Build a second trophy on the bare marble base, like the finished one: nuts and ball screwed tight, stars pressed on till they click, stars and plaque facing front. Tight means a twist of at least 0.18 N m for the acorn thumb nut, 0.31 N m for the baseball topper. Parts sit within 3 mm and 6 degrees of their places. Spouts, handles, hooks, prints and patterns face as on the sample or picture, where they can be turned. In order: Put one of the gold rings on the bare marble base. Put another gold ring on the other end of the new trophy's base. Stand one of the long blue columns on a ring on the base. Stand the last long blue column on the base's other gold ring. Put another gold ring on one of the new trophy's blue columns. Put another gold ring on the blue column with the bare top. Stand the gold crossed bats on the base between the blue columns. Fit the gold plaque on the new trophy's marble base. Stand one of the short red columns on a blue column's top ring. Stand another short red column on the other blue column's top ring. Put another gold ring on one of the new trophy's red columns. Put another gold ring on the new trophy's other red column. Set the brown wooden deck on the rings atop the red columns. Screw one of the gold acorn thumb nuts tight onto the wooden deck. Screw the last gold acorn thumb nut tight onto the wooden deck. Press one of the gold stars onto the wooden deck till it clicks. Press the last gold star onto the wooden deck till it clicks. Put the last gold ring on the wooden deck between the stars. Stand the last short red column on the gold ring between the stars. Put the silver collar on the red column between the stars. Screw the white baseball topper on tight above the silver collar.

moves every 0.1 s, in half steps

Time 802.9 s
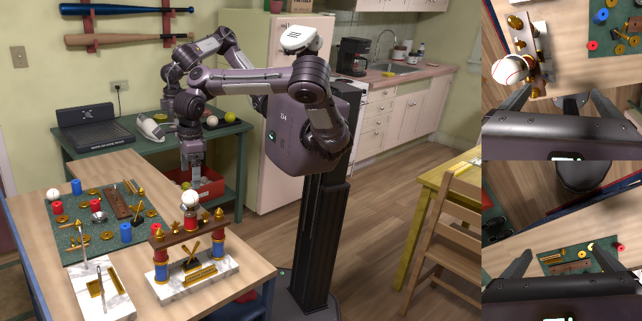C526 R442632578500600500538500408110e485555640 L469632485500600500462500592110e543552467

R503498499 L503498499
R503494499 L503484499
R503486499e508488491 L502460501
R503480502e513482489 L503444502
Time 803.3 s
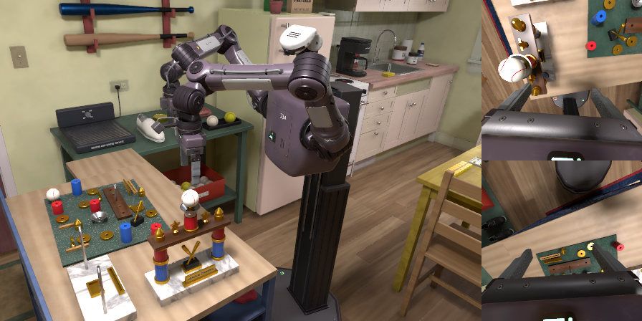C526 R442630577500600500538500408110e485554639 L469628484500600500462500592110e544551469

R503478502e513484487 L506442501
R503480499e510488487 L504442500
R503480499 L500444500e500478539
R502486501 L500460500e501480533
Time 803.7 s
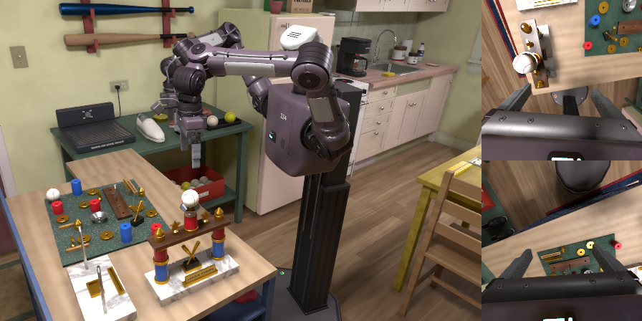C526 R442626577500600500538500408110e488551638 L469614485500600500462500592110e546546476

R502494501 L502482501
R503498499
hold
L504500498
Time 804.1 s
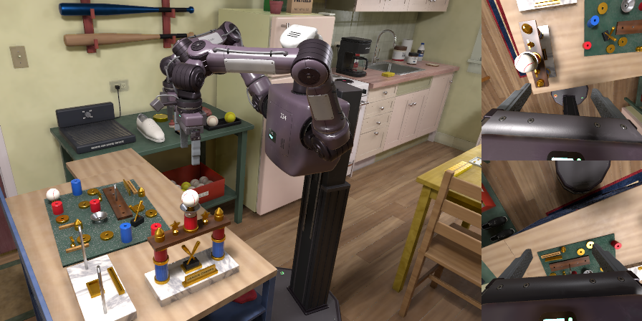C526 R442625578500600500538500408110e489551637 L469613485500600500462500592110e546544478

hold
hold
R504498500 L507498500
R506498501
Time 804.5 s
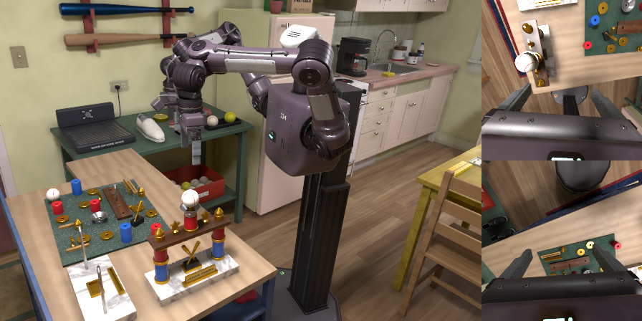C526 R442625578500600500538500408110e489551637 L469613485500600500462500592110e546544478

hold
R503498499
L503500499
hold
R503490499e499492495 L503490499e495494501
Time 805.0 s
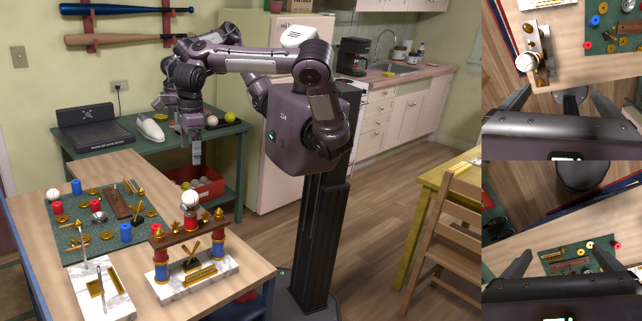C526 R442625578500600500538500408110e489551638 L469613484500600500462500592110e547544478

R504474500e499476495 L504474500e496478502
R504458500e498464496 L504460500e495464504
R503454502e497458494 L504456500e494460503
R502460501e496460495 L503458499e493460500
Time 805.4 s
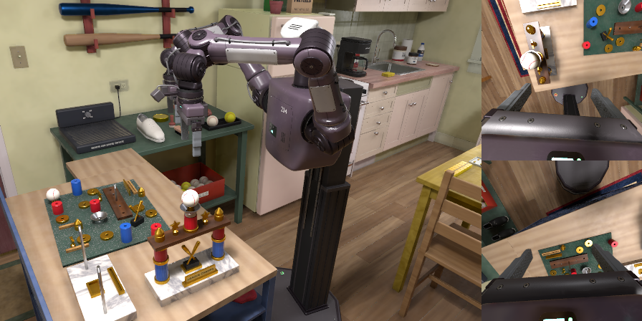C526 R442618578500600500538500408110e489543638 L469605484500600500462500592110e547537478

R503472499e493468496 L503472499e494470499
R503488499 L503488499
hold
hold
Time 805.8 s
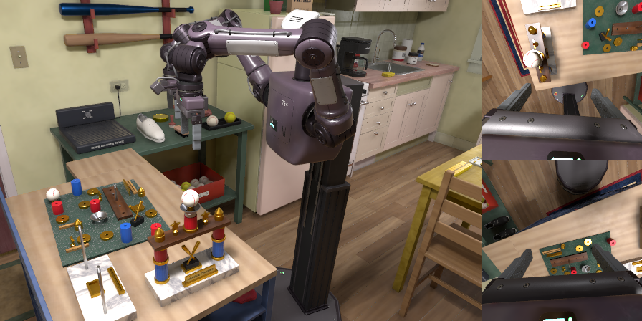C526 R442614578500600500538500408110e489539638 L469602484500600500462500592110e547533478

R503496499
hold
hold
B500499504
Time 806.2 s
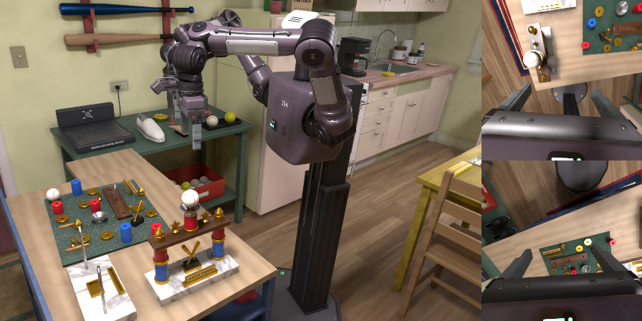C526 R442614578500600500538500408110e489539638 L470602484500600500462500592110e547533478

B500498511
B499496519
B499495525
B499493532
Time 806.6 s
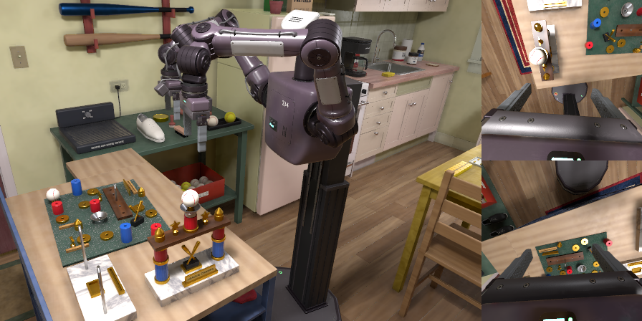C526 R441614573500600500542500409110e485539635 L472602482500600500458500591110e551533478

B499492538
B499490545
B499489551
B499488556
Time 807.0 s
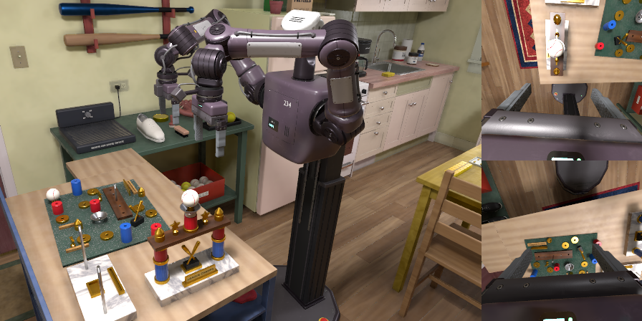C526 R440614559500600500555500416110e475539627 L485602473500600500445500584110e562533481

B499488561
B499487566
L503500500 B499485570
B499484574
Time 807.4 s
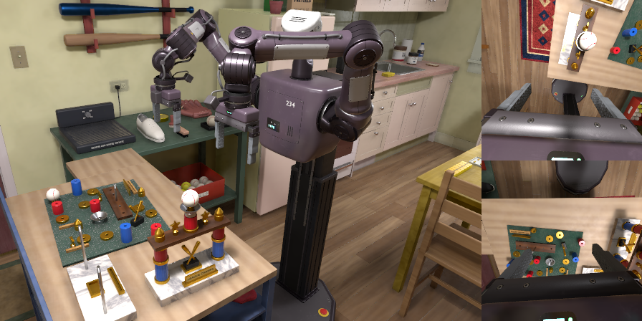C526 R443614539500600500570500429110e463539612 L503602463500600500430500571110e577533486

B499484577
B498484579
B498483581
B499482582
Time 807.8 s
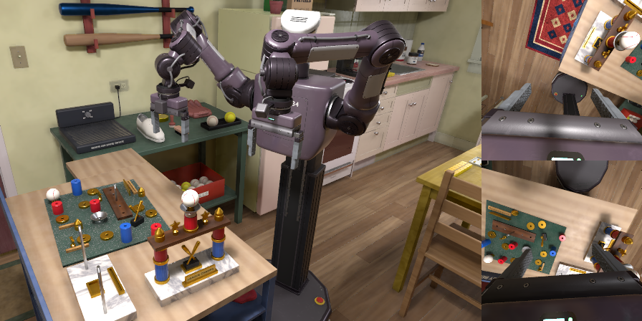C526 R450614516500600500585500448110e453539592 L527602457500600500415500552110e594533497

B499482583
B499483583
B499483582
B499483581
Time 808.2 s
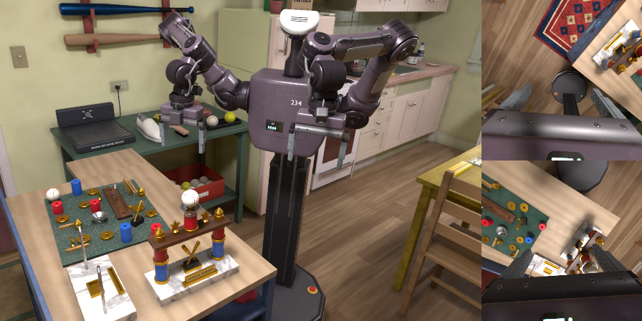C526 R462614497500600500595500468110e447539569 L550602457500600500405500532110e608533513

B498483579
B498484576
B499485573
B499486570
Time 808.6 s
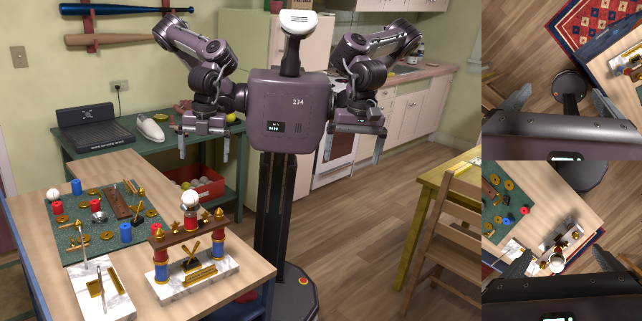C526 R481614479500600500600500495110e448539547 L577602464500600500400500505110e617533530

B499486566
B499487561
B499488556
B499489550
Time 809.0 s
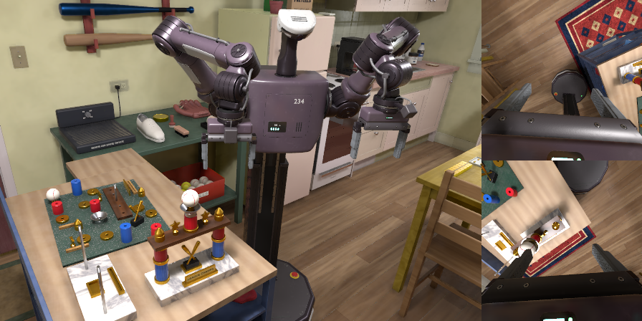C526 R498614469500600500599500514110e452539529 L595602472500600500401500486110e621533545

L501498504 B499491544
B499492538
B499494532
B499495525
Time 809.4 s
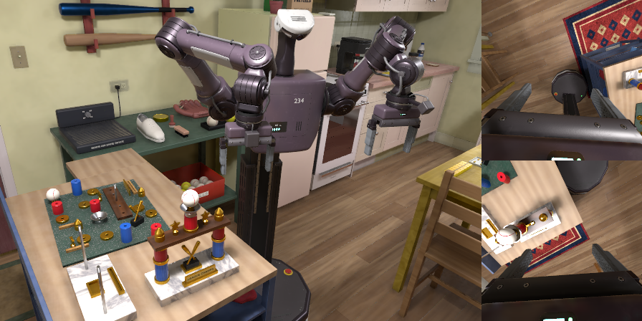C526 R509614465500600500597500526110e456539519 L605602479500600500403500474110e622533555

B500496518
B500497511
hold
hold
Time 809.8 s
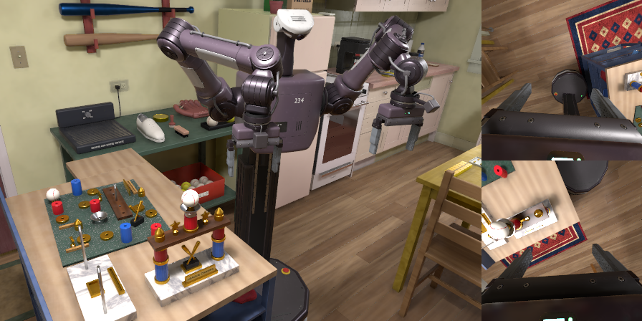C526 R513614464500600500596500529110e457539516 L608602482500600500404500471110e622533558

hold
hold
hold
E493500
E473501
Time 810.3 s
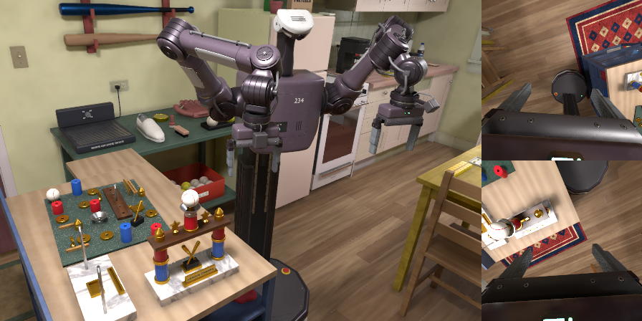C526 R512614464500600500596500529110e457539516 L608602482500600500404500471110e622533558

E444503
E413505
E385506
E363507
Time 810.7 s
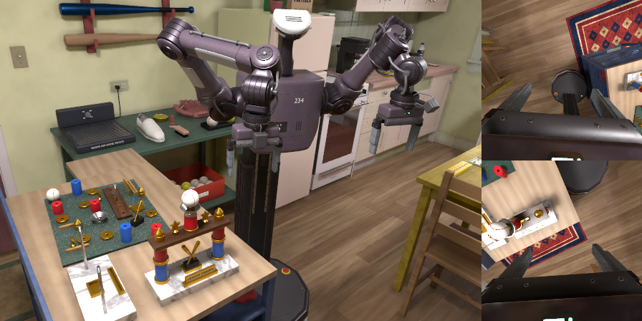C526 R512614464500600500596500529110e457539516 L608602482500600500404500471110e622533558

E348507
E341508
E343508
E355507
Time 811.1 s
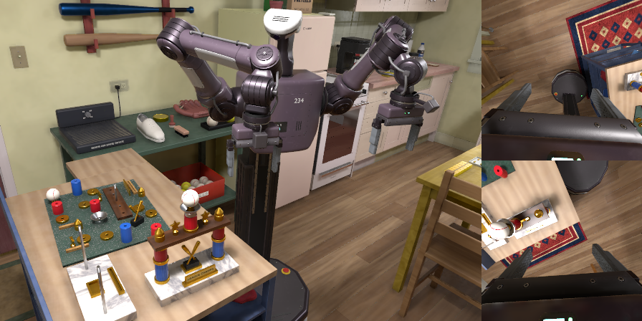C526 R512614464500600500596500529110e457539516 L608602482500600500404500471110e622533558

E375506
E401505
E433504
hold
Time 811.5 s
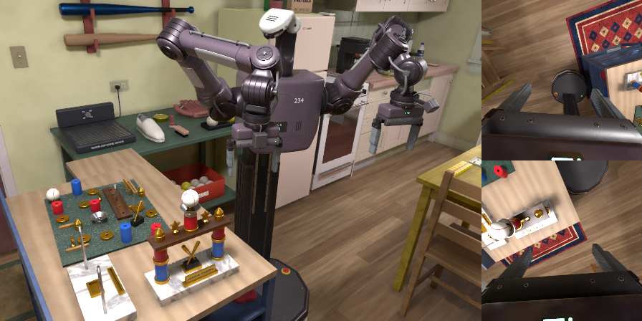C526 R512614464500600500596500529110e457539516 L608602482500600500404500471110e622533558

hold
hold
hold
hold
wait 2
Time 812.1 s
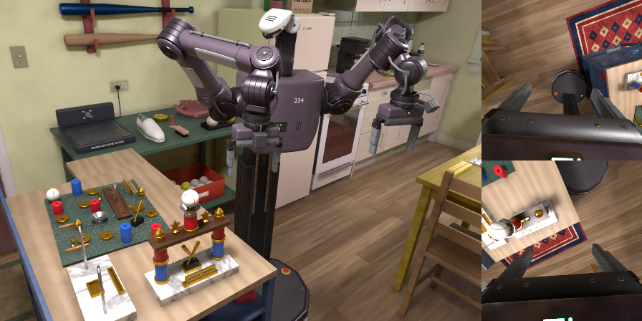C526 R512614464500600500596500529110e457539516 L608602482500600500404500471110e622533558

R475504510502490501460
R449508517505478503460e483496520
R430512523507470504460e482490531
R419514526509466505500e478494529
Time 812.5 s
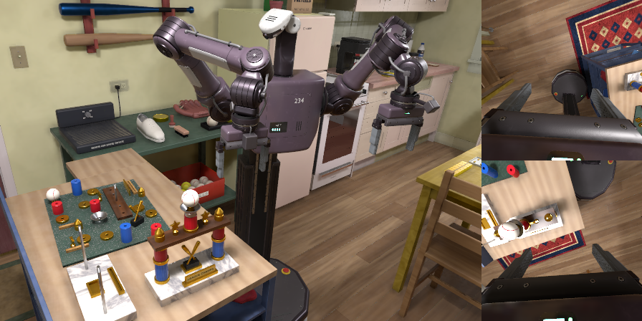C526 R505615466498600503592500539110e453539521 L608602482500600500404500471110e622533558

R415514526509464505460e477498524
R414514524508462506465e487492529
R414516524509462509500e498484535
R416514524507464508500e499486533
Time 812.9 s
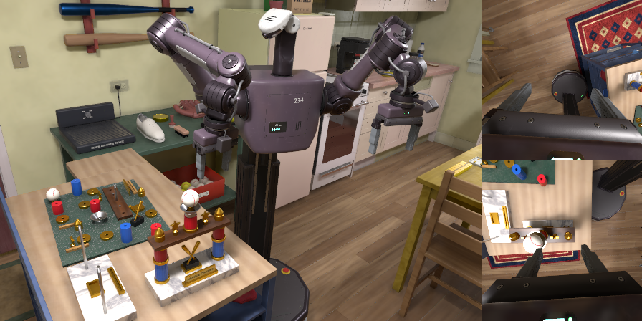C526 R484620471492599509575500566065e448537528 L607602482500600500404500471110e622533558

R416512524507464508500e493494528
R414514524506464510500
R414514524506462510500
R414514523506462510500
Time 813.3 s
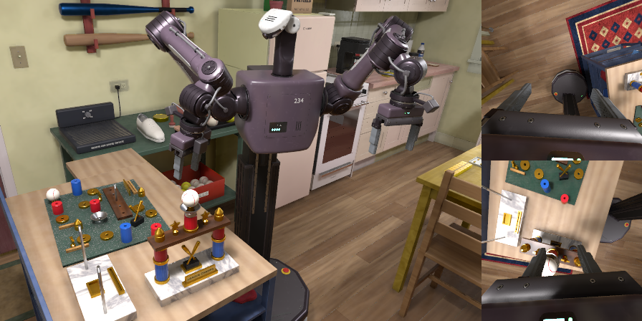C526 R465623476484598511554500584057e445537536 L608602482500600500404500471110e622533558

R414514524503464511500
R415514522503464511500
R415512522503462511500
R413512521503462513500e492498534
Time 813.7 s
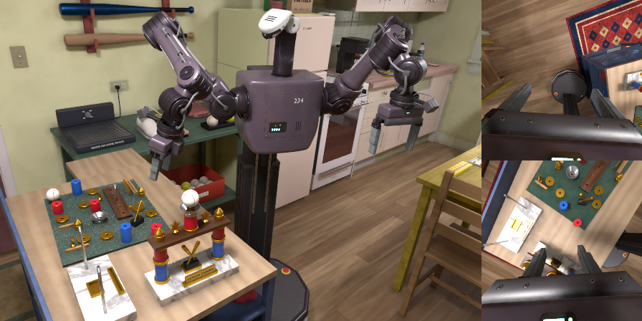C526 R445627480474596508528500596057e441538543 L608602482500600500404500471110e622533558

R413514521501464512500e482506536
R416512520501464512500e476514537
R416512520501462512500e483512543
R416512520498462513500e485510546
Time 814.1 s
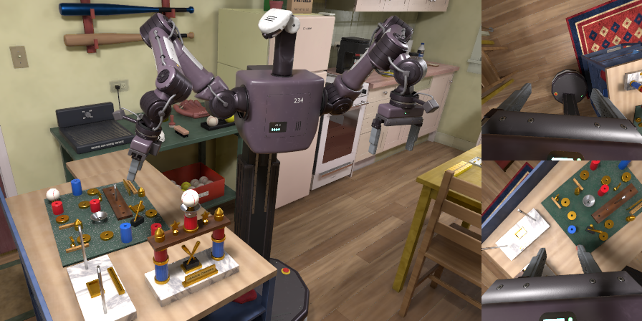C526 R426630484465594500500500600057e437540553 L607602482500600500404500471110e622533558

R416512520498464513500e472524551
R416512520498464513500e471532553
R415512517497464510500e469544561
R417512518497464510500e470550563
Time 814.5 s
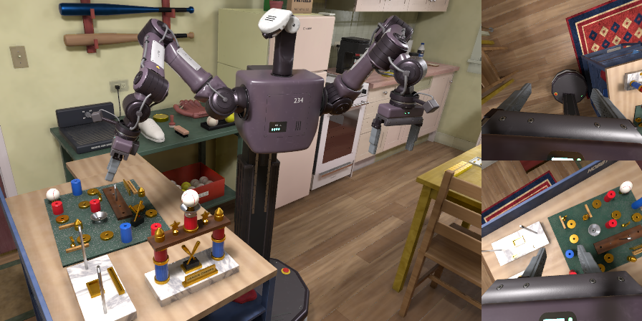C526 R407633488460591489473500596057e431547566 L608602482500600500404500471110e622533558

R417514518496462512500e480542562
R419514517495462511500e495528558
R427518516495464511500
R435522514495464511500
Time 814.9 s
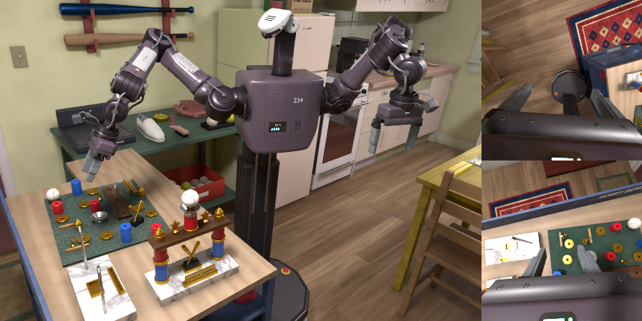C526 R391637491458588476450500587057e429554579 L607602482500600500404500471110e622533558

R448534509493462510500
R458546508491462509500
R473558504492464507500
R486566502492464507500
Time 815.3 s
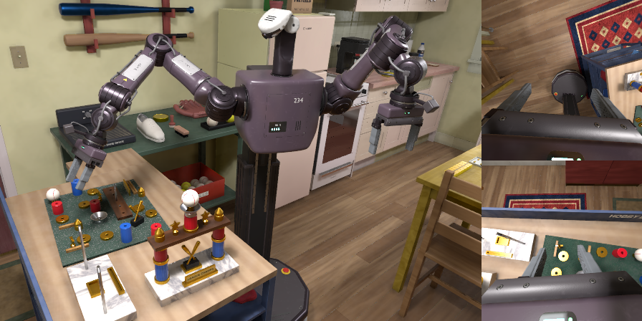C526 R379648493463583458426500567057e428559586 L608602482500600500404500471110e622533558

R498576499492462507500
R504580497490462506500
R508584497490464506500e477546497
R507584499491464504500e473550491
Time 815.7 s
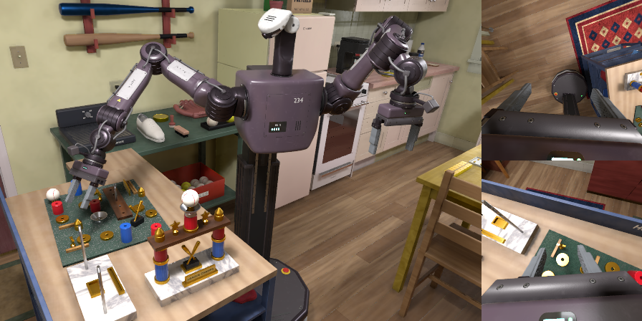C526 R379666492473578444410500543057e424568587 L608602482500600500404500471110e622533558

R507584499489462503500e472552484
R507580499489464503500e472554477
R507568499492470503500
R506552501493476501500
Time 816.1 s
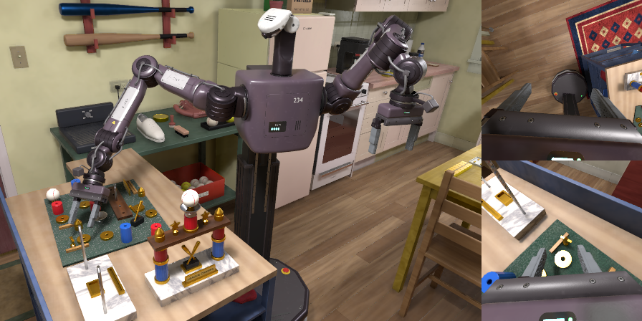C526 R380684491488573433402500518057e419579583 L607602482500600500404500471110e622533558

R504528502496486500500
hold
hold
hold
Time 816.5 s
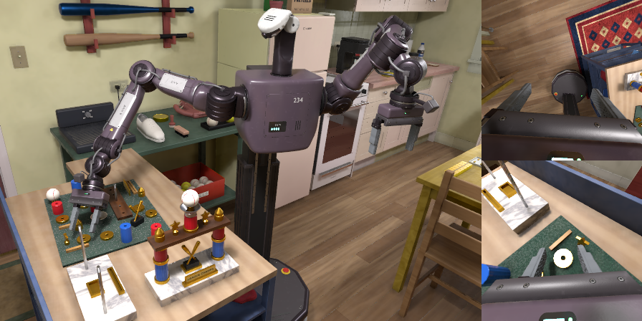C526 R380688491492572431401500512057e417581581 L608602482500600500404500471110e622533558

R501514503
R499532502500502500500
R500534500
R501528503
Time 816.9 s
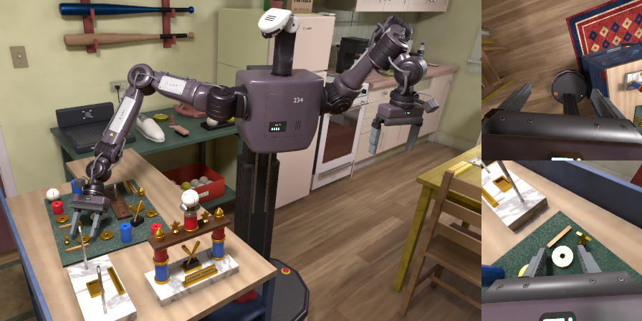C526 R380692491491572431401500513057e416585579 L608602482500600500404500471110e622533558

R501514503
hold
hold
R501498503500500500460
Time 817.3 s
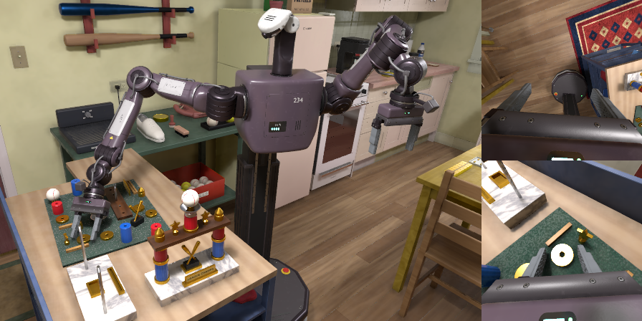C526 R380695491491572431401500513057e416586578 L608602482500600500404500471110e622533558

R501498503500500500460
R502500501500500500460
hold
R501498503499500502460
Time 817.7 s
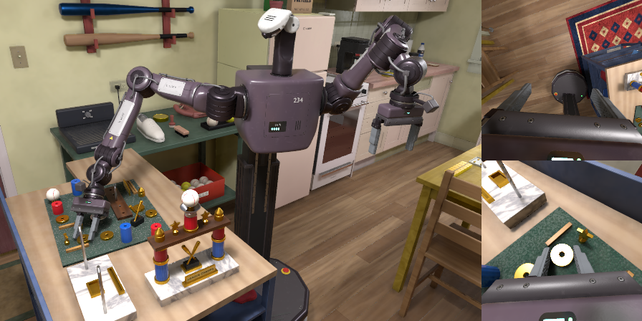C526 R380696491491572431401500513041e415586578 L607602482500600500404500471110e622533558

R501496503499500502490
R501496503500500500490
R501498503500500500490
hold
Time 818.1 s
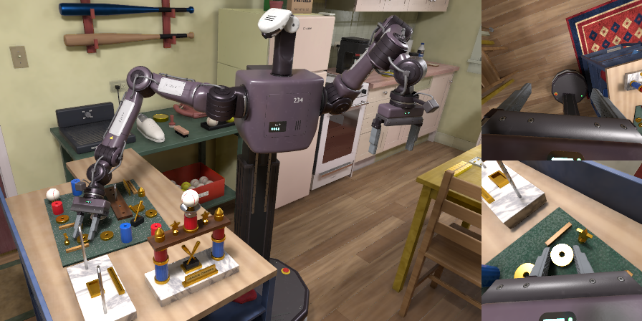C526 R380695491491572431401500513040e416586578 L608602482500600500404500471110e622533558

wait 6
R502496501
hold
R504498502
hold
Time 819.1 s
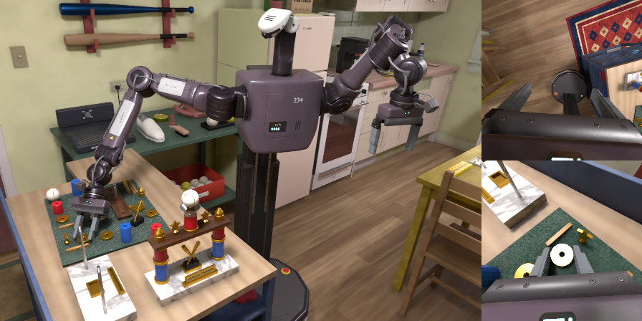C526 R380695491491572431401500513040e416586578 L608602482500600500404500471110e622533558

hold
R501474503
R501446503
R501422503500498500500e518458527
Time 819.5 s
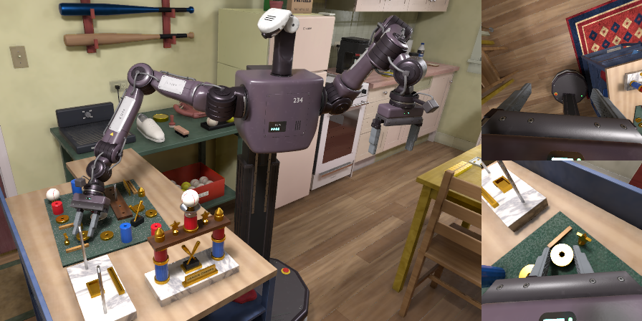C526 R380690491491572431401500513040e417582580 L607602482500600500404500471110e622533558

R504404502500496500500e523452530
R501396503500496500500
R502396501498496499500
R504396497498494499500
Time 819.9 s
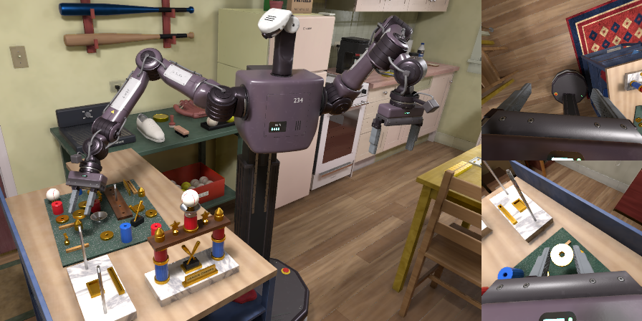C526 R381669491493572431401500510040e423570586 L608602482500600500404500471110e622533558

R508398488500494500500
R520410470500494500500e519466503
R533426449500494500500
R543450430
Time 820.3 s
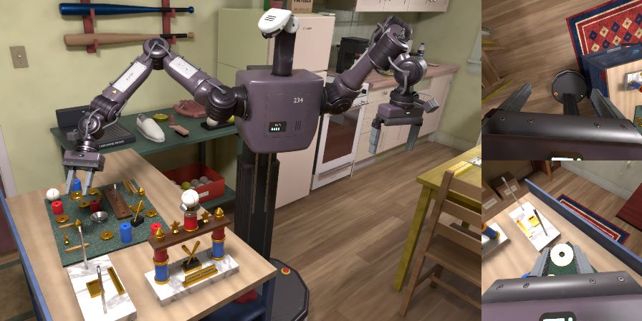C526 R385649484496572431400500506040e428561587 L608602482500600500404500471110e622533558

R546474418500496500500
R551490414498494499500
R552496412
R552496412500496500500
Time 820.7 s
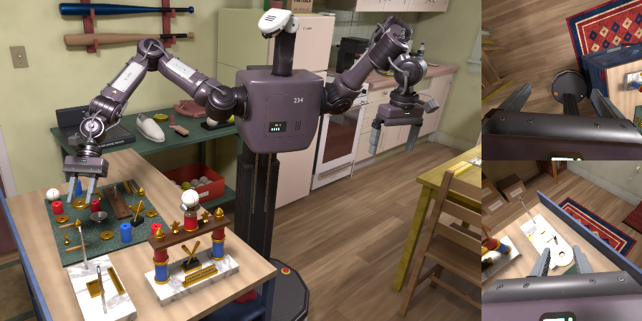C526 R395646464498572431400500503040e423562577 L607602482500600500404500471110e622533558

R553496415500496500500e473524439
R553496415499496502500
R551494414497496501500
R551496414500496500500
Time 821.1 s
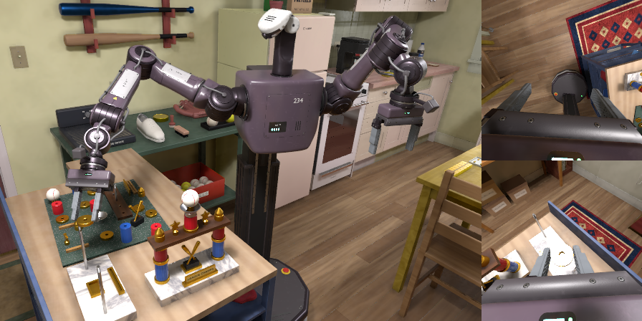C526 R406646445501572431400500499040e418567563 L608602482500600500404500471110e622533558

R551496414500496500500
R550498420500496500500
R544500431
R530512455497498501500
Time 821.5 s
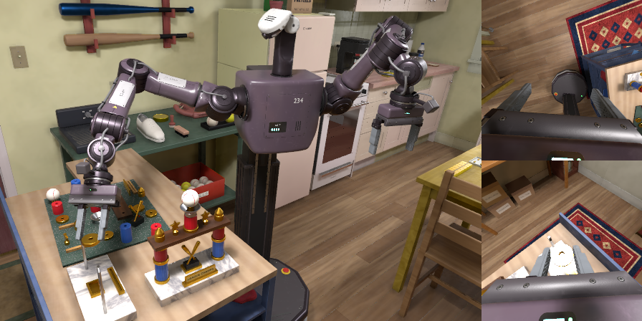C526 R417646426503572431400500497040e415575548 L608602482500600500404500471110e622533558

R515522479497498501500
R505514494
hold
hold
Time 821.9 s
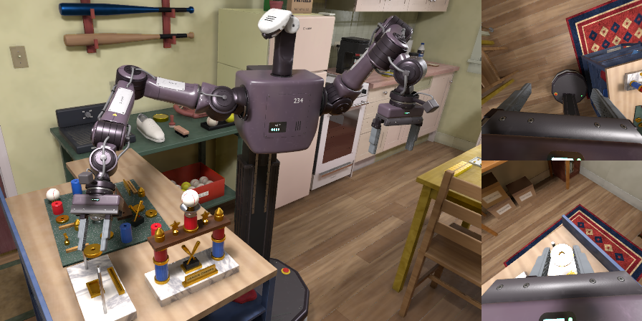C526 R419649423503572430400500496040e415578545 L607602482500600500404500471110e622533558

hold
R512498486
R523500469
R526502466
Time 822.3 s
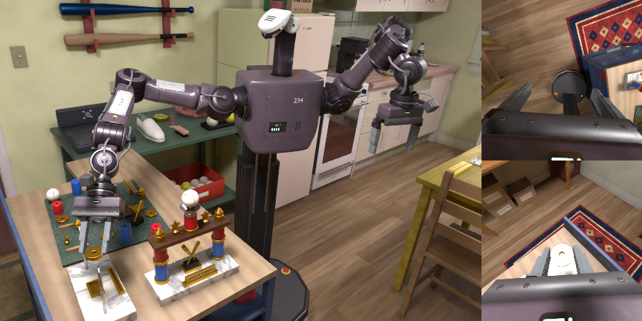C526 R421650419503572431400500496040e415581541 L608602482500600500404500471110e622533558

R522504471
R514508485500500500500
R505514498
R503524504
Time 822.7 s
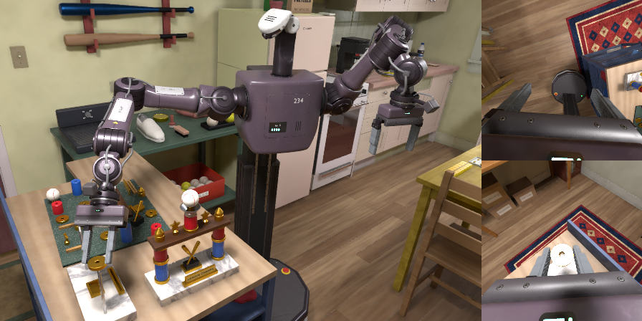C526 R424652415503572431400500496040e415586537 L608602482500600500404500471110e622533558

R503538504
R501560503
R501578503
R501588503
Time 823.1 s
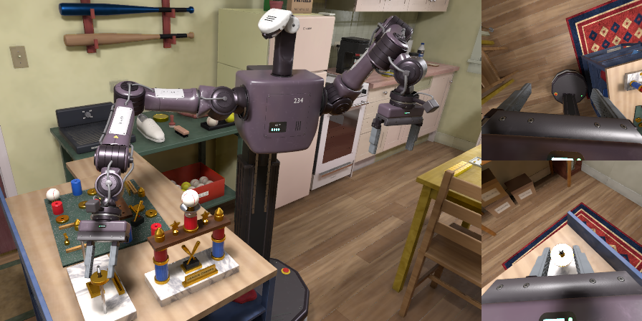C526 R424665415503572431400500496040e415589534 L608602482500600500404500471110e622533558

R501588503
R501584503
R501578503
R502562505
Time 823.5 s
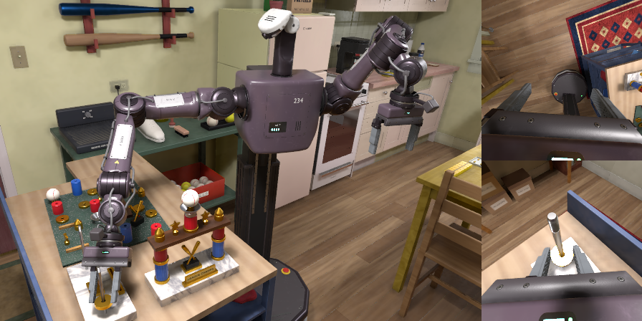C526 R424684415503572431400500495040e416598530 L608602482500600500404500471110e622533558

R503540504500500500516
R501518503
hold
hold
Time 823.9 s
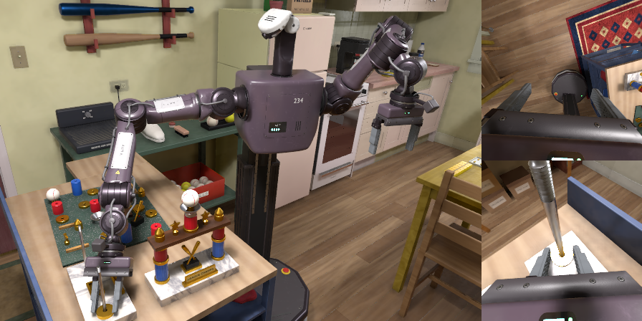C526 R424690415503572431400500495040e417601529 L608602482500600500404500471110e622533558

hold
hold
R500494504
R500480518
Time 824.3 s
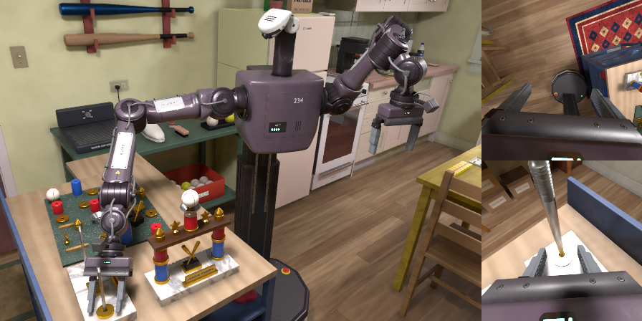C526 R424690415503572431400500495056e417601529 L608602482500600500404500471110e622533558

R500462531
R502442532500494500500
R503432529500490500500
R507438535502484501500
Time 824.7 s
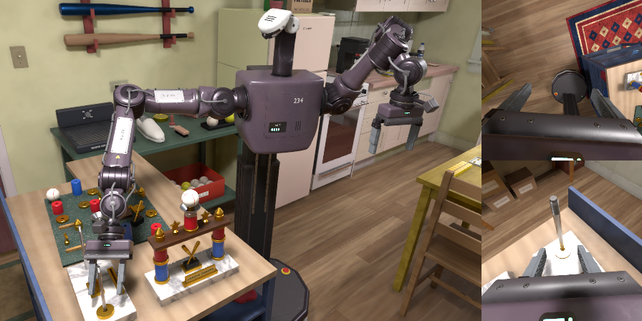C526 R424679421506572431400500492056e415589534 L608602482500600500404500471110e622533558

R510452550502480501500e497448537
R513468576502478501500
R515482598503476499500
R513492610503474499500
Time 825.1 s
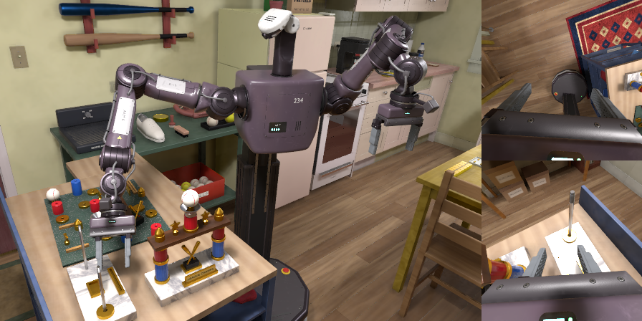C526 R426672436516573434403500476056e416575544 L607602482500600500404500471110e622533558

R511498611500474500500
R502500611502474501500
R489502609502474501500
R474502604502474501500
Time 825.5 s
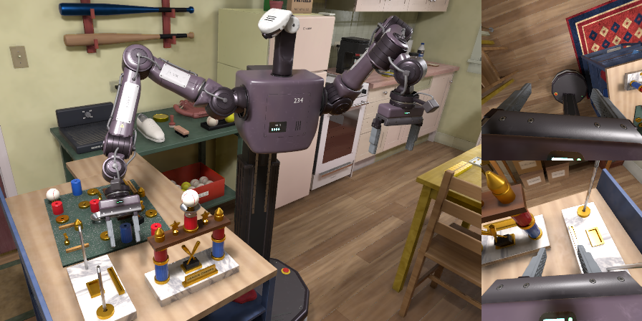C526 R426672460528574439409500458056e419562553 L608602482500600500404500471110e622533558

R459502598502474501500
R447502592502474501500
R436502586502474501500e497504510
R430508581502474501500
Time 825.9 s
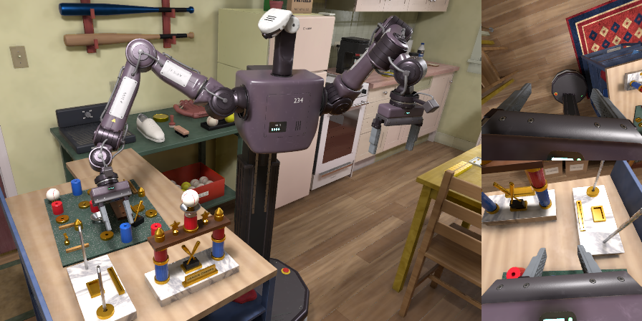C526 R415673481539575447419499441056e421559556 L608602482500600500404500471110e622533558

R430518576502474501500
R437538567502472501500
R448556554502470501500
R468560536502476501500
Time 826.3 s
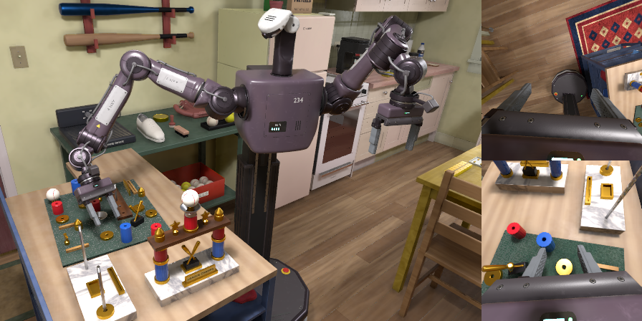C526 R401681495549576457434500425056e417569553 L608602482500600500404500471110e622533558

R488552519501484503500
R498528508
R503506504
R503498504500500500500
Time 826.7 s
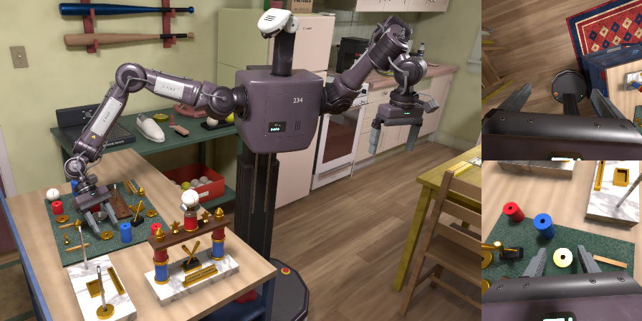C526 R399688497551577461440500420056e415575550 L607602482500600500404500471110e622533558

R501498503
hold
hold
hold
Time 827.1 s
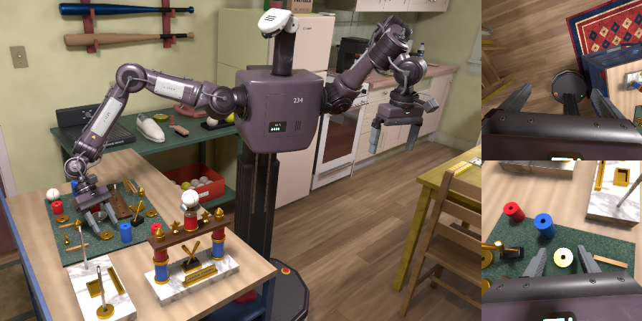C526 R399688497551577461440500420056e415575550 L607602482500600500404500471110e622533558

R502514501
R500528500
R498532499
R497528501
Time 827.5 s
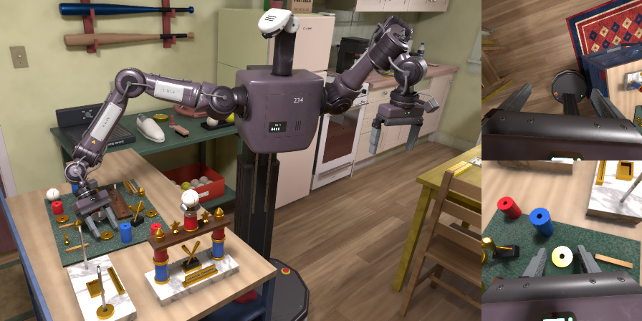C526 R398693497552577461440500420056e414580548 L608602482500600500404500471110e622533558

R502516501
hold
hold
R501496503500502500460
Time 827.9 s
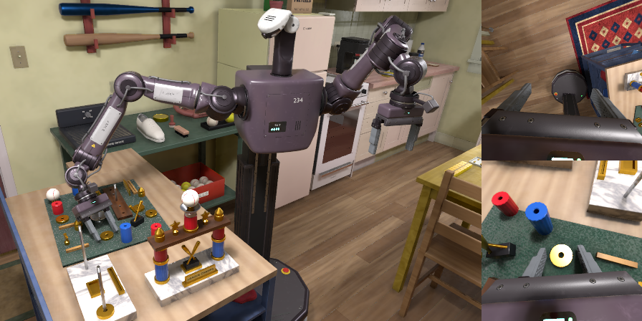C526 R398695497551577461440500420056e413582548 L608602482500600500404500471110e622533558

R501498503500502500460
R501500503500500500460
R501500503500500500460
R501498503500500500490
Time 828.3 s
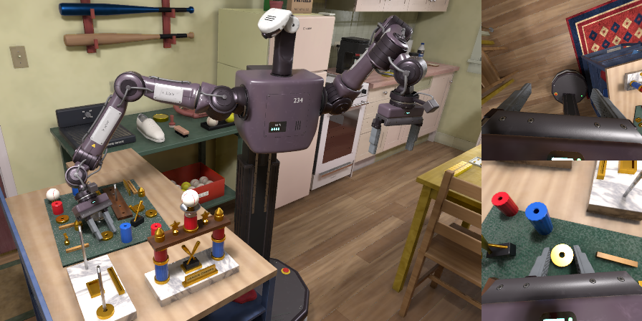C526 R398695497551577461439500421041e413582548 L608602482500600500404500471110e622533558

R501498503500500500490
R502498501499500502490
hold
R501500503500500500500
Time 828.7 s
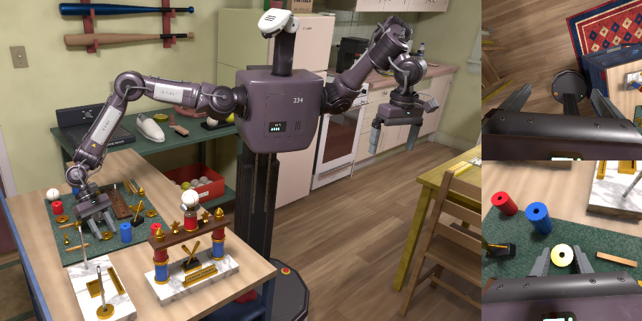C526 R398695497551577461439500421041e413582548 L608602482500600500404500471110e622533558

hold
hold
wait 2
R501474498
R500450491
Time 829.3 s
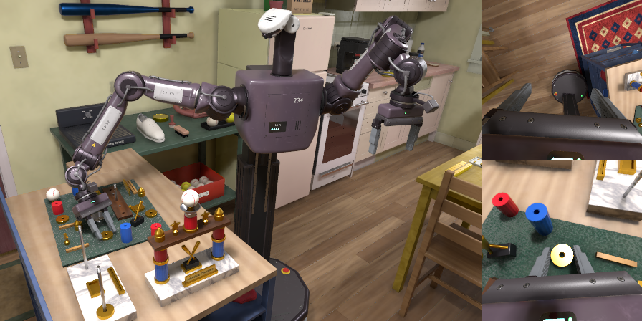C526 R398694496551577461439500421041e414580548 L607602482500600500404500471110e622533558

R498430472
R499420453
R497416440
R496416437
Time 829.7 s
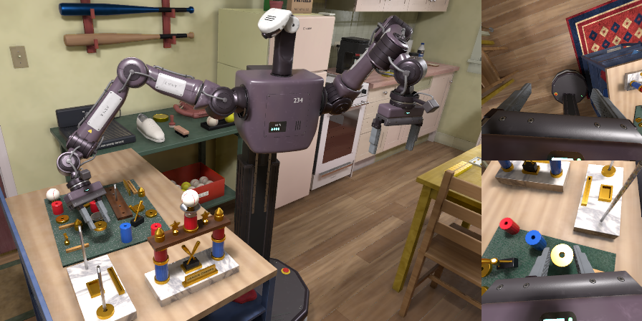C526 R398677487551577461439500421041e416571549 L608602482500600500404500471110e622533558

R496416437
R498416438
R498414438
R497416440
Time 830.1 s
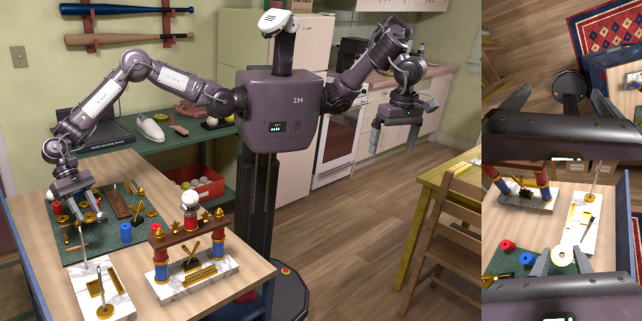C526 R397662474551577461439500420041e419565547 L607602482500600500404500471110e622533558

R496428446
R498446456
R499476470
R500502487
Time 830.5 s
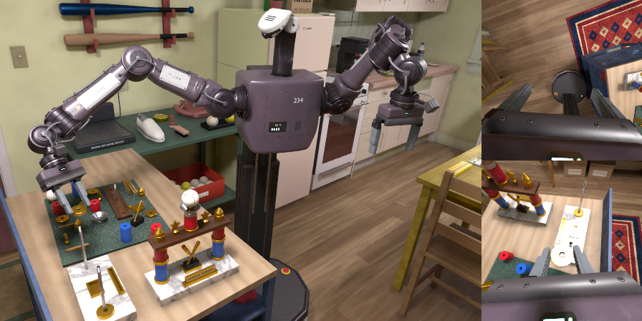C526 R396648462551577461439500420041e420563544 L608602482500600500404500471110e622533558

R501508498
R501502503
hold
hold
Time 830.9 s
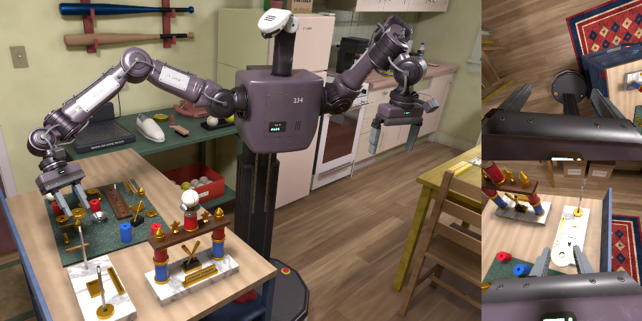C526 R396649462551577461439500421041e420564544 L607602482500600500404500471110e622533558

R510498485
R517500466
R519504463
R515506470
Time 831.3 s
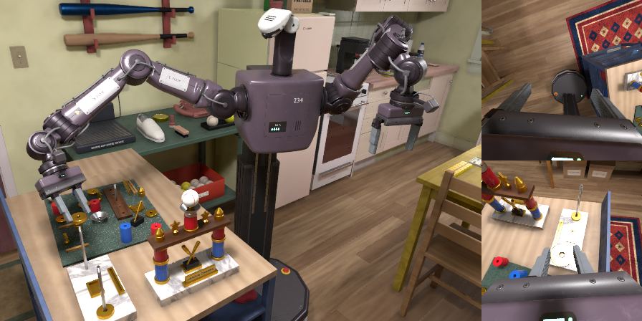C526 R398650455551577461439500421041e420566540 L608602482500600500404500471110e622533558

R510508485
R503514499
R500528504
R501544503
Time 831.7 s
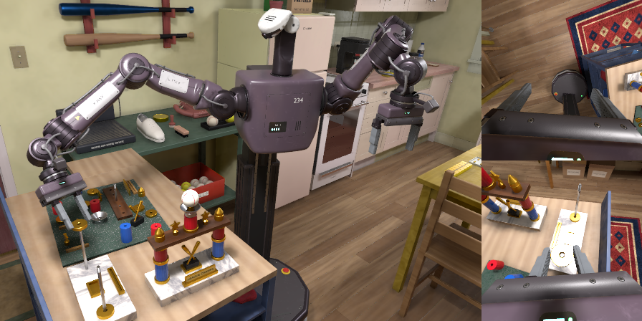C526 R399654453551577461439500421041e419568538 L608602482500600500404500471110e622533558

R504564502
R502578501
R501584503
R503584504
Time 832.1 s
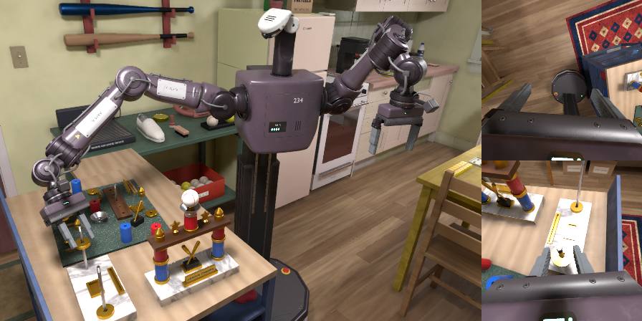C526 R399669453551577461439500420041e417578534 L607602482500600500404500471110e622533558

R503582504
R501576503
R500558504
R502538505500500500515
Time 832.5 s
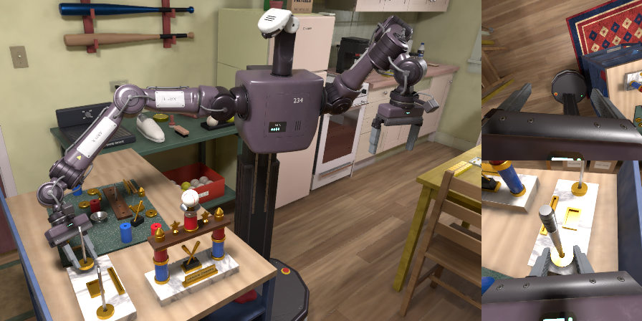C526 R399688453551576461439500420041e416591531 L608602482500600500404500471110e622533558

R502516505
R502502505
hold
hold
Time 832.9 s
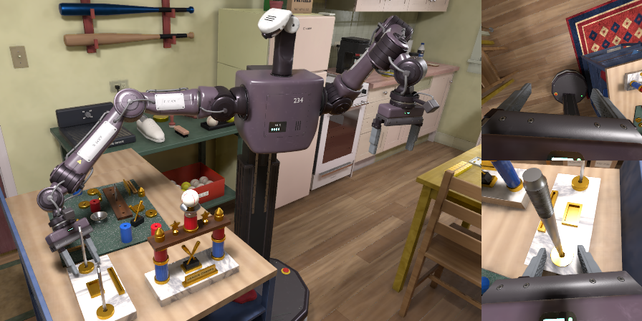C526 R399690453552577461440501420056e416593531 L608602482500600500404500471110e622533558

hold
R502494505
R492480512
R484464519499500502493
R482452522499498502500
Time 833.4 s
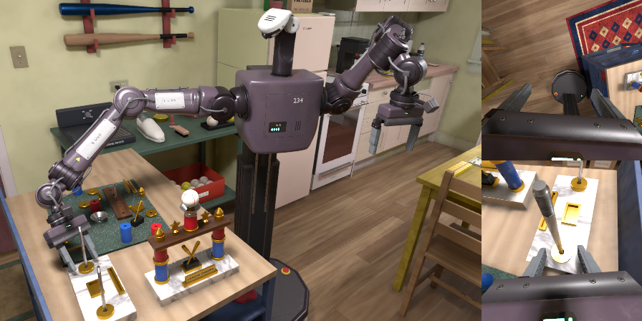C526 R397687454551577461439500420056e416590531 L607602482500600500404500471110e622533558

R486448524500496500500
R486456531500492500500
R487468547502490501500
R482480571502488501500
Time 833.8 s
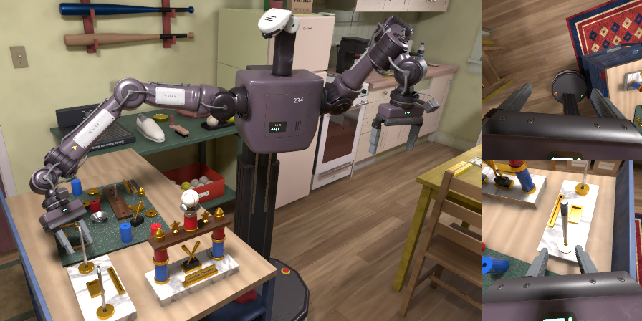C526 R393678461552577464444500417049e416584534 L608602482500600500404500471110e622533558

R479486590501484503500e494484529
R495492598501482503500e498472530
R519494595501482503500
R549496579503482504500
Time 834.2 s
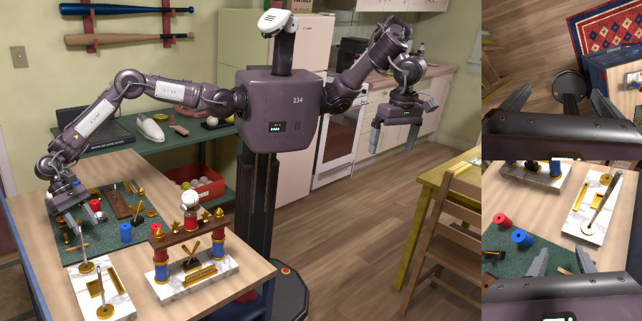C526 R392676481555579471454499411049e416577540 L607602482500600500404500471110e622533558

R574496562503482504500
R587498549503482504500
R587502540501484503500
R568510530502486501500
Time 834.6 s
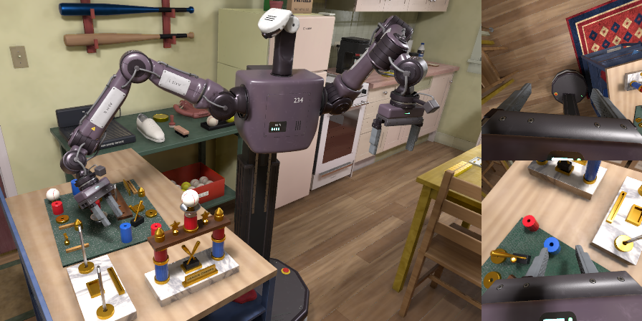C526 R407676491555581479465500406049e422562537 L608602482500600500404500471110e622533558

R544518520502490501500
R521514511500494500500
hold
hold
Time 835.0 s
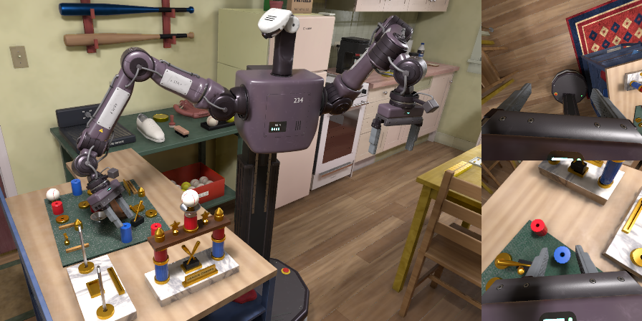C526 R416679495556581483471500404049e424561534 L607602482500600500404500471110e622533558

hold
R501514503
R501532503500502500500
R501536503
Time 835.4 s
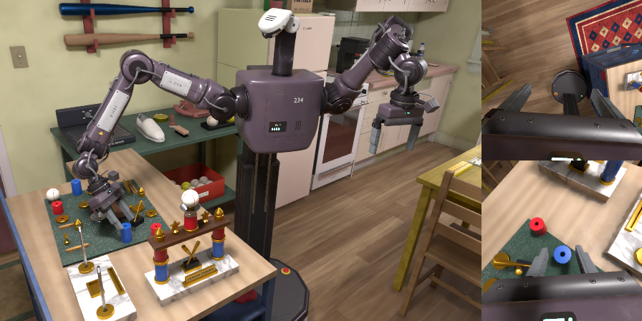C526 R416682495556581483471500404049e422564533 L608602482500600500404500471110e622533558

R499530502
R501516503
hold
hold
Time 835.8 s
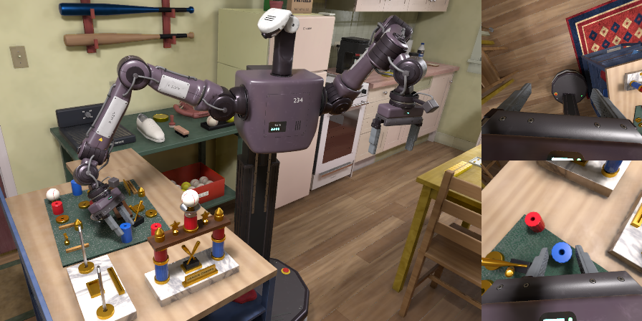C526 R415687495556581482470500405049e421567533 L607602482500600500404500471110e622533558

R501498503500500500460
R501500503500500500460
R501500503500500500460
hold
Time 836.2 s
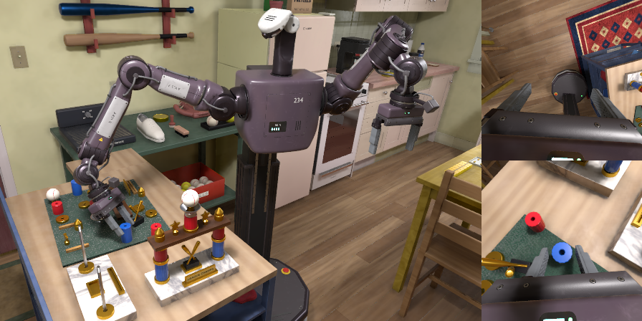C526 R415687495556581483470500405049e421567533 L608602482500600500404500471110e622533558

hold
R502496501500500500465
hold
R501498503
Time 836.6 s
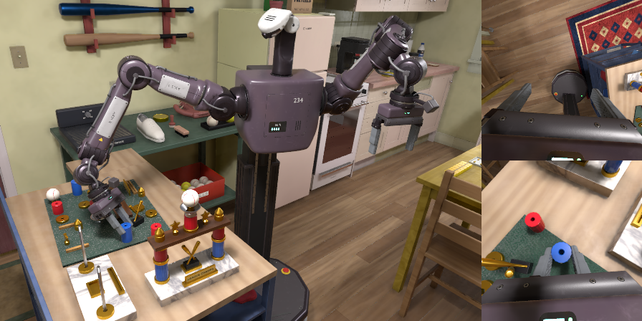C526 R415687495556581483470500405033e421567533 L608602482500600500404500471110e622533558

hold
hold
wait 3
R498472499
R493446492
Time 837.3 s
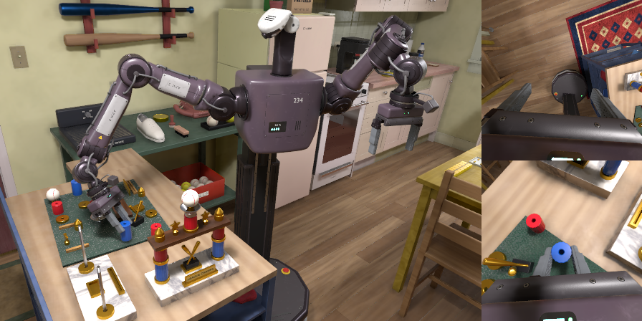C526 R415684494556581483470500405033e422566533 L607602482500600500404500471110e622533558

R481430472
R469422455
R458418445
R457418444
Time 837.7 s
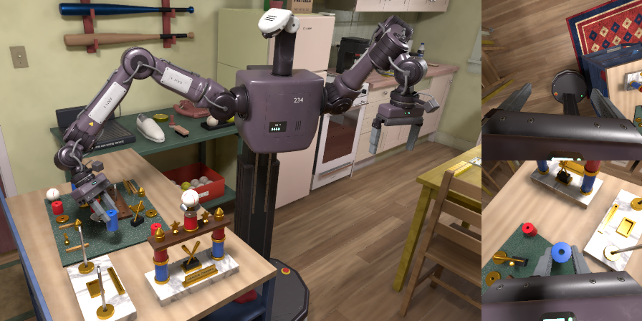C526 R407667484556581483470501405033e423561536 L608602482500600500404500471110e622533558

R457418444
R457418444
R459418443
R461418444
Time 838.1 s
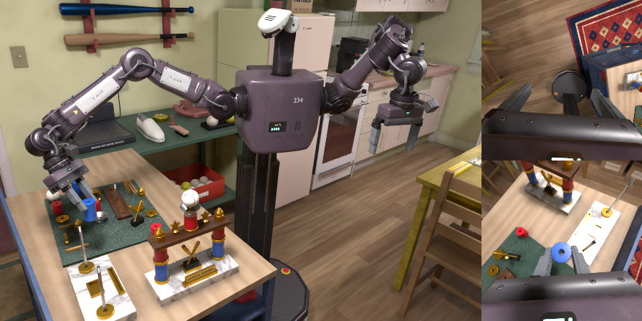C526 R398649471556581483470501405033e422562537 L608602482500600500404500471110e622533558

R464428452
R469442460
R480474474
R491502487
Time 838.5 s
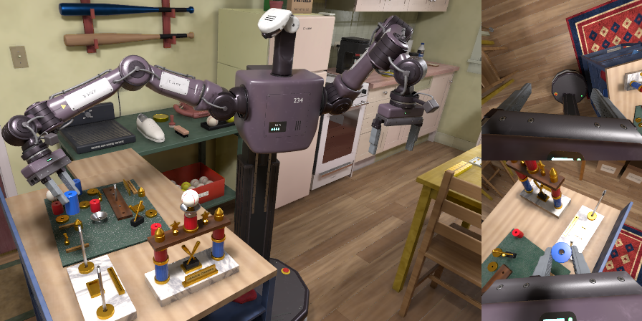C526 R391640463556581483470501405033e420568534 L608602482500600500404500471110e622533558

R499510497
hold
R502498505499500502500
hold
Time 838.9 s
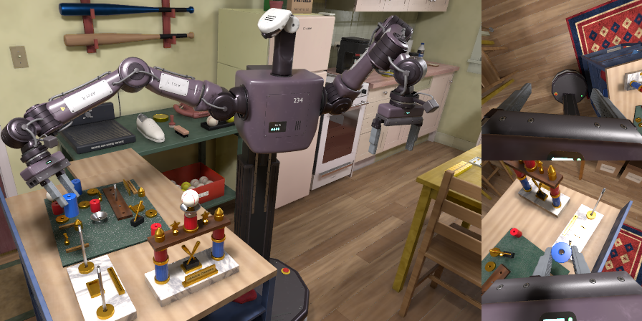C526 R391641462556581483470500405033e420569533 L608602482500600500404500471110e622533558

hold
R517498488
R530500472
R535500466
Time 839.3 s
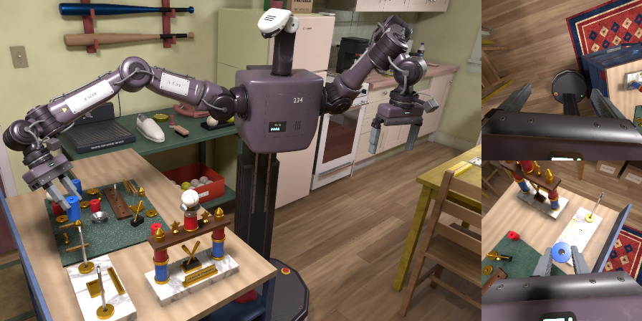C526 R394641459556581483470500405033e421569531 L607602482500600500404500471110e622533558

R534500468
R525504481
R512512495
R504520500
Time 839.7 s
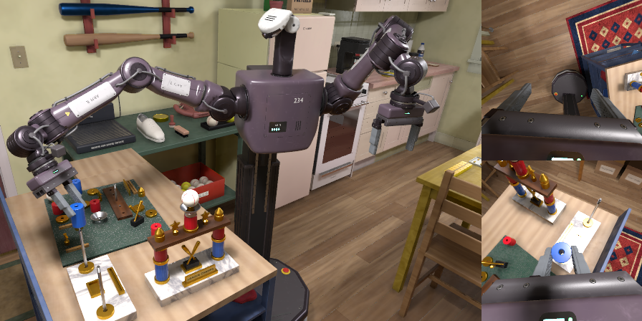C526 R399644454556581483470500405033e422568529 L608602482500600500404500471110e622533558

R501528503
R500548504
R503572504
R504584502
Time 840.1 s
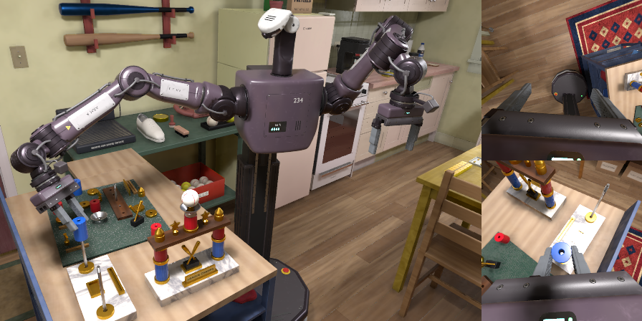C526 R399657454556581483470500405033e421574526 L608602482500600500404500471110e622533558

R503588504
R504588502
R504582502
R504562502
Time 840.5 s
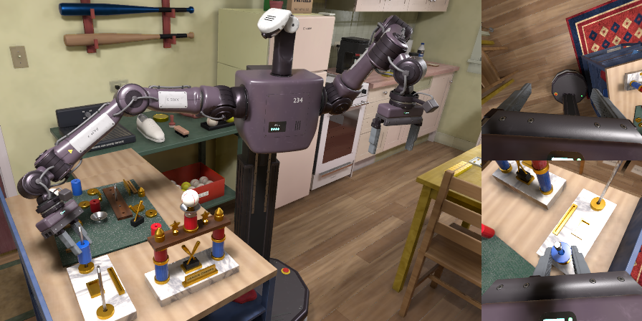C526 R399676454556581483470501405033e420586522 L607602482500600500404500471110e622533558

R503540504499500502516
R503516504
hold
hold
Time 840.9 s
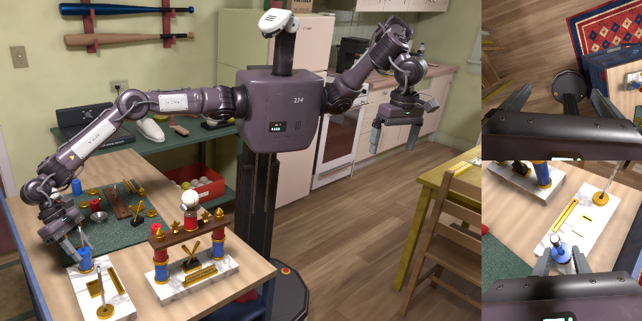C526 R399680454556581483470500404044e420590522 L608602482500600500404500471110e622533558

hold
hold
R502492505
R493476510
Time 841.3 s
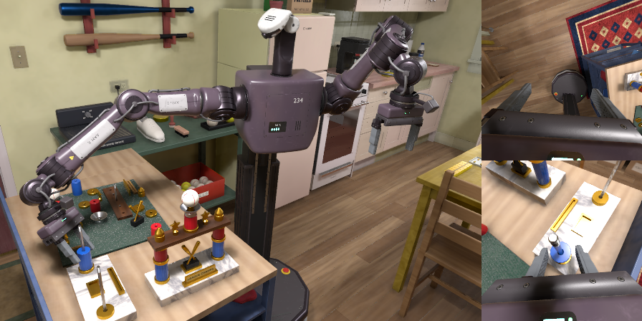C526 R398680454556581483470500404049e420590522 L607602482500600500404500471110e622533558

R483458511500502500500
R481448511500504500500
R484448514500506500500
R485460529499510502500
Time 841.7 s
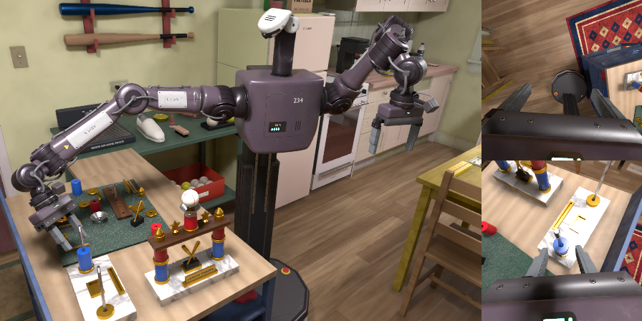C526 R393669456555581481467500406049e419586524 L608602482500600500404500471110e622533558

R486476545501514503500
R480488562502518501500
R472496578502520501500
R466502588501522503500
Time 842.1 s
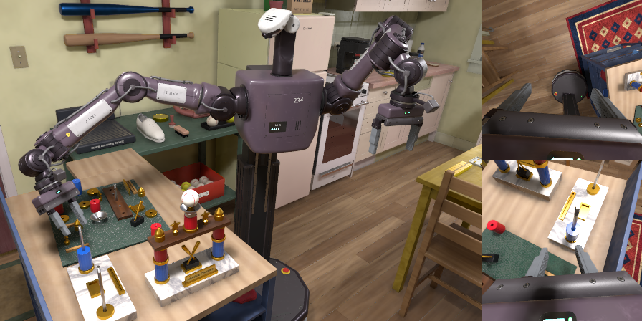C526 R388668469550582473454500411049e418579532 L608602482500600500404500471110e622533558

R461506595503524504500
R459508598504524502500e494478551
R460508601504524502500e493482553
R460506601503524504500e493490544
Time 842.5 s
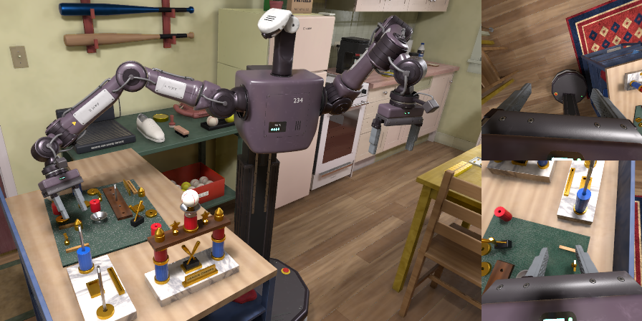C526 R379670490543584466438500422049e416572543 L608602482500600500404500471110e622533558

R457506602503524504500
R460508601504524502500
R460508601504524502500
R458506600503526504500
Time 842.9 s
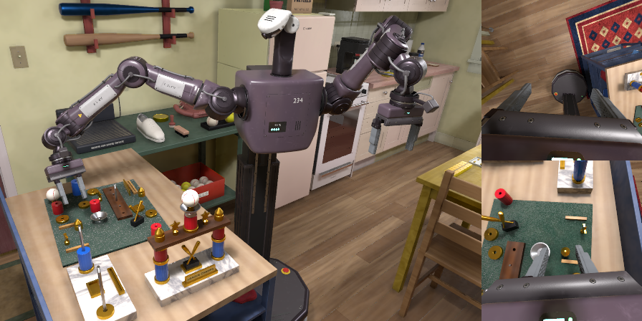C526 R369671512534585460424500435049e416571553 L607602482500600500404500471110e622533558

R458506600503526504500
R460506601504524502500
R458506600504524502500
R458506600504524502500e504514563
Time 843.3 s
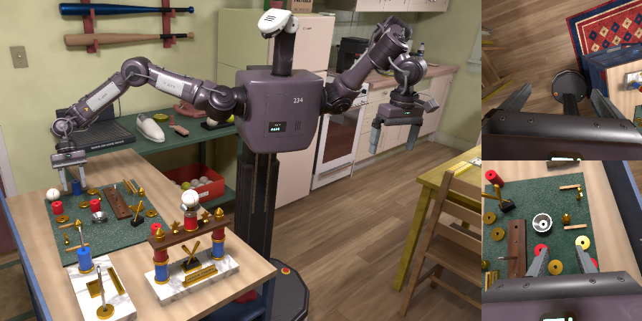C526 R360673534525586456413500451049e416574565 L608602482500600500404500471110e622533558

R458508600504524502500e509514570
R460508601504526502500e510520564
R461510599504526502500e509528552
R462514593505524503500e507530544
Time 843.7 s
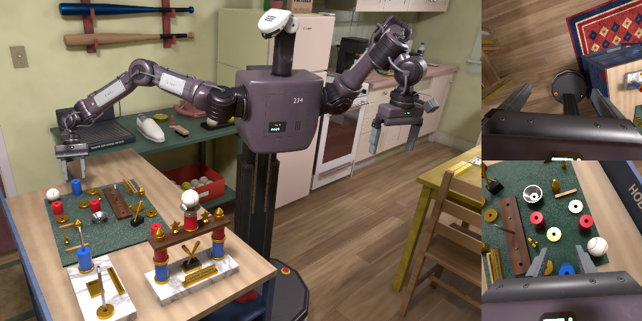C526 R352675553517587454406500466049e418578580 L608602482500600500404500471110e622533558

R470520568504520502500
R483522543502516501500
R493512519
R499502506502502501500
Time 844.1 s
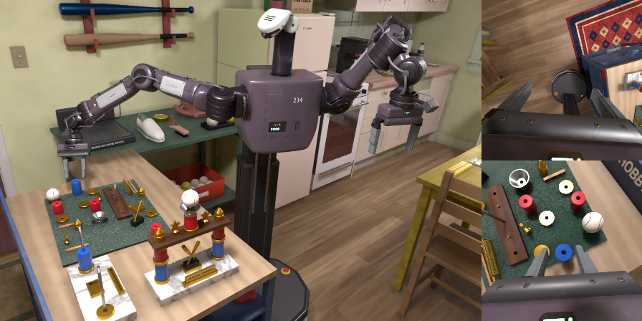C526 R347680563511588454403500478049e418584584 L607602482500600500404500471110e622533557

hold
hold
R500514500
R498532499
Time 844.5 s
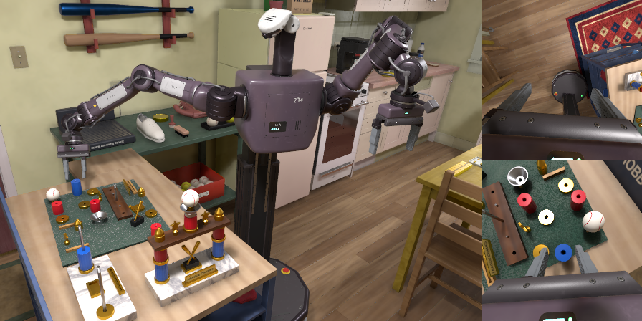C526 R347682563511588454403500477049e418585584 L608602482500600500404500471110e622533558

R498536499
R498528499
R501516503
hold
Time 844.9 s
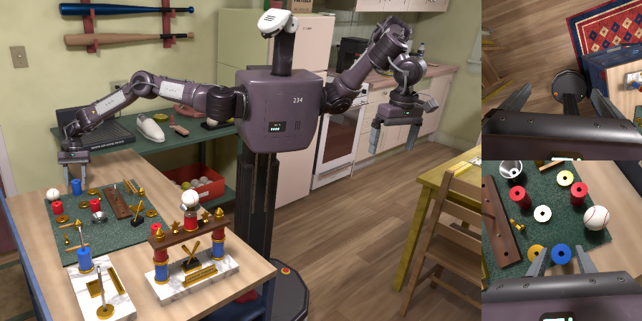C526 R347687563511588454403500477049e417590584 L607602482500600500404500471110e622533558

hold
R502498501500500500460
R502498501500500500460
R501500503500500500460
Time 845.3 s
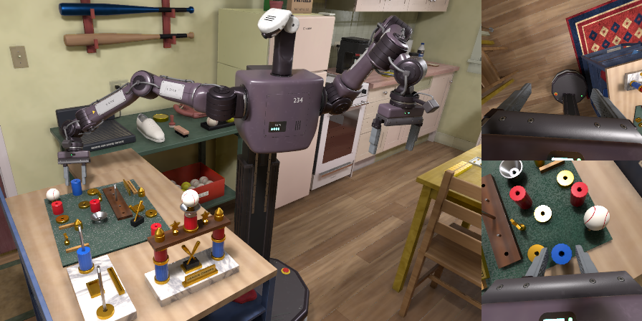C526 R347687563511588454403500477049e417590584 L608602482500600500404500471110e622533558

hold
hold
R502498501500500500465
hold
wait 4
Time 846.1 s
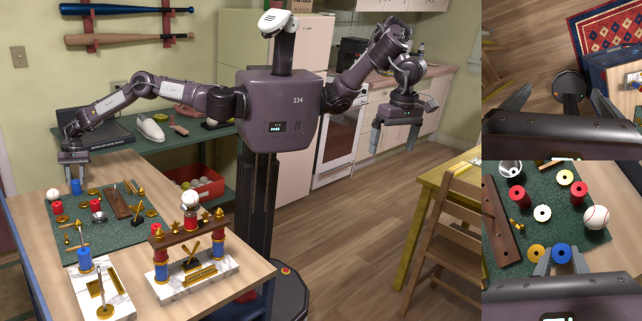C526 R347688563511588455403501477034e417590583 L608602482500600500404500471110e622533558

R502474501
R502450501
R506444496
R514452485
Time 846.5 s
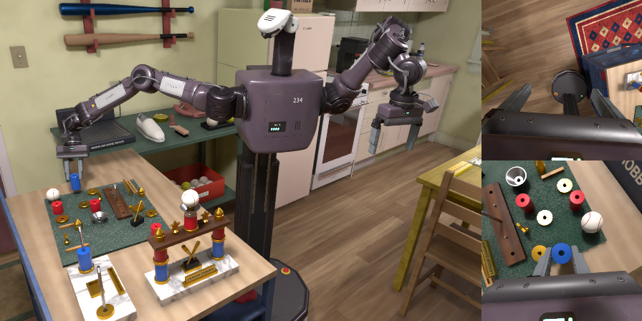C526 R347680562511589455403500477034e418583584 L607602482500600500404500471110e622533558

R524456461e514452507
R538460434e518444505
R546464418e518438491
R548466414e516444486
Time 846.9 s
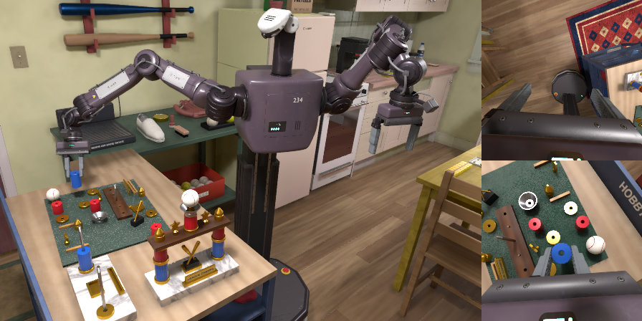C526 R354671549511589455403500478034e422570584 L607602482500600500404500471110e622533558

R551466414e516452486
R551468414
R549468413
R548468414
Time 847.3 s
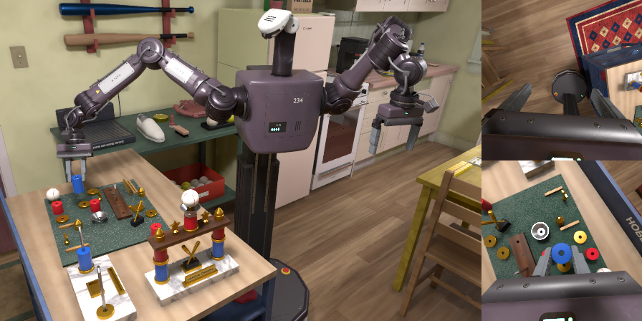C526 R365664529511589455403500478034e425560581 L608602482500600500404500471110e622533558

R550468415
R551468414
R549468413
R548468414
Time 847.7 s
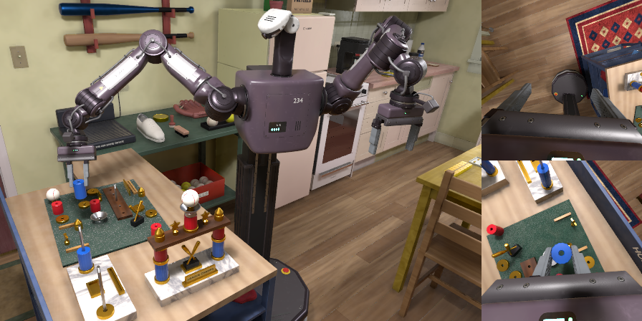C526 R375658509511589455403500478034e428554577 L608602482500600500404500471110e622533558

R548468414e498496490
R551468414e495502488
R551466414e494498477
R548468414
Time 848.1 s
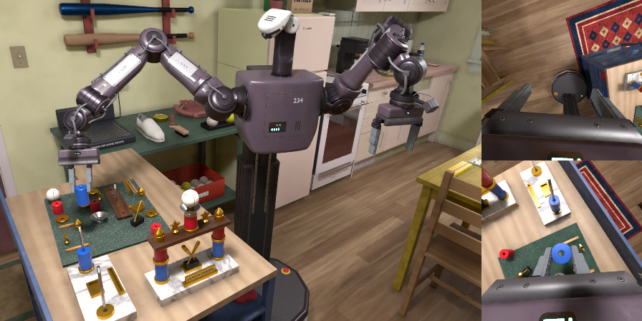C526 R386651490511589455403500478034e427553574 L607602482500600500404500471110e622533558

R549468413
R551468414
R550468415
R548466414
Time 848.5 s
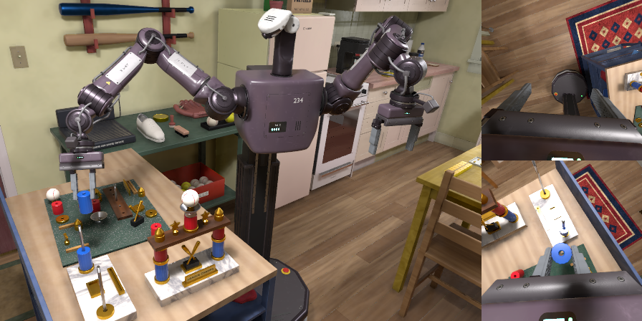C526 R395646472511589455403500478034e426552565 L608602482500600500404500471110e622533558

R548466414
R551468414
R551468414
R549466413
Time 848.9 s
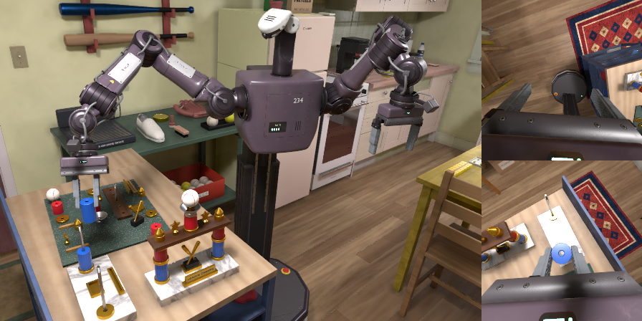C526 R407638450511589455403501477034e425553553 L608602482500600500404500471110e622533558

R548466414
R550470415
R548476419497500501500
R544486426
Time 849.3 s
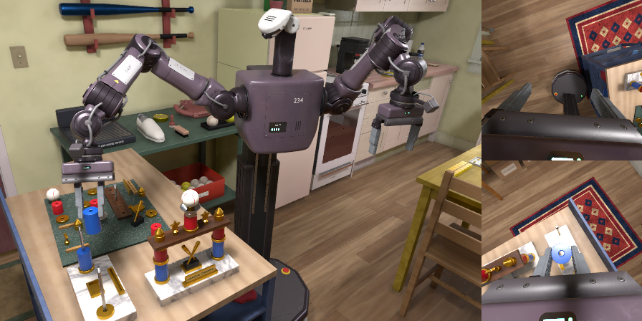C526 R416633433511589455403500478034e427554538 L608602482500600500404500471110e622533558

R530506450
R514526476
R505540494
R503544504
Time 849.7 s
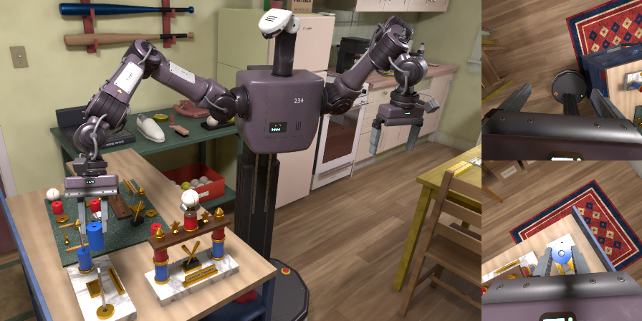C526 R422638423511588454403500478034e428557530 L608602482500600500404500471110e622533558

R502528505
hold
hold
hold
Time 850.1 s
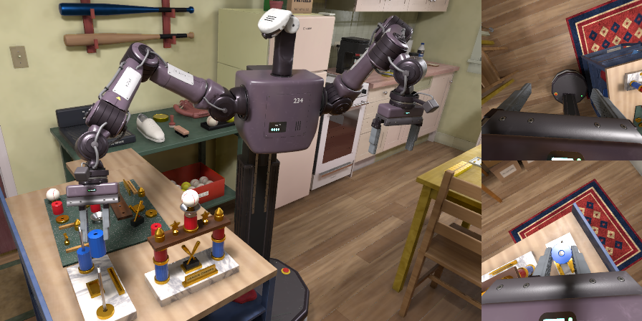C526 R422642423511588454403500478034e427559530 L608602482500600500404500471110e622533558

hold
hold
hold
R500496504
hold
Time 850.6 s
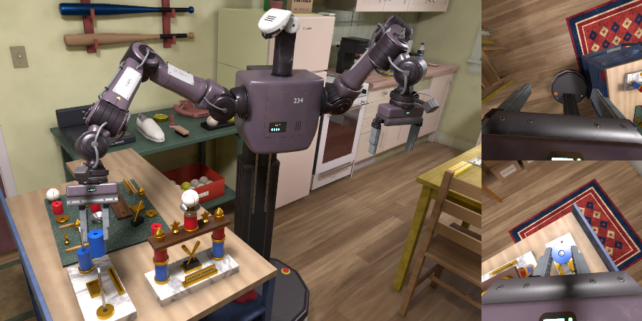C526 R422641423511588454403500478034e427559530 L607602482500600500404500471110e622533558

hold
hold
R505498485
R510500467
R513504466
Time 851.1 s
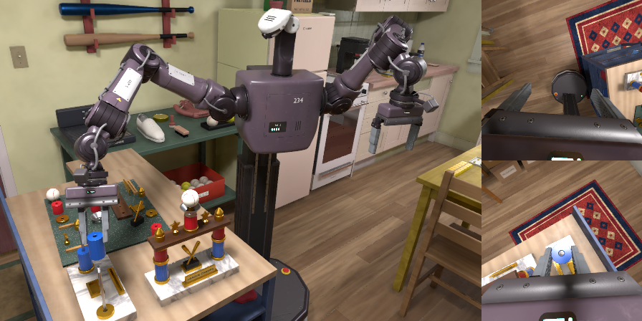C526 R423642419511588454403500478034e428559526 L607602482500600500404500471110e622533558

R511506474500500500500
R505510489
R502514501
R500522504
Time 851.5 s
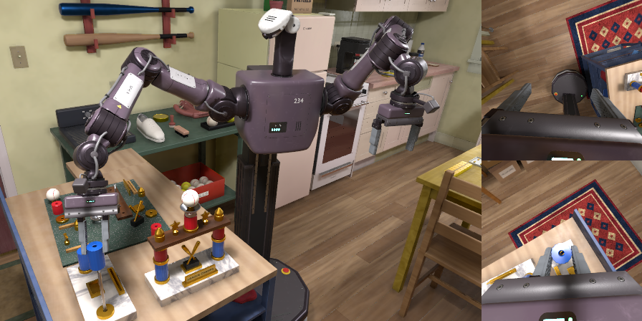C526 R424645415510588454403500478034e430561522 L608602482500600500404500471110e622533558

R503536504
R501558503
R501574503
R501582503
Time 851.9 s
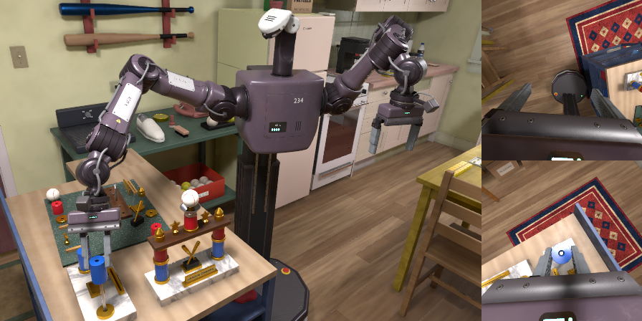C526 R424657415511588455403500477034e428566519 L608602482500600500404500471110e622533558

R501580503
R500576504
R500572504
R500556504
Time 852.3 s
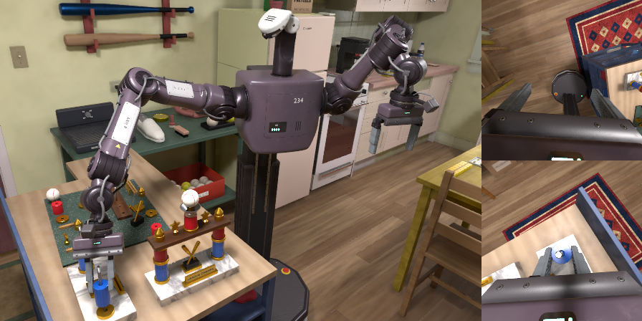C526 R424675415511588454403500478034e428575514 L608602482500600500404500471110e622533558

R501536503500500500515
R503514504
hold
hold
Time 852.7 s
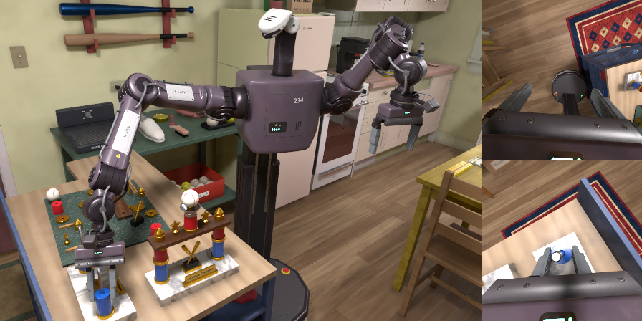C526 R424680415511588454403500478043e428577512 L608602482500600500404500471110e622533558

hold
R501496503
R500492504
R499474515
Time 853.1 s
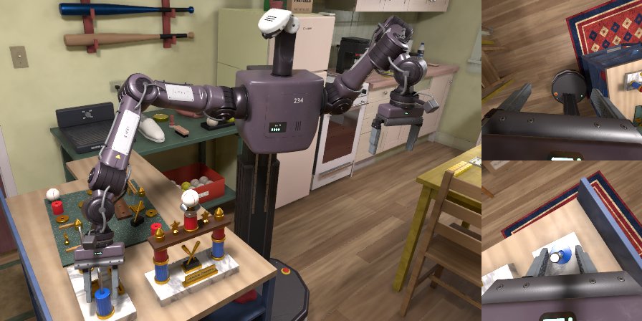C526 R424680415511588455403500478049e428577512 L608602482500600500404500471110e622533558

R497454523500500500508
R497434523500502500500
R499418520
R500402513502502501500
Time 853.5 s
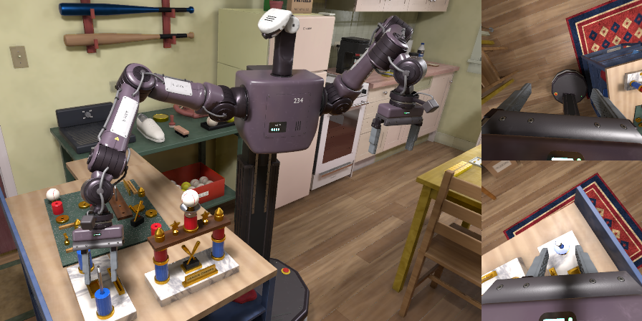C526 R423667419510588454402500478049e426571520 L607602482500600500404500471110e622533558

R497396510502504501500
R488406519
R476428537502504501500
R460462561502504501500
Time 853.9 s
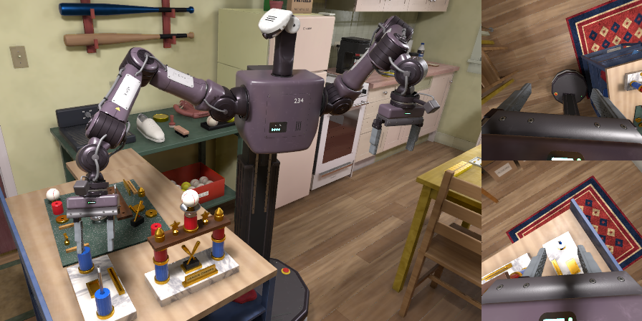C526 R420648423508589455402500481057e426561528 L608602482500600500404500471110e622533558

R447496578502504501500
R441520585
R442530583500504500500
R444536584503504499500
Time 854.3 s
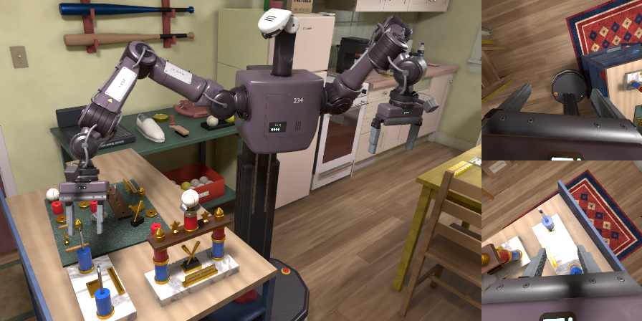C526 R409649438507589455401500483057e423559542 L607602482500600500404500471110e622533558

R443536585
R443536585502502501500
R443534585502504501500
R441534585502504501500
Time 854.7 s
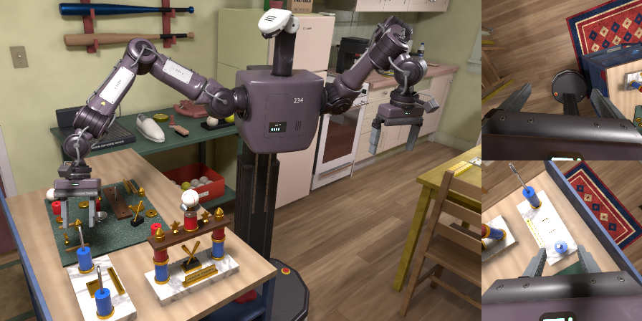C526 R396658456507590456401500486057e422558550 L608602482500600500404500471110e622533558

R442534583500504500500
R442536583500504500500
R441534585502504501500
R441534585
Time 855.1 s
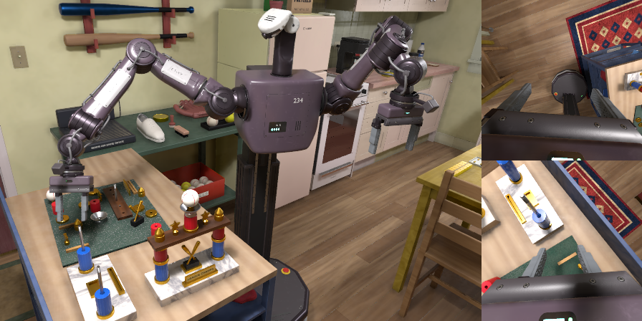C526 R381667477505590457401500489057e421559556 L607602482500600500404500471110e622533558

R442534583500504500500
R444536584500504500500
R444534584502504501500
R444534584
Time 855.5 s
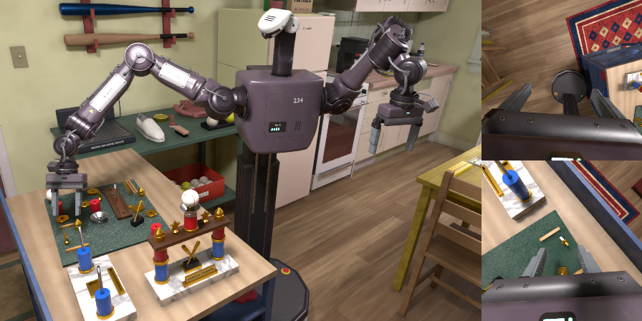C526 R370674493504590457400500491057e419563559 L608602482500600500404500471110e622533558

R442536583502504501500
R442538583e483546516
R447540578500504500500
R460538561
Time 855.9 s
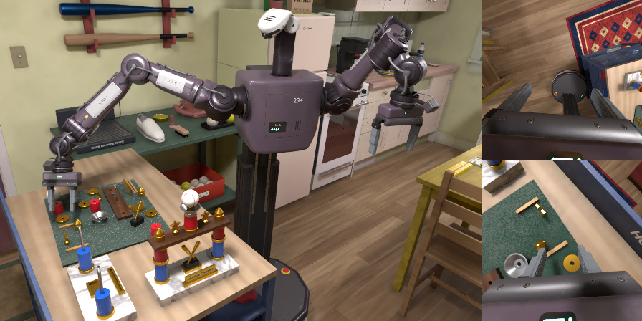C526 R356684512503590457400501494057e416573563 L608602482500600500404500471110e622533558

R476536539502502501500
R488520519
R496504507
hold
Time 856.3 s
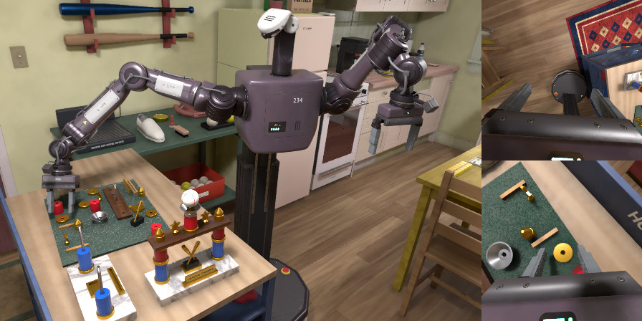C526 R352689517503591458400500495057e414578563 L607602482500600500404500471110e622533558

hold
hold
hold
R500514500
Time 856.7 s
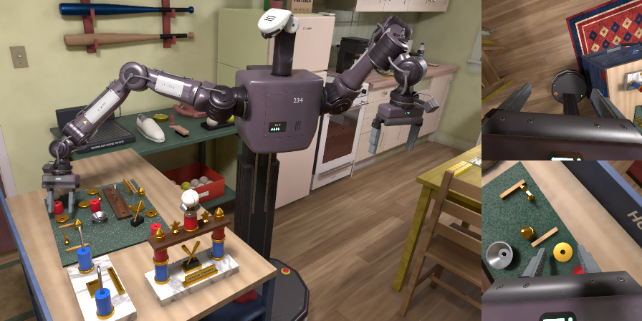C526 R352689518502591458400500495057e414578563 L608602482500600500404500471110e622533558

R501530498
R501532498
R499526502
R501514503
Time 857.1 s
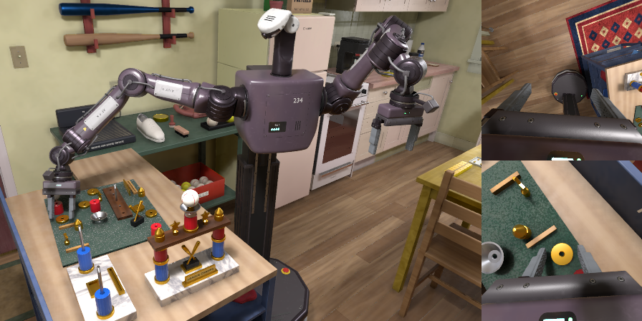C526 R352696517503591458400500495057e413583562 L607602482500600500404500471110e622533558

R503502504
hold
R502498501499500502460
R502498501500500500460
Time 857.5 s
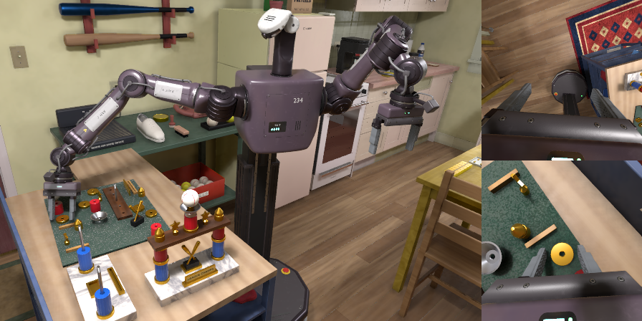C526 R352696517502591458400500495057e413584562 L608602482500600500404500471110e622533558

R501498503500500500460
R501498503
hold
R501498503500500500460
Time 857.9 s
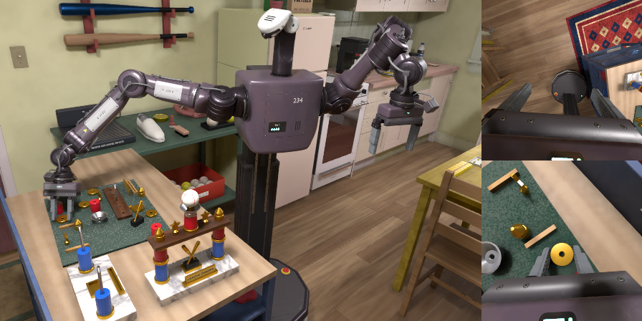C526 R352696517502591458400500495041e413584562 L607602482500600500404500471110e622533558

R501498503500500500490
R502498501498500499490
R504498502498500499490
hold
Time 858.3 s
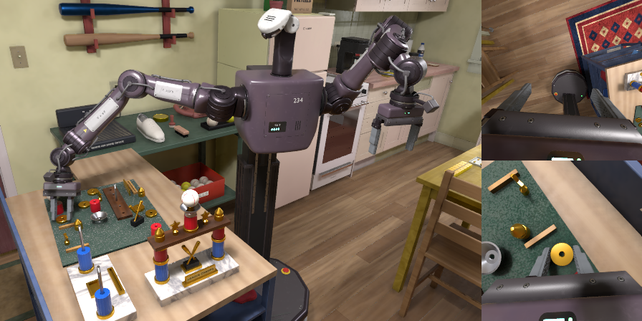C526 R352696517502591458400500495041e413584562 L608602482500600500404500471110e622533558

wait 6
R502498501
hold
hold
R506476496
R513452488
R529442470
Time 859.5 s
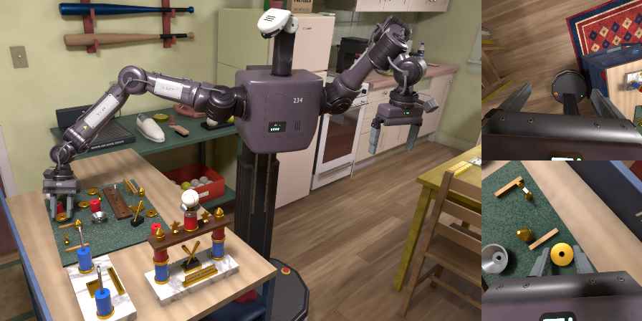C526 R353691516502591458400500495041e414579562 L607602482500600500404500471110e622533558

R547442448500500500500
R556442434
R559442429e520450497
R561442428e519456498
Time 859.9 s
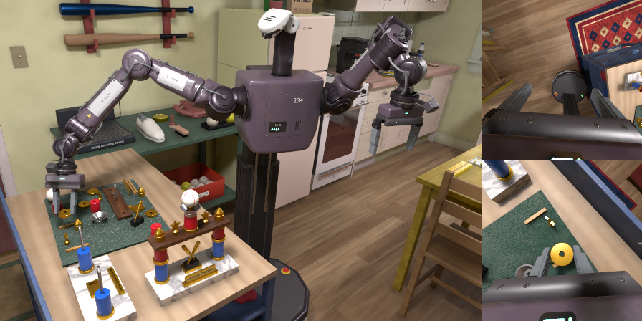C526 R362681504502591458400500495041e418566561 L608602482500600500404500471110e622533558

R560440430e518460496
R560440432
R560440430
R560442430
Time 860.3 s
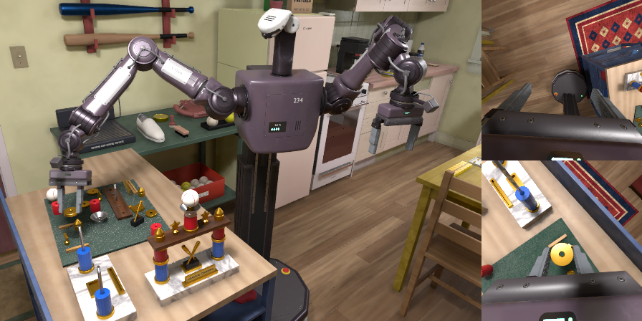C526 R377666486502591458400500495041e422557560 L608602482500600500404500471110e622533558

R559442429
R559440429
R560442430
R555446436
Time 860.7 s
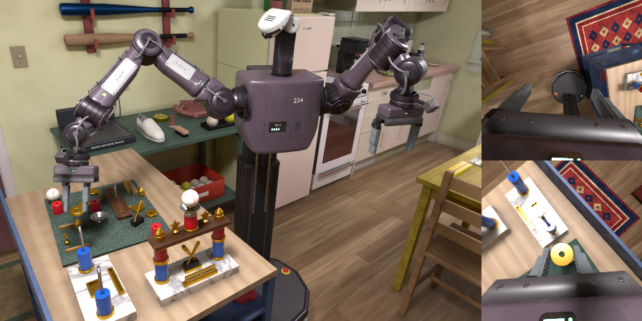C526 R388655471502591458400500495041e426552557 L608602482500600500404500471110e622533558

R548456446
R532482464
R518508482
R507512495
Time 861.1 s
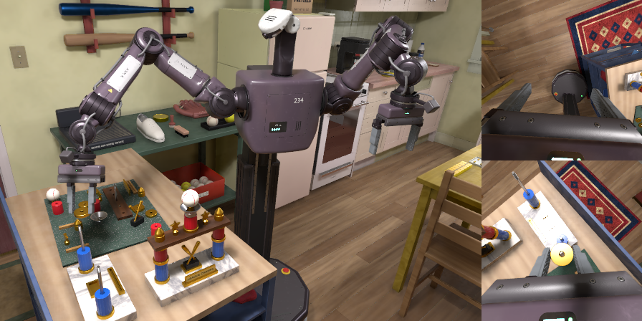C526 R398650461502591458400500495041e426551553 L608602482500600500404500471110e622533558

hold
hold
hold
hold
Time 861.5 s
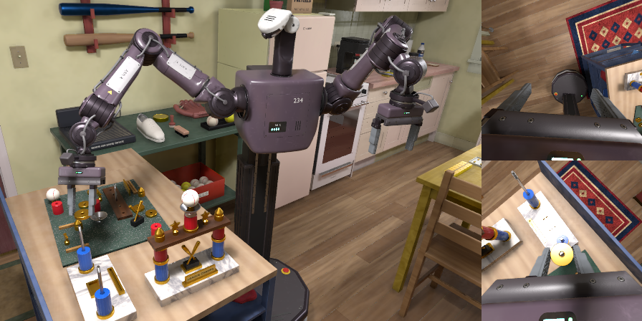C526 R398651460502591458400500495041e426551553 L607602482500600500404500471110e622533558

hold
R502498483
R502500465
R504506466
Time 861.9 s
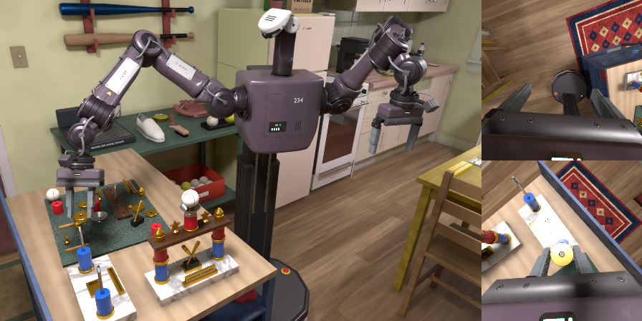C526 R398651456502591458400500495041e425553550 L608602482500600500404500471110e622533558

R503508477
R501510489
R501518498
R501538503
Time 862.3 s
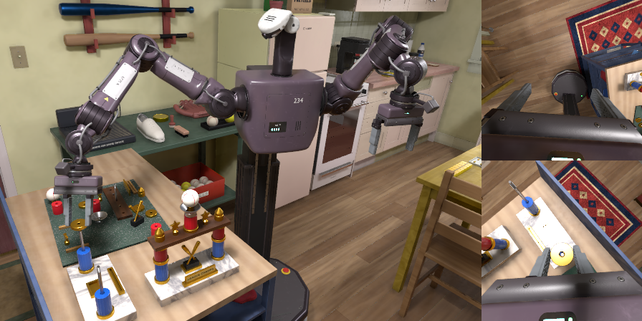C526 R398654452502591458400500495041e424555546 L608602482500600500404500471110e622533558

R502560505
R502576501
R501574503
R501554503
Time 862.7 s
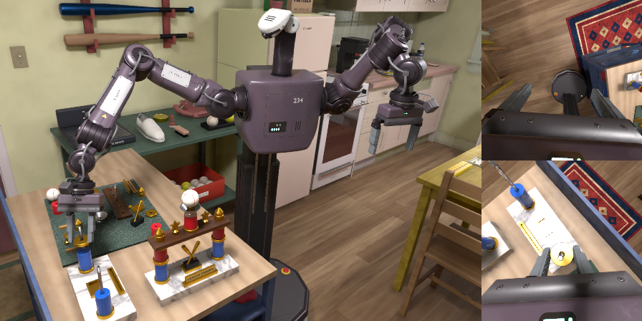C526 R398669453503591458400501495040e421563542 L607602482500600500404500471110e622533558

R503532504499500502516
R503514504
hold
hold
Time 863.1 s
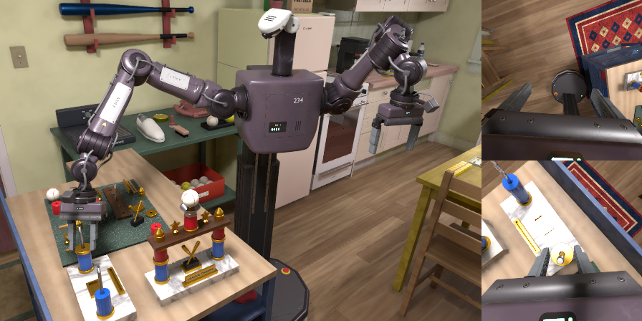C526 R398674453502591458400500495052e420565541 L608602482500600500404500471110e622533558

hold
hold
R502494505
R502478514
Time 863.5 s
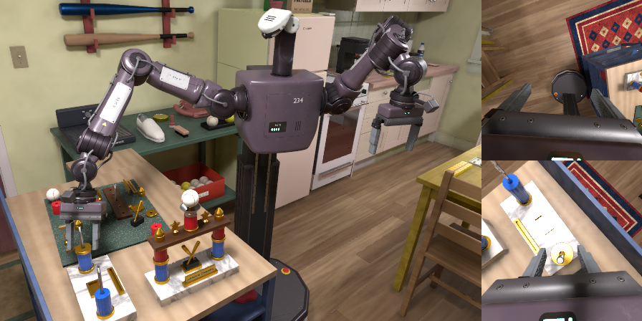C526 R398673453502591458400500495056e420565541 L607602482500600500404500471110e622533558

R502460526
R510460550498498499500
R520474571496496498500
R528490591496496500500
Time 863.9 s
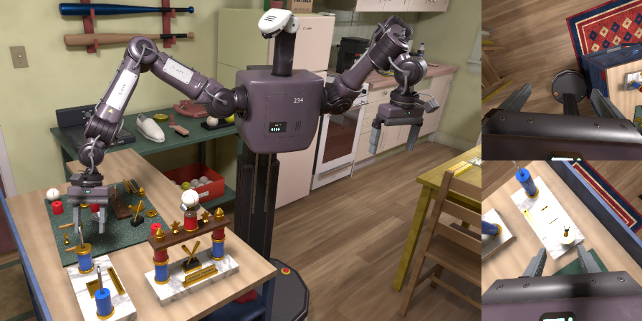C526 R400667463503590457400500494056e423557549 L608602482500600500404500471110e622533558

R534500600496496500500
R537504604494494499500
R537506604494494499500
R535506603494494499500e525478557
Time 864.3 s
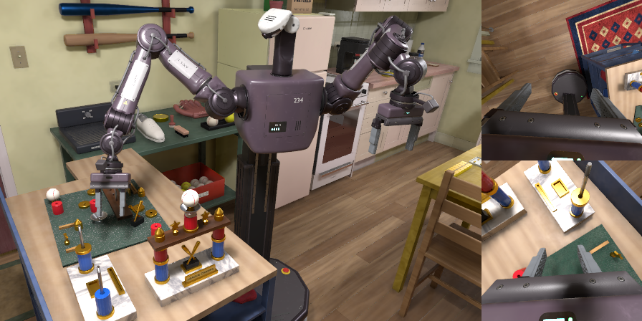C526 R408668488505588453401500490056e429548563 L608602482500600500404500471110e622533558

R535506603494494499500
R537508604495494497500e530476538
R539508605496492498500e534460477
R537506604496492500500e527460438
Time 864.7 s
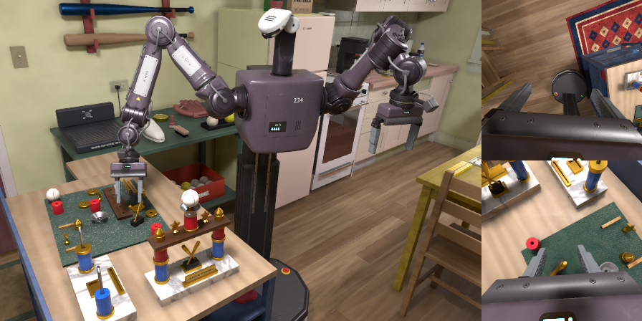C526 R416670511508586449401500484056e436542568 L608602482500600500404500471110e622533558

R535506603494494499500e512478437
R536510601493494496500e492502444
R532514600495494497500e473524448
R526522581494494499500e457542453
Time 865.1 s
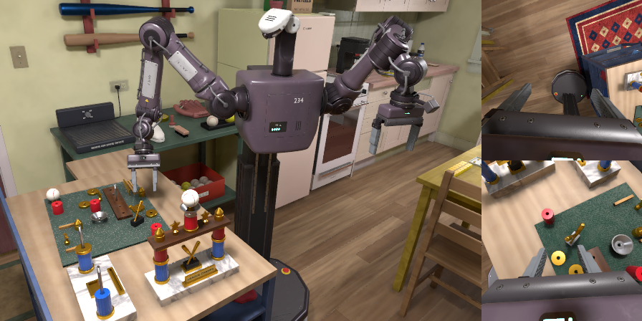C526 R424672532511584446402500480056e435541556 L608602482500600500404500471110e622533558

R519534555494496499500e448558462
R513550518e450564479
R510560489498498499500
R508556475
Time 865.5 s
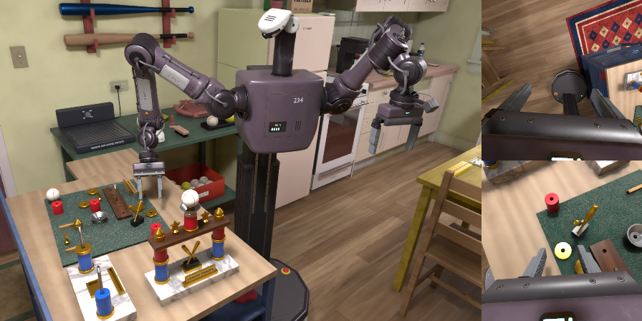C526 R426682535513582444402500478056e424554551 L607602482500600500404500471110e622533558

R507542477
R504522488
hold
R502498501
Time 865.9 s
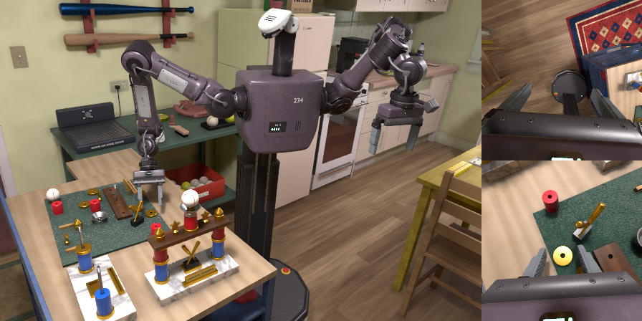C526 R427688531513582444402500478056e421560550 L608602482500600500404500471110e622533558

hold
R501500503
R501514503
R502528501
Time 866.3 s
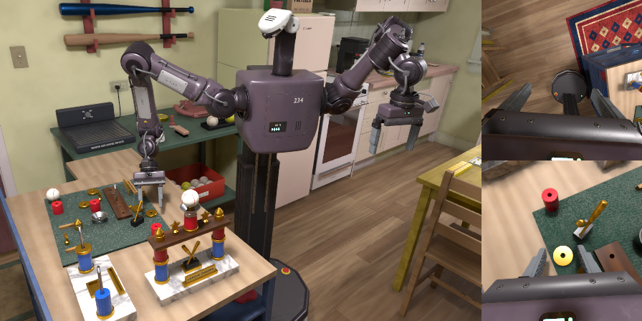C526 R427690531513582444402500478056e420561550 L608602482500600500404500471110e622533558

R500532500500498500500
R499528502
R501516503
hold
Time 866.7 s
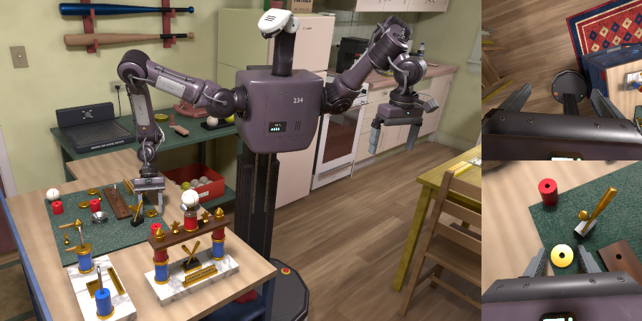C526 R427696531513582445403501477056e418567549 L607602482500600500404500471110e622533558

hold
R501498503499500502460
R501498503499500502460
R501500503500500500460
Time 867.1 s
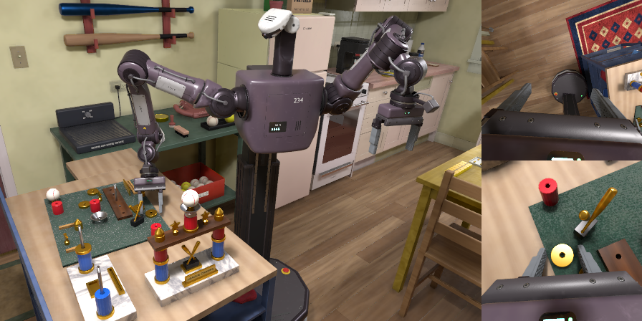C526 R427695531513582444403500477054e418567549 L608602482500600500404500471110e622533558

hold
R501498503500500500460
R501498503500500500490
R502498501498500499490
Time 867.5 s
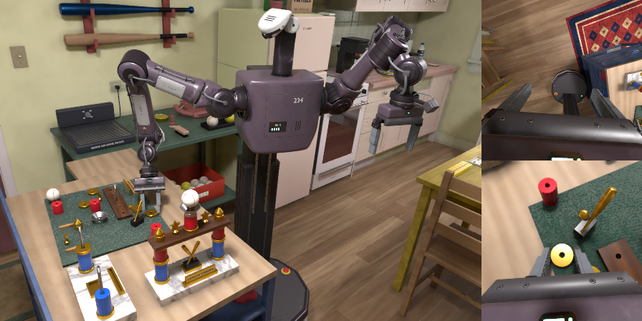C526 R427696531513582444403500477041e418567549 L608602482500600500404500471110e622533558

R502500501498500499490
R501500503500500500500
hold
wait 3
R501472503
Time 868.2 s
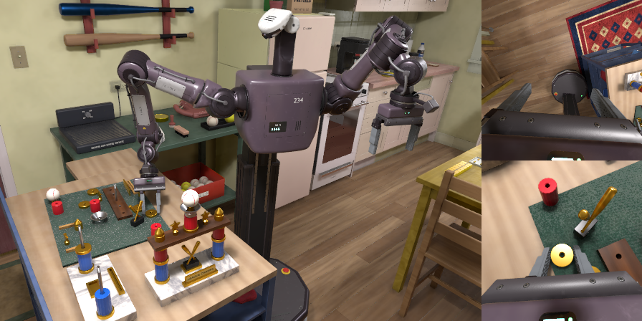C526 R427696531513582444403500477041e418568549 L608602482500600500404500471110e622533558

R501444503500498500500
R504418502500494500500
R505398503500492500500
R504390502498490499500e571412471
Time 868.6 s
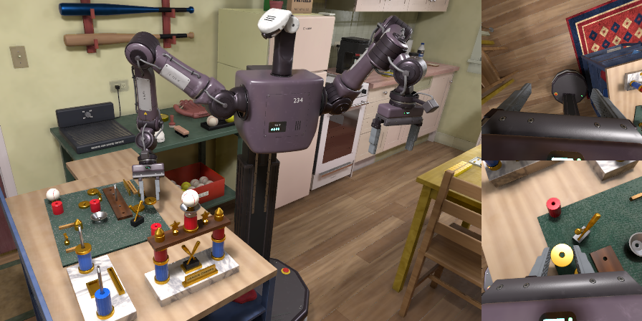C526 R427679531514582445403500474041e427550549 L607602482500600500404500471110e622533558

R501392498498490499500e569434439
R495396484498488499500e570454419
R487404464498486499500e567470417
R476426441498486499500e555482436
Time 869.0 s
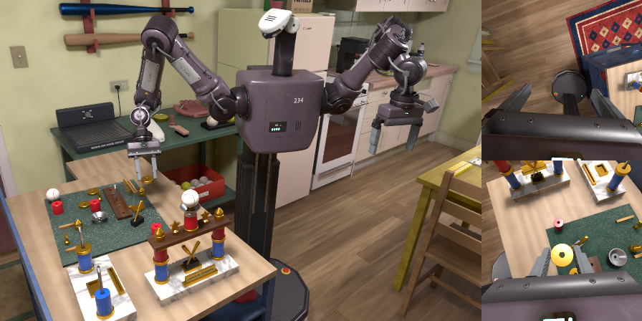C526 R426659529519582447406500467041e443539533 L608602482500600500404500471110e622533558

R466448422498486499500e538492456
R462472411498488499500e519500472
R460490406498490499500e504504484
R460500401497490501500e493510492
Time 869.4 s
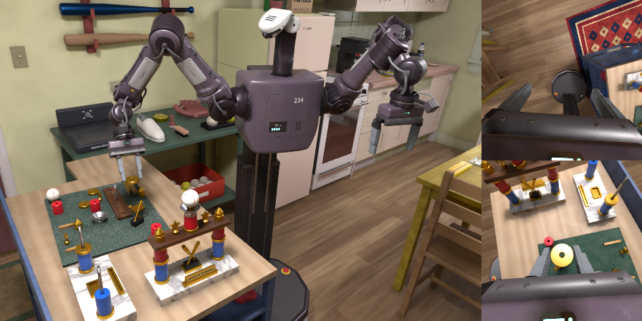C526 R417650508525582449410501457041e448538526 L608602482500600500404500471110e622533558

R465506401499490502500e487514491
R473506399499490502500e485516490
R479502395499490502500e486518488
R488496395499490502500e487520486
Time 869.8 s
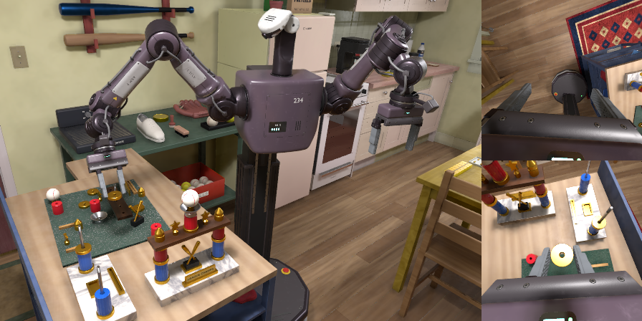C526 R412651488529582451413501450041e445542524 L607602482500600500404500471110e622533558

R495492396497490501500e488520485
R505490397498490499500e489520483
R514486397500492500500e492518480
R520482398499492502500e497516479
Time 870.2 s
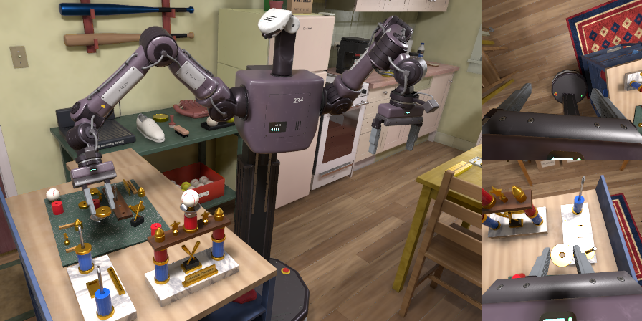C526 R412649461533582454418501443041e443546521 L607602482500600500404500471110e622533558

R528480400497490501500e498520477
R532478402497490501500
R533478405500490500500
R532480406500490500500
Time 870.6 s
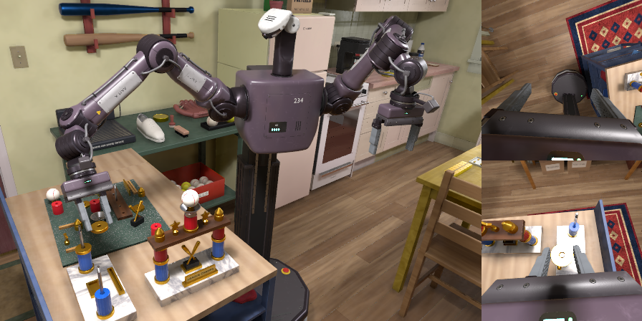C526 R418645439537582457423501436041e443550516 L608602482500600500404500471110e622533558

R528484413497492501500
R521494441497494501500
R514506469500496500500
R508522488
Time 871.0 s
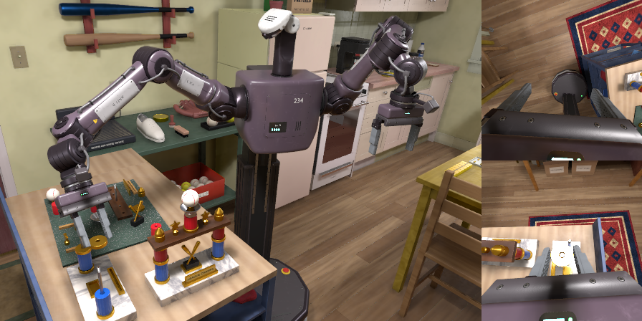C526 R423645424539582458426501432041e441557511 L608602482500600500404500471110e622533558

R503532499498498499500
R500524504
hold
R503498504
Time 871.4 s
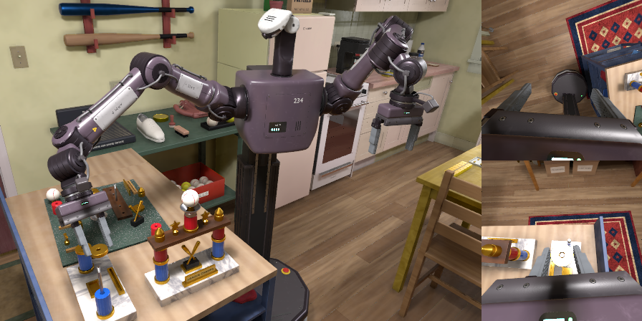C526 R423650424540582458427500432041e440560510 L607602482500600500404500471110e622533558

hold
hold
hold
hold
R502498505
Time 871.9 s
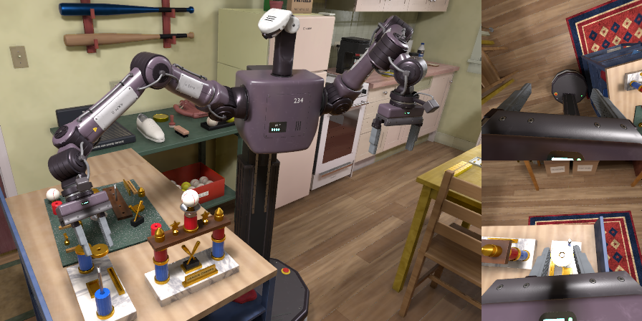C526 R423650424539582458427500432041e440560510 L608602482500600500404500471110e622533558

R502496505
hold
hold
hold
R506498483
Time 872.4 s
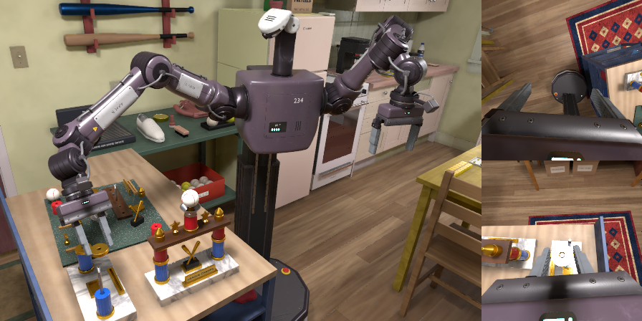C526 R423650424540582458427500432041e440559510 L608602482500600500404500471110e622533558

R511500465
R511502461
R510506467
R506510483
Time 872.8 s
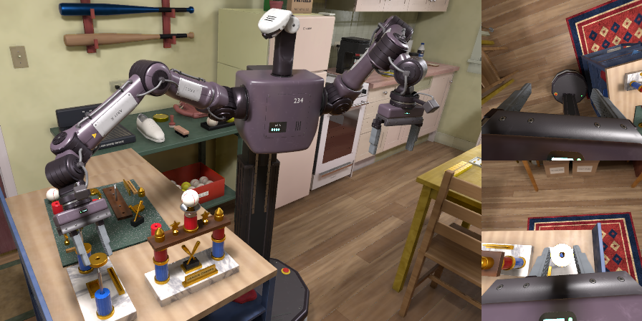C526 R425650416540582459427501432041e440565506 L608602482500600500404500471110e622533558

R503516499
R503532504
R503552504
R501570503
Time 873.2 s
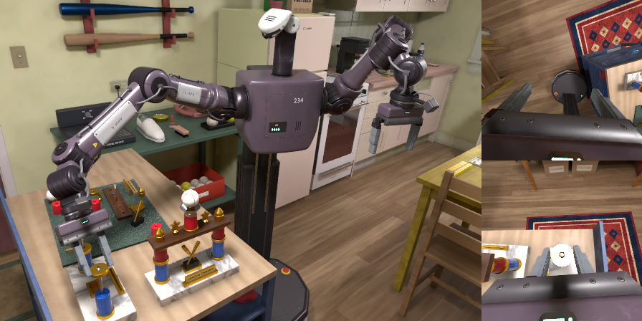C526 R425659415540582458427500432041e439570504 L608602482500600500404500471110e622533558

R501578503
R501562503
R502540505499500502515
R503516504e495514502
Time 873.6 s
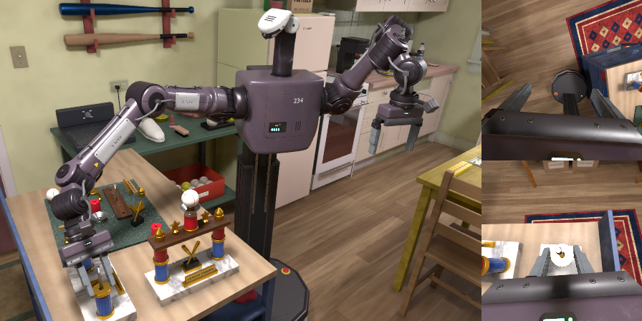C526 R425673415539582458427500432041e437579502 L607602482500600500404500471110e622533558

R503502504e495506504
Re497506501
hold
hold
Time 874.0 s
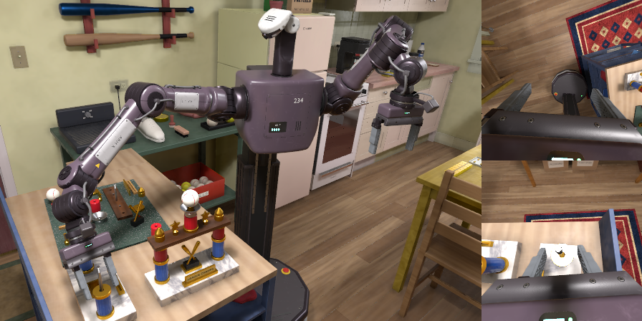C526 R425674415539582458427500432056e436579503 L608602482500600500404500471110e622533558

R502492505
R494476512
R487458520500500500481
R487434520
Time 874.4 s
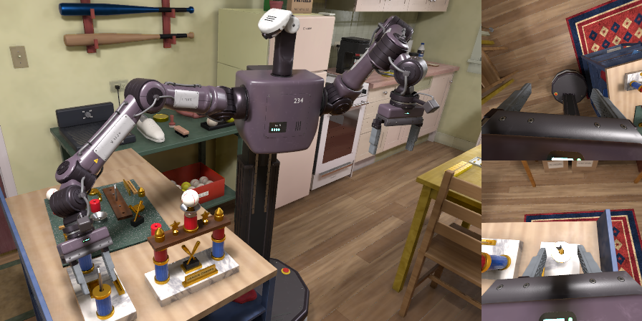C526 R423669417539582458427500432056e436575505 L608602482500600500404500471110e622533558

R491414518
R496400512
R502396510502502501500
R502410523504508502500
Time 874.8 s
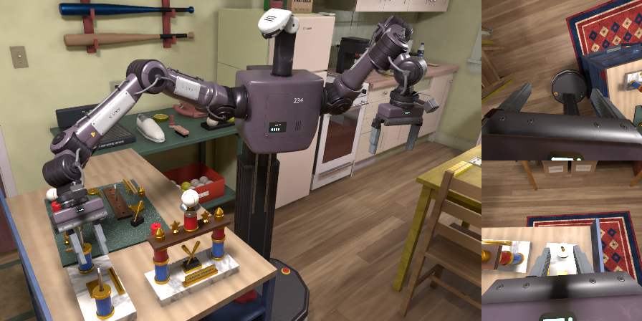C526 R421649419539582458426500432037e437562510 L608602482500600500404500471110e622533558

R501432543504516505500e533430524
R499466567506524505500e546426524
R498496582508532506500e544432532
R495518589511534505500e526444545
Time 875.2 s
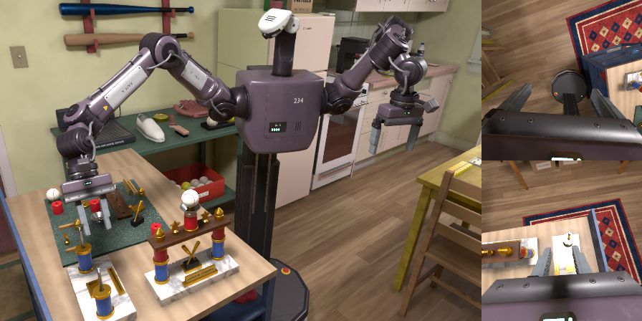C526 R421641432528585456415500447037e446545518 L608602482500600500404500471110e622533558

R493530593511534505500e511456553
R495534594512534506500e500466556
R498534593513534505500e494474560
R498534593513534505500e489482557
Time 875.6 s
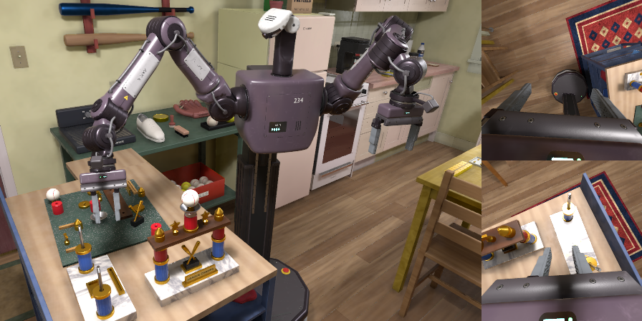C526 R419648452513590458404500471037e447537531 L607602482500600500404500471110e622533558

R499534594513536502500e484490557
R499532594513536502500e482496558
R498532593513534502500e482502554
R498534593513534500500e482504549
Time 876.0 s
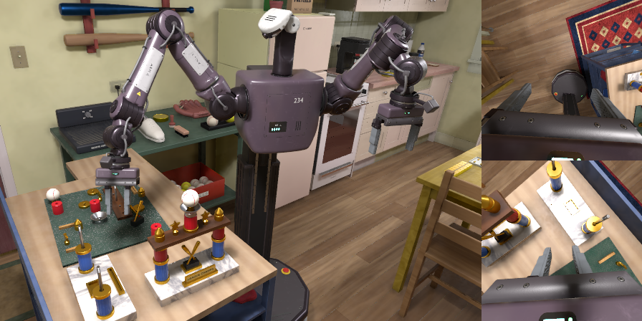C526 R419656472501593465400500497037e444535545 L608602482500600500404500471110e622533558

R499534594513534500500e482508545
R499534594513534500500e483508543
R498532596513536497500e485510539
R498532596513536497500e485512537
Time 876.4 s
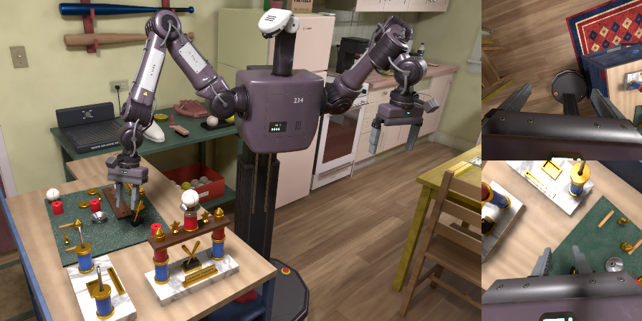C526 R418664493494597475403500524037e440537556 L608602482500600500404500471110e622533558

R499532594513534497500e485514537
R502534593512534495500e486514531
R501534590512534495500e488512523
R501532572509528496500
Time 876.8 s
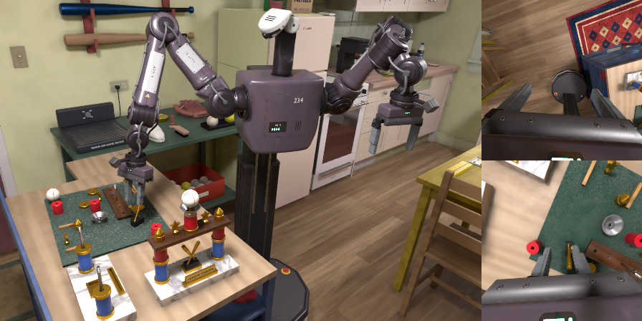C526 R418670510492598484411500546037e437539563 L608602482500600500404500471110e622533558

R501532550506518496500
R501540525503510499500
R499550506
R496552498
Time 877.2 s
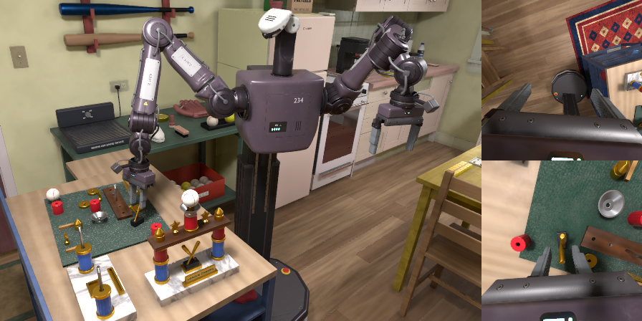C526 R418679519492599488418500557037e432544561 L608602482500600500404500471110e622533558

R496546498
R498526499
hold
hold
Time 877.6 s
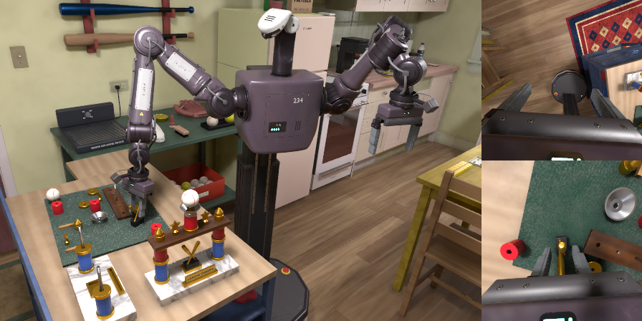C526 R417688518492599489417500556037e428549557 L607602482500600500404500471110e622533558

hold
R502498501
hold
R499508502500498500500
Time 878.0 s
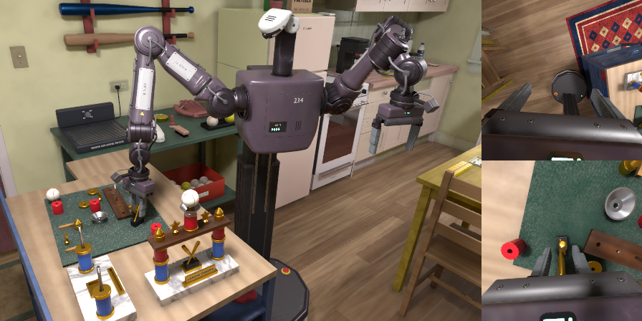C526 R418687518492599488417500556037e428549557 L608602482500600500404500471110e622533558

R499522502
R502530501500498500500
R502530501500498500500
R501522503500498500500
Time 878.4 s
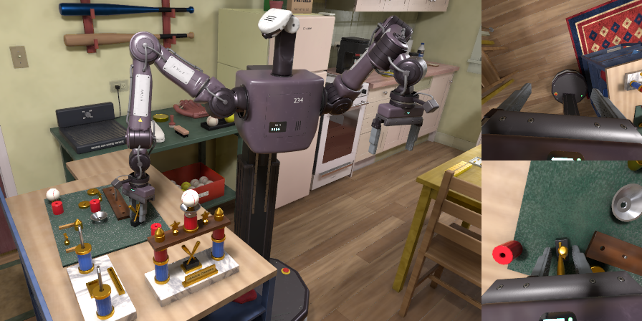C526 R417693518492599489417500555037e424554554 L607602482500600500404500471110e622533558

hold
hold
R502498501500500500463
hold
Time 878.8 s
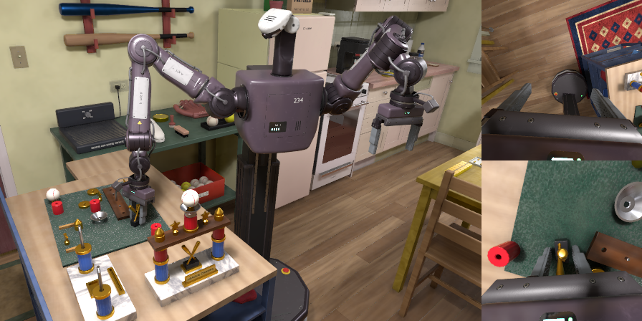C526 R417695518492599489416500555037e424555553 L608602482500600500404500471110e622533558

hold
hold
hold
hold
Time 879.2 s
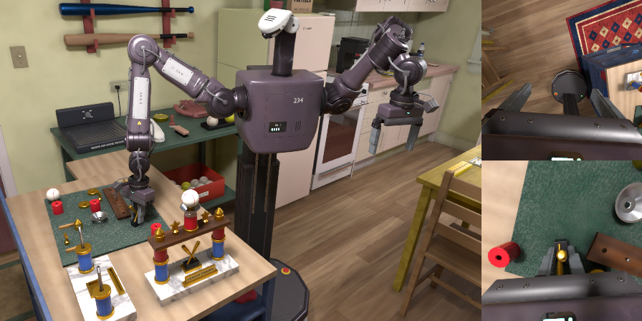C526 R417695518493599489416500555022e424555553 L608602482500600500404500471110e622533558

hold
hold
R501476498500498500500
R499456488500496500500
R498454461500486500500
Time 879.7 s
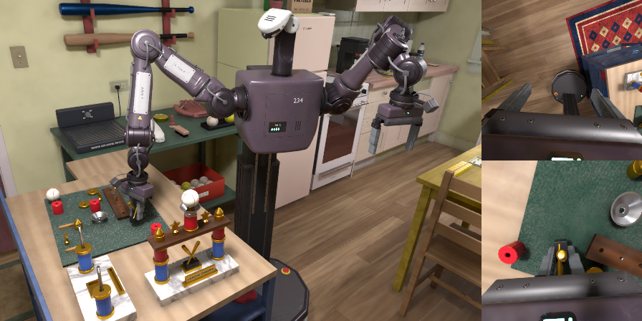C526 R417690516493599489415500553022e426552555 L607602482500600500404500471110e622533558

R496460433500478500500
R493462411500472500500
R492462402500468500500
R493460400498466499500
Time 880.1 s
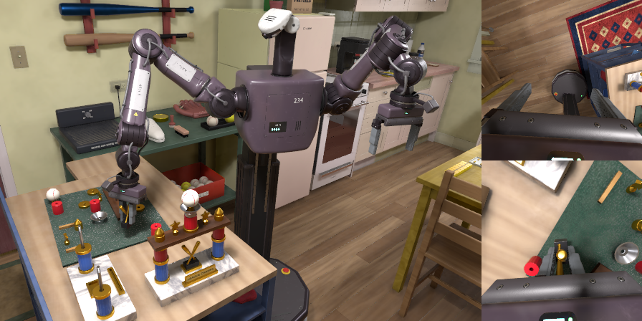C526 R415681495496599488405500532022e426551551 L607602482500600500404500471110e622533558

R494458401497468501500
R494458401499468502500
R493460400500468500500
R493460400498468499500
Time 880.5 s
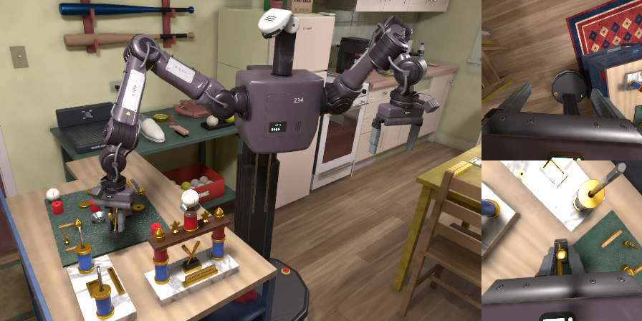C526 R414672473499599487400500507022e426554542 L608602482500600500404500471110e622533558

R493460400497466501500
R494460402499466502500
R494460402500468500500
R494466402500466500500
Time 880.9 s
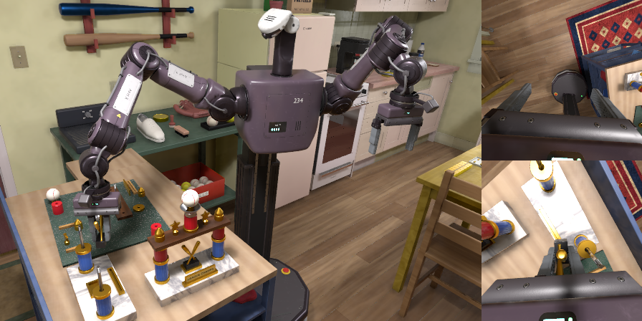C526 R412665453502599487401500485022e428558529 L607602482500600500404500471110e622533558

R495478408499464502500
R497506427497464501500
R498538447498464499500
R499572475498466499500
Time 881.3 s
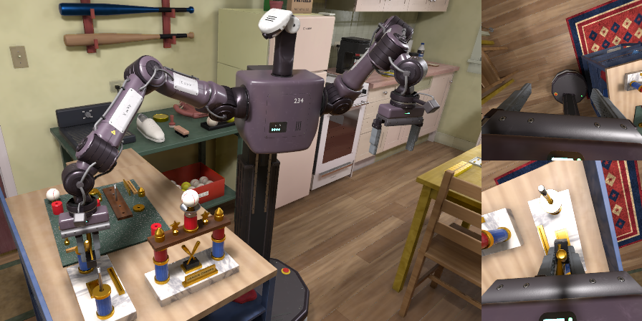C526 R411669435506599488410500456022e434564512 L608602482500600500404500471110e622533558

R500592496497468501500
R500584504497478501500
R502562505498490499500
R502530505
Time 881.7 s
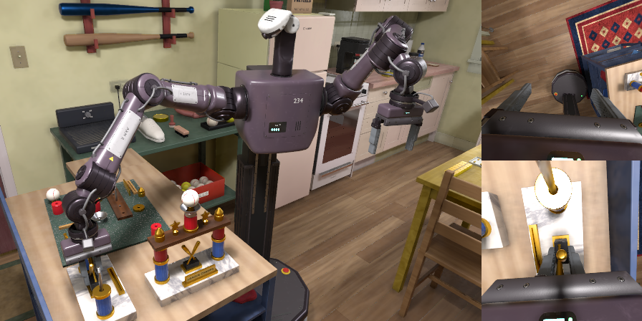C526 R411684435508599489417501444022e435574506 L607602482500600500404500471110e622533558

R502506505499500502500
hold
hold
R501504503
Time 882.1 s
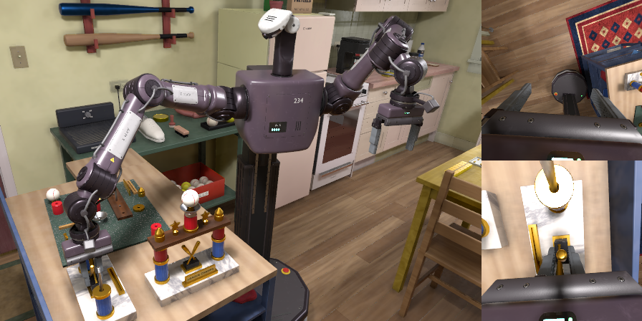C526 R411686435508599488417500444022e435575506 L608602482500600500404500471110e622533558

R502510505
R502514505
R503512504
R503506504500500500500
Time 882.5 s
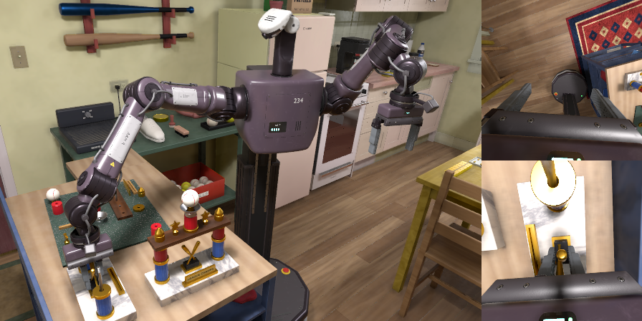C526 R411689435508599489417500444022e435577505 L607602482500600500404500471110e622533558

hold
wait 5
R503496504500500500515
hold
hold
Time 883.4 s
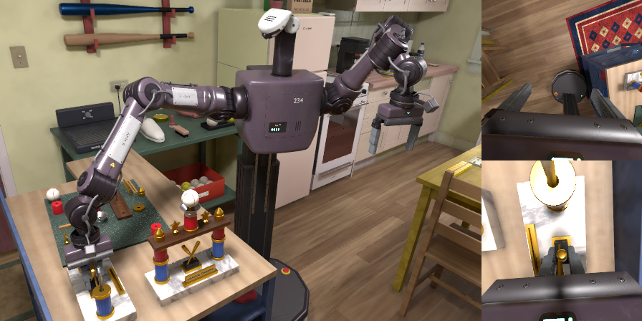C526 R411689435507599489417500444024e435577505 L607602482500600500404500471110e622533558

hold
hold
hold
R501486503
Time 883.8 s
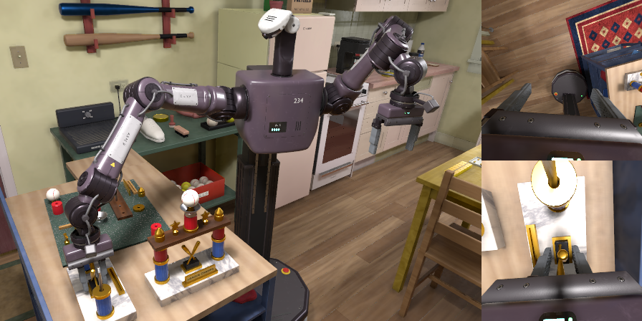C526 R411689435508599489417500444037e435577505 L608602482500600500404500471110e622533558

R501464503
R503446504
R503440504
R503436504500500500483
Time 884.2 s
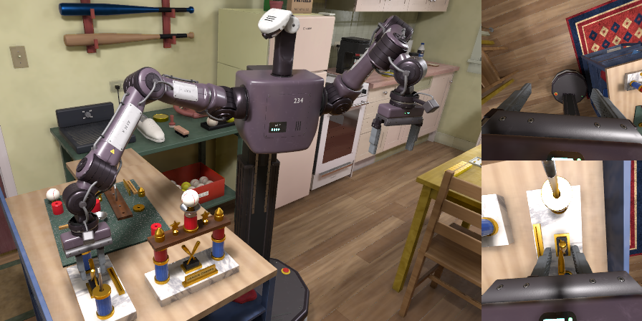C526 R411678435508599489417500444037e435571508 L608602482500600500404500471110e622533558

R501430503
R501430507
R506440514
R516458535
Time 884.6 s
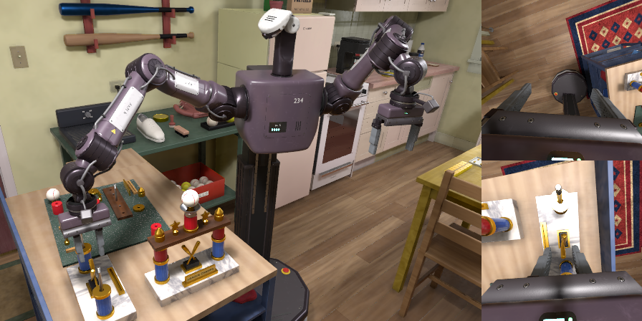C526 R412664437508599488417500444037e436562512 L608602482500600500404500471110e622533558

R527480565502500501500
R537498586504500502500
R541510595504502502500
R544518599
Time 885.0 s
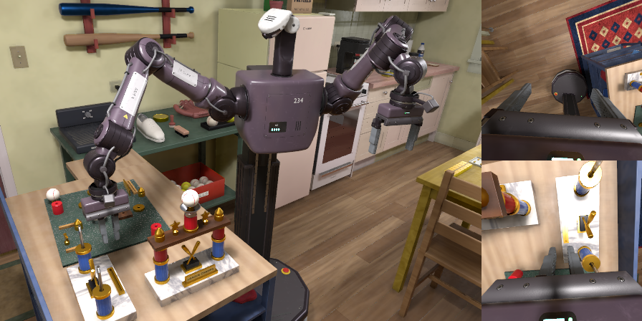C526 R420665455506599490417500445020e432554525 L608602482500600500404500471110e622533558

R544522599502502501500
R544524599504502502500
R544524599
R543524596504500502500
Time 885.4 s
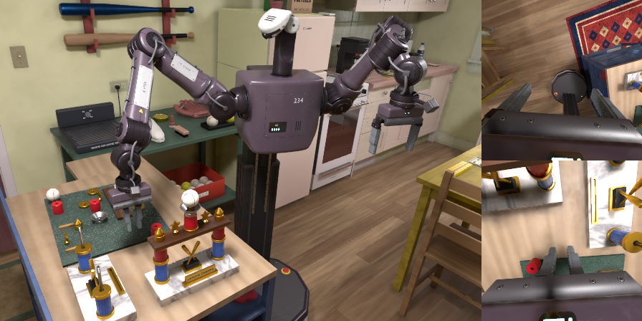C526 R428670474505599491416500445020e431549538 L608602482500600500404500471110e622533558

R540524597
R537524600502502501500
R529522602503502499500
R516520605504502502500
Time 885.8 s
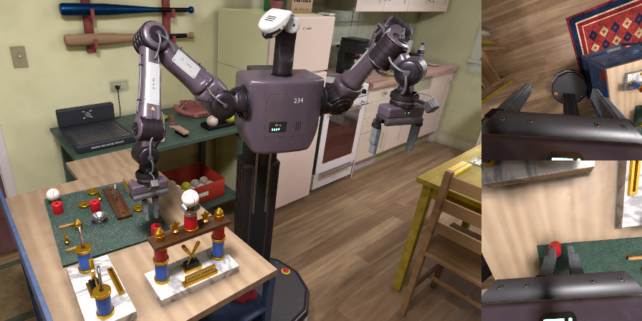C526 R436676498504600493416500446020e432545546 L608602482500600500404500471110e622533558

R504520607504502502500
R490518607
R477514603502502501500
R463510600504502502500
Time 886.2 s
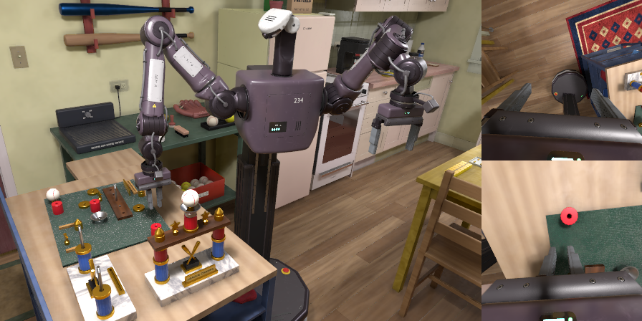C526 R433680521503600495415500448020e436541553 L608602482500600500404500471110e622533558

R451508596504502502500
R440506591
R437504589504502502500
R433502587
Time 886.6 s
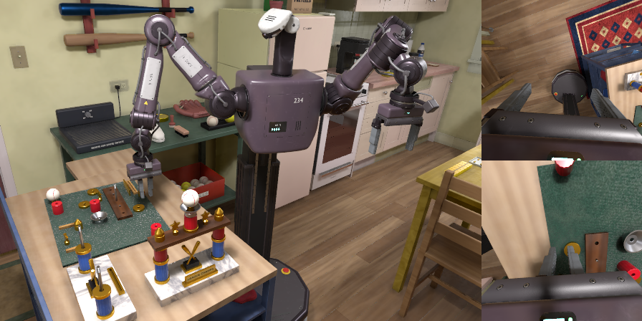C526 R421681538502600497414500449020e437539557 L608602482500600500404500471110e622533558

R434502585e491506495
R434504585502502501500e486512466
R433506587504502502500e479522444
R434506585504502502500e473532457
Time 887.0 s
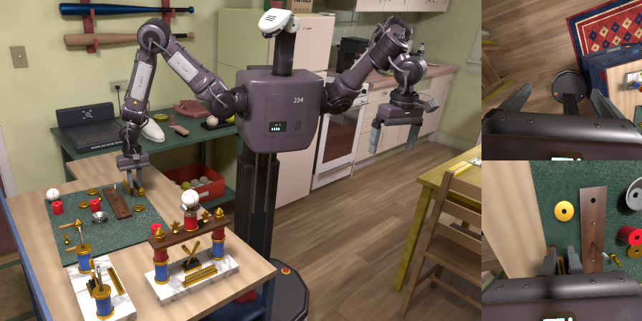C526 R406682557501600498414500449020e434542551 L608602482500600500404500471110e622533558

R435508584
R444514575501500503500
R458520557501500503500
R476516535
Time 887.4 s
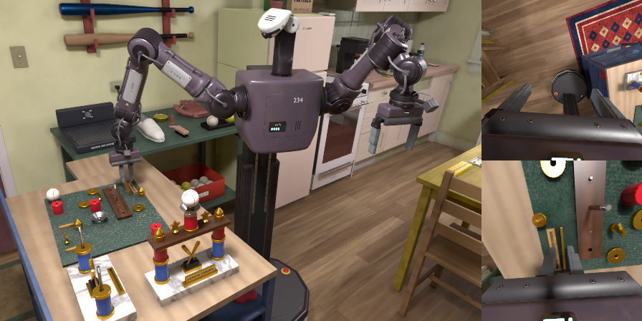C526 R393686573500600500413500450020e427550551 L607602482500600500404500471110e622533558

R493508514
R501500503502500501500
R502498501
hold
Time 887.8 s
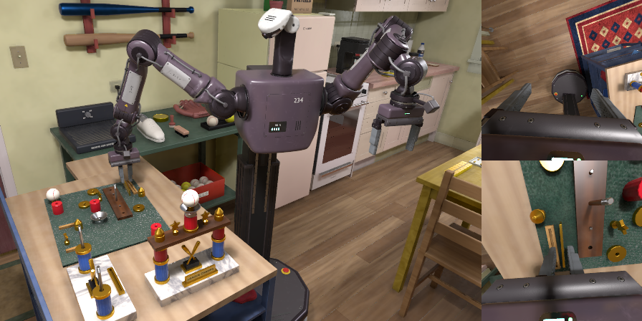C526 R393687574500600500413500450020e426552551 L608602482500600500404500471110e622533558

hold
hold
R499502502
R497502501
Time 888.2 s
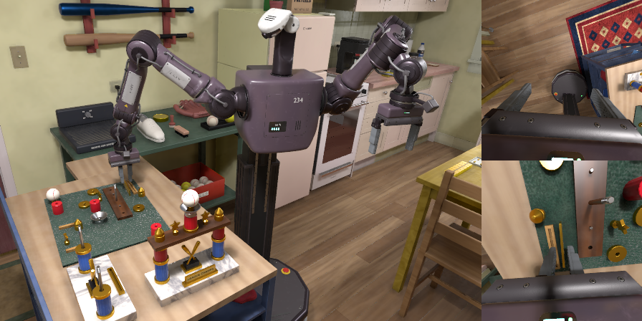C526 R393687574500600500413500450020e426552551 L608602482500600500404500471110e622533558

R499500502
hold
hold
R502514501500502500500
R502530501
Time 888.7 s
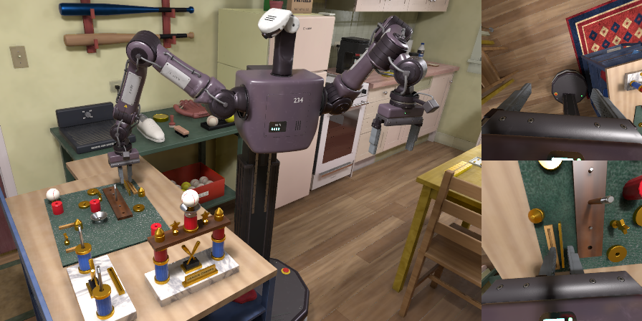C526 R392688574500600501413500450020e425553551 L608602482500600500404500471110e622533558

R502534501
R500528500
R501514503
hold
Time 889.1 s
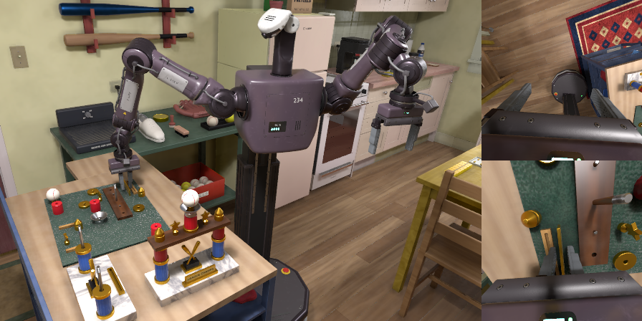C526 R392695574500600501413501451020e422558551 L607602482500600500404500471110e622533558

hold
R501498503499502502480
R501500503
hold
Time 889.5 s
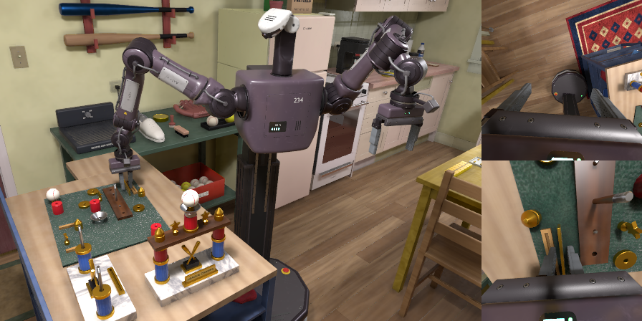C526 R392695574499600500413500451020e422558551 L608602482500600500404500471110e622533558

hold
hold
hold
hold
hold
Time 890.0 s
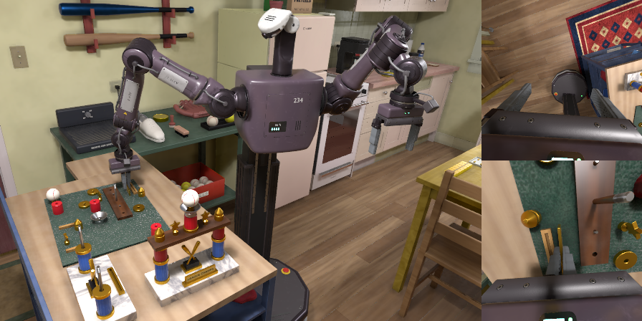C526 R393695574500600500413500451004e422558551 L608602482500600500404500471110e622533558

R501474503500502500500
R501446503500506500500
R501422503500518500500e543440508
R501412498498530499500e550436508
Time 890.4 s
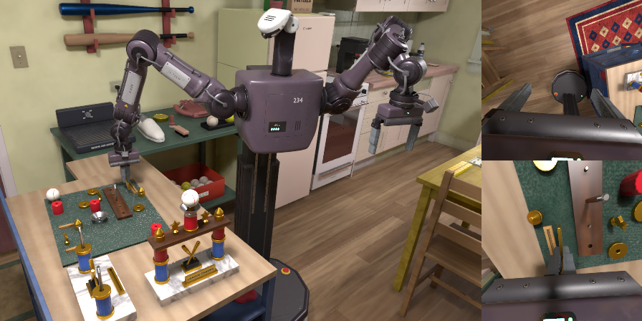C526 R392687574500600501411500455004e428550552 L607602482500600500404500471110e622533558

R497416487498536499500e548448486
R489428472500536500500e541462465
R484442456501536498500e533476454
R480450443498538499500e527484451
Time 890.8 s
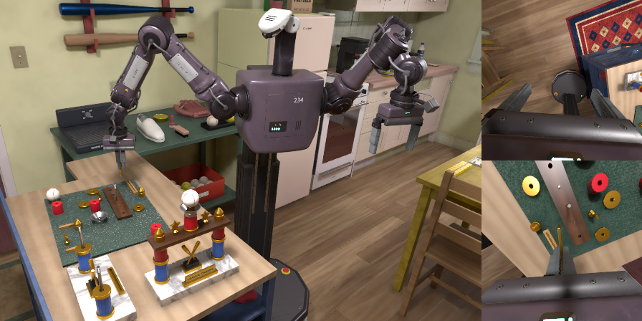C526 R390668568500600501401500484004e437540545 L608602482500600500404500471110e622533558

R476456436498538499500e525492447
R475460431500538500500e522498448
R475464426500538500500e521494468
R475466422500538500500
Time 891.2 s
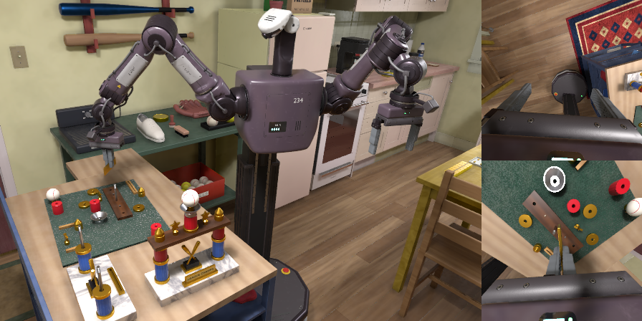C526 R385660552500600501401500513004e442539536 L608602482500600500404500471110e622533558

R471466420499538502500
R471468420497536501500
R471468420497536501500
R471468420500538500500
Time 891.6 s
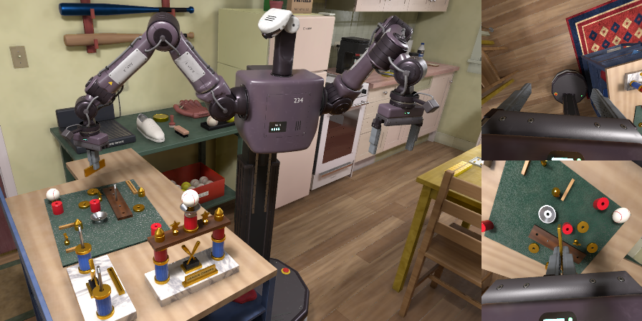C526 R378653533500600500408500540004e444537537 L608602482500600500404500471110e622533558

R472468418500538500500
R476468420500536500500
R482470421499536502500
R488472422499538502500
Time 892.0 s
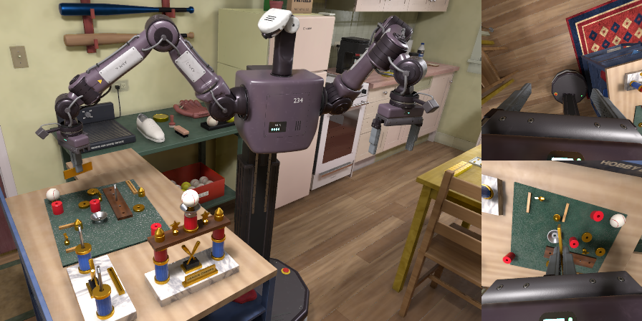C526 R373647517500600501421500561004e443538536 L607602482500600500404500471110e622533558

R498478425500538500500
R508482428500538500500
R516486429497536501500
R525488430497536501500
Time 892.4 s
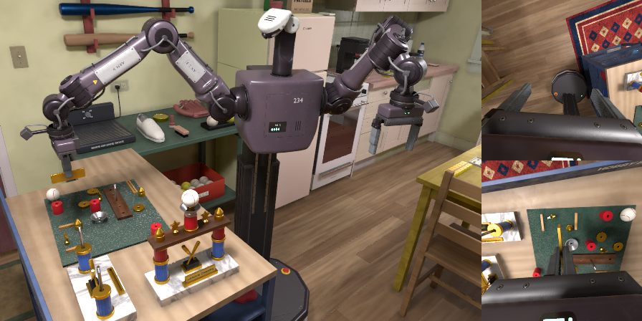C526 R373643498500600500445500583004e442539534 L607602482500600500404500471110e622533558

R534492432500538500500
R544496435500538500500
R553500435500536500500
R560502436500536500500
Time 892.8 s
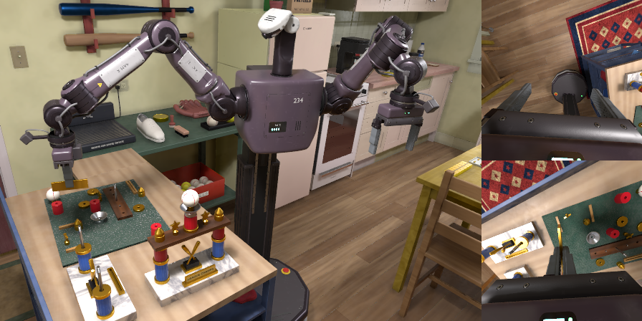C526 R382642483500600500471500596004e443540531 L608602482500600500404500471110e622533558

R564504436500536500500
R566504437498538499500e492512489
R568506438498538499500e479520494
R568506438500536500500e475528487
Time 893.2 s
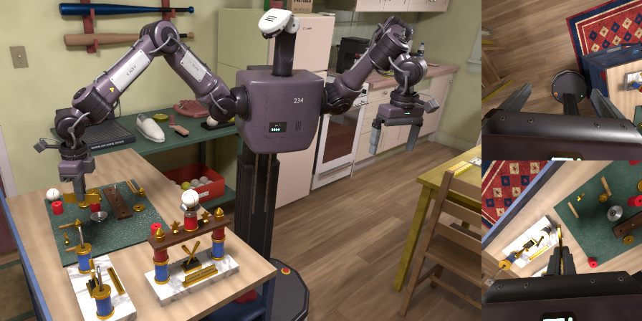C526 R395643470500600500496500600004e442542530 L608602482500600500404500471110e622533558

R567506440500536500500e484528474
R566508441500538500500
R559514445500538500500
R555520449500536500500
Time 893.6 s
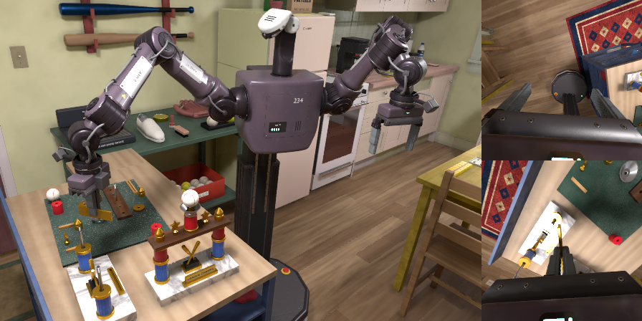C526 R411646454500600500528500596004e440547523 L608602482500600500404500471110e622533558

R550528456498536499500
R544536462498538499500
R535546471498538499500
R527556478500536500500
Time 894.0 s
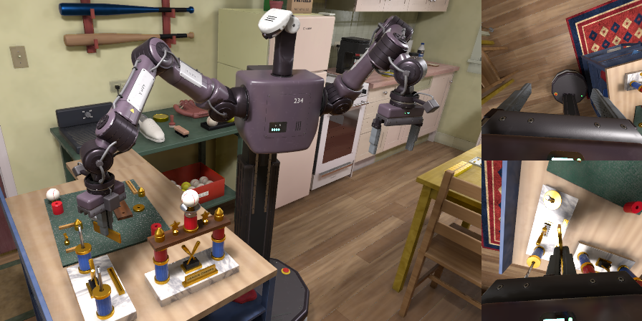C526 R420655445500600500554500584004e439554516 L608602482500600500404500471110e622533558

R516570486500536500500
R507580495498536499500
R504588502498536499500
R501586503500536500500
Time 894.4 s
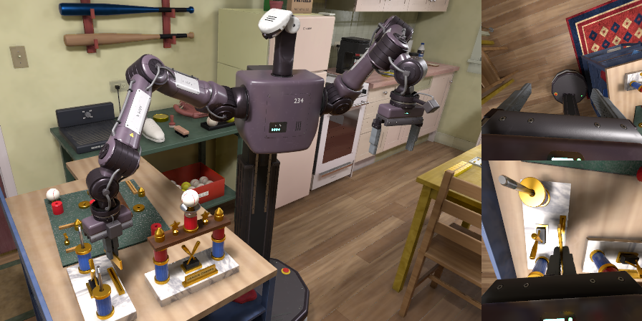C526 R422673443501600500575500566004e436565510 L608602482500600500404500471110e622533558

R500574504499526502500
R503556504497512501500
R503528504498504499500
R503506504
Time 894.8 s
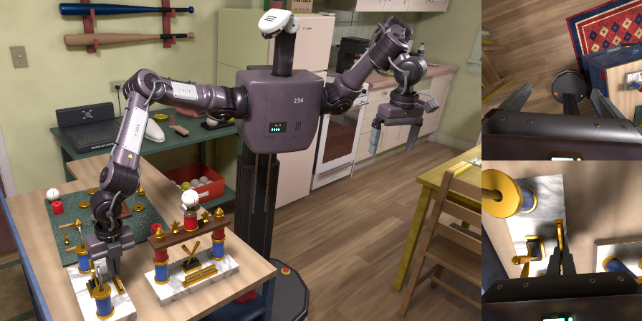C526 R422686443500600500583500556004e434573507 L608602482500600500404500471110e622533558

hold
hold
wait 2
R501496503
R501494503
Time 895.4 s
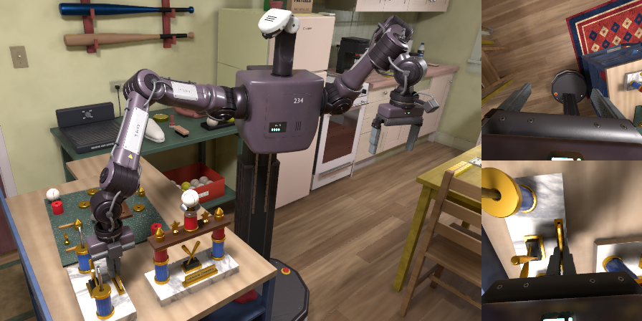C526 R422686443500600500583500556004e434573507 L608602482500600500404500471110e622533558

hold
hold
hold
R501498503493500496500
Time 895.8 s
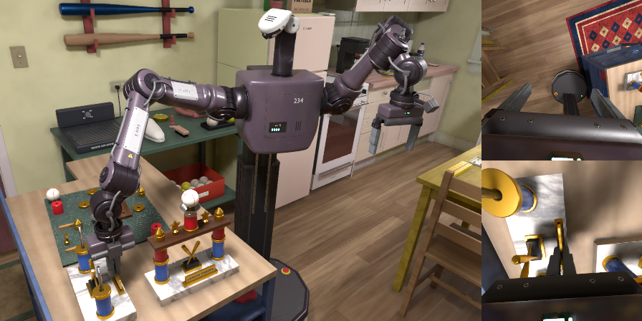C526 R422685443501600499583500556004e434573507 L608602482500600500404500471110e622533558

R502500501488500492500
R501504503
R500508504496500498500
R499506506
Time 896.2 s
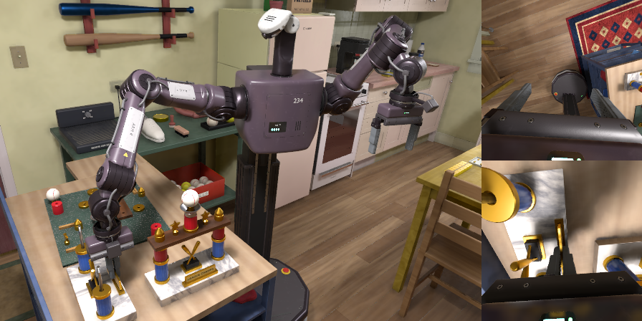C526 R422687443504600494583500556004e431574511 L607602482500600500404500471110e622533558

R498502508
R498500508506500505500
R500500504512500508500
R504504502510502507500
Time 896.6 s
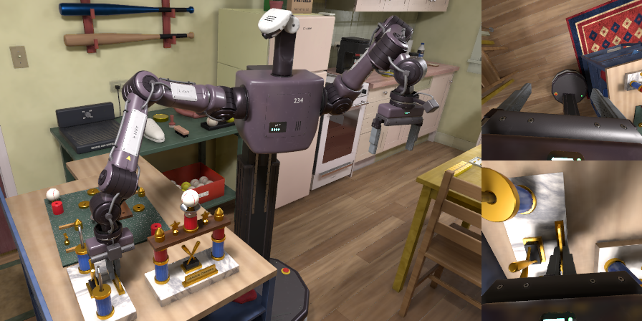C526 R422688443501600499583500556004e433574508 L608602482500600500404500471110e622533558

R504506502
R504502502500500500500
R503498504
hold
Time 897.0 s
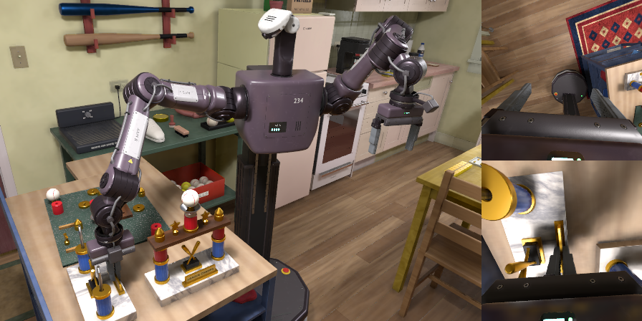C526 R422689443500600500583500556004e435575506 L607602482500600500404500471110e622533558

hold
hold
hold
R501496503500500500516
hold
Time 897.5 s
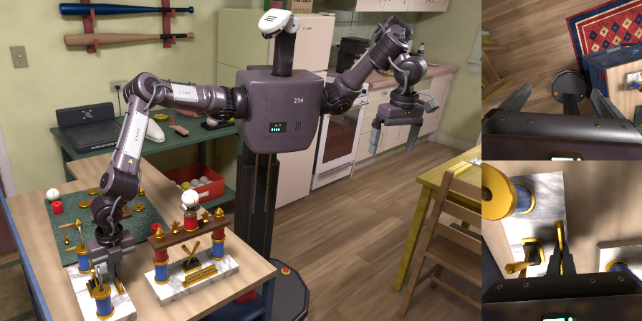C526 R422689443500600500583500556004e435575506 L608602482500600500404500471110e622533558

hold
hold
hold
hold
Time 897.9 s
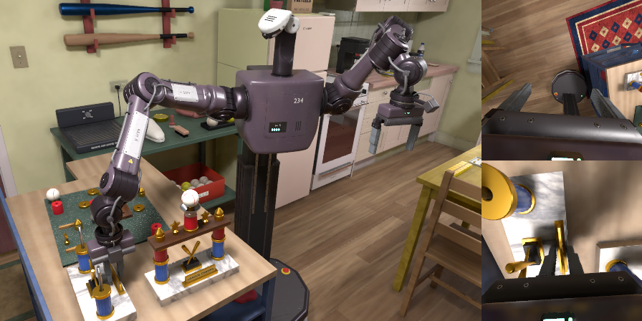C526 R422689443500600500583500556020e435575506 L608602482500600500404500471110e622533558

R501486503
R503462504
R503434504498500499529e505464512
R501412503e507454517
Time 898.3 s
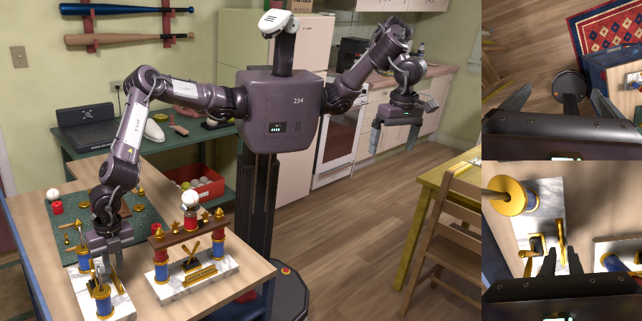C526 R422679443500600500583500556020e435570508 L607602482500600500404500471110e622533558

R502402505
R503402511
R505418525502498501500
R511444544
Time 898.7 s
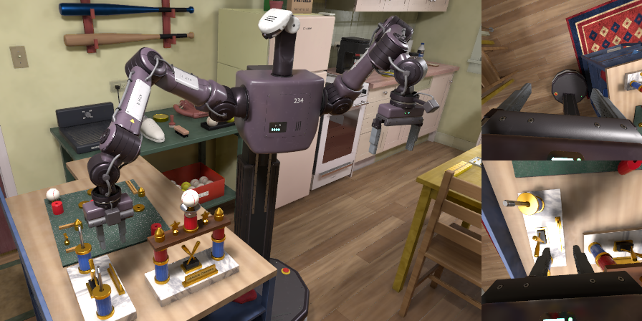C526 R423660446500600500582500557048e435560516 L608602482500600500404500471110e622533558

R517478565502496501500
R519512582500494500500
R522532590500494500500e471498557
R526542590500494500500e479498550
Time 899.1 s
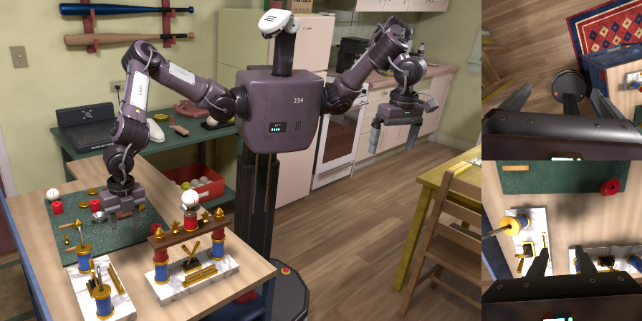C526 R427664464500600500580500560049e428557529 L607602482500600500404500471110e622533558

R524544589500494500500e484498545
R525544587500494500500e487496538
R523544588500494500500
R524544589500494500500
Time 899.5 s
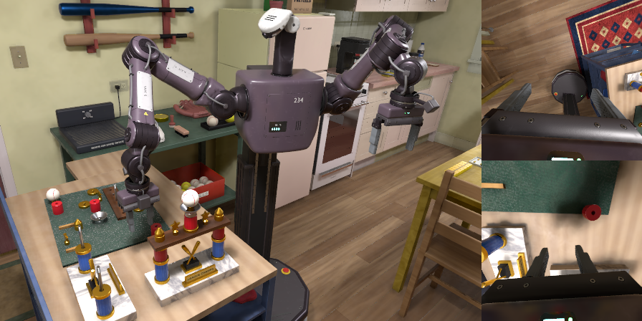C526 R432674482500600499577500564049e425555540 L608602482500600500404500471110e622533558

R523544588500494500500
R521544587500494500500
R521540578500494500500
R517530560500494500500
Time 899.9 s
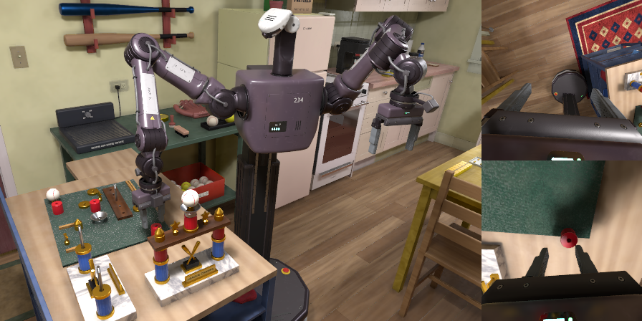C526 R437684500500600499574500567049e425554545 L608602482500600500404500471110e622533558

R511516539
R506506519
hold
hold
hold
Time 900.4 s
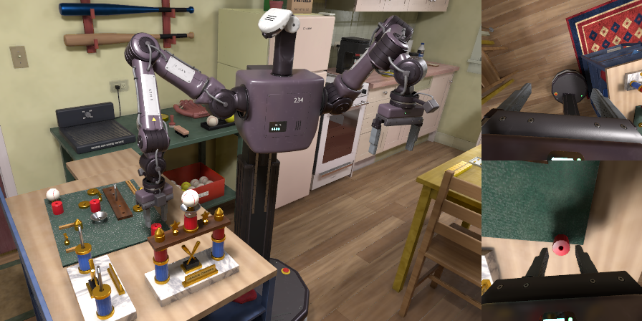C526 R438685503500600500574500568049e425554545 L608602482500600500404500471110e622533558

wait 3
R500500500
hold
R501498503
hold
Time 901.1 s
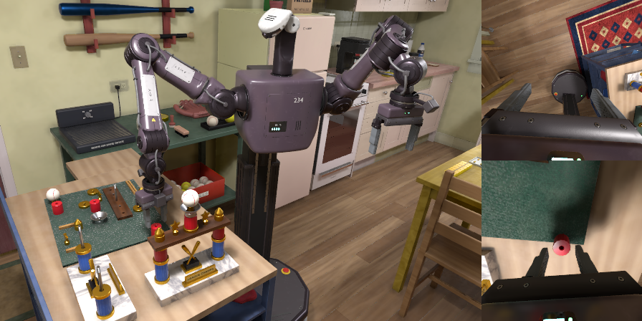C526 R437685503500600500574500568049e425554545 L608602482500600500404500471110e622533558

R501500503
R501516503
R500532504
R500536504
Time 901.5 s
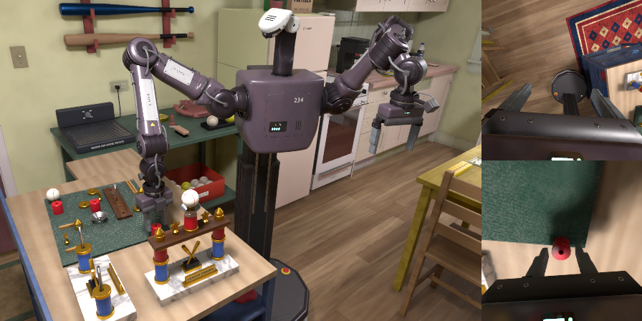C526 R437690503500600500574500568049e424557543 L608602482500600500404500471110e622533558

R501530503
R501516503
hold
hold
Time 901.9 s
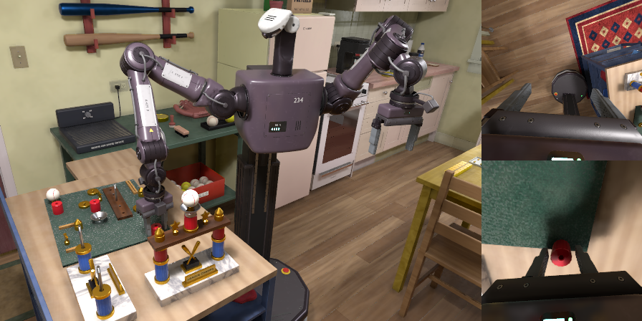C526 R437694503500600500574500568049e422560541 L608602482500600500404500471110e622533558

R501498503500500500460
R501500503500500500460
R501500503500500500460
hold
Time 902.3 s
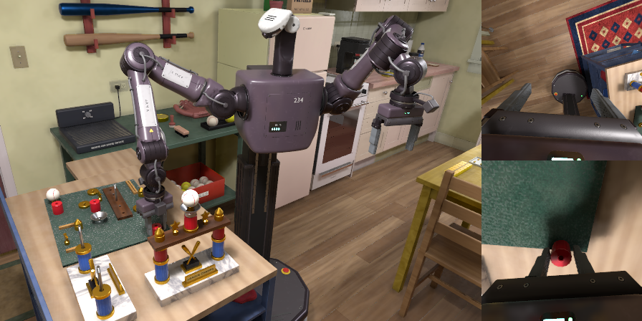C526 R437694503500600500574500568035e422560541 L607602482500600500404500471110e622533558

R501498503500500500460
R501498503500500500490
R501498503500500500490
R502498501500500500490
hold
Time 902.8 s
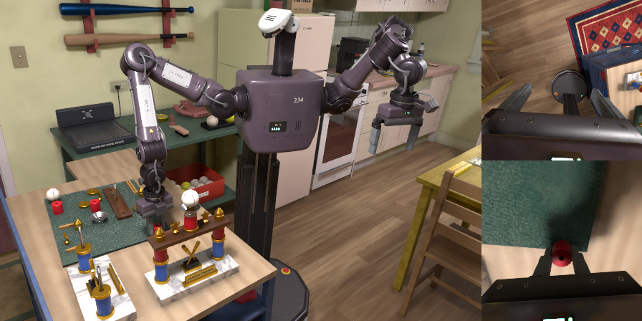C526 R437694503500600500574500568033e422560541 L608602482500600500404500471110e622533558

R501498503
hold
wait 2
R498474499
R492448489500498500500
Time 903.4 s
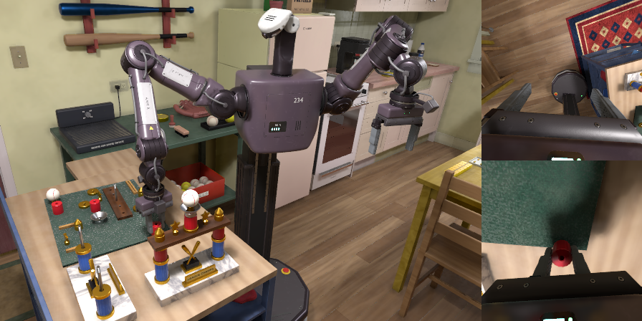C526 R437690503500600500573500568033e423559542 L607602482500600500404500471110e622533558

R478436469500496500500
R461436449500494500500e518474505
R451434437500492500500
R450432432500492500500
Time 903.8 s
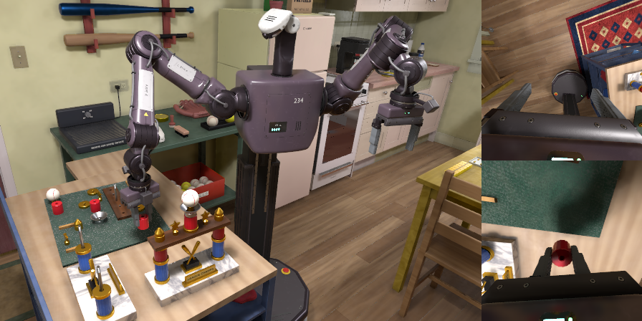C526 R428676491500600500570500572033e427552544 L608602482500600500404500471110e622533558

R450432432499494502500
R450432434499494502500
R450430434500492500500
R450430432500492500500
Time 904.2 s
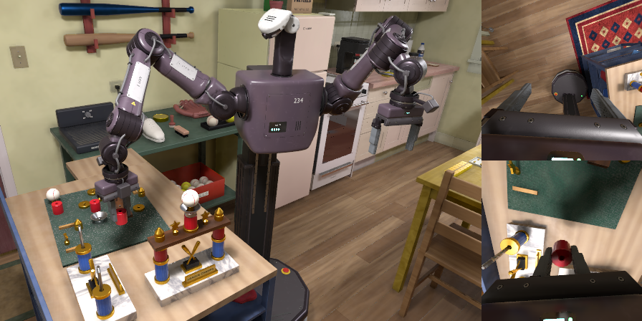C526 R417661475500600500566500575033e429550541 L608602482500600500404500471110e622533558

R450432432500492500500e523492451
R450434434500492500500e527492447
R457438440499494502500e527496447
R463450450497494501500e524502449
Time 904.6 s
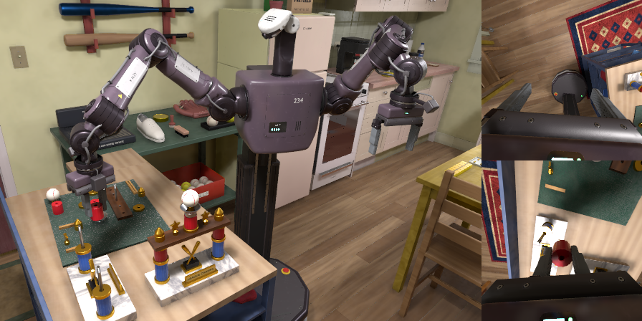C526 R406648461500600500562500579033e435548530 L608602482500600500404500471110e622533558

R474478467
R486504484
R495510497
hold
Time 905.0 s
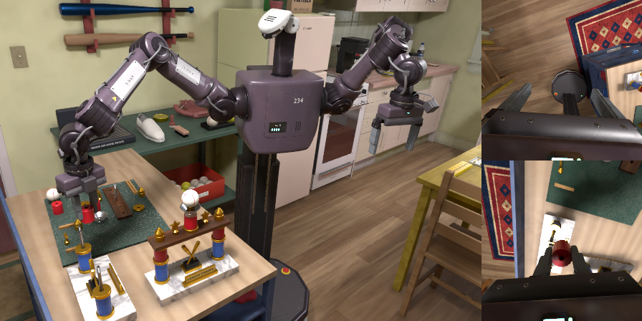C526 R403648457500600500561500579033e436550525 L607602482500600500404500471110e622533558

R501498503
hold
R499498502
R487498495
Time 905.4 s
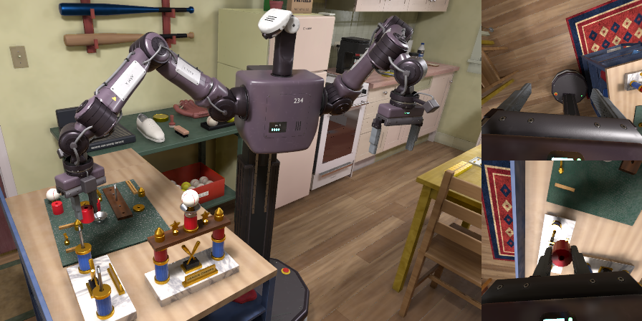C526 R402648456500600500561500579033e436550525 L608602482500600500404500471110e622533558

R474500489
R476506490
R484512496
R493514501
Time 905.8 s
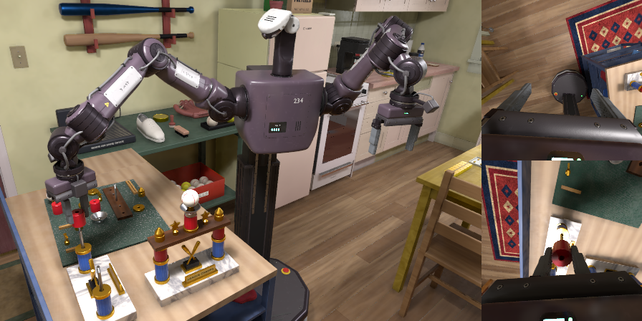C526 R397650454500600500561500579033e436553521 L607602482500600500404500471110e622533558

R501516503
R503530504
R503548504
R501562503
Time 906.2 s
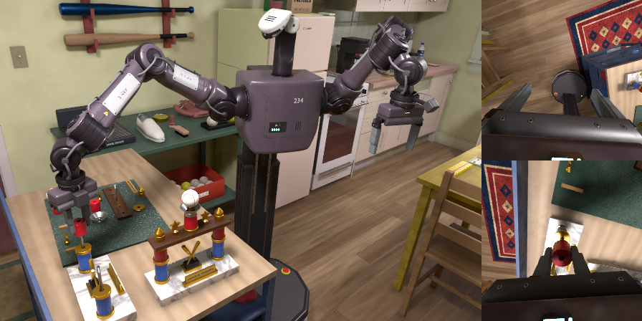C526 R398659454500600500561500579033e434557520 L608602482500600500404500471110e622533558

R501566503
R501552503
R503534504500500500516
R503514504
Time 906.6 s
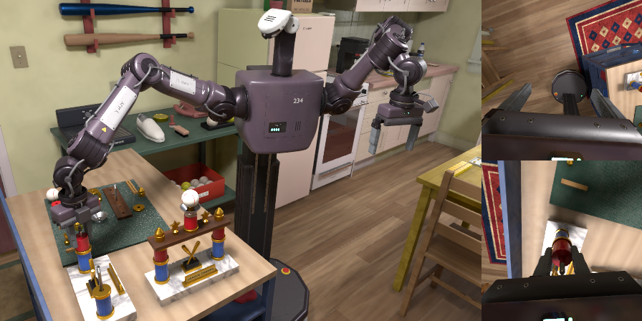C526 R398669454500600500561500579033e431563518 L607602482500600500404500471110e622533558

hold
hold
hold
hold
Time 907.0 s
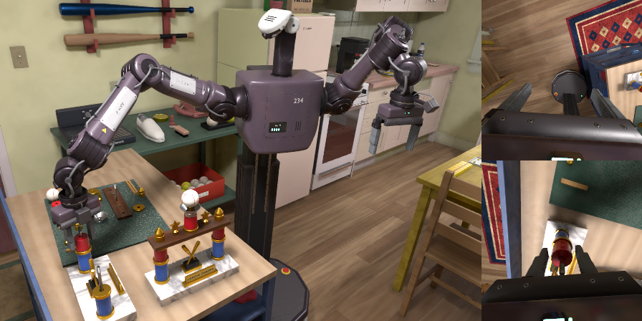C526 R398669454500600500561500579049e431564517 L608602482500600500404500471110e622533558

R503492504
R503474504
R503454504
R503440504
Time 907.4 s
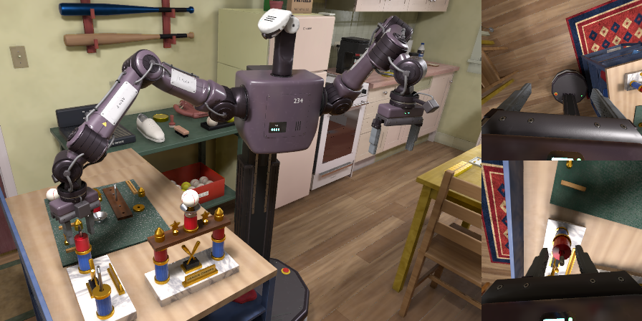C526 R398663454500600500561500579049e432561518 L608602482500600500404500471110e622533558

R500434504
R500430504500498500500
R500432509
R494452529501490503500
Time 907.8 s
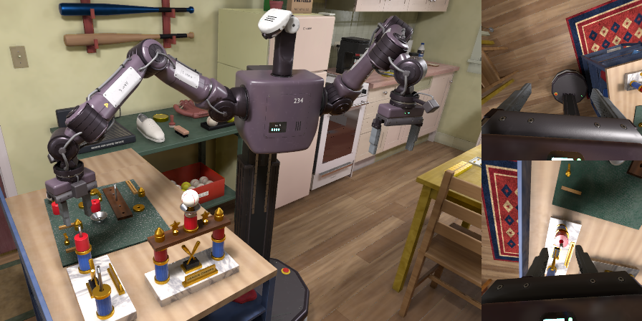C526 R397649455500600500559500580049e435554521 L608602482500600500404500471110e622533558

R489480553503482504500e508472524
R482510576504474506500
R476530591505468507500
R473542596504466509500
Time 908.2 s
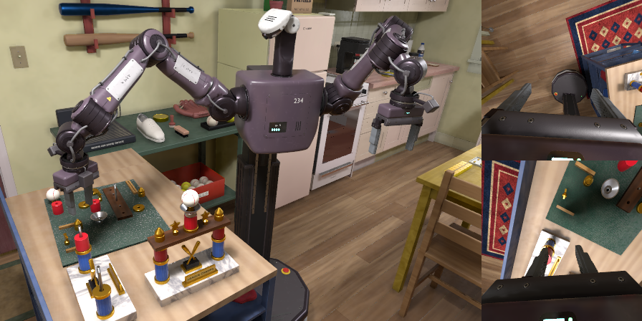C526 R393652472495600502541500591049e434548530 L608602482500600500404500471110e622533558

R474544595503466508500
R476544596503466508500
R476542596503468508500e499488529
R477542594503468508500e502490523
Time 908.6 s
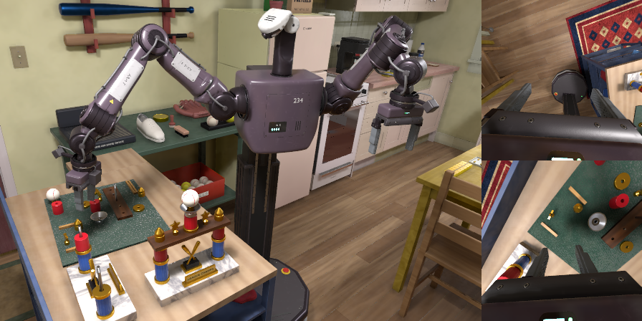C526 R387663493489599502517500599049e433546539 L608602482500600500404500471110e622533558

R475544593500466509500e498496521
R475544593500466509500
R474544595500466509500
R475544593500466509500
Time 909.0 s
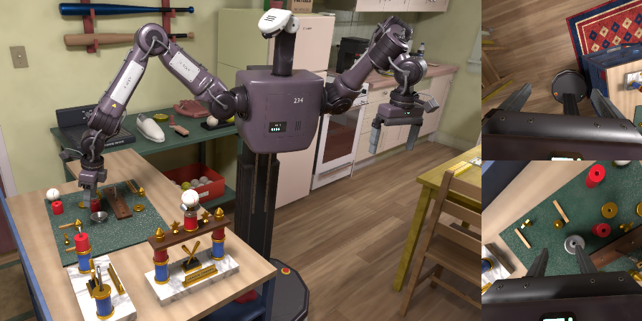C526 R381673513482598498490500600049e433545544 L608602482500600500404500471110e622533558

R475544593498468508500
R476542591498468508500
R476540587498468508500
R482534571498474508500
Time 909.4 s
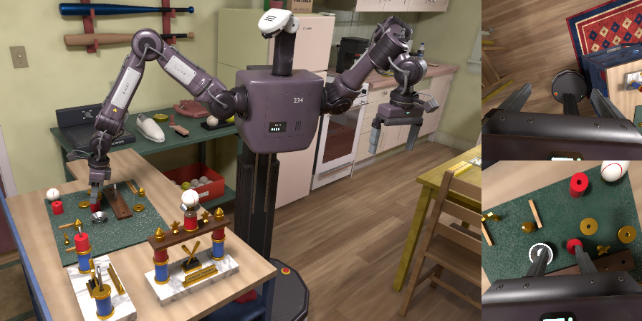C526 R375683532477597492467500594049e429548547 L608602482500600500404500471110e622533558

R487524552497482505500
R495510527499490502500
R499500511
hold
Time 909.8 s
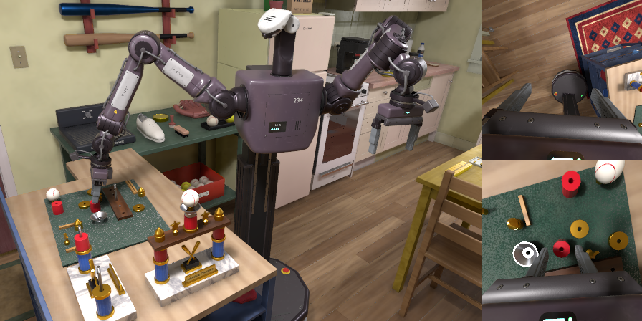C526 R374685537477597490461500592049e427551548 L608602482500600500404500471110e622533558

hold
R500516500
R498534499
R499538502
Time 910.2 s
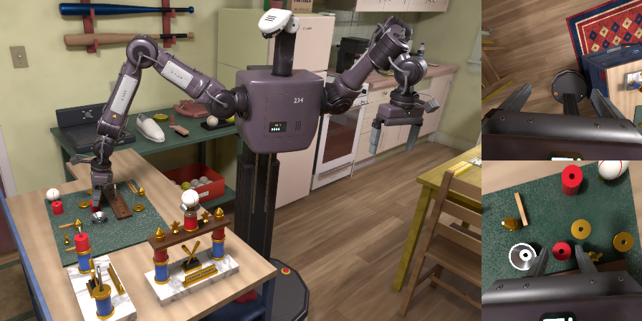C526 R374690536477597490461500592049e425554547 L608602482500600500404500471110e622533558

R499530502499502502500
R502516501
hold
hold
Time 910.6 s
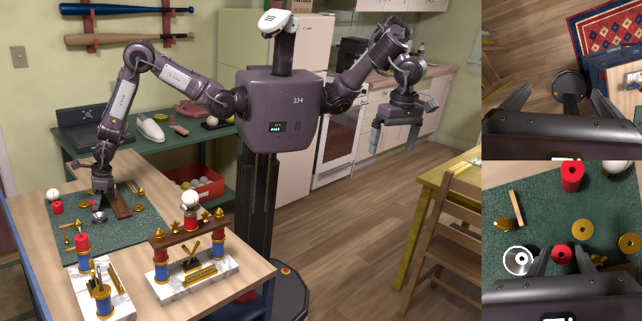C526 R374693536476597490462500592049e423557547 L607602482500600500404500471110e622533558

R501498503500500500460
R501498503500500500460
R501500503500500500460
R502500501500500500460
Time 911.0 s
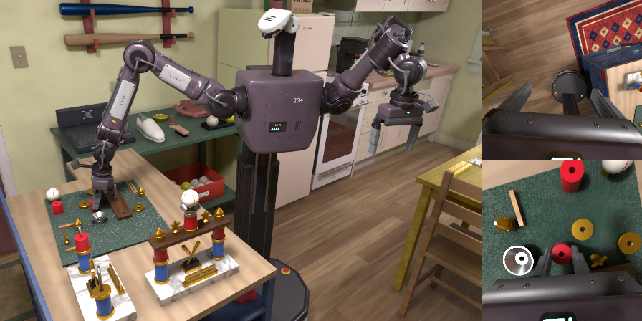C526 R374693536476597490462500592033e423557547 L607602482500600500404500471110e622533558

R502498501500500500467
hold
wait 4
R501474503
R501448503
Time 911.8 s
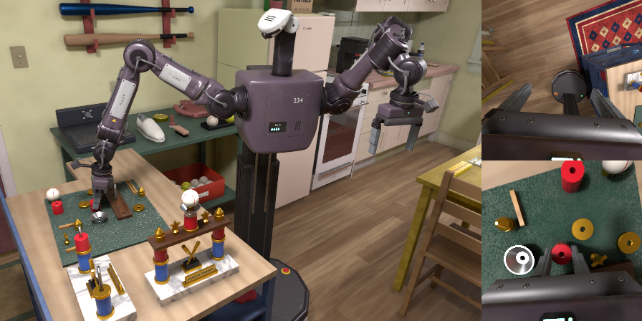C526 R374691536476597491462500592033e424555547 L607602482500600500404500471110e622533558

R503432499500498500500
R507428490
R515432465498492499500
R528444436498484499500
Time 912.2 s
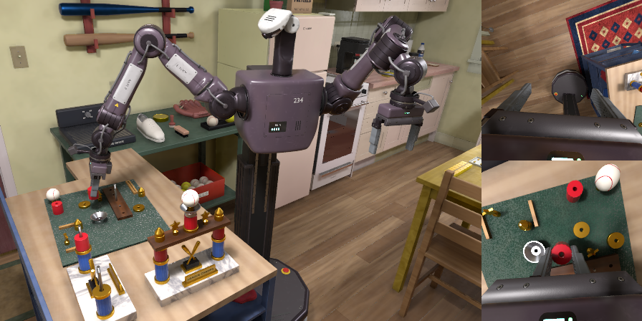C526 R375676532476597489459500591033e432545548 L608602482500600500404500471110e622533558

R536458417500482500500
R539466410500480500500
R541470406500480500500
R541472406500480500500
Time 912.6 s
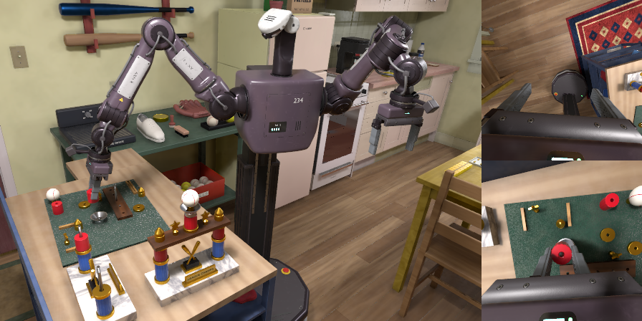C526 R383668512478597486446500584033e439539545 L607602482500600500404500471110e622533558

R542472409500478500500
R542472409498478499500
R543472407498480499500e499502493
R541472406500480500500e480514508
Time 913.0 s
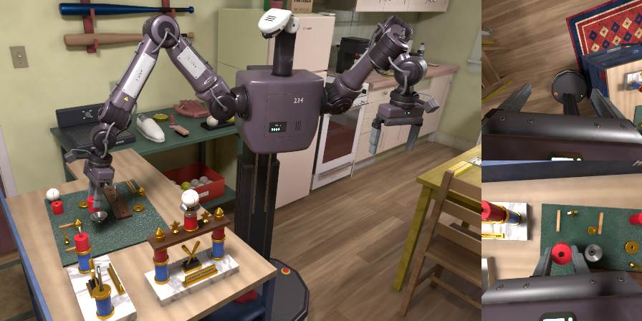C526 R393663491481597483433500574033e441538542 L608602482500600500404500471110e622533558

R539472405500478500500e468524510
R541472406498478499500e464532504
R540470408498480499500e466536492
R540470408500480500500e480528469
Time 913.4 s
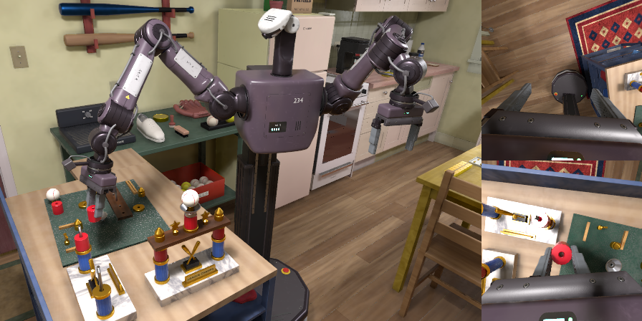C526 R401657470484597480422500562033e434544543 L607602482500600500404500471110e622533558

R543470407499480502500
R543472407499480502500
R543472407500478500500
R542472409498478499500
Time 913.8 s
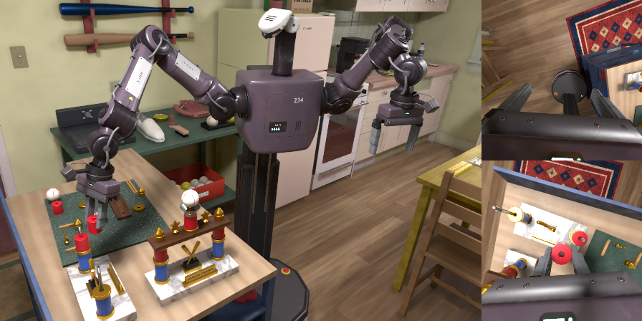C526 R410651449487597478413499549033e435547531 L608602482500600500404500471110e622533558

R542472409498480499500
R539472410498480499500
R538472416499480502500
R535478428499482502500
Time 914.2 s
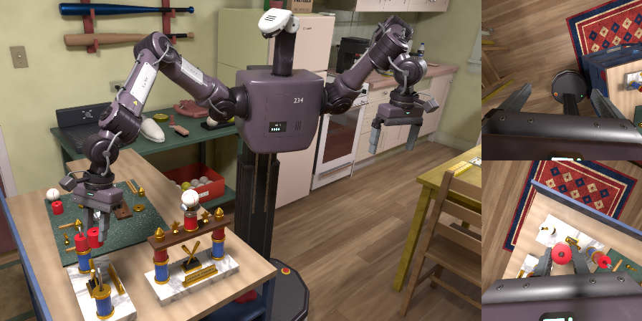C526 R419646429491597476406500535033e442549517 L607602482500600500404500471110e622533558

R525498452498488499500
R512516477
R503514495498498499500
R501504503
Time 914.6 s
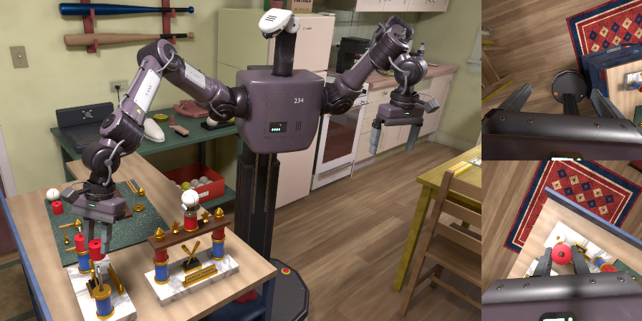C526 R422647421493597476405500530033e444552511 L608602482500600500404500471110e622533558

hold
hold
hold
hold
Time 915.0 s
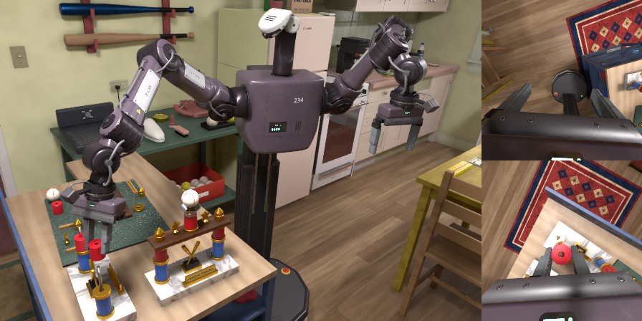C526 R422648421493597475404500530033e444552511 L608602482500600500404500471110e622533558

R506498483
R512500468
R511506474
R505514489
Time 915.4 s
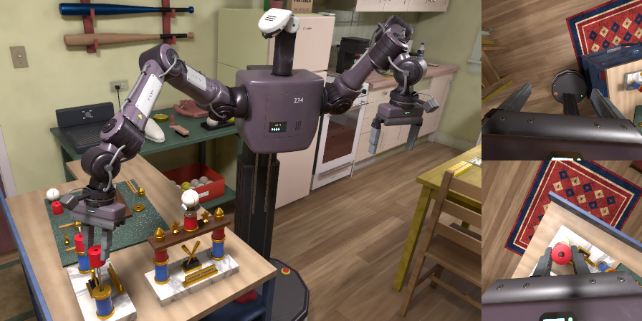C526 R424649416493597476404500530033e447555507 L608602482500600500404500471110e622533558

R502526501
R500538504
R501562503
R501574503
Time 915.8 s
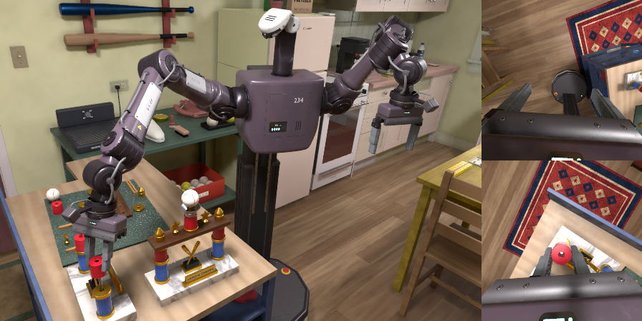C526 R424658416492597475405500530033e446559504 L607602482500600500404500471110e622533558

R503564504
R501540503500500500516
R503518504
hold
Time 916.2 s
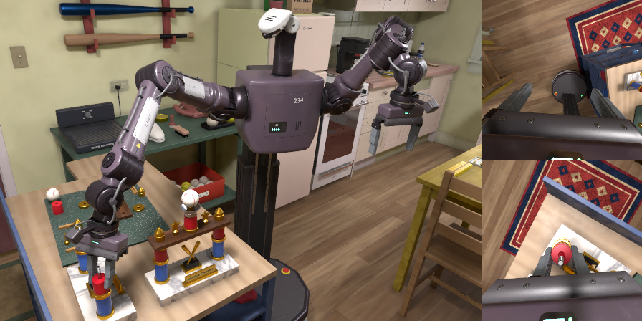C526 R424668416493597476405500530033e445565502 L608602482500600500404500471110e622533558

hold
hold
hold
R501492503
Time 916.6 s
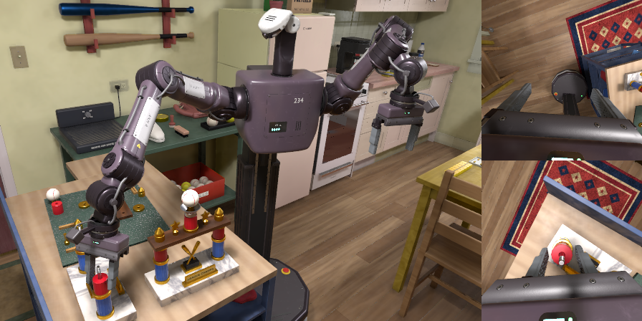C526 R424669416493597476405500530049e445565501 L608602482500600500404500471110e622533558

R501474503
R501454503
R503440504
R502432505500500500508
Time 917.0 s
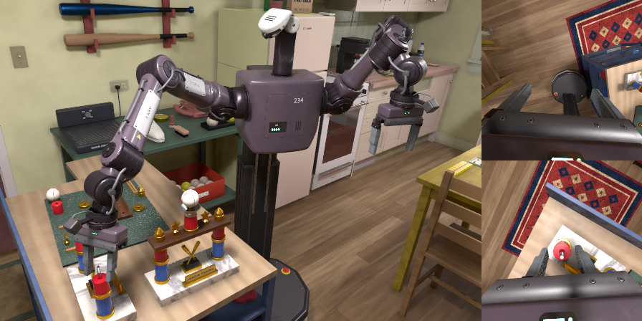C526 R424660416493597476405500530049e446561504 L608602482500600500404500471110e622533558

R500418504
R500408504
R495418518
R487436534500498500500
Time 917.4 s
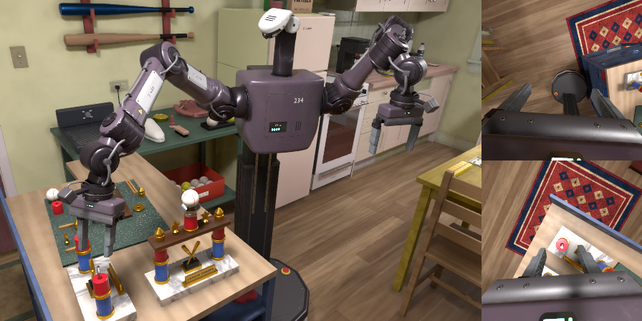C526 R423643417493597475404500530057e447552509 L608602482500600500404500471110e622533558

R472468560499496502500e472480546
R461498581500494500500
R455520594500492500500
R456530594500492500500
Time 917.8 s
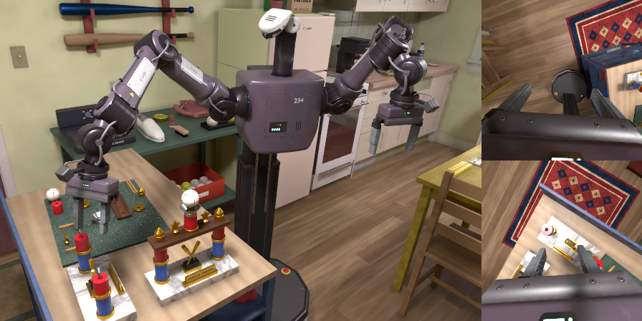C526 R415641433494597475403500525057e439548523 L607602482500600500404500471110e622533558

R460534592502492501500
R460536592502494501500
R458534591500494500500
R457534593500492500500
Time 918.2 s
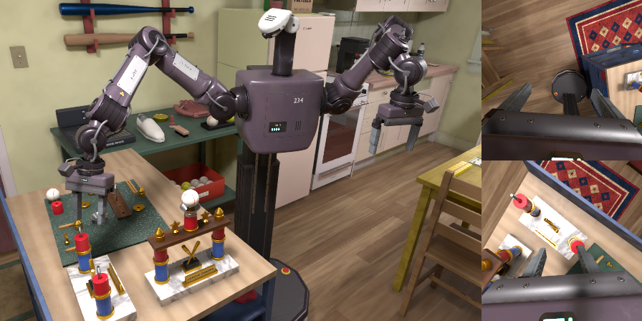C526 R406649452495597475402500520057e432548538 L608602482500600500404500471110e622533558

R457534593500492500500
R457534593500494500500
R457534593502494501500
R457534593502492501500
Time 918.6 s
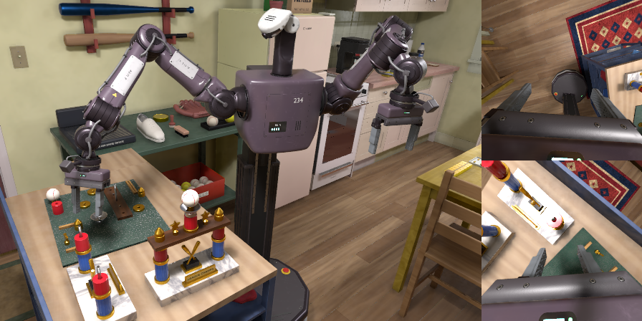C526 R396657472497597475401500515057e430547549 L607602482500600500404500471110e622533558

R456534590500492500500
R457534593500494500500
R457534593500494500500
R457534593500492500500
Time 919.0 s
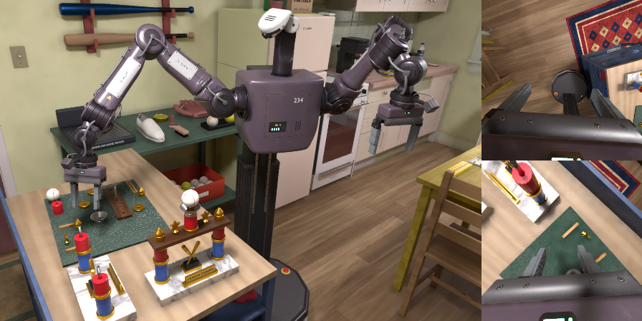C526 R387664490498597474400500510057e429548556 L608602482500600500404500471110e622533558

R455534592499492502500
R455534592499494502500
R458534591500494500500
R458534591500492500500
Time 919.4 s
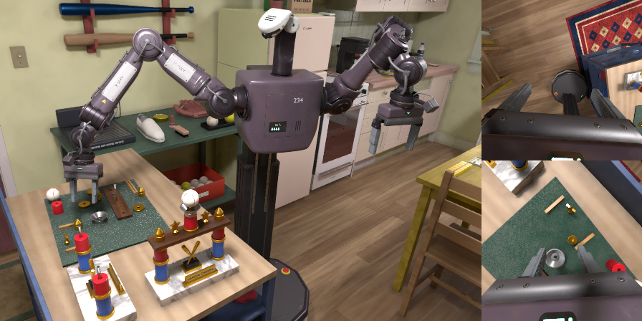C526 R376673512499597474400500504057e426551560 L608602482500600500404500471110e622533558

R458534591500492500500
R455534592502494501500
R458538591502494501500
R461540586500494500500
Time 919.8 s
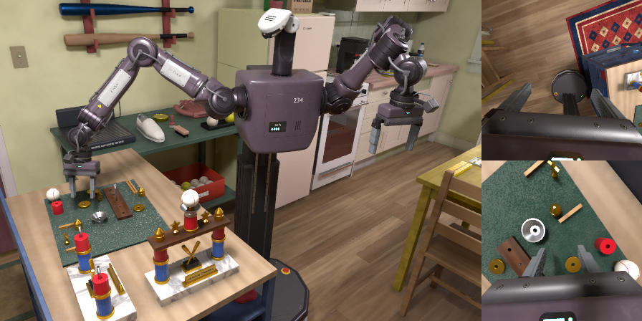C526 R367681532501597475400500498057e422558562 L608602482500600500404500471110e622533558

R471540566500496500500
R481536542499496502500
R492520521
R498504508
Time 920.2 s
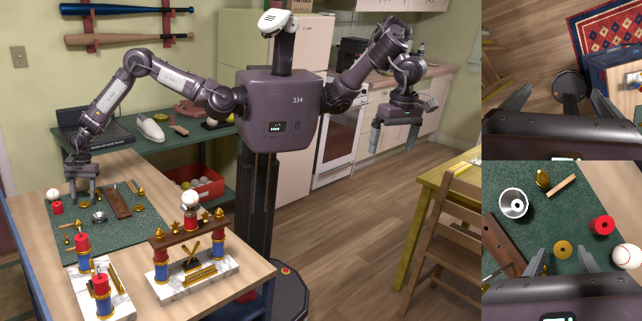C526 R362689542501597474400500495057e418566564 L607602482500600500404500471110e622533558

hold
hold
R501514503
R499530502
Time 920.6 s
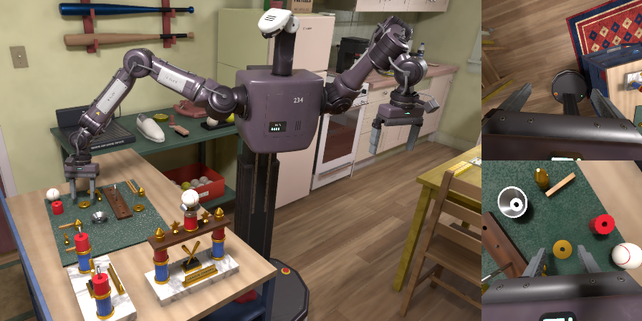C526 R362690542501597474400500495057e418567564 L608602482500600500404500471110e622533558

R499534502
R499528502
R502514501500502500500
hold
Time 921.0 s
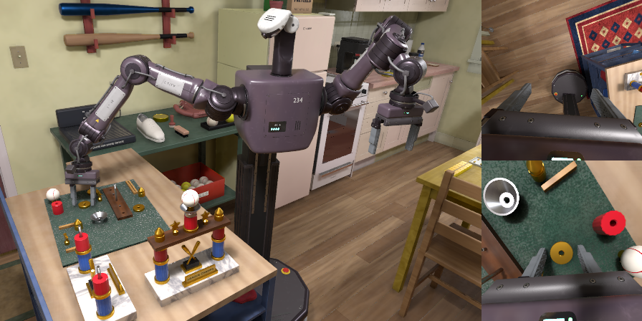C526 R361696542501597474400500495057e416572563 L607602482500600500404500471110e622533558

hold
R501498503500500500460
R501500503500500500460
R501500503500500500460
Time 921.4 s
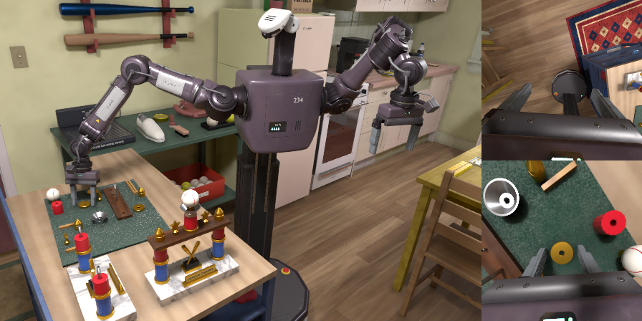C526 R361696542501597474400500496056e416572563 L608602482500600500404500471110e622533558

hold
R501498503500500500460
R501498503500500500490
R501498503500500500490
R502498501500500500490
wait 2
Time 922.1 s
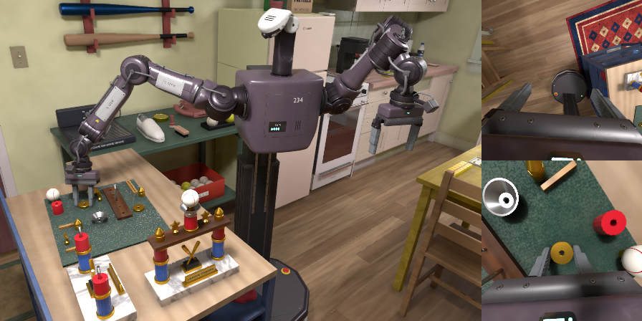C526 R361696542501597475400500496041e416572563 L608602482500600500404500471110e622533558

hold
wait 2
R501474503
R501448503
R504430500
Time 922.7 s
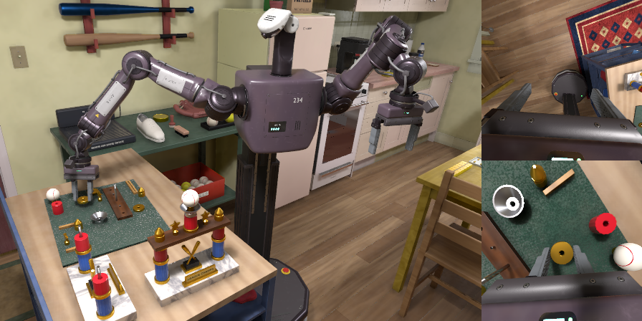C526 R361689542501597475400500496041e417568564 L607602482500600500404500471110e622533558

R509426491
R520432465
R534442437e527452491
R543454421
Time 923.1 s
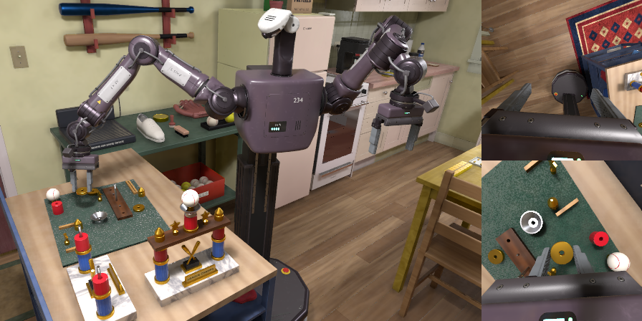C526 R367675532501597475400500496041e423556563 L608602482500600500404500471110e622533558

R546462414
R549466413
R548466414
R548468414
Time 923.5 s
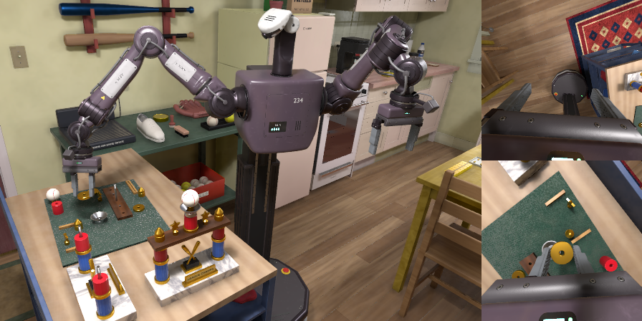C526 R376669514501597475400500496041e428548558 L608602482500600500404500471110e622533558

R549468413
R549468413
R547466412
R547468412
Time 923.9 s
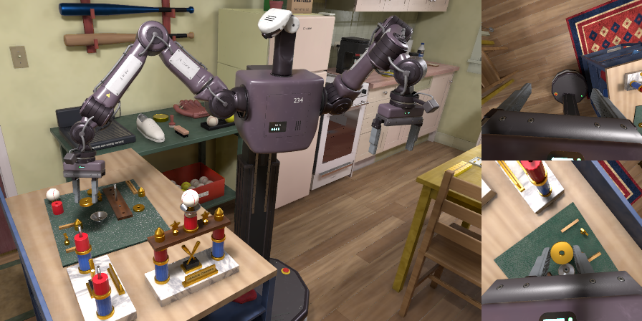C526 R387661492501597475400500496041e432545553 L608602482500600500404500471110e622533558

R547468412
R548468414
R548466414
R547466412
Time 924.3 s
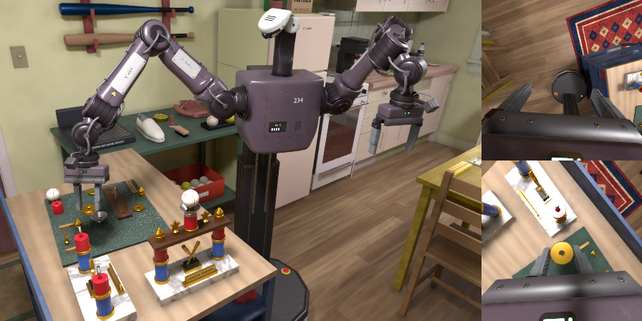C526 R398655472501597475400500496041e433544546 L608602482500600500404500471110e622533558

R547466412
R548468414
R548468414
R549468413
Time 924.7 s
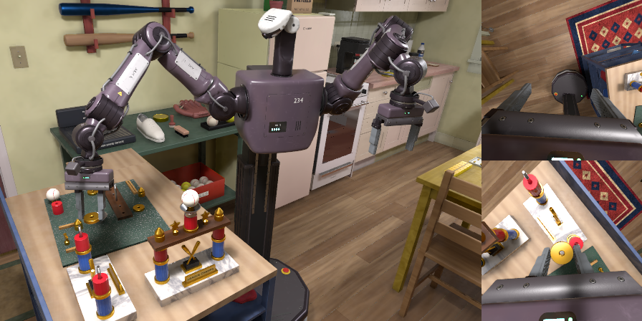C526 R407649455501597475400500496041e435544537 L608602482500600500404500471110e622533558

R549466413
R548466414
R548468414
R544476417
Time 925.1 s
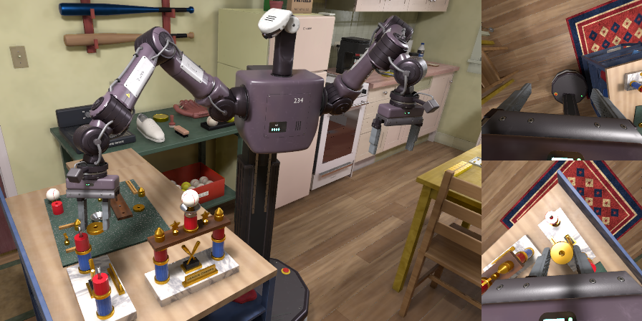C526 R418641432501597475400500496041e440546524 L608602482500600500404500471110e622533558

R541486424
R530506450
R516526477
R505542494
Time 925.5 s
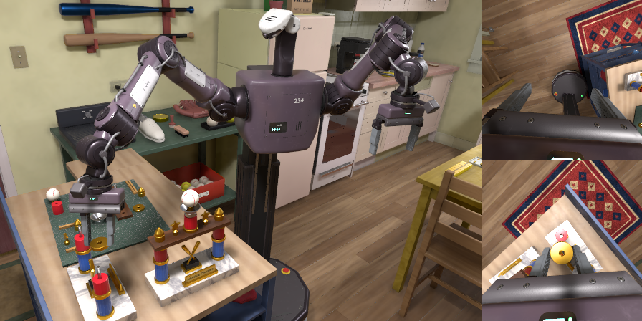C526 R424645422501597475400500496041e444550514 L608602482500600500404500471110e622533558

R502544501
R500528504
hold
hold
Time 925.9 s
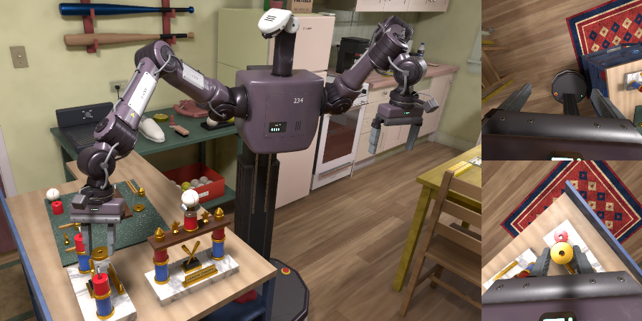C526 R423651422501597475400500496041e443553512 L607602482500600500404500471110e622533558

R503496504
hold
hold
R501498485
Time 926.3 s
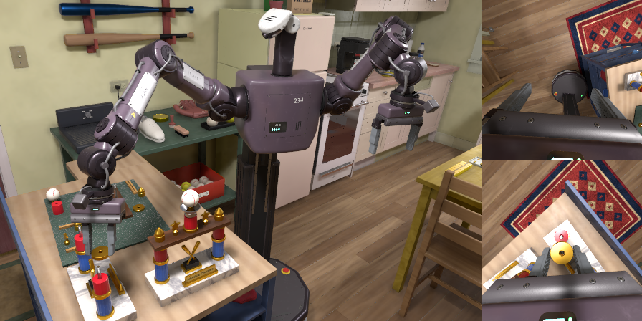C526 R423650422501597475400500496041e443553512 L608602482500600500404500471110e622533558

R503500468
R504504471
R503508481
R502510492
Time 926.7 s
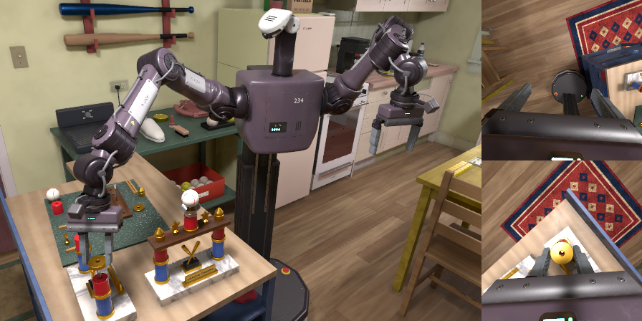C526 R424652415501597475400500496041e445557507 L608602481500600500404500471110e622533558

R499514502
R500526504
R503536504
R504536502
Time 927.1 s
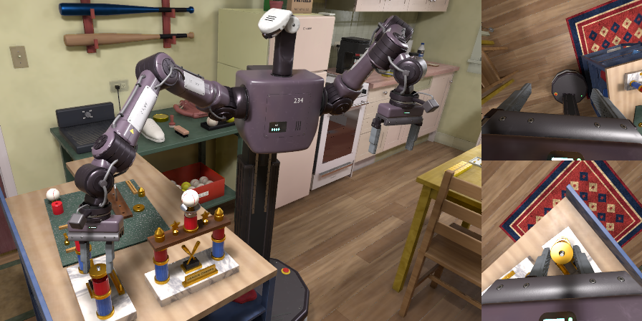C526 R424659415501597475400500496041e445560505 L607602482500600500404500471110e622533558

R501528503500500500516
R501514503
hold
R503498504
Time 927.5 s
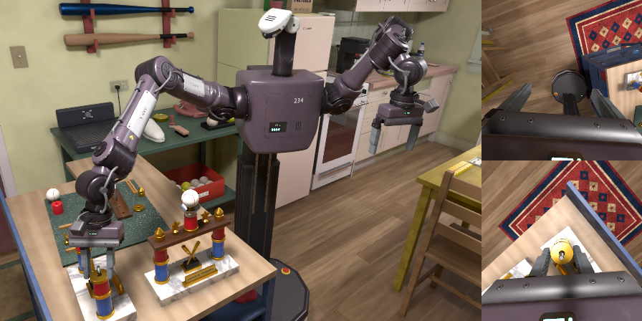C526 R424662415501597475400500496049e444562504 L608602482500600500404500471110e622533558

hold
hold
R501494503
R502474505
R502458510
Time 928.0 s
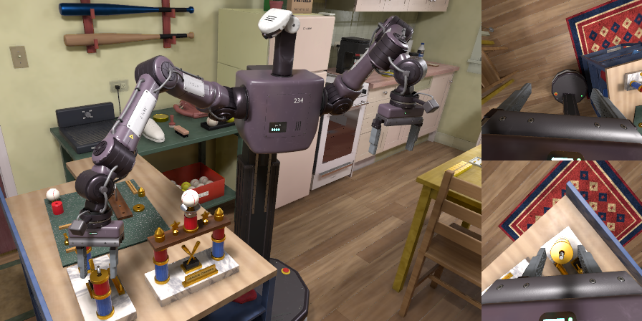C526 R424660415501597475400500496057e444561504 L607602482500600500404500471110e622533558

R501464530500504500500
R495484554502508501500
R492506577504512500500
R490522594506514501500
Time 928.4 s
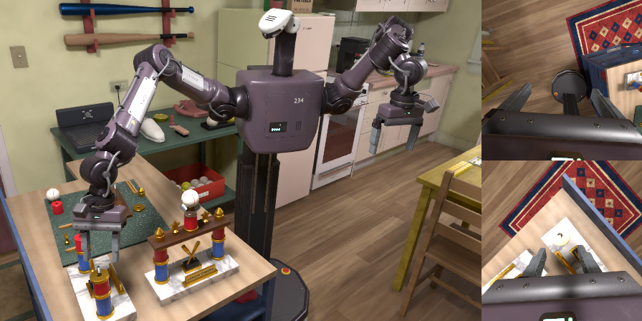C526 R423657426500597476400500501057e441555512 L608602482500600500404500471110e622533558

R490526603507516499500
R493526606507516499500
R493528606507516499500
R491528605507516499500e485486546
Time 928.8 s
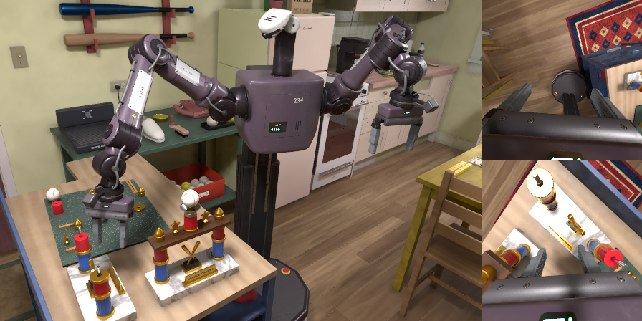C526 R421663448498598481401500513057e435551525 L607602482500600500404500471110e622533558

R491526605507516499500e492484543
R491526605507516499500
R491528605507516499500
R491528605505516498500
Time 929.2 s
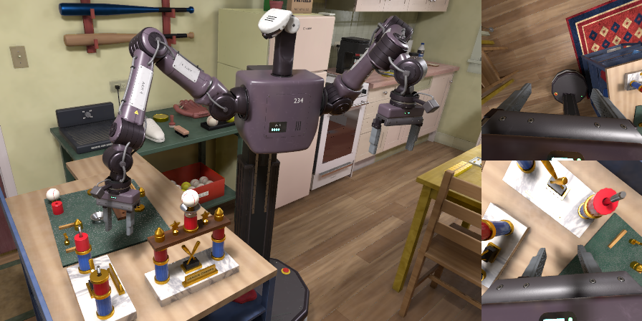C526 R418670471496599486403500526057e433548536 L608602482500600500404500471110e622533558

R494526605505516498500
R494526605507516499500
R492528604507516499500
R491528605505516498500
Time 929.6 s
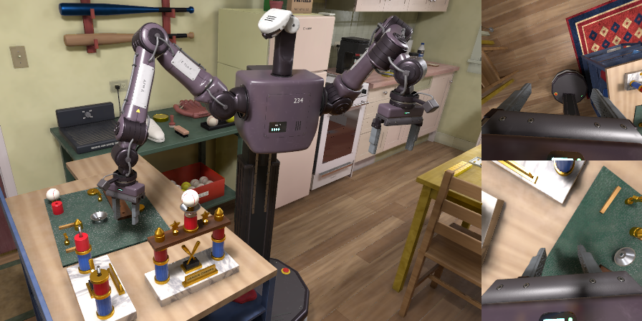C526 R417676494496600491407500537057e432545544 L608602482500600500404500471110e622533558

R492526604506516496500e503492517
R494526605506516496500
R493528606505516498500
R491528605505516498500
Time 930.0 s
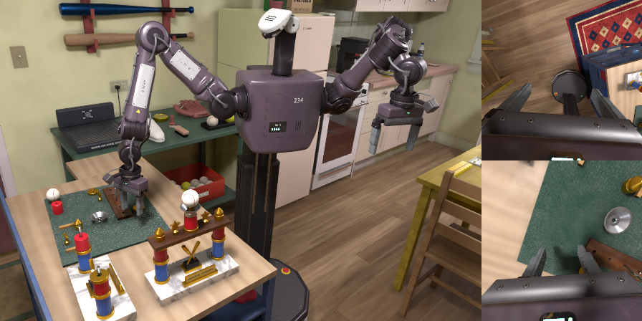C526 R415683516498600495413500549057e433544548 L608602482500600500404500471110e622533558

R492528604506516496500
R495526598505516496500
R494520582504514497500
R496514561503510499500
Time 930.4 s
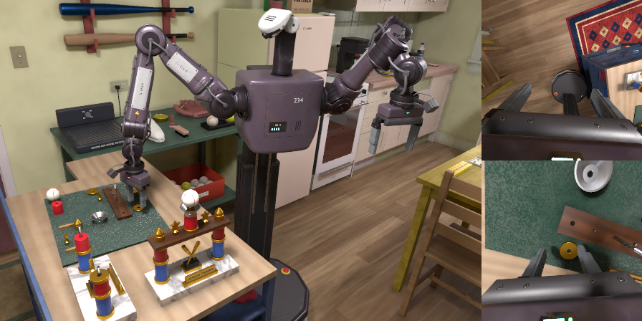C526 R413689537500600499419500559057e431546550 L607602482500600500404500471110e622533558

R499508533
R501502512
hold
hold
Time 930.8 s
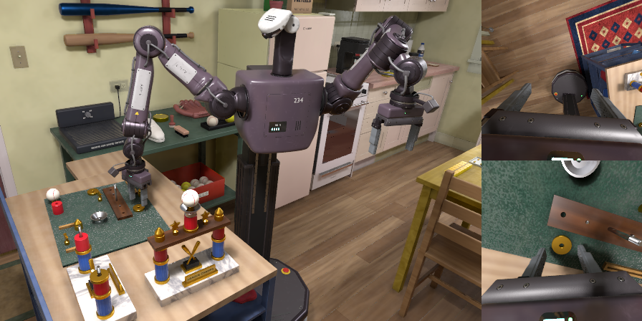C526 R413690541500600500420500560057e430547550 L608602482500600500404500471110e622533558

R502514501
R500530500
R500534500
R499526502
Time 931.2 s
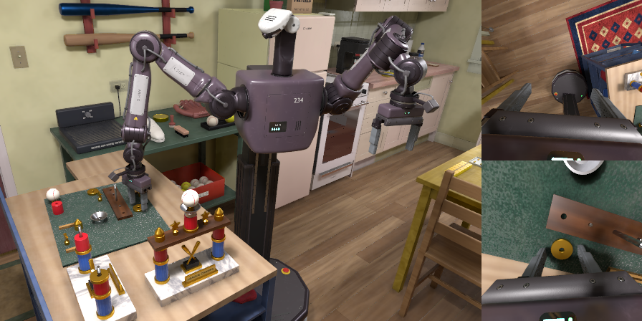C526 R413695541500600500420500560057e427551549 L608602482500600500404500471110e622533558

R501514503
R501504503500500500500
hold
R502498501500500500460
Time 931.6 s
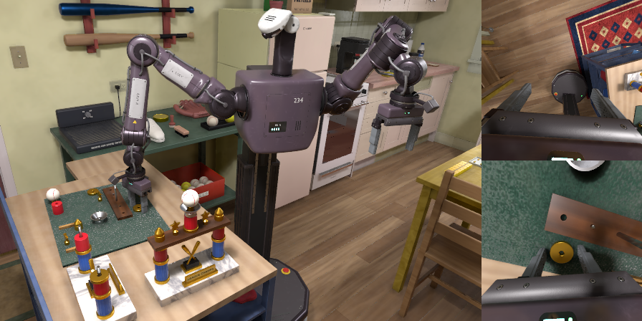C526 R412697541500600500420500560057e425553548 L608602482500600500404500471110e622533558

R502498501500500500460
R501500503500500500460
hold
R501498503
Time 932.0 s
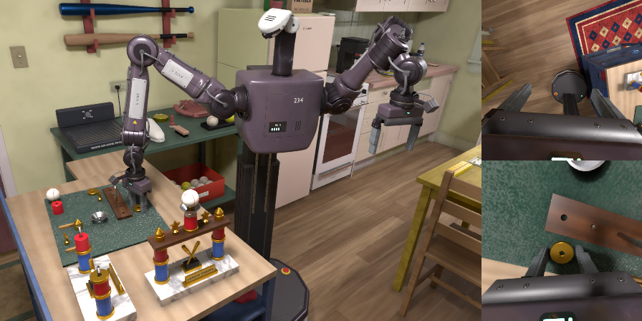C526 R413697541500600500420500560043e425553548 L607602482500600500404500471110e622533558

R501498503500500500460
R501498503500500500490
R502498501500500500490
R502498501500500500490
hold
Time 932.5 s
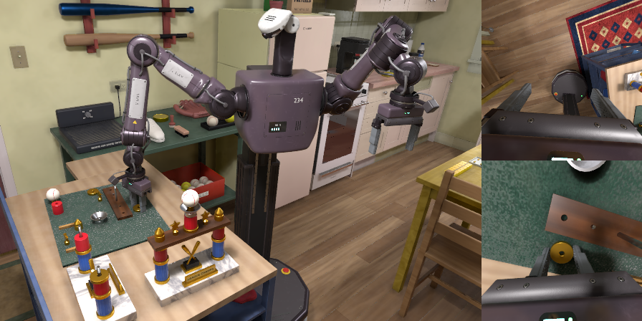C526 R413697541500600500420500560041e425553548 L608602482500600500404500471110e622533558

hold
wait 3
R501476503
R501452503
R500446496
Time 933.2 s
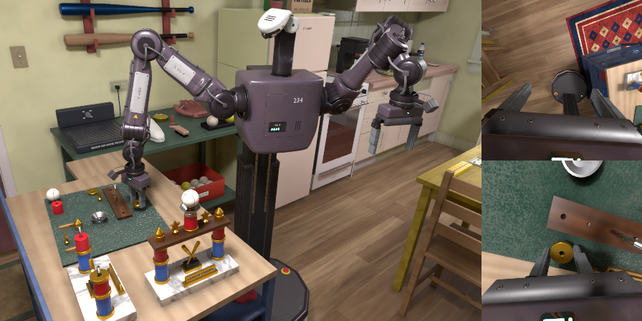C526 R413691541500600500420500560041e429549549 L607602482500600500404500471110e622533558

R501450485
R496450460
R492450433
R486452417
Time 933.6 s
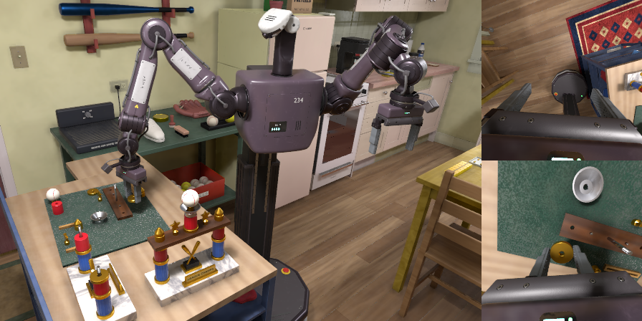C526 R411680529500600500420500560041e435541550 L608602482500600500404500471110e622533558

R487454410
R488454409
R490456410
R490456410
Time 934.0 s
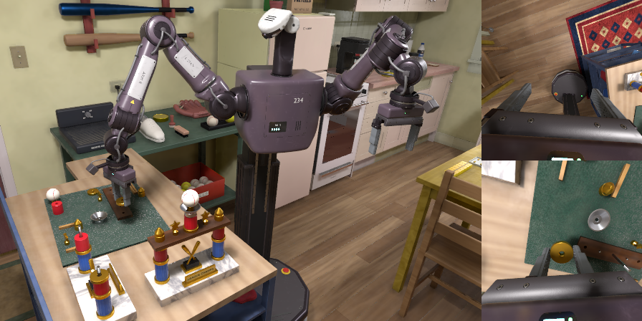C526 R408670509500600501420500560041e438540547 L608602482500600500404500471110e622533558

R487456410e487514491
R488456409e480520490
R488454409e480524483
R489454411e488520467
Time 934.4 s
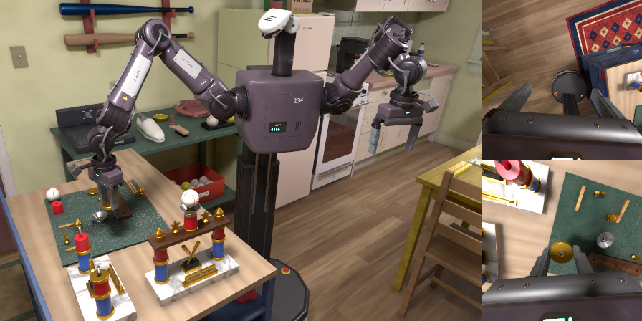C526 R406662491500600500420500560041e435543544 L607602482500600500404500471110e622533558

R489454411
R488456409
R489456411
R491460421
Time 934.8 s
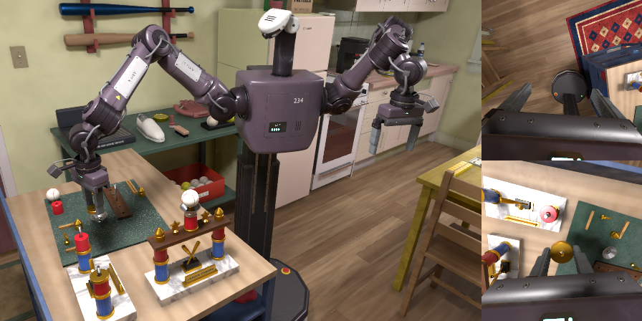C526 R403651468500600501420500560041e436546533 L608602482500600500404500471110e622533558

R492470433
R494492454
R497512479
R501512494
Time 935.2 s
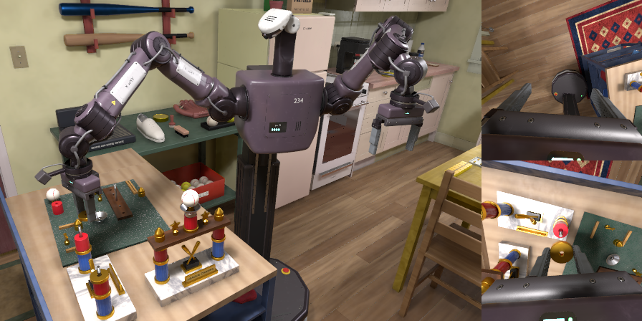C526 R401651459500600501420500560041e437549524 L608602482500600500404500471110e622533558

hold
hold
hold
hold
hold
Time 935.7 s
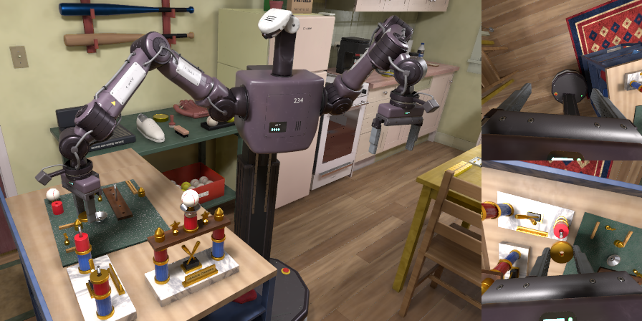C526 R401651459500600500420500560041e437550524 L608602482500600500404500471110e622533558

R489498490
R480500478
R481506479
R488510487
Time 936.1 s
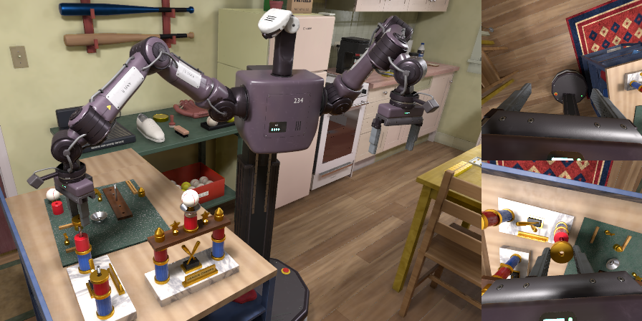C526 R398652455500600501420500560041e437553520 L608602482500600500404500471110e622533558

R497512496
R501514503
R503526504
R501536503
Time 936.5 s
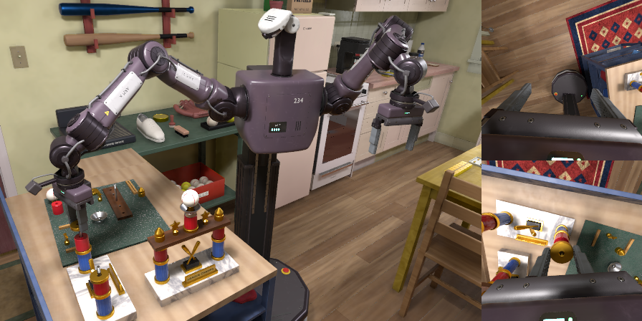C526 R398656454500600500420500560041e436555518 L608602482500600500404500471110e622533558

R501538503
R501528503500500500516
R501514503
hold
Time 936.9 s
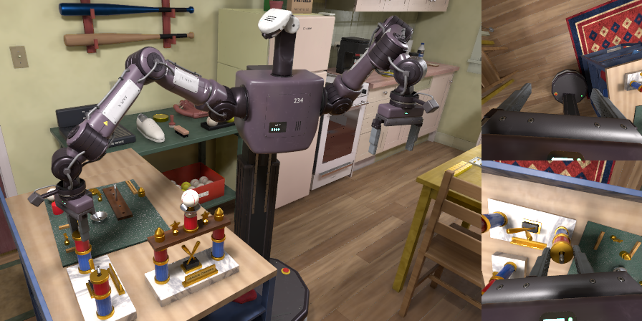C526 R397663454501600501420500560042e435559517 L607602482500600500404500471110e622533558

hold
hold
hold
R503494504
R503476504
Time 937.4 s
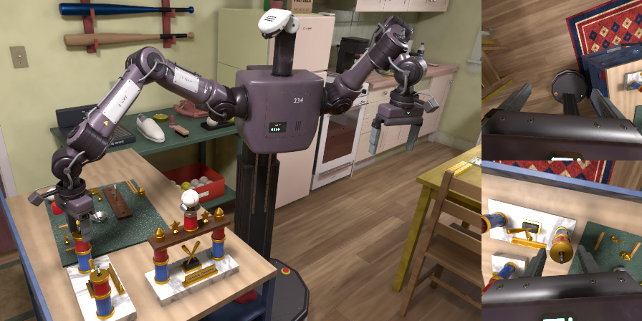C526 R397663454500600501420500560057e435558517 L608602482500600500404500471110e622533558

R501454503499500502512
R500444504497496501500
R502446510496490503500
R498468526495484504500
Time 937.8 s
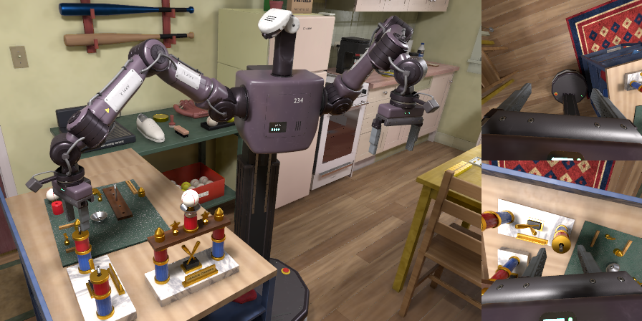C526 R397652454499600499418500557058e437552520 L608602482500600500404500471110e622533558

R496492547494478504500
R492516572491472504500
R490530589488468505500
R493536597489466503500
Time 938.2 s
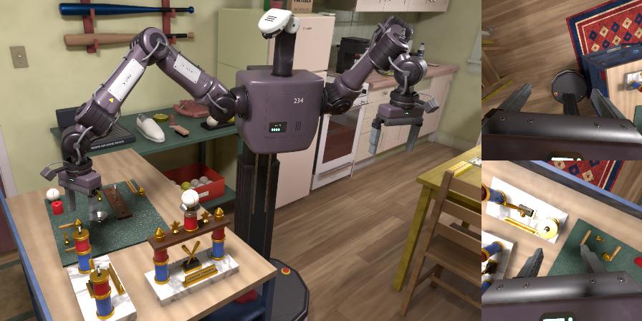C526 R395655468496600492408500540069e434547535 L607602482500600500404500471110e622533558

R495538598489466503500
R494538596489468503500
R495538594489468503500e500490545
R494538596487468503500e500494540
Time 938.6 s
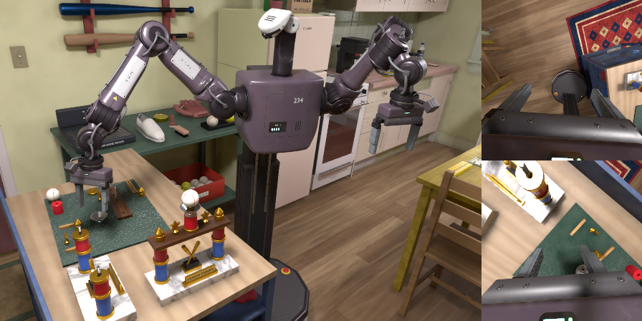C526 R394664489497598483401500515069e433544548 L608602482500600500404500471110e622533558

R493538597488468501500
R493538597489468499500
R494538596487468498500
R496538597487468498500
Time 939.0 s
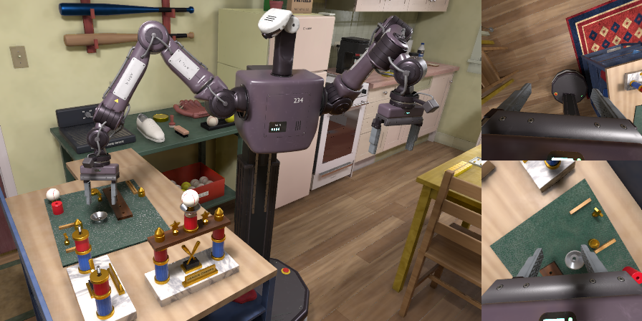C526 R392673510503596473400500490069e431545556 L608602482500600500404500471110e622533558

R495538598489468499500
R495538598489468499500
R495540598488468496500
R497540597489468495500
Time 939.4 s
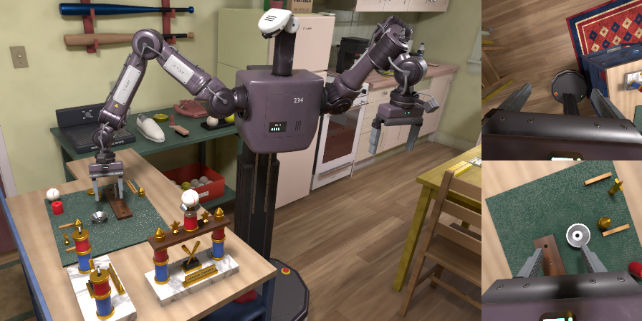C526 R391681531512593467406500466069e426551560 L608602482500600500404500471110e622533558

R498536593491468495500
R499528578493474496500
R499520555495482497500
R500510531
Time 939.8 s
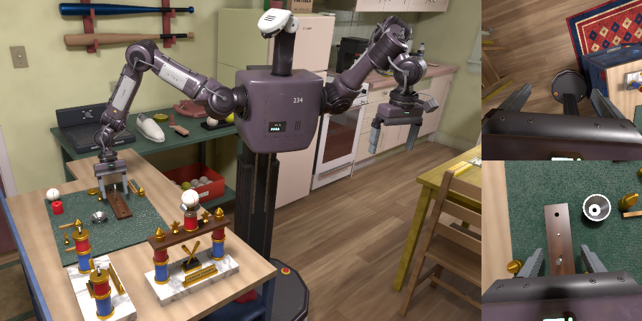C526 R390688547522591464414500448069e421561564 L607602482500600500404500471110e622533558

R501502512500498500500
hold
hold
R502516501
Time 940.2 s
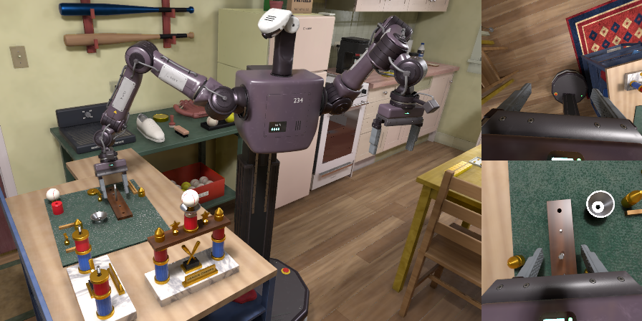C526 R390689548522591465415500447069e420561564 L608602482500600500404500471110e622533558

R501532498
R501536498e487528507
R500528500e490524506
R504516502
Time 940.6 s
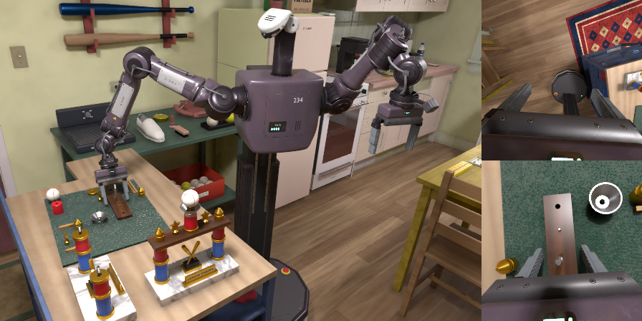C526 R390696548523591464415501447069e418567565 L607602482500600500404500471110e622533558

hold
hold
R499498502500502500460
R499498502500502500460
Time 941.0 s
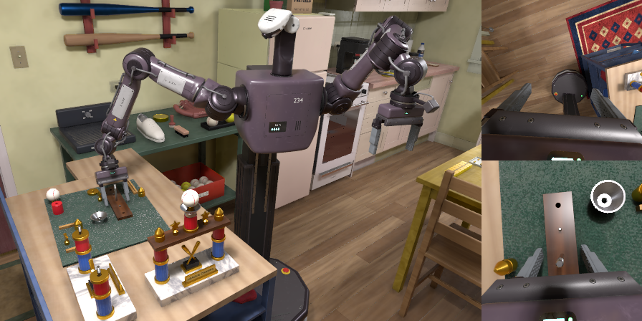C526 R391696548522591465415501448069e418567565 L608602482500600500404500471110e622533558

R501500503499500502460
hold
hold
R500498500500500500460
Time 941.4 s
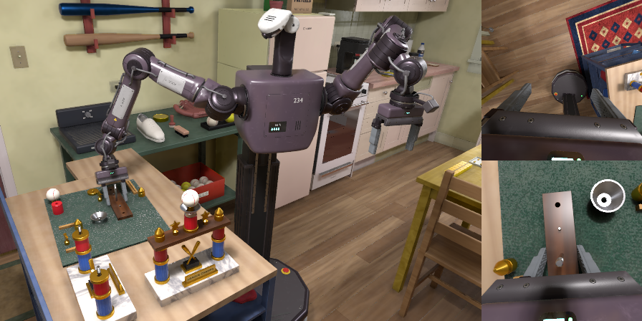C526 R391697548522591464415500448054e418567565 L608602482500600500404500471110e622533558

R500498500500500500490
R501498503500500500490
R501498503500500500490
hold
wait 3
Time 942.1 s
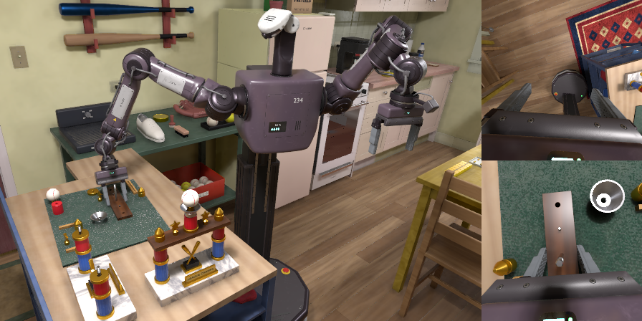C526 R390697548522591465415500448054e418567565 L608602482500600500404500471110e622533558

R501474503
R501448503
R504432500
R507426490
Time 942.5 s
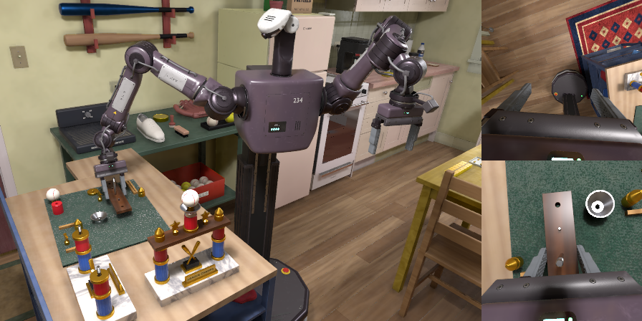C526 R391688548522591465415500448054e421560564 L607602482500600500404500471110e622533558

R512430463498498499500
R517442435
R522454417
R524462409
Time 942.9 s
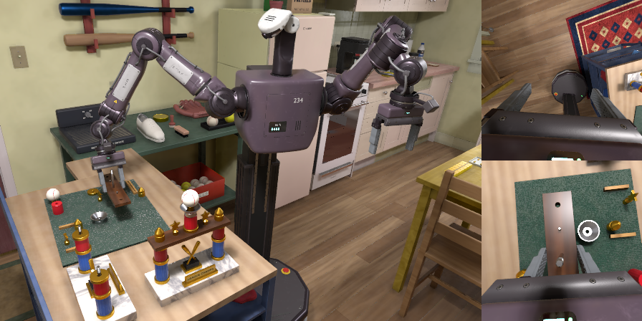C526 R394675535522591465415500447054e428549560 L608602482500600500404500471110e622533558

R526466405
R528468406500498500500e517480484
R528468406
R528468406
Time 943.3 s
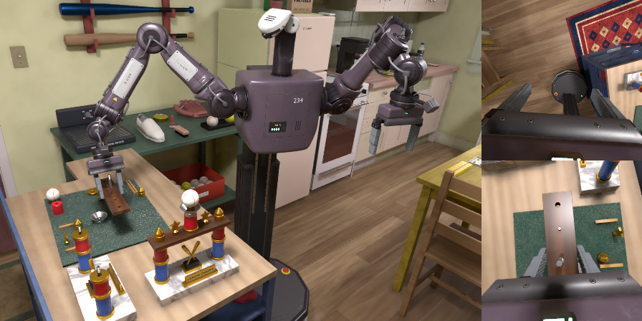C526 R400668513523591465416501446054e432544555 L608602482500600500404500471110e622533558

R526466405497498501500
R526466405
R526468405
R528468406
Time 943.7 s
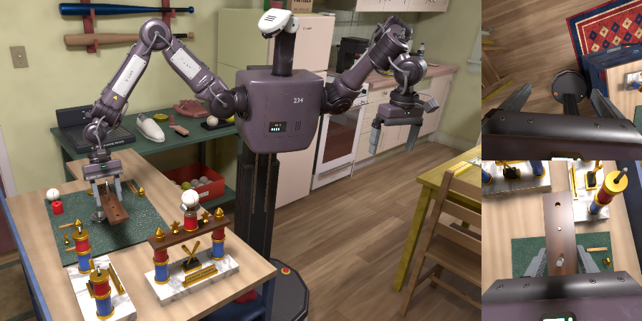C526 R405662492523591465416500446054e435542551 L608602482500600500404500471110e622533558

R528468406
R528468406
R526466405498498499500
R525466407
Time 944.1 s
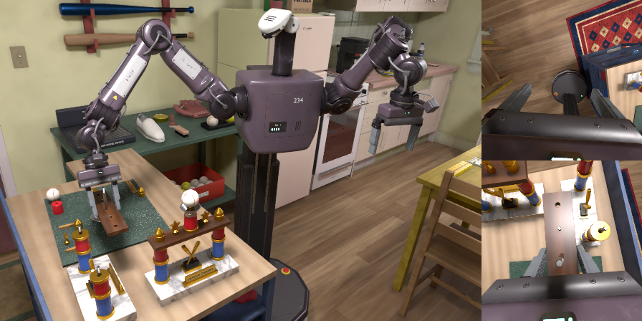C526 R411655470523591465416500445054e435543545 L608602482500600500404500471110e622533558

R527468408
R527468408
R524470413500498500500
R522476426
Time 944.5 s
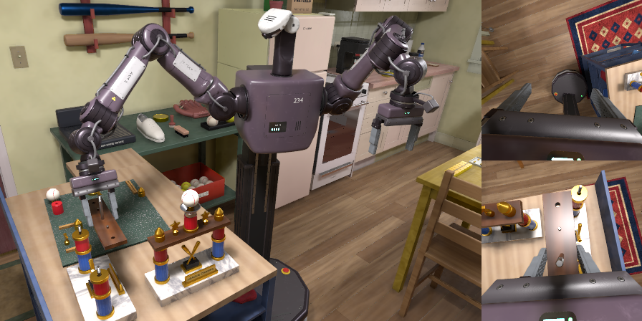C526 R416649449524591465417501444054e434546536 L608602482500600500404500471110e622533558

R516496452
R507514477
R503512495
hold
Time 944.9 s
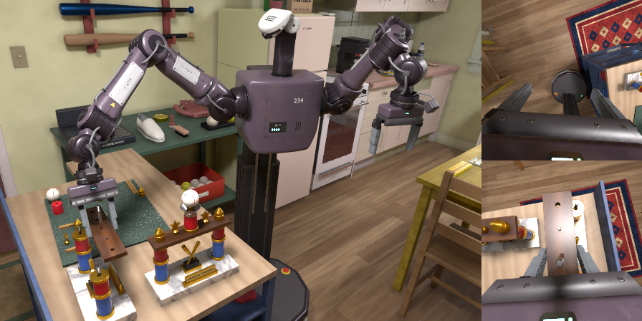C526 R418650442524591465417501444054e434549531 L607602482500600500404500471110e622533558

hold
hold
R502496501
hold
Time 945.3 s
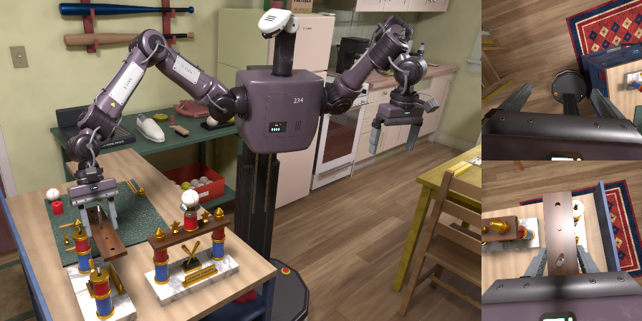C526 R418650442524591465417500444054e434549531 L608602482500600500404500471110e622533558

R494498495
R482498482
R476498472
R473500468
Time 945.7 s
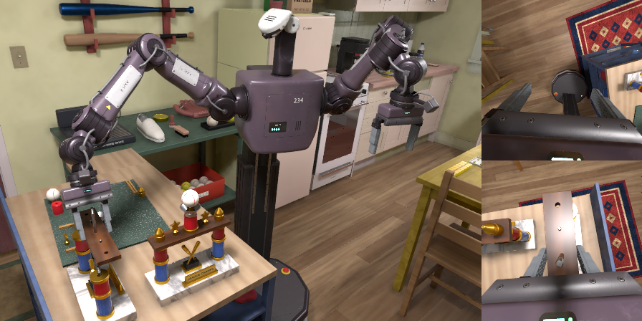C526 R415650438524591465417501444054e433552527 L608602482500600500404500471110e622533558

R479504476
R489508490
R498512499
R503514504
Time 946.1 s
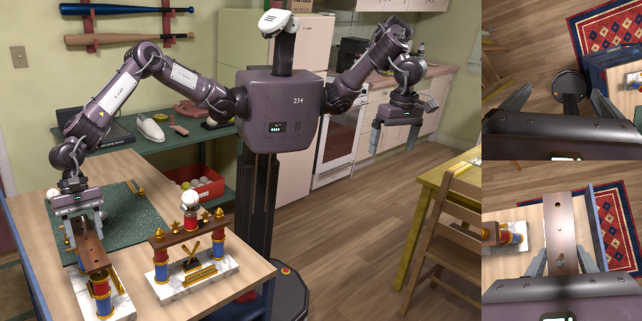C526 R411653434524591465417501444054e432556524 L607602482500600500404500471110e622533558

R503510504
hold
hold
hold
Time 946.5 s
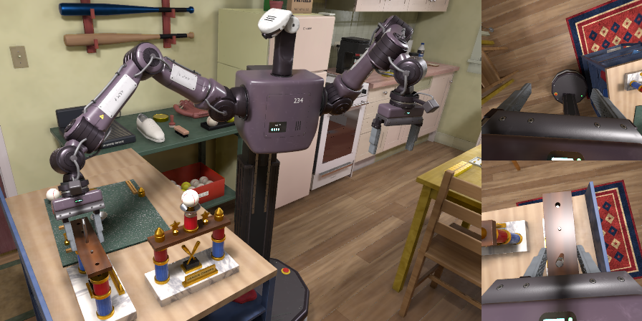C526 R411655434524591465417500444054e432557523 L608602482500600500404500471110e622533558

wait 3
R503496504
hold
hold
R502506505
R502516505
R503520504
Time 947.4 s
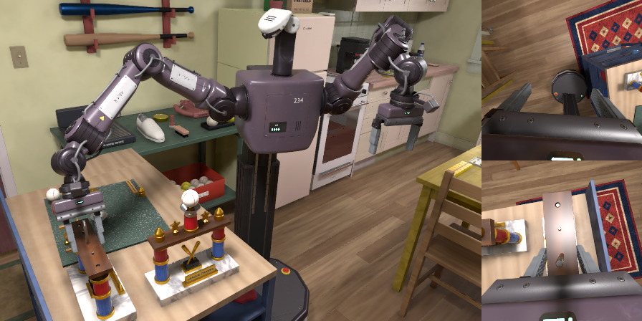C526 R412657434524591465417500444054e431558523 L608602482500600500404500471110e622533558

R501518503500500500515
R501510503
hold
hold
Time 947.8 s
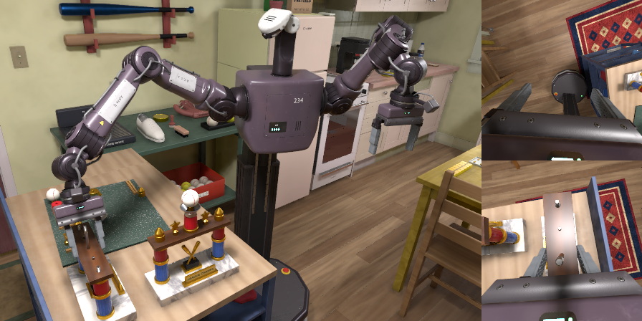C526 R412660434524591465417500444057e431559522 L608602482500600500404500471110e622533558

hold
hold
R503494504
R501474503
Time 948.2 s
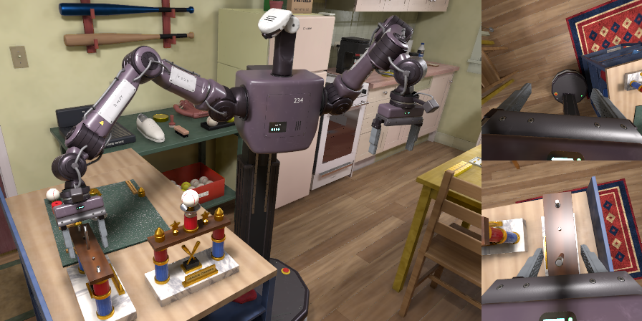C526 R412659434524591465417500444069e431559522 L608602482500600500404500471110e622533558

R501450503501500503473
R501434507503498504500
R498432513505496503500
R485452533507496504500
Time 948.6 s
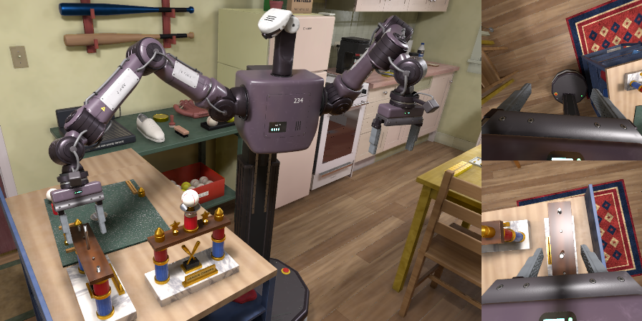C526 R411647435523592467418500443069e434552524 L608602482500600500404500471110e622533558

R470480559510496507500
R460508578510496507500
R452524590510496507500
R450532594510496507500
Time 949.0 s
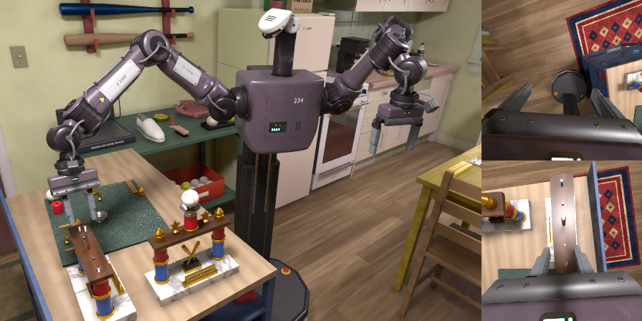C526 R403648450519595475420500441042e435548529 L608602482500600500404500471110e622533558

R453534593510496507500
R453534593510496507500
R452534594510496507500
R451534592510496507500
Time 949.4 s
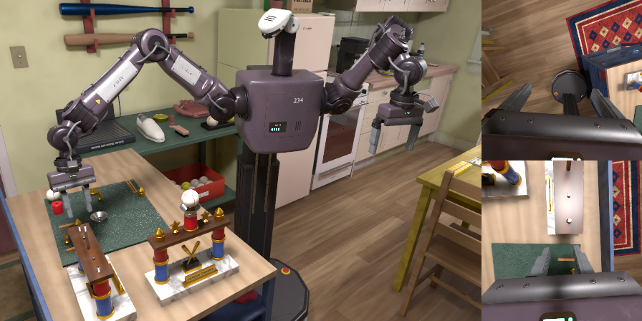C526 R392656470514597482421500438042e435547532 L608602482500600500404500471110e622533558

R451534592509496509500
R450534594509496509500
R451534592510496507500
R453540588510496507500
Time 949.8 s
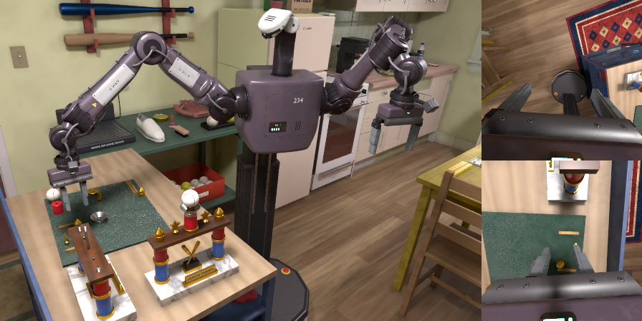C526 R380663490509599489423500436042e433549533 L608602482500600500404500471110e622533558

R456548587511496510500
R462562575511494510500
R470576559511496510500
R482572536507498508500
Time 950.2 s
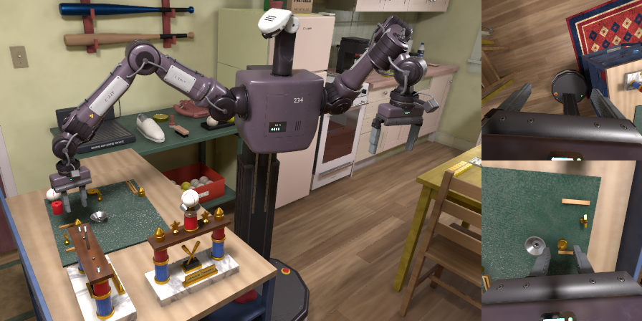C526 R372677506503600498426500433042e428556530 L608602482500600500404500471110e622533558

R492556516506498505500
R499528506
R503506504
hold
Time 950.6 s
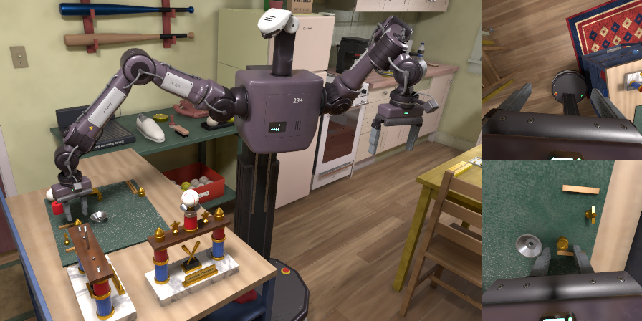C526 R371686508500600500426501432042e426561528 L607602482500600500404500471110e622533558

hold
hold
hold
R500500500
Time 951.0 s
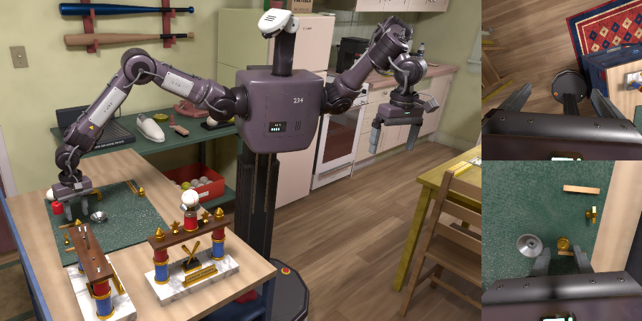C526 R371685508500600500426500432042e426561528 L608602482500600500404500471110e622533558

hold
R500498500
hold
hold
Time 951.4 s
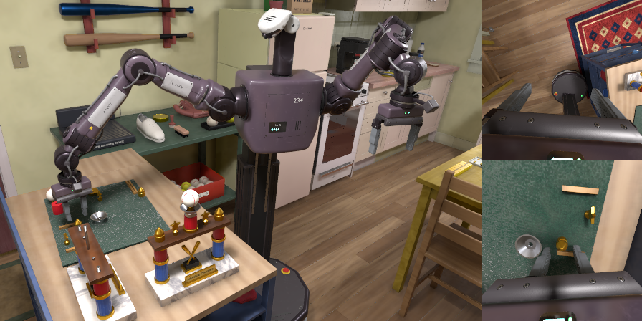C526 R370686507500600500426500432042e426562528 L608602482500600500404500471110e622533558

hold
R501522503
R501544503500498500500
R501550503
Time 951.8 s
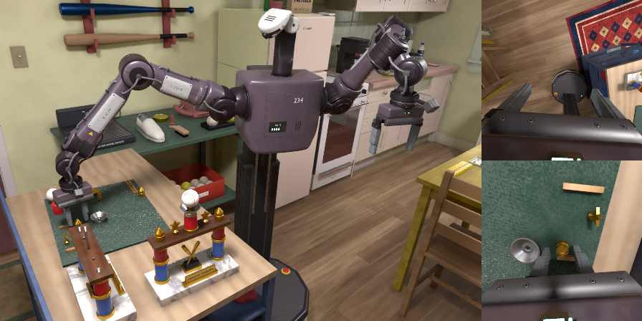C526 R370692507500600501427501432042e424566528 L608602482500600500404500471110e622533558

R499542502
R502524501
hold
R501496503499500502500
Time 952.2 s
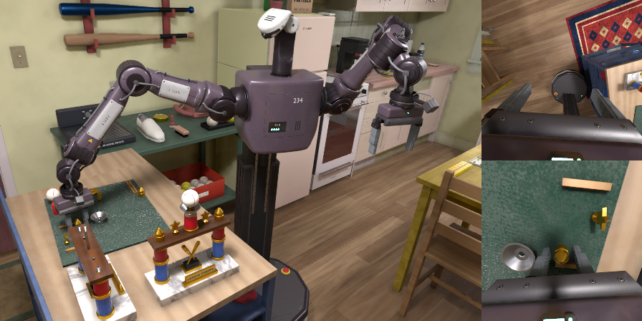C526 R370697507500600501427501432042e422570527 L607602482500600500404500471110e622533558

R501496503499500502460
R501498503
R501500503
hold
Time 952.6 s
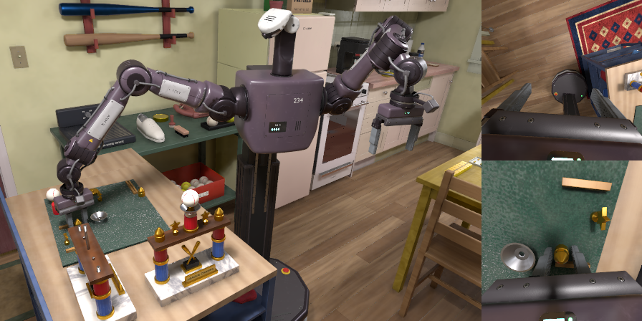C526 R370697507500600500427500432028e422570527 L608602482500600500404500471110e622533558

hold
hold
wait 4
R503496504
hold
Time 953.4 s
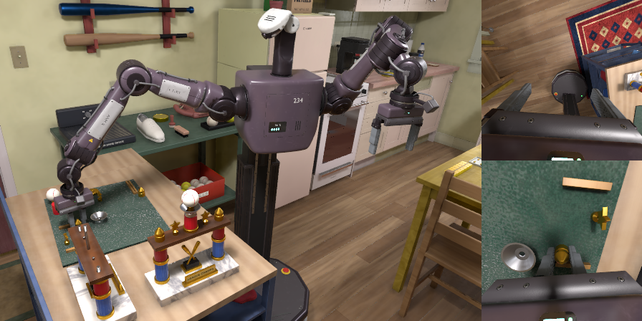C526 R370697508500600500427500432025e422570527 L608602482500600500404500471110e622533558

hold
R501498503
hold
R501494503
R504474497
R507452490500498500500
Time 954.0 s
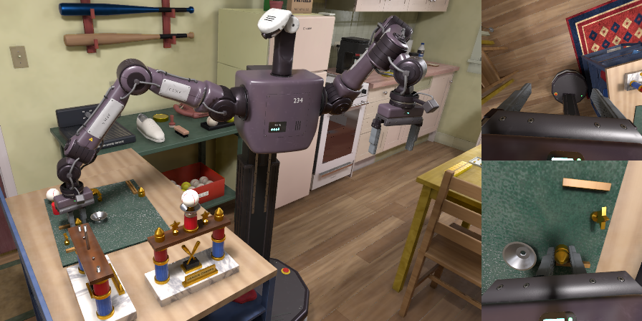C526 R370695507500600500427500432025e423568527 L607602482500600500404500471110e622533558

R519438467500492500500
R533434445500488500500
R539430432500486500500
R539430428500484500500
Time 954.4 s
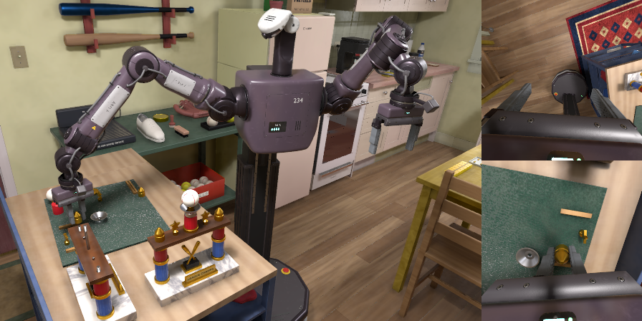C526 R376681496499600500433500426025e430558525 L608602482500600500404500471110e622533558

R539430428500484500500
R539430428501486498500
R539430428499486497500
R539430428498484499500
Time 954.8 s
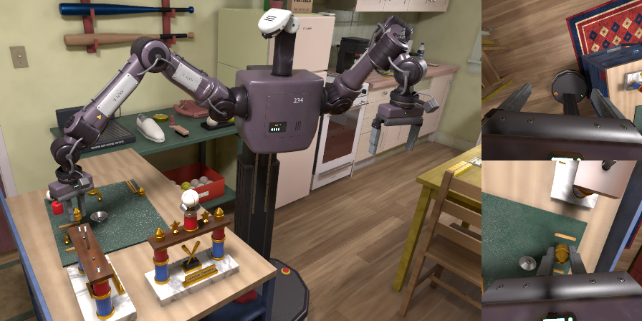C526 R384666480500600500441500419025e438550521 L608602482500600500404500471110e622533558

R541430429500484500500
R540432431500486500500
R535438435500486500500
R530450446500488500500
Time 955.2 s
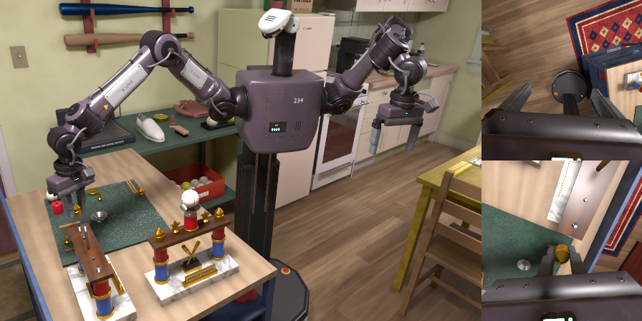C526 R393651464500600500451500413025e446546518 L608602482500600500404500471110e622533558

R520480465500492500500
R511506483
R505512496
hold
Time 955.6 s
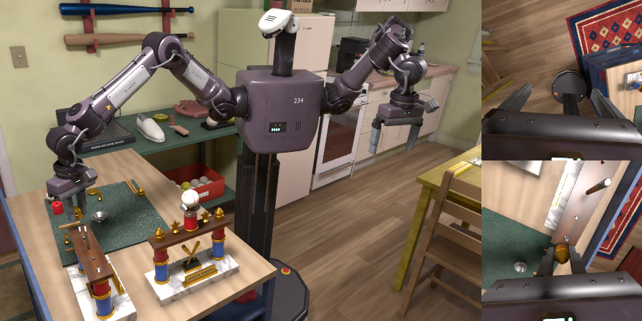C526 R396650458500600501454501411025e447547515 L608602482500600500404500471110e622533558

hold
hold
hold
hold
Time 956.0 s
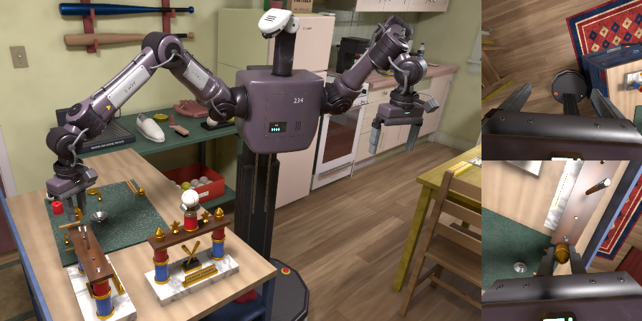C526 R396650458500600501454500411025e447547515 L608602482500600500404500471110e622533558

R507498490
R515500479
R514506482
R509510491
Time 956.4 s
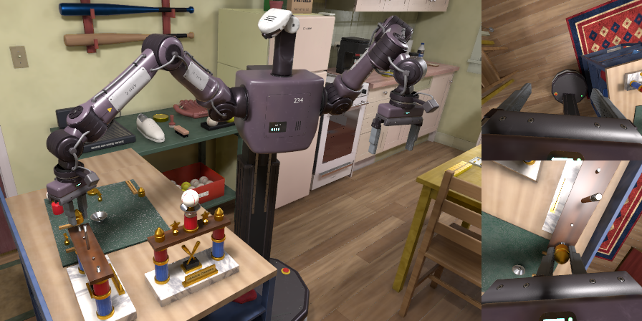C526 R398651454500600501454501411025e448548513 L608602482500600500404500471110e622533558

R503512499
R501514503
R500516504
R503516504
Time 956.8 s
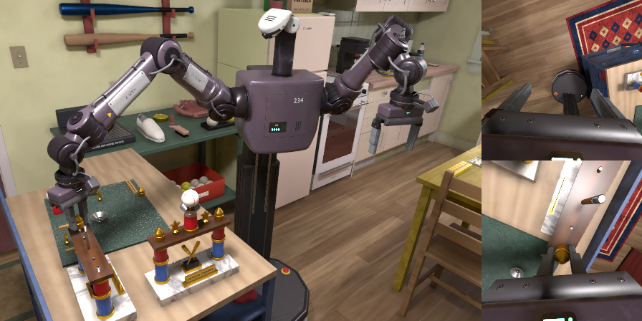C526 R398655454500600501454500411025e447550512 L607602482500600500404500471110e622533558

R504510502
R501502503498508499500
R501498503498546499500
R501498503500584500500
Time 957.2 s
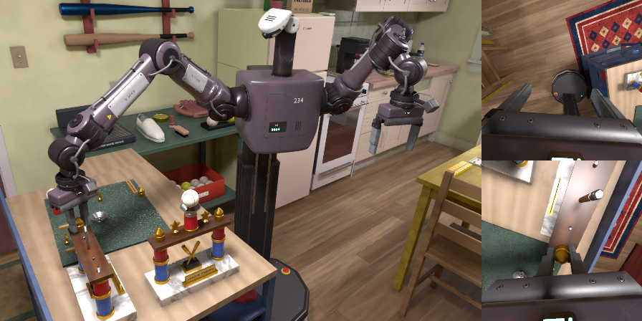C526 R398656454500600500442500419025e445550513 L608602482500600500404500471110e622533558

R501498503500602500500
R501498503500606500500
R501498503500604500500
R503498504500604500500
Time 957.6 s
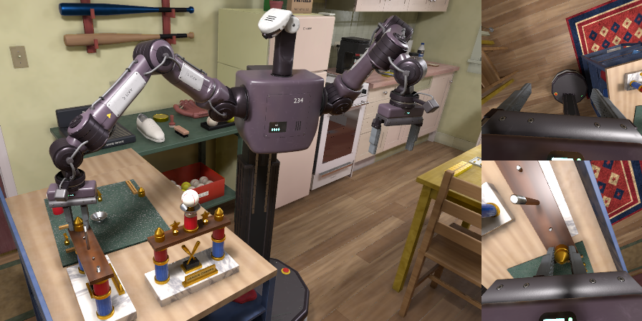C526 R398656454500600500401500484025e440552516 L608602482500600500404500471110e622533558

R504498502500604500500
R504498502500604500500
R504498502500606500500
R503498504500606500500
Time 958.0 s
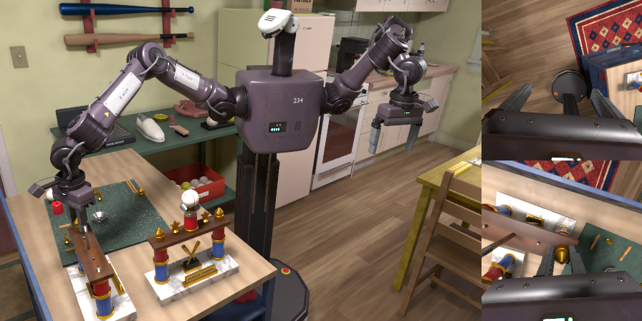C526 R398656454500600500420500560025e435556519 L607602482500600500404500471110e622533558

R504498502500604500500
R504498502500604500500
R504498502500604500500
R504498502500604500500
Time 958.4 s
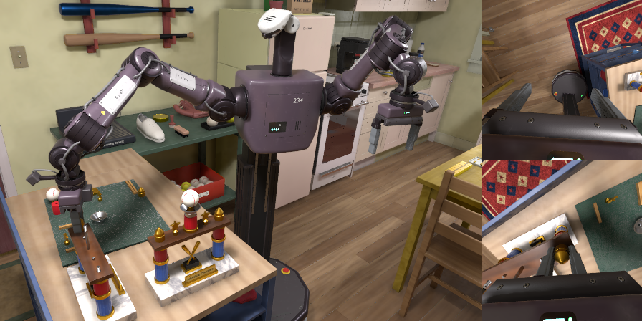C526 R398657454500600500487500599025e430561521 L607602482500600500404500471110e622533558

R504498502500604500500
R504498502500606500500
R504498502500606500500
R504498502500604500500
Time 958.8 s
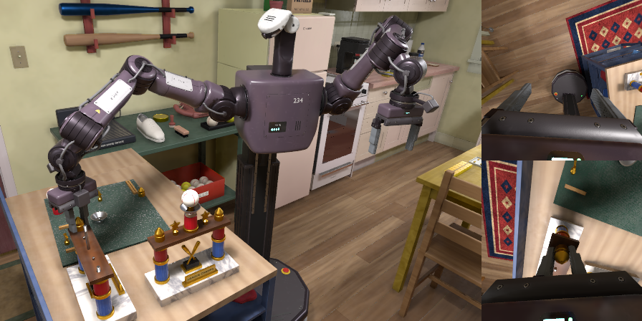C526 R398657454500600500563500578025e426567522 L607602482500600500404500471110e622533558

R502498501498604499500e496514494
R502496501498604499500e503502490
R502496501500604500500e505500491
R502496501498604499500e504498493
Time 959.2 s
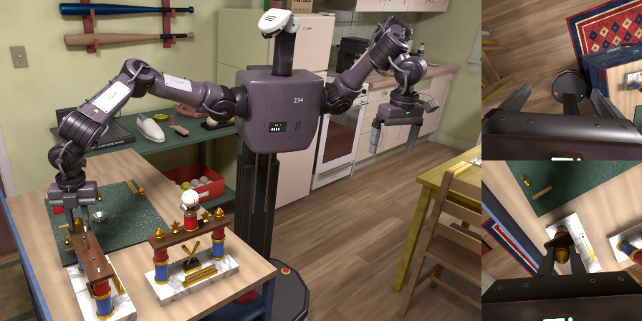C526 R398657454500600500598500520025e425569523 L608602482500600500404500471110e622533558

R502496501498604499500e505498491
R502496501500606500500e506498492
R502496501498606499500
R502496501498604499500e496514495
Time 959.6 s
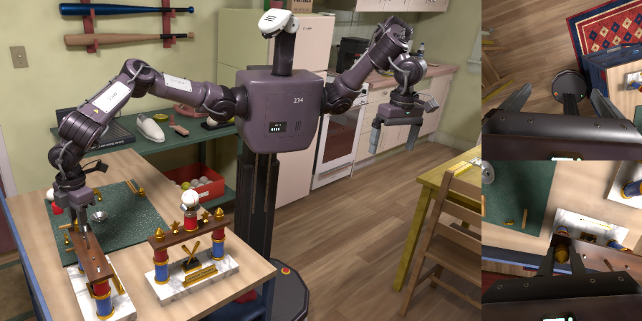C526 R398657454500600500576500435025e425570523 L608602482500600500404500471110e622533558

R502496501500604500500
R502496501500598500500
R502496501498562499500
hold
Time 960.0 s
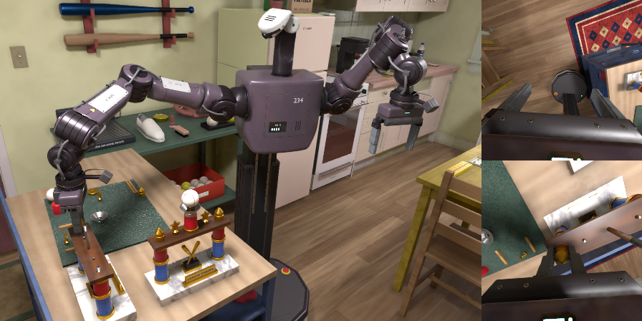C526 R398657454500600500520500402025e423573523 L608602482500600500404500471110e622533558

R502496501499502502500
hold
hold
R502496501500498500510
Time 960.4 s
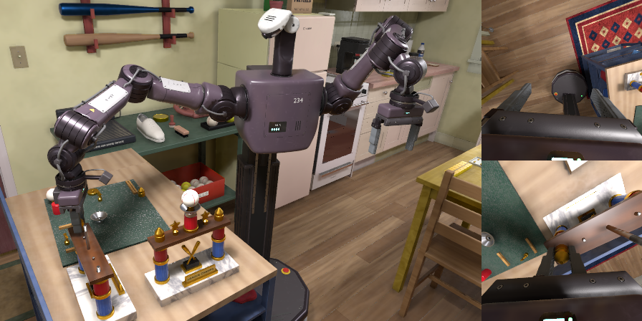C526 R398657454500600501519501402025e423573523 L607602482500600500404500471110e622533558

R502496501500496500507
R501496503499488502500
R501496503497476501500
R500498504500444500500e514474494
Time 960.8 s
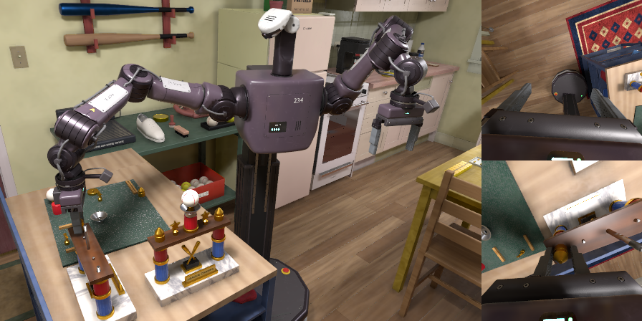C526 R398657454500600500533500405032e423573523 L608602482500600500404500471110e622533558

R502498505500410500500
R502496505500394500500
R503498504500392500500
R503498504499392502500
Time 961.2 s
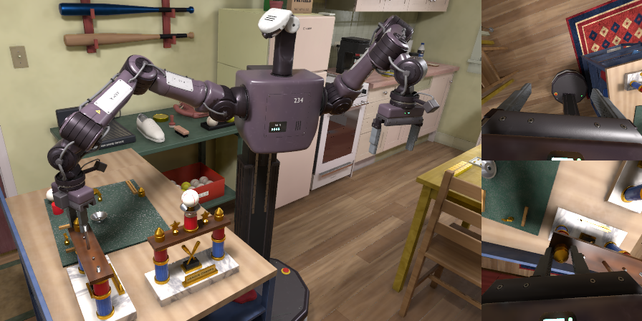C526 R398657454500600500590500457032e427566522 L608602482500600500404500471110e622533558

R502498505499390502500
R500496504500390500500
R503496504500392500500
R503498504500392500500e525474486
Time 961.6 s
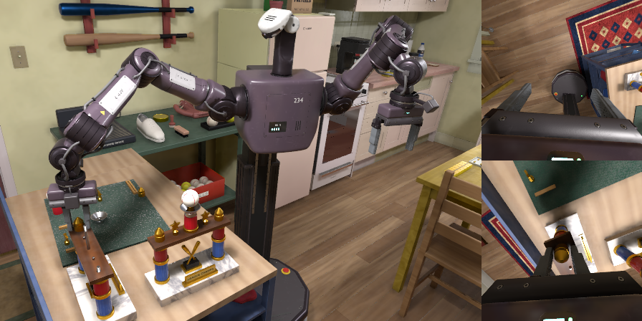C526 R398656454500600500593500537032e430561521 L607602482500600500404500471110e622533558

R501498503500392500500
R501498503500392500500
R503498504498392499500
R501496503498394499500
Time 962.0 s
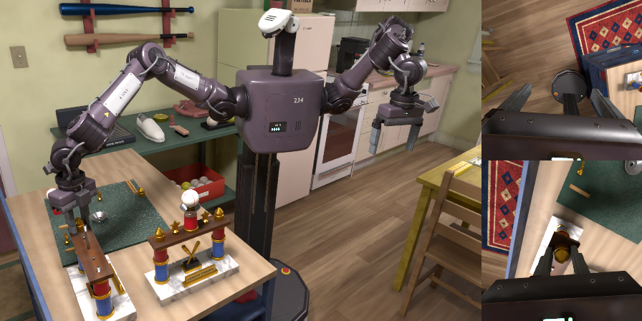C526 R398657454501600500535499594032e435556519 L608602482500600500404500471110e622533558

R501496503499394502500
R501498503499392502500
R503498504500392500500
R503496504498392499500e529490479
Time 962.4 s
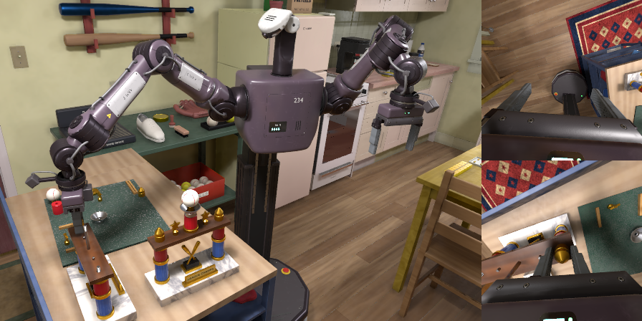C526 R398657454500600501455500590032e440552516 L608602482500600500404500471110e622533558

R501498503498392499500
R503498504500392500500
R501498503500392500500
R501496503498392499500
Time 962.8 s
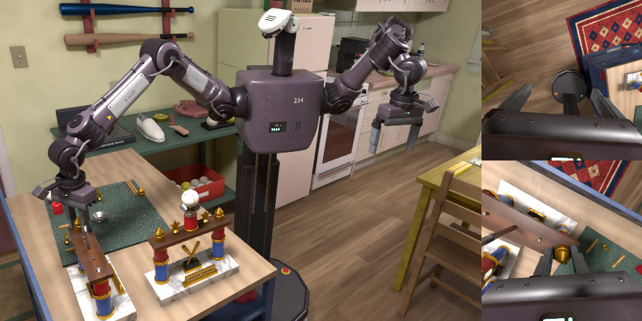C526 R398657454500600501404500528032e447550511 L608602482500600500404500471110e622533558

R501498503498394499500
R501498503500394500500
R501498503500392500500
R504498502498392499500
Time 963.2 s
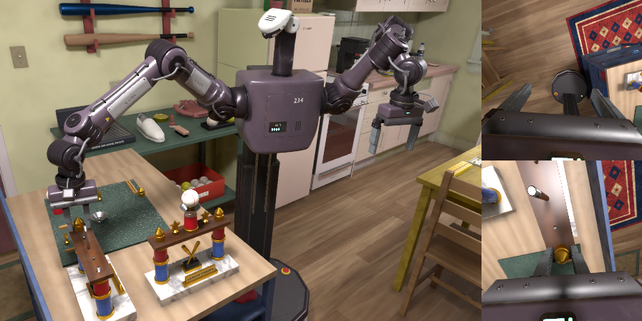C526 R398657454500600501414500448032e451551507 L608602482500600500404500471110e622533558

R503498504498392499500
R501496503500392500500
R501496503500392500500
R501498503498392499500
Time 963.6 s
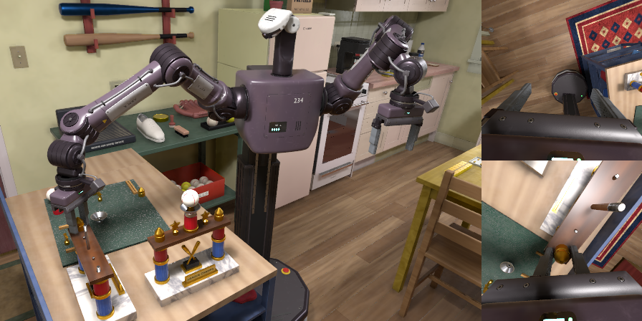C526 R398656454500600500480500402032e455554502 L608602482500600500404500471110e622533558

R501498503498400499468
R501498503500438500500
R503498504500476500500
hold
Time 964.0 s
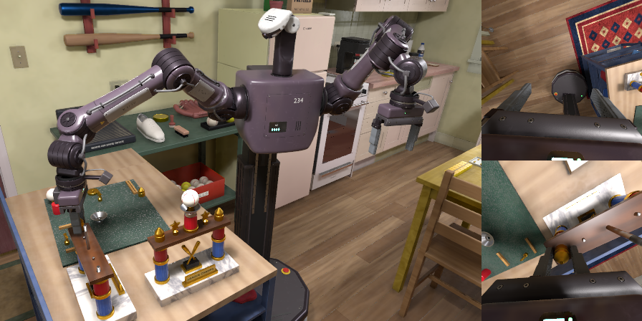C526 R398657454500600500519500402027e457556499 L608602482500600500404500471110e622533558

hold
hold
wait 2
R501496503500544500500e496500503
R501496503500588500500
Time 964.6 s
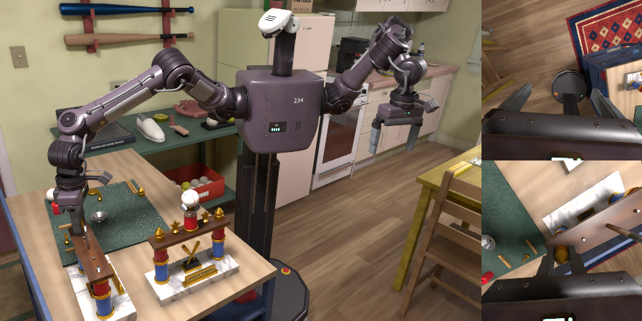C526 R398657454500600500506500400025e457556500 L608602482500600500404500471110e622533558

R501496503500604500500
R501496503500604500500
R501496503500604500500
R501496503500604500500
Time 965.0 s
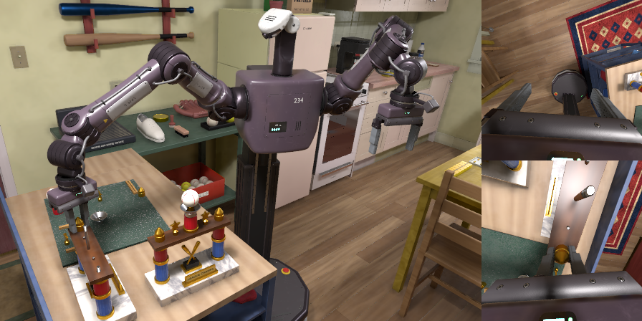C526 R398657454500600500433500426025e453552505 L608602482500600500404500471110e622533558

R503496504500604500500
R503496504500604500500
R503496504500604500500
R503496504500602500500
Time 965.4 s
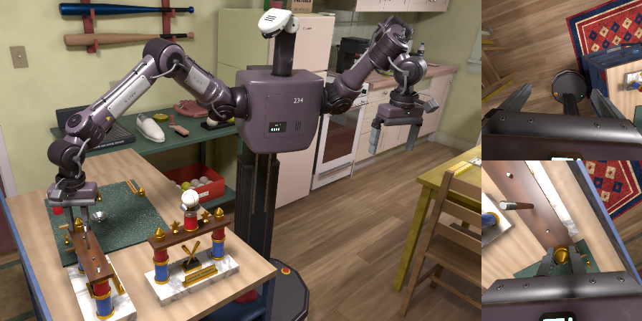C526 R398657454500600500400500496025e449550510 L607602482500600500404500471110e622533558

R503496504500602500500
R503496504500604500500
R503496504500604500500
R503496504500604500500
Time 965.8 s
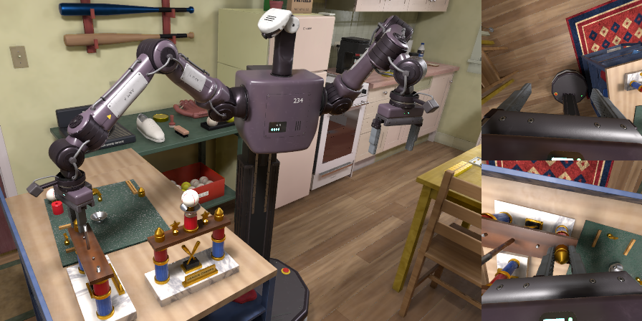C526 R398657454500600500420500561025e444551514 L607602482500600500404500471110e622533558

R503496504501604498500
R503496504500604500500e481514506
R503496504500604500500
R504496502500604500500
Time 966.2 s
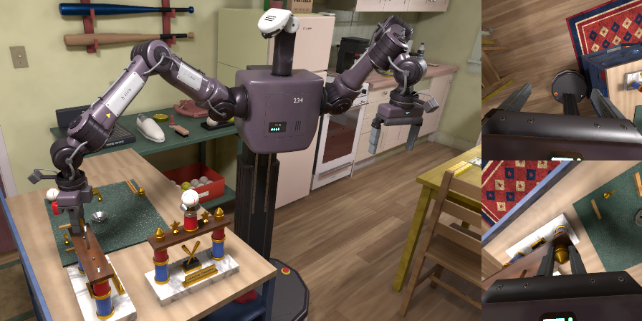C526 R397657454500600500498500600025e439553517 L607602482500600500404500471110e622533558

R504496502500602500500
R504494502498602499500
R504494502498604499500
R504494502498604499500
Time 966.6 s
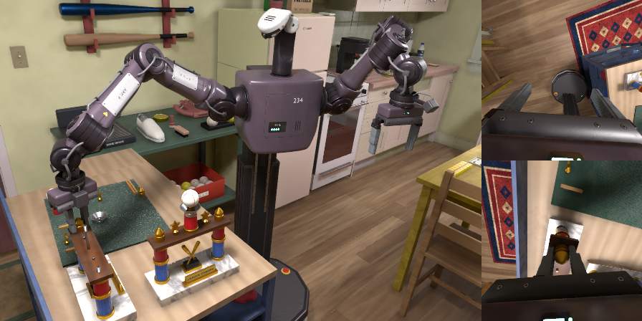C526 R398657454500600500569500572025e433557520 L607602482500600500404500471110e622533558

R504494502498604499500e485524499
R504494502500604500500
R502494501500604500500
R502494501498604499500
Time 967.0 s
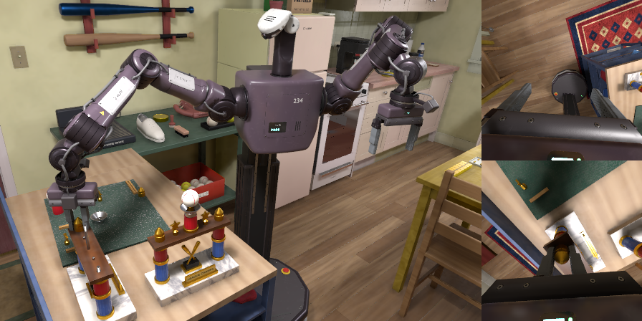C526 R398657454500600501600500501025e429563521 L608602482500600500404500471110e622533558

R502494501498604499500
R502494501498604499500
R502494501499604502500
R502494501499602502500
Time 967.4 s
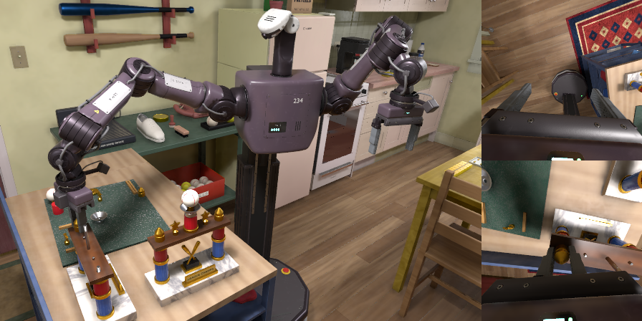C526 R398657454500600501571500429025e425569523 L607602482500600500404500471110e622533558

R502494501499604502500e496518495
R501494503499598502500
R501494503499560502500
R501494503499520502500
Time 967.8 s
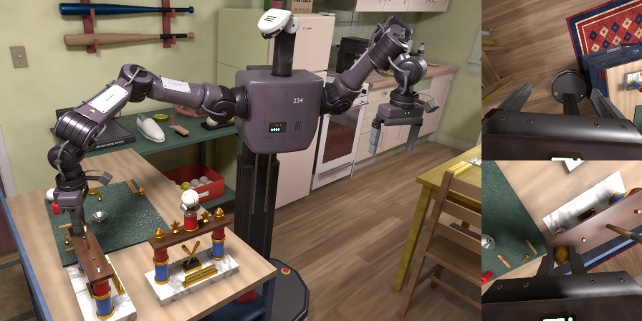C526 R398657454500600500513500401025e423573523 L608602482500600500404500471110e622533558

hold
hold
R501494503499498502510
R501494503499496502507
R501494503499490502500
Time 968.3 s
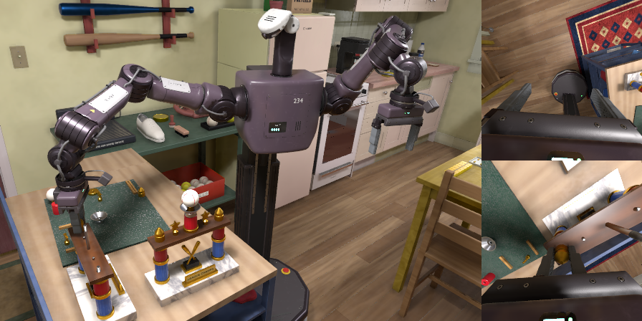C526 R398657454500600500513500401025e423573523 L608602482500600500404500471110e622533558

R501494503499478502500
R502498505500444500500
R502498505500410500500
R500498504500394500500
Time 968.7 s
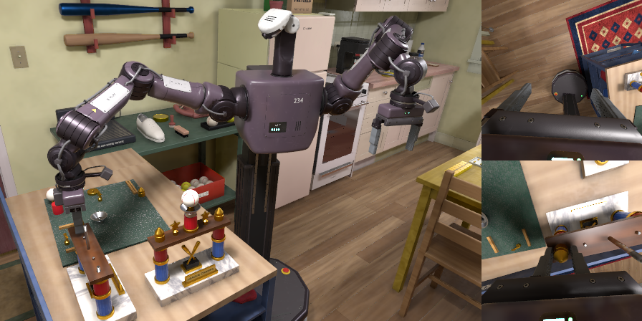C526 R398657454500600500551500414032e424570523 L608602482500600500404500471110e622533558

R502498505500392500500e519470489
R502498505500392500500
R503496504500392500500
R503498504500392500500
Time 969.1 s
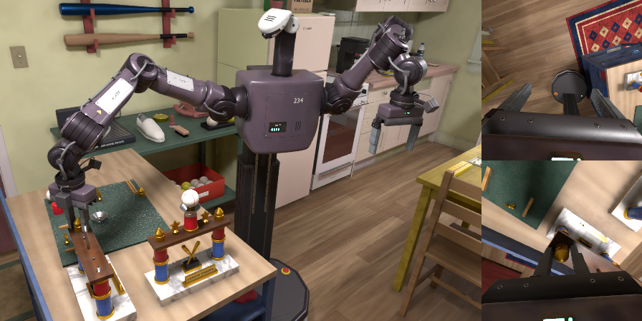C526 R398656454500600500595500470032e428564521 L608602482500600500404500471110e622533558

R503498504497392501500
R502498505497392501500
R500496504500392500500
R501496503500392500500e531476480
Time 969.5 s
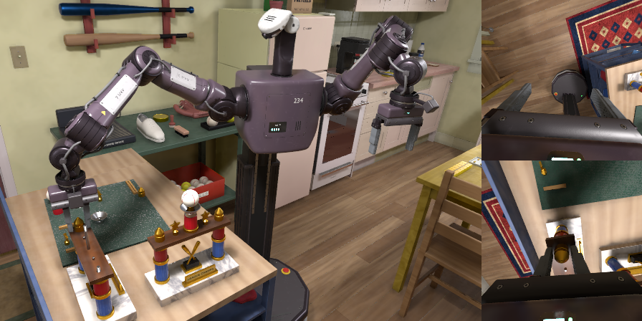C526 R398656454500600500581500558032e432559521 L607602482500600500404500471110e622533558

R504498502500392500500
R503498504499392502500
R501498503499392502500
R501496503498392499500
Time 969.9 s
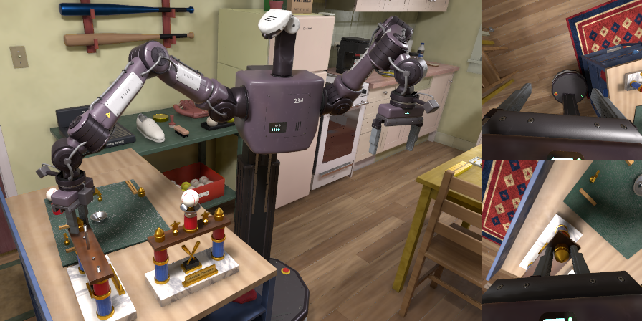C526 R398657454500600500512500599032e438554518 L608602482500600500404500471110e622533558

R503498504500392500500
R503498504500392500500
R501498503498392499500
R501498503498394499500
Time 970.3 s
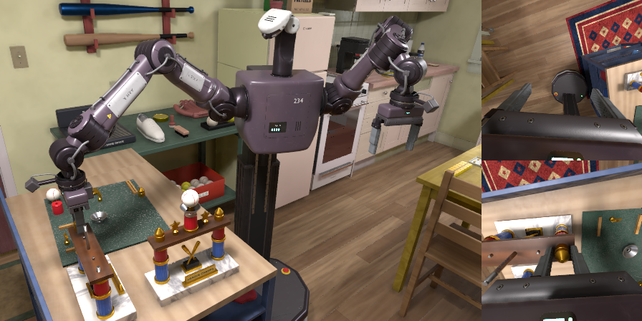C526 R398657454500600501443500582032e443551515 L608602482500600500404500471110e622533558

R501496503499394502500
R501496503499392502500
R501498503500392500500
R501498503500392500500e523508472
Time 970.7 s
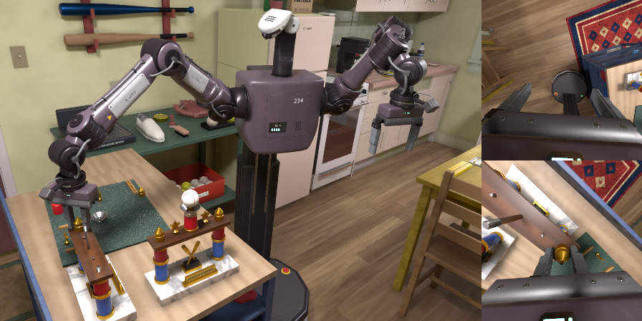C526 R398657454500600500401500515032e448550510 L608602482500600500404500471110e622533558

R501498503498392499500
R503496504498392499500
R503498504500392500500
R501498503500392500500
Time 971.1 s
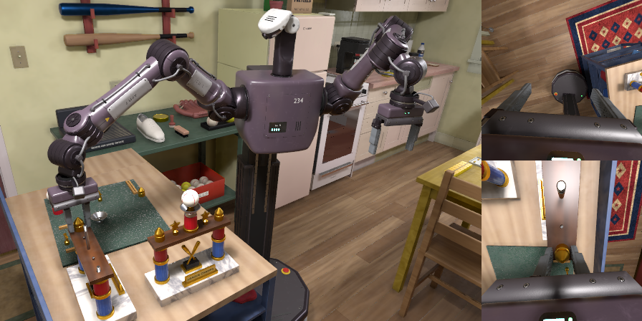C526 R398656454500600500429500429032e453552505 L608602482500600500404500471110e622533558

R501498503500394500500
R501498503500392500500
R501498503500400500468
R503498504500436500500
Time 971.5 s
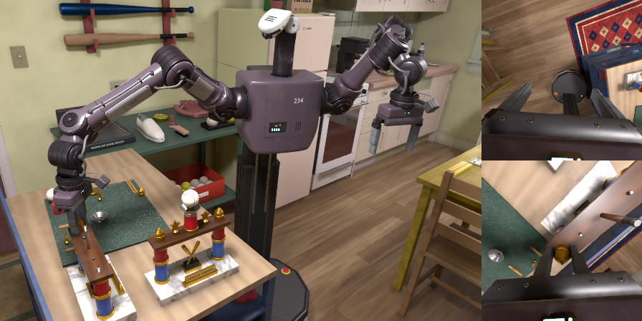C526 R398657454500600500501500400032e457555500 L608602482500600500404500471110e622533558

R503496504500476500500
hold
R501498503498500499500
R501498503
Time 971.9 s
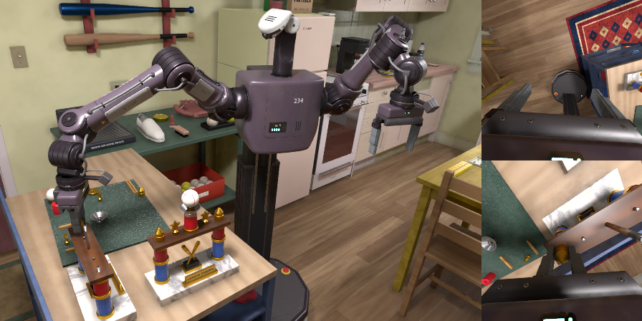C526 R398656454500600500512500401026e457556500 L608602482500600500404500471110e622533558

hold
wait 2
R501504503500516500500
R501508503500536500500
R501508503500566500500
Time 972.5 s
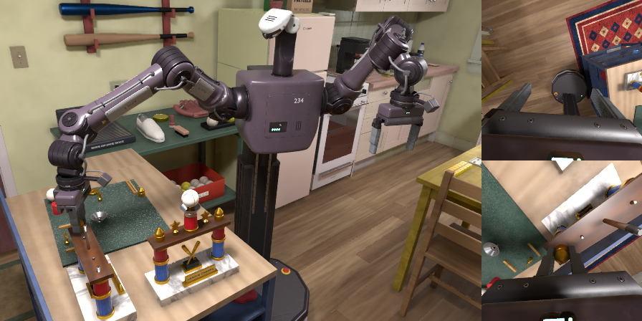C526 R398656454500600500500500400025e456555501 L608602482500600500404500471110e622533558

R501508503500592500500e487494512
R501508503500604500500e486494513
R500508504500608500500
R500508504500608500500
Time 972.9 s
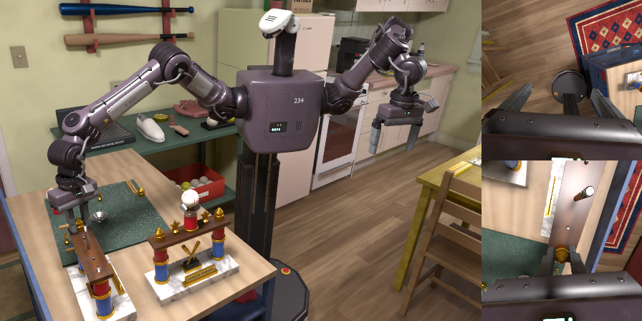C526 R398657454500600500432500426025e453553505 L608602482500600500404500471110e622533558

R500508504500606500500
R502508505500606500500
R502508505500608500500
R502508505500608500500
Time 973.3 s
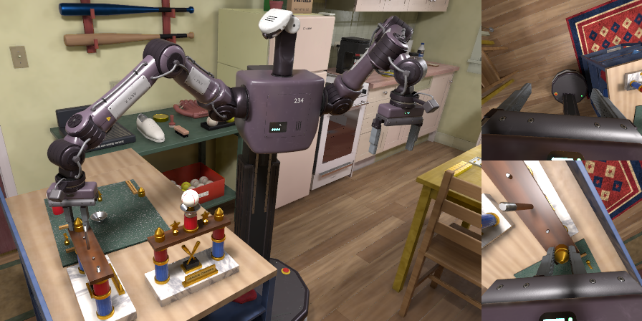C526 R398657454500600500400500497025e448551510 L608602482500600500404500471110e622533558

R503508504500608500500
R503508504500608500500
R503508504500606500500
R503508504500606500500
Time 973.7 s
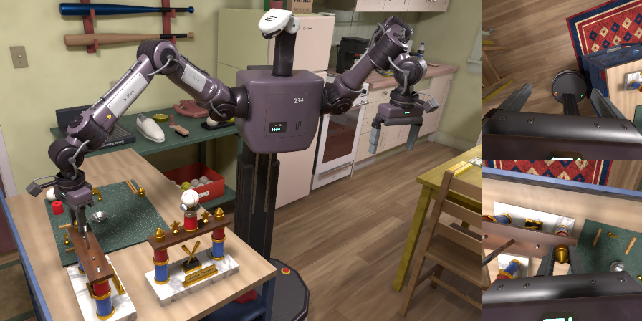C526 R397657454500600500422500563025e443552514 L608602482500600500404500471110e622533558

R503508504500608500500
R503508504500608500500e478514509
R503508504500606500500e478516507
R503508504500606500500e475520510
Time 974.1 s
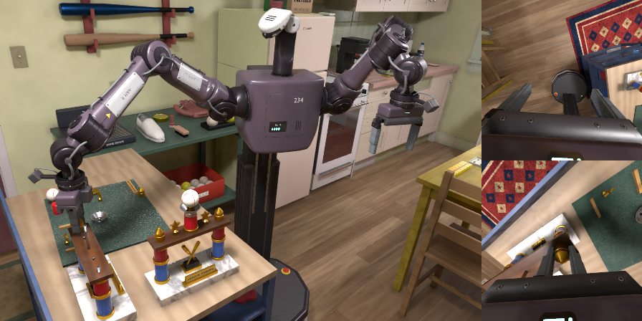C526 R397657454500600500501500600025e438554517 L608602482500600500404500471110e622533558

R504508502500608500500e475524510
R504506502500608500500e476526508
R504506502500598500500
R504506502500562500500
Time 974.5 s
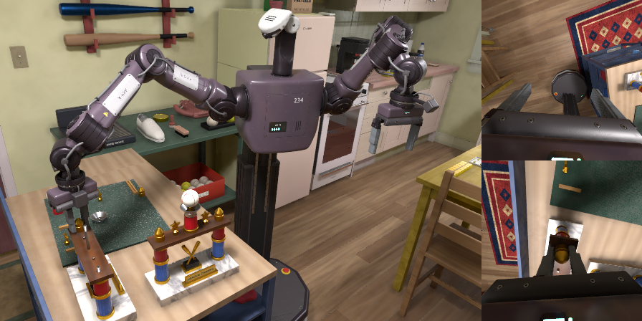C526 R397657454500600500571500570025e433558519 L608602482500600500404500471110e622533558

hold
hold
hold
R504506502498544499500
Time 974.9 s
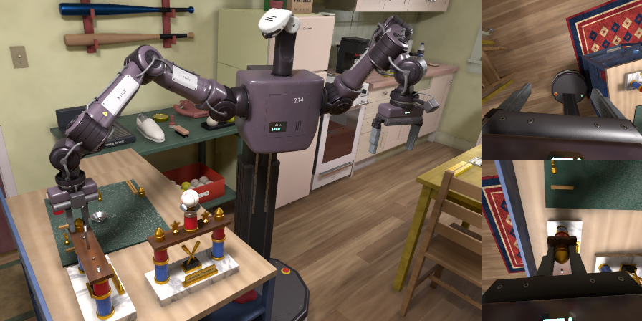C526 R398657454500600500578500563025e432559520 L608602482500600500404500471110e622533558

R504506502498578499500
R504506502500558500500
hold
hold
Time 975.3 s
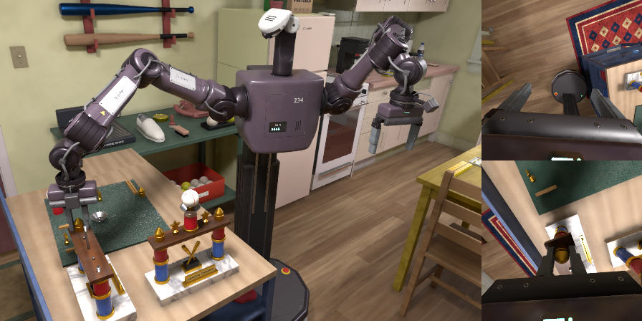C526 R398657454500600500596500529025e430562521 L608602482500600500404500471110e622533558

hold
R502506501500542500500
R502506501500578500500
R502506501498558499500
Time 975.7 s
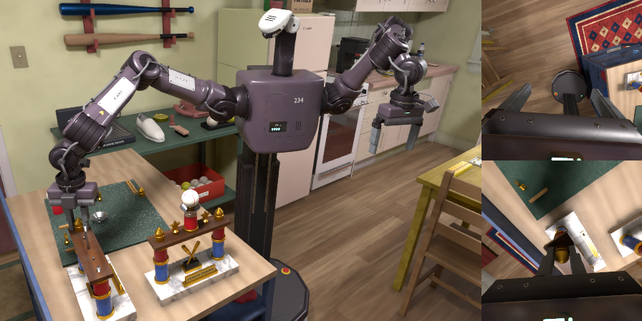C526 R398657454500600500600500501025e428564521 L608602482500600500404500471110e622533558

R502506501498522499500
hold
hold
R502506501500542500500e497510496
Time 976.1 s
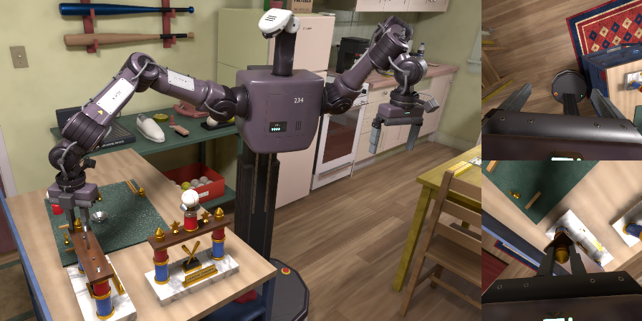C526 R398657454500600500600500491025e428565522 L608602482500600500404500471110e622533558

R502506501500578500500
R502506501500558500500
hold
hold
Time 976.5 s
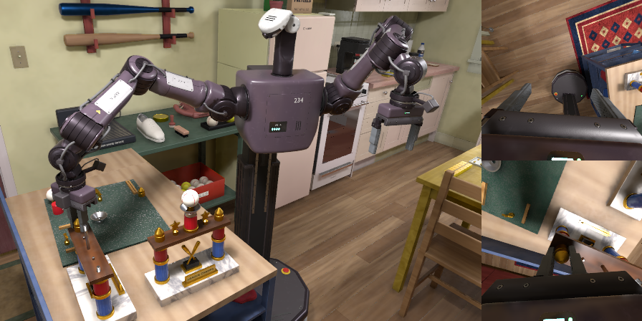C526 R398657454500600500589500455025e426567522 L608602482500600500404500471110e622533558

hold
R502506501500544500500
R502506501500580500500
R502506501500558500500
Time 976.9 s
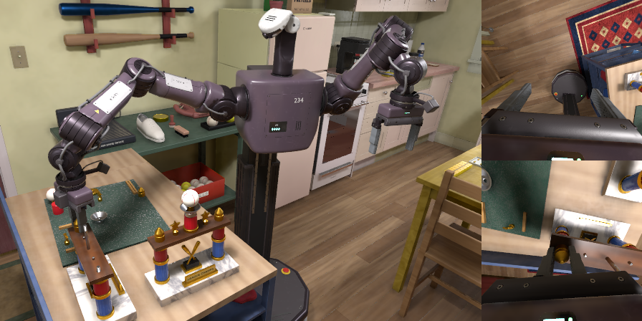C526 R398657454500600500572500431025e425569522 L608602482500600500404500471110e622533558

hold
R499506502500504500500
hold
R501506503500506500500
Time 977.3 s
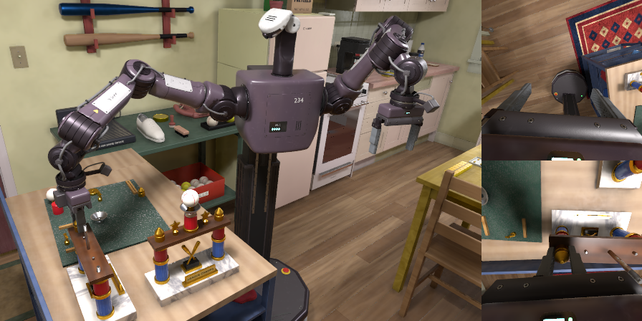C526 R398657454500600500566500425025e425570522 L608602482500600500404500471110e622533558

R502506501500522500500
R502506501500538500500
R499506502500528500500
hold
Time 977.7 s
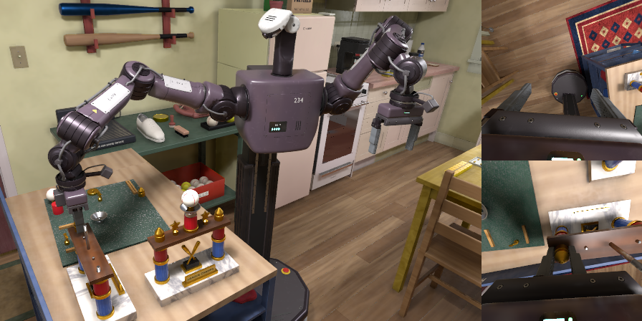C526 R398657454500600500551500414025e424571522 L608602482500600500404500471110e622533558

R499506502500504500500
hold
R501506503499504502500
R501506503499518502500
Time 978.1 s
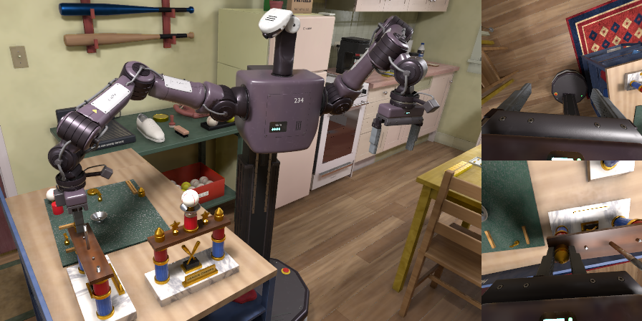C526 R398657454500600500550500413025e424571522 L608602482500600500404500471110e622533558

R501506503500532500500
R501506503500526500500
hold
hold
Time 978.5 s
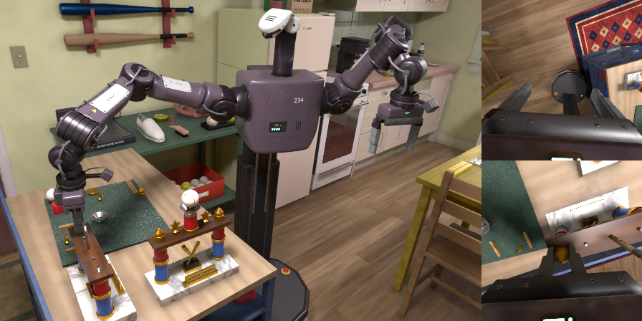C526 R398657454500600500537500407025e424572523 L608602482500600500404500471110e622533558

R501500503500502500516
R501496503
hold
R501492503
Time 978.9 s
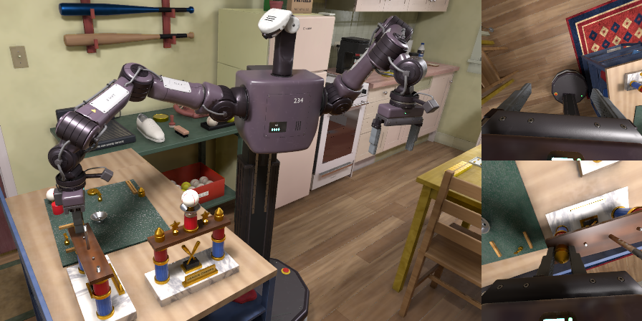C526 R398657454500600500537501407025e424572523 L607602482500600500404500471110e622533558

R501472503e512478495
R503452504500500500500e521460495
R503434504498494499500e526452493
R503428508500486500500e530450495
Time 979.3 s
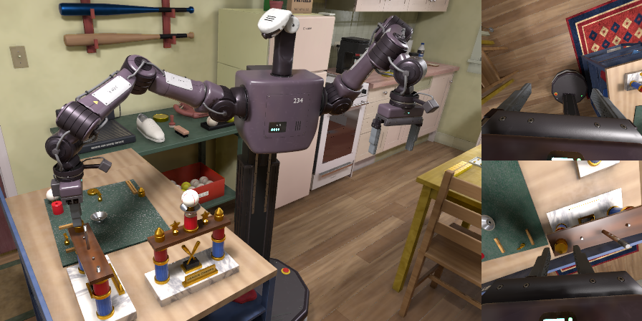C526 R398650454500600500537500407041e427565523 L607602482500600500404500471110e622533558

R500442518500478500500e521460504
R494466533500474500500e511468519
R488490554500470500500e497474541
R483504572500466500500e484482557
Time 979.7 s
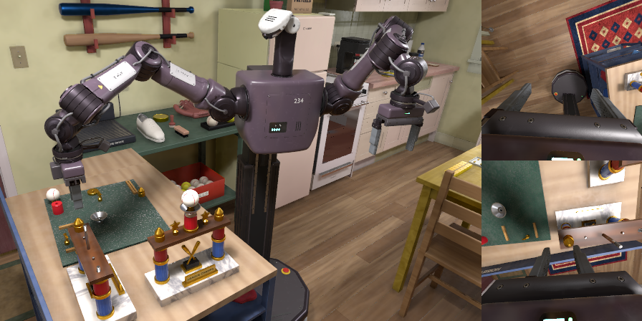C526 R397640458500600500552500415041e429557529 L608602482500600500404500471110e622533558

R481516585500464500500e480492566
R481526589500464500500e483494568
R481532594500464500500e486496567
R479534595502464501500e489498566
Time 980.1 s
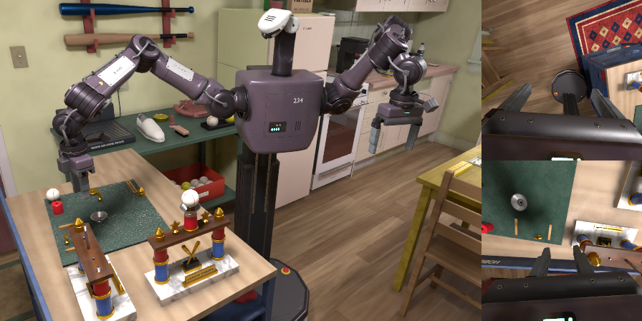C526 R392645479500600499576499435041e425555546 L607602482500600500404500471110e622533558

R481536594502464501500
R484534593500464500500
R490534594500464500500
R495534594500464500500
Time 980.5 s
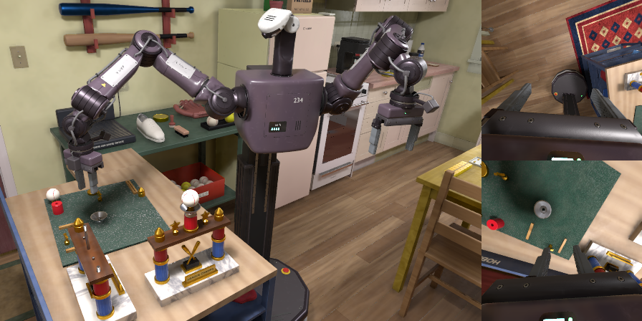C526 R388654499500600500591499459041e425553560 L607602482500600500404500471110e622533558

R502534593499464502500
R507534591501464503500
R515534589502464501500
R523534588500466500500
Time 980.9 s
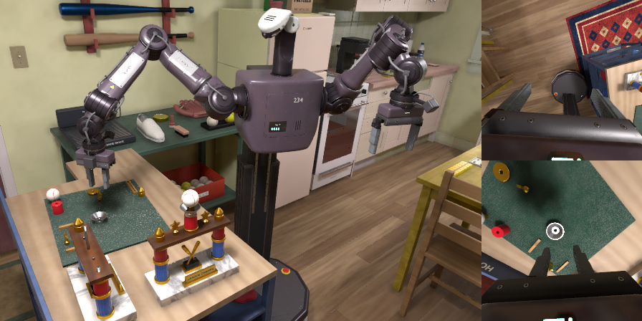C526 R389662519500600500599500485041e429550570 L608602482500600500404500471110e622533558

R526532585500466500500e523484530
R530532578500468500500e530466493
R524526559500476500500e538442430
R518514540500484500500e538442387
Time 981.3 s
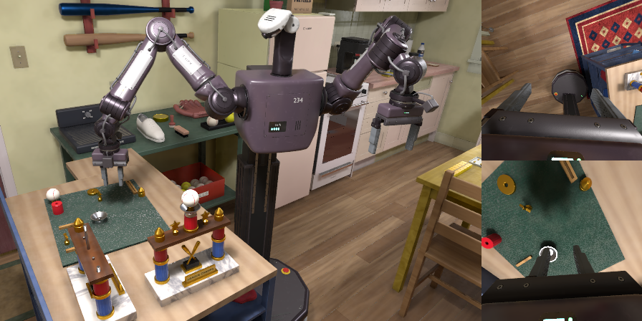C526 R395669535500600500600500508041e436542568 L608602482500600500404500471110e622533558

R515508528500488500500e527466413
R514508525500490500500e512488459
R513508527498490499500e506496480
R513508531498490499500e502498487
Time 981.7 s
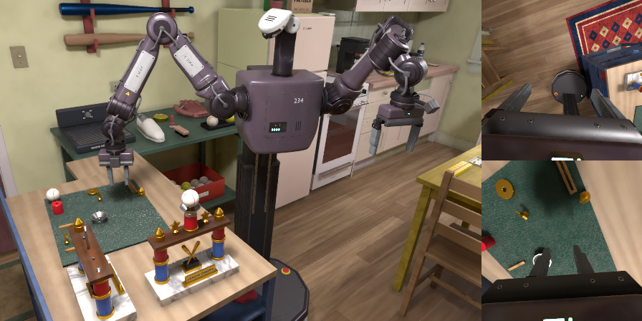C526 R398671541500600500599500517041e440537555 L608602481500600500404500471110e622533558

R513510531500488500500
R525520548500480500500
R536534570500470500500e491510473
R539540578500464500500e483522442
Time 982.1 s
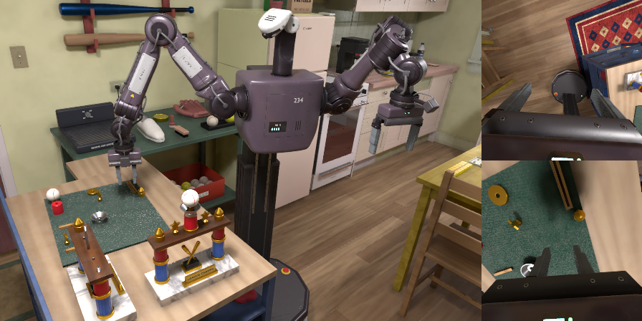C526 R403676551500600500595500532041e439538553 L608602482500600500404500471110e622533558

R536540579500464500500e471534434
R529536562499470502500e466538456
R519532541499478502500
R511520523500488500500
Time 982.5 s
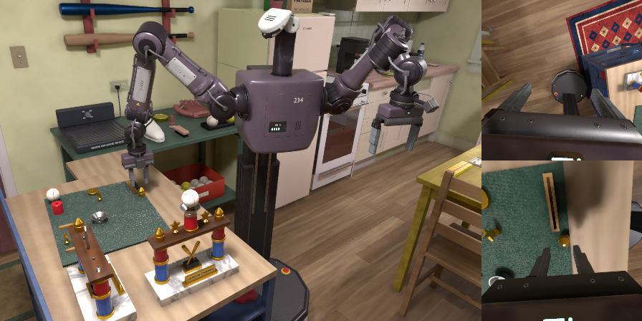C526 R409684564500600500585500553041e432546543 L607602482500600500404500471110e622533558

R504506509
hold
R502498501500500500500
R502502501
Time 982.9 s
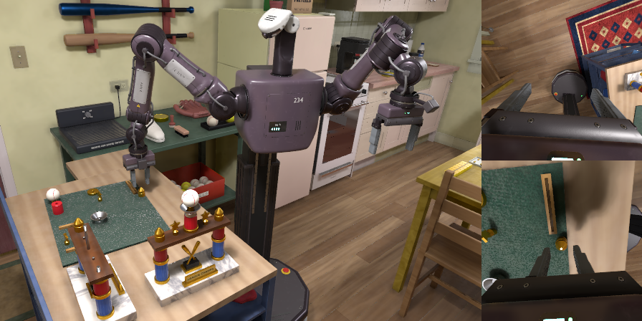C526 R410685565500600500584500554041e431546543 L608602482500600500404500471110e622533558

R502522501
R500542500
R500550500
R502546501
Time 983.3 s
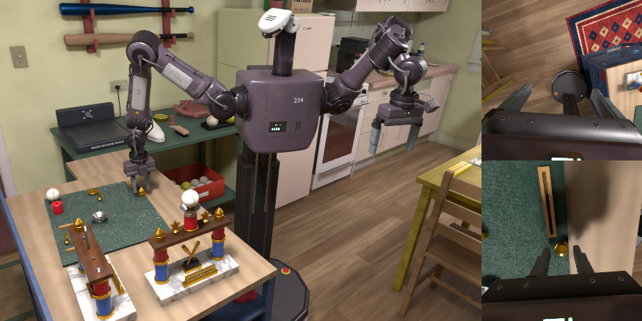C526 R409693565500600500584500554041e426553543 L607602482500600500404500471110e622533558

R503526504
hold
R501498503
R502498501500500500460
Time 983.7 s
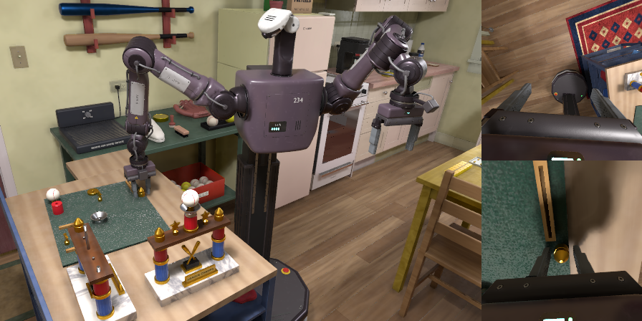C526 R410697565500600500584500554041e424556543 L608602482500600500404500471110e622533558

R501500503
hold
hold
hold
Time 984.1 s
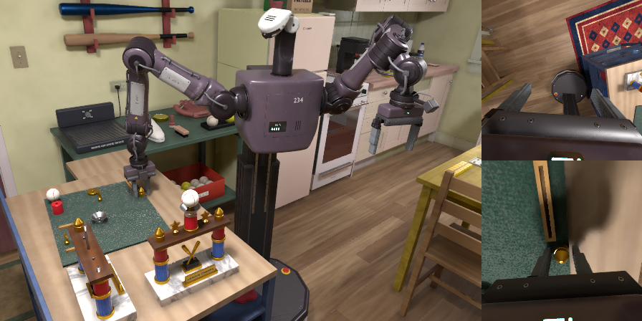C526 R409697565500600500584500554030e424556543 L607602482500600500404500471110e622533558

hold
hold
hold
R502476496500498500500
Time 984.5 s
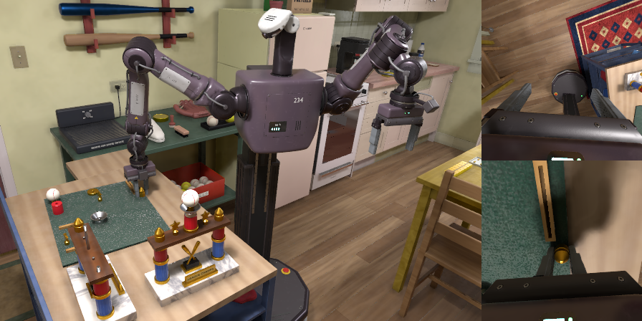C526 R410697565500600500584500554026e424556543 L608602482500600500404500471110e622533558

R502456487500494500500
R504452462500486500500
R507456434500476500500
R508454414498468499500
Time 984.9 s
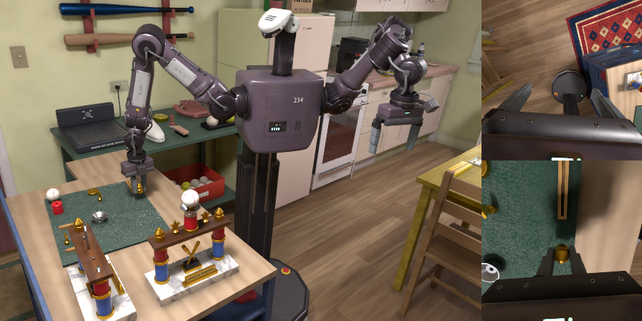C526 R410686554500600500576500566026e432546541 L608602482500600500404500471110e622533558

R507454407498464499500
R508454405500462500500
R508456410500464500500
R507466434500474500500
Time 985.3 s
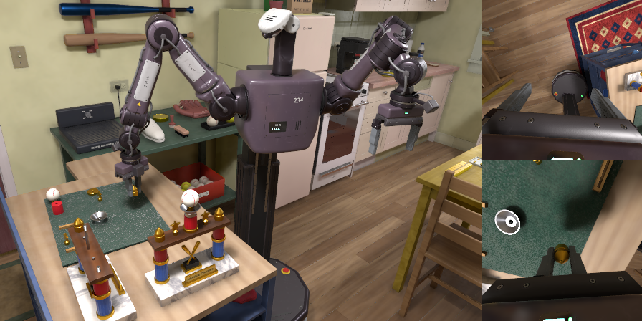C526 R412677533500600501555499583026e443538537 L608602482500600500404500471110e622533558

R505480460497484501500e511488514
R501486471497488501500e481496578
R502484474498490499500e471504597
R502482474500490500500e482506562
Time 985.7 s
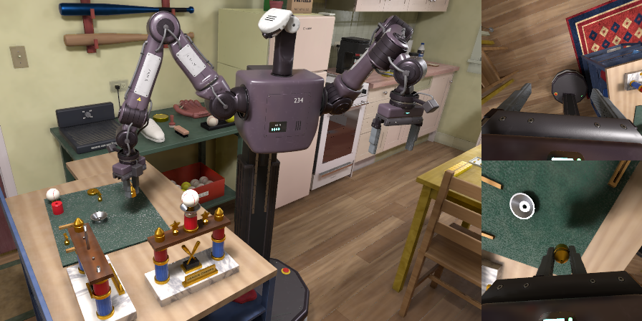C526 R412673526500600500547500588026e441536550 L607602482500600500404500471110e622533558

R502484474502488501500e491506527
R505480460500484500500e494506512
R508468432500474500500e495506506
R509458412500466500500e486512506
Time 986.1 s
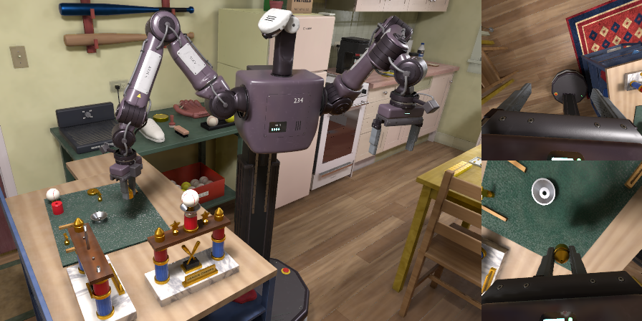C526 R413668514500600500532500595026e440537554 L608602482500600500404500471110e622533558

R508454405500464500500e472522506
R509452403500464500500e464530500
R509452403500464500500e463536485
R509452403500462500500e471532469
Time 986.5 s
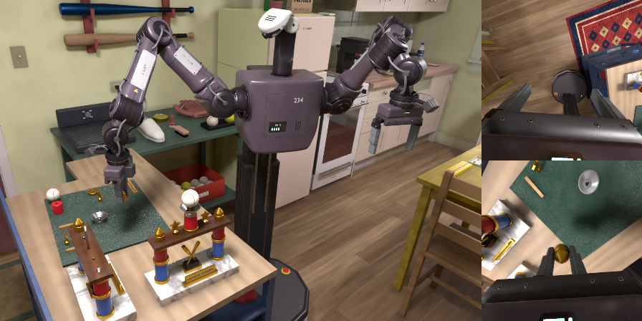C526 R415657492500600500505499600026e433543554 L607602482500600500404500471110e622533558

R509452403498462499500
R508454405498464499500
R508454405499464502500
R508452405499462502500
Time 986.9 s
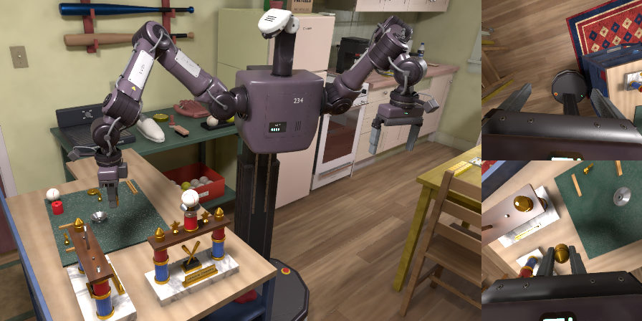C526 R416647470500600500476500597026e434545541 L608602482500600500404500471110e622533558

R508452405500462500500e525504421
R508452405498464499500e530508419
R508452405498464499500
R508452405499464502500
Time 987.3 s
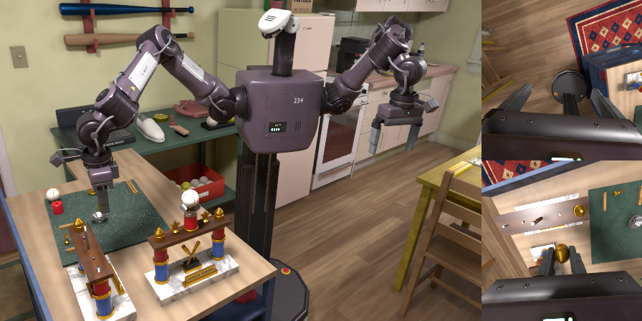C526 R417637449500600501450500587026e442545524 L607602482500600500404500471110e622533558

R509452403499462502500
R509454403498462499500
R508460405498464499500
R507480416497466501500
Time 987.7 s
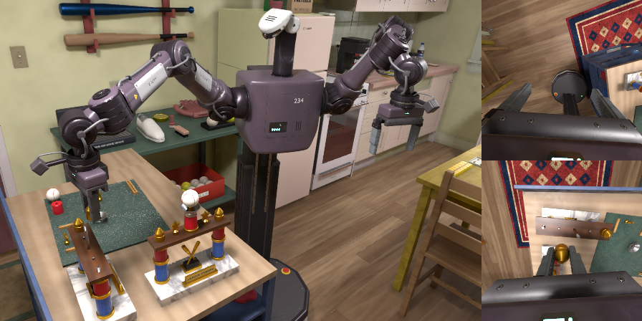C526 R419629427500600501428500569026e455550505 L608602482500600500404500471110e622533558

R507510434497474501500
R504544457498484499500
R500576482498492499500
R498590499
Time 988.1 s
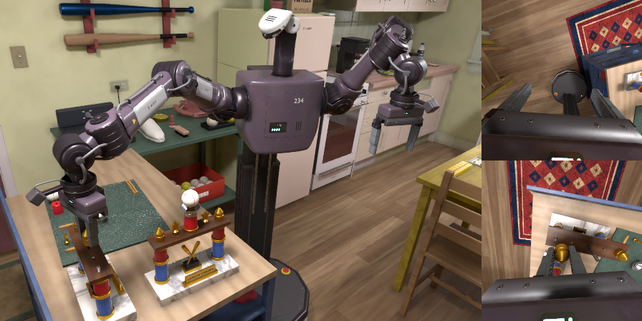C526 R420638418501600501420500560026e457562496 L608602482500600500404500471110e622533558

R499578506
R500552504499486502500
R503524504499446502500
R503504504497414501500
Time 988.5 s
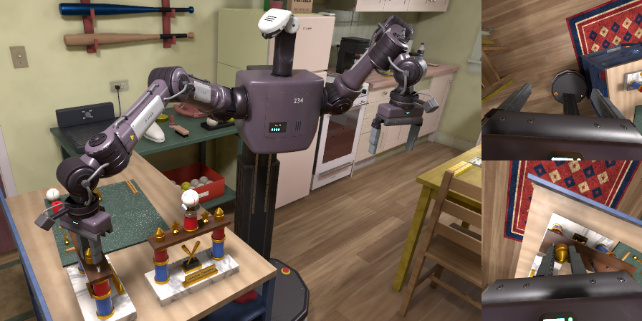C526 R420651418500600500407500536026e455565495 L608602482500600500404500471110e622533558

R502494505498404499500
R500494504500402500500
R500498504500402500500
R501498503500402500500
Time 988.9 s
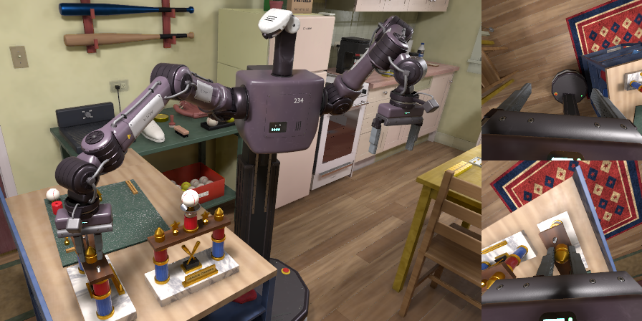C526 R420651419500600500404500472026e456563495 L608602482500600500404500471110e622533558

R503498504500402500500
R503496504498402499500
R503496504498402499500
R503496504500402500500
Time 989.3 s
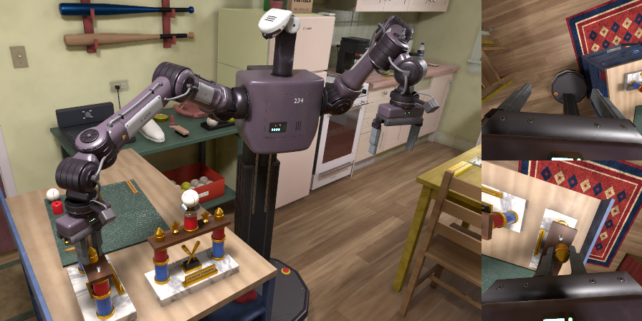C526 R420651418500600500458500409026e458563495 L608602482500600500404500471110e622533558

R501498503500402500500
R501498503500416500500
R503498504500456500500
R504496505500488500500
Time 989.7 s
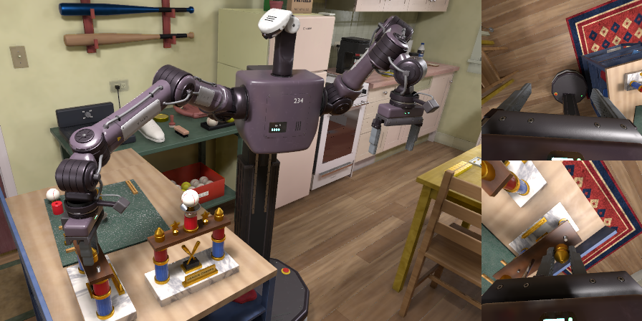C526 R420651418500600500505500400026e458565493 L607602482500600500404500471110e622533558

hold
hold
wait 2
R502498505
R502498505
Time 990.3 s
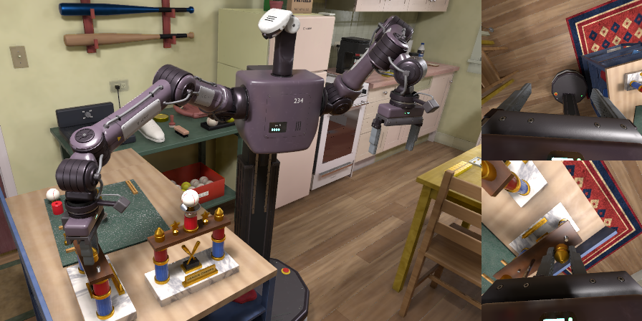C526 R420651419500600500505500400026e458565493 L608602482500600500404500471110e622533558

hold
hold
R516498495
R529502488
R525508490
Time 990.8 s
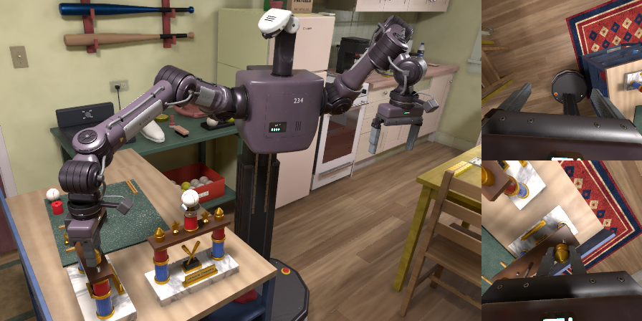C526 R422651417500600500505500400026e460566493 L607602482500600500404500471110e622533558

R510514498
R503520504
R500522504498500499500
R503512504
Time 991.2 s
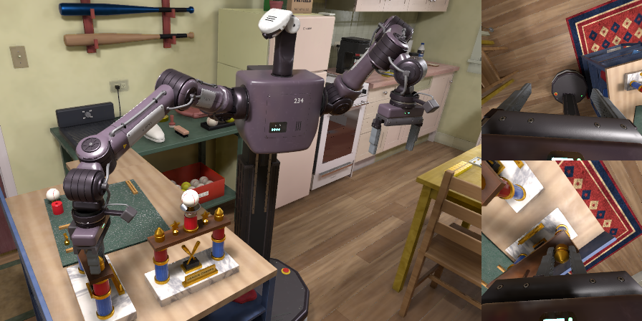C526 R424655416500600500505500400026e460568492 L608602482500600500404500471110e622533558

R503502504500508500500
R503500504500548500500
R503500504500588500500
R503500504500606500500
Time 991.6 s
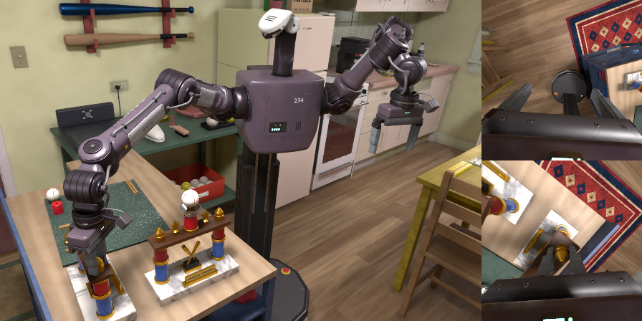C526 R424656416500600500480500402026e459567492 L608602482500600500404500471110e622533558

R503500504500608500500
R503500504500608500500
R503500504500610500500
R503498504500610500500
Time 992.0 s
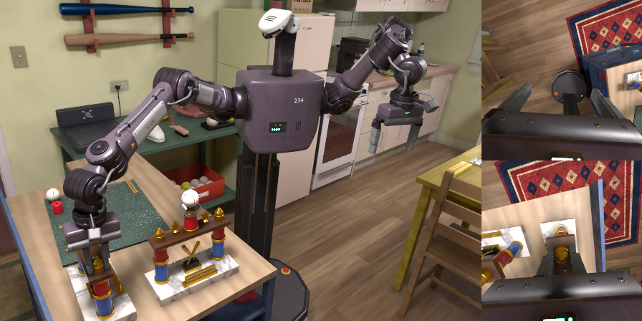C526 R424656416500600500410500457026e458566493 L608602482500600500404500471110e622533558

R503498504500608500500
R503498504500608500500
R501498503500608500500
R501498503501608498500
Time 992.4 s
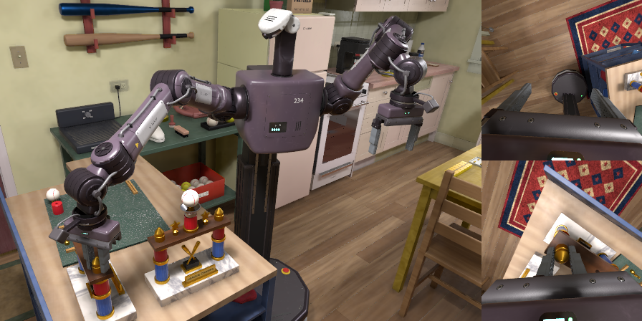C526 R424656416500600500407500537026e456567493 L608602482500600500404500471110e622533558

R501498503500608500500
R501498503500608500500
R501498503498608499500e500536487
R501498503500608500500
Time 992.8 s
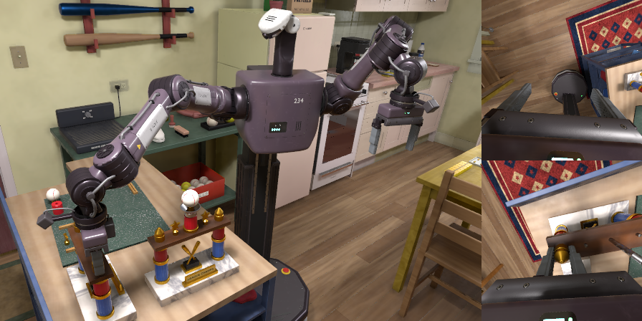C526 R424656416500600500464500593026e455572492 L608602482500600500404500471110e622533558

R501498503500608500500e505518491
R501498503498608499500
R500498504500608500500e505510494
R500498504500608500500e505506496
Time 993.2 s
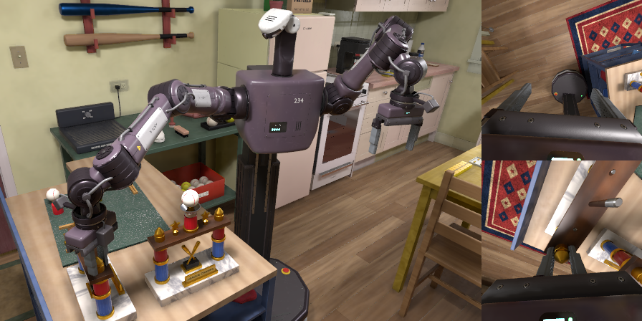C526 R424657416500600500535500594026e455574492 L608602482500600500404500471110e622533558

R500498504500608500500e505506496
R500498504500610500500e505510494
R502498505500610500500e505512494
R502498505500608500500e507508495
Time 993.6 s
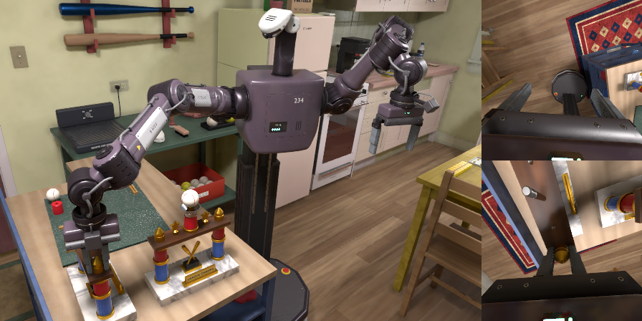C526 R424657416500600500596500528026e455574492 L608602482500600500404500471110e622533558

R502498505500608500500e507508495
R502498505500608500500e509514491
R502498505500608500500
R502498505500610500500e511524488
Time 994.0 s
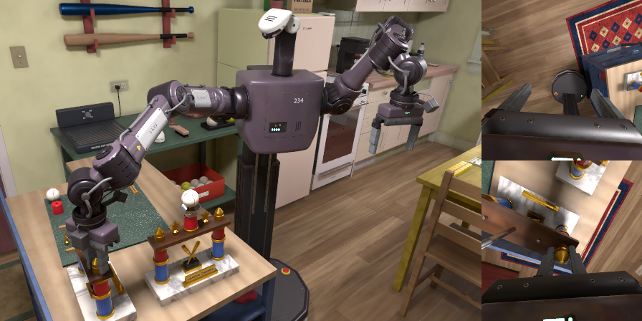C526 R424657416500600500586500449026e455576491 L608602482500600500404500471110e622533558

R502498505500602500500e509516491
R502498505500562500500e507508495
R502498505500522500500
hold
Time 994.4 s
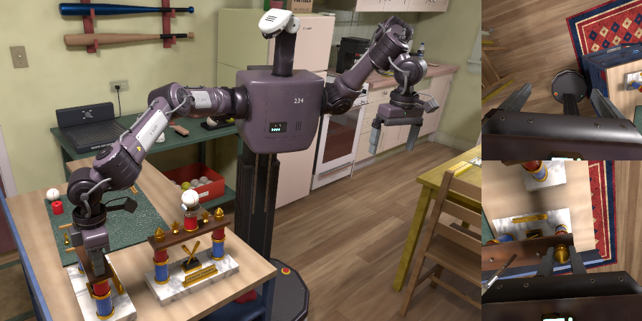C526 R424657416500600500552500414026e455577491 L608602482500600500404500471110e622533558

hold
R503498504500498500510
R503498504500496500507
R502498505500490500500
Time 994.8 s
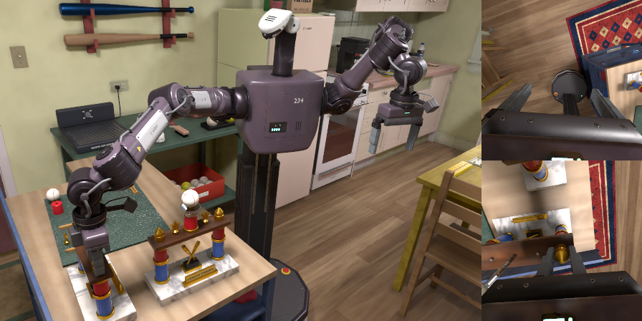C526 R424657416500600500553500415026e455577491 L608602482500600500404500471110e622533558

R502498505500478500500
R502498505500444500500
R503496504500410500500
R503494504500394500500
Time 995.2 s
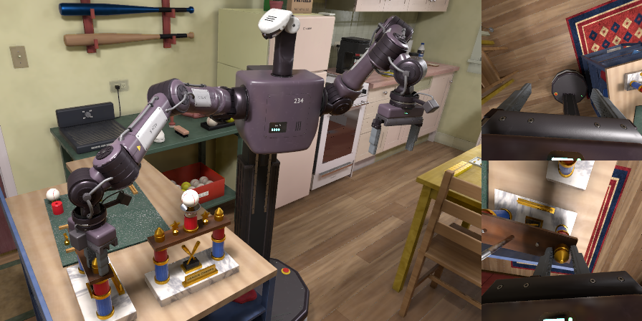C526 R424657416500600500587500451033e455574492 L607602482500600500404500471110e622533558

R502496505500392500500
R502498505500392500500
R503498504500394500500
R503498504500394500500
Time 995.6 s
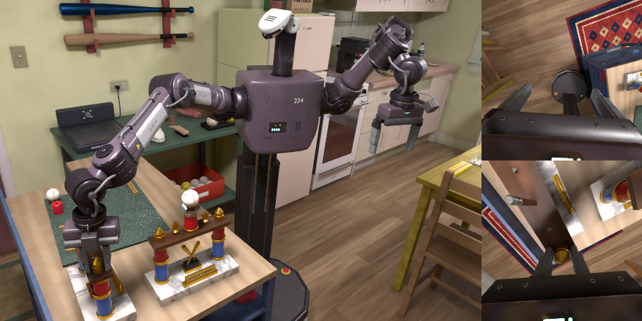C526 R424657416500600501595500531033e455570493 L608602482500600500404500471110e622533558

R503496504498392499500
R503496504498392499500
R501496503497392501500
R501498503499392502500
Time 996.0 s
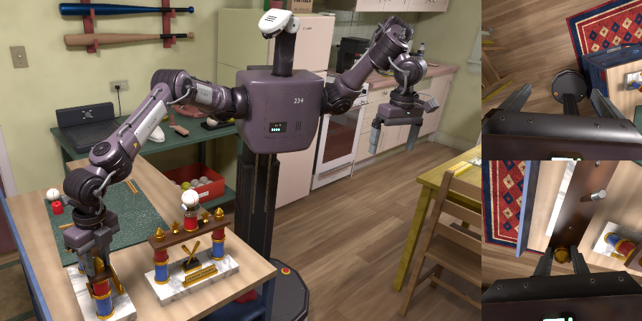C526 R424657416500600500541500591033e457567494 L608602482500600500404500471110e622533558

R503498504500394500500
R503498504500394500500
R502498505500392500500
R502498505500392500500
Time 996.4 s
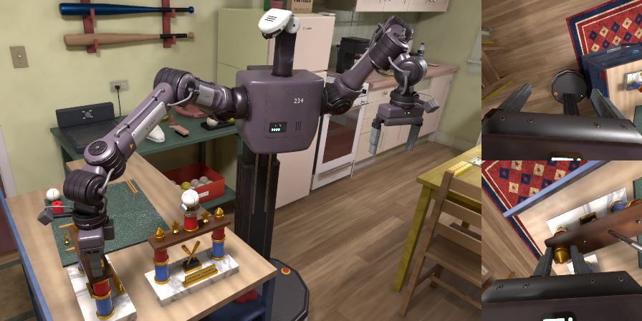C526 R424657416500600501461499592033e459566493 L608602482500600500404500471110e622533558

R503496504498392499500
R504496502498392499500
R501498503500392500500e500530487
R501498503500392500500
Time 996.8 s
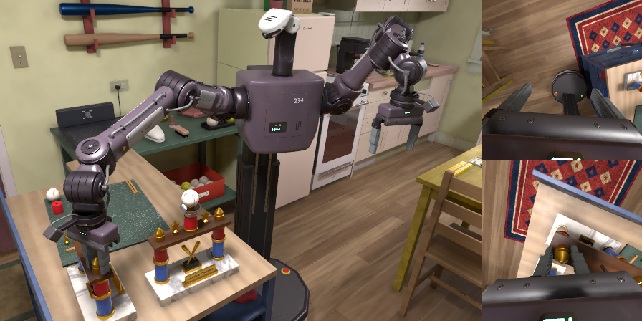C526 R423657416500600501406499534033e460569491 L608602482500600500404500471110e622533558

R503498504498394499500
R503498504498394499500
R502496505500392500500
R502496505500392500500
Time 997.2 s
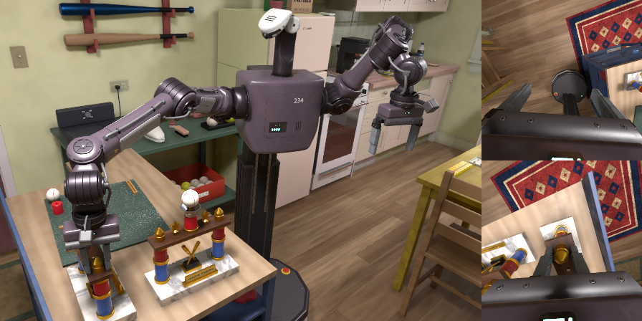C526 R424657416500600500407500464033e459573490 L608602482500600500404500471110e622533558

R502498505500392500500e492518498
R504498506500392500500e496508500
R504496505500392500500e496506500
R503498504500392500500e496506500
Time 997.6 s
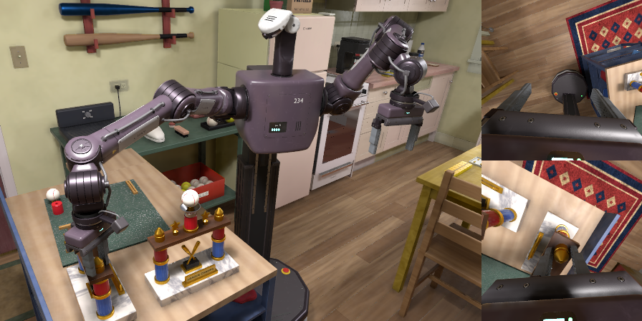C526 R423656416499600500473500404033e459575489 L608602482500600500404500471110e622533558

R504498505500392500500e496508500
R504498506500392500500e496508500
R502498505500398500468e496506500
R503498504500436500500
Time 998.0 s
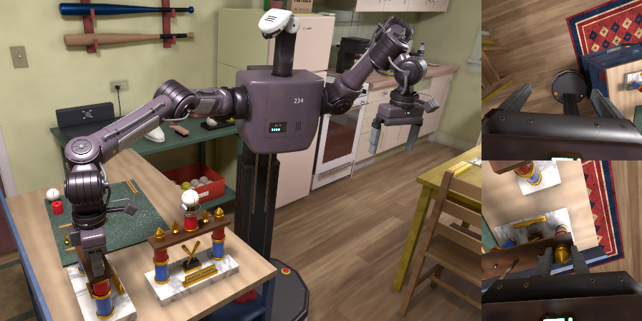C526 R424657416500600500547500412033e459575489 L608602482500600500404500471110e622533558

R503496504500476500500
R502498505500494500500
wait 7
R504498506
hold
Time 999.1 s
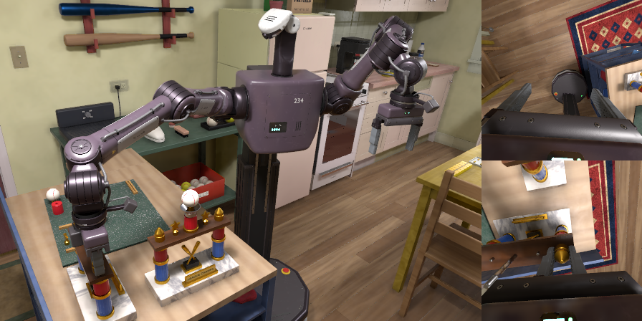C526 R424657416500600500551500414025e459575489 L608602482500600500404500471110e622533558

hold
hold
R504498506500544500500
R504498506500588500500
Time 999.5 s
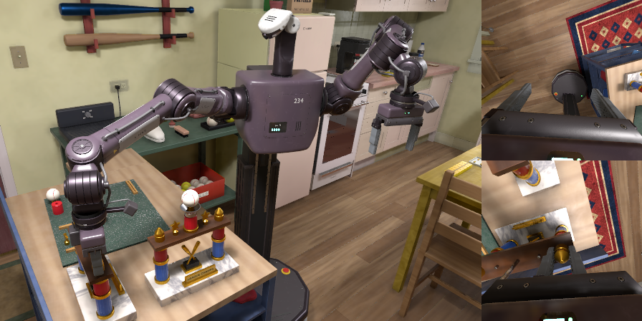C526 R424657416500600500530500405025e459574490 L608602482500600500404500471110e622533558

R504498506500604500500
R504498506500604500500
R504498506500604500500
R502498505500604500500
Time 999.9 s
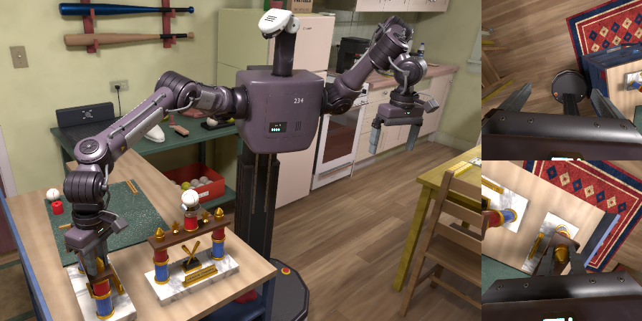C526 R424657416500600500454500411025e460569491 L608602482500600500404500471110e622533558

R502498505500606500500
R503498504500606500500
R503498504500604500500
R503498504500604500500
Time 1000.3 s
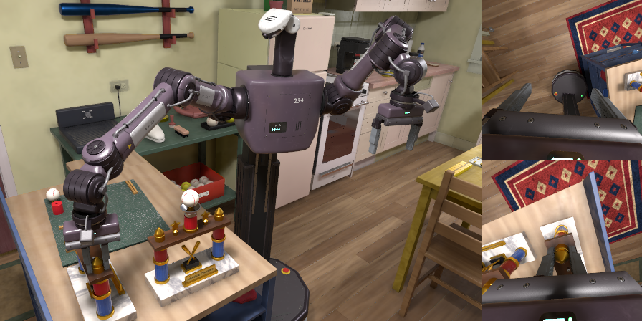C526 R424657416500600500404500471025e459566493 L608602482500600500404500471110e622533558

R503498504500604500500
R503498504500604500500
R502498505500602500500
R502498505500602500500
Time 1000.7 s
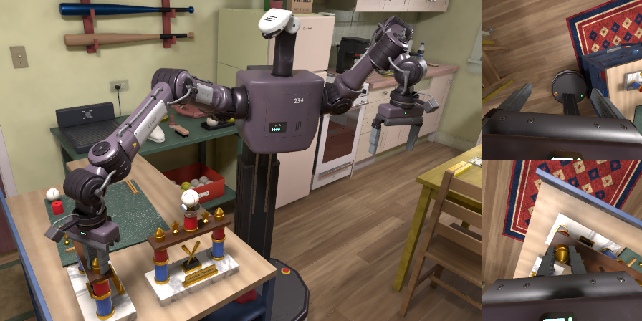C526 R424657416500600500412500548025e457566494 L608602482500600500404500471110e622533558

R502498505500604500500
R502498505500604500500
R502498505500604500500
R502498505500604500500
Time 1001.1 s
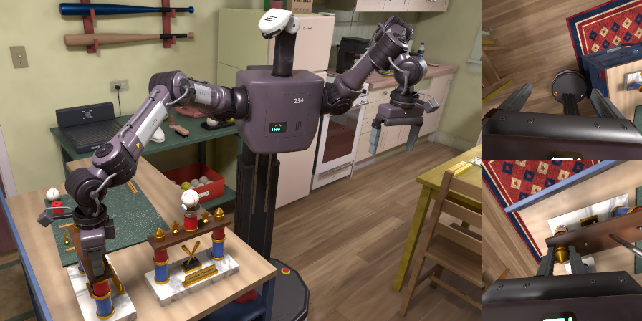C526 R424657416500600500473500596025e455568494 L608602482500600500404500471110e622533558

R502498505500604500500
R502498505500604500500
R502498505501604498500
R502498505501604498500
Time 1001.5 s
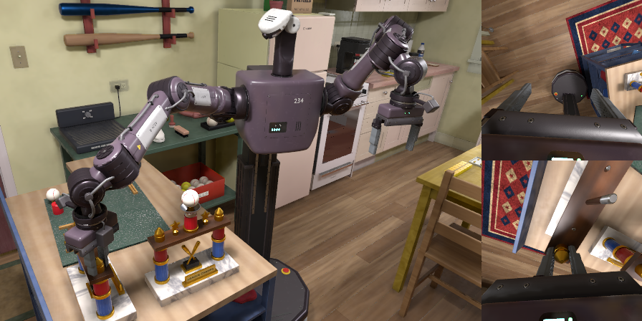C526 R424657416500600500550500587025e455572492 L608602482500600500404500471110e622533558

R502498505500604500500e505522489
R502496505500604500500e505510494
R502496505500604500500e505508496
R502496505500602500500e505508496
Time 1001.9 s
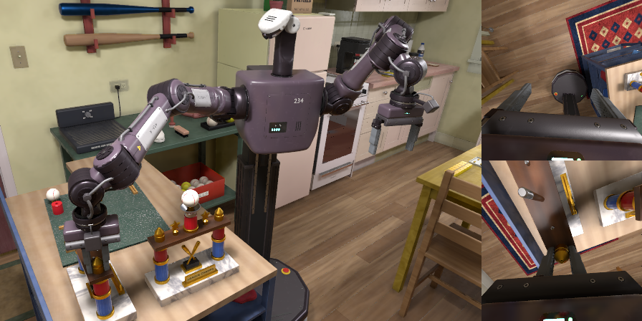C526 R424657416500600500594500534025e455574492 L608602482500600500404500471110e622533558

R502496505500602500500e505510494
R502496505500604500500e505510494
R502496505500604500500
R502496505500604500500
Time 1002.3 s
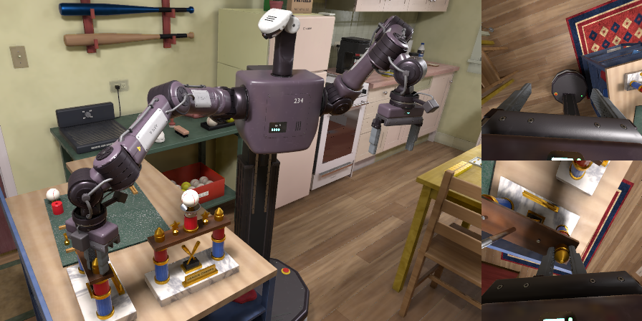C526 R424657416500600500586500449025e455575491 L607602482500600500404500471110e622533558

R502496505500604500500e507520490
R502496505500596500500e505508496
R502496505500560500500
hold
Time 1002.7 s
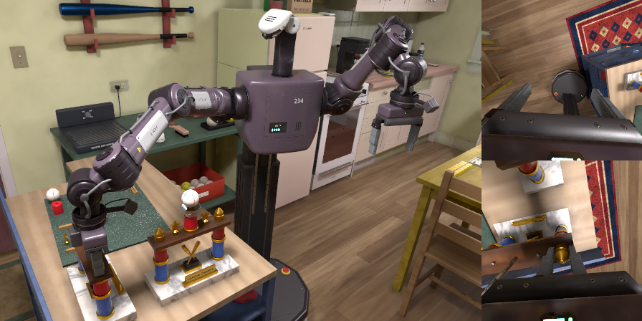C526 R424657416500600500546500411025e455577491 L608602482500600500404500471110e622533558

R502496505500504500500
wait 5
R502494505
hold
hold
R502494505500498500510
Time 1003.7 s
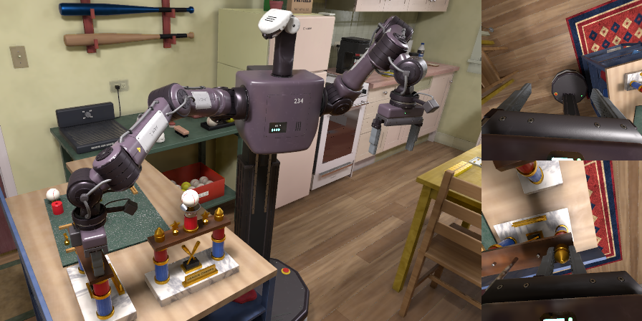C526 R424657416500600500545500411025e455577491 L608602482500600500404500471110e622533558

R502494505500496500507
R502494505500492500500
R502494505500480500500
R504494506500444500500
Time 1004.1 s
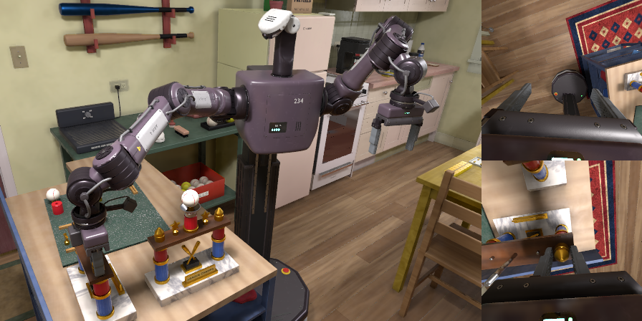C526 R423656416500600500557500418032e455576491 L608602482500600500404500471110e622533558

R504498506500408500500
R502498505500394500500
R502498505500392500500
R503498504500392500500
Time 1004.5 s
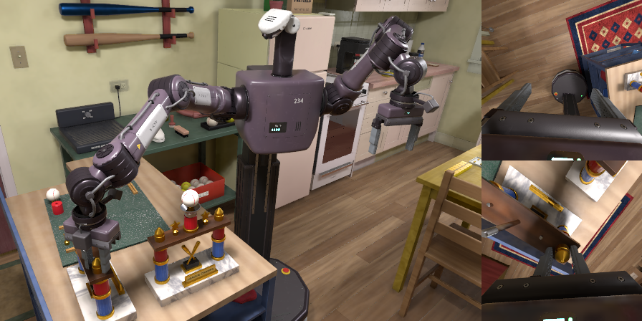C526 R424656416500600500599500484032e455571493 L608602482500600500404500471110e622533558

R503498504500392500500
R503498504498392499500
R503496504498394499500
R503496504500394500500
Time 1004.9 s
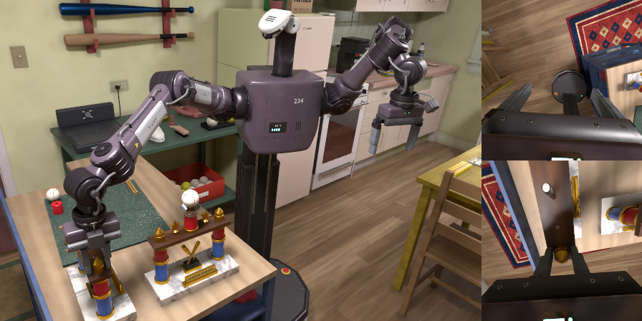C526 R424656416500600500585500553032e456568494 L608602482500600500404500471110e622533558

R503498504500392500500
R503498504500392500500
R502498505497392501500
R503498504498394499500
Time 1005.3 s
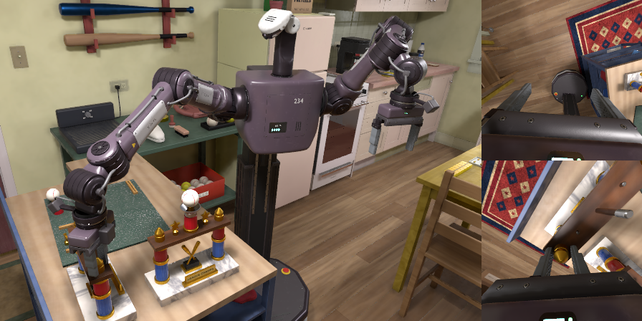C526 R424657417500600500508500600032e458566494 L608602482500600500404500471110e622533558

R501496503500394500500
R501496503500392500500
R503498504498392499500
R503498504498392499500
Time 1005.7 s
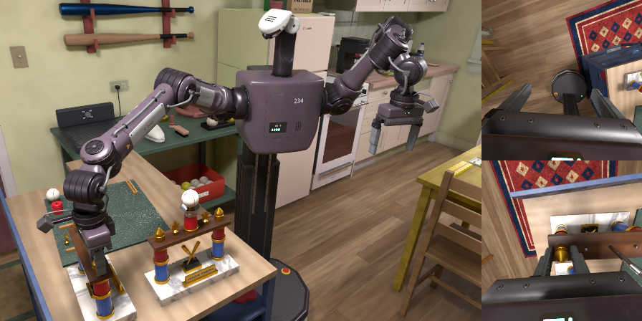C526 R424657416500600500433500574032e459567493 L608602482500600500404500471110e622533558

R503496504500392500500
R501496503500394500500e500530487
R501498503498394499500
R502500505498392499500
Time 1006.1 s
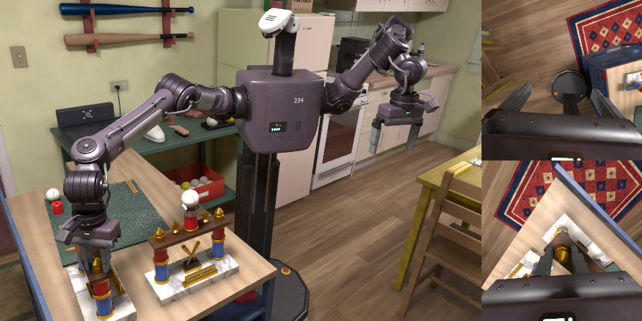C526 R424656416500600500400500501032e460570491 L608602482500600500404500471110e622533558

R504498506500392500500
R504496505500392500500
R502498505500392500500e490524497
R502498505500394500500e494512499
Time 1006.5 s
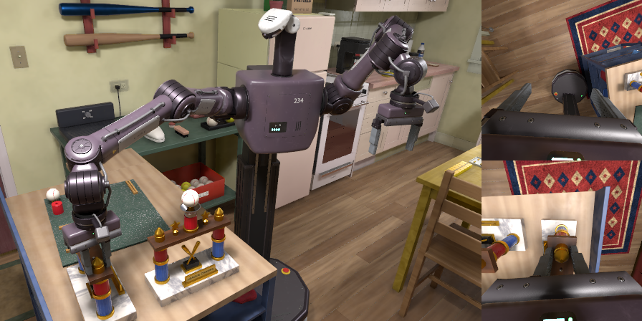C526 R424657416499600500432500427032e459575489 L608602482500600500404500471110e622533558

R503496504498394499500e496508500
R503496504498392499500e496508500
R504498506500390500500e496508500
R504498506500392500500e496508498
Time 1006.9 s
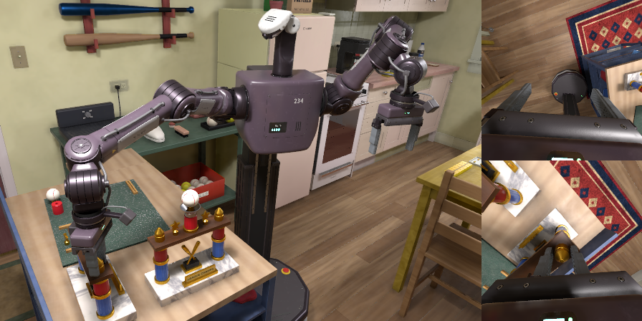C526 R424656416500600500507500400032e459575489 L608602482500600500404500471110e622533558

R502498505500400500468e496508498
R503498504500436500500
R503498504500474500500
R502498505
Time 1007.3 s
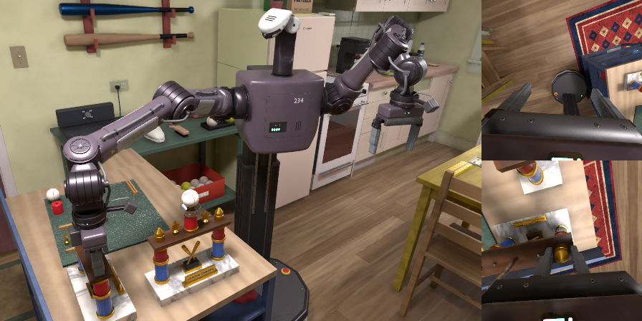C526 R424656416500600500545500411032e458576489 L608602482500600500404500471110e622533558

hold
hold
hold
hold
R504504506500516500500
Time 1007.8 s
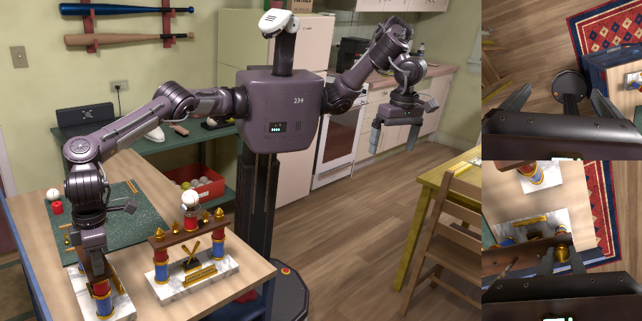C526 R424656416500600500545500411025e458576489 L608602482500600500404500471110e622533558

R504508506500536500500
R502510505500566500500
R502510505500594500500
R502510505500606500500
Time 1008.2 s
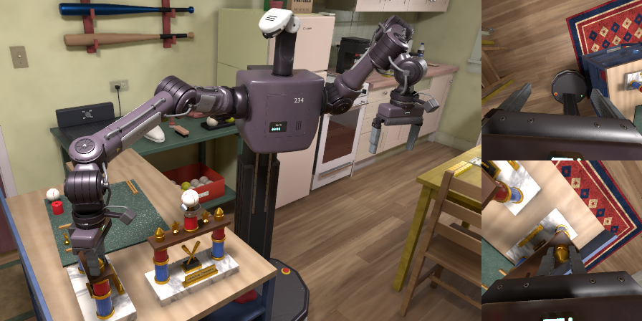C526 R424656416500600500489500401025e459573490 L608602482500600500404500471110e622533558

R502510505500608500500
R502508505500610500500
R502508505500610500500
R502508505500610500500
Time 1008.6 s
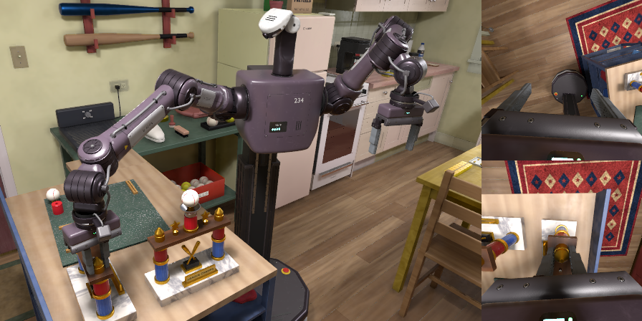C526 R424656416500600500427500432025e460568492 L608602482500600500404500471110e622533558

R502508505500610500500
R502508505501610498500
R502508505501610498500
R502508505500610500500
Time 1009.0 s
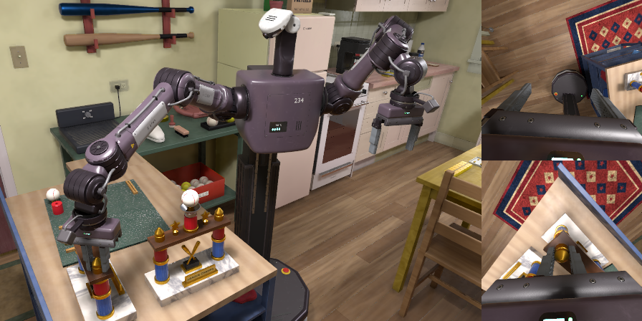C526 R424657416500600500402500518025e458566493 L608602482500600500404500471110e622533558

R503508504500608500500
R502508505501608498500
R502508505500610500500
R502508505500610500500
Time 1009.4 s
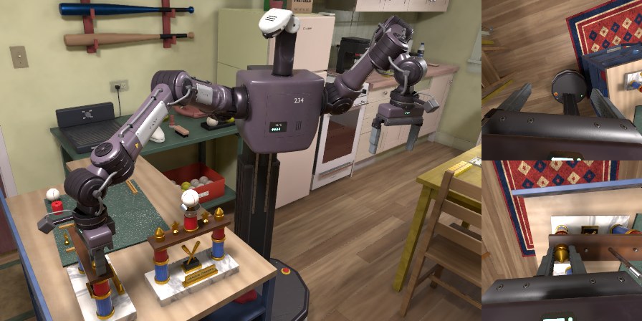C526 R424657416500600500445500584025e457567493 L608602482500600500404500471110e622533558

R502508505500610500500
R502508505500610500500
R502508505500610500500
R502508505500610500500
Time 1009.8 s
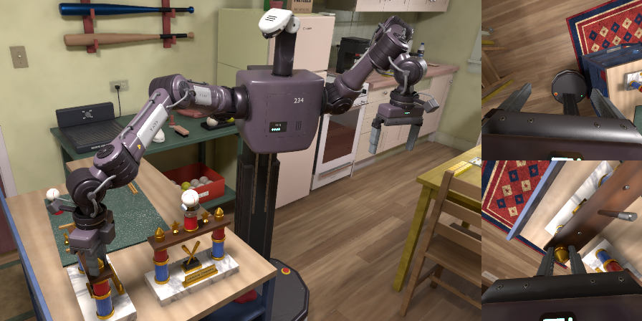C526 R424657416500600500514500599025e455571492 L608602482500600500404500471110e622533558

R502508505498610499500
R502508505498610499500
R502508505500608500500e502520492
R502508505501608498500e505508496
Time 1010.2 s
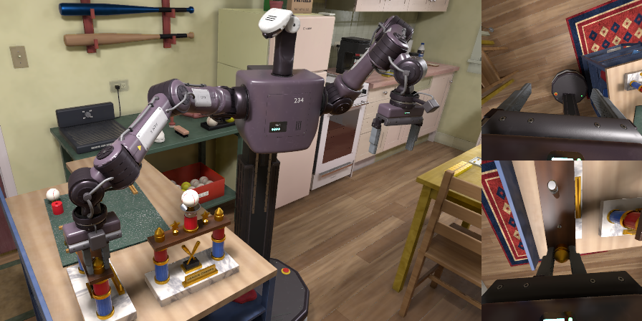C526 R424657416500600500587500549025e455574491 L608602482500600500404500471110e622533558

R502508505501610498500e502510496
R502508505500610500500e502510496
R502506505500610500500e503512495
R502506505501610498500e501516494
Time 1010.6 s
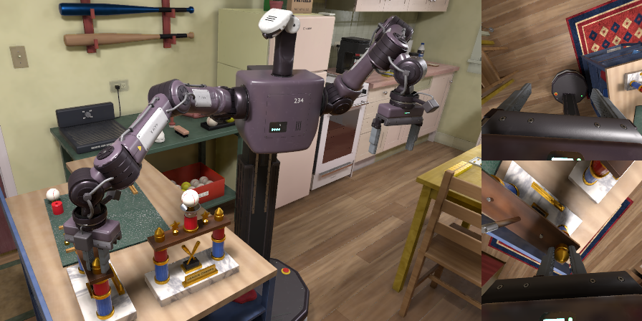C526 R424657416500600500595500469025e455574491 L608602482500600500404500471110e622533558

R502506505500602500500
R502506505500564500500
R502506505500524500500
hold
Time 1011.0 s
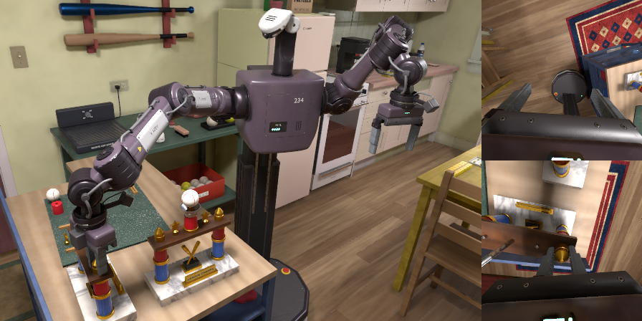C526 R424657416500600500577500437025e455576491 L608602482500600500404500471110e622533558

hold
R502500505500504500516
R502496505
R502494505
R502490505
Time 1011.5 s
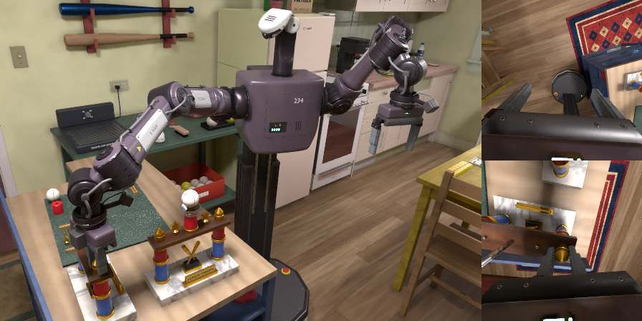C526 R424657416500600500577500436031e455576491 L607602482500600500404500471110e622533558

R502472505
R504452506500498500483
R504436506500492500500
R501428507500486500500
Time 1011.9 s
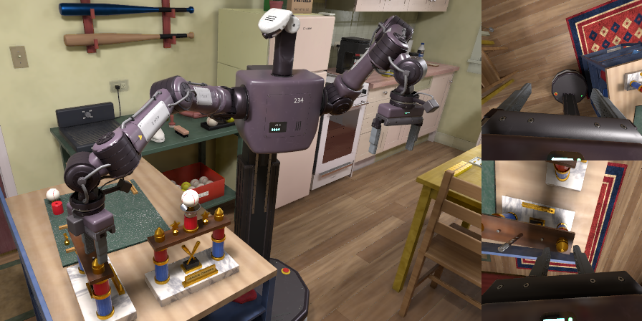C526 R424646416500600500579500439041e457572491 L608602482500600500404500471110e622533558

R487438512500480500500
R471454521500474500500
R447474534500470500500
R425488545500466500500
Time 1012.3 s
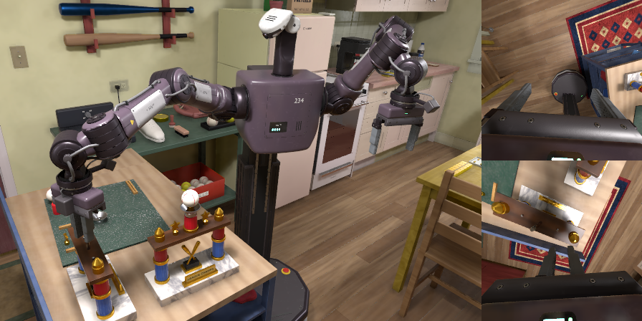C526 R415637421500600500590500456021e455567494 L608602482500600500404500471110e622533558

R416498551500464500500
R412504554500464500500
R415512558500464500500
R420516560499464502500
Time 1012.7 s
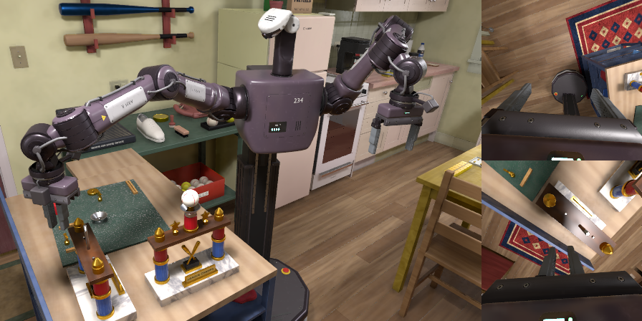C526 R395640433500600500599500483021e447566500 L607602482500600500404500471110e622533558

R429524565499464502500
R437532567500464500500
R446538571500466500500
R453544575499466502500
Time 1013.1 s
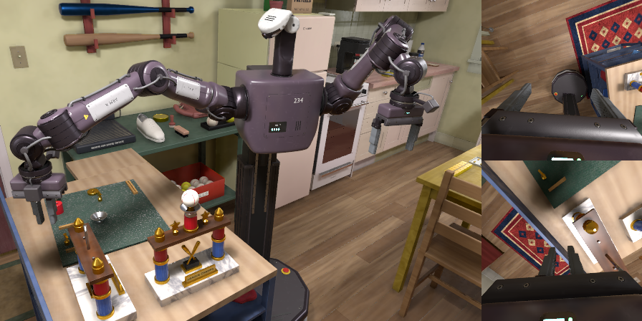C526 R381647447500600500599500510021e438565508 L608602482500600500404500471110e622533558

R463550578499464502500
R471556579500464500500
R478560583500464500500
R482564583499464502500
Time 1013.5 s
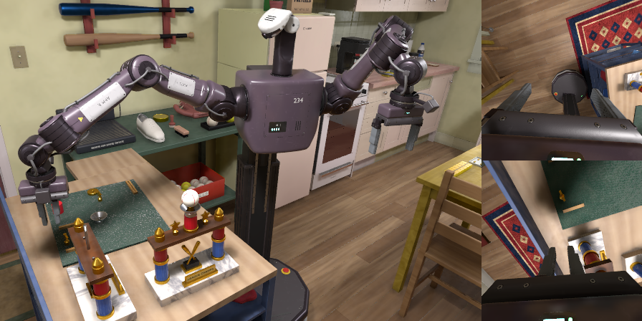C526 R375659462501600500594500534021e429564519 L608602482500600500404500471110e622533558

R483564581501466503500
R483564581502466501500
R485566578500466500500e484512523
R485566573500466500500
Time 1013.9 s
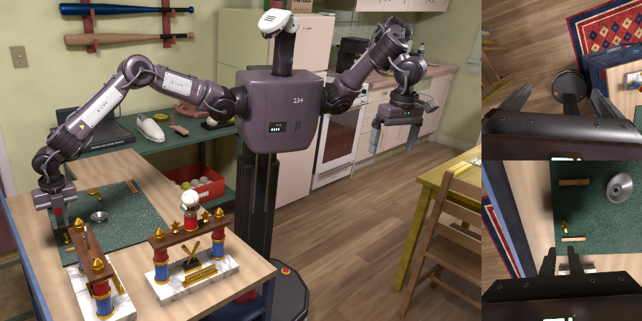C526 R371674479500600500582500558021e424566527 L608602482500600500404500471110e622533558

R490554555500472500500
R495542536500480500500
R497522519499490502500
hold
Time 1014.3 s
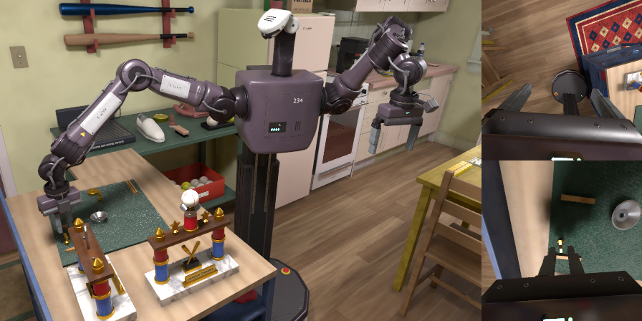C526 R369684487500600500571500570021e422569529 L607602482500600500404500471110e622533558

R501496503500500500500
hold
hold
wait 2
R502498501
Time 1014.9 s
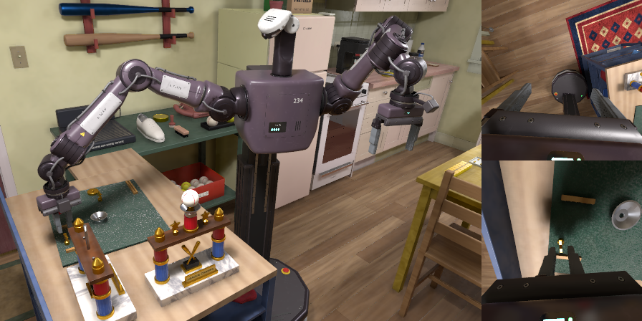C526 R369684487500600500571500570021e422569529 L607602482500600500404500471110e622533558

R502500501
R502500501
hold
hold
hold
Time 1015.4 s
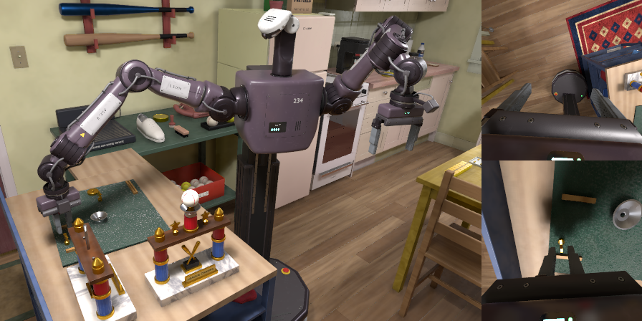C526 R369684487500600500571500570021e422569529 L608602482500600500404500471110e622533558

R501516503
R501536503
R501542503
R499534502
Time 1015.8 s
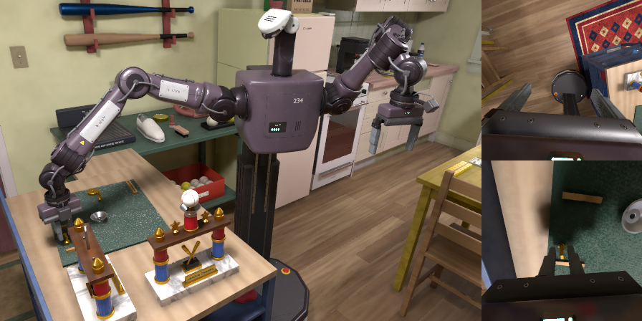C526 R369692487501600500571500570021e421574528 L607602482500600500404500471110e622533558

R501518503
hold
hold
R503496504500502500479
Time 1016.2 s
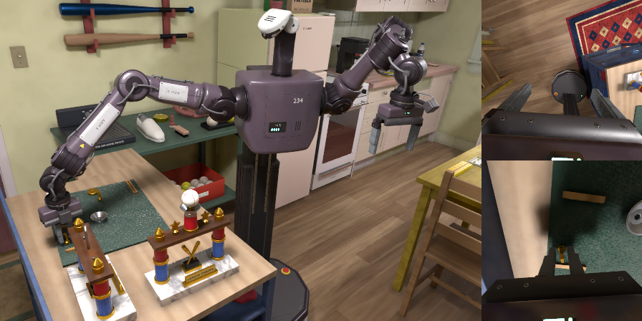C526 R369693487500600500571500570021e420576527 L608602482500600500404500471110e622533558

hold
R503500504
hold
hold
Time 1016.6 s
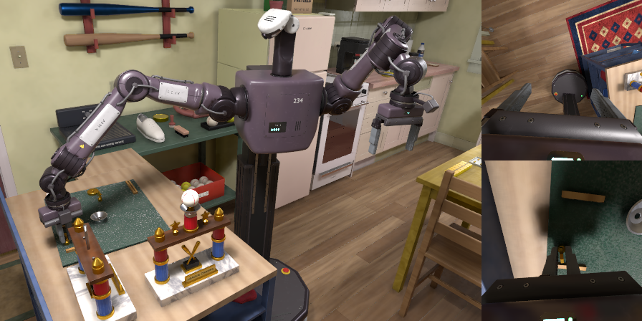C526 R369694487501600500572499569006e420577527 L607602482500600500404500471110e622533558

R501496503
hold
hold
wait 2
R503472504
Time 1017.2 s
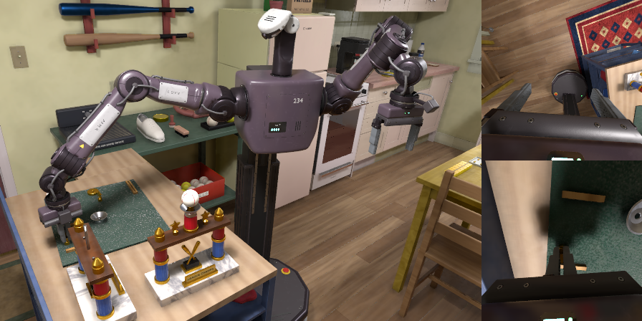C526 R369693487501600500572499569005e420577527 L608602482500600500404500471110e622533558

R503444504
R504418502
R503402504500498500500
R501392503
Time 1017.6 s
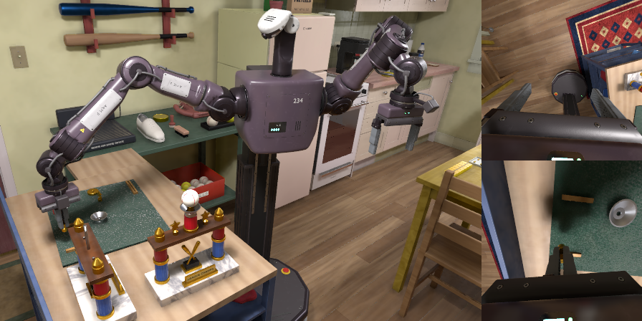C526 R369677487500600500572500570005e423565530 L608602482500600500404500471110e622533558

R504392502500500500500
R505394498e532444503
R509398491500502500500e535450498
R525406472500504500500
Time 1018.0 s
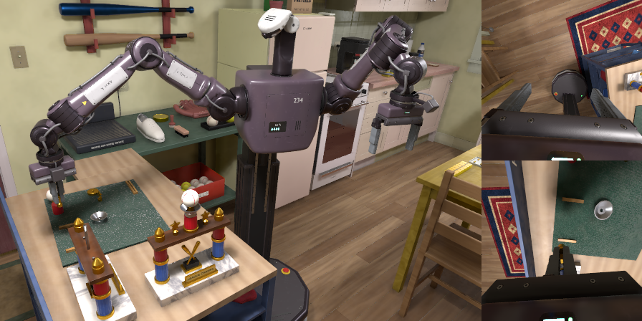C526 R370654486500600500572500569005e431552532 L607602482500600500404500471110e622533558

R541420454501506498500
R554444438501508498500
R560466425500510500500
R565478421500510500500
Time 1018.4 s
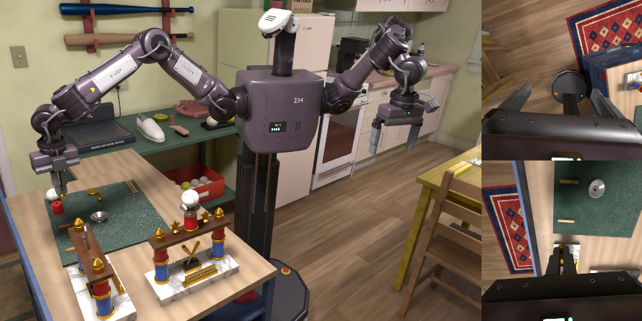C526 R381641472500600500576500565005e437546528 L608602482500600500404500471110e622533558

R565482421500510500500
R567484422498510499500
R567484422498510499500
R563490424500508500500
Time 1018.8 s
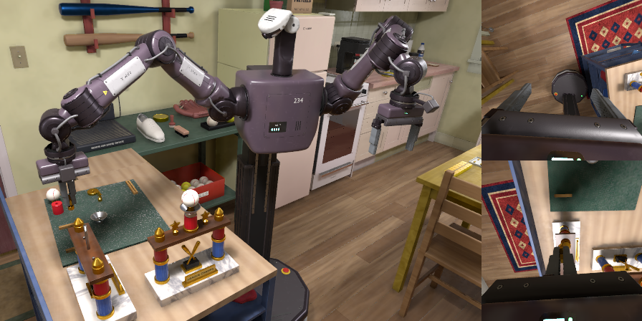C526 R395638454500600500581500559005e442547520 L608602482500600500404500471110e622533558

R558500431500508500500
R541518454498506499500
R522532480
R506544496
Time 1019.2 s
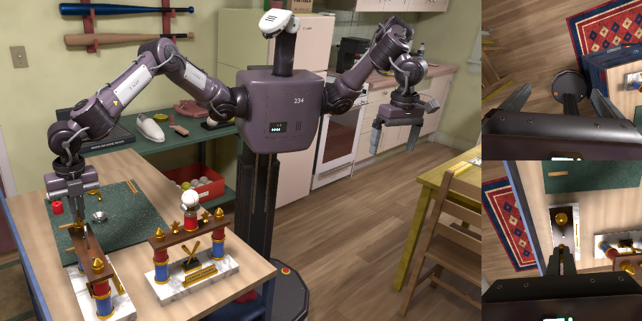C526 R404641443500600501583500555005e444551513 L608602481500600500404500471110e622533558

R501546503
R501528503
R504508502
hold
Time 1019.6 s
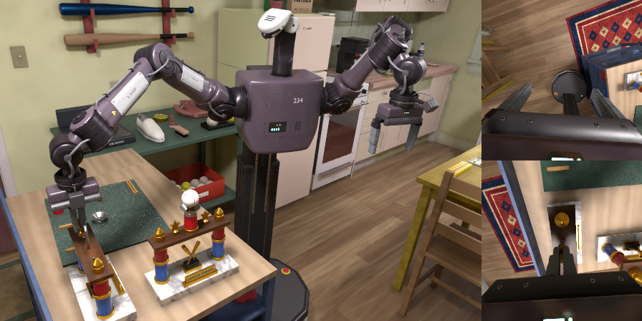C526 R404649442501600500583500555005e443554512 L607602482500600500404500471110e622533558

hold
hold
R500498504500502500500
R500500509
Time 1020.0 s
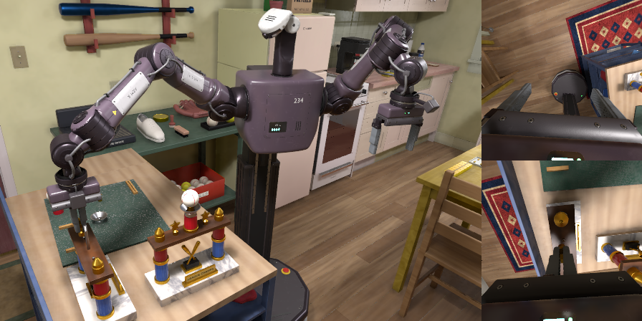C526 R404649442500600500584500555005e443554512 L608602482500600500404500471110e622533558

R500504518500498500500
R501506521
R501508512e503500499
R502514505
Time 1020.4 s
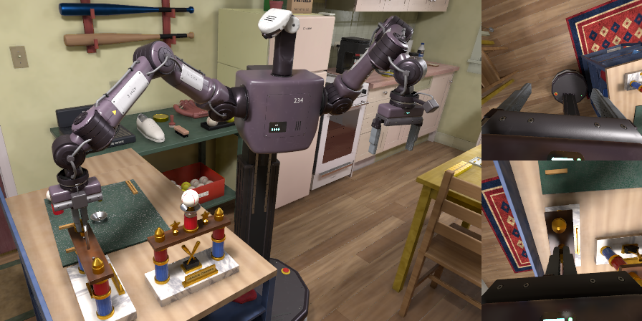C526 R404650445501600500583500556005e442553513 L607602482500600500404500471110e622533558

R501516503
R501516503
R500518504
R500518504
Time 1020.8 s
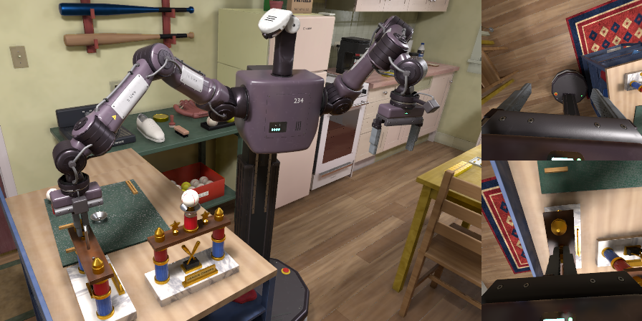C526 R404654445501600500583499556005e441555512 L608602482500600500404500471110e622533558

R500526504
R500530504
R500532504
hold
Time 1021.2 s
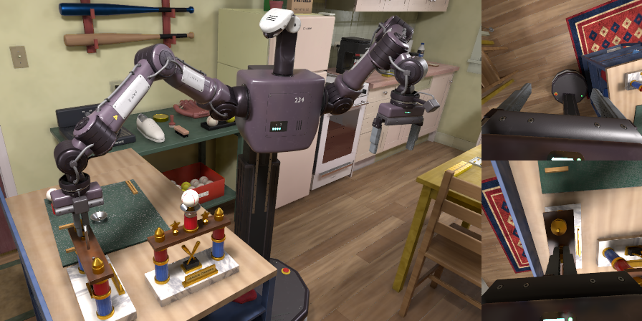C526 R404654445500600499583501556005e441556511 L608602483500600500404500471110e622533558

hold
hold
R500522504
R500512504
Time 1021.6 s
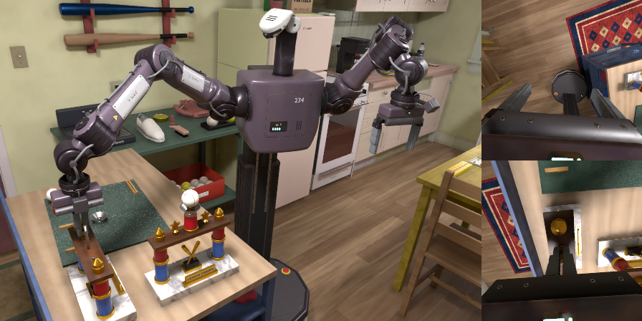C526 R404654445500600500583500556005e441556511 L608602482500600500404500471110e622533557

R500502504
R500494504500500500500
hold
R502492505
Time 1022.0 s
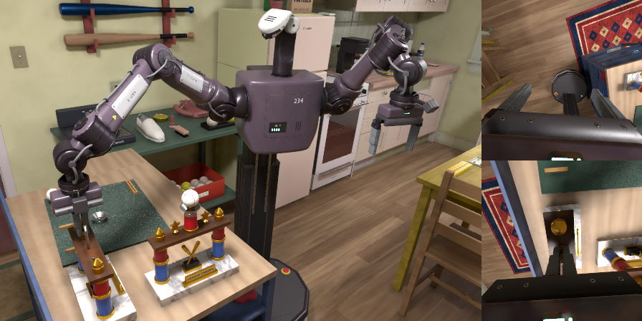C526 R404654445500600500583500556005e441555512 L607602482500600500404500471110e622533558

hold
hold
R502492505500500500516
hold
hold
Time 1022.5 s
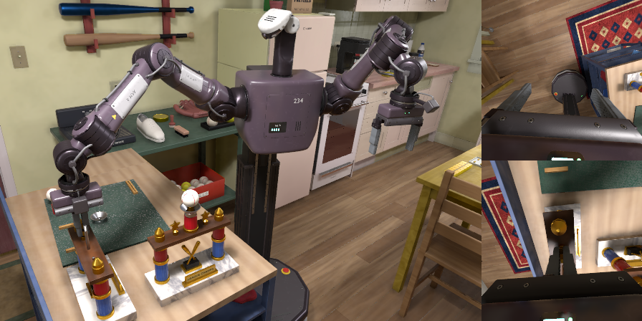C526 R404654445500600500583500556005e441554513 L608602482500600500404500471110e622533558

hold
hold
hold
R501500503
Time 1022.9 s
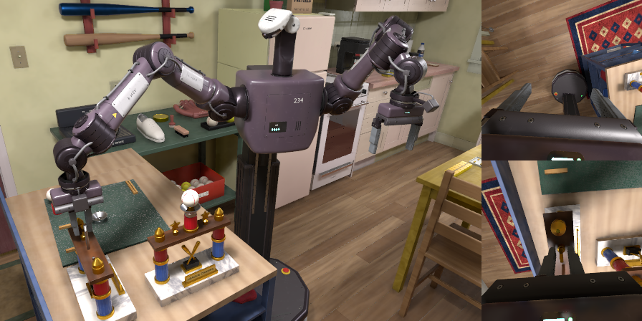C526 R404653445500600500583500556021e441554513 L608602482500600500404500471110e622533558

hold
R502488501
R501462503
R502438505
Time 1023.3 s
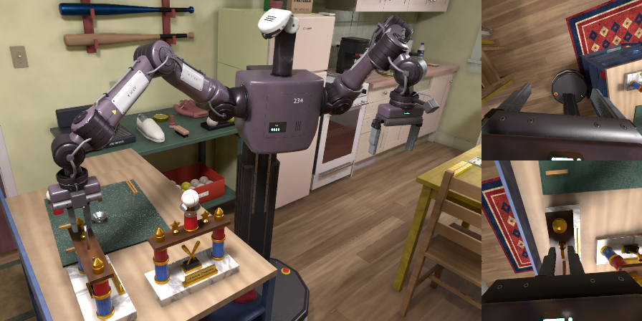C526 R404648445500600500583500556021e442553513 L607602482500600500404500471110e622533558

R504426506
R499438520500498500500
R490466542500496500500
R480498566500494500500
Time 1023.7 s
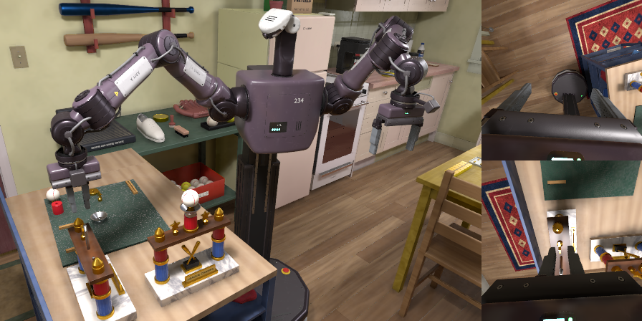C526 R402638451500600500582500557021e444547519 L608602482500600500404500471110e622533558

R473522587500492500500
R472536598500492500500e480486553
R474540599500492500500
R475540597500490500500
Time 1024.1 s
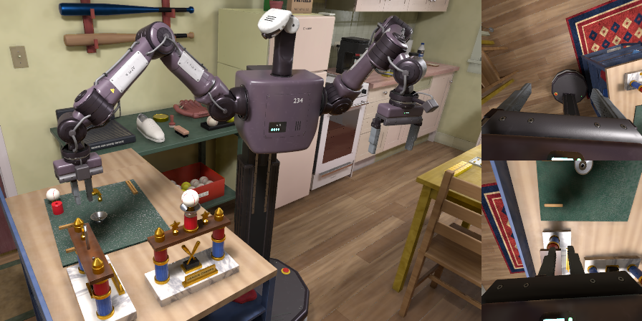C526 R397645469500600500579500562021e439543531 L607602482500600500404500471110e622533558

R475542597502490501500
R474544599502490501500
R474542599500492500500
R473542596500492500500e491500531
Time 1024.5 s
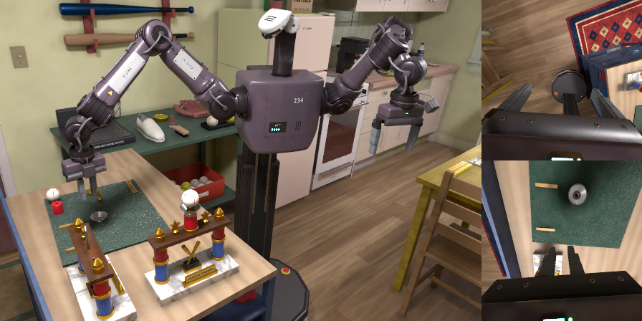C526 R390656493501600500574500568021e435543542 L608602482500600500404500471110e622533558

R472542598500490500500e493502523
R472542598500490500500e489506521
R473542596499492502500
R473542596499492502500
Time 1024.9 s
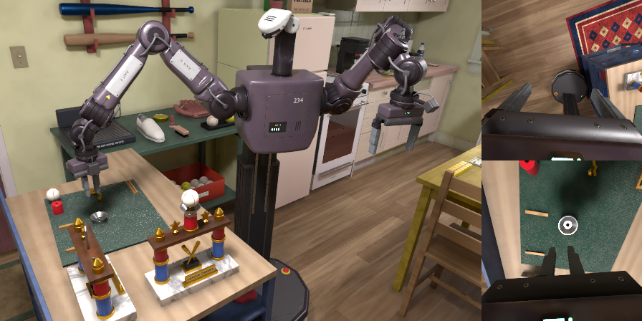C526 R384665511500600500569500572021e433543548 L608602482500600500404500471110e622533558

R473542596500490500500
R472542598500490500500
R472542598502492501500
R473542596502492501500
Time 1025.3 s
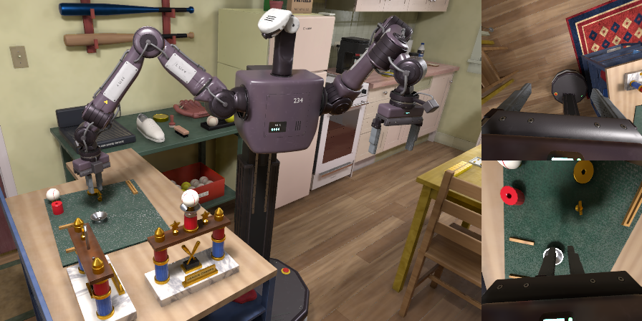C526 R378676535501600500563499578021e429548552 L607602482500600500404500471110e622533558

R473542596499492502500
R476538587499492502500
R482528570500494500500
R489516544500496500500
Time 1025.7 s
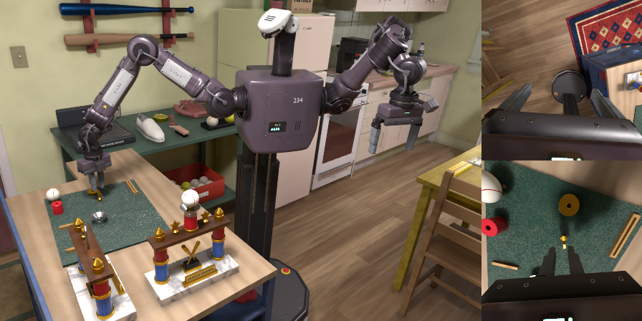C526 R373683551500600500559500581021e425554555 L607602482500600500404500471110e622533558

R496506521
hold
hold
hold
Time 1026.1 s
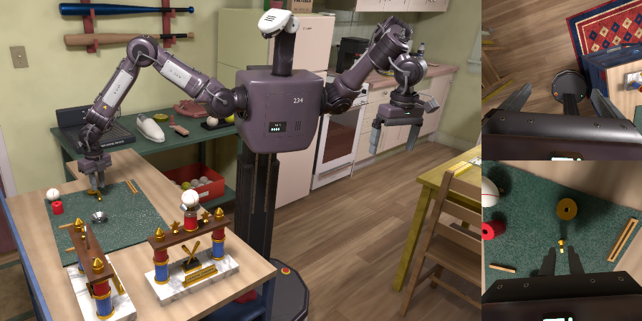C526 R372684553500600500558500581021e424555556 L608602482500600500404500471110e622533558

R502520501
R502540501
R502544501
R502534501
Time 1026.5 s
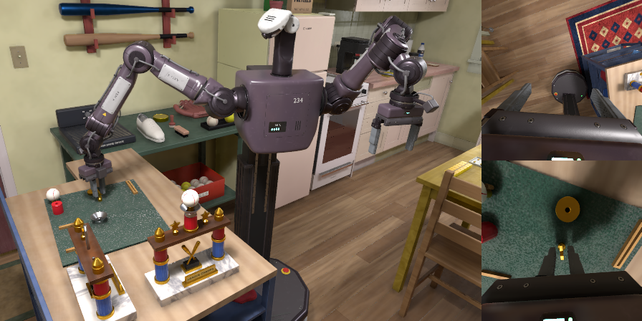C526 R372692553501600500558500581021e421559555 L607602482500600500404500471110e622533558

R502518501
R501504503
hold
R502498501500500500479
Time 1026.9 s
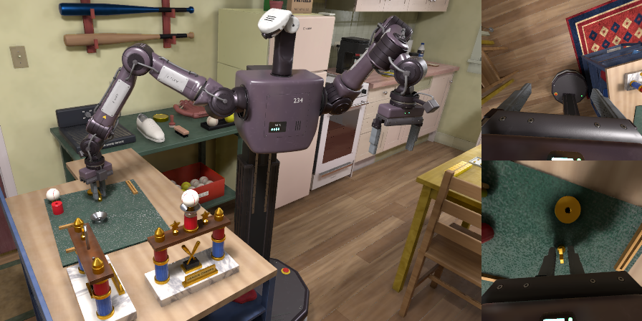C526 R373693553500600500559500581021e420561555 L608602482500600500404500471110e622533558

R502500501
hold
hold
hold
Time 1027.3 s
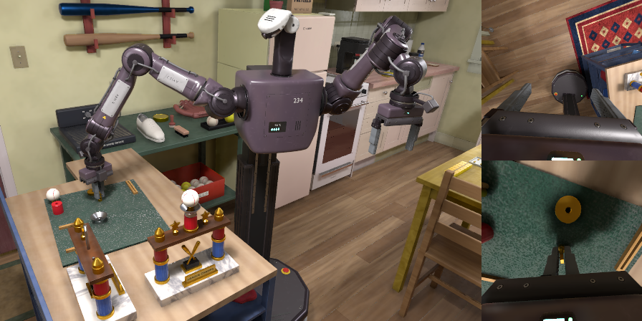C526 R372694553500600500559500581006e420561555 L607602482500600500404500471110e622533558

hold
hold
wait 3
R504476497
R506454488500502500500
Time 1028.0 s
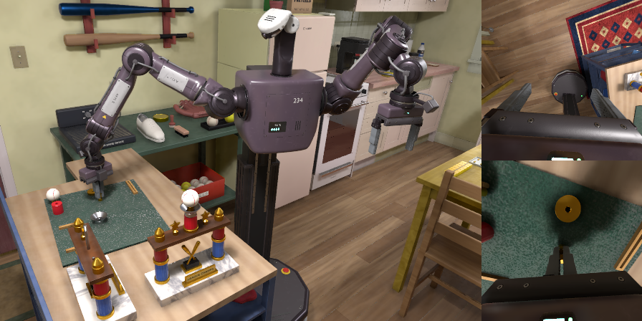C526 R373692552500600500559500581005e421560555 L607602482500600500404500471110e622533558

R516448463500504500500
R526452435500506500500
R533452418500506500500
R536452413500506500500
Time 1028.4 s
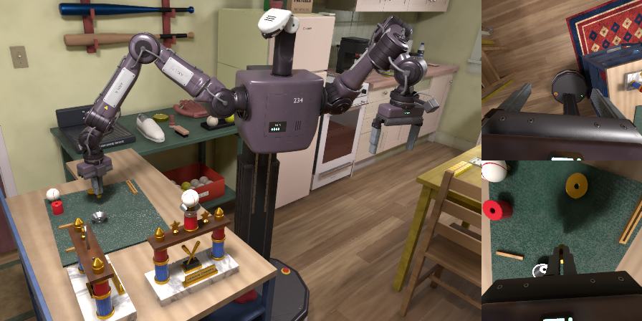C526 R378681539500600500562500579005e426551553 L608602482500600500404500471110e622533558

R536452411500508500500
R536450411498508499500e523474480
R536450413498506499500
R534450412500506500500
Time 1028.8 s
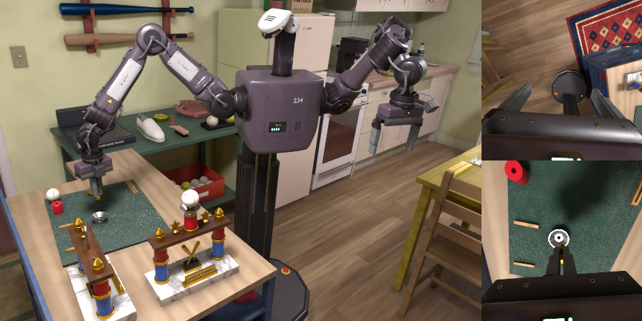C526 R384672521500600500566500576005e432545550 L607602482500600500404500471110e622533558

R536452411500508500500
R536452411500508500500
R535450410498506499500
R535450410498506499500
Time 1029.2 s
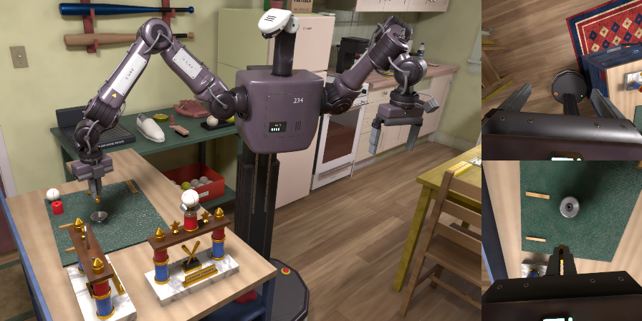C526 R392661501500600500570500572005e435542546 L608602482500600500404500471110e622533558

R535450410500508500500
R536452411500508500500e498510470
R536452411500506500500e488518471
R536450413498506499500
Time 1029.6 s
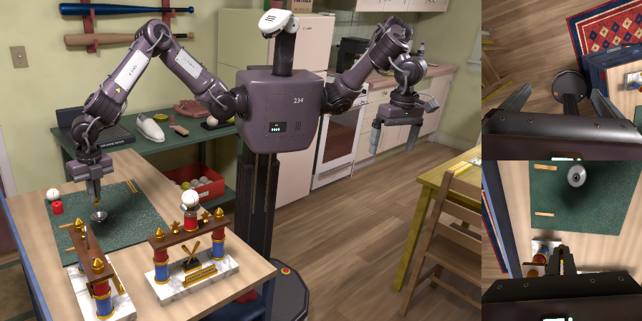C526 R401649478500600500574500568005e435543540 L608602482500600500404500471110e622533558

R536450413498508499500
R536450411500508500500
R536450411500506500500
R536450411500506500500
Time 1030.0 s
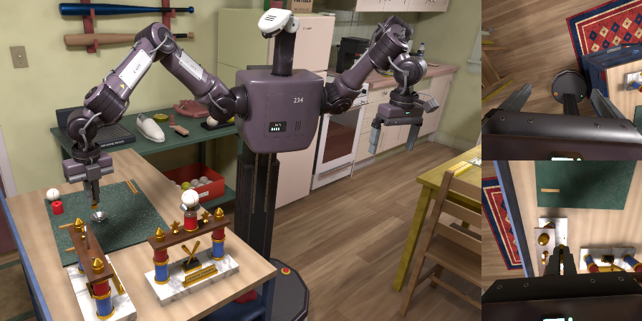C526 R408639458500600500577500563005e440544528 L608602482500600500404500471110e622533558

R536450413500508500500
R534452412498508499500
R535458410498506499500
R535468414500506500500
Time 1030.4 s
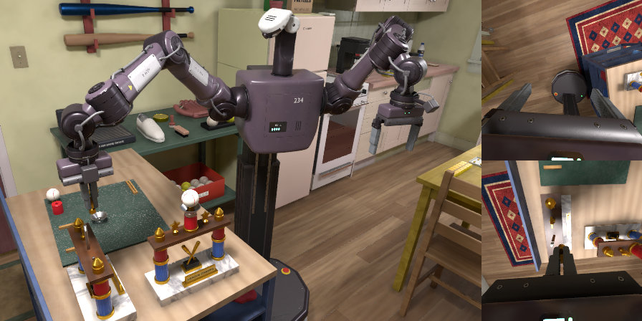C526 R415629437500600500581500559005e450547511 L608602482500600500404500471110e622533558

R531498430499506502500
R523532451497504501500
R510566476
R503588495
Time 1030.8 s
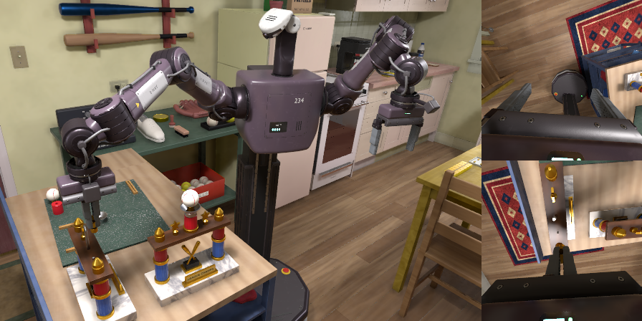C526 R421633425500600500583500556005e454556501 L608602482500600500404500471110e622533558

R500582504
R500562504
R503532504
hold
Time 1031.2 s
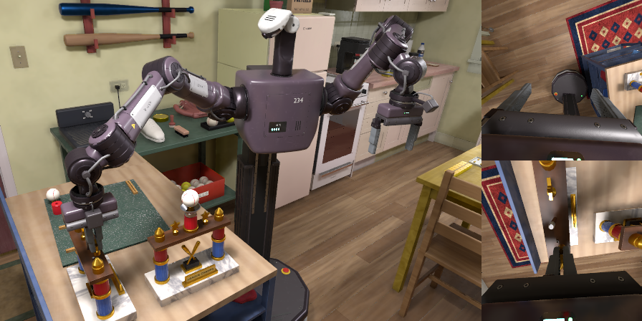C526 R420650425500600500583500556005e450561500 L607602482500600500404500471110e622533558

hold
hold
hold
hold
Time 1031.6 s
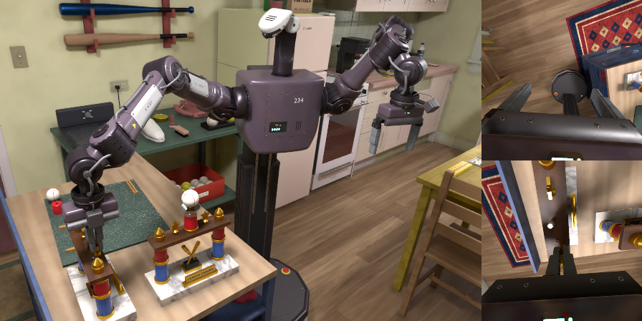C526 R420649425500600500583500556005e450561500 L608602482500600500404500471110e622533558

R488500505
R480504508
R485508508
R495512506
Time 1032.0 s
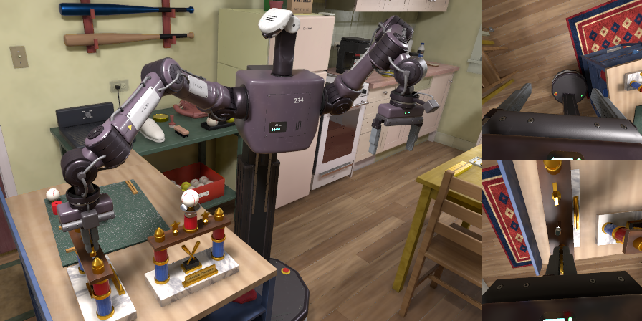C526 R417651426500600500583500556005e449562500 L608602482500600500404500471110e622533558

R500514504
R503516504
R503518504
R501522503
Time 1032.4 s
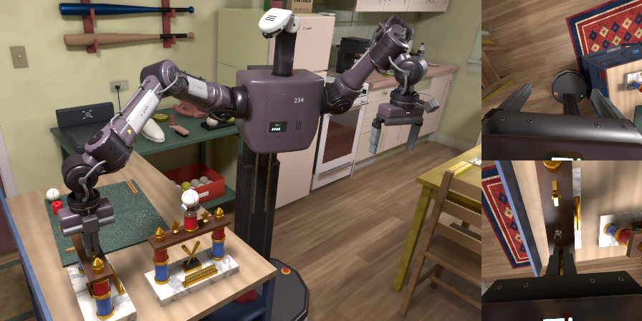C526 R417654426500600500583500556005e449564500 L608602482500600500404500471110e622533558

R501522503
R500528504
R500530504
hold
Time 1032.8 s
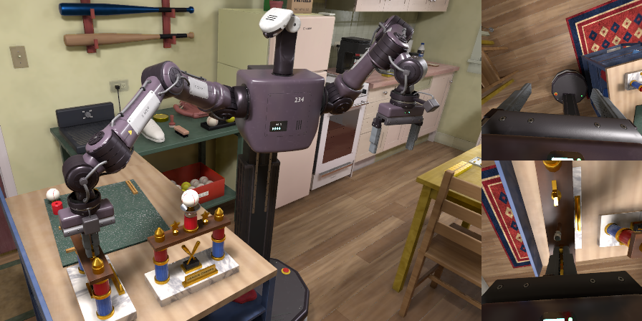C526 R417654426499600499583501556005e449565499 L608602483500600500404500471110e622533558

hold
hold
R500522504
R500512504
R500504504
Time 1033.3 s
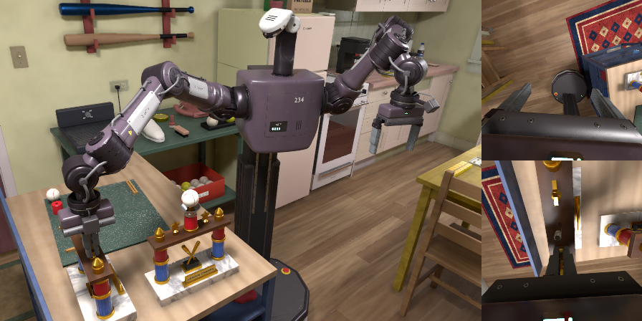C526 R417654426500600500583501556005e449565499 L608602482500600500404500471110e622533558

R500496504
R500494504
hold
hold
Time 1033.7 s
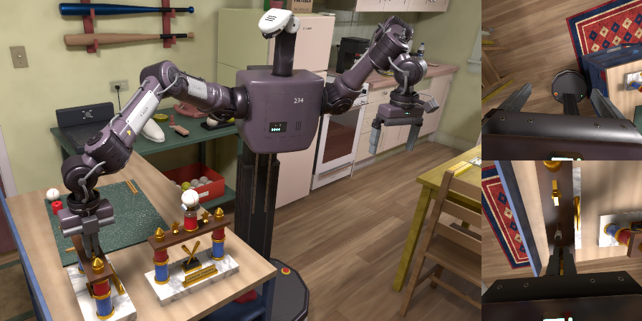C526 R417654426500600500583500556005e449564500 L608602482500600500404500471110e622533558

hold
R501494503500500500516
hold
hold
hold
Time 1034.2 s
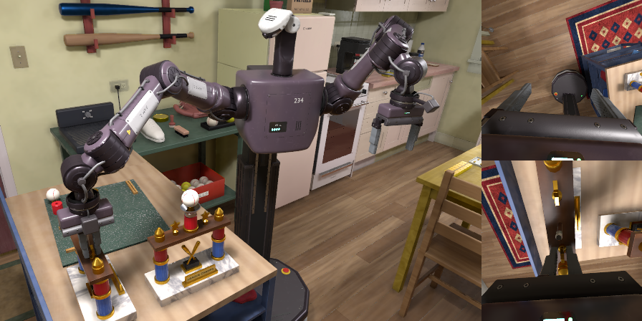C526 R417654425500600500583500556021e449564500 L608602482500600500404500471110e622533558

hold
hold
R503494504
R503474504
R502448505500500500536
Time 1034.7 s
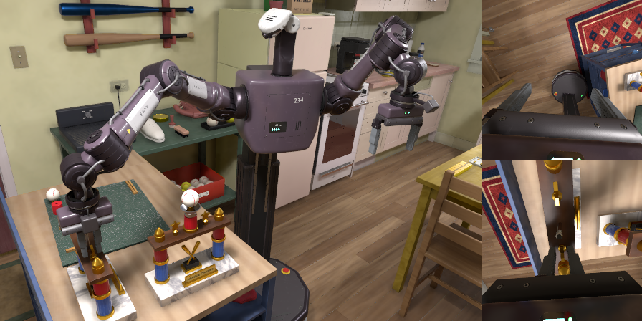C526 R417652426500600500583500556021e449563500 L607602482500600500404500471110e622533558

R503422504
R502408505
R498414517
R490436533
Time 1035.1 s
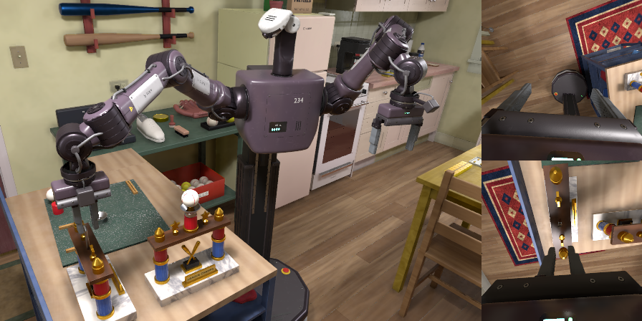C526 R417634427500600500583500556029e453556502 L608602482500600500404500471110e622533558

R478470561
R468502585500498500500e467464560
R463524595500496500500
R464534596
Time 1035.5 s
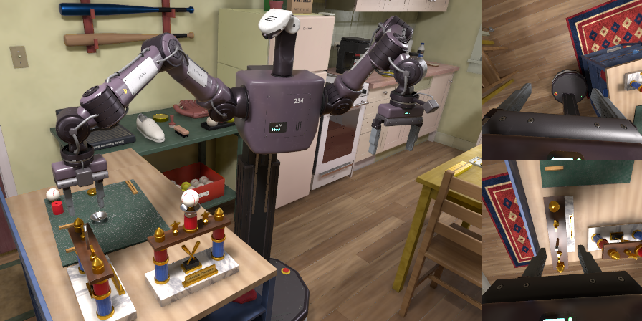C526 R410633443500600500582500558057e446548516 L607602482500600500404500471110e622533558

R465540595500498500500
R466542593502496501500
R466540593
R467538595500498500500e473498558
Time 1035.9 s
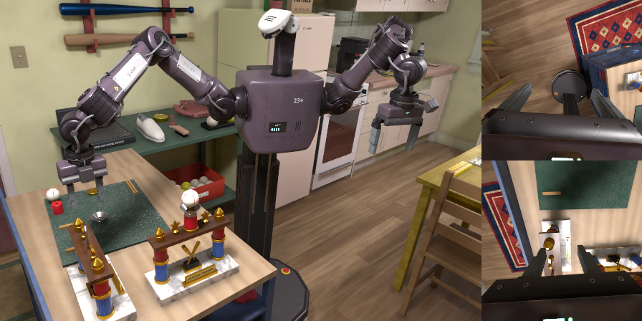C526 R403641460500600500581500559057e436547531 L607602482500600500404500471110e622533558

R467540595500496500500e478498556
R465538595e482500549
R464538594500498500500e484502545
R464540594500498500500
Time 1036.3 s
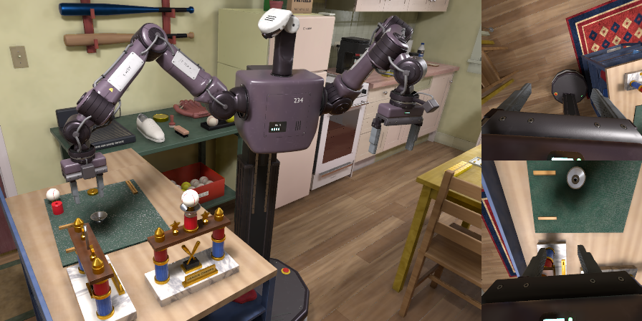C526 R394651483501600500579500561057e432546544 L608602482500600500404500471110e622533558

R465540595502496501500
R465540595
R464540594499498502500
R465540595
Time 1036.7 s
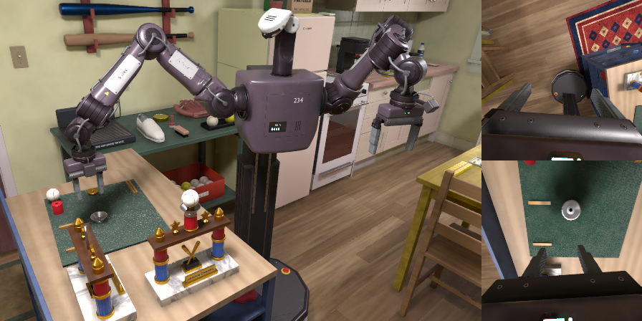C526 R386661504500600500578500563057e429547553 L608602482500600500404500471110e622533558

R465538595500498500500
R465538595500496500500
R464540594
R464540594500498500500
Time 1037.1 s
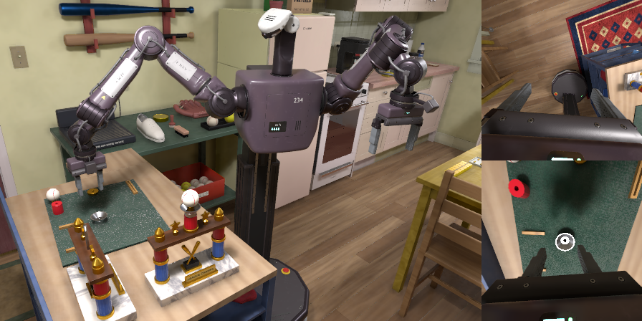C526 R378670524500600500577500564057e427550559 L608602482500600500404500471110e622533558

R464540594500496500500
R465540595
R465540595501498503500
R464538594501498503500
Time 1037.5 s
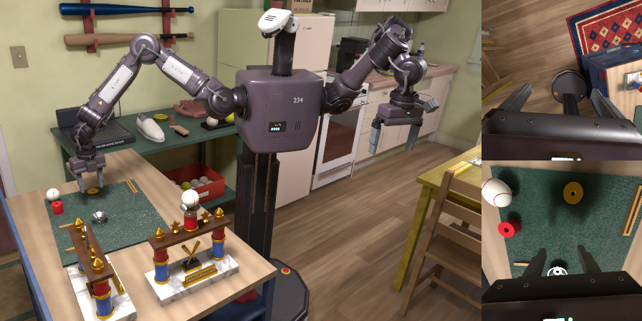C526 R371678542501600500575500566057e424555563 L607602482500600500404500471110e622533558

R464538592500498500500
R465538590500498500500
R474532574
R481522555500498500500
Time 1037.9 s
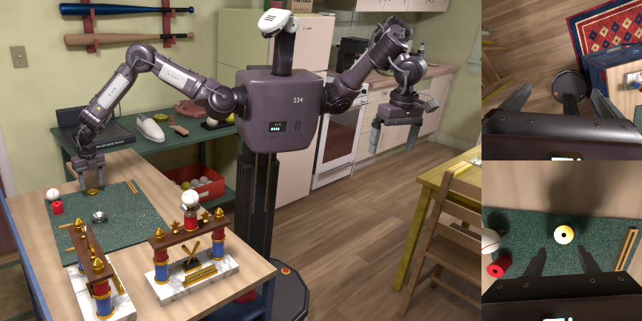C526 R363687561501600500574500567057e420563566 L607602482500600500404500471110e622533558

R489510530
R497502510
hold
hold
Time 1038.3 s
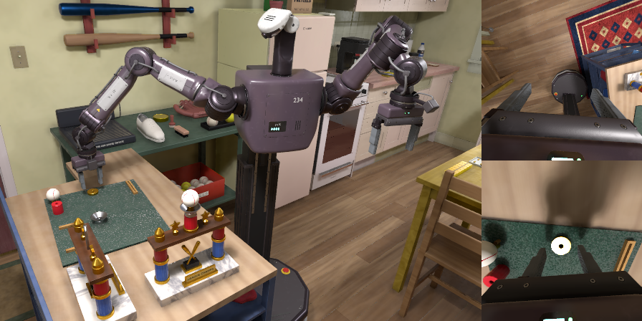C526 R361690567501600500574500568057e419565567 L608602482500600500404500471110e622533558

R502514501
R502530501499498502500
R500534500
R500528500
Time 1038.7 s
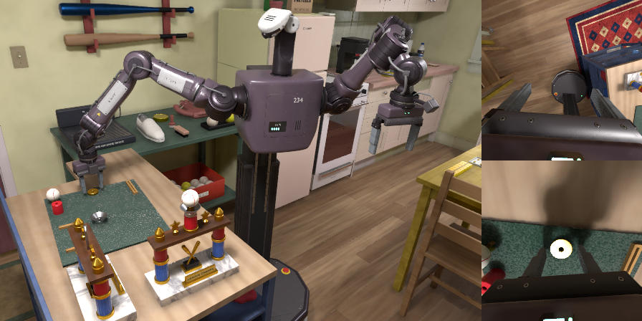C526 R361695566500600500573500568057e417569567 L607602482500600500404500471110e622533558

R502516501
hold
hold
R503498504500500500460
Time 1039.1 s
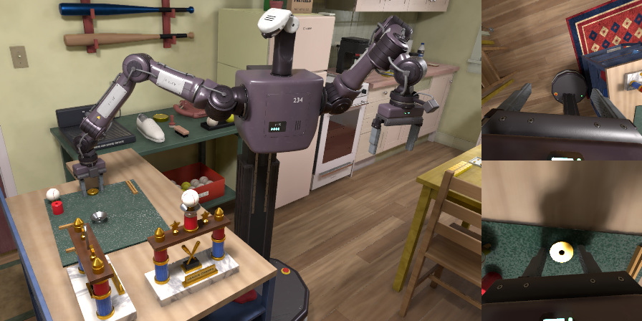C526 R361697566500600500573500568057e417571567 L608602482500600500404500471110e622533558

R501498503500500500460
R501500503500500500460
R502500501500500500460
R502500501500500500490
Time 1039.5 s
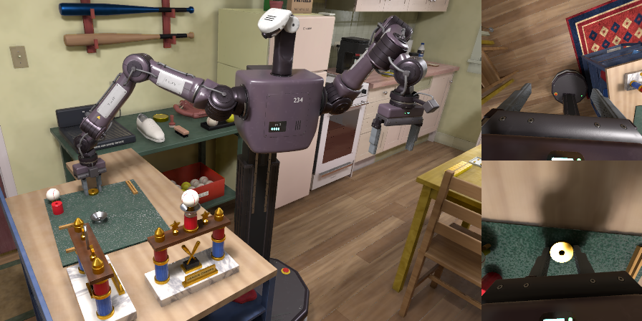C526 R361697566500600500573500568041e417571567 L608602482500600500404500471110e622533558

R501500503500500500490
R501500503500500500490
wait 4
R504478497
R506456488
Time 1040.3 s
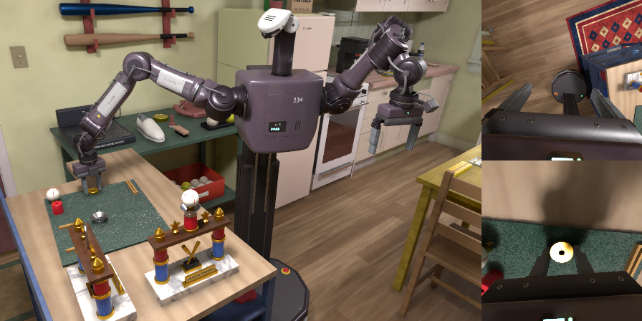C526 R361694565500600500573500568041e417569567 L607602482500600500404500471110e622533558

R518450464
R530454437
R538456421
R539456414
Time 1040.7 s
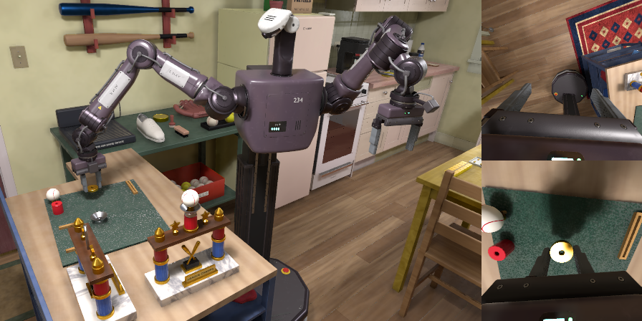C526 R368684551500600500573500568041e421559564 L608602482500600500404500471110e622533558

R540456413
R540456413
R540456413
R540456413
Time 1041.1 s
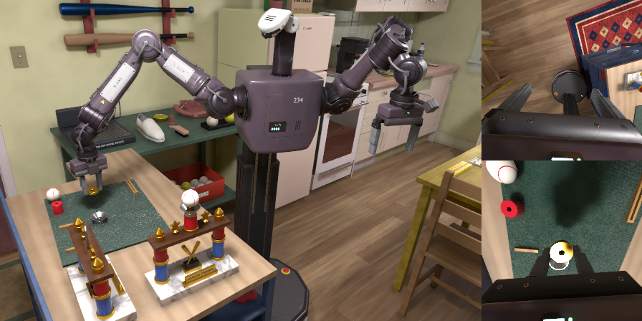C526 R376675531500600500573500568041e426552560 L608602482500600500404500471110e622533558

R540454413e515478474
R541456411
R541456411
R538454412
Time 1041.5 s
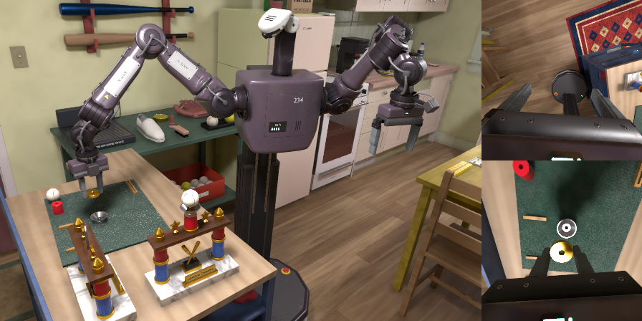C526 R384666513500600500573500568041e429547555 L608602482500600500404500471110e622533558

R539456414
R540456413
R540456413
R540454413
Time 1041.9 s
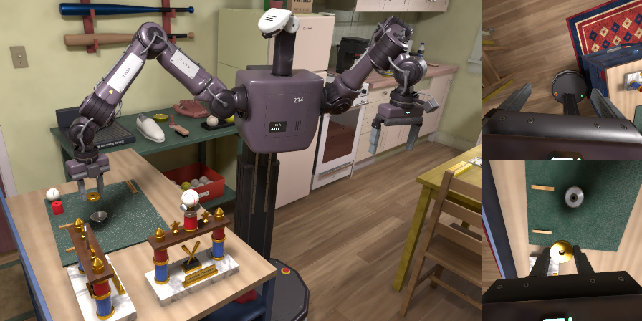C526 R393655491500600500573500568041e431546549 L608602482500600500404500471110e622533558

R540456413e512498450
R540456413e517498446
R542456414e517500444
R542454414e519500440
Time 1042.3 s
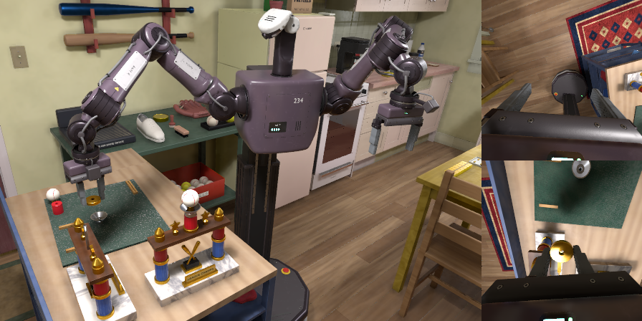C526 R402646471500600500573500568041e434545538 L608602482500600500404500471110e622533558

R540454413e526502435
R540454413e533504431
R539454414e538504430
R539454414
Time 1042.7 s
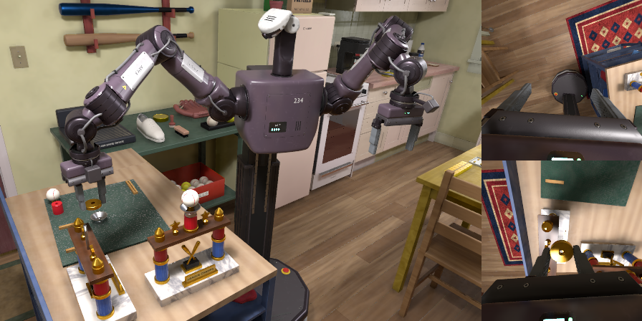C526 R411636451500600500573500568041e441545524 L608602482500600500404500471110e622533558

R540460417
R537466422
R525482446
R515500470
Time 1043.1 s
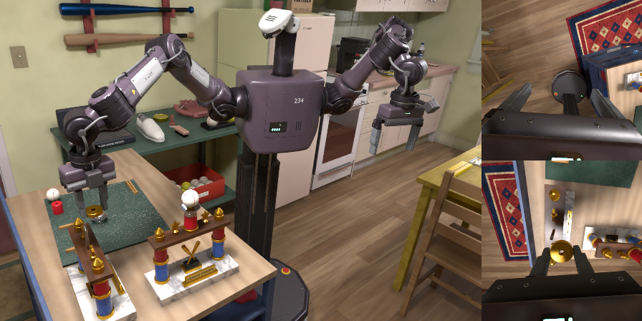C526 R417631436500600501573500568041e450548511 L608602482500600500404500471110e622533558

R507520490
R501532503
R500522504
R501506503
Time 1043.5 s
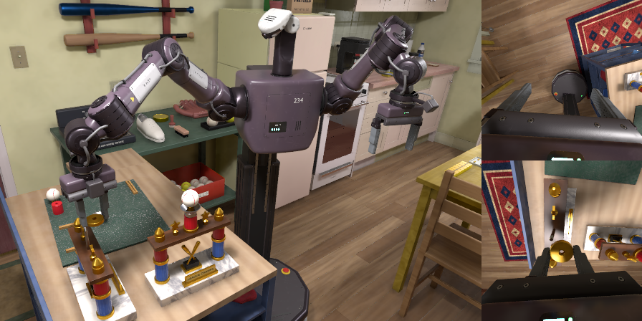C526 R417636435500600500573500568041e449550510 L607602482500600500404500471110e622533558

hold
hold
R484498505
R467500508
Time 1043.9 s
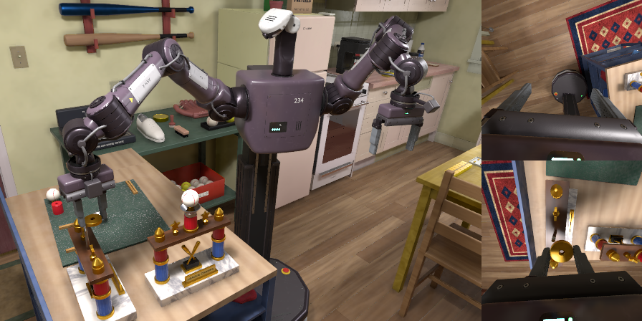C526 R415636435500600500573500568041e449551509 L608602482500600500404500471110e622533558

R468504506
R478508504
R491512504
R500516504
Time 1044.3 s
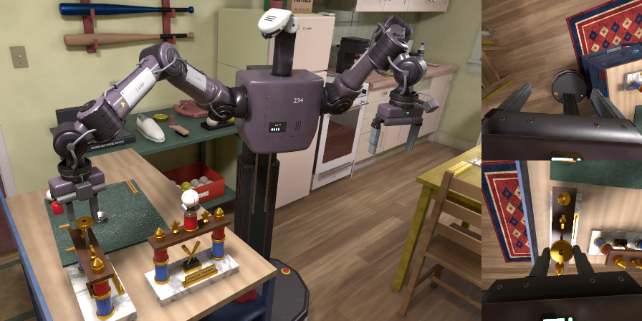C526 R411639435500600500573500568041e447553508 L607602482500600500404500471110e622533558

R503532504
R503548504
R501562503
R502566505
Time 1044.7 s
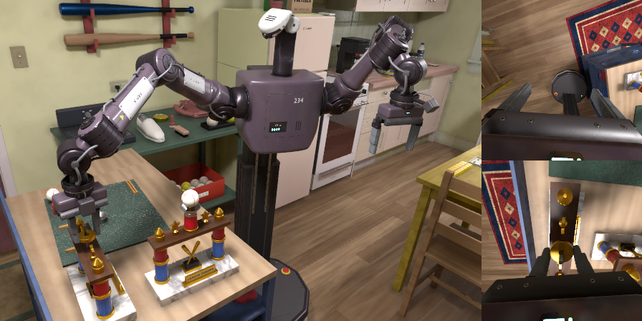C526 R411651435500600500573500568041e444558507 L608602482500600500404500471110e622533558

R503550504
R503532504500500500515
R503512504
hold
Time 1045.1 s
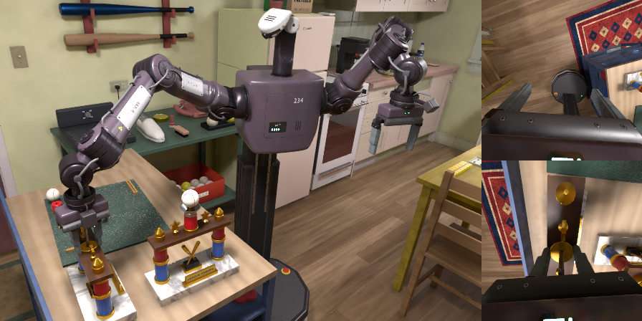C526 R411657435500600500573500568043e443561506 L608602482500600500404500471110e622533558

hold
hold
hold
R501494503
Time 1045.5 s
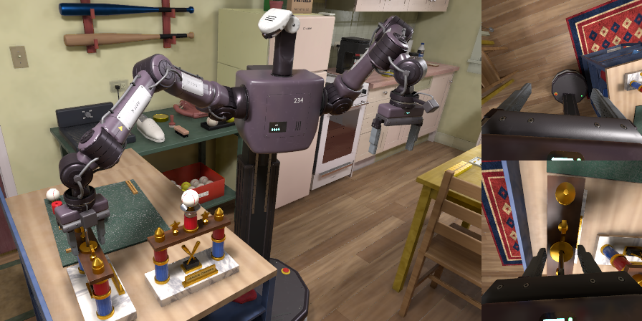C526 R411657435500600500573500568056e443561506 L608602482500600500404500471110e622533558

R501476503
R503456504
R503444504
R503440504498500499493
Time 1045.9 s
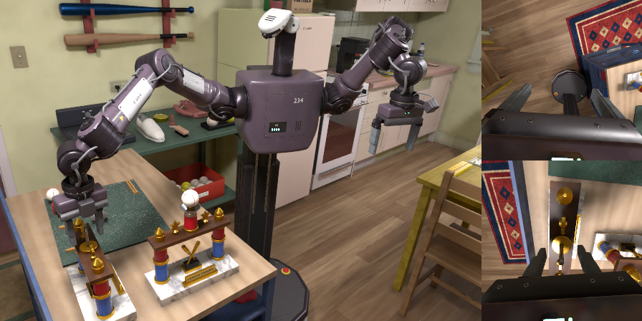C526 R411648435500600500573500568056e444558507 L608602482500600500404500471110e622533558

R500438504500502500500
R499440506500504500500
R493460519500506500500
R481486533500506500500
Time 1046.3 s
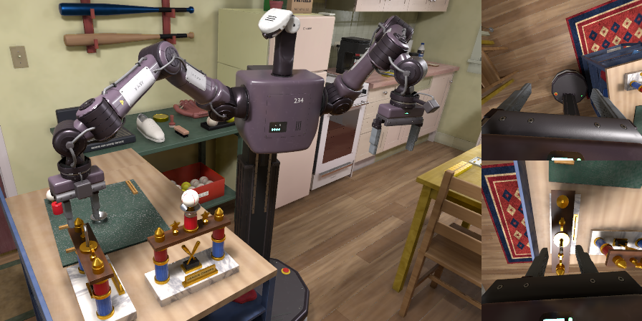C526 R409638437500600500575500566049e446553510 L608602482500600500404500471110e622533558

R463510555500508500500
R451526574500512500500
R447536583500512500500e461500545
R444538584500512500500
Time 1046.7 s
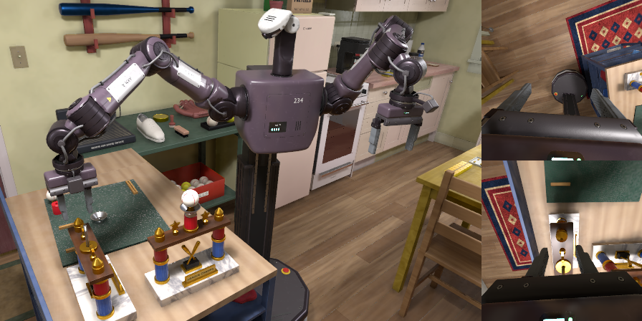C526 R398645453500600500580500559049e438552519 L607602482500600500404500471110e622533558

R447538583500512500500
R448538581502512501500
R448538581502512501500
R445540582499512502500
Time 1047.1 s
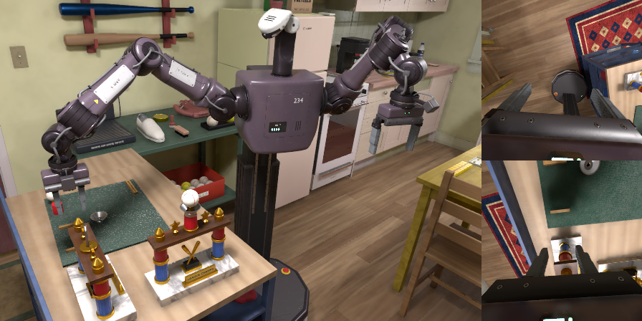C526 R386654470501600500586500551049e430555530 L608602482500600500404500471110e622533558

R445540582499512502500
R447538583500512500500
R447538583500512500500
R445538582500512500500
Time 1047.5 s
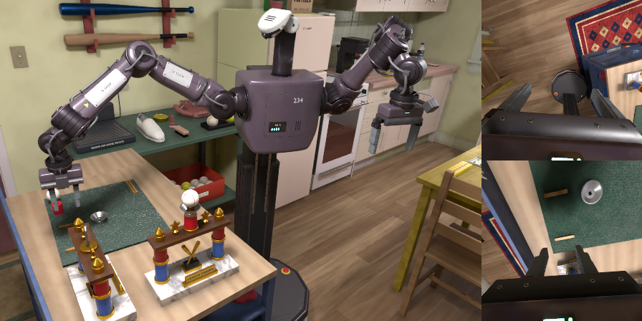C526 R374663488501600500590500543049e424558539 L608602482500600500404500471110e622533558

R446538580502512501500
R446538580502512501500e486520513
R445538582499512502500
R445538582499512502500
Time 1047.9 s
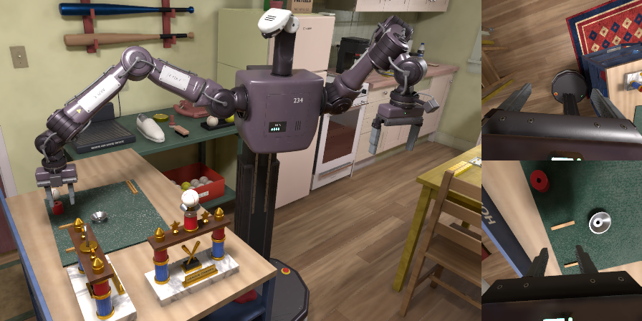C526 R361672506500600500594500535049e420563544 L608602482500600500404500471110e622533558

R448540581500512500500
R446538580500512500500
R446538580499512502500
R447538578499512502500
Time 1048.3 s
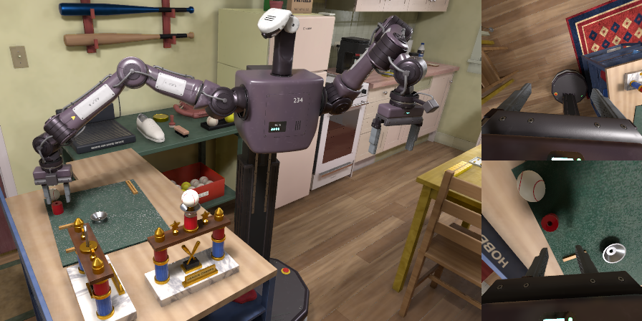C526 R349681523500600499597500526049e416571548 L607602482500600500404500471110e622533558

R457530566500508500500
R471520548502506501500
R485510526
R495502509
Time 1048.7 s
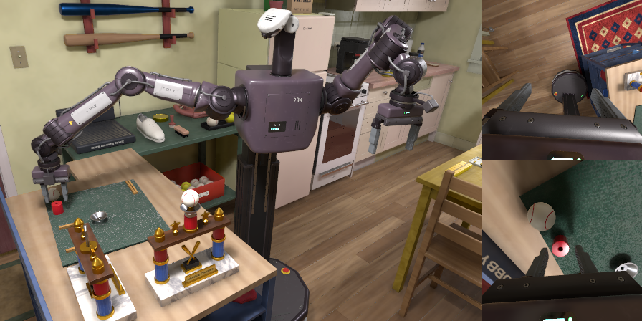C526 R343686531500600500597500522049e414578549 L607602482500600500404500471110e622533558

hold
hold
R501516503
R499534502
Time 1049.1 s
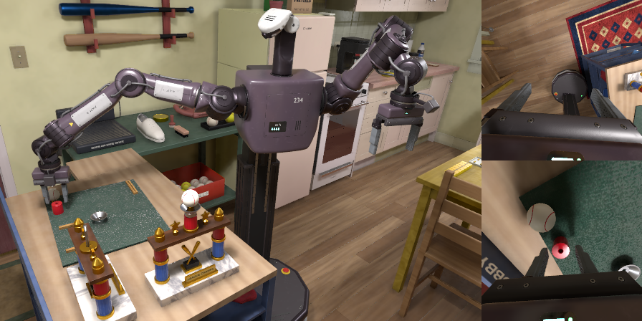C526 R343688531500600500597500522049e414580549 L608602482500600500404500471110e622533558

R501538498
R500530500
R502514501
hold
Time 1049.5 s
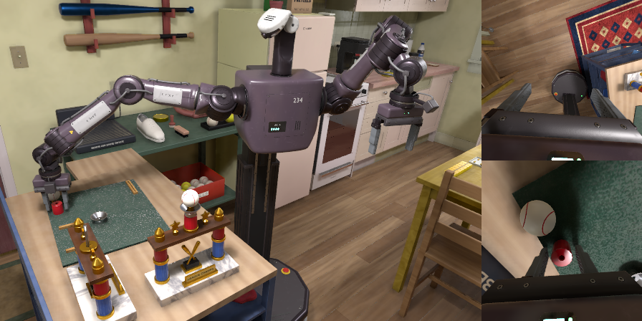C526 R343694531500600500597500522049e413585547 L607602482500600500404500471110e622533558

R503498504
R503498504500502500460
R502500501498502499460
R502500501498500499460
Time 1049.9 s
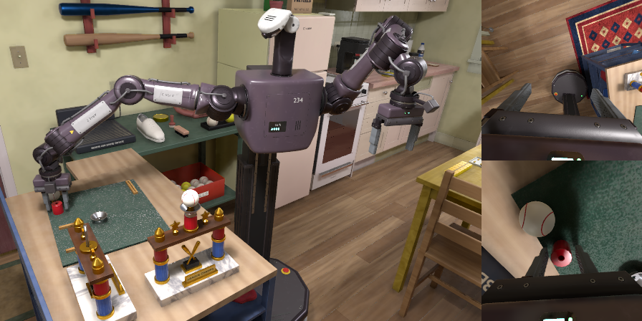C526 R343694531500600500598500521049e413585547 L608602482500600500404500471110e622533558

hold
hold
R501496503500500500460
hold
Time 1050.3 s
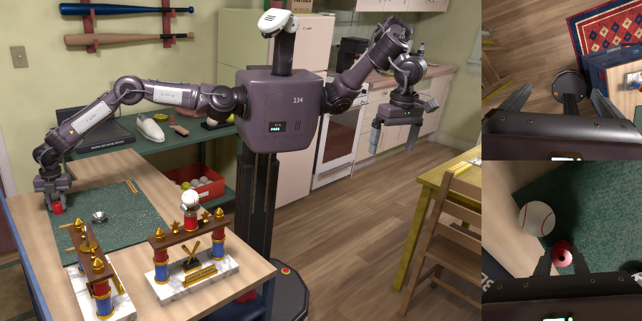C526 R343694531501600500598499522033e413585547 L608602482500600500404500471110e622533558

hold
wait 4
R504474502
R504450502
R505442498
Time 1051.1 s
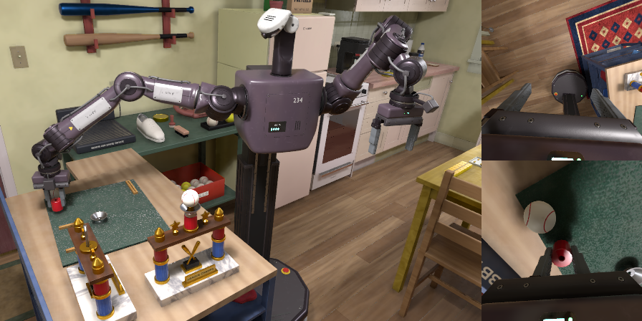C526 R343689531500600500598500522033e413581548 L607602482500600500404500471110e622533558

R514448487500500500500
R528448463
R544448440
R553450426
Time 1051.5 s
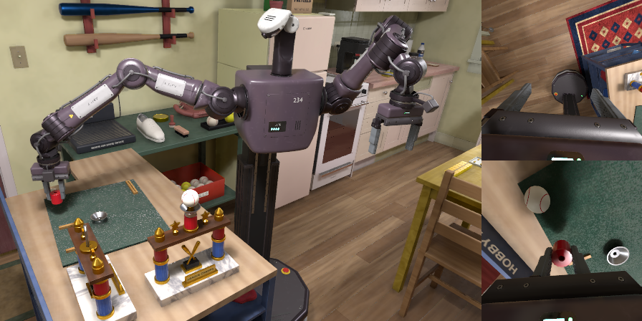C526 R348677522500600500598500522033e416571548 L607602482500600500404500471110e622533558

R555452423
R555452423
R554452424
R554452424
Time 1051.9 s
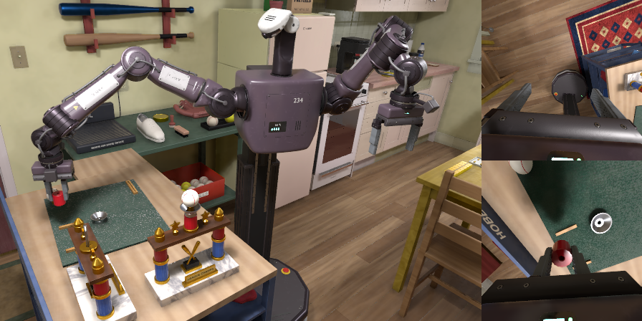C526 R360667505500600500598500522033e420563545 L608602482500600500404500471110e622533558

R555454423e518476469
R555454423
R555452423
R555452423
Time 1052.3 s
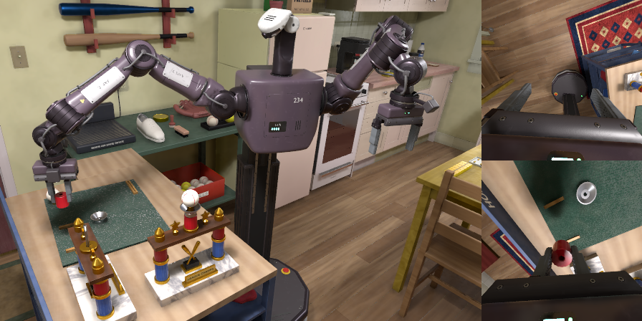C526 R372657487500600500598500522033e424557539 L608602482500600500404500471110e622533558

R555452423
R555454423
R554454424
R552452423
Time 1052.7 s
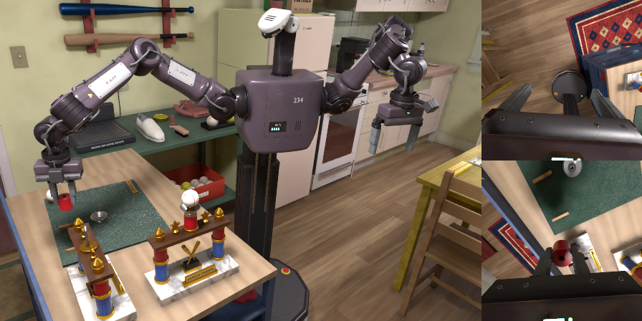C526 R382648471500600500598500522033e429555530 L608602482500600500404500471110e622533558

R555452423
R555452423
R554452424
R554452424
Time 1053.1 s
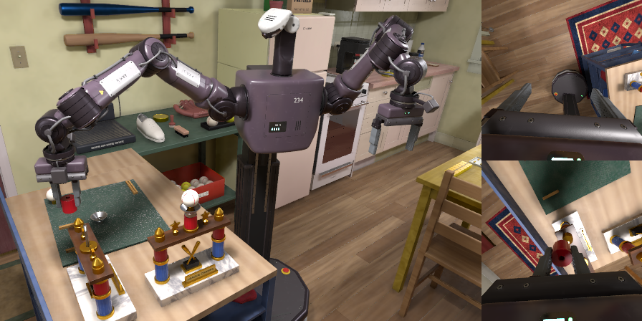C526 R395637451500600500598500522033e438553518 L608602482500600500404500471110e622533558

R554452424
R553456426
R550464433
R535480453
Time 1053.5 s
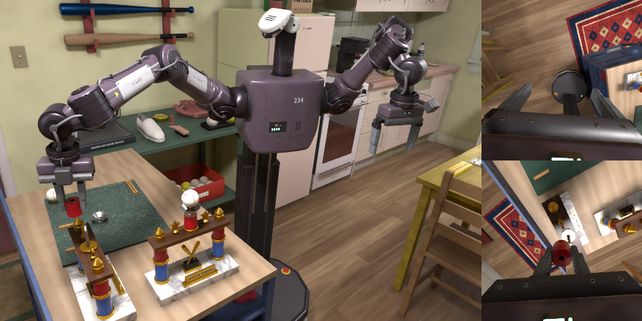C526 R407628434500600500598500522033e449555505 L608602482500600500404500471110e622533558

R520498474
R508520493
R501532503
R500524504
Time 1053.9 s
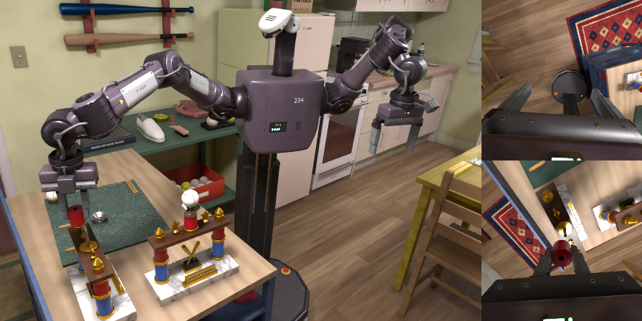C526 R409631430500600500598500522033e450557503 L608602482500600500404500471110e622533558

hold
hold
hold
hold
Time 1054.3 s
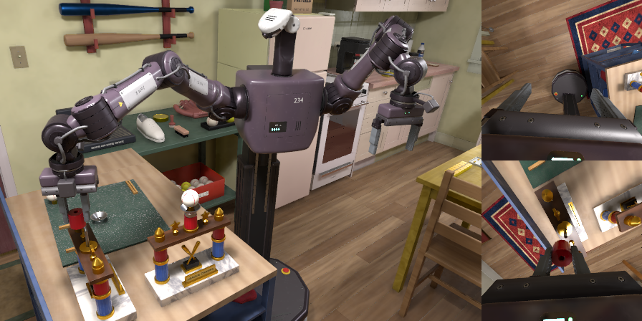C526 R409633430500600500598500522033e450558503 L608602482500600500404500471110e622533558

hold
hold
R501498507
hold
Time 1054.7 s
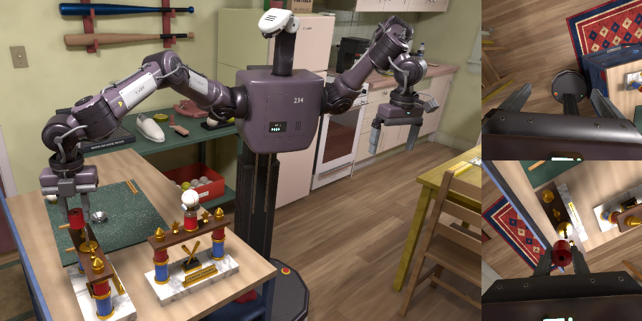C526 R409633431500600500598500522033e450558503 L607602482500600500404500471110e622533558

hold
hold
R508500520
R514502534
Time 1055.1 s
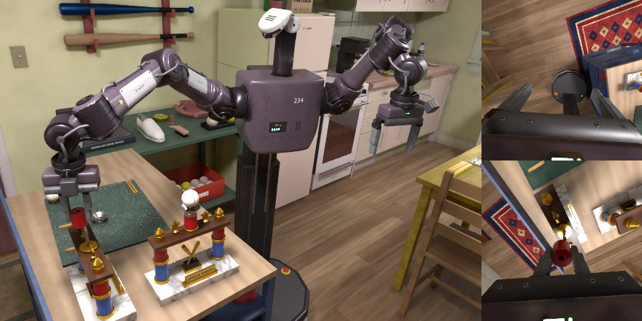C526 R410634433500600500598500522033e449556504 L608602481500600500404500471110e622533558

R512506529
R505512516
R502524505
R502534501
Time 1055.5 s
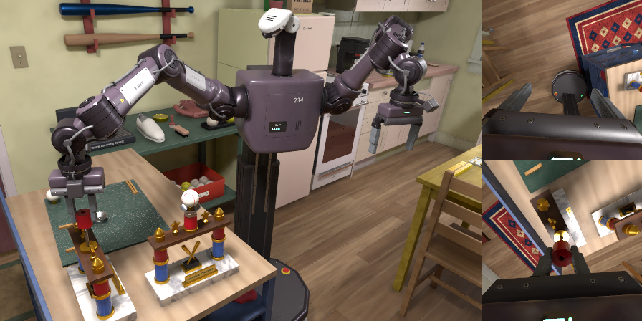C526 R411638435500600500598500522033e445555508 L608602482500600500404500471110e622533558

R501552503e492518494
R502564505
R502556505
R503538504500500500516
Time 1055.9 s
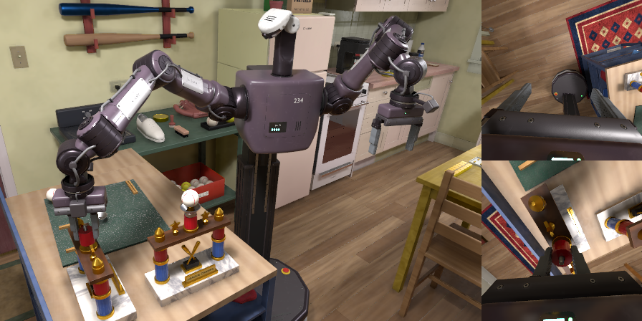C526 R411650435500600500598500522033e442559508 L607602482500600500404500471110e622533558

R503516504
R503502504
hold
hold
hold
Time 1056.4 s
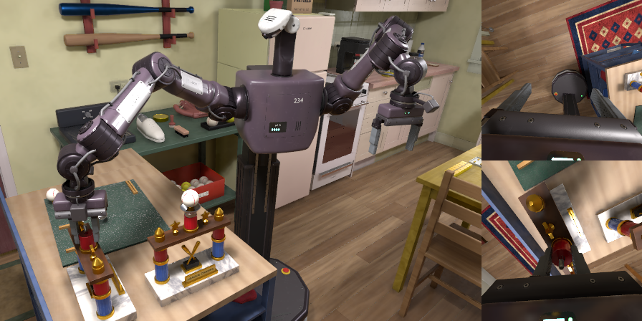C526 R411652435500600500598500522033e442561507 L608602482500600500404500471110e622533558

hold
hold
R501494503
R500476504
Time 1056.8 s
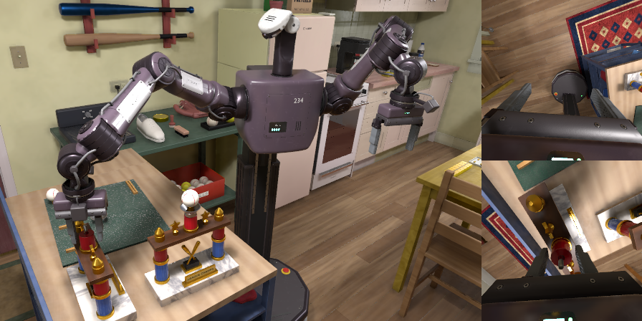C526 R411651435500600500598500522049e442560507 L608602482500600500404500471110e622533558

R502456505500500500521
R503440504
R502430505
R501432507
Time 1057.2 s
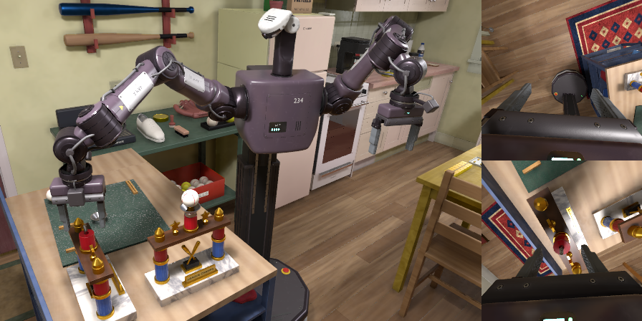C526 R411640436500600500598500522070e445556508 L608602482500600500404500471110e622533558

R497444514500498500500
R490472537500496500500
R482502562500494500500
R474526581500492500500
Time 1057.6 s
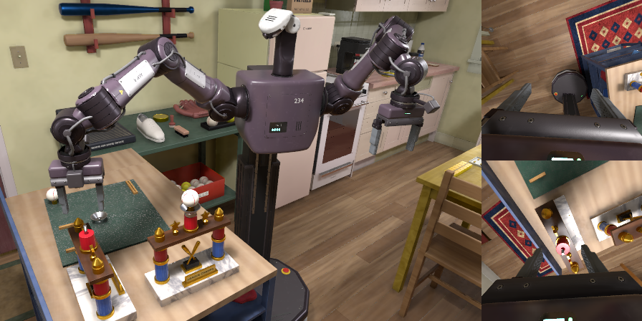C526 R408634443500600500597500525070e443551515 L608602482500600500404500471110e622533558

R472540589500490500500
R474548590500488500500
R478550587500488500500e464502562
R478548587500490500500
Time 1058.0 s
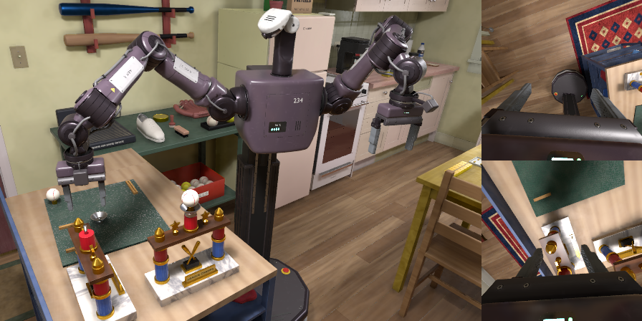C526 R402644462501600500594500533070e433550531 L607602482500600500404500471110e622533558

R476548587502490501500
R475550588502490501500
R473550587499490502500
R473548587499490502500
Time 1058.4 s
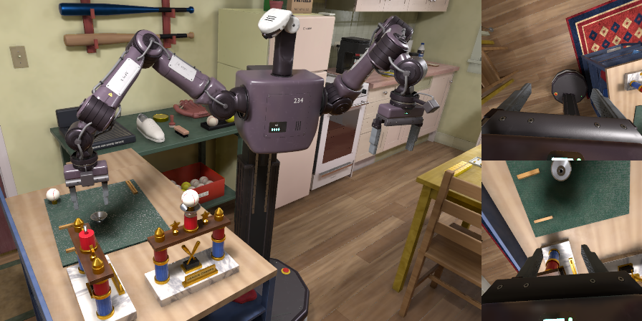C526 R397656480500600500592500540070e427551544 L608602482500600500404500471110e622533558

R473548587500490500500
R473548587500490500500e497500528
R473548587500490500500
R474548586500490500500
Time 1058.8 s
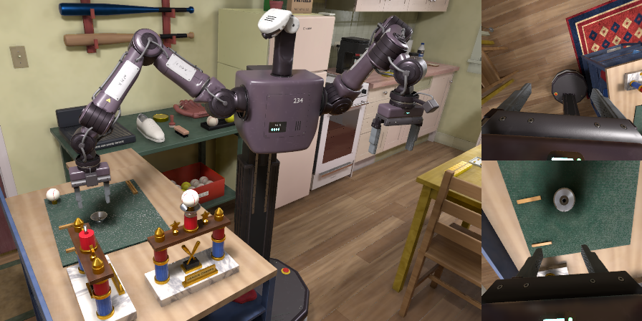C526 R390667499500600500588500547070e426551552 L608602482500600500404500471110e622533558

R477552585500490500500
R475560579499490502500
R481564569500492500500
R488560546500496500500
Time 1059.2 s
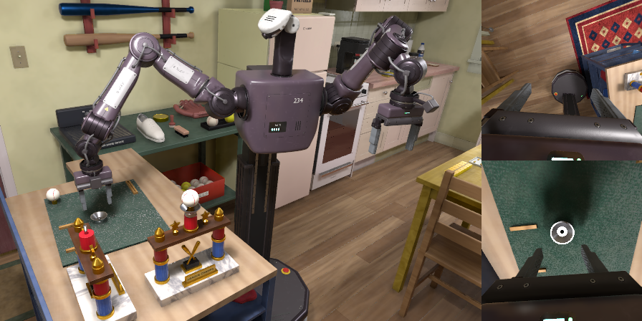C526 R385680516501600500585500553070e424555555 L608602482500600500404500471110e622533558

R493550523501498503500
R499528511
R502506505500500500500
hold
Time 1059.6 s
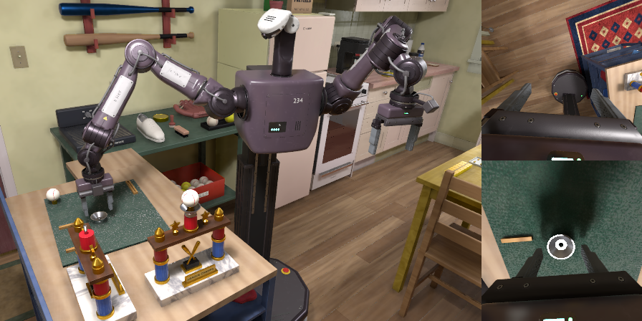C526 R384687519500600500584500554070e421559554 L607602482500600500404500471110e622533558

hold
hold
hold
R501500498
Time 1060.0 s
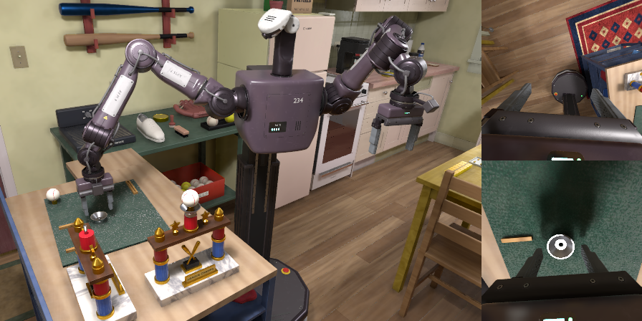C526 R384687519500600500584500554070e421559554 L608602482500600500404500471110e622533558

hold
hold
hold
R501514503
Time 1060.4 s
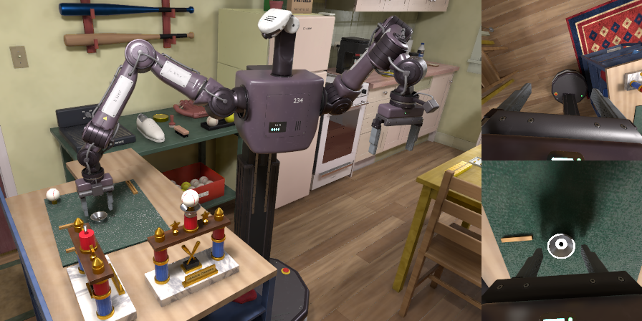C526 R384688519500600500584500554070e421559554 L608602482500600500404500471110e622533558

R499528502
R500532500
R499526502
R501516503
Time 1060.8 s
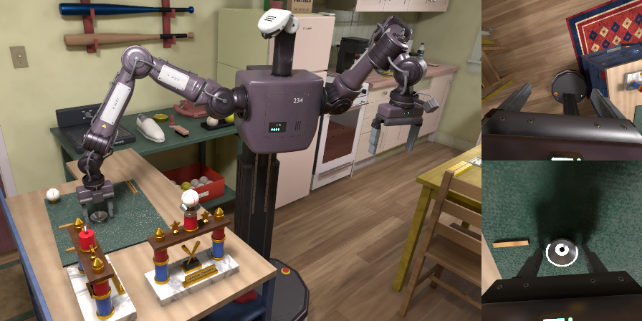C526 R384694519500600500584500554070e419563552 L607602482500600500404500471110e622533558

hold
hold
R501496503500500500460
R501498503500500500460
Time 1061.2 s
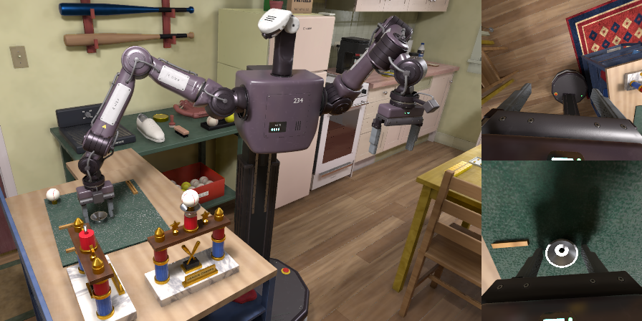C526 R384694519500600500584500554070e419564552 L608602482500600500404500471110e622533558

R501500503500500500460
hold
R502498501500500500460
R502498501500500500490
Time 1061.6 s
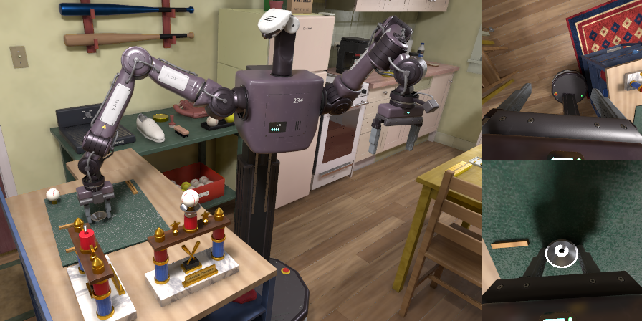C526 R384695518500600500584500554054e419564551 L607602482500600500404500471110e622533558

R501498503500500500490
R501498503500500500490
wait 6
R501472503
R501444503
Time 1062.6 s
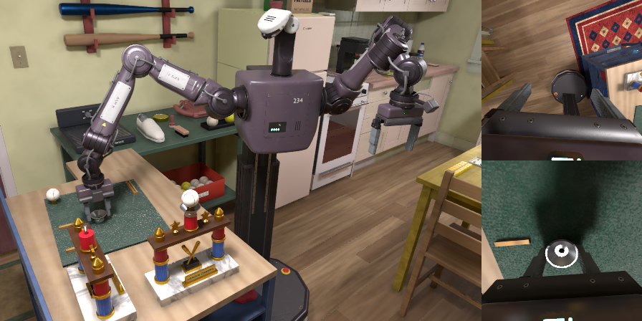C526 R384693518500600500584499554054e419563552 L607602482500600500404500471110e622533558

R501418503
R505404498
R510400480
R516408459
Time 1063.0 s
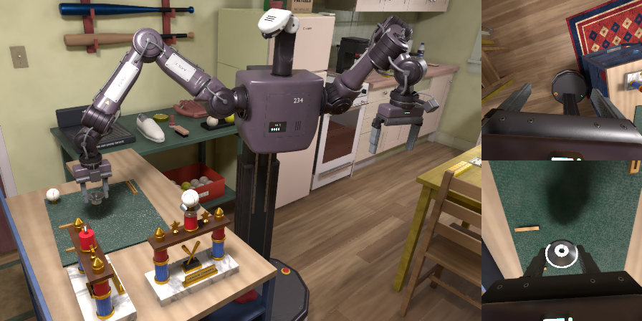C526 R385671515500600500584500554054e426551557 L608602482500600500404500471110e622533558

R523426438
R528440422
R533450413e509488464
R534454412e508492457
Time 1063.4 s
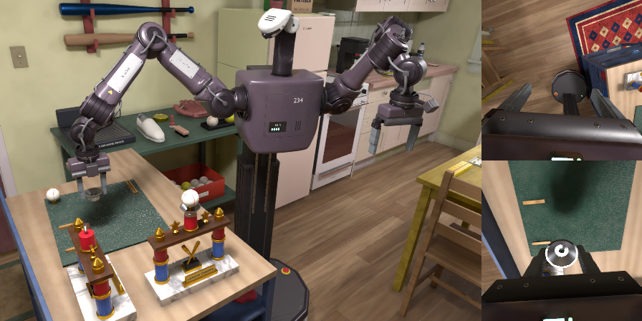C526 R390659500500600500584500554054e430546553 L607602482500600500404500471110e622533558

R536456413
R534454412
R534454412
R534456412
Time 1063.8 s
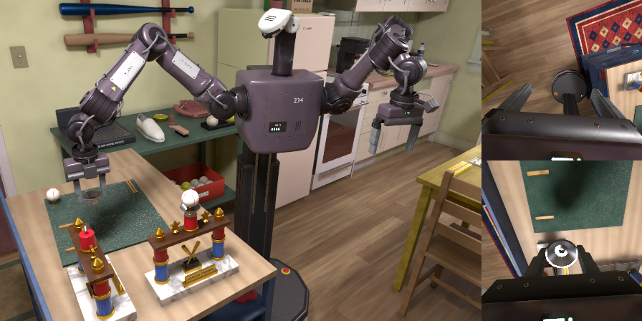C526 R398649480500600500584500554054e432546542 L608602482500600500404500471110e622533558

R534456412
R534454412
R534454412e536498429
R534454412
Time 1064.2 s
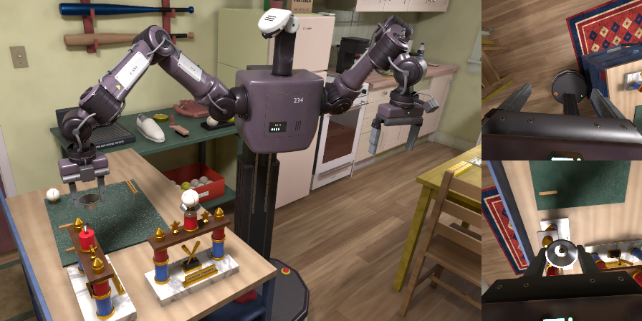C526 R405640460500600501584499554054e438546528 L607602482500600500404500471110e622533558

R536454413
R535454414
R532458415
R530466423
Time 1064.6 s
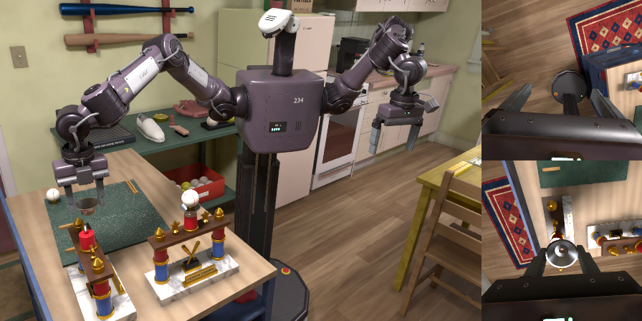C526 R413630437500600501584499554054e448548512 L608602482500600500404500471110e622533558

R523482447
R513500471
R505520491
R501532503
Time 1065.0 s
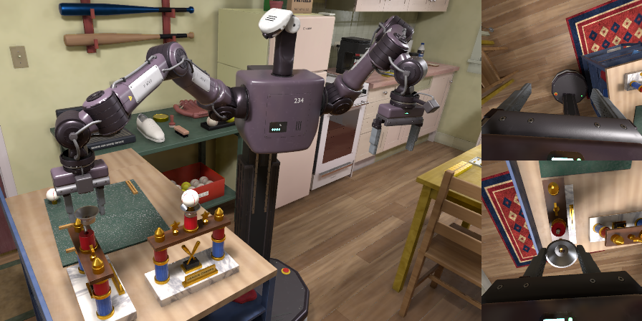C526 R415631431500600500584500554054e452552505 L608602482500600500404500471110e622533558

R502524505
hold
hold
hold
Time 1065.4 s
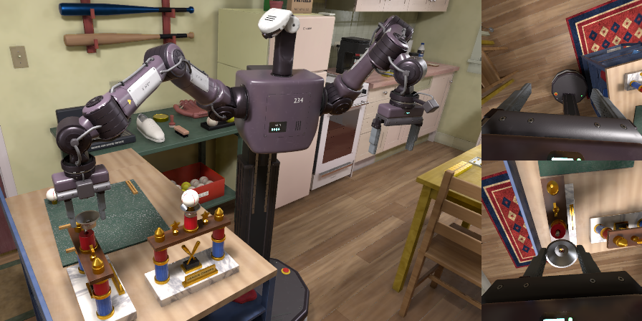C526 R415634431500600500584499554054e451553505 L607602482500600500404500471110e622533558

hold
hold
R500496504
R501496507
hold
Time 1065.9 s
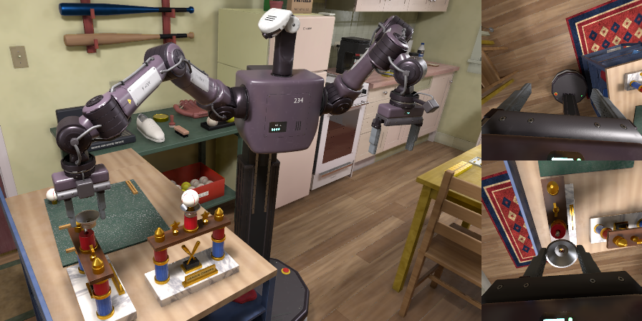C526 R415634431500600500584500554054e451553506 L607602482500600500404500471110e622533558

hold
hold
R488500514
R476500526
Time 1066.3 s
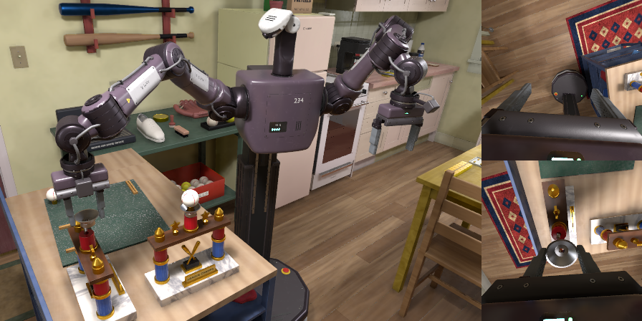C526 R413634433500600500584500554054e450553506 L608602482500600500404500471110e622533558

R478504525
R487510516
R496514507
R501516503
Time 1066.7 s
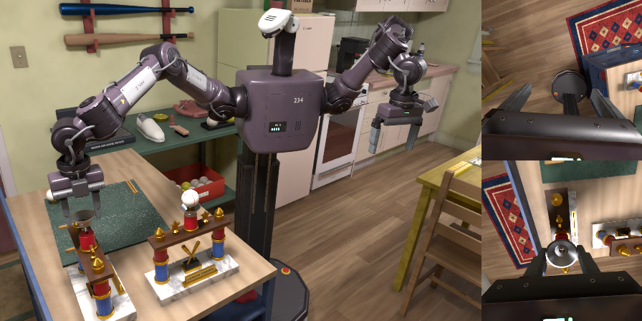C526 R411637435500600500584500554054e447553508 L607602482500600500404500471110e622533558

R503518504
R503522504
R503522504
R502520505500500500516
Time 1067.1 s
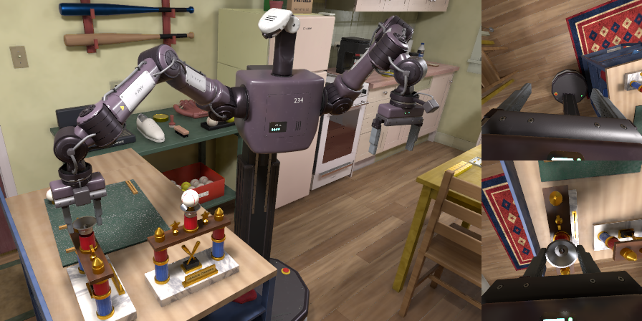C526 R411642435500600500584499554054e446555508 L608602482500600500404500471110e622533558

R501510503
R503502504
R503498504
hold
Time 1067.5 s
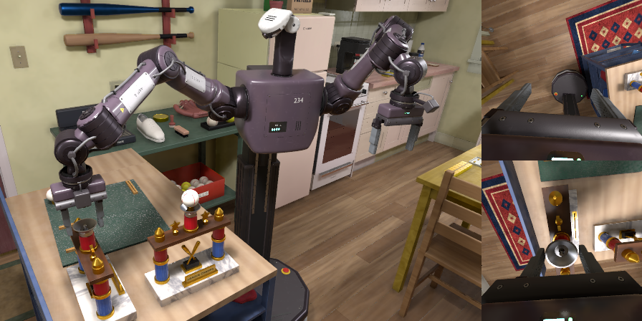C526 R411643435500600500584500554061e446556508 L608602482500600500404500471110e622533558

hold
R501494503
R503474504
R502454505
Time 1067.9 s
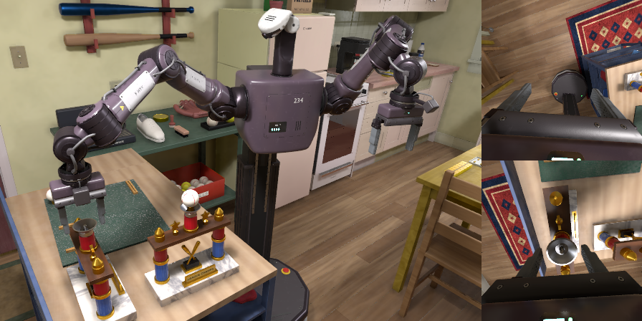C526 R411640435500600500584499554070e446555508 L607602482500600500404500471110e622533558

R495454513
R487470525
R473492549
R457508572
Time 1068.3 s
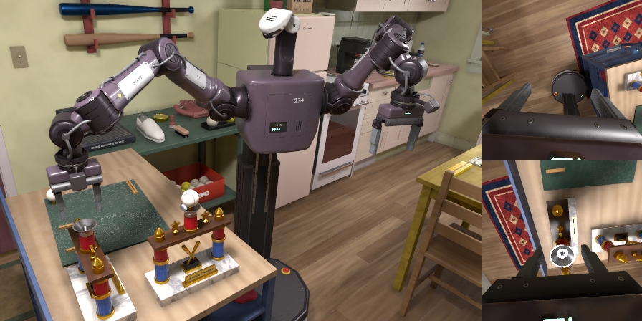C526 R406635442500600500584500554070e445551512 L608602482500600500404500471110e622533558

R447520585
R447524587e466492554
R448526588
R448524588
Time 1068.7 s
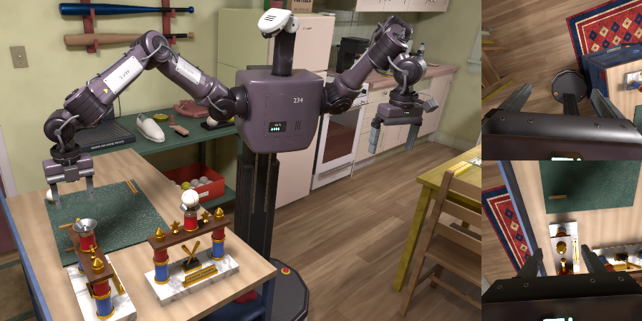C526 R394641461501600500584499554070e437549525 L607602482500600500404500471110e622533558

R448526588
R447526587499500502500
R447528585
R451532583
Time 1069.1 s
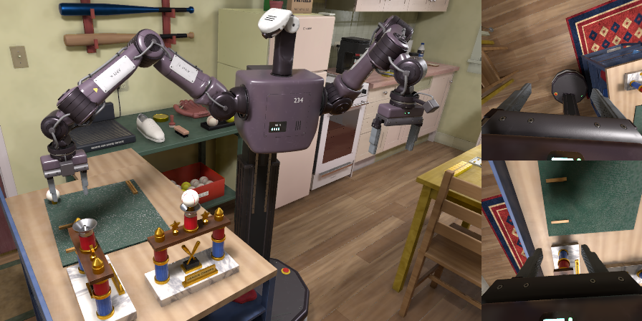C526 R382648480500600500584500554070e430550537 L607602482500600500404500471110e622533558

R463534564
R476530542
R489518521
hold
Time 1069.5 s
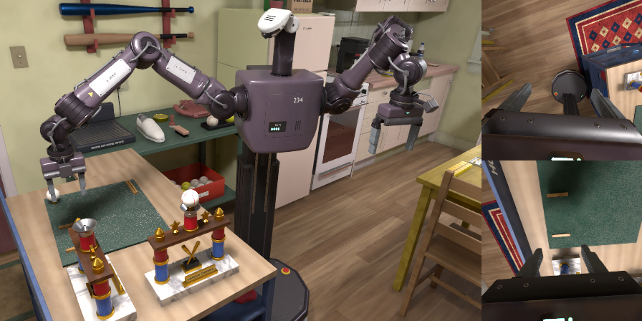C526 R377654487500600500584500554070e427552541 L607602482500600500404500471110e622533558

hold
hold
hold
hold
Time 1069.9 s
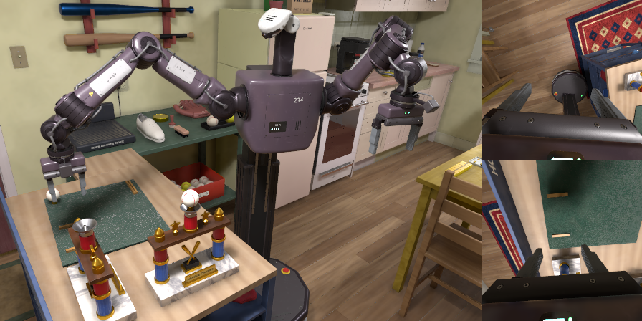C526 R377653487500600500584500554070e427552541 L608602482500600500404500471110e622533558

R487506520500490500494
R474516538500478500500
R462524552500470500500e497506501
R455528562500466500500
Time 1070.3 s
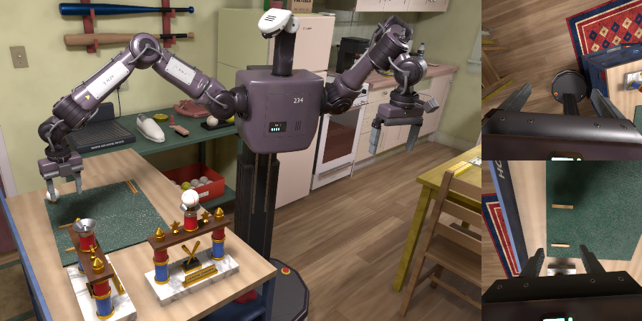C526 R371658496500600500573500568064e427553542 L607602482500600500404500471110e622533558

R453528566500466500500
R453528566500464500500
R455530567500464500500
R453530566499464502500
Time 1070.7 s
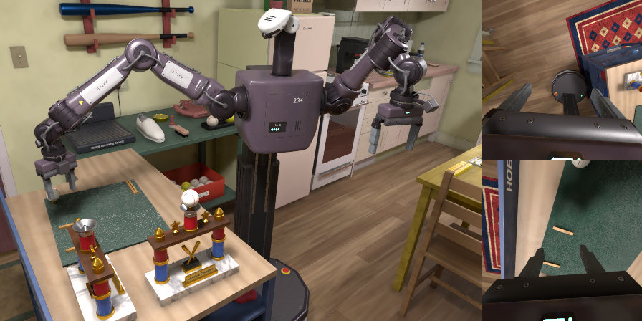C526 R360665510501600500552499585064e424556543 L608602482500600500404500471110e622533558

R453530566499464502500
R453528566500464500500
R453528566500464500500
R453530566499466502500
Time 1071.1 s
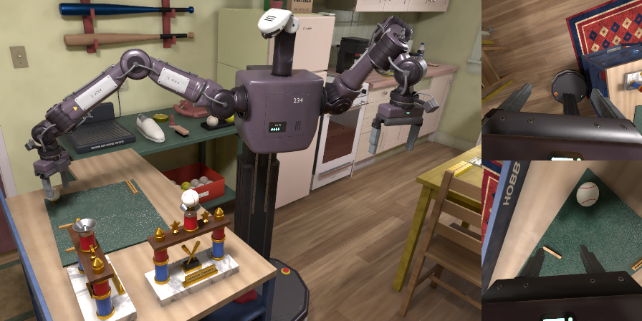C526 R350671522501600500530499595064e420563545 L608602482500600500404500471110e622533558

R453530566499466502500
R453528566499464502500
R453528566500464500500
R454528564500466500500
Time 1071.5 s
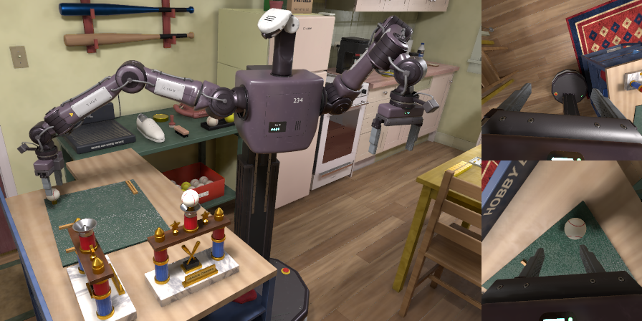C526 R338679538501600500500500600064e415574547 L608602482500600500404500471110e622533558

R461524554499472502500
R472518542499478502500
R487508525
R497500510502498501500
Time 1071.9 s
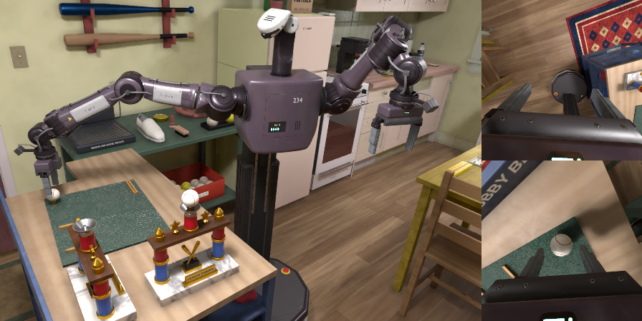C526 R333682545501600500486500599064e413584551 L607602482500600500404500471110e622533558

R503496504502500501500
hold
hold
R500518504
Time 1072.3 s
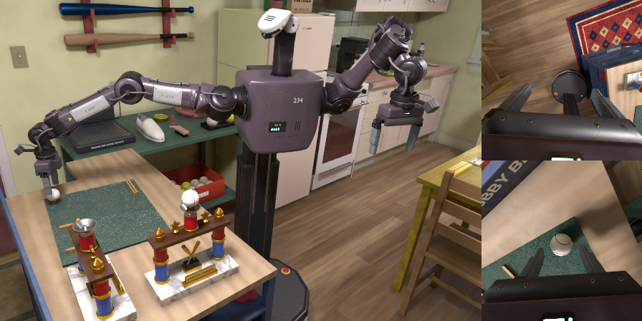C526 R333682545500600500486500599064e413584550 L608602482500600500404500471110e622533558

R497538501
R499540497
R503522499e496530507
R505506503e498518504
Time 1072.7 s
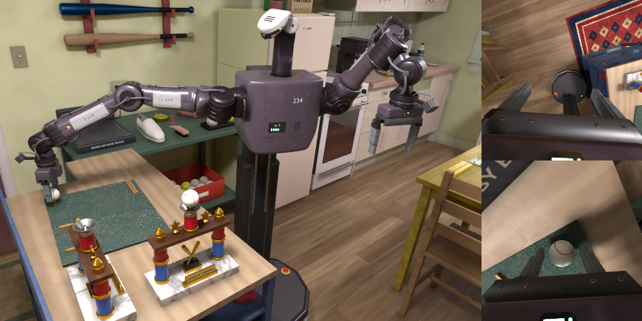C526 R333690544500600500486500599064e412591552 L607602482500600500404500471110e622533558

Re497508501
hold
hold
hold
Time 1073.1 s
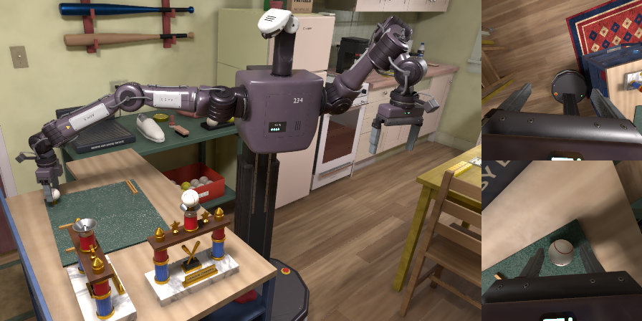C526 R333690545500600500486500599064e412592552 L608602482500600500404500471110e622533558

hold
R504498500
hold
hold
hold
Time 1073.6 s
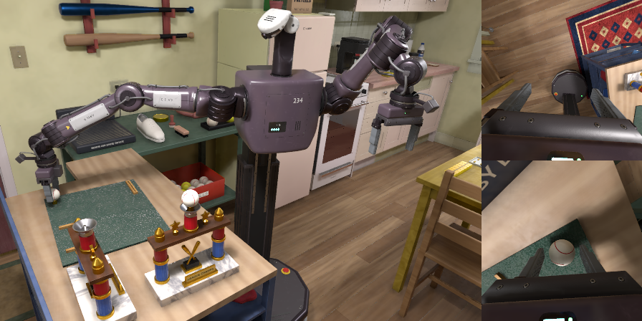C526 R333690545500600500486500599064e412592552 L608602482500600500404500471110e622533558

R504502502
R504506500499500502460
R504504500499500502460
R504498505500500500460
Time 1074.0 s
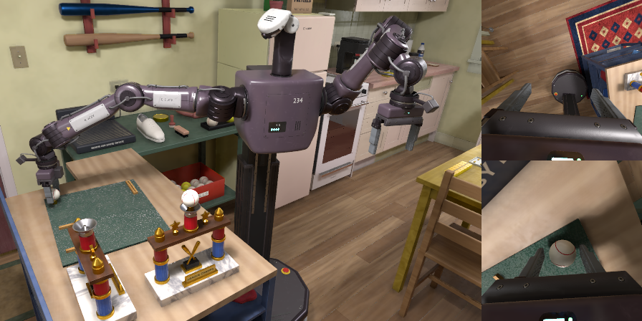C526 R333691544500600500486500599059e412592552 L607602482500600500404500471110e622533558

hold
R504496502500500500460
R504498502499500502490
R504498502499500502490
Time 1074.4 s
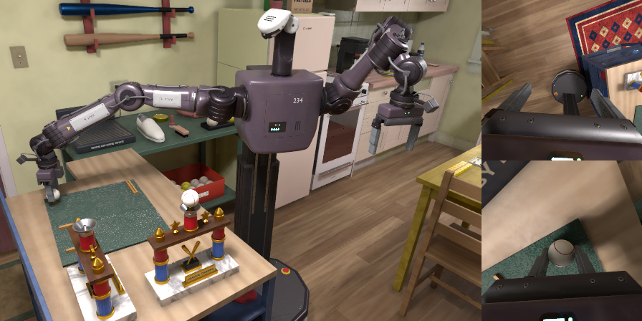C526 R333691544499600500486500599044e412592552 L608602482500600500404500471110e622533558

R503498504498500499490
hold
R502498501500500500500
hold
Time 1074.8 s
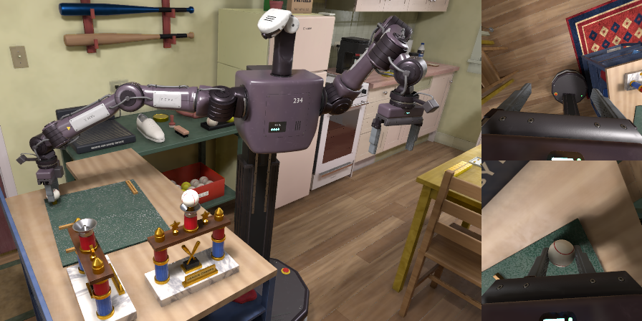C526 R333691545500600500486500599044e412592552 L608602482500600500404500471110e622533558

hold
hold
hold
R501474503500498500500
R501446503500494500500
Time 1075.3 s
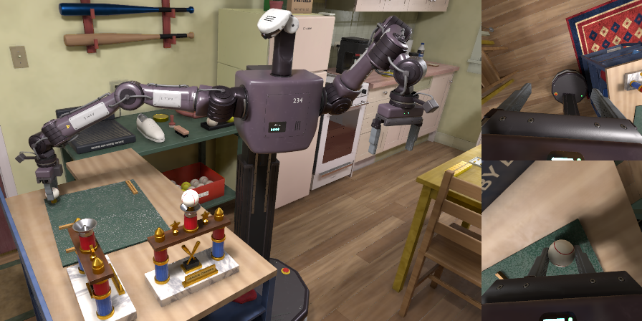C526 R333687544500600500485500599044e412591552 L607602482500600500404500471110e622533558

R502426505500482500500e504454505
R505418503498470499500e506452505
R509420496498466499500e509450500
R514428487500464500500
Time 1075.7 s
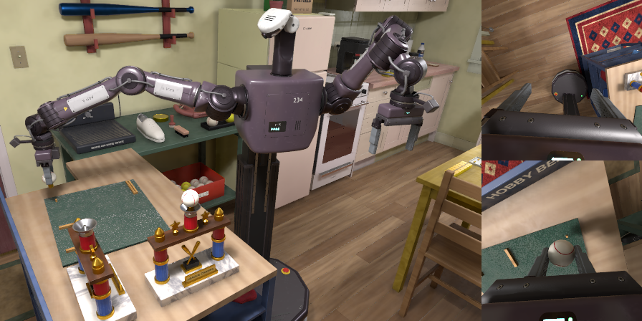C526 R334671544500600500464500593044e414579553 L608602482500600500404500471110e622533558

R522440475500462500500
R530450464500462500500
R537460454498464499500
R541468447498464499500
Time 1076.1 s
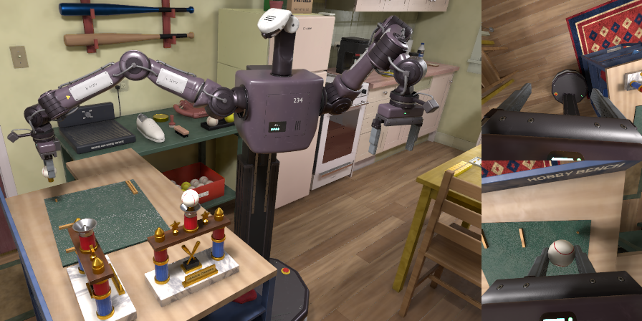C526 R340661534500600500439500579044e418566551 L608602482500600500404500471110e622533558

R545472442500464500500
R547474439500464500500
R547474439498464499500
R547476439499464497500
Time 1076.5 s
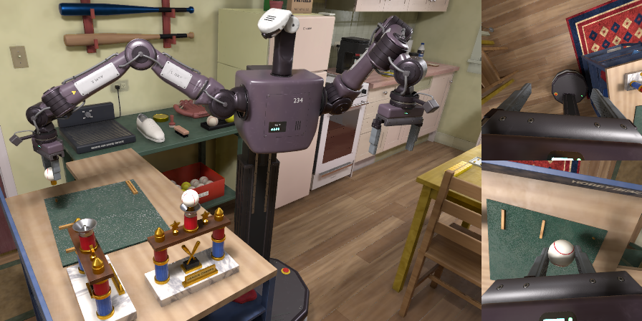C526 R350655520500600500419500559044e423556547 L608602482500600500404500471110e622533558

R547476439500464500500
R547474439500462500500
R547474439498462499500
R547474439498464499500
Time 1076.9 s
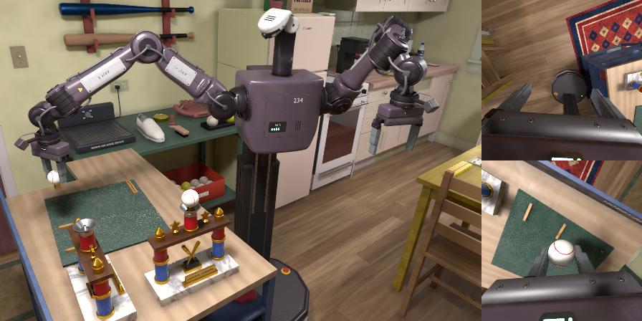C526 R360650506500600500406500533044e429550542 L608602482500600500404500471110e622533558

R547474439500464500500
R547474439500464500500
R547476439500464500500
R547474439498464499500
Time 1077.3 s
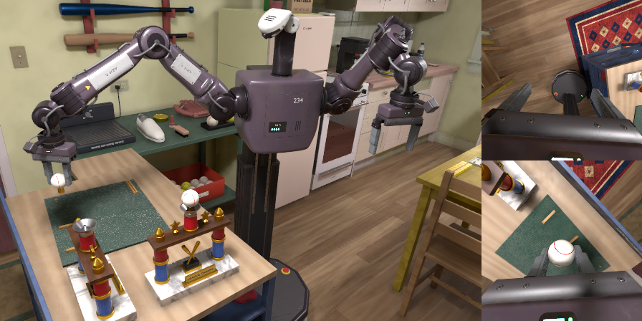C526 R370645492500600500400500506044e435545536 L608602482500600500404500471110e622533558

R546474440498464499500
R546474440500464500500
R547474439500464500500
R547474439498462499500
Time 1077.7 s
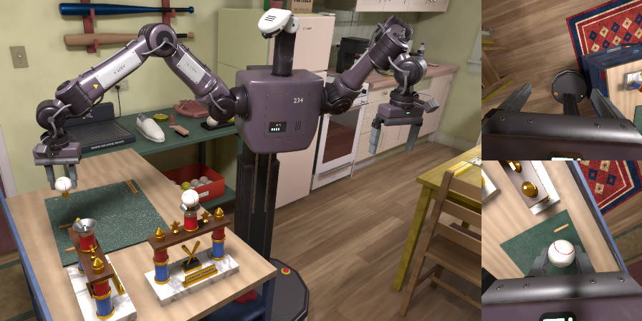C526 R380640477500600500402500478044e441542529 L608602482500600500404500471110e622533558

R547474439498462499500
R547474439500464500500
R547474439500464500500
R547474439500464500500
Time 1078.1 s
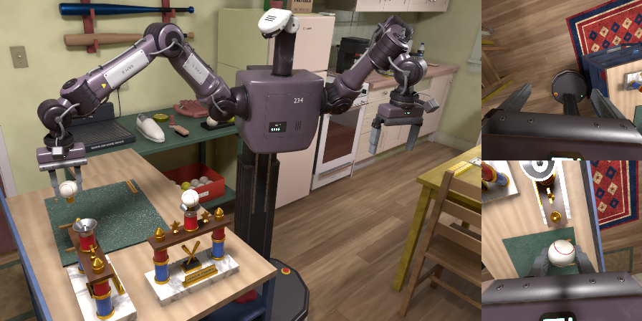C526 R391635463500600500413500451044e447541523 L608602482500600500404500471110e622533558

R547474439500464500500
R547474439498464499500
R546474440498464499500
R546474440498464499500
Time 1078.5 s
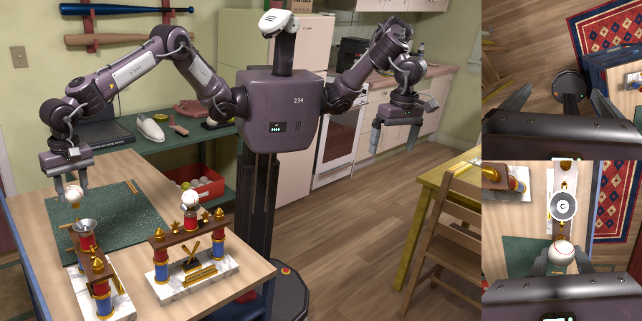C526 R401630449500600500430500429044e452542517 L608602482500600500404500471110e622533558

R545476442500464500500
R540482448500468500500e508518471
R527500464500478500500e499520479
R515516483498488499500
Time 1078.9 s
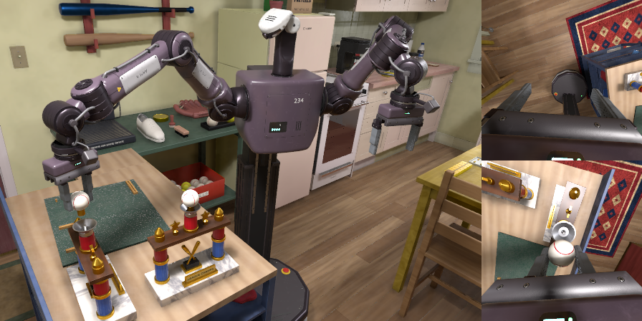C526 R408629439501600501446501416044e455544512 L608602482500600500404500471110e622533558

R506514496
hold
hold
hold
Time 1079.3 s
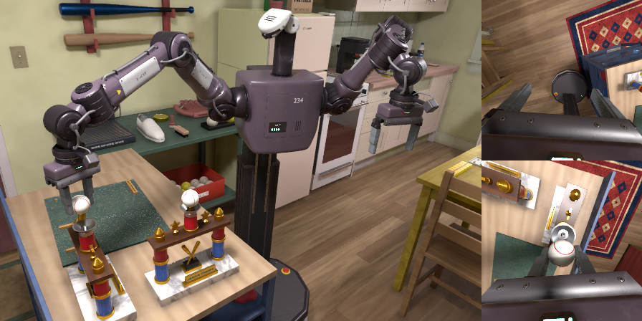C526 R408630438501600500446500416044e454545511 L607602482500600500404500471110e622533558

R511500492
R518506482
R513512488
R505516498
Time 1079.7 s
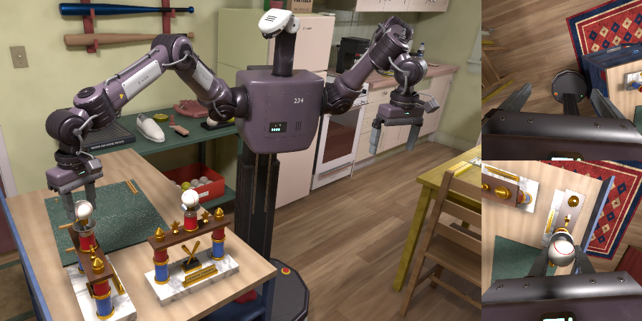C526 R410632435501600500446501416044e455547509 L608602482500600500404500471110e622533558

R502518505
R502518505
R503512504
R503502504500508500500
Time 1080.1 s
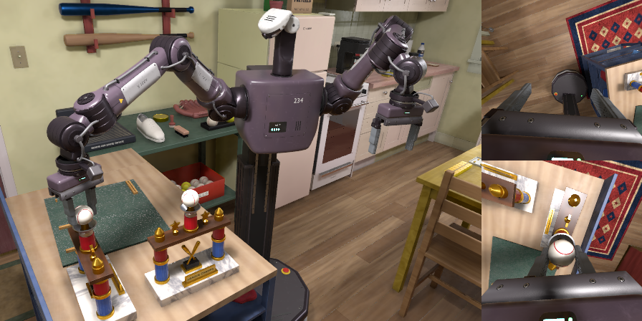C526 R410635435501600500446500416044e454548508 L607602482500600500404500471110e622533558

R503500504500546500500
R503500504500586500500
R501500503500602500500
R502500501500606500500
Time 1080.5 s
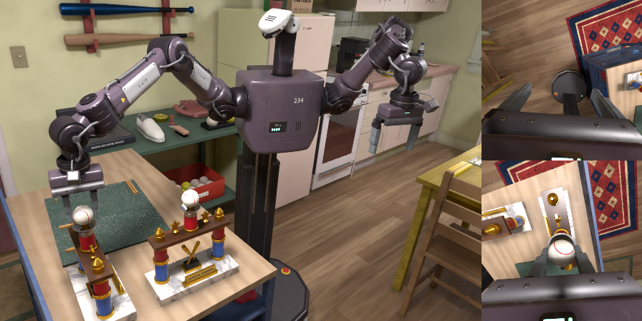C526 R410635436500600500407500464044e452548509 L608602482500600500404500471110e622533558

R502500501500606500500
R500498500500606500500
R499498502500606500500
R499498502500606500500
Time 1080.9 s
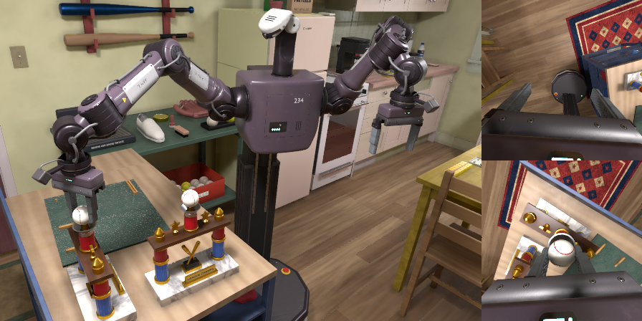C526 R411635436500600500405500532044e449551509 L608602482500600500404500471110e622533558

R497498501500606500500
R497498501500608500500
R496498503500608500500
R496498503500606500500
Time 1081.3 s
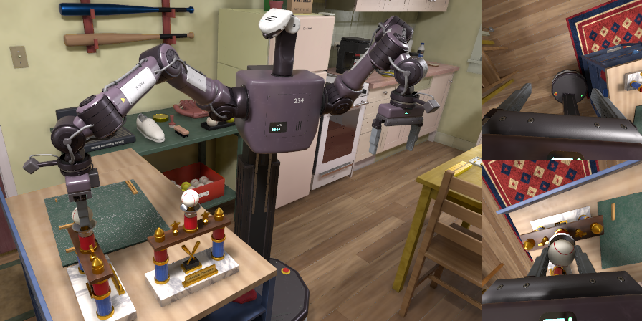C526 R411635435500600500457500591044e446555508 L608602482500600500404500471110e622533558

R496498503500606500500
R497498505499608502500
R497498505499608502500
R495498506500606500500
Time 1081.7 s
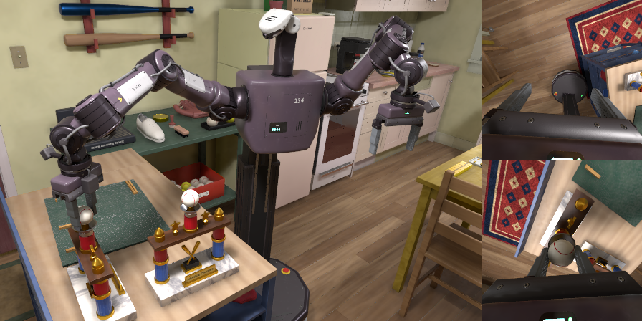C526 R411636435500600500544500590044e444559506 L608602482500600500404500471110e622533558

R495498506500606500500e503510490
R496498507500608500500e506500496
R495498509500608500500e505502494
R495498509500608500500e506504492
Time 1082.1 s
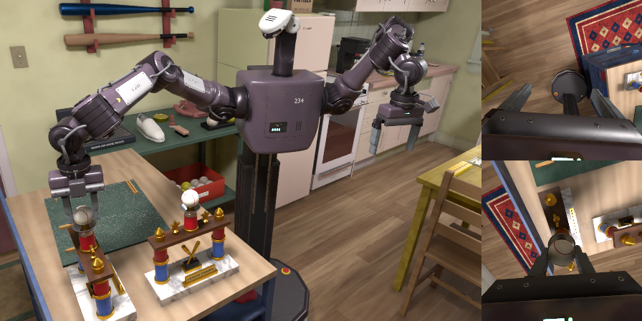C526 R411636435500600500595500530044e444560506 L608602482500600500404500471110e622533558

R497498510500606500500e506502492
R497498510502606501500e507506490
R499498511502608501500e505508489
R499498511500608500500e505506489
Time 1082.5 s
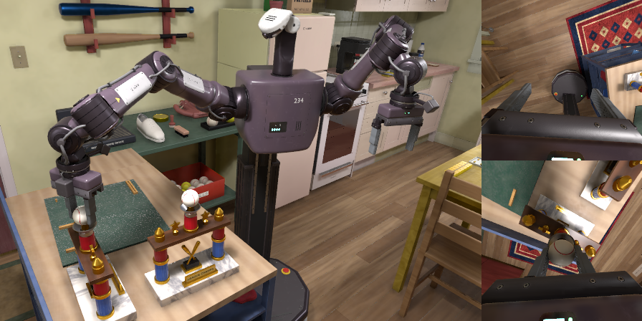C526 R410636435500600500588500452044e444560506 L607602482500600500404500471110e622533558

R500498509500606500500e506508488
R500498509500606500500e505512487
R502498510501606498500e504518484
R503498508501600498500
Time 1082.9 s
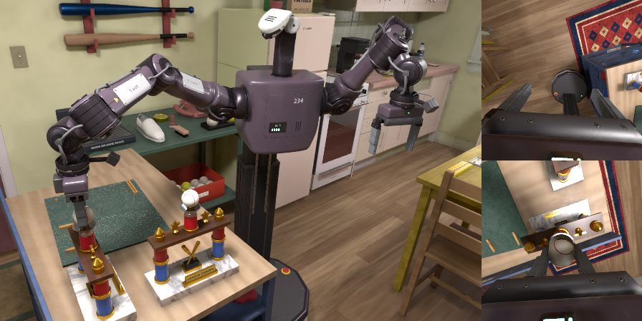C526 R410636435500600500528500404044e443562505 L607602482500600500404500471110e622533558

R503498508500564500500
hold
hold
hold
R504498506500498500510
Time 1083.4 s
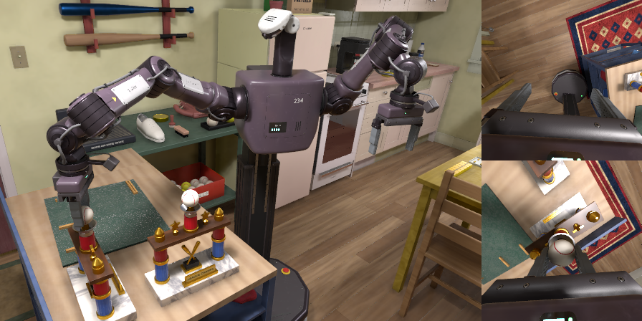C526 R410636435500600500510500400044e443563505 L607602482500600500404500471110e622533558

R504498506500496500508
R502498505500490500500
R503496504500478500500
R504496502500446500500
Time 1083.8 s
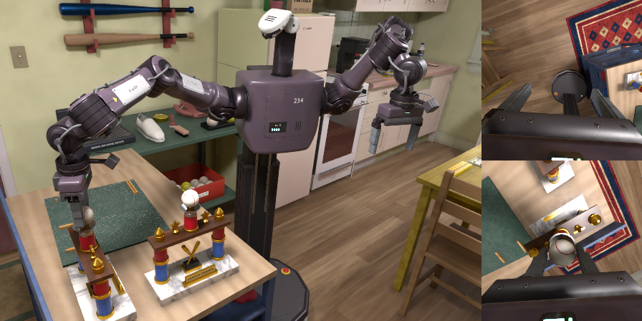C526 R410636435500600500518500402052e443563504 L608602482500600500404500471110e622533558

R504498502500412500500
R503498504500398500500
R502498505500396500500
R500496504499394502500
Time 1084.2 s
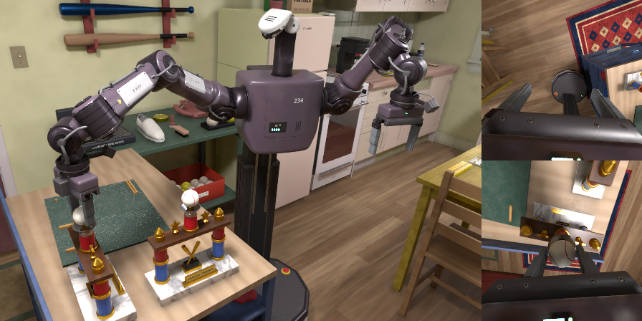C526 R410636435500600501584501446052e445559505 L608602482500600500404500471110e622533558

R500498504499394502500
R503498504500396500500
R503498504500396500500
R504496502498396499500
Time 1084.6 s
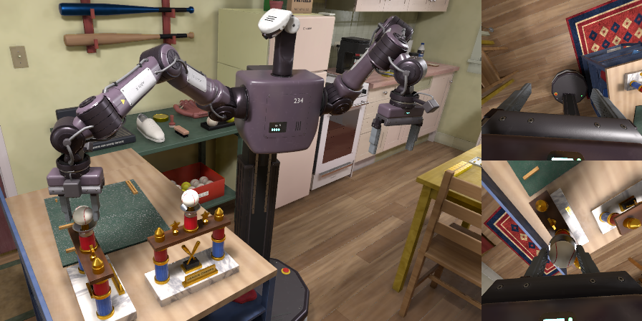C526 R410636435499600500597500524052e447555507 L608602482500600500404500471110e622533558

R503498504500396500500
R500498504500396500500
R501498503500396500500
R501496503498396499500
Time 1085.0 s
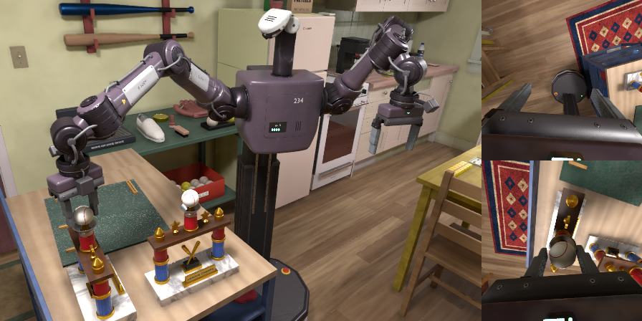C526 R410636435500600500551500586052e450551508 L608602482500600500404500471110e622533558

R503496504498396499500
R503496504499396502500
R503498504499396502500
R501498503498396499500
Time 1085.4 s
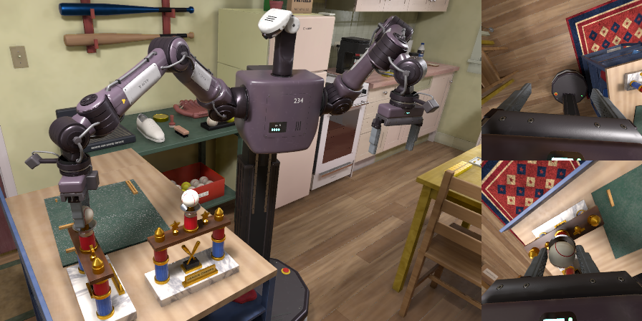C526 R410636435500600500474500597052e453548509 L608602482500600500404500471110e622533558

R501498503500396500500
R501498503500396500500
R503498504498396499500
R503498504498396499500
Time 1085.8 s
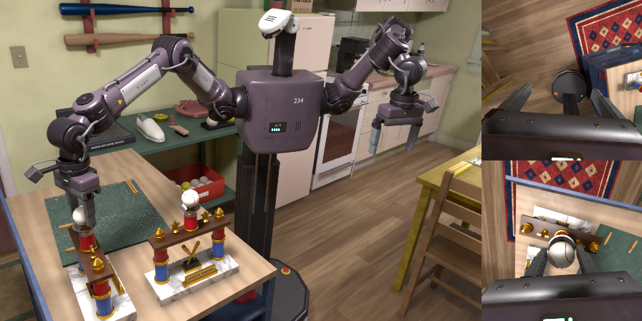C526 R410636435500600500413501549052e455548508 L608602482500600500404500471110e622533558

R501496503500396500500
R501496503500396500500e499506493
R501498503498396499500
R503498504498396499500e496506498
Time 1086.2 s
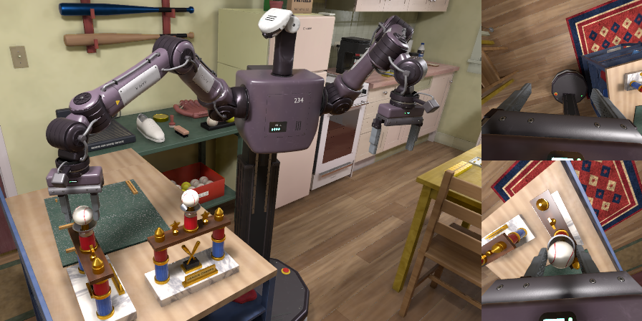C526 R410636435501600500404501471052e456548507 L608602482500600500404500471110e622533558

R503498504499396502500
R503498504500394500500e497506496
R501496503500394500500
R501496503500396500500e497506496
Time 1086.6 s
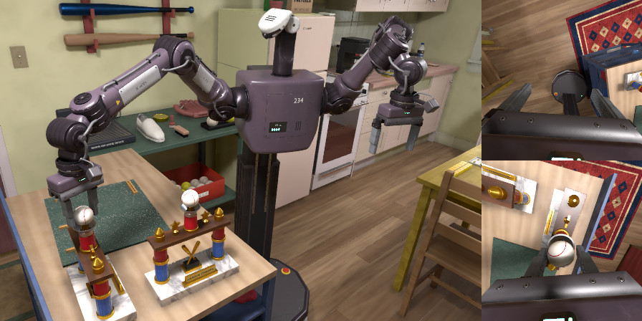C526 R410636435500600500454500411052e456548506 L608602482500600500404500471110e622533558

R503498504500396500500
R502498505500394500500e497506496
R502498505500400500460
R503498504500438500460
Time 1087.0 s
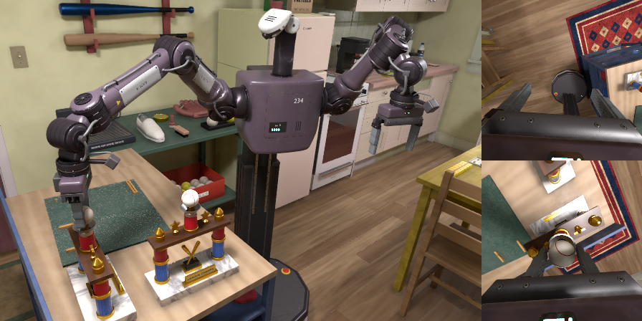C526 R410636435500600501520501402052e457548507 L608602482500600500404500471110e622533558

R501496503500476500460
R501498503500494500460
R501498503500500500490
R501498503500500500490
R503498504500500500490
hold
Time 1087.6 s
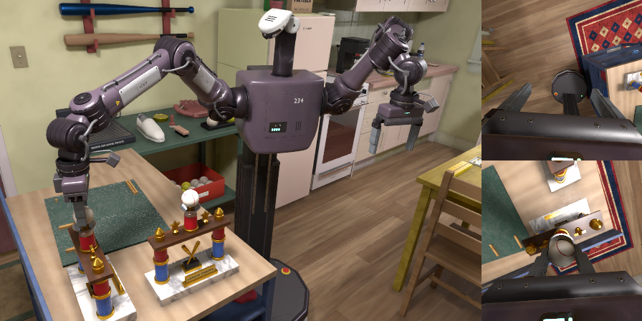C526 R410636435500600501531501405044e457548506 L608602482500600500404500471110e622533558

hold
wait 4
R502498505
Re493502501
hold
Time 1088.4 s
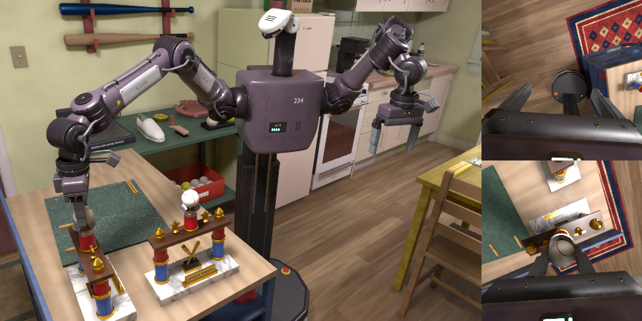C526 R410636435500600501531501405044e456548507 L608602482500600500404500471110e622533558

hold
hold
R502498505500546500500
R502498505500592500500
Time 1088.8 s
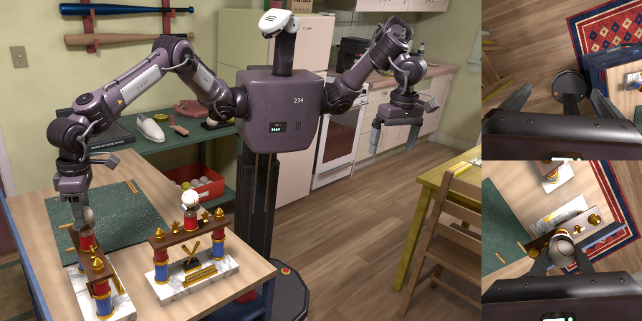C526 R410636435500600501507501400044e456548507 L608602482500600500404500471110e622533558

R502498505500606500500
R503498504500608500500
R501498503500608500500
R501498503500608500500
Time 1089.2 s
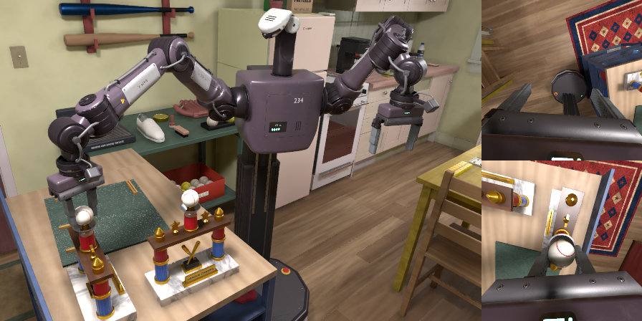C526 R410636435501600500432501427044e453548509 L608602482500600500404500471110e622533558

R501498503500608500500
R501498503500606500500
R501498503500606500500
R499498502500608500500
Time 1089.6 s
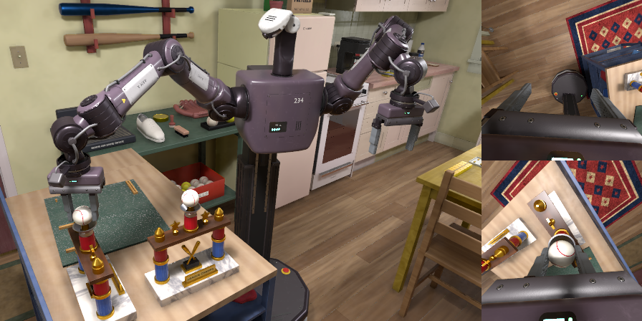C526 R411636435500600500401500489044e449551509 L608602482500600500404500471110e622533558

R499496502500608500500
R499496502500606500500
R499496502499606502500
R499496502499608502500e487530486
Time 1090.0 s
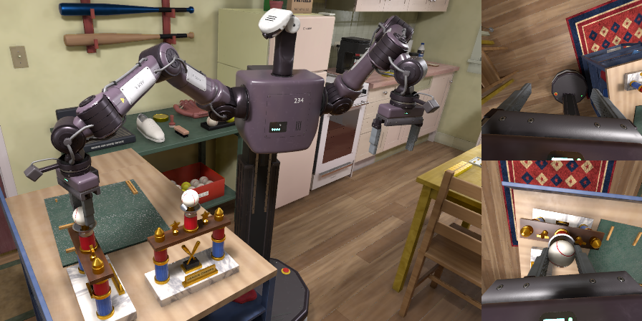C526 R411636435500600500424500565044e446554508 L608602482500600500404500471110e622533558

R496496503499608502500
R496496503499608502500
R498496504499608502500
R498496504500608500500e505516487
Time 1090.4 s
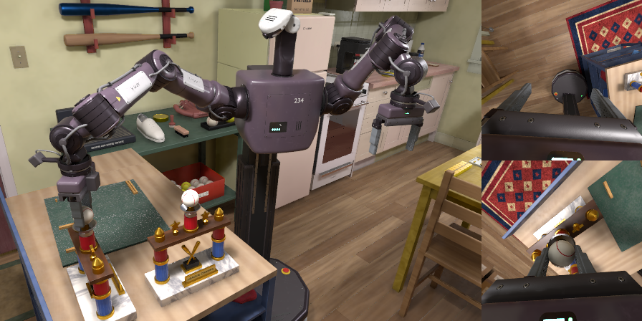C526 R411636435500600500507500600044e443559507 L608602482500600500404500471110e622533558

R495496504500606500500e509508487
R497496505502606501500e510506489
R497496505502608501500e513502488
R497496505502608501500
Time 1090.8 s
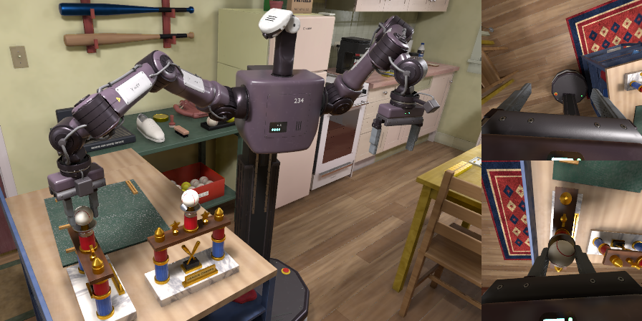C526 R411636435500600500577500563044e443560506 L608602482500600500404500471110e622533558

R497496505502608501500e511508488
R499496506500608500500e510502489
R498496508500608500500e510502489
R499496506500606500500e511504488
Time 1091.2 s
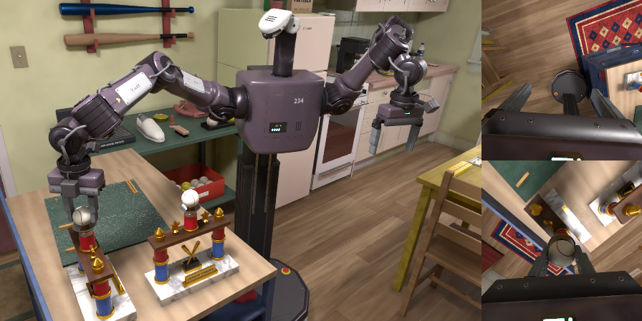C526 R411636435500600500600500496044e444560506 L608602482500600500404500471110e622533558

R499496506500606500500e510504489
R499496506500608500500e508504488
R499496506500608500500
R501496507500606500500e505514487
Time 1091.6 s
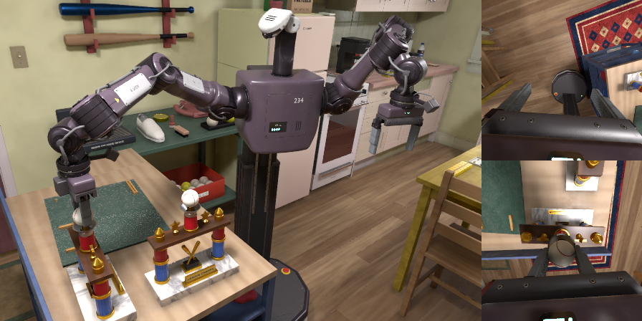C526 R410636435500600501558501418044e443561505 L608602482500600500404500471110e622533558

R501496507500604500500
R500496504500598500500
R500496504500564500500
R502496505500524500500
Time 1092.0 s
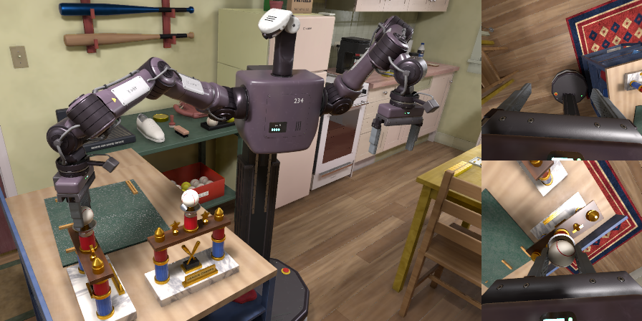C526 R410636435501600501505501400044e443564504 L608602482500600500404500471110e622533558

hold
hold
R500494504500498500510
R500494504499496502508
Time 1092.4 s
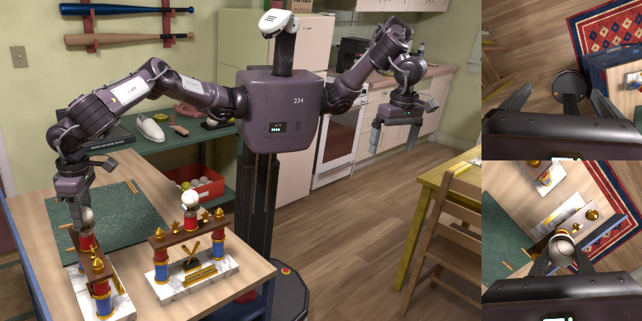C526 R410636435501600501503501400044e443564504 L608602482500600500404500471110e622533558

R502494505499490502500
R503494504500478500500
R503494504500444500500
R503498504500410500500
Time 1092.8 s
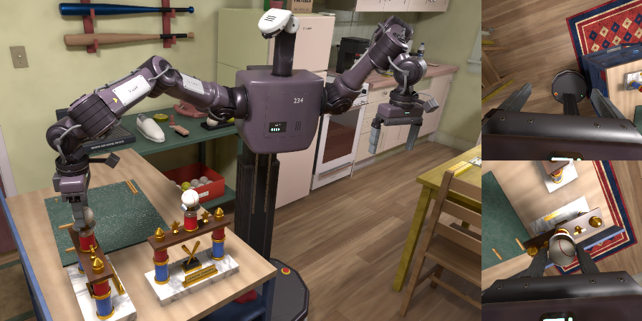C526 R410635435500600501524501403052e444563504 L607602482500600500404500471110e622533558

R503498504500398500500
R502498505500396500500
R502498505498394499500
R503498504498394499500
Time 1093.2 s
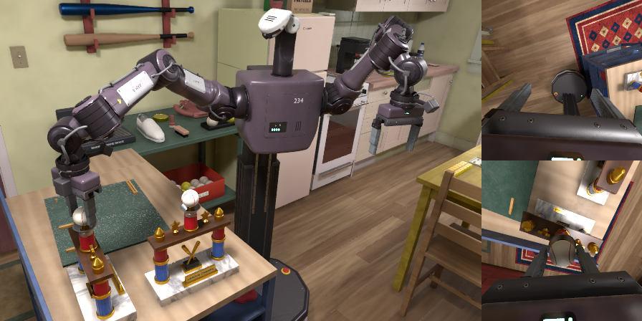C526 R410636435500600501586500449052e445558506 L608602482500600500404500471110e622533558

R503498504499396502500
R503498504499396502500
R503498504500396500500
R503498504500396500500
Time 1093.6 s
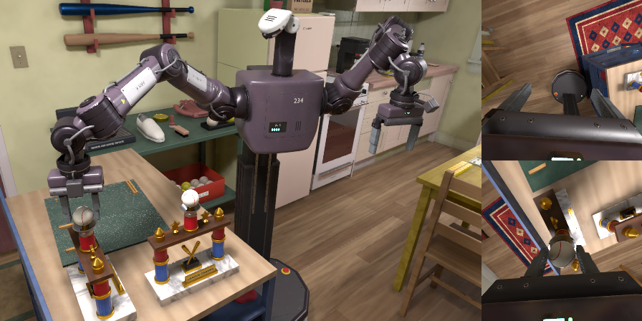C526 R410636435500600501593500536052e447554508 L608602482500600500404500471110e622533558

R501496503498396499500
R501496503498396499500
R502498505499396502500
R503496504499396502500
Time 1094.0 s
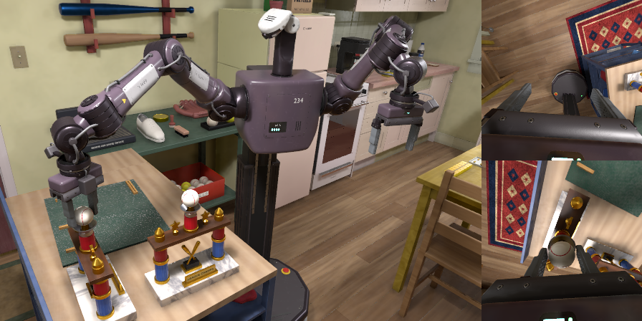C526 R410636435500600500548500588052e450550509 L607602482500600500404500471110e622533558

R501496503500396500500
R501498503500396500500
R501500503498396499500
R503498504498396499500
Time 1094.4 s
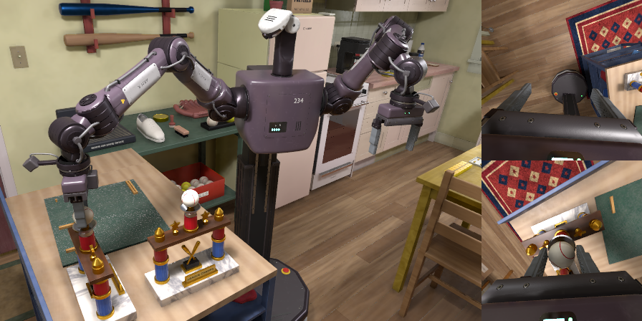C526 R410636435500600500462500592052e453548509 L608602482500600500404500471110e622533558

R503498504500396500500
R503496504499396502500
R502496501498396499500
R501498503498396499500
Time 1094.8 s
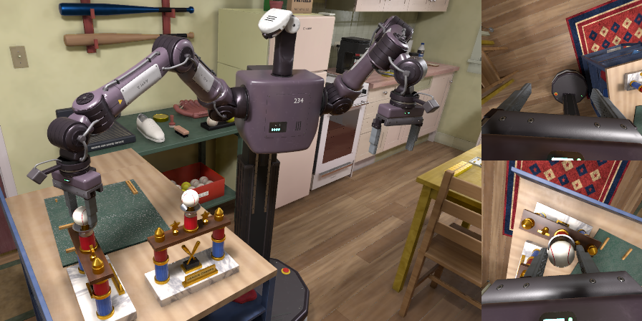C526 R410636435501600500407501537052e456547508 L608602482500600500404500471110e622533558

R501498503500394500500e502506492
R503496504500396500500
R503498504498396499500e497506496
R503498504498396499500e496506498
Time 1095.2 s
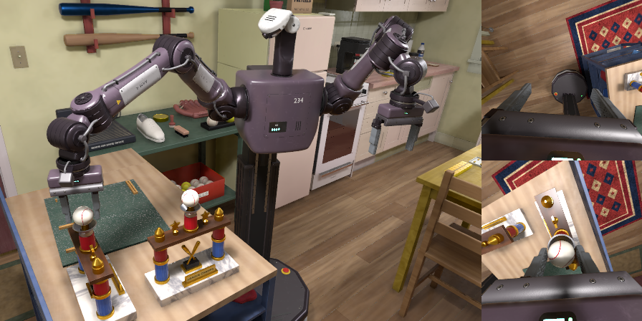C526 R410636435501600500405501468052e456548507 L608602482500600500404500471110e622533558

R501496503500396500500e497506496
R501496503499394502500
R503498504500394500500e500506496
R503498504500394500500
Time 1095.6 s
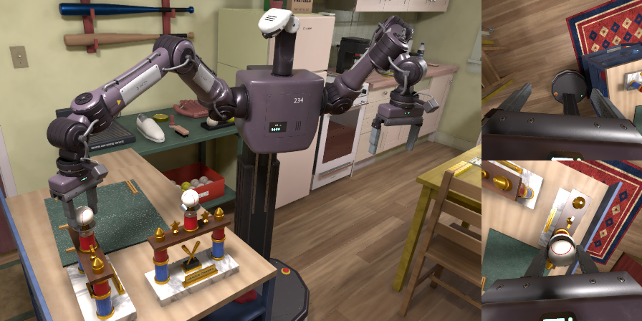C526 R411636435501600500466501406052e457548507 L608602482500600500404500471110e622533558

R501498503500396500500e497506496
R501498503500402500460
R503498504500438500460
R503496504500476500460
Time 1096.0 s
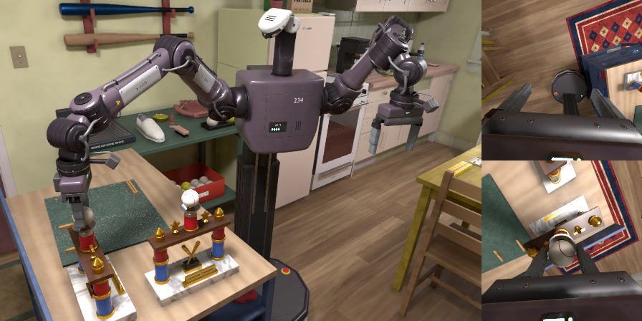C526 R411636435500600501523501403052e457548506 L607602482500600500404500471110e622533558

R503498504500494500500
R500498504
R500498504500500500460
R500498504500500500490
R500498504500500500490
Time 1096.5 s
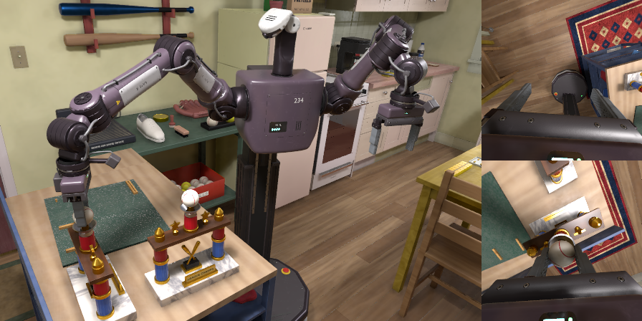C526 R411636435500600501524501403044e457548506 L608602482500600500404500471110e622533558

R501498503500502500490
hold
R501498503500500500500
hold
R500500504500502500500
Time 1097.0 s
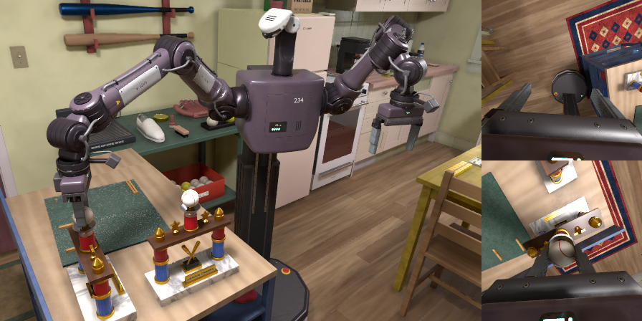C526 R411636435500600501524501403044e457548506 L608602482500600500404500471110e622533558

R500508504500516500500e491508500
R500518504500534500500
R500520504500566500500
R501520503500596500500
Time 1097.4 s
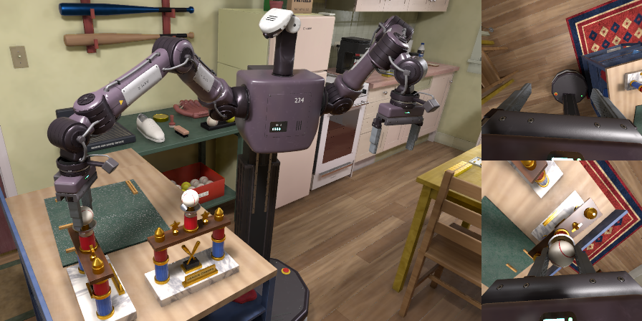C526 R411636435500600500487500401044e455549507 L608602482500600500404500471110e622533558

R501520503500608500500
R501520503500610500500
R500520504498610499500
R500520504498610499500
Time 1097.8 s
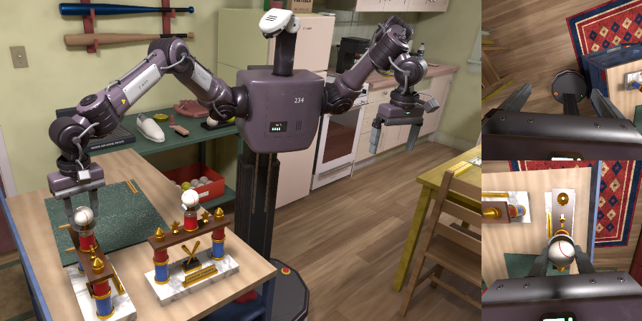C526 R411636435500600500418500443045e452549508 L608602482500600500404500471110e622533558

R500520504500610500500
R501520503500610500500
R501520503500612500500
R499520502500610500500
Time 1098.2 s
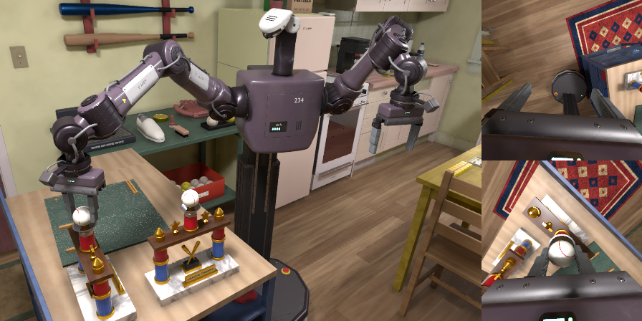C526 R411636435500600499402500522044e449552508 L608602482500600500404500471110e622533558

R498518504501610498500
R498518504501610498500e479532489
R498518504501612498500
R499518502501612498500
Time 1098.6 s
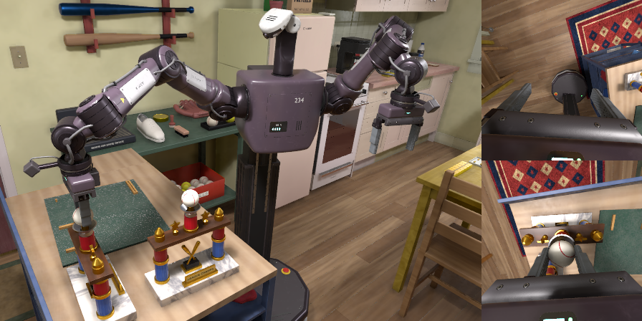C526 R411636435499600499451500587044e445556507 L608602482500600500404500471110e622533558

R498518504501610498500
R498518504501610498500
R498518504501610498500
R498518504499610497500e492514498
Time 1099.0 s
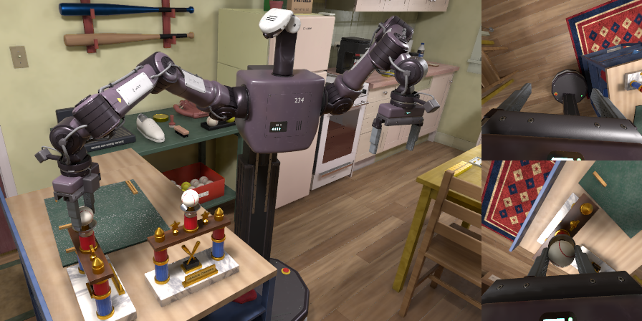C526 R411636435499600500520500598044e444561505 L608602482500600500404500471110e622533558

R500518504498610499500e493504501
R498518504500610500500e496508500
R498518504500612500500e496508498
R500518504500612500500e496506498
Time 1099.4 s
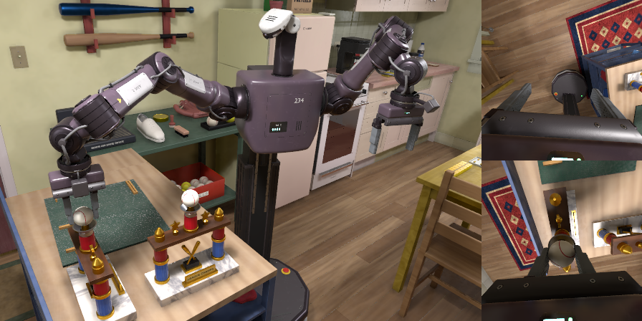C526 R411636435499600500591500541044e444561505 L608602482500600500404500471110e622533558

R500518504500610500500e496506498
R500518504500610500500e496506498
R500518504500610500500e497506496
R500518504501610498500e497506496
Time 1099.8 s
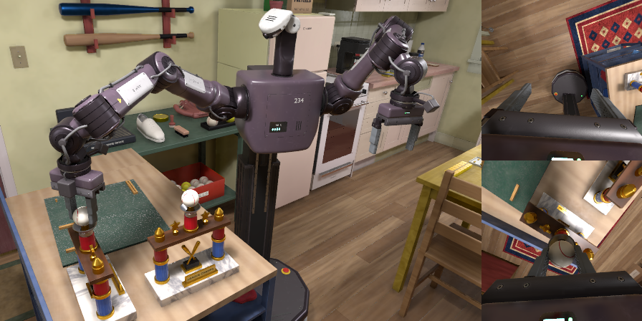C526 R411636435499600500592500461044e444561505 L608602482500600500404500471110e622533558

R500518504501610498500e496512495
R500518504501604498500e494516495
R500518504501566498500
hold
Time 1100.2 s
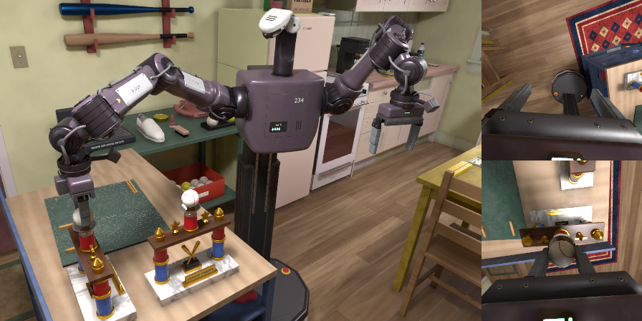C526 R411636435499600500556500417044e444562505 L608602482500600500404500471110e622533558

hold
hold
R500518504501508498500
R500518504501510498500
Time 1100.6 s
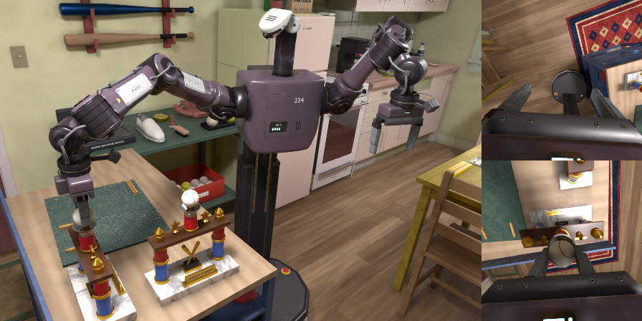C526 R411636435499600500554500416045e444562505 L608602482500600500404500471110e622533558

R500518504501510498500
R500518504501510498500
R500518504501510498500
hold
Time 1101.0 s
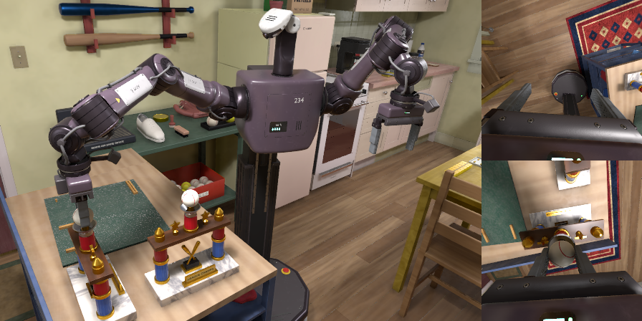C526 R411636435500600500551500414044e444562505 L608602482500600500404500471110e622533558

hold
R500506504501504498516
R500498504
R500496504
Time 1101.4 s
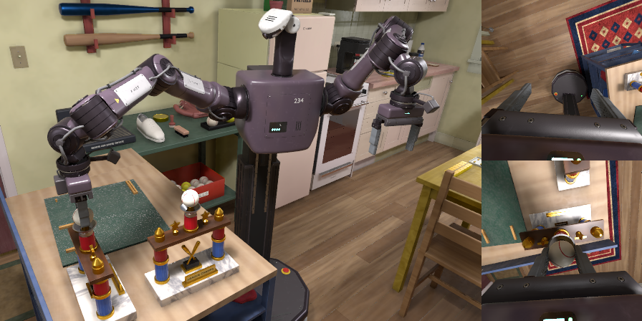C526 R411636435501600500550500414044e444562505 L608602482500600500404500471110e622533558

R500492504
R504474506
R506452505e529478492
R509434509
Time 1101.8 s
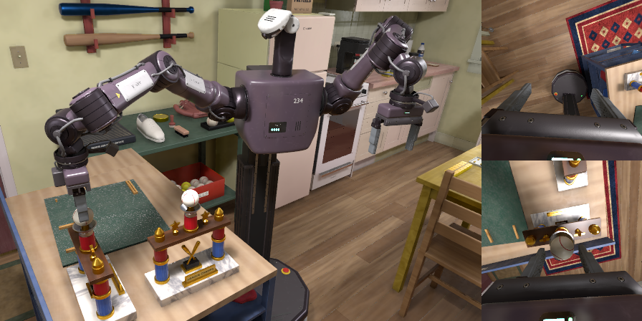C526 R410629435501600500549500413060e446559505 L607602482500600500404500471110e622533558

R513428518
R522440536e511454528
R533454555e491444558
R538460566e483448572
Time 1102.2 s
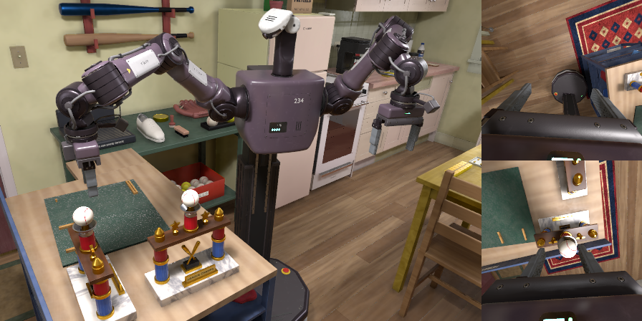C526 R416617443500600500549500413060e447549513 L608602482500600500404500471110e622533558

R539466569e482460570
R535472558e492468555
R528480541e502476537
R516490522502500501500e506486514
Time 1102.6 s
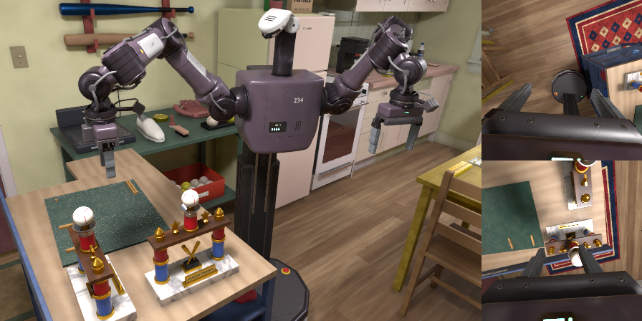C526 R422612454500600500549500413060e444541528 L608602482500600500404500471110e622533558

hold
hold
hold
hold
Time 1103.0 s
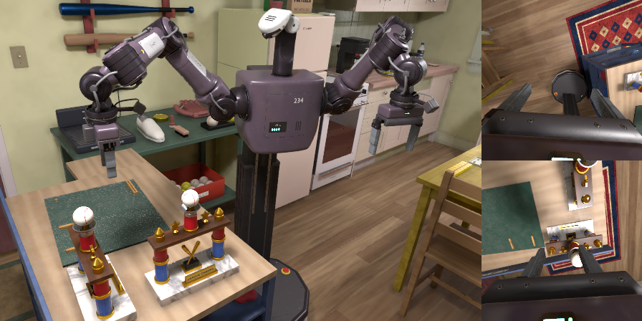C526 R422612454500600501549501413060e445540528 L607602482500600500404500471110e622533558

hold
hold
hold
hold
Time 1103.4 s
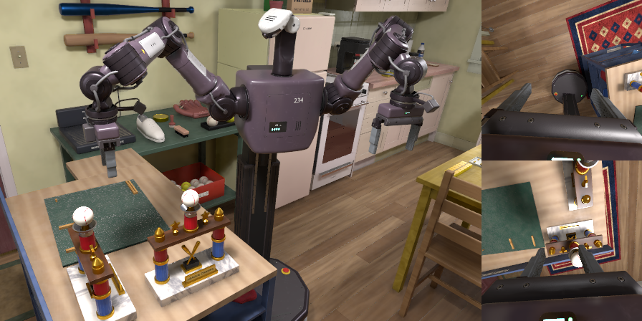C526 R423612454500600501549501413060e445540528 L608602482500600500404500471110e622533558

hold
hold
hold
hold
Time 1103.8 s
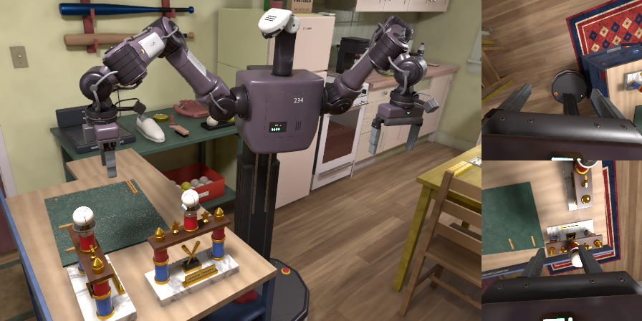C526 R422612454500600501549501413060e445540528 L608602482500600500404500471110e622533558

hold
hold
hold
hold
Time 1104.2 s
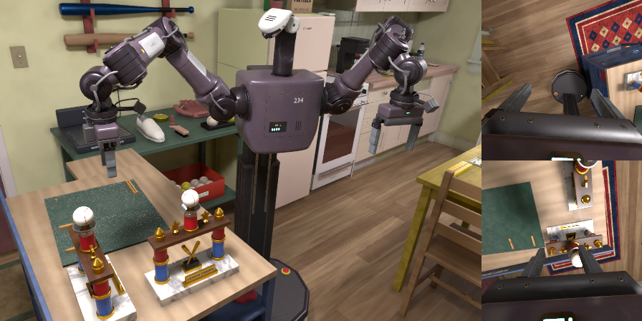C526 R422612454500600501549501413060e445540528 L608602482500600500404500471110e622533558

done
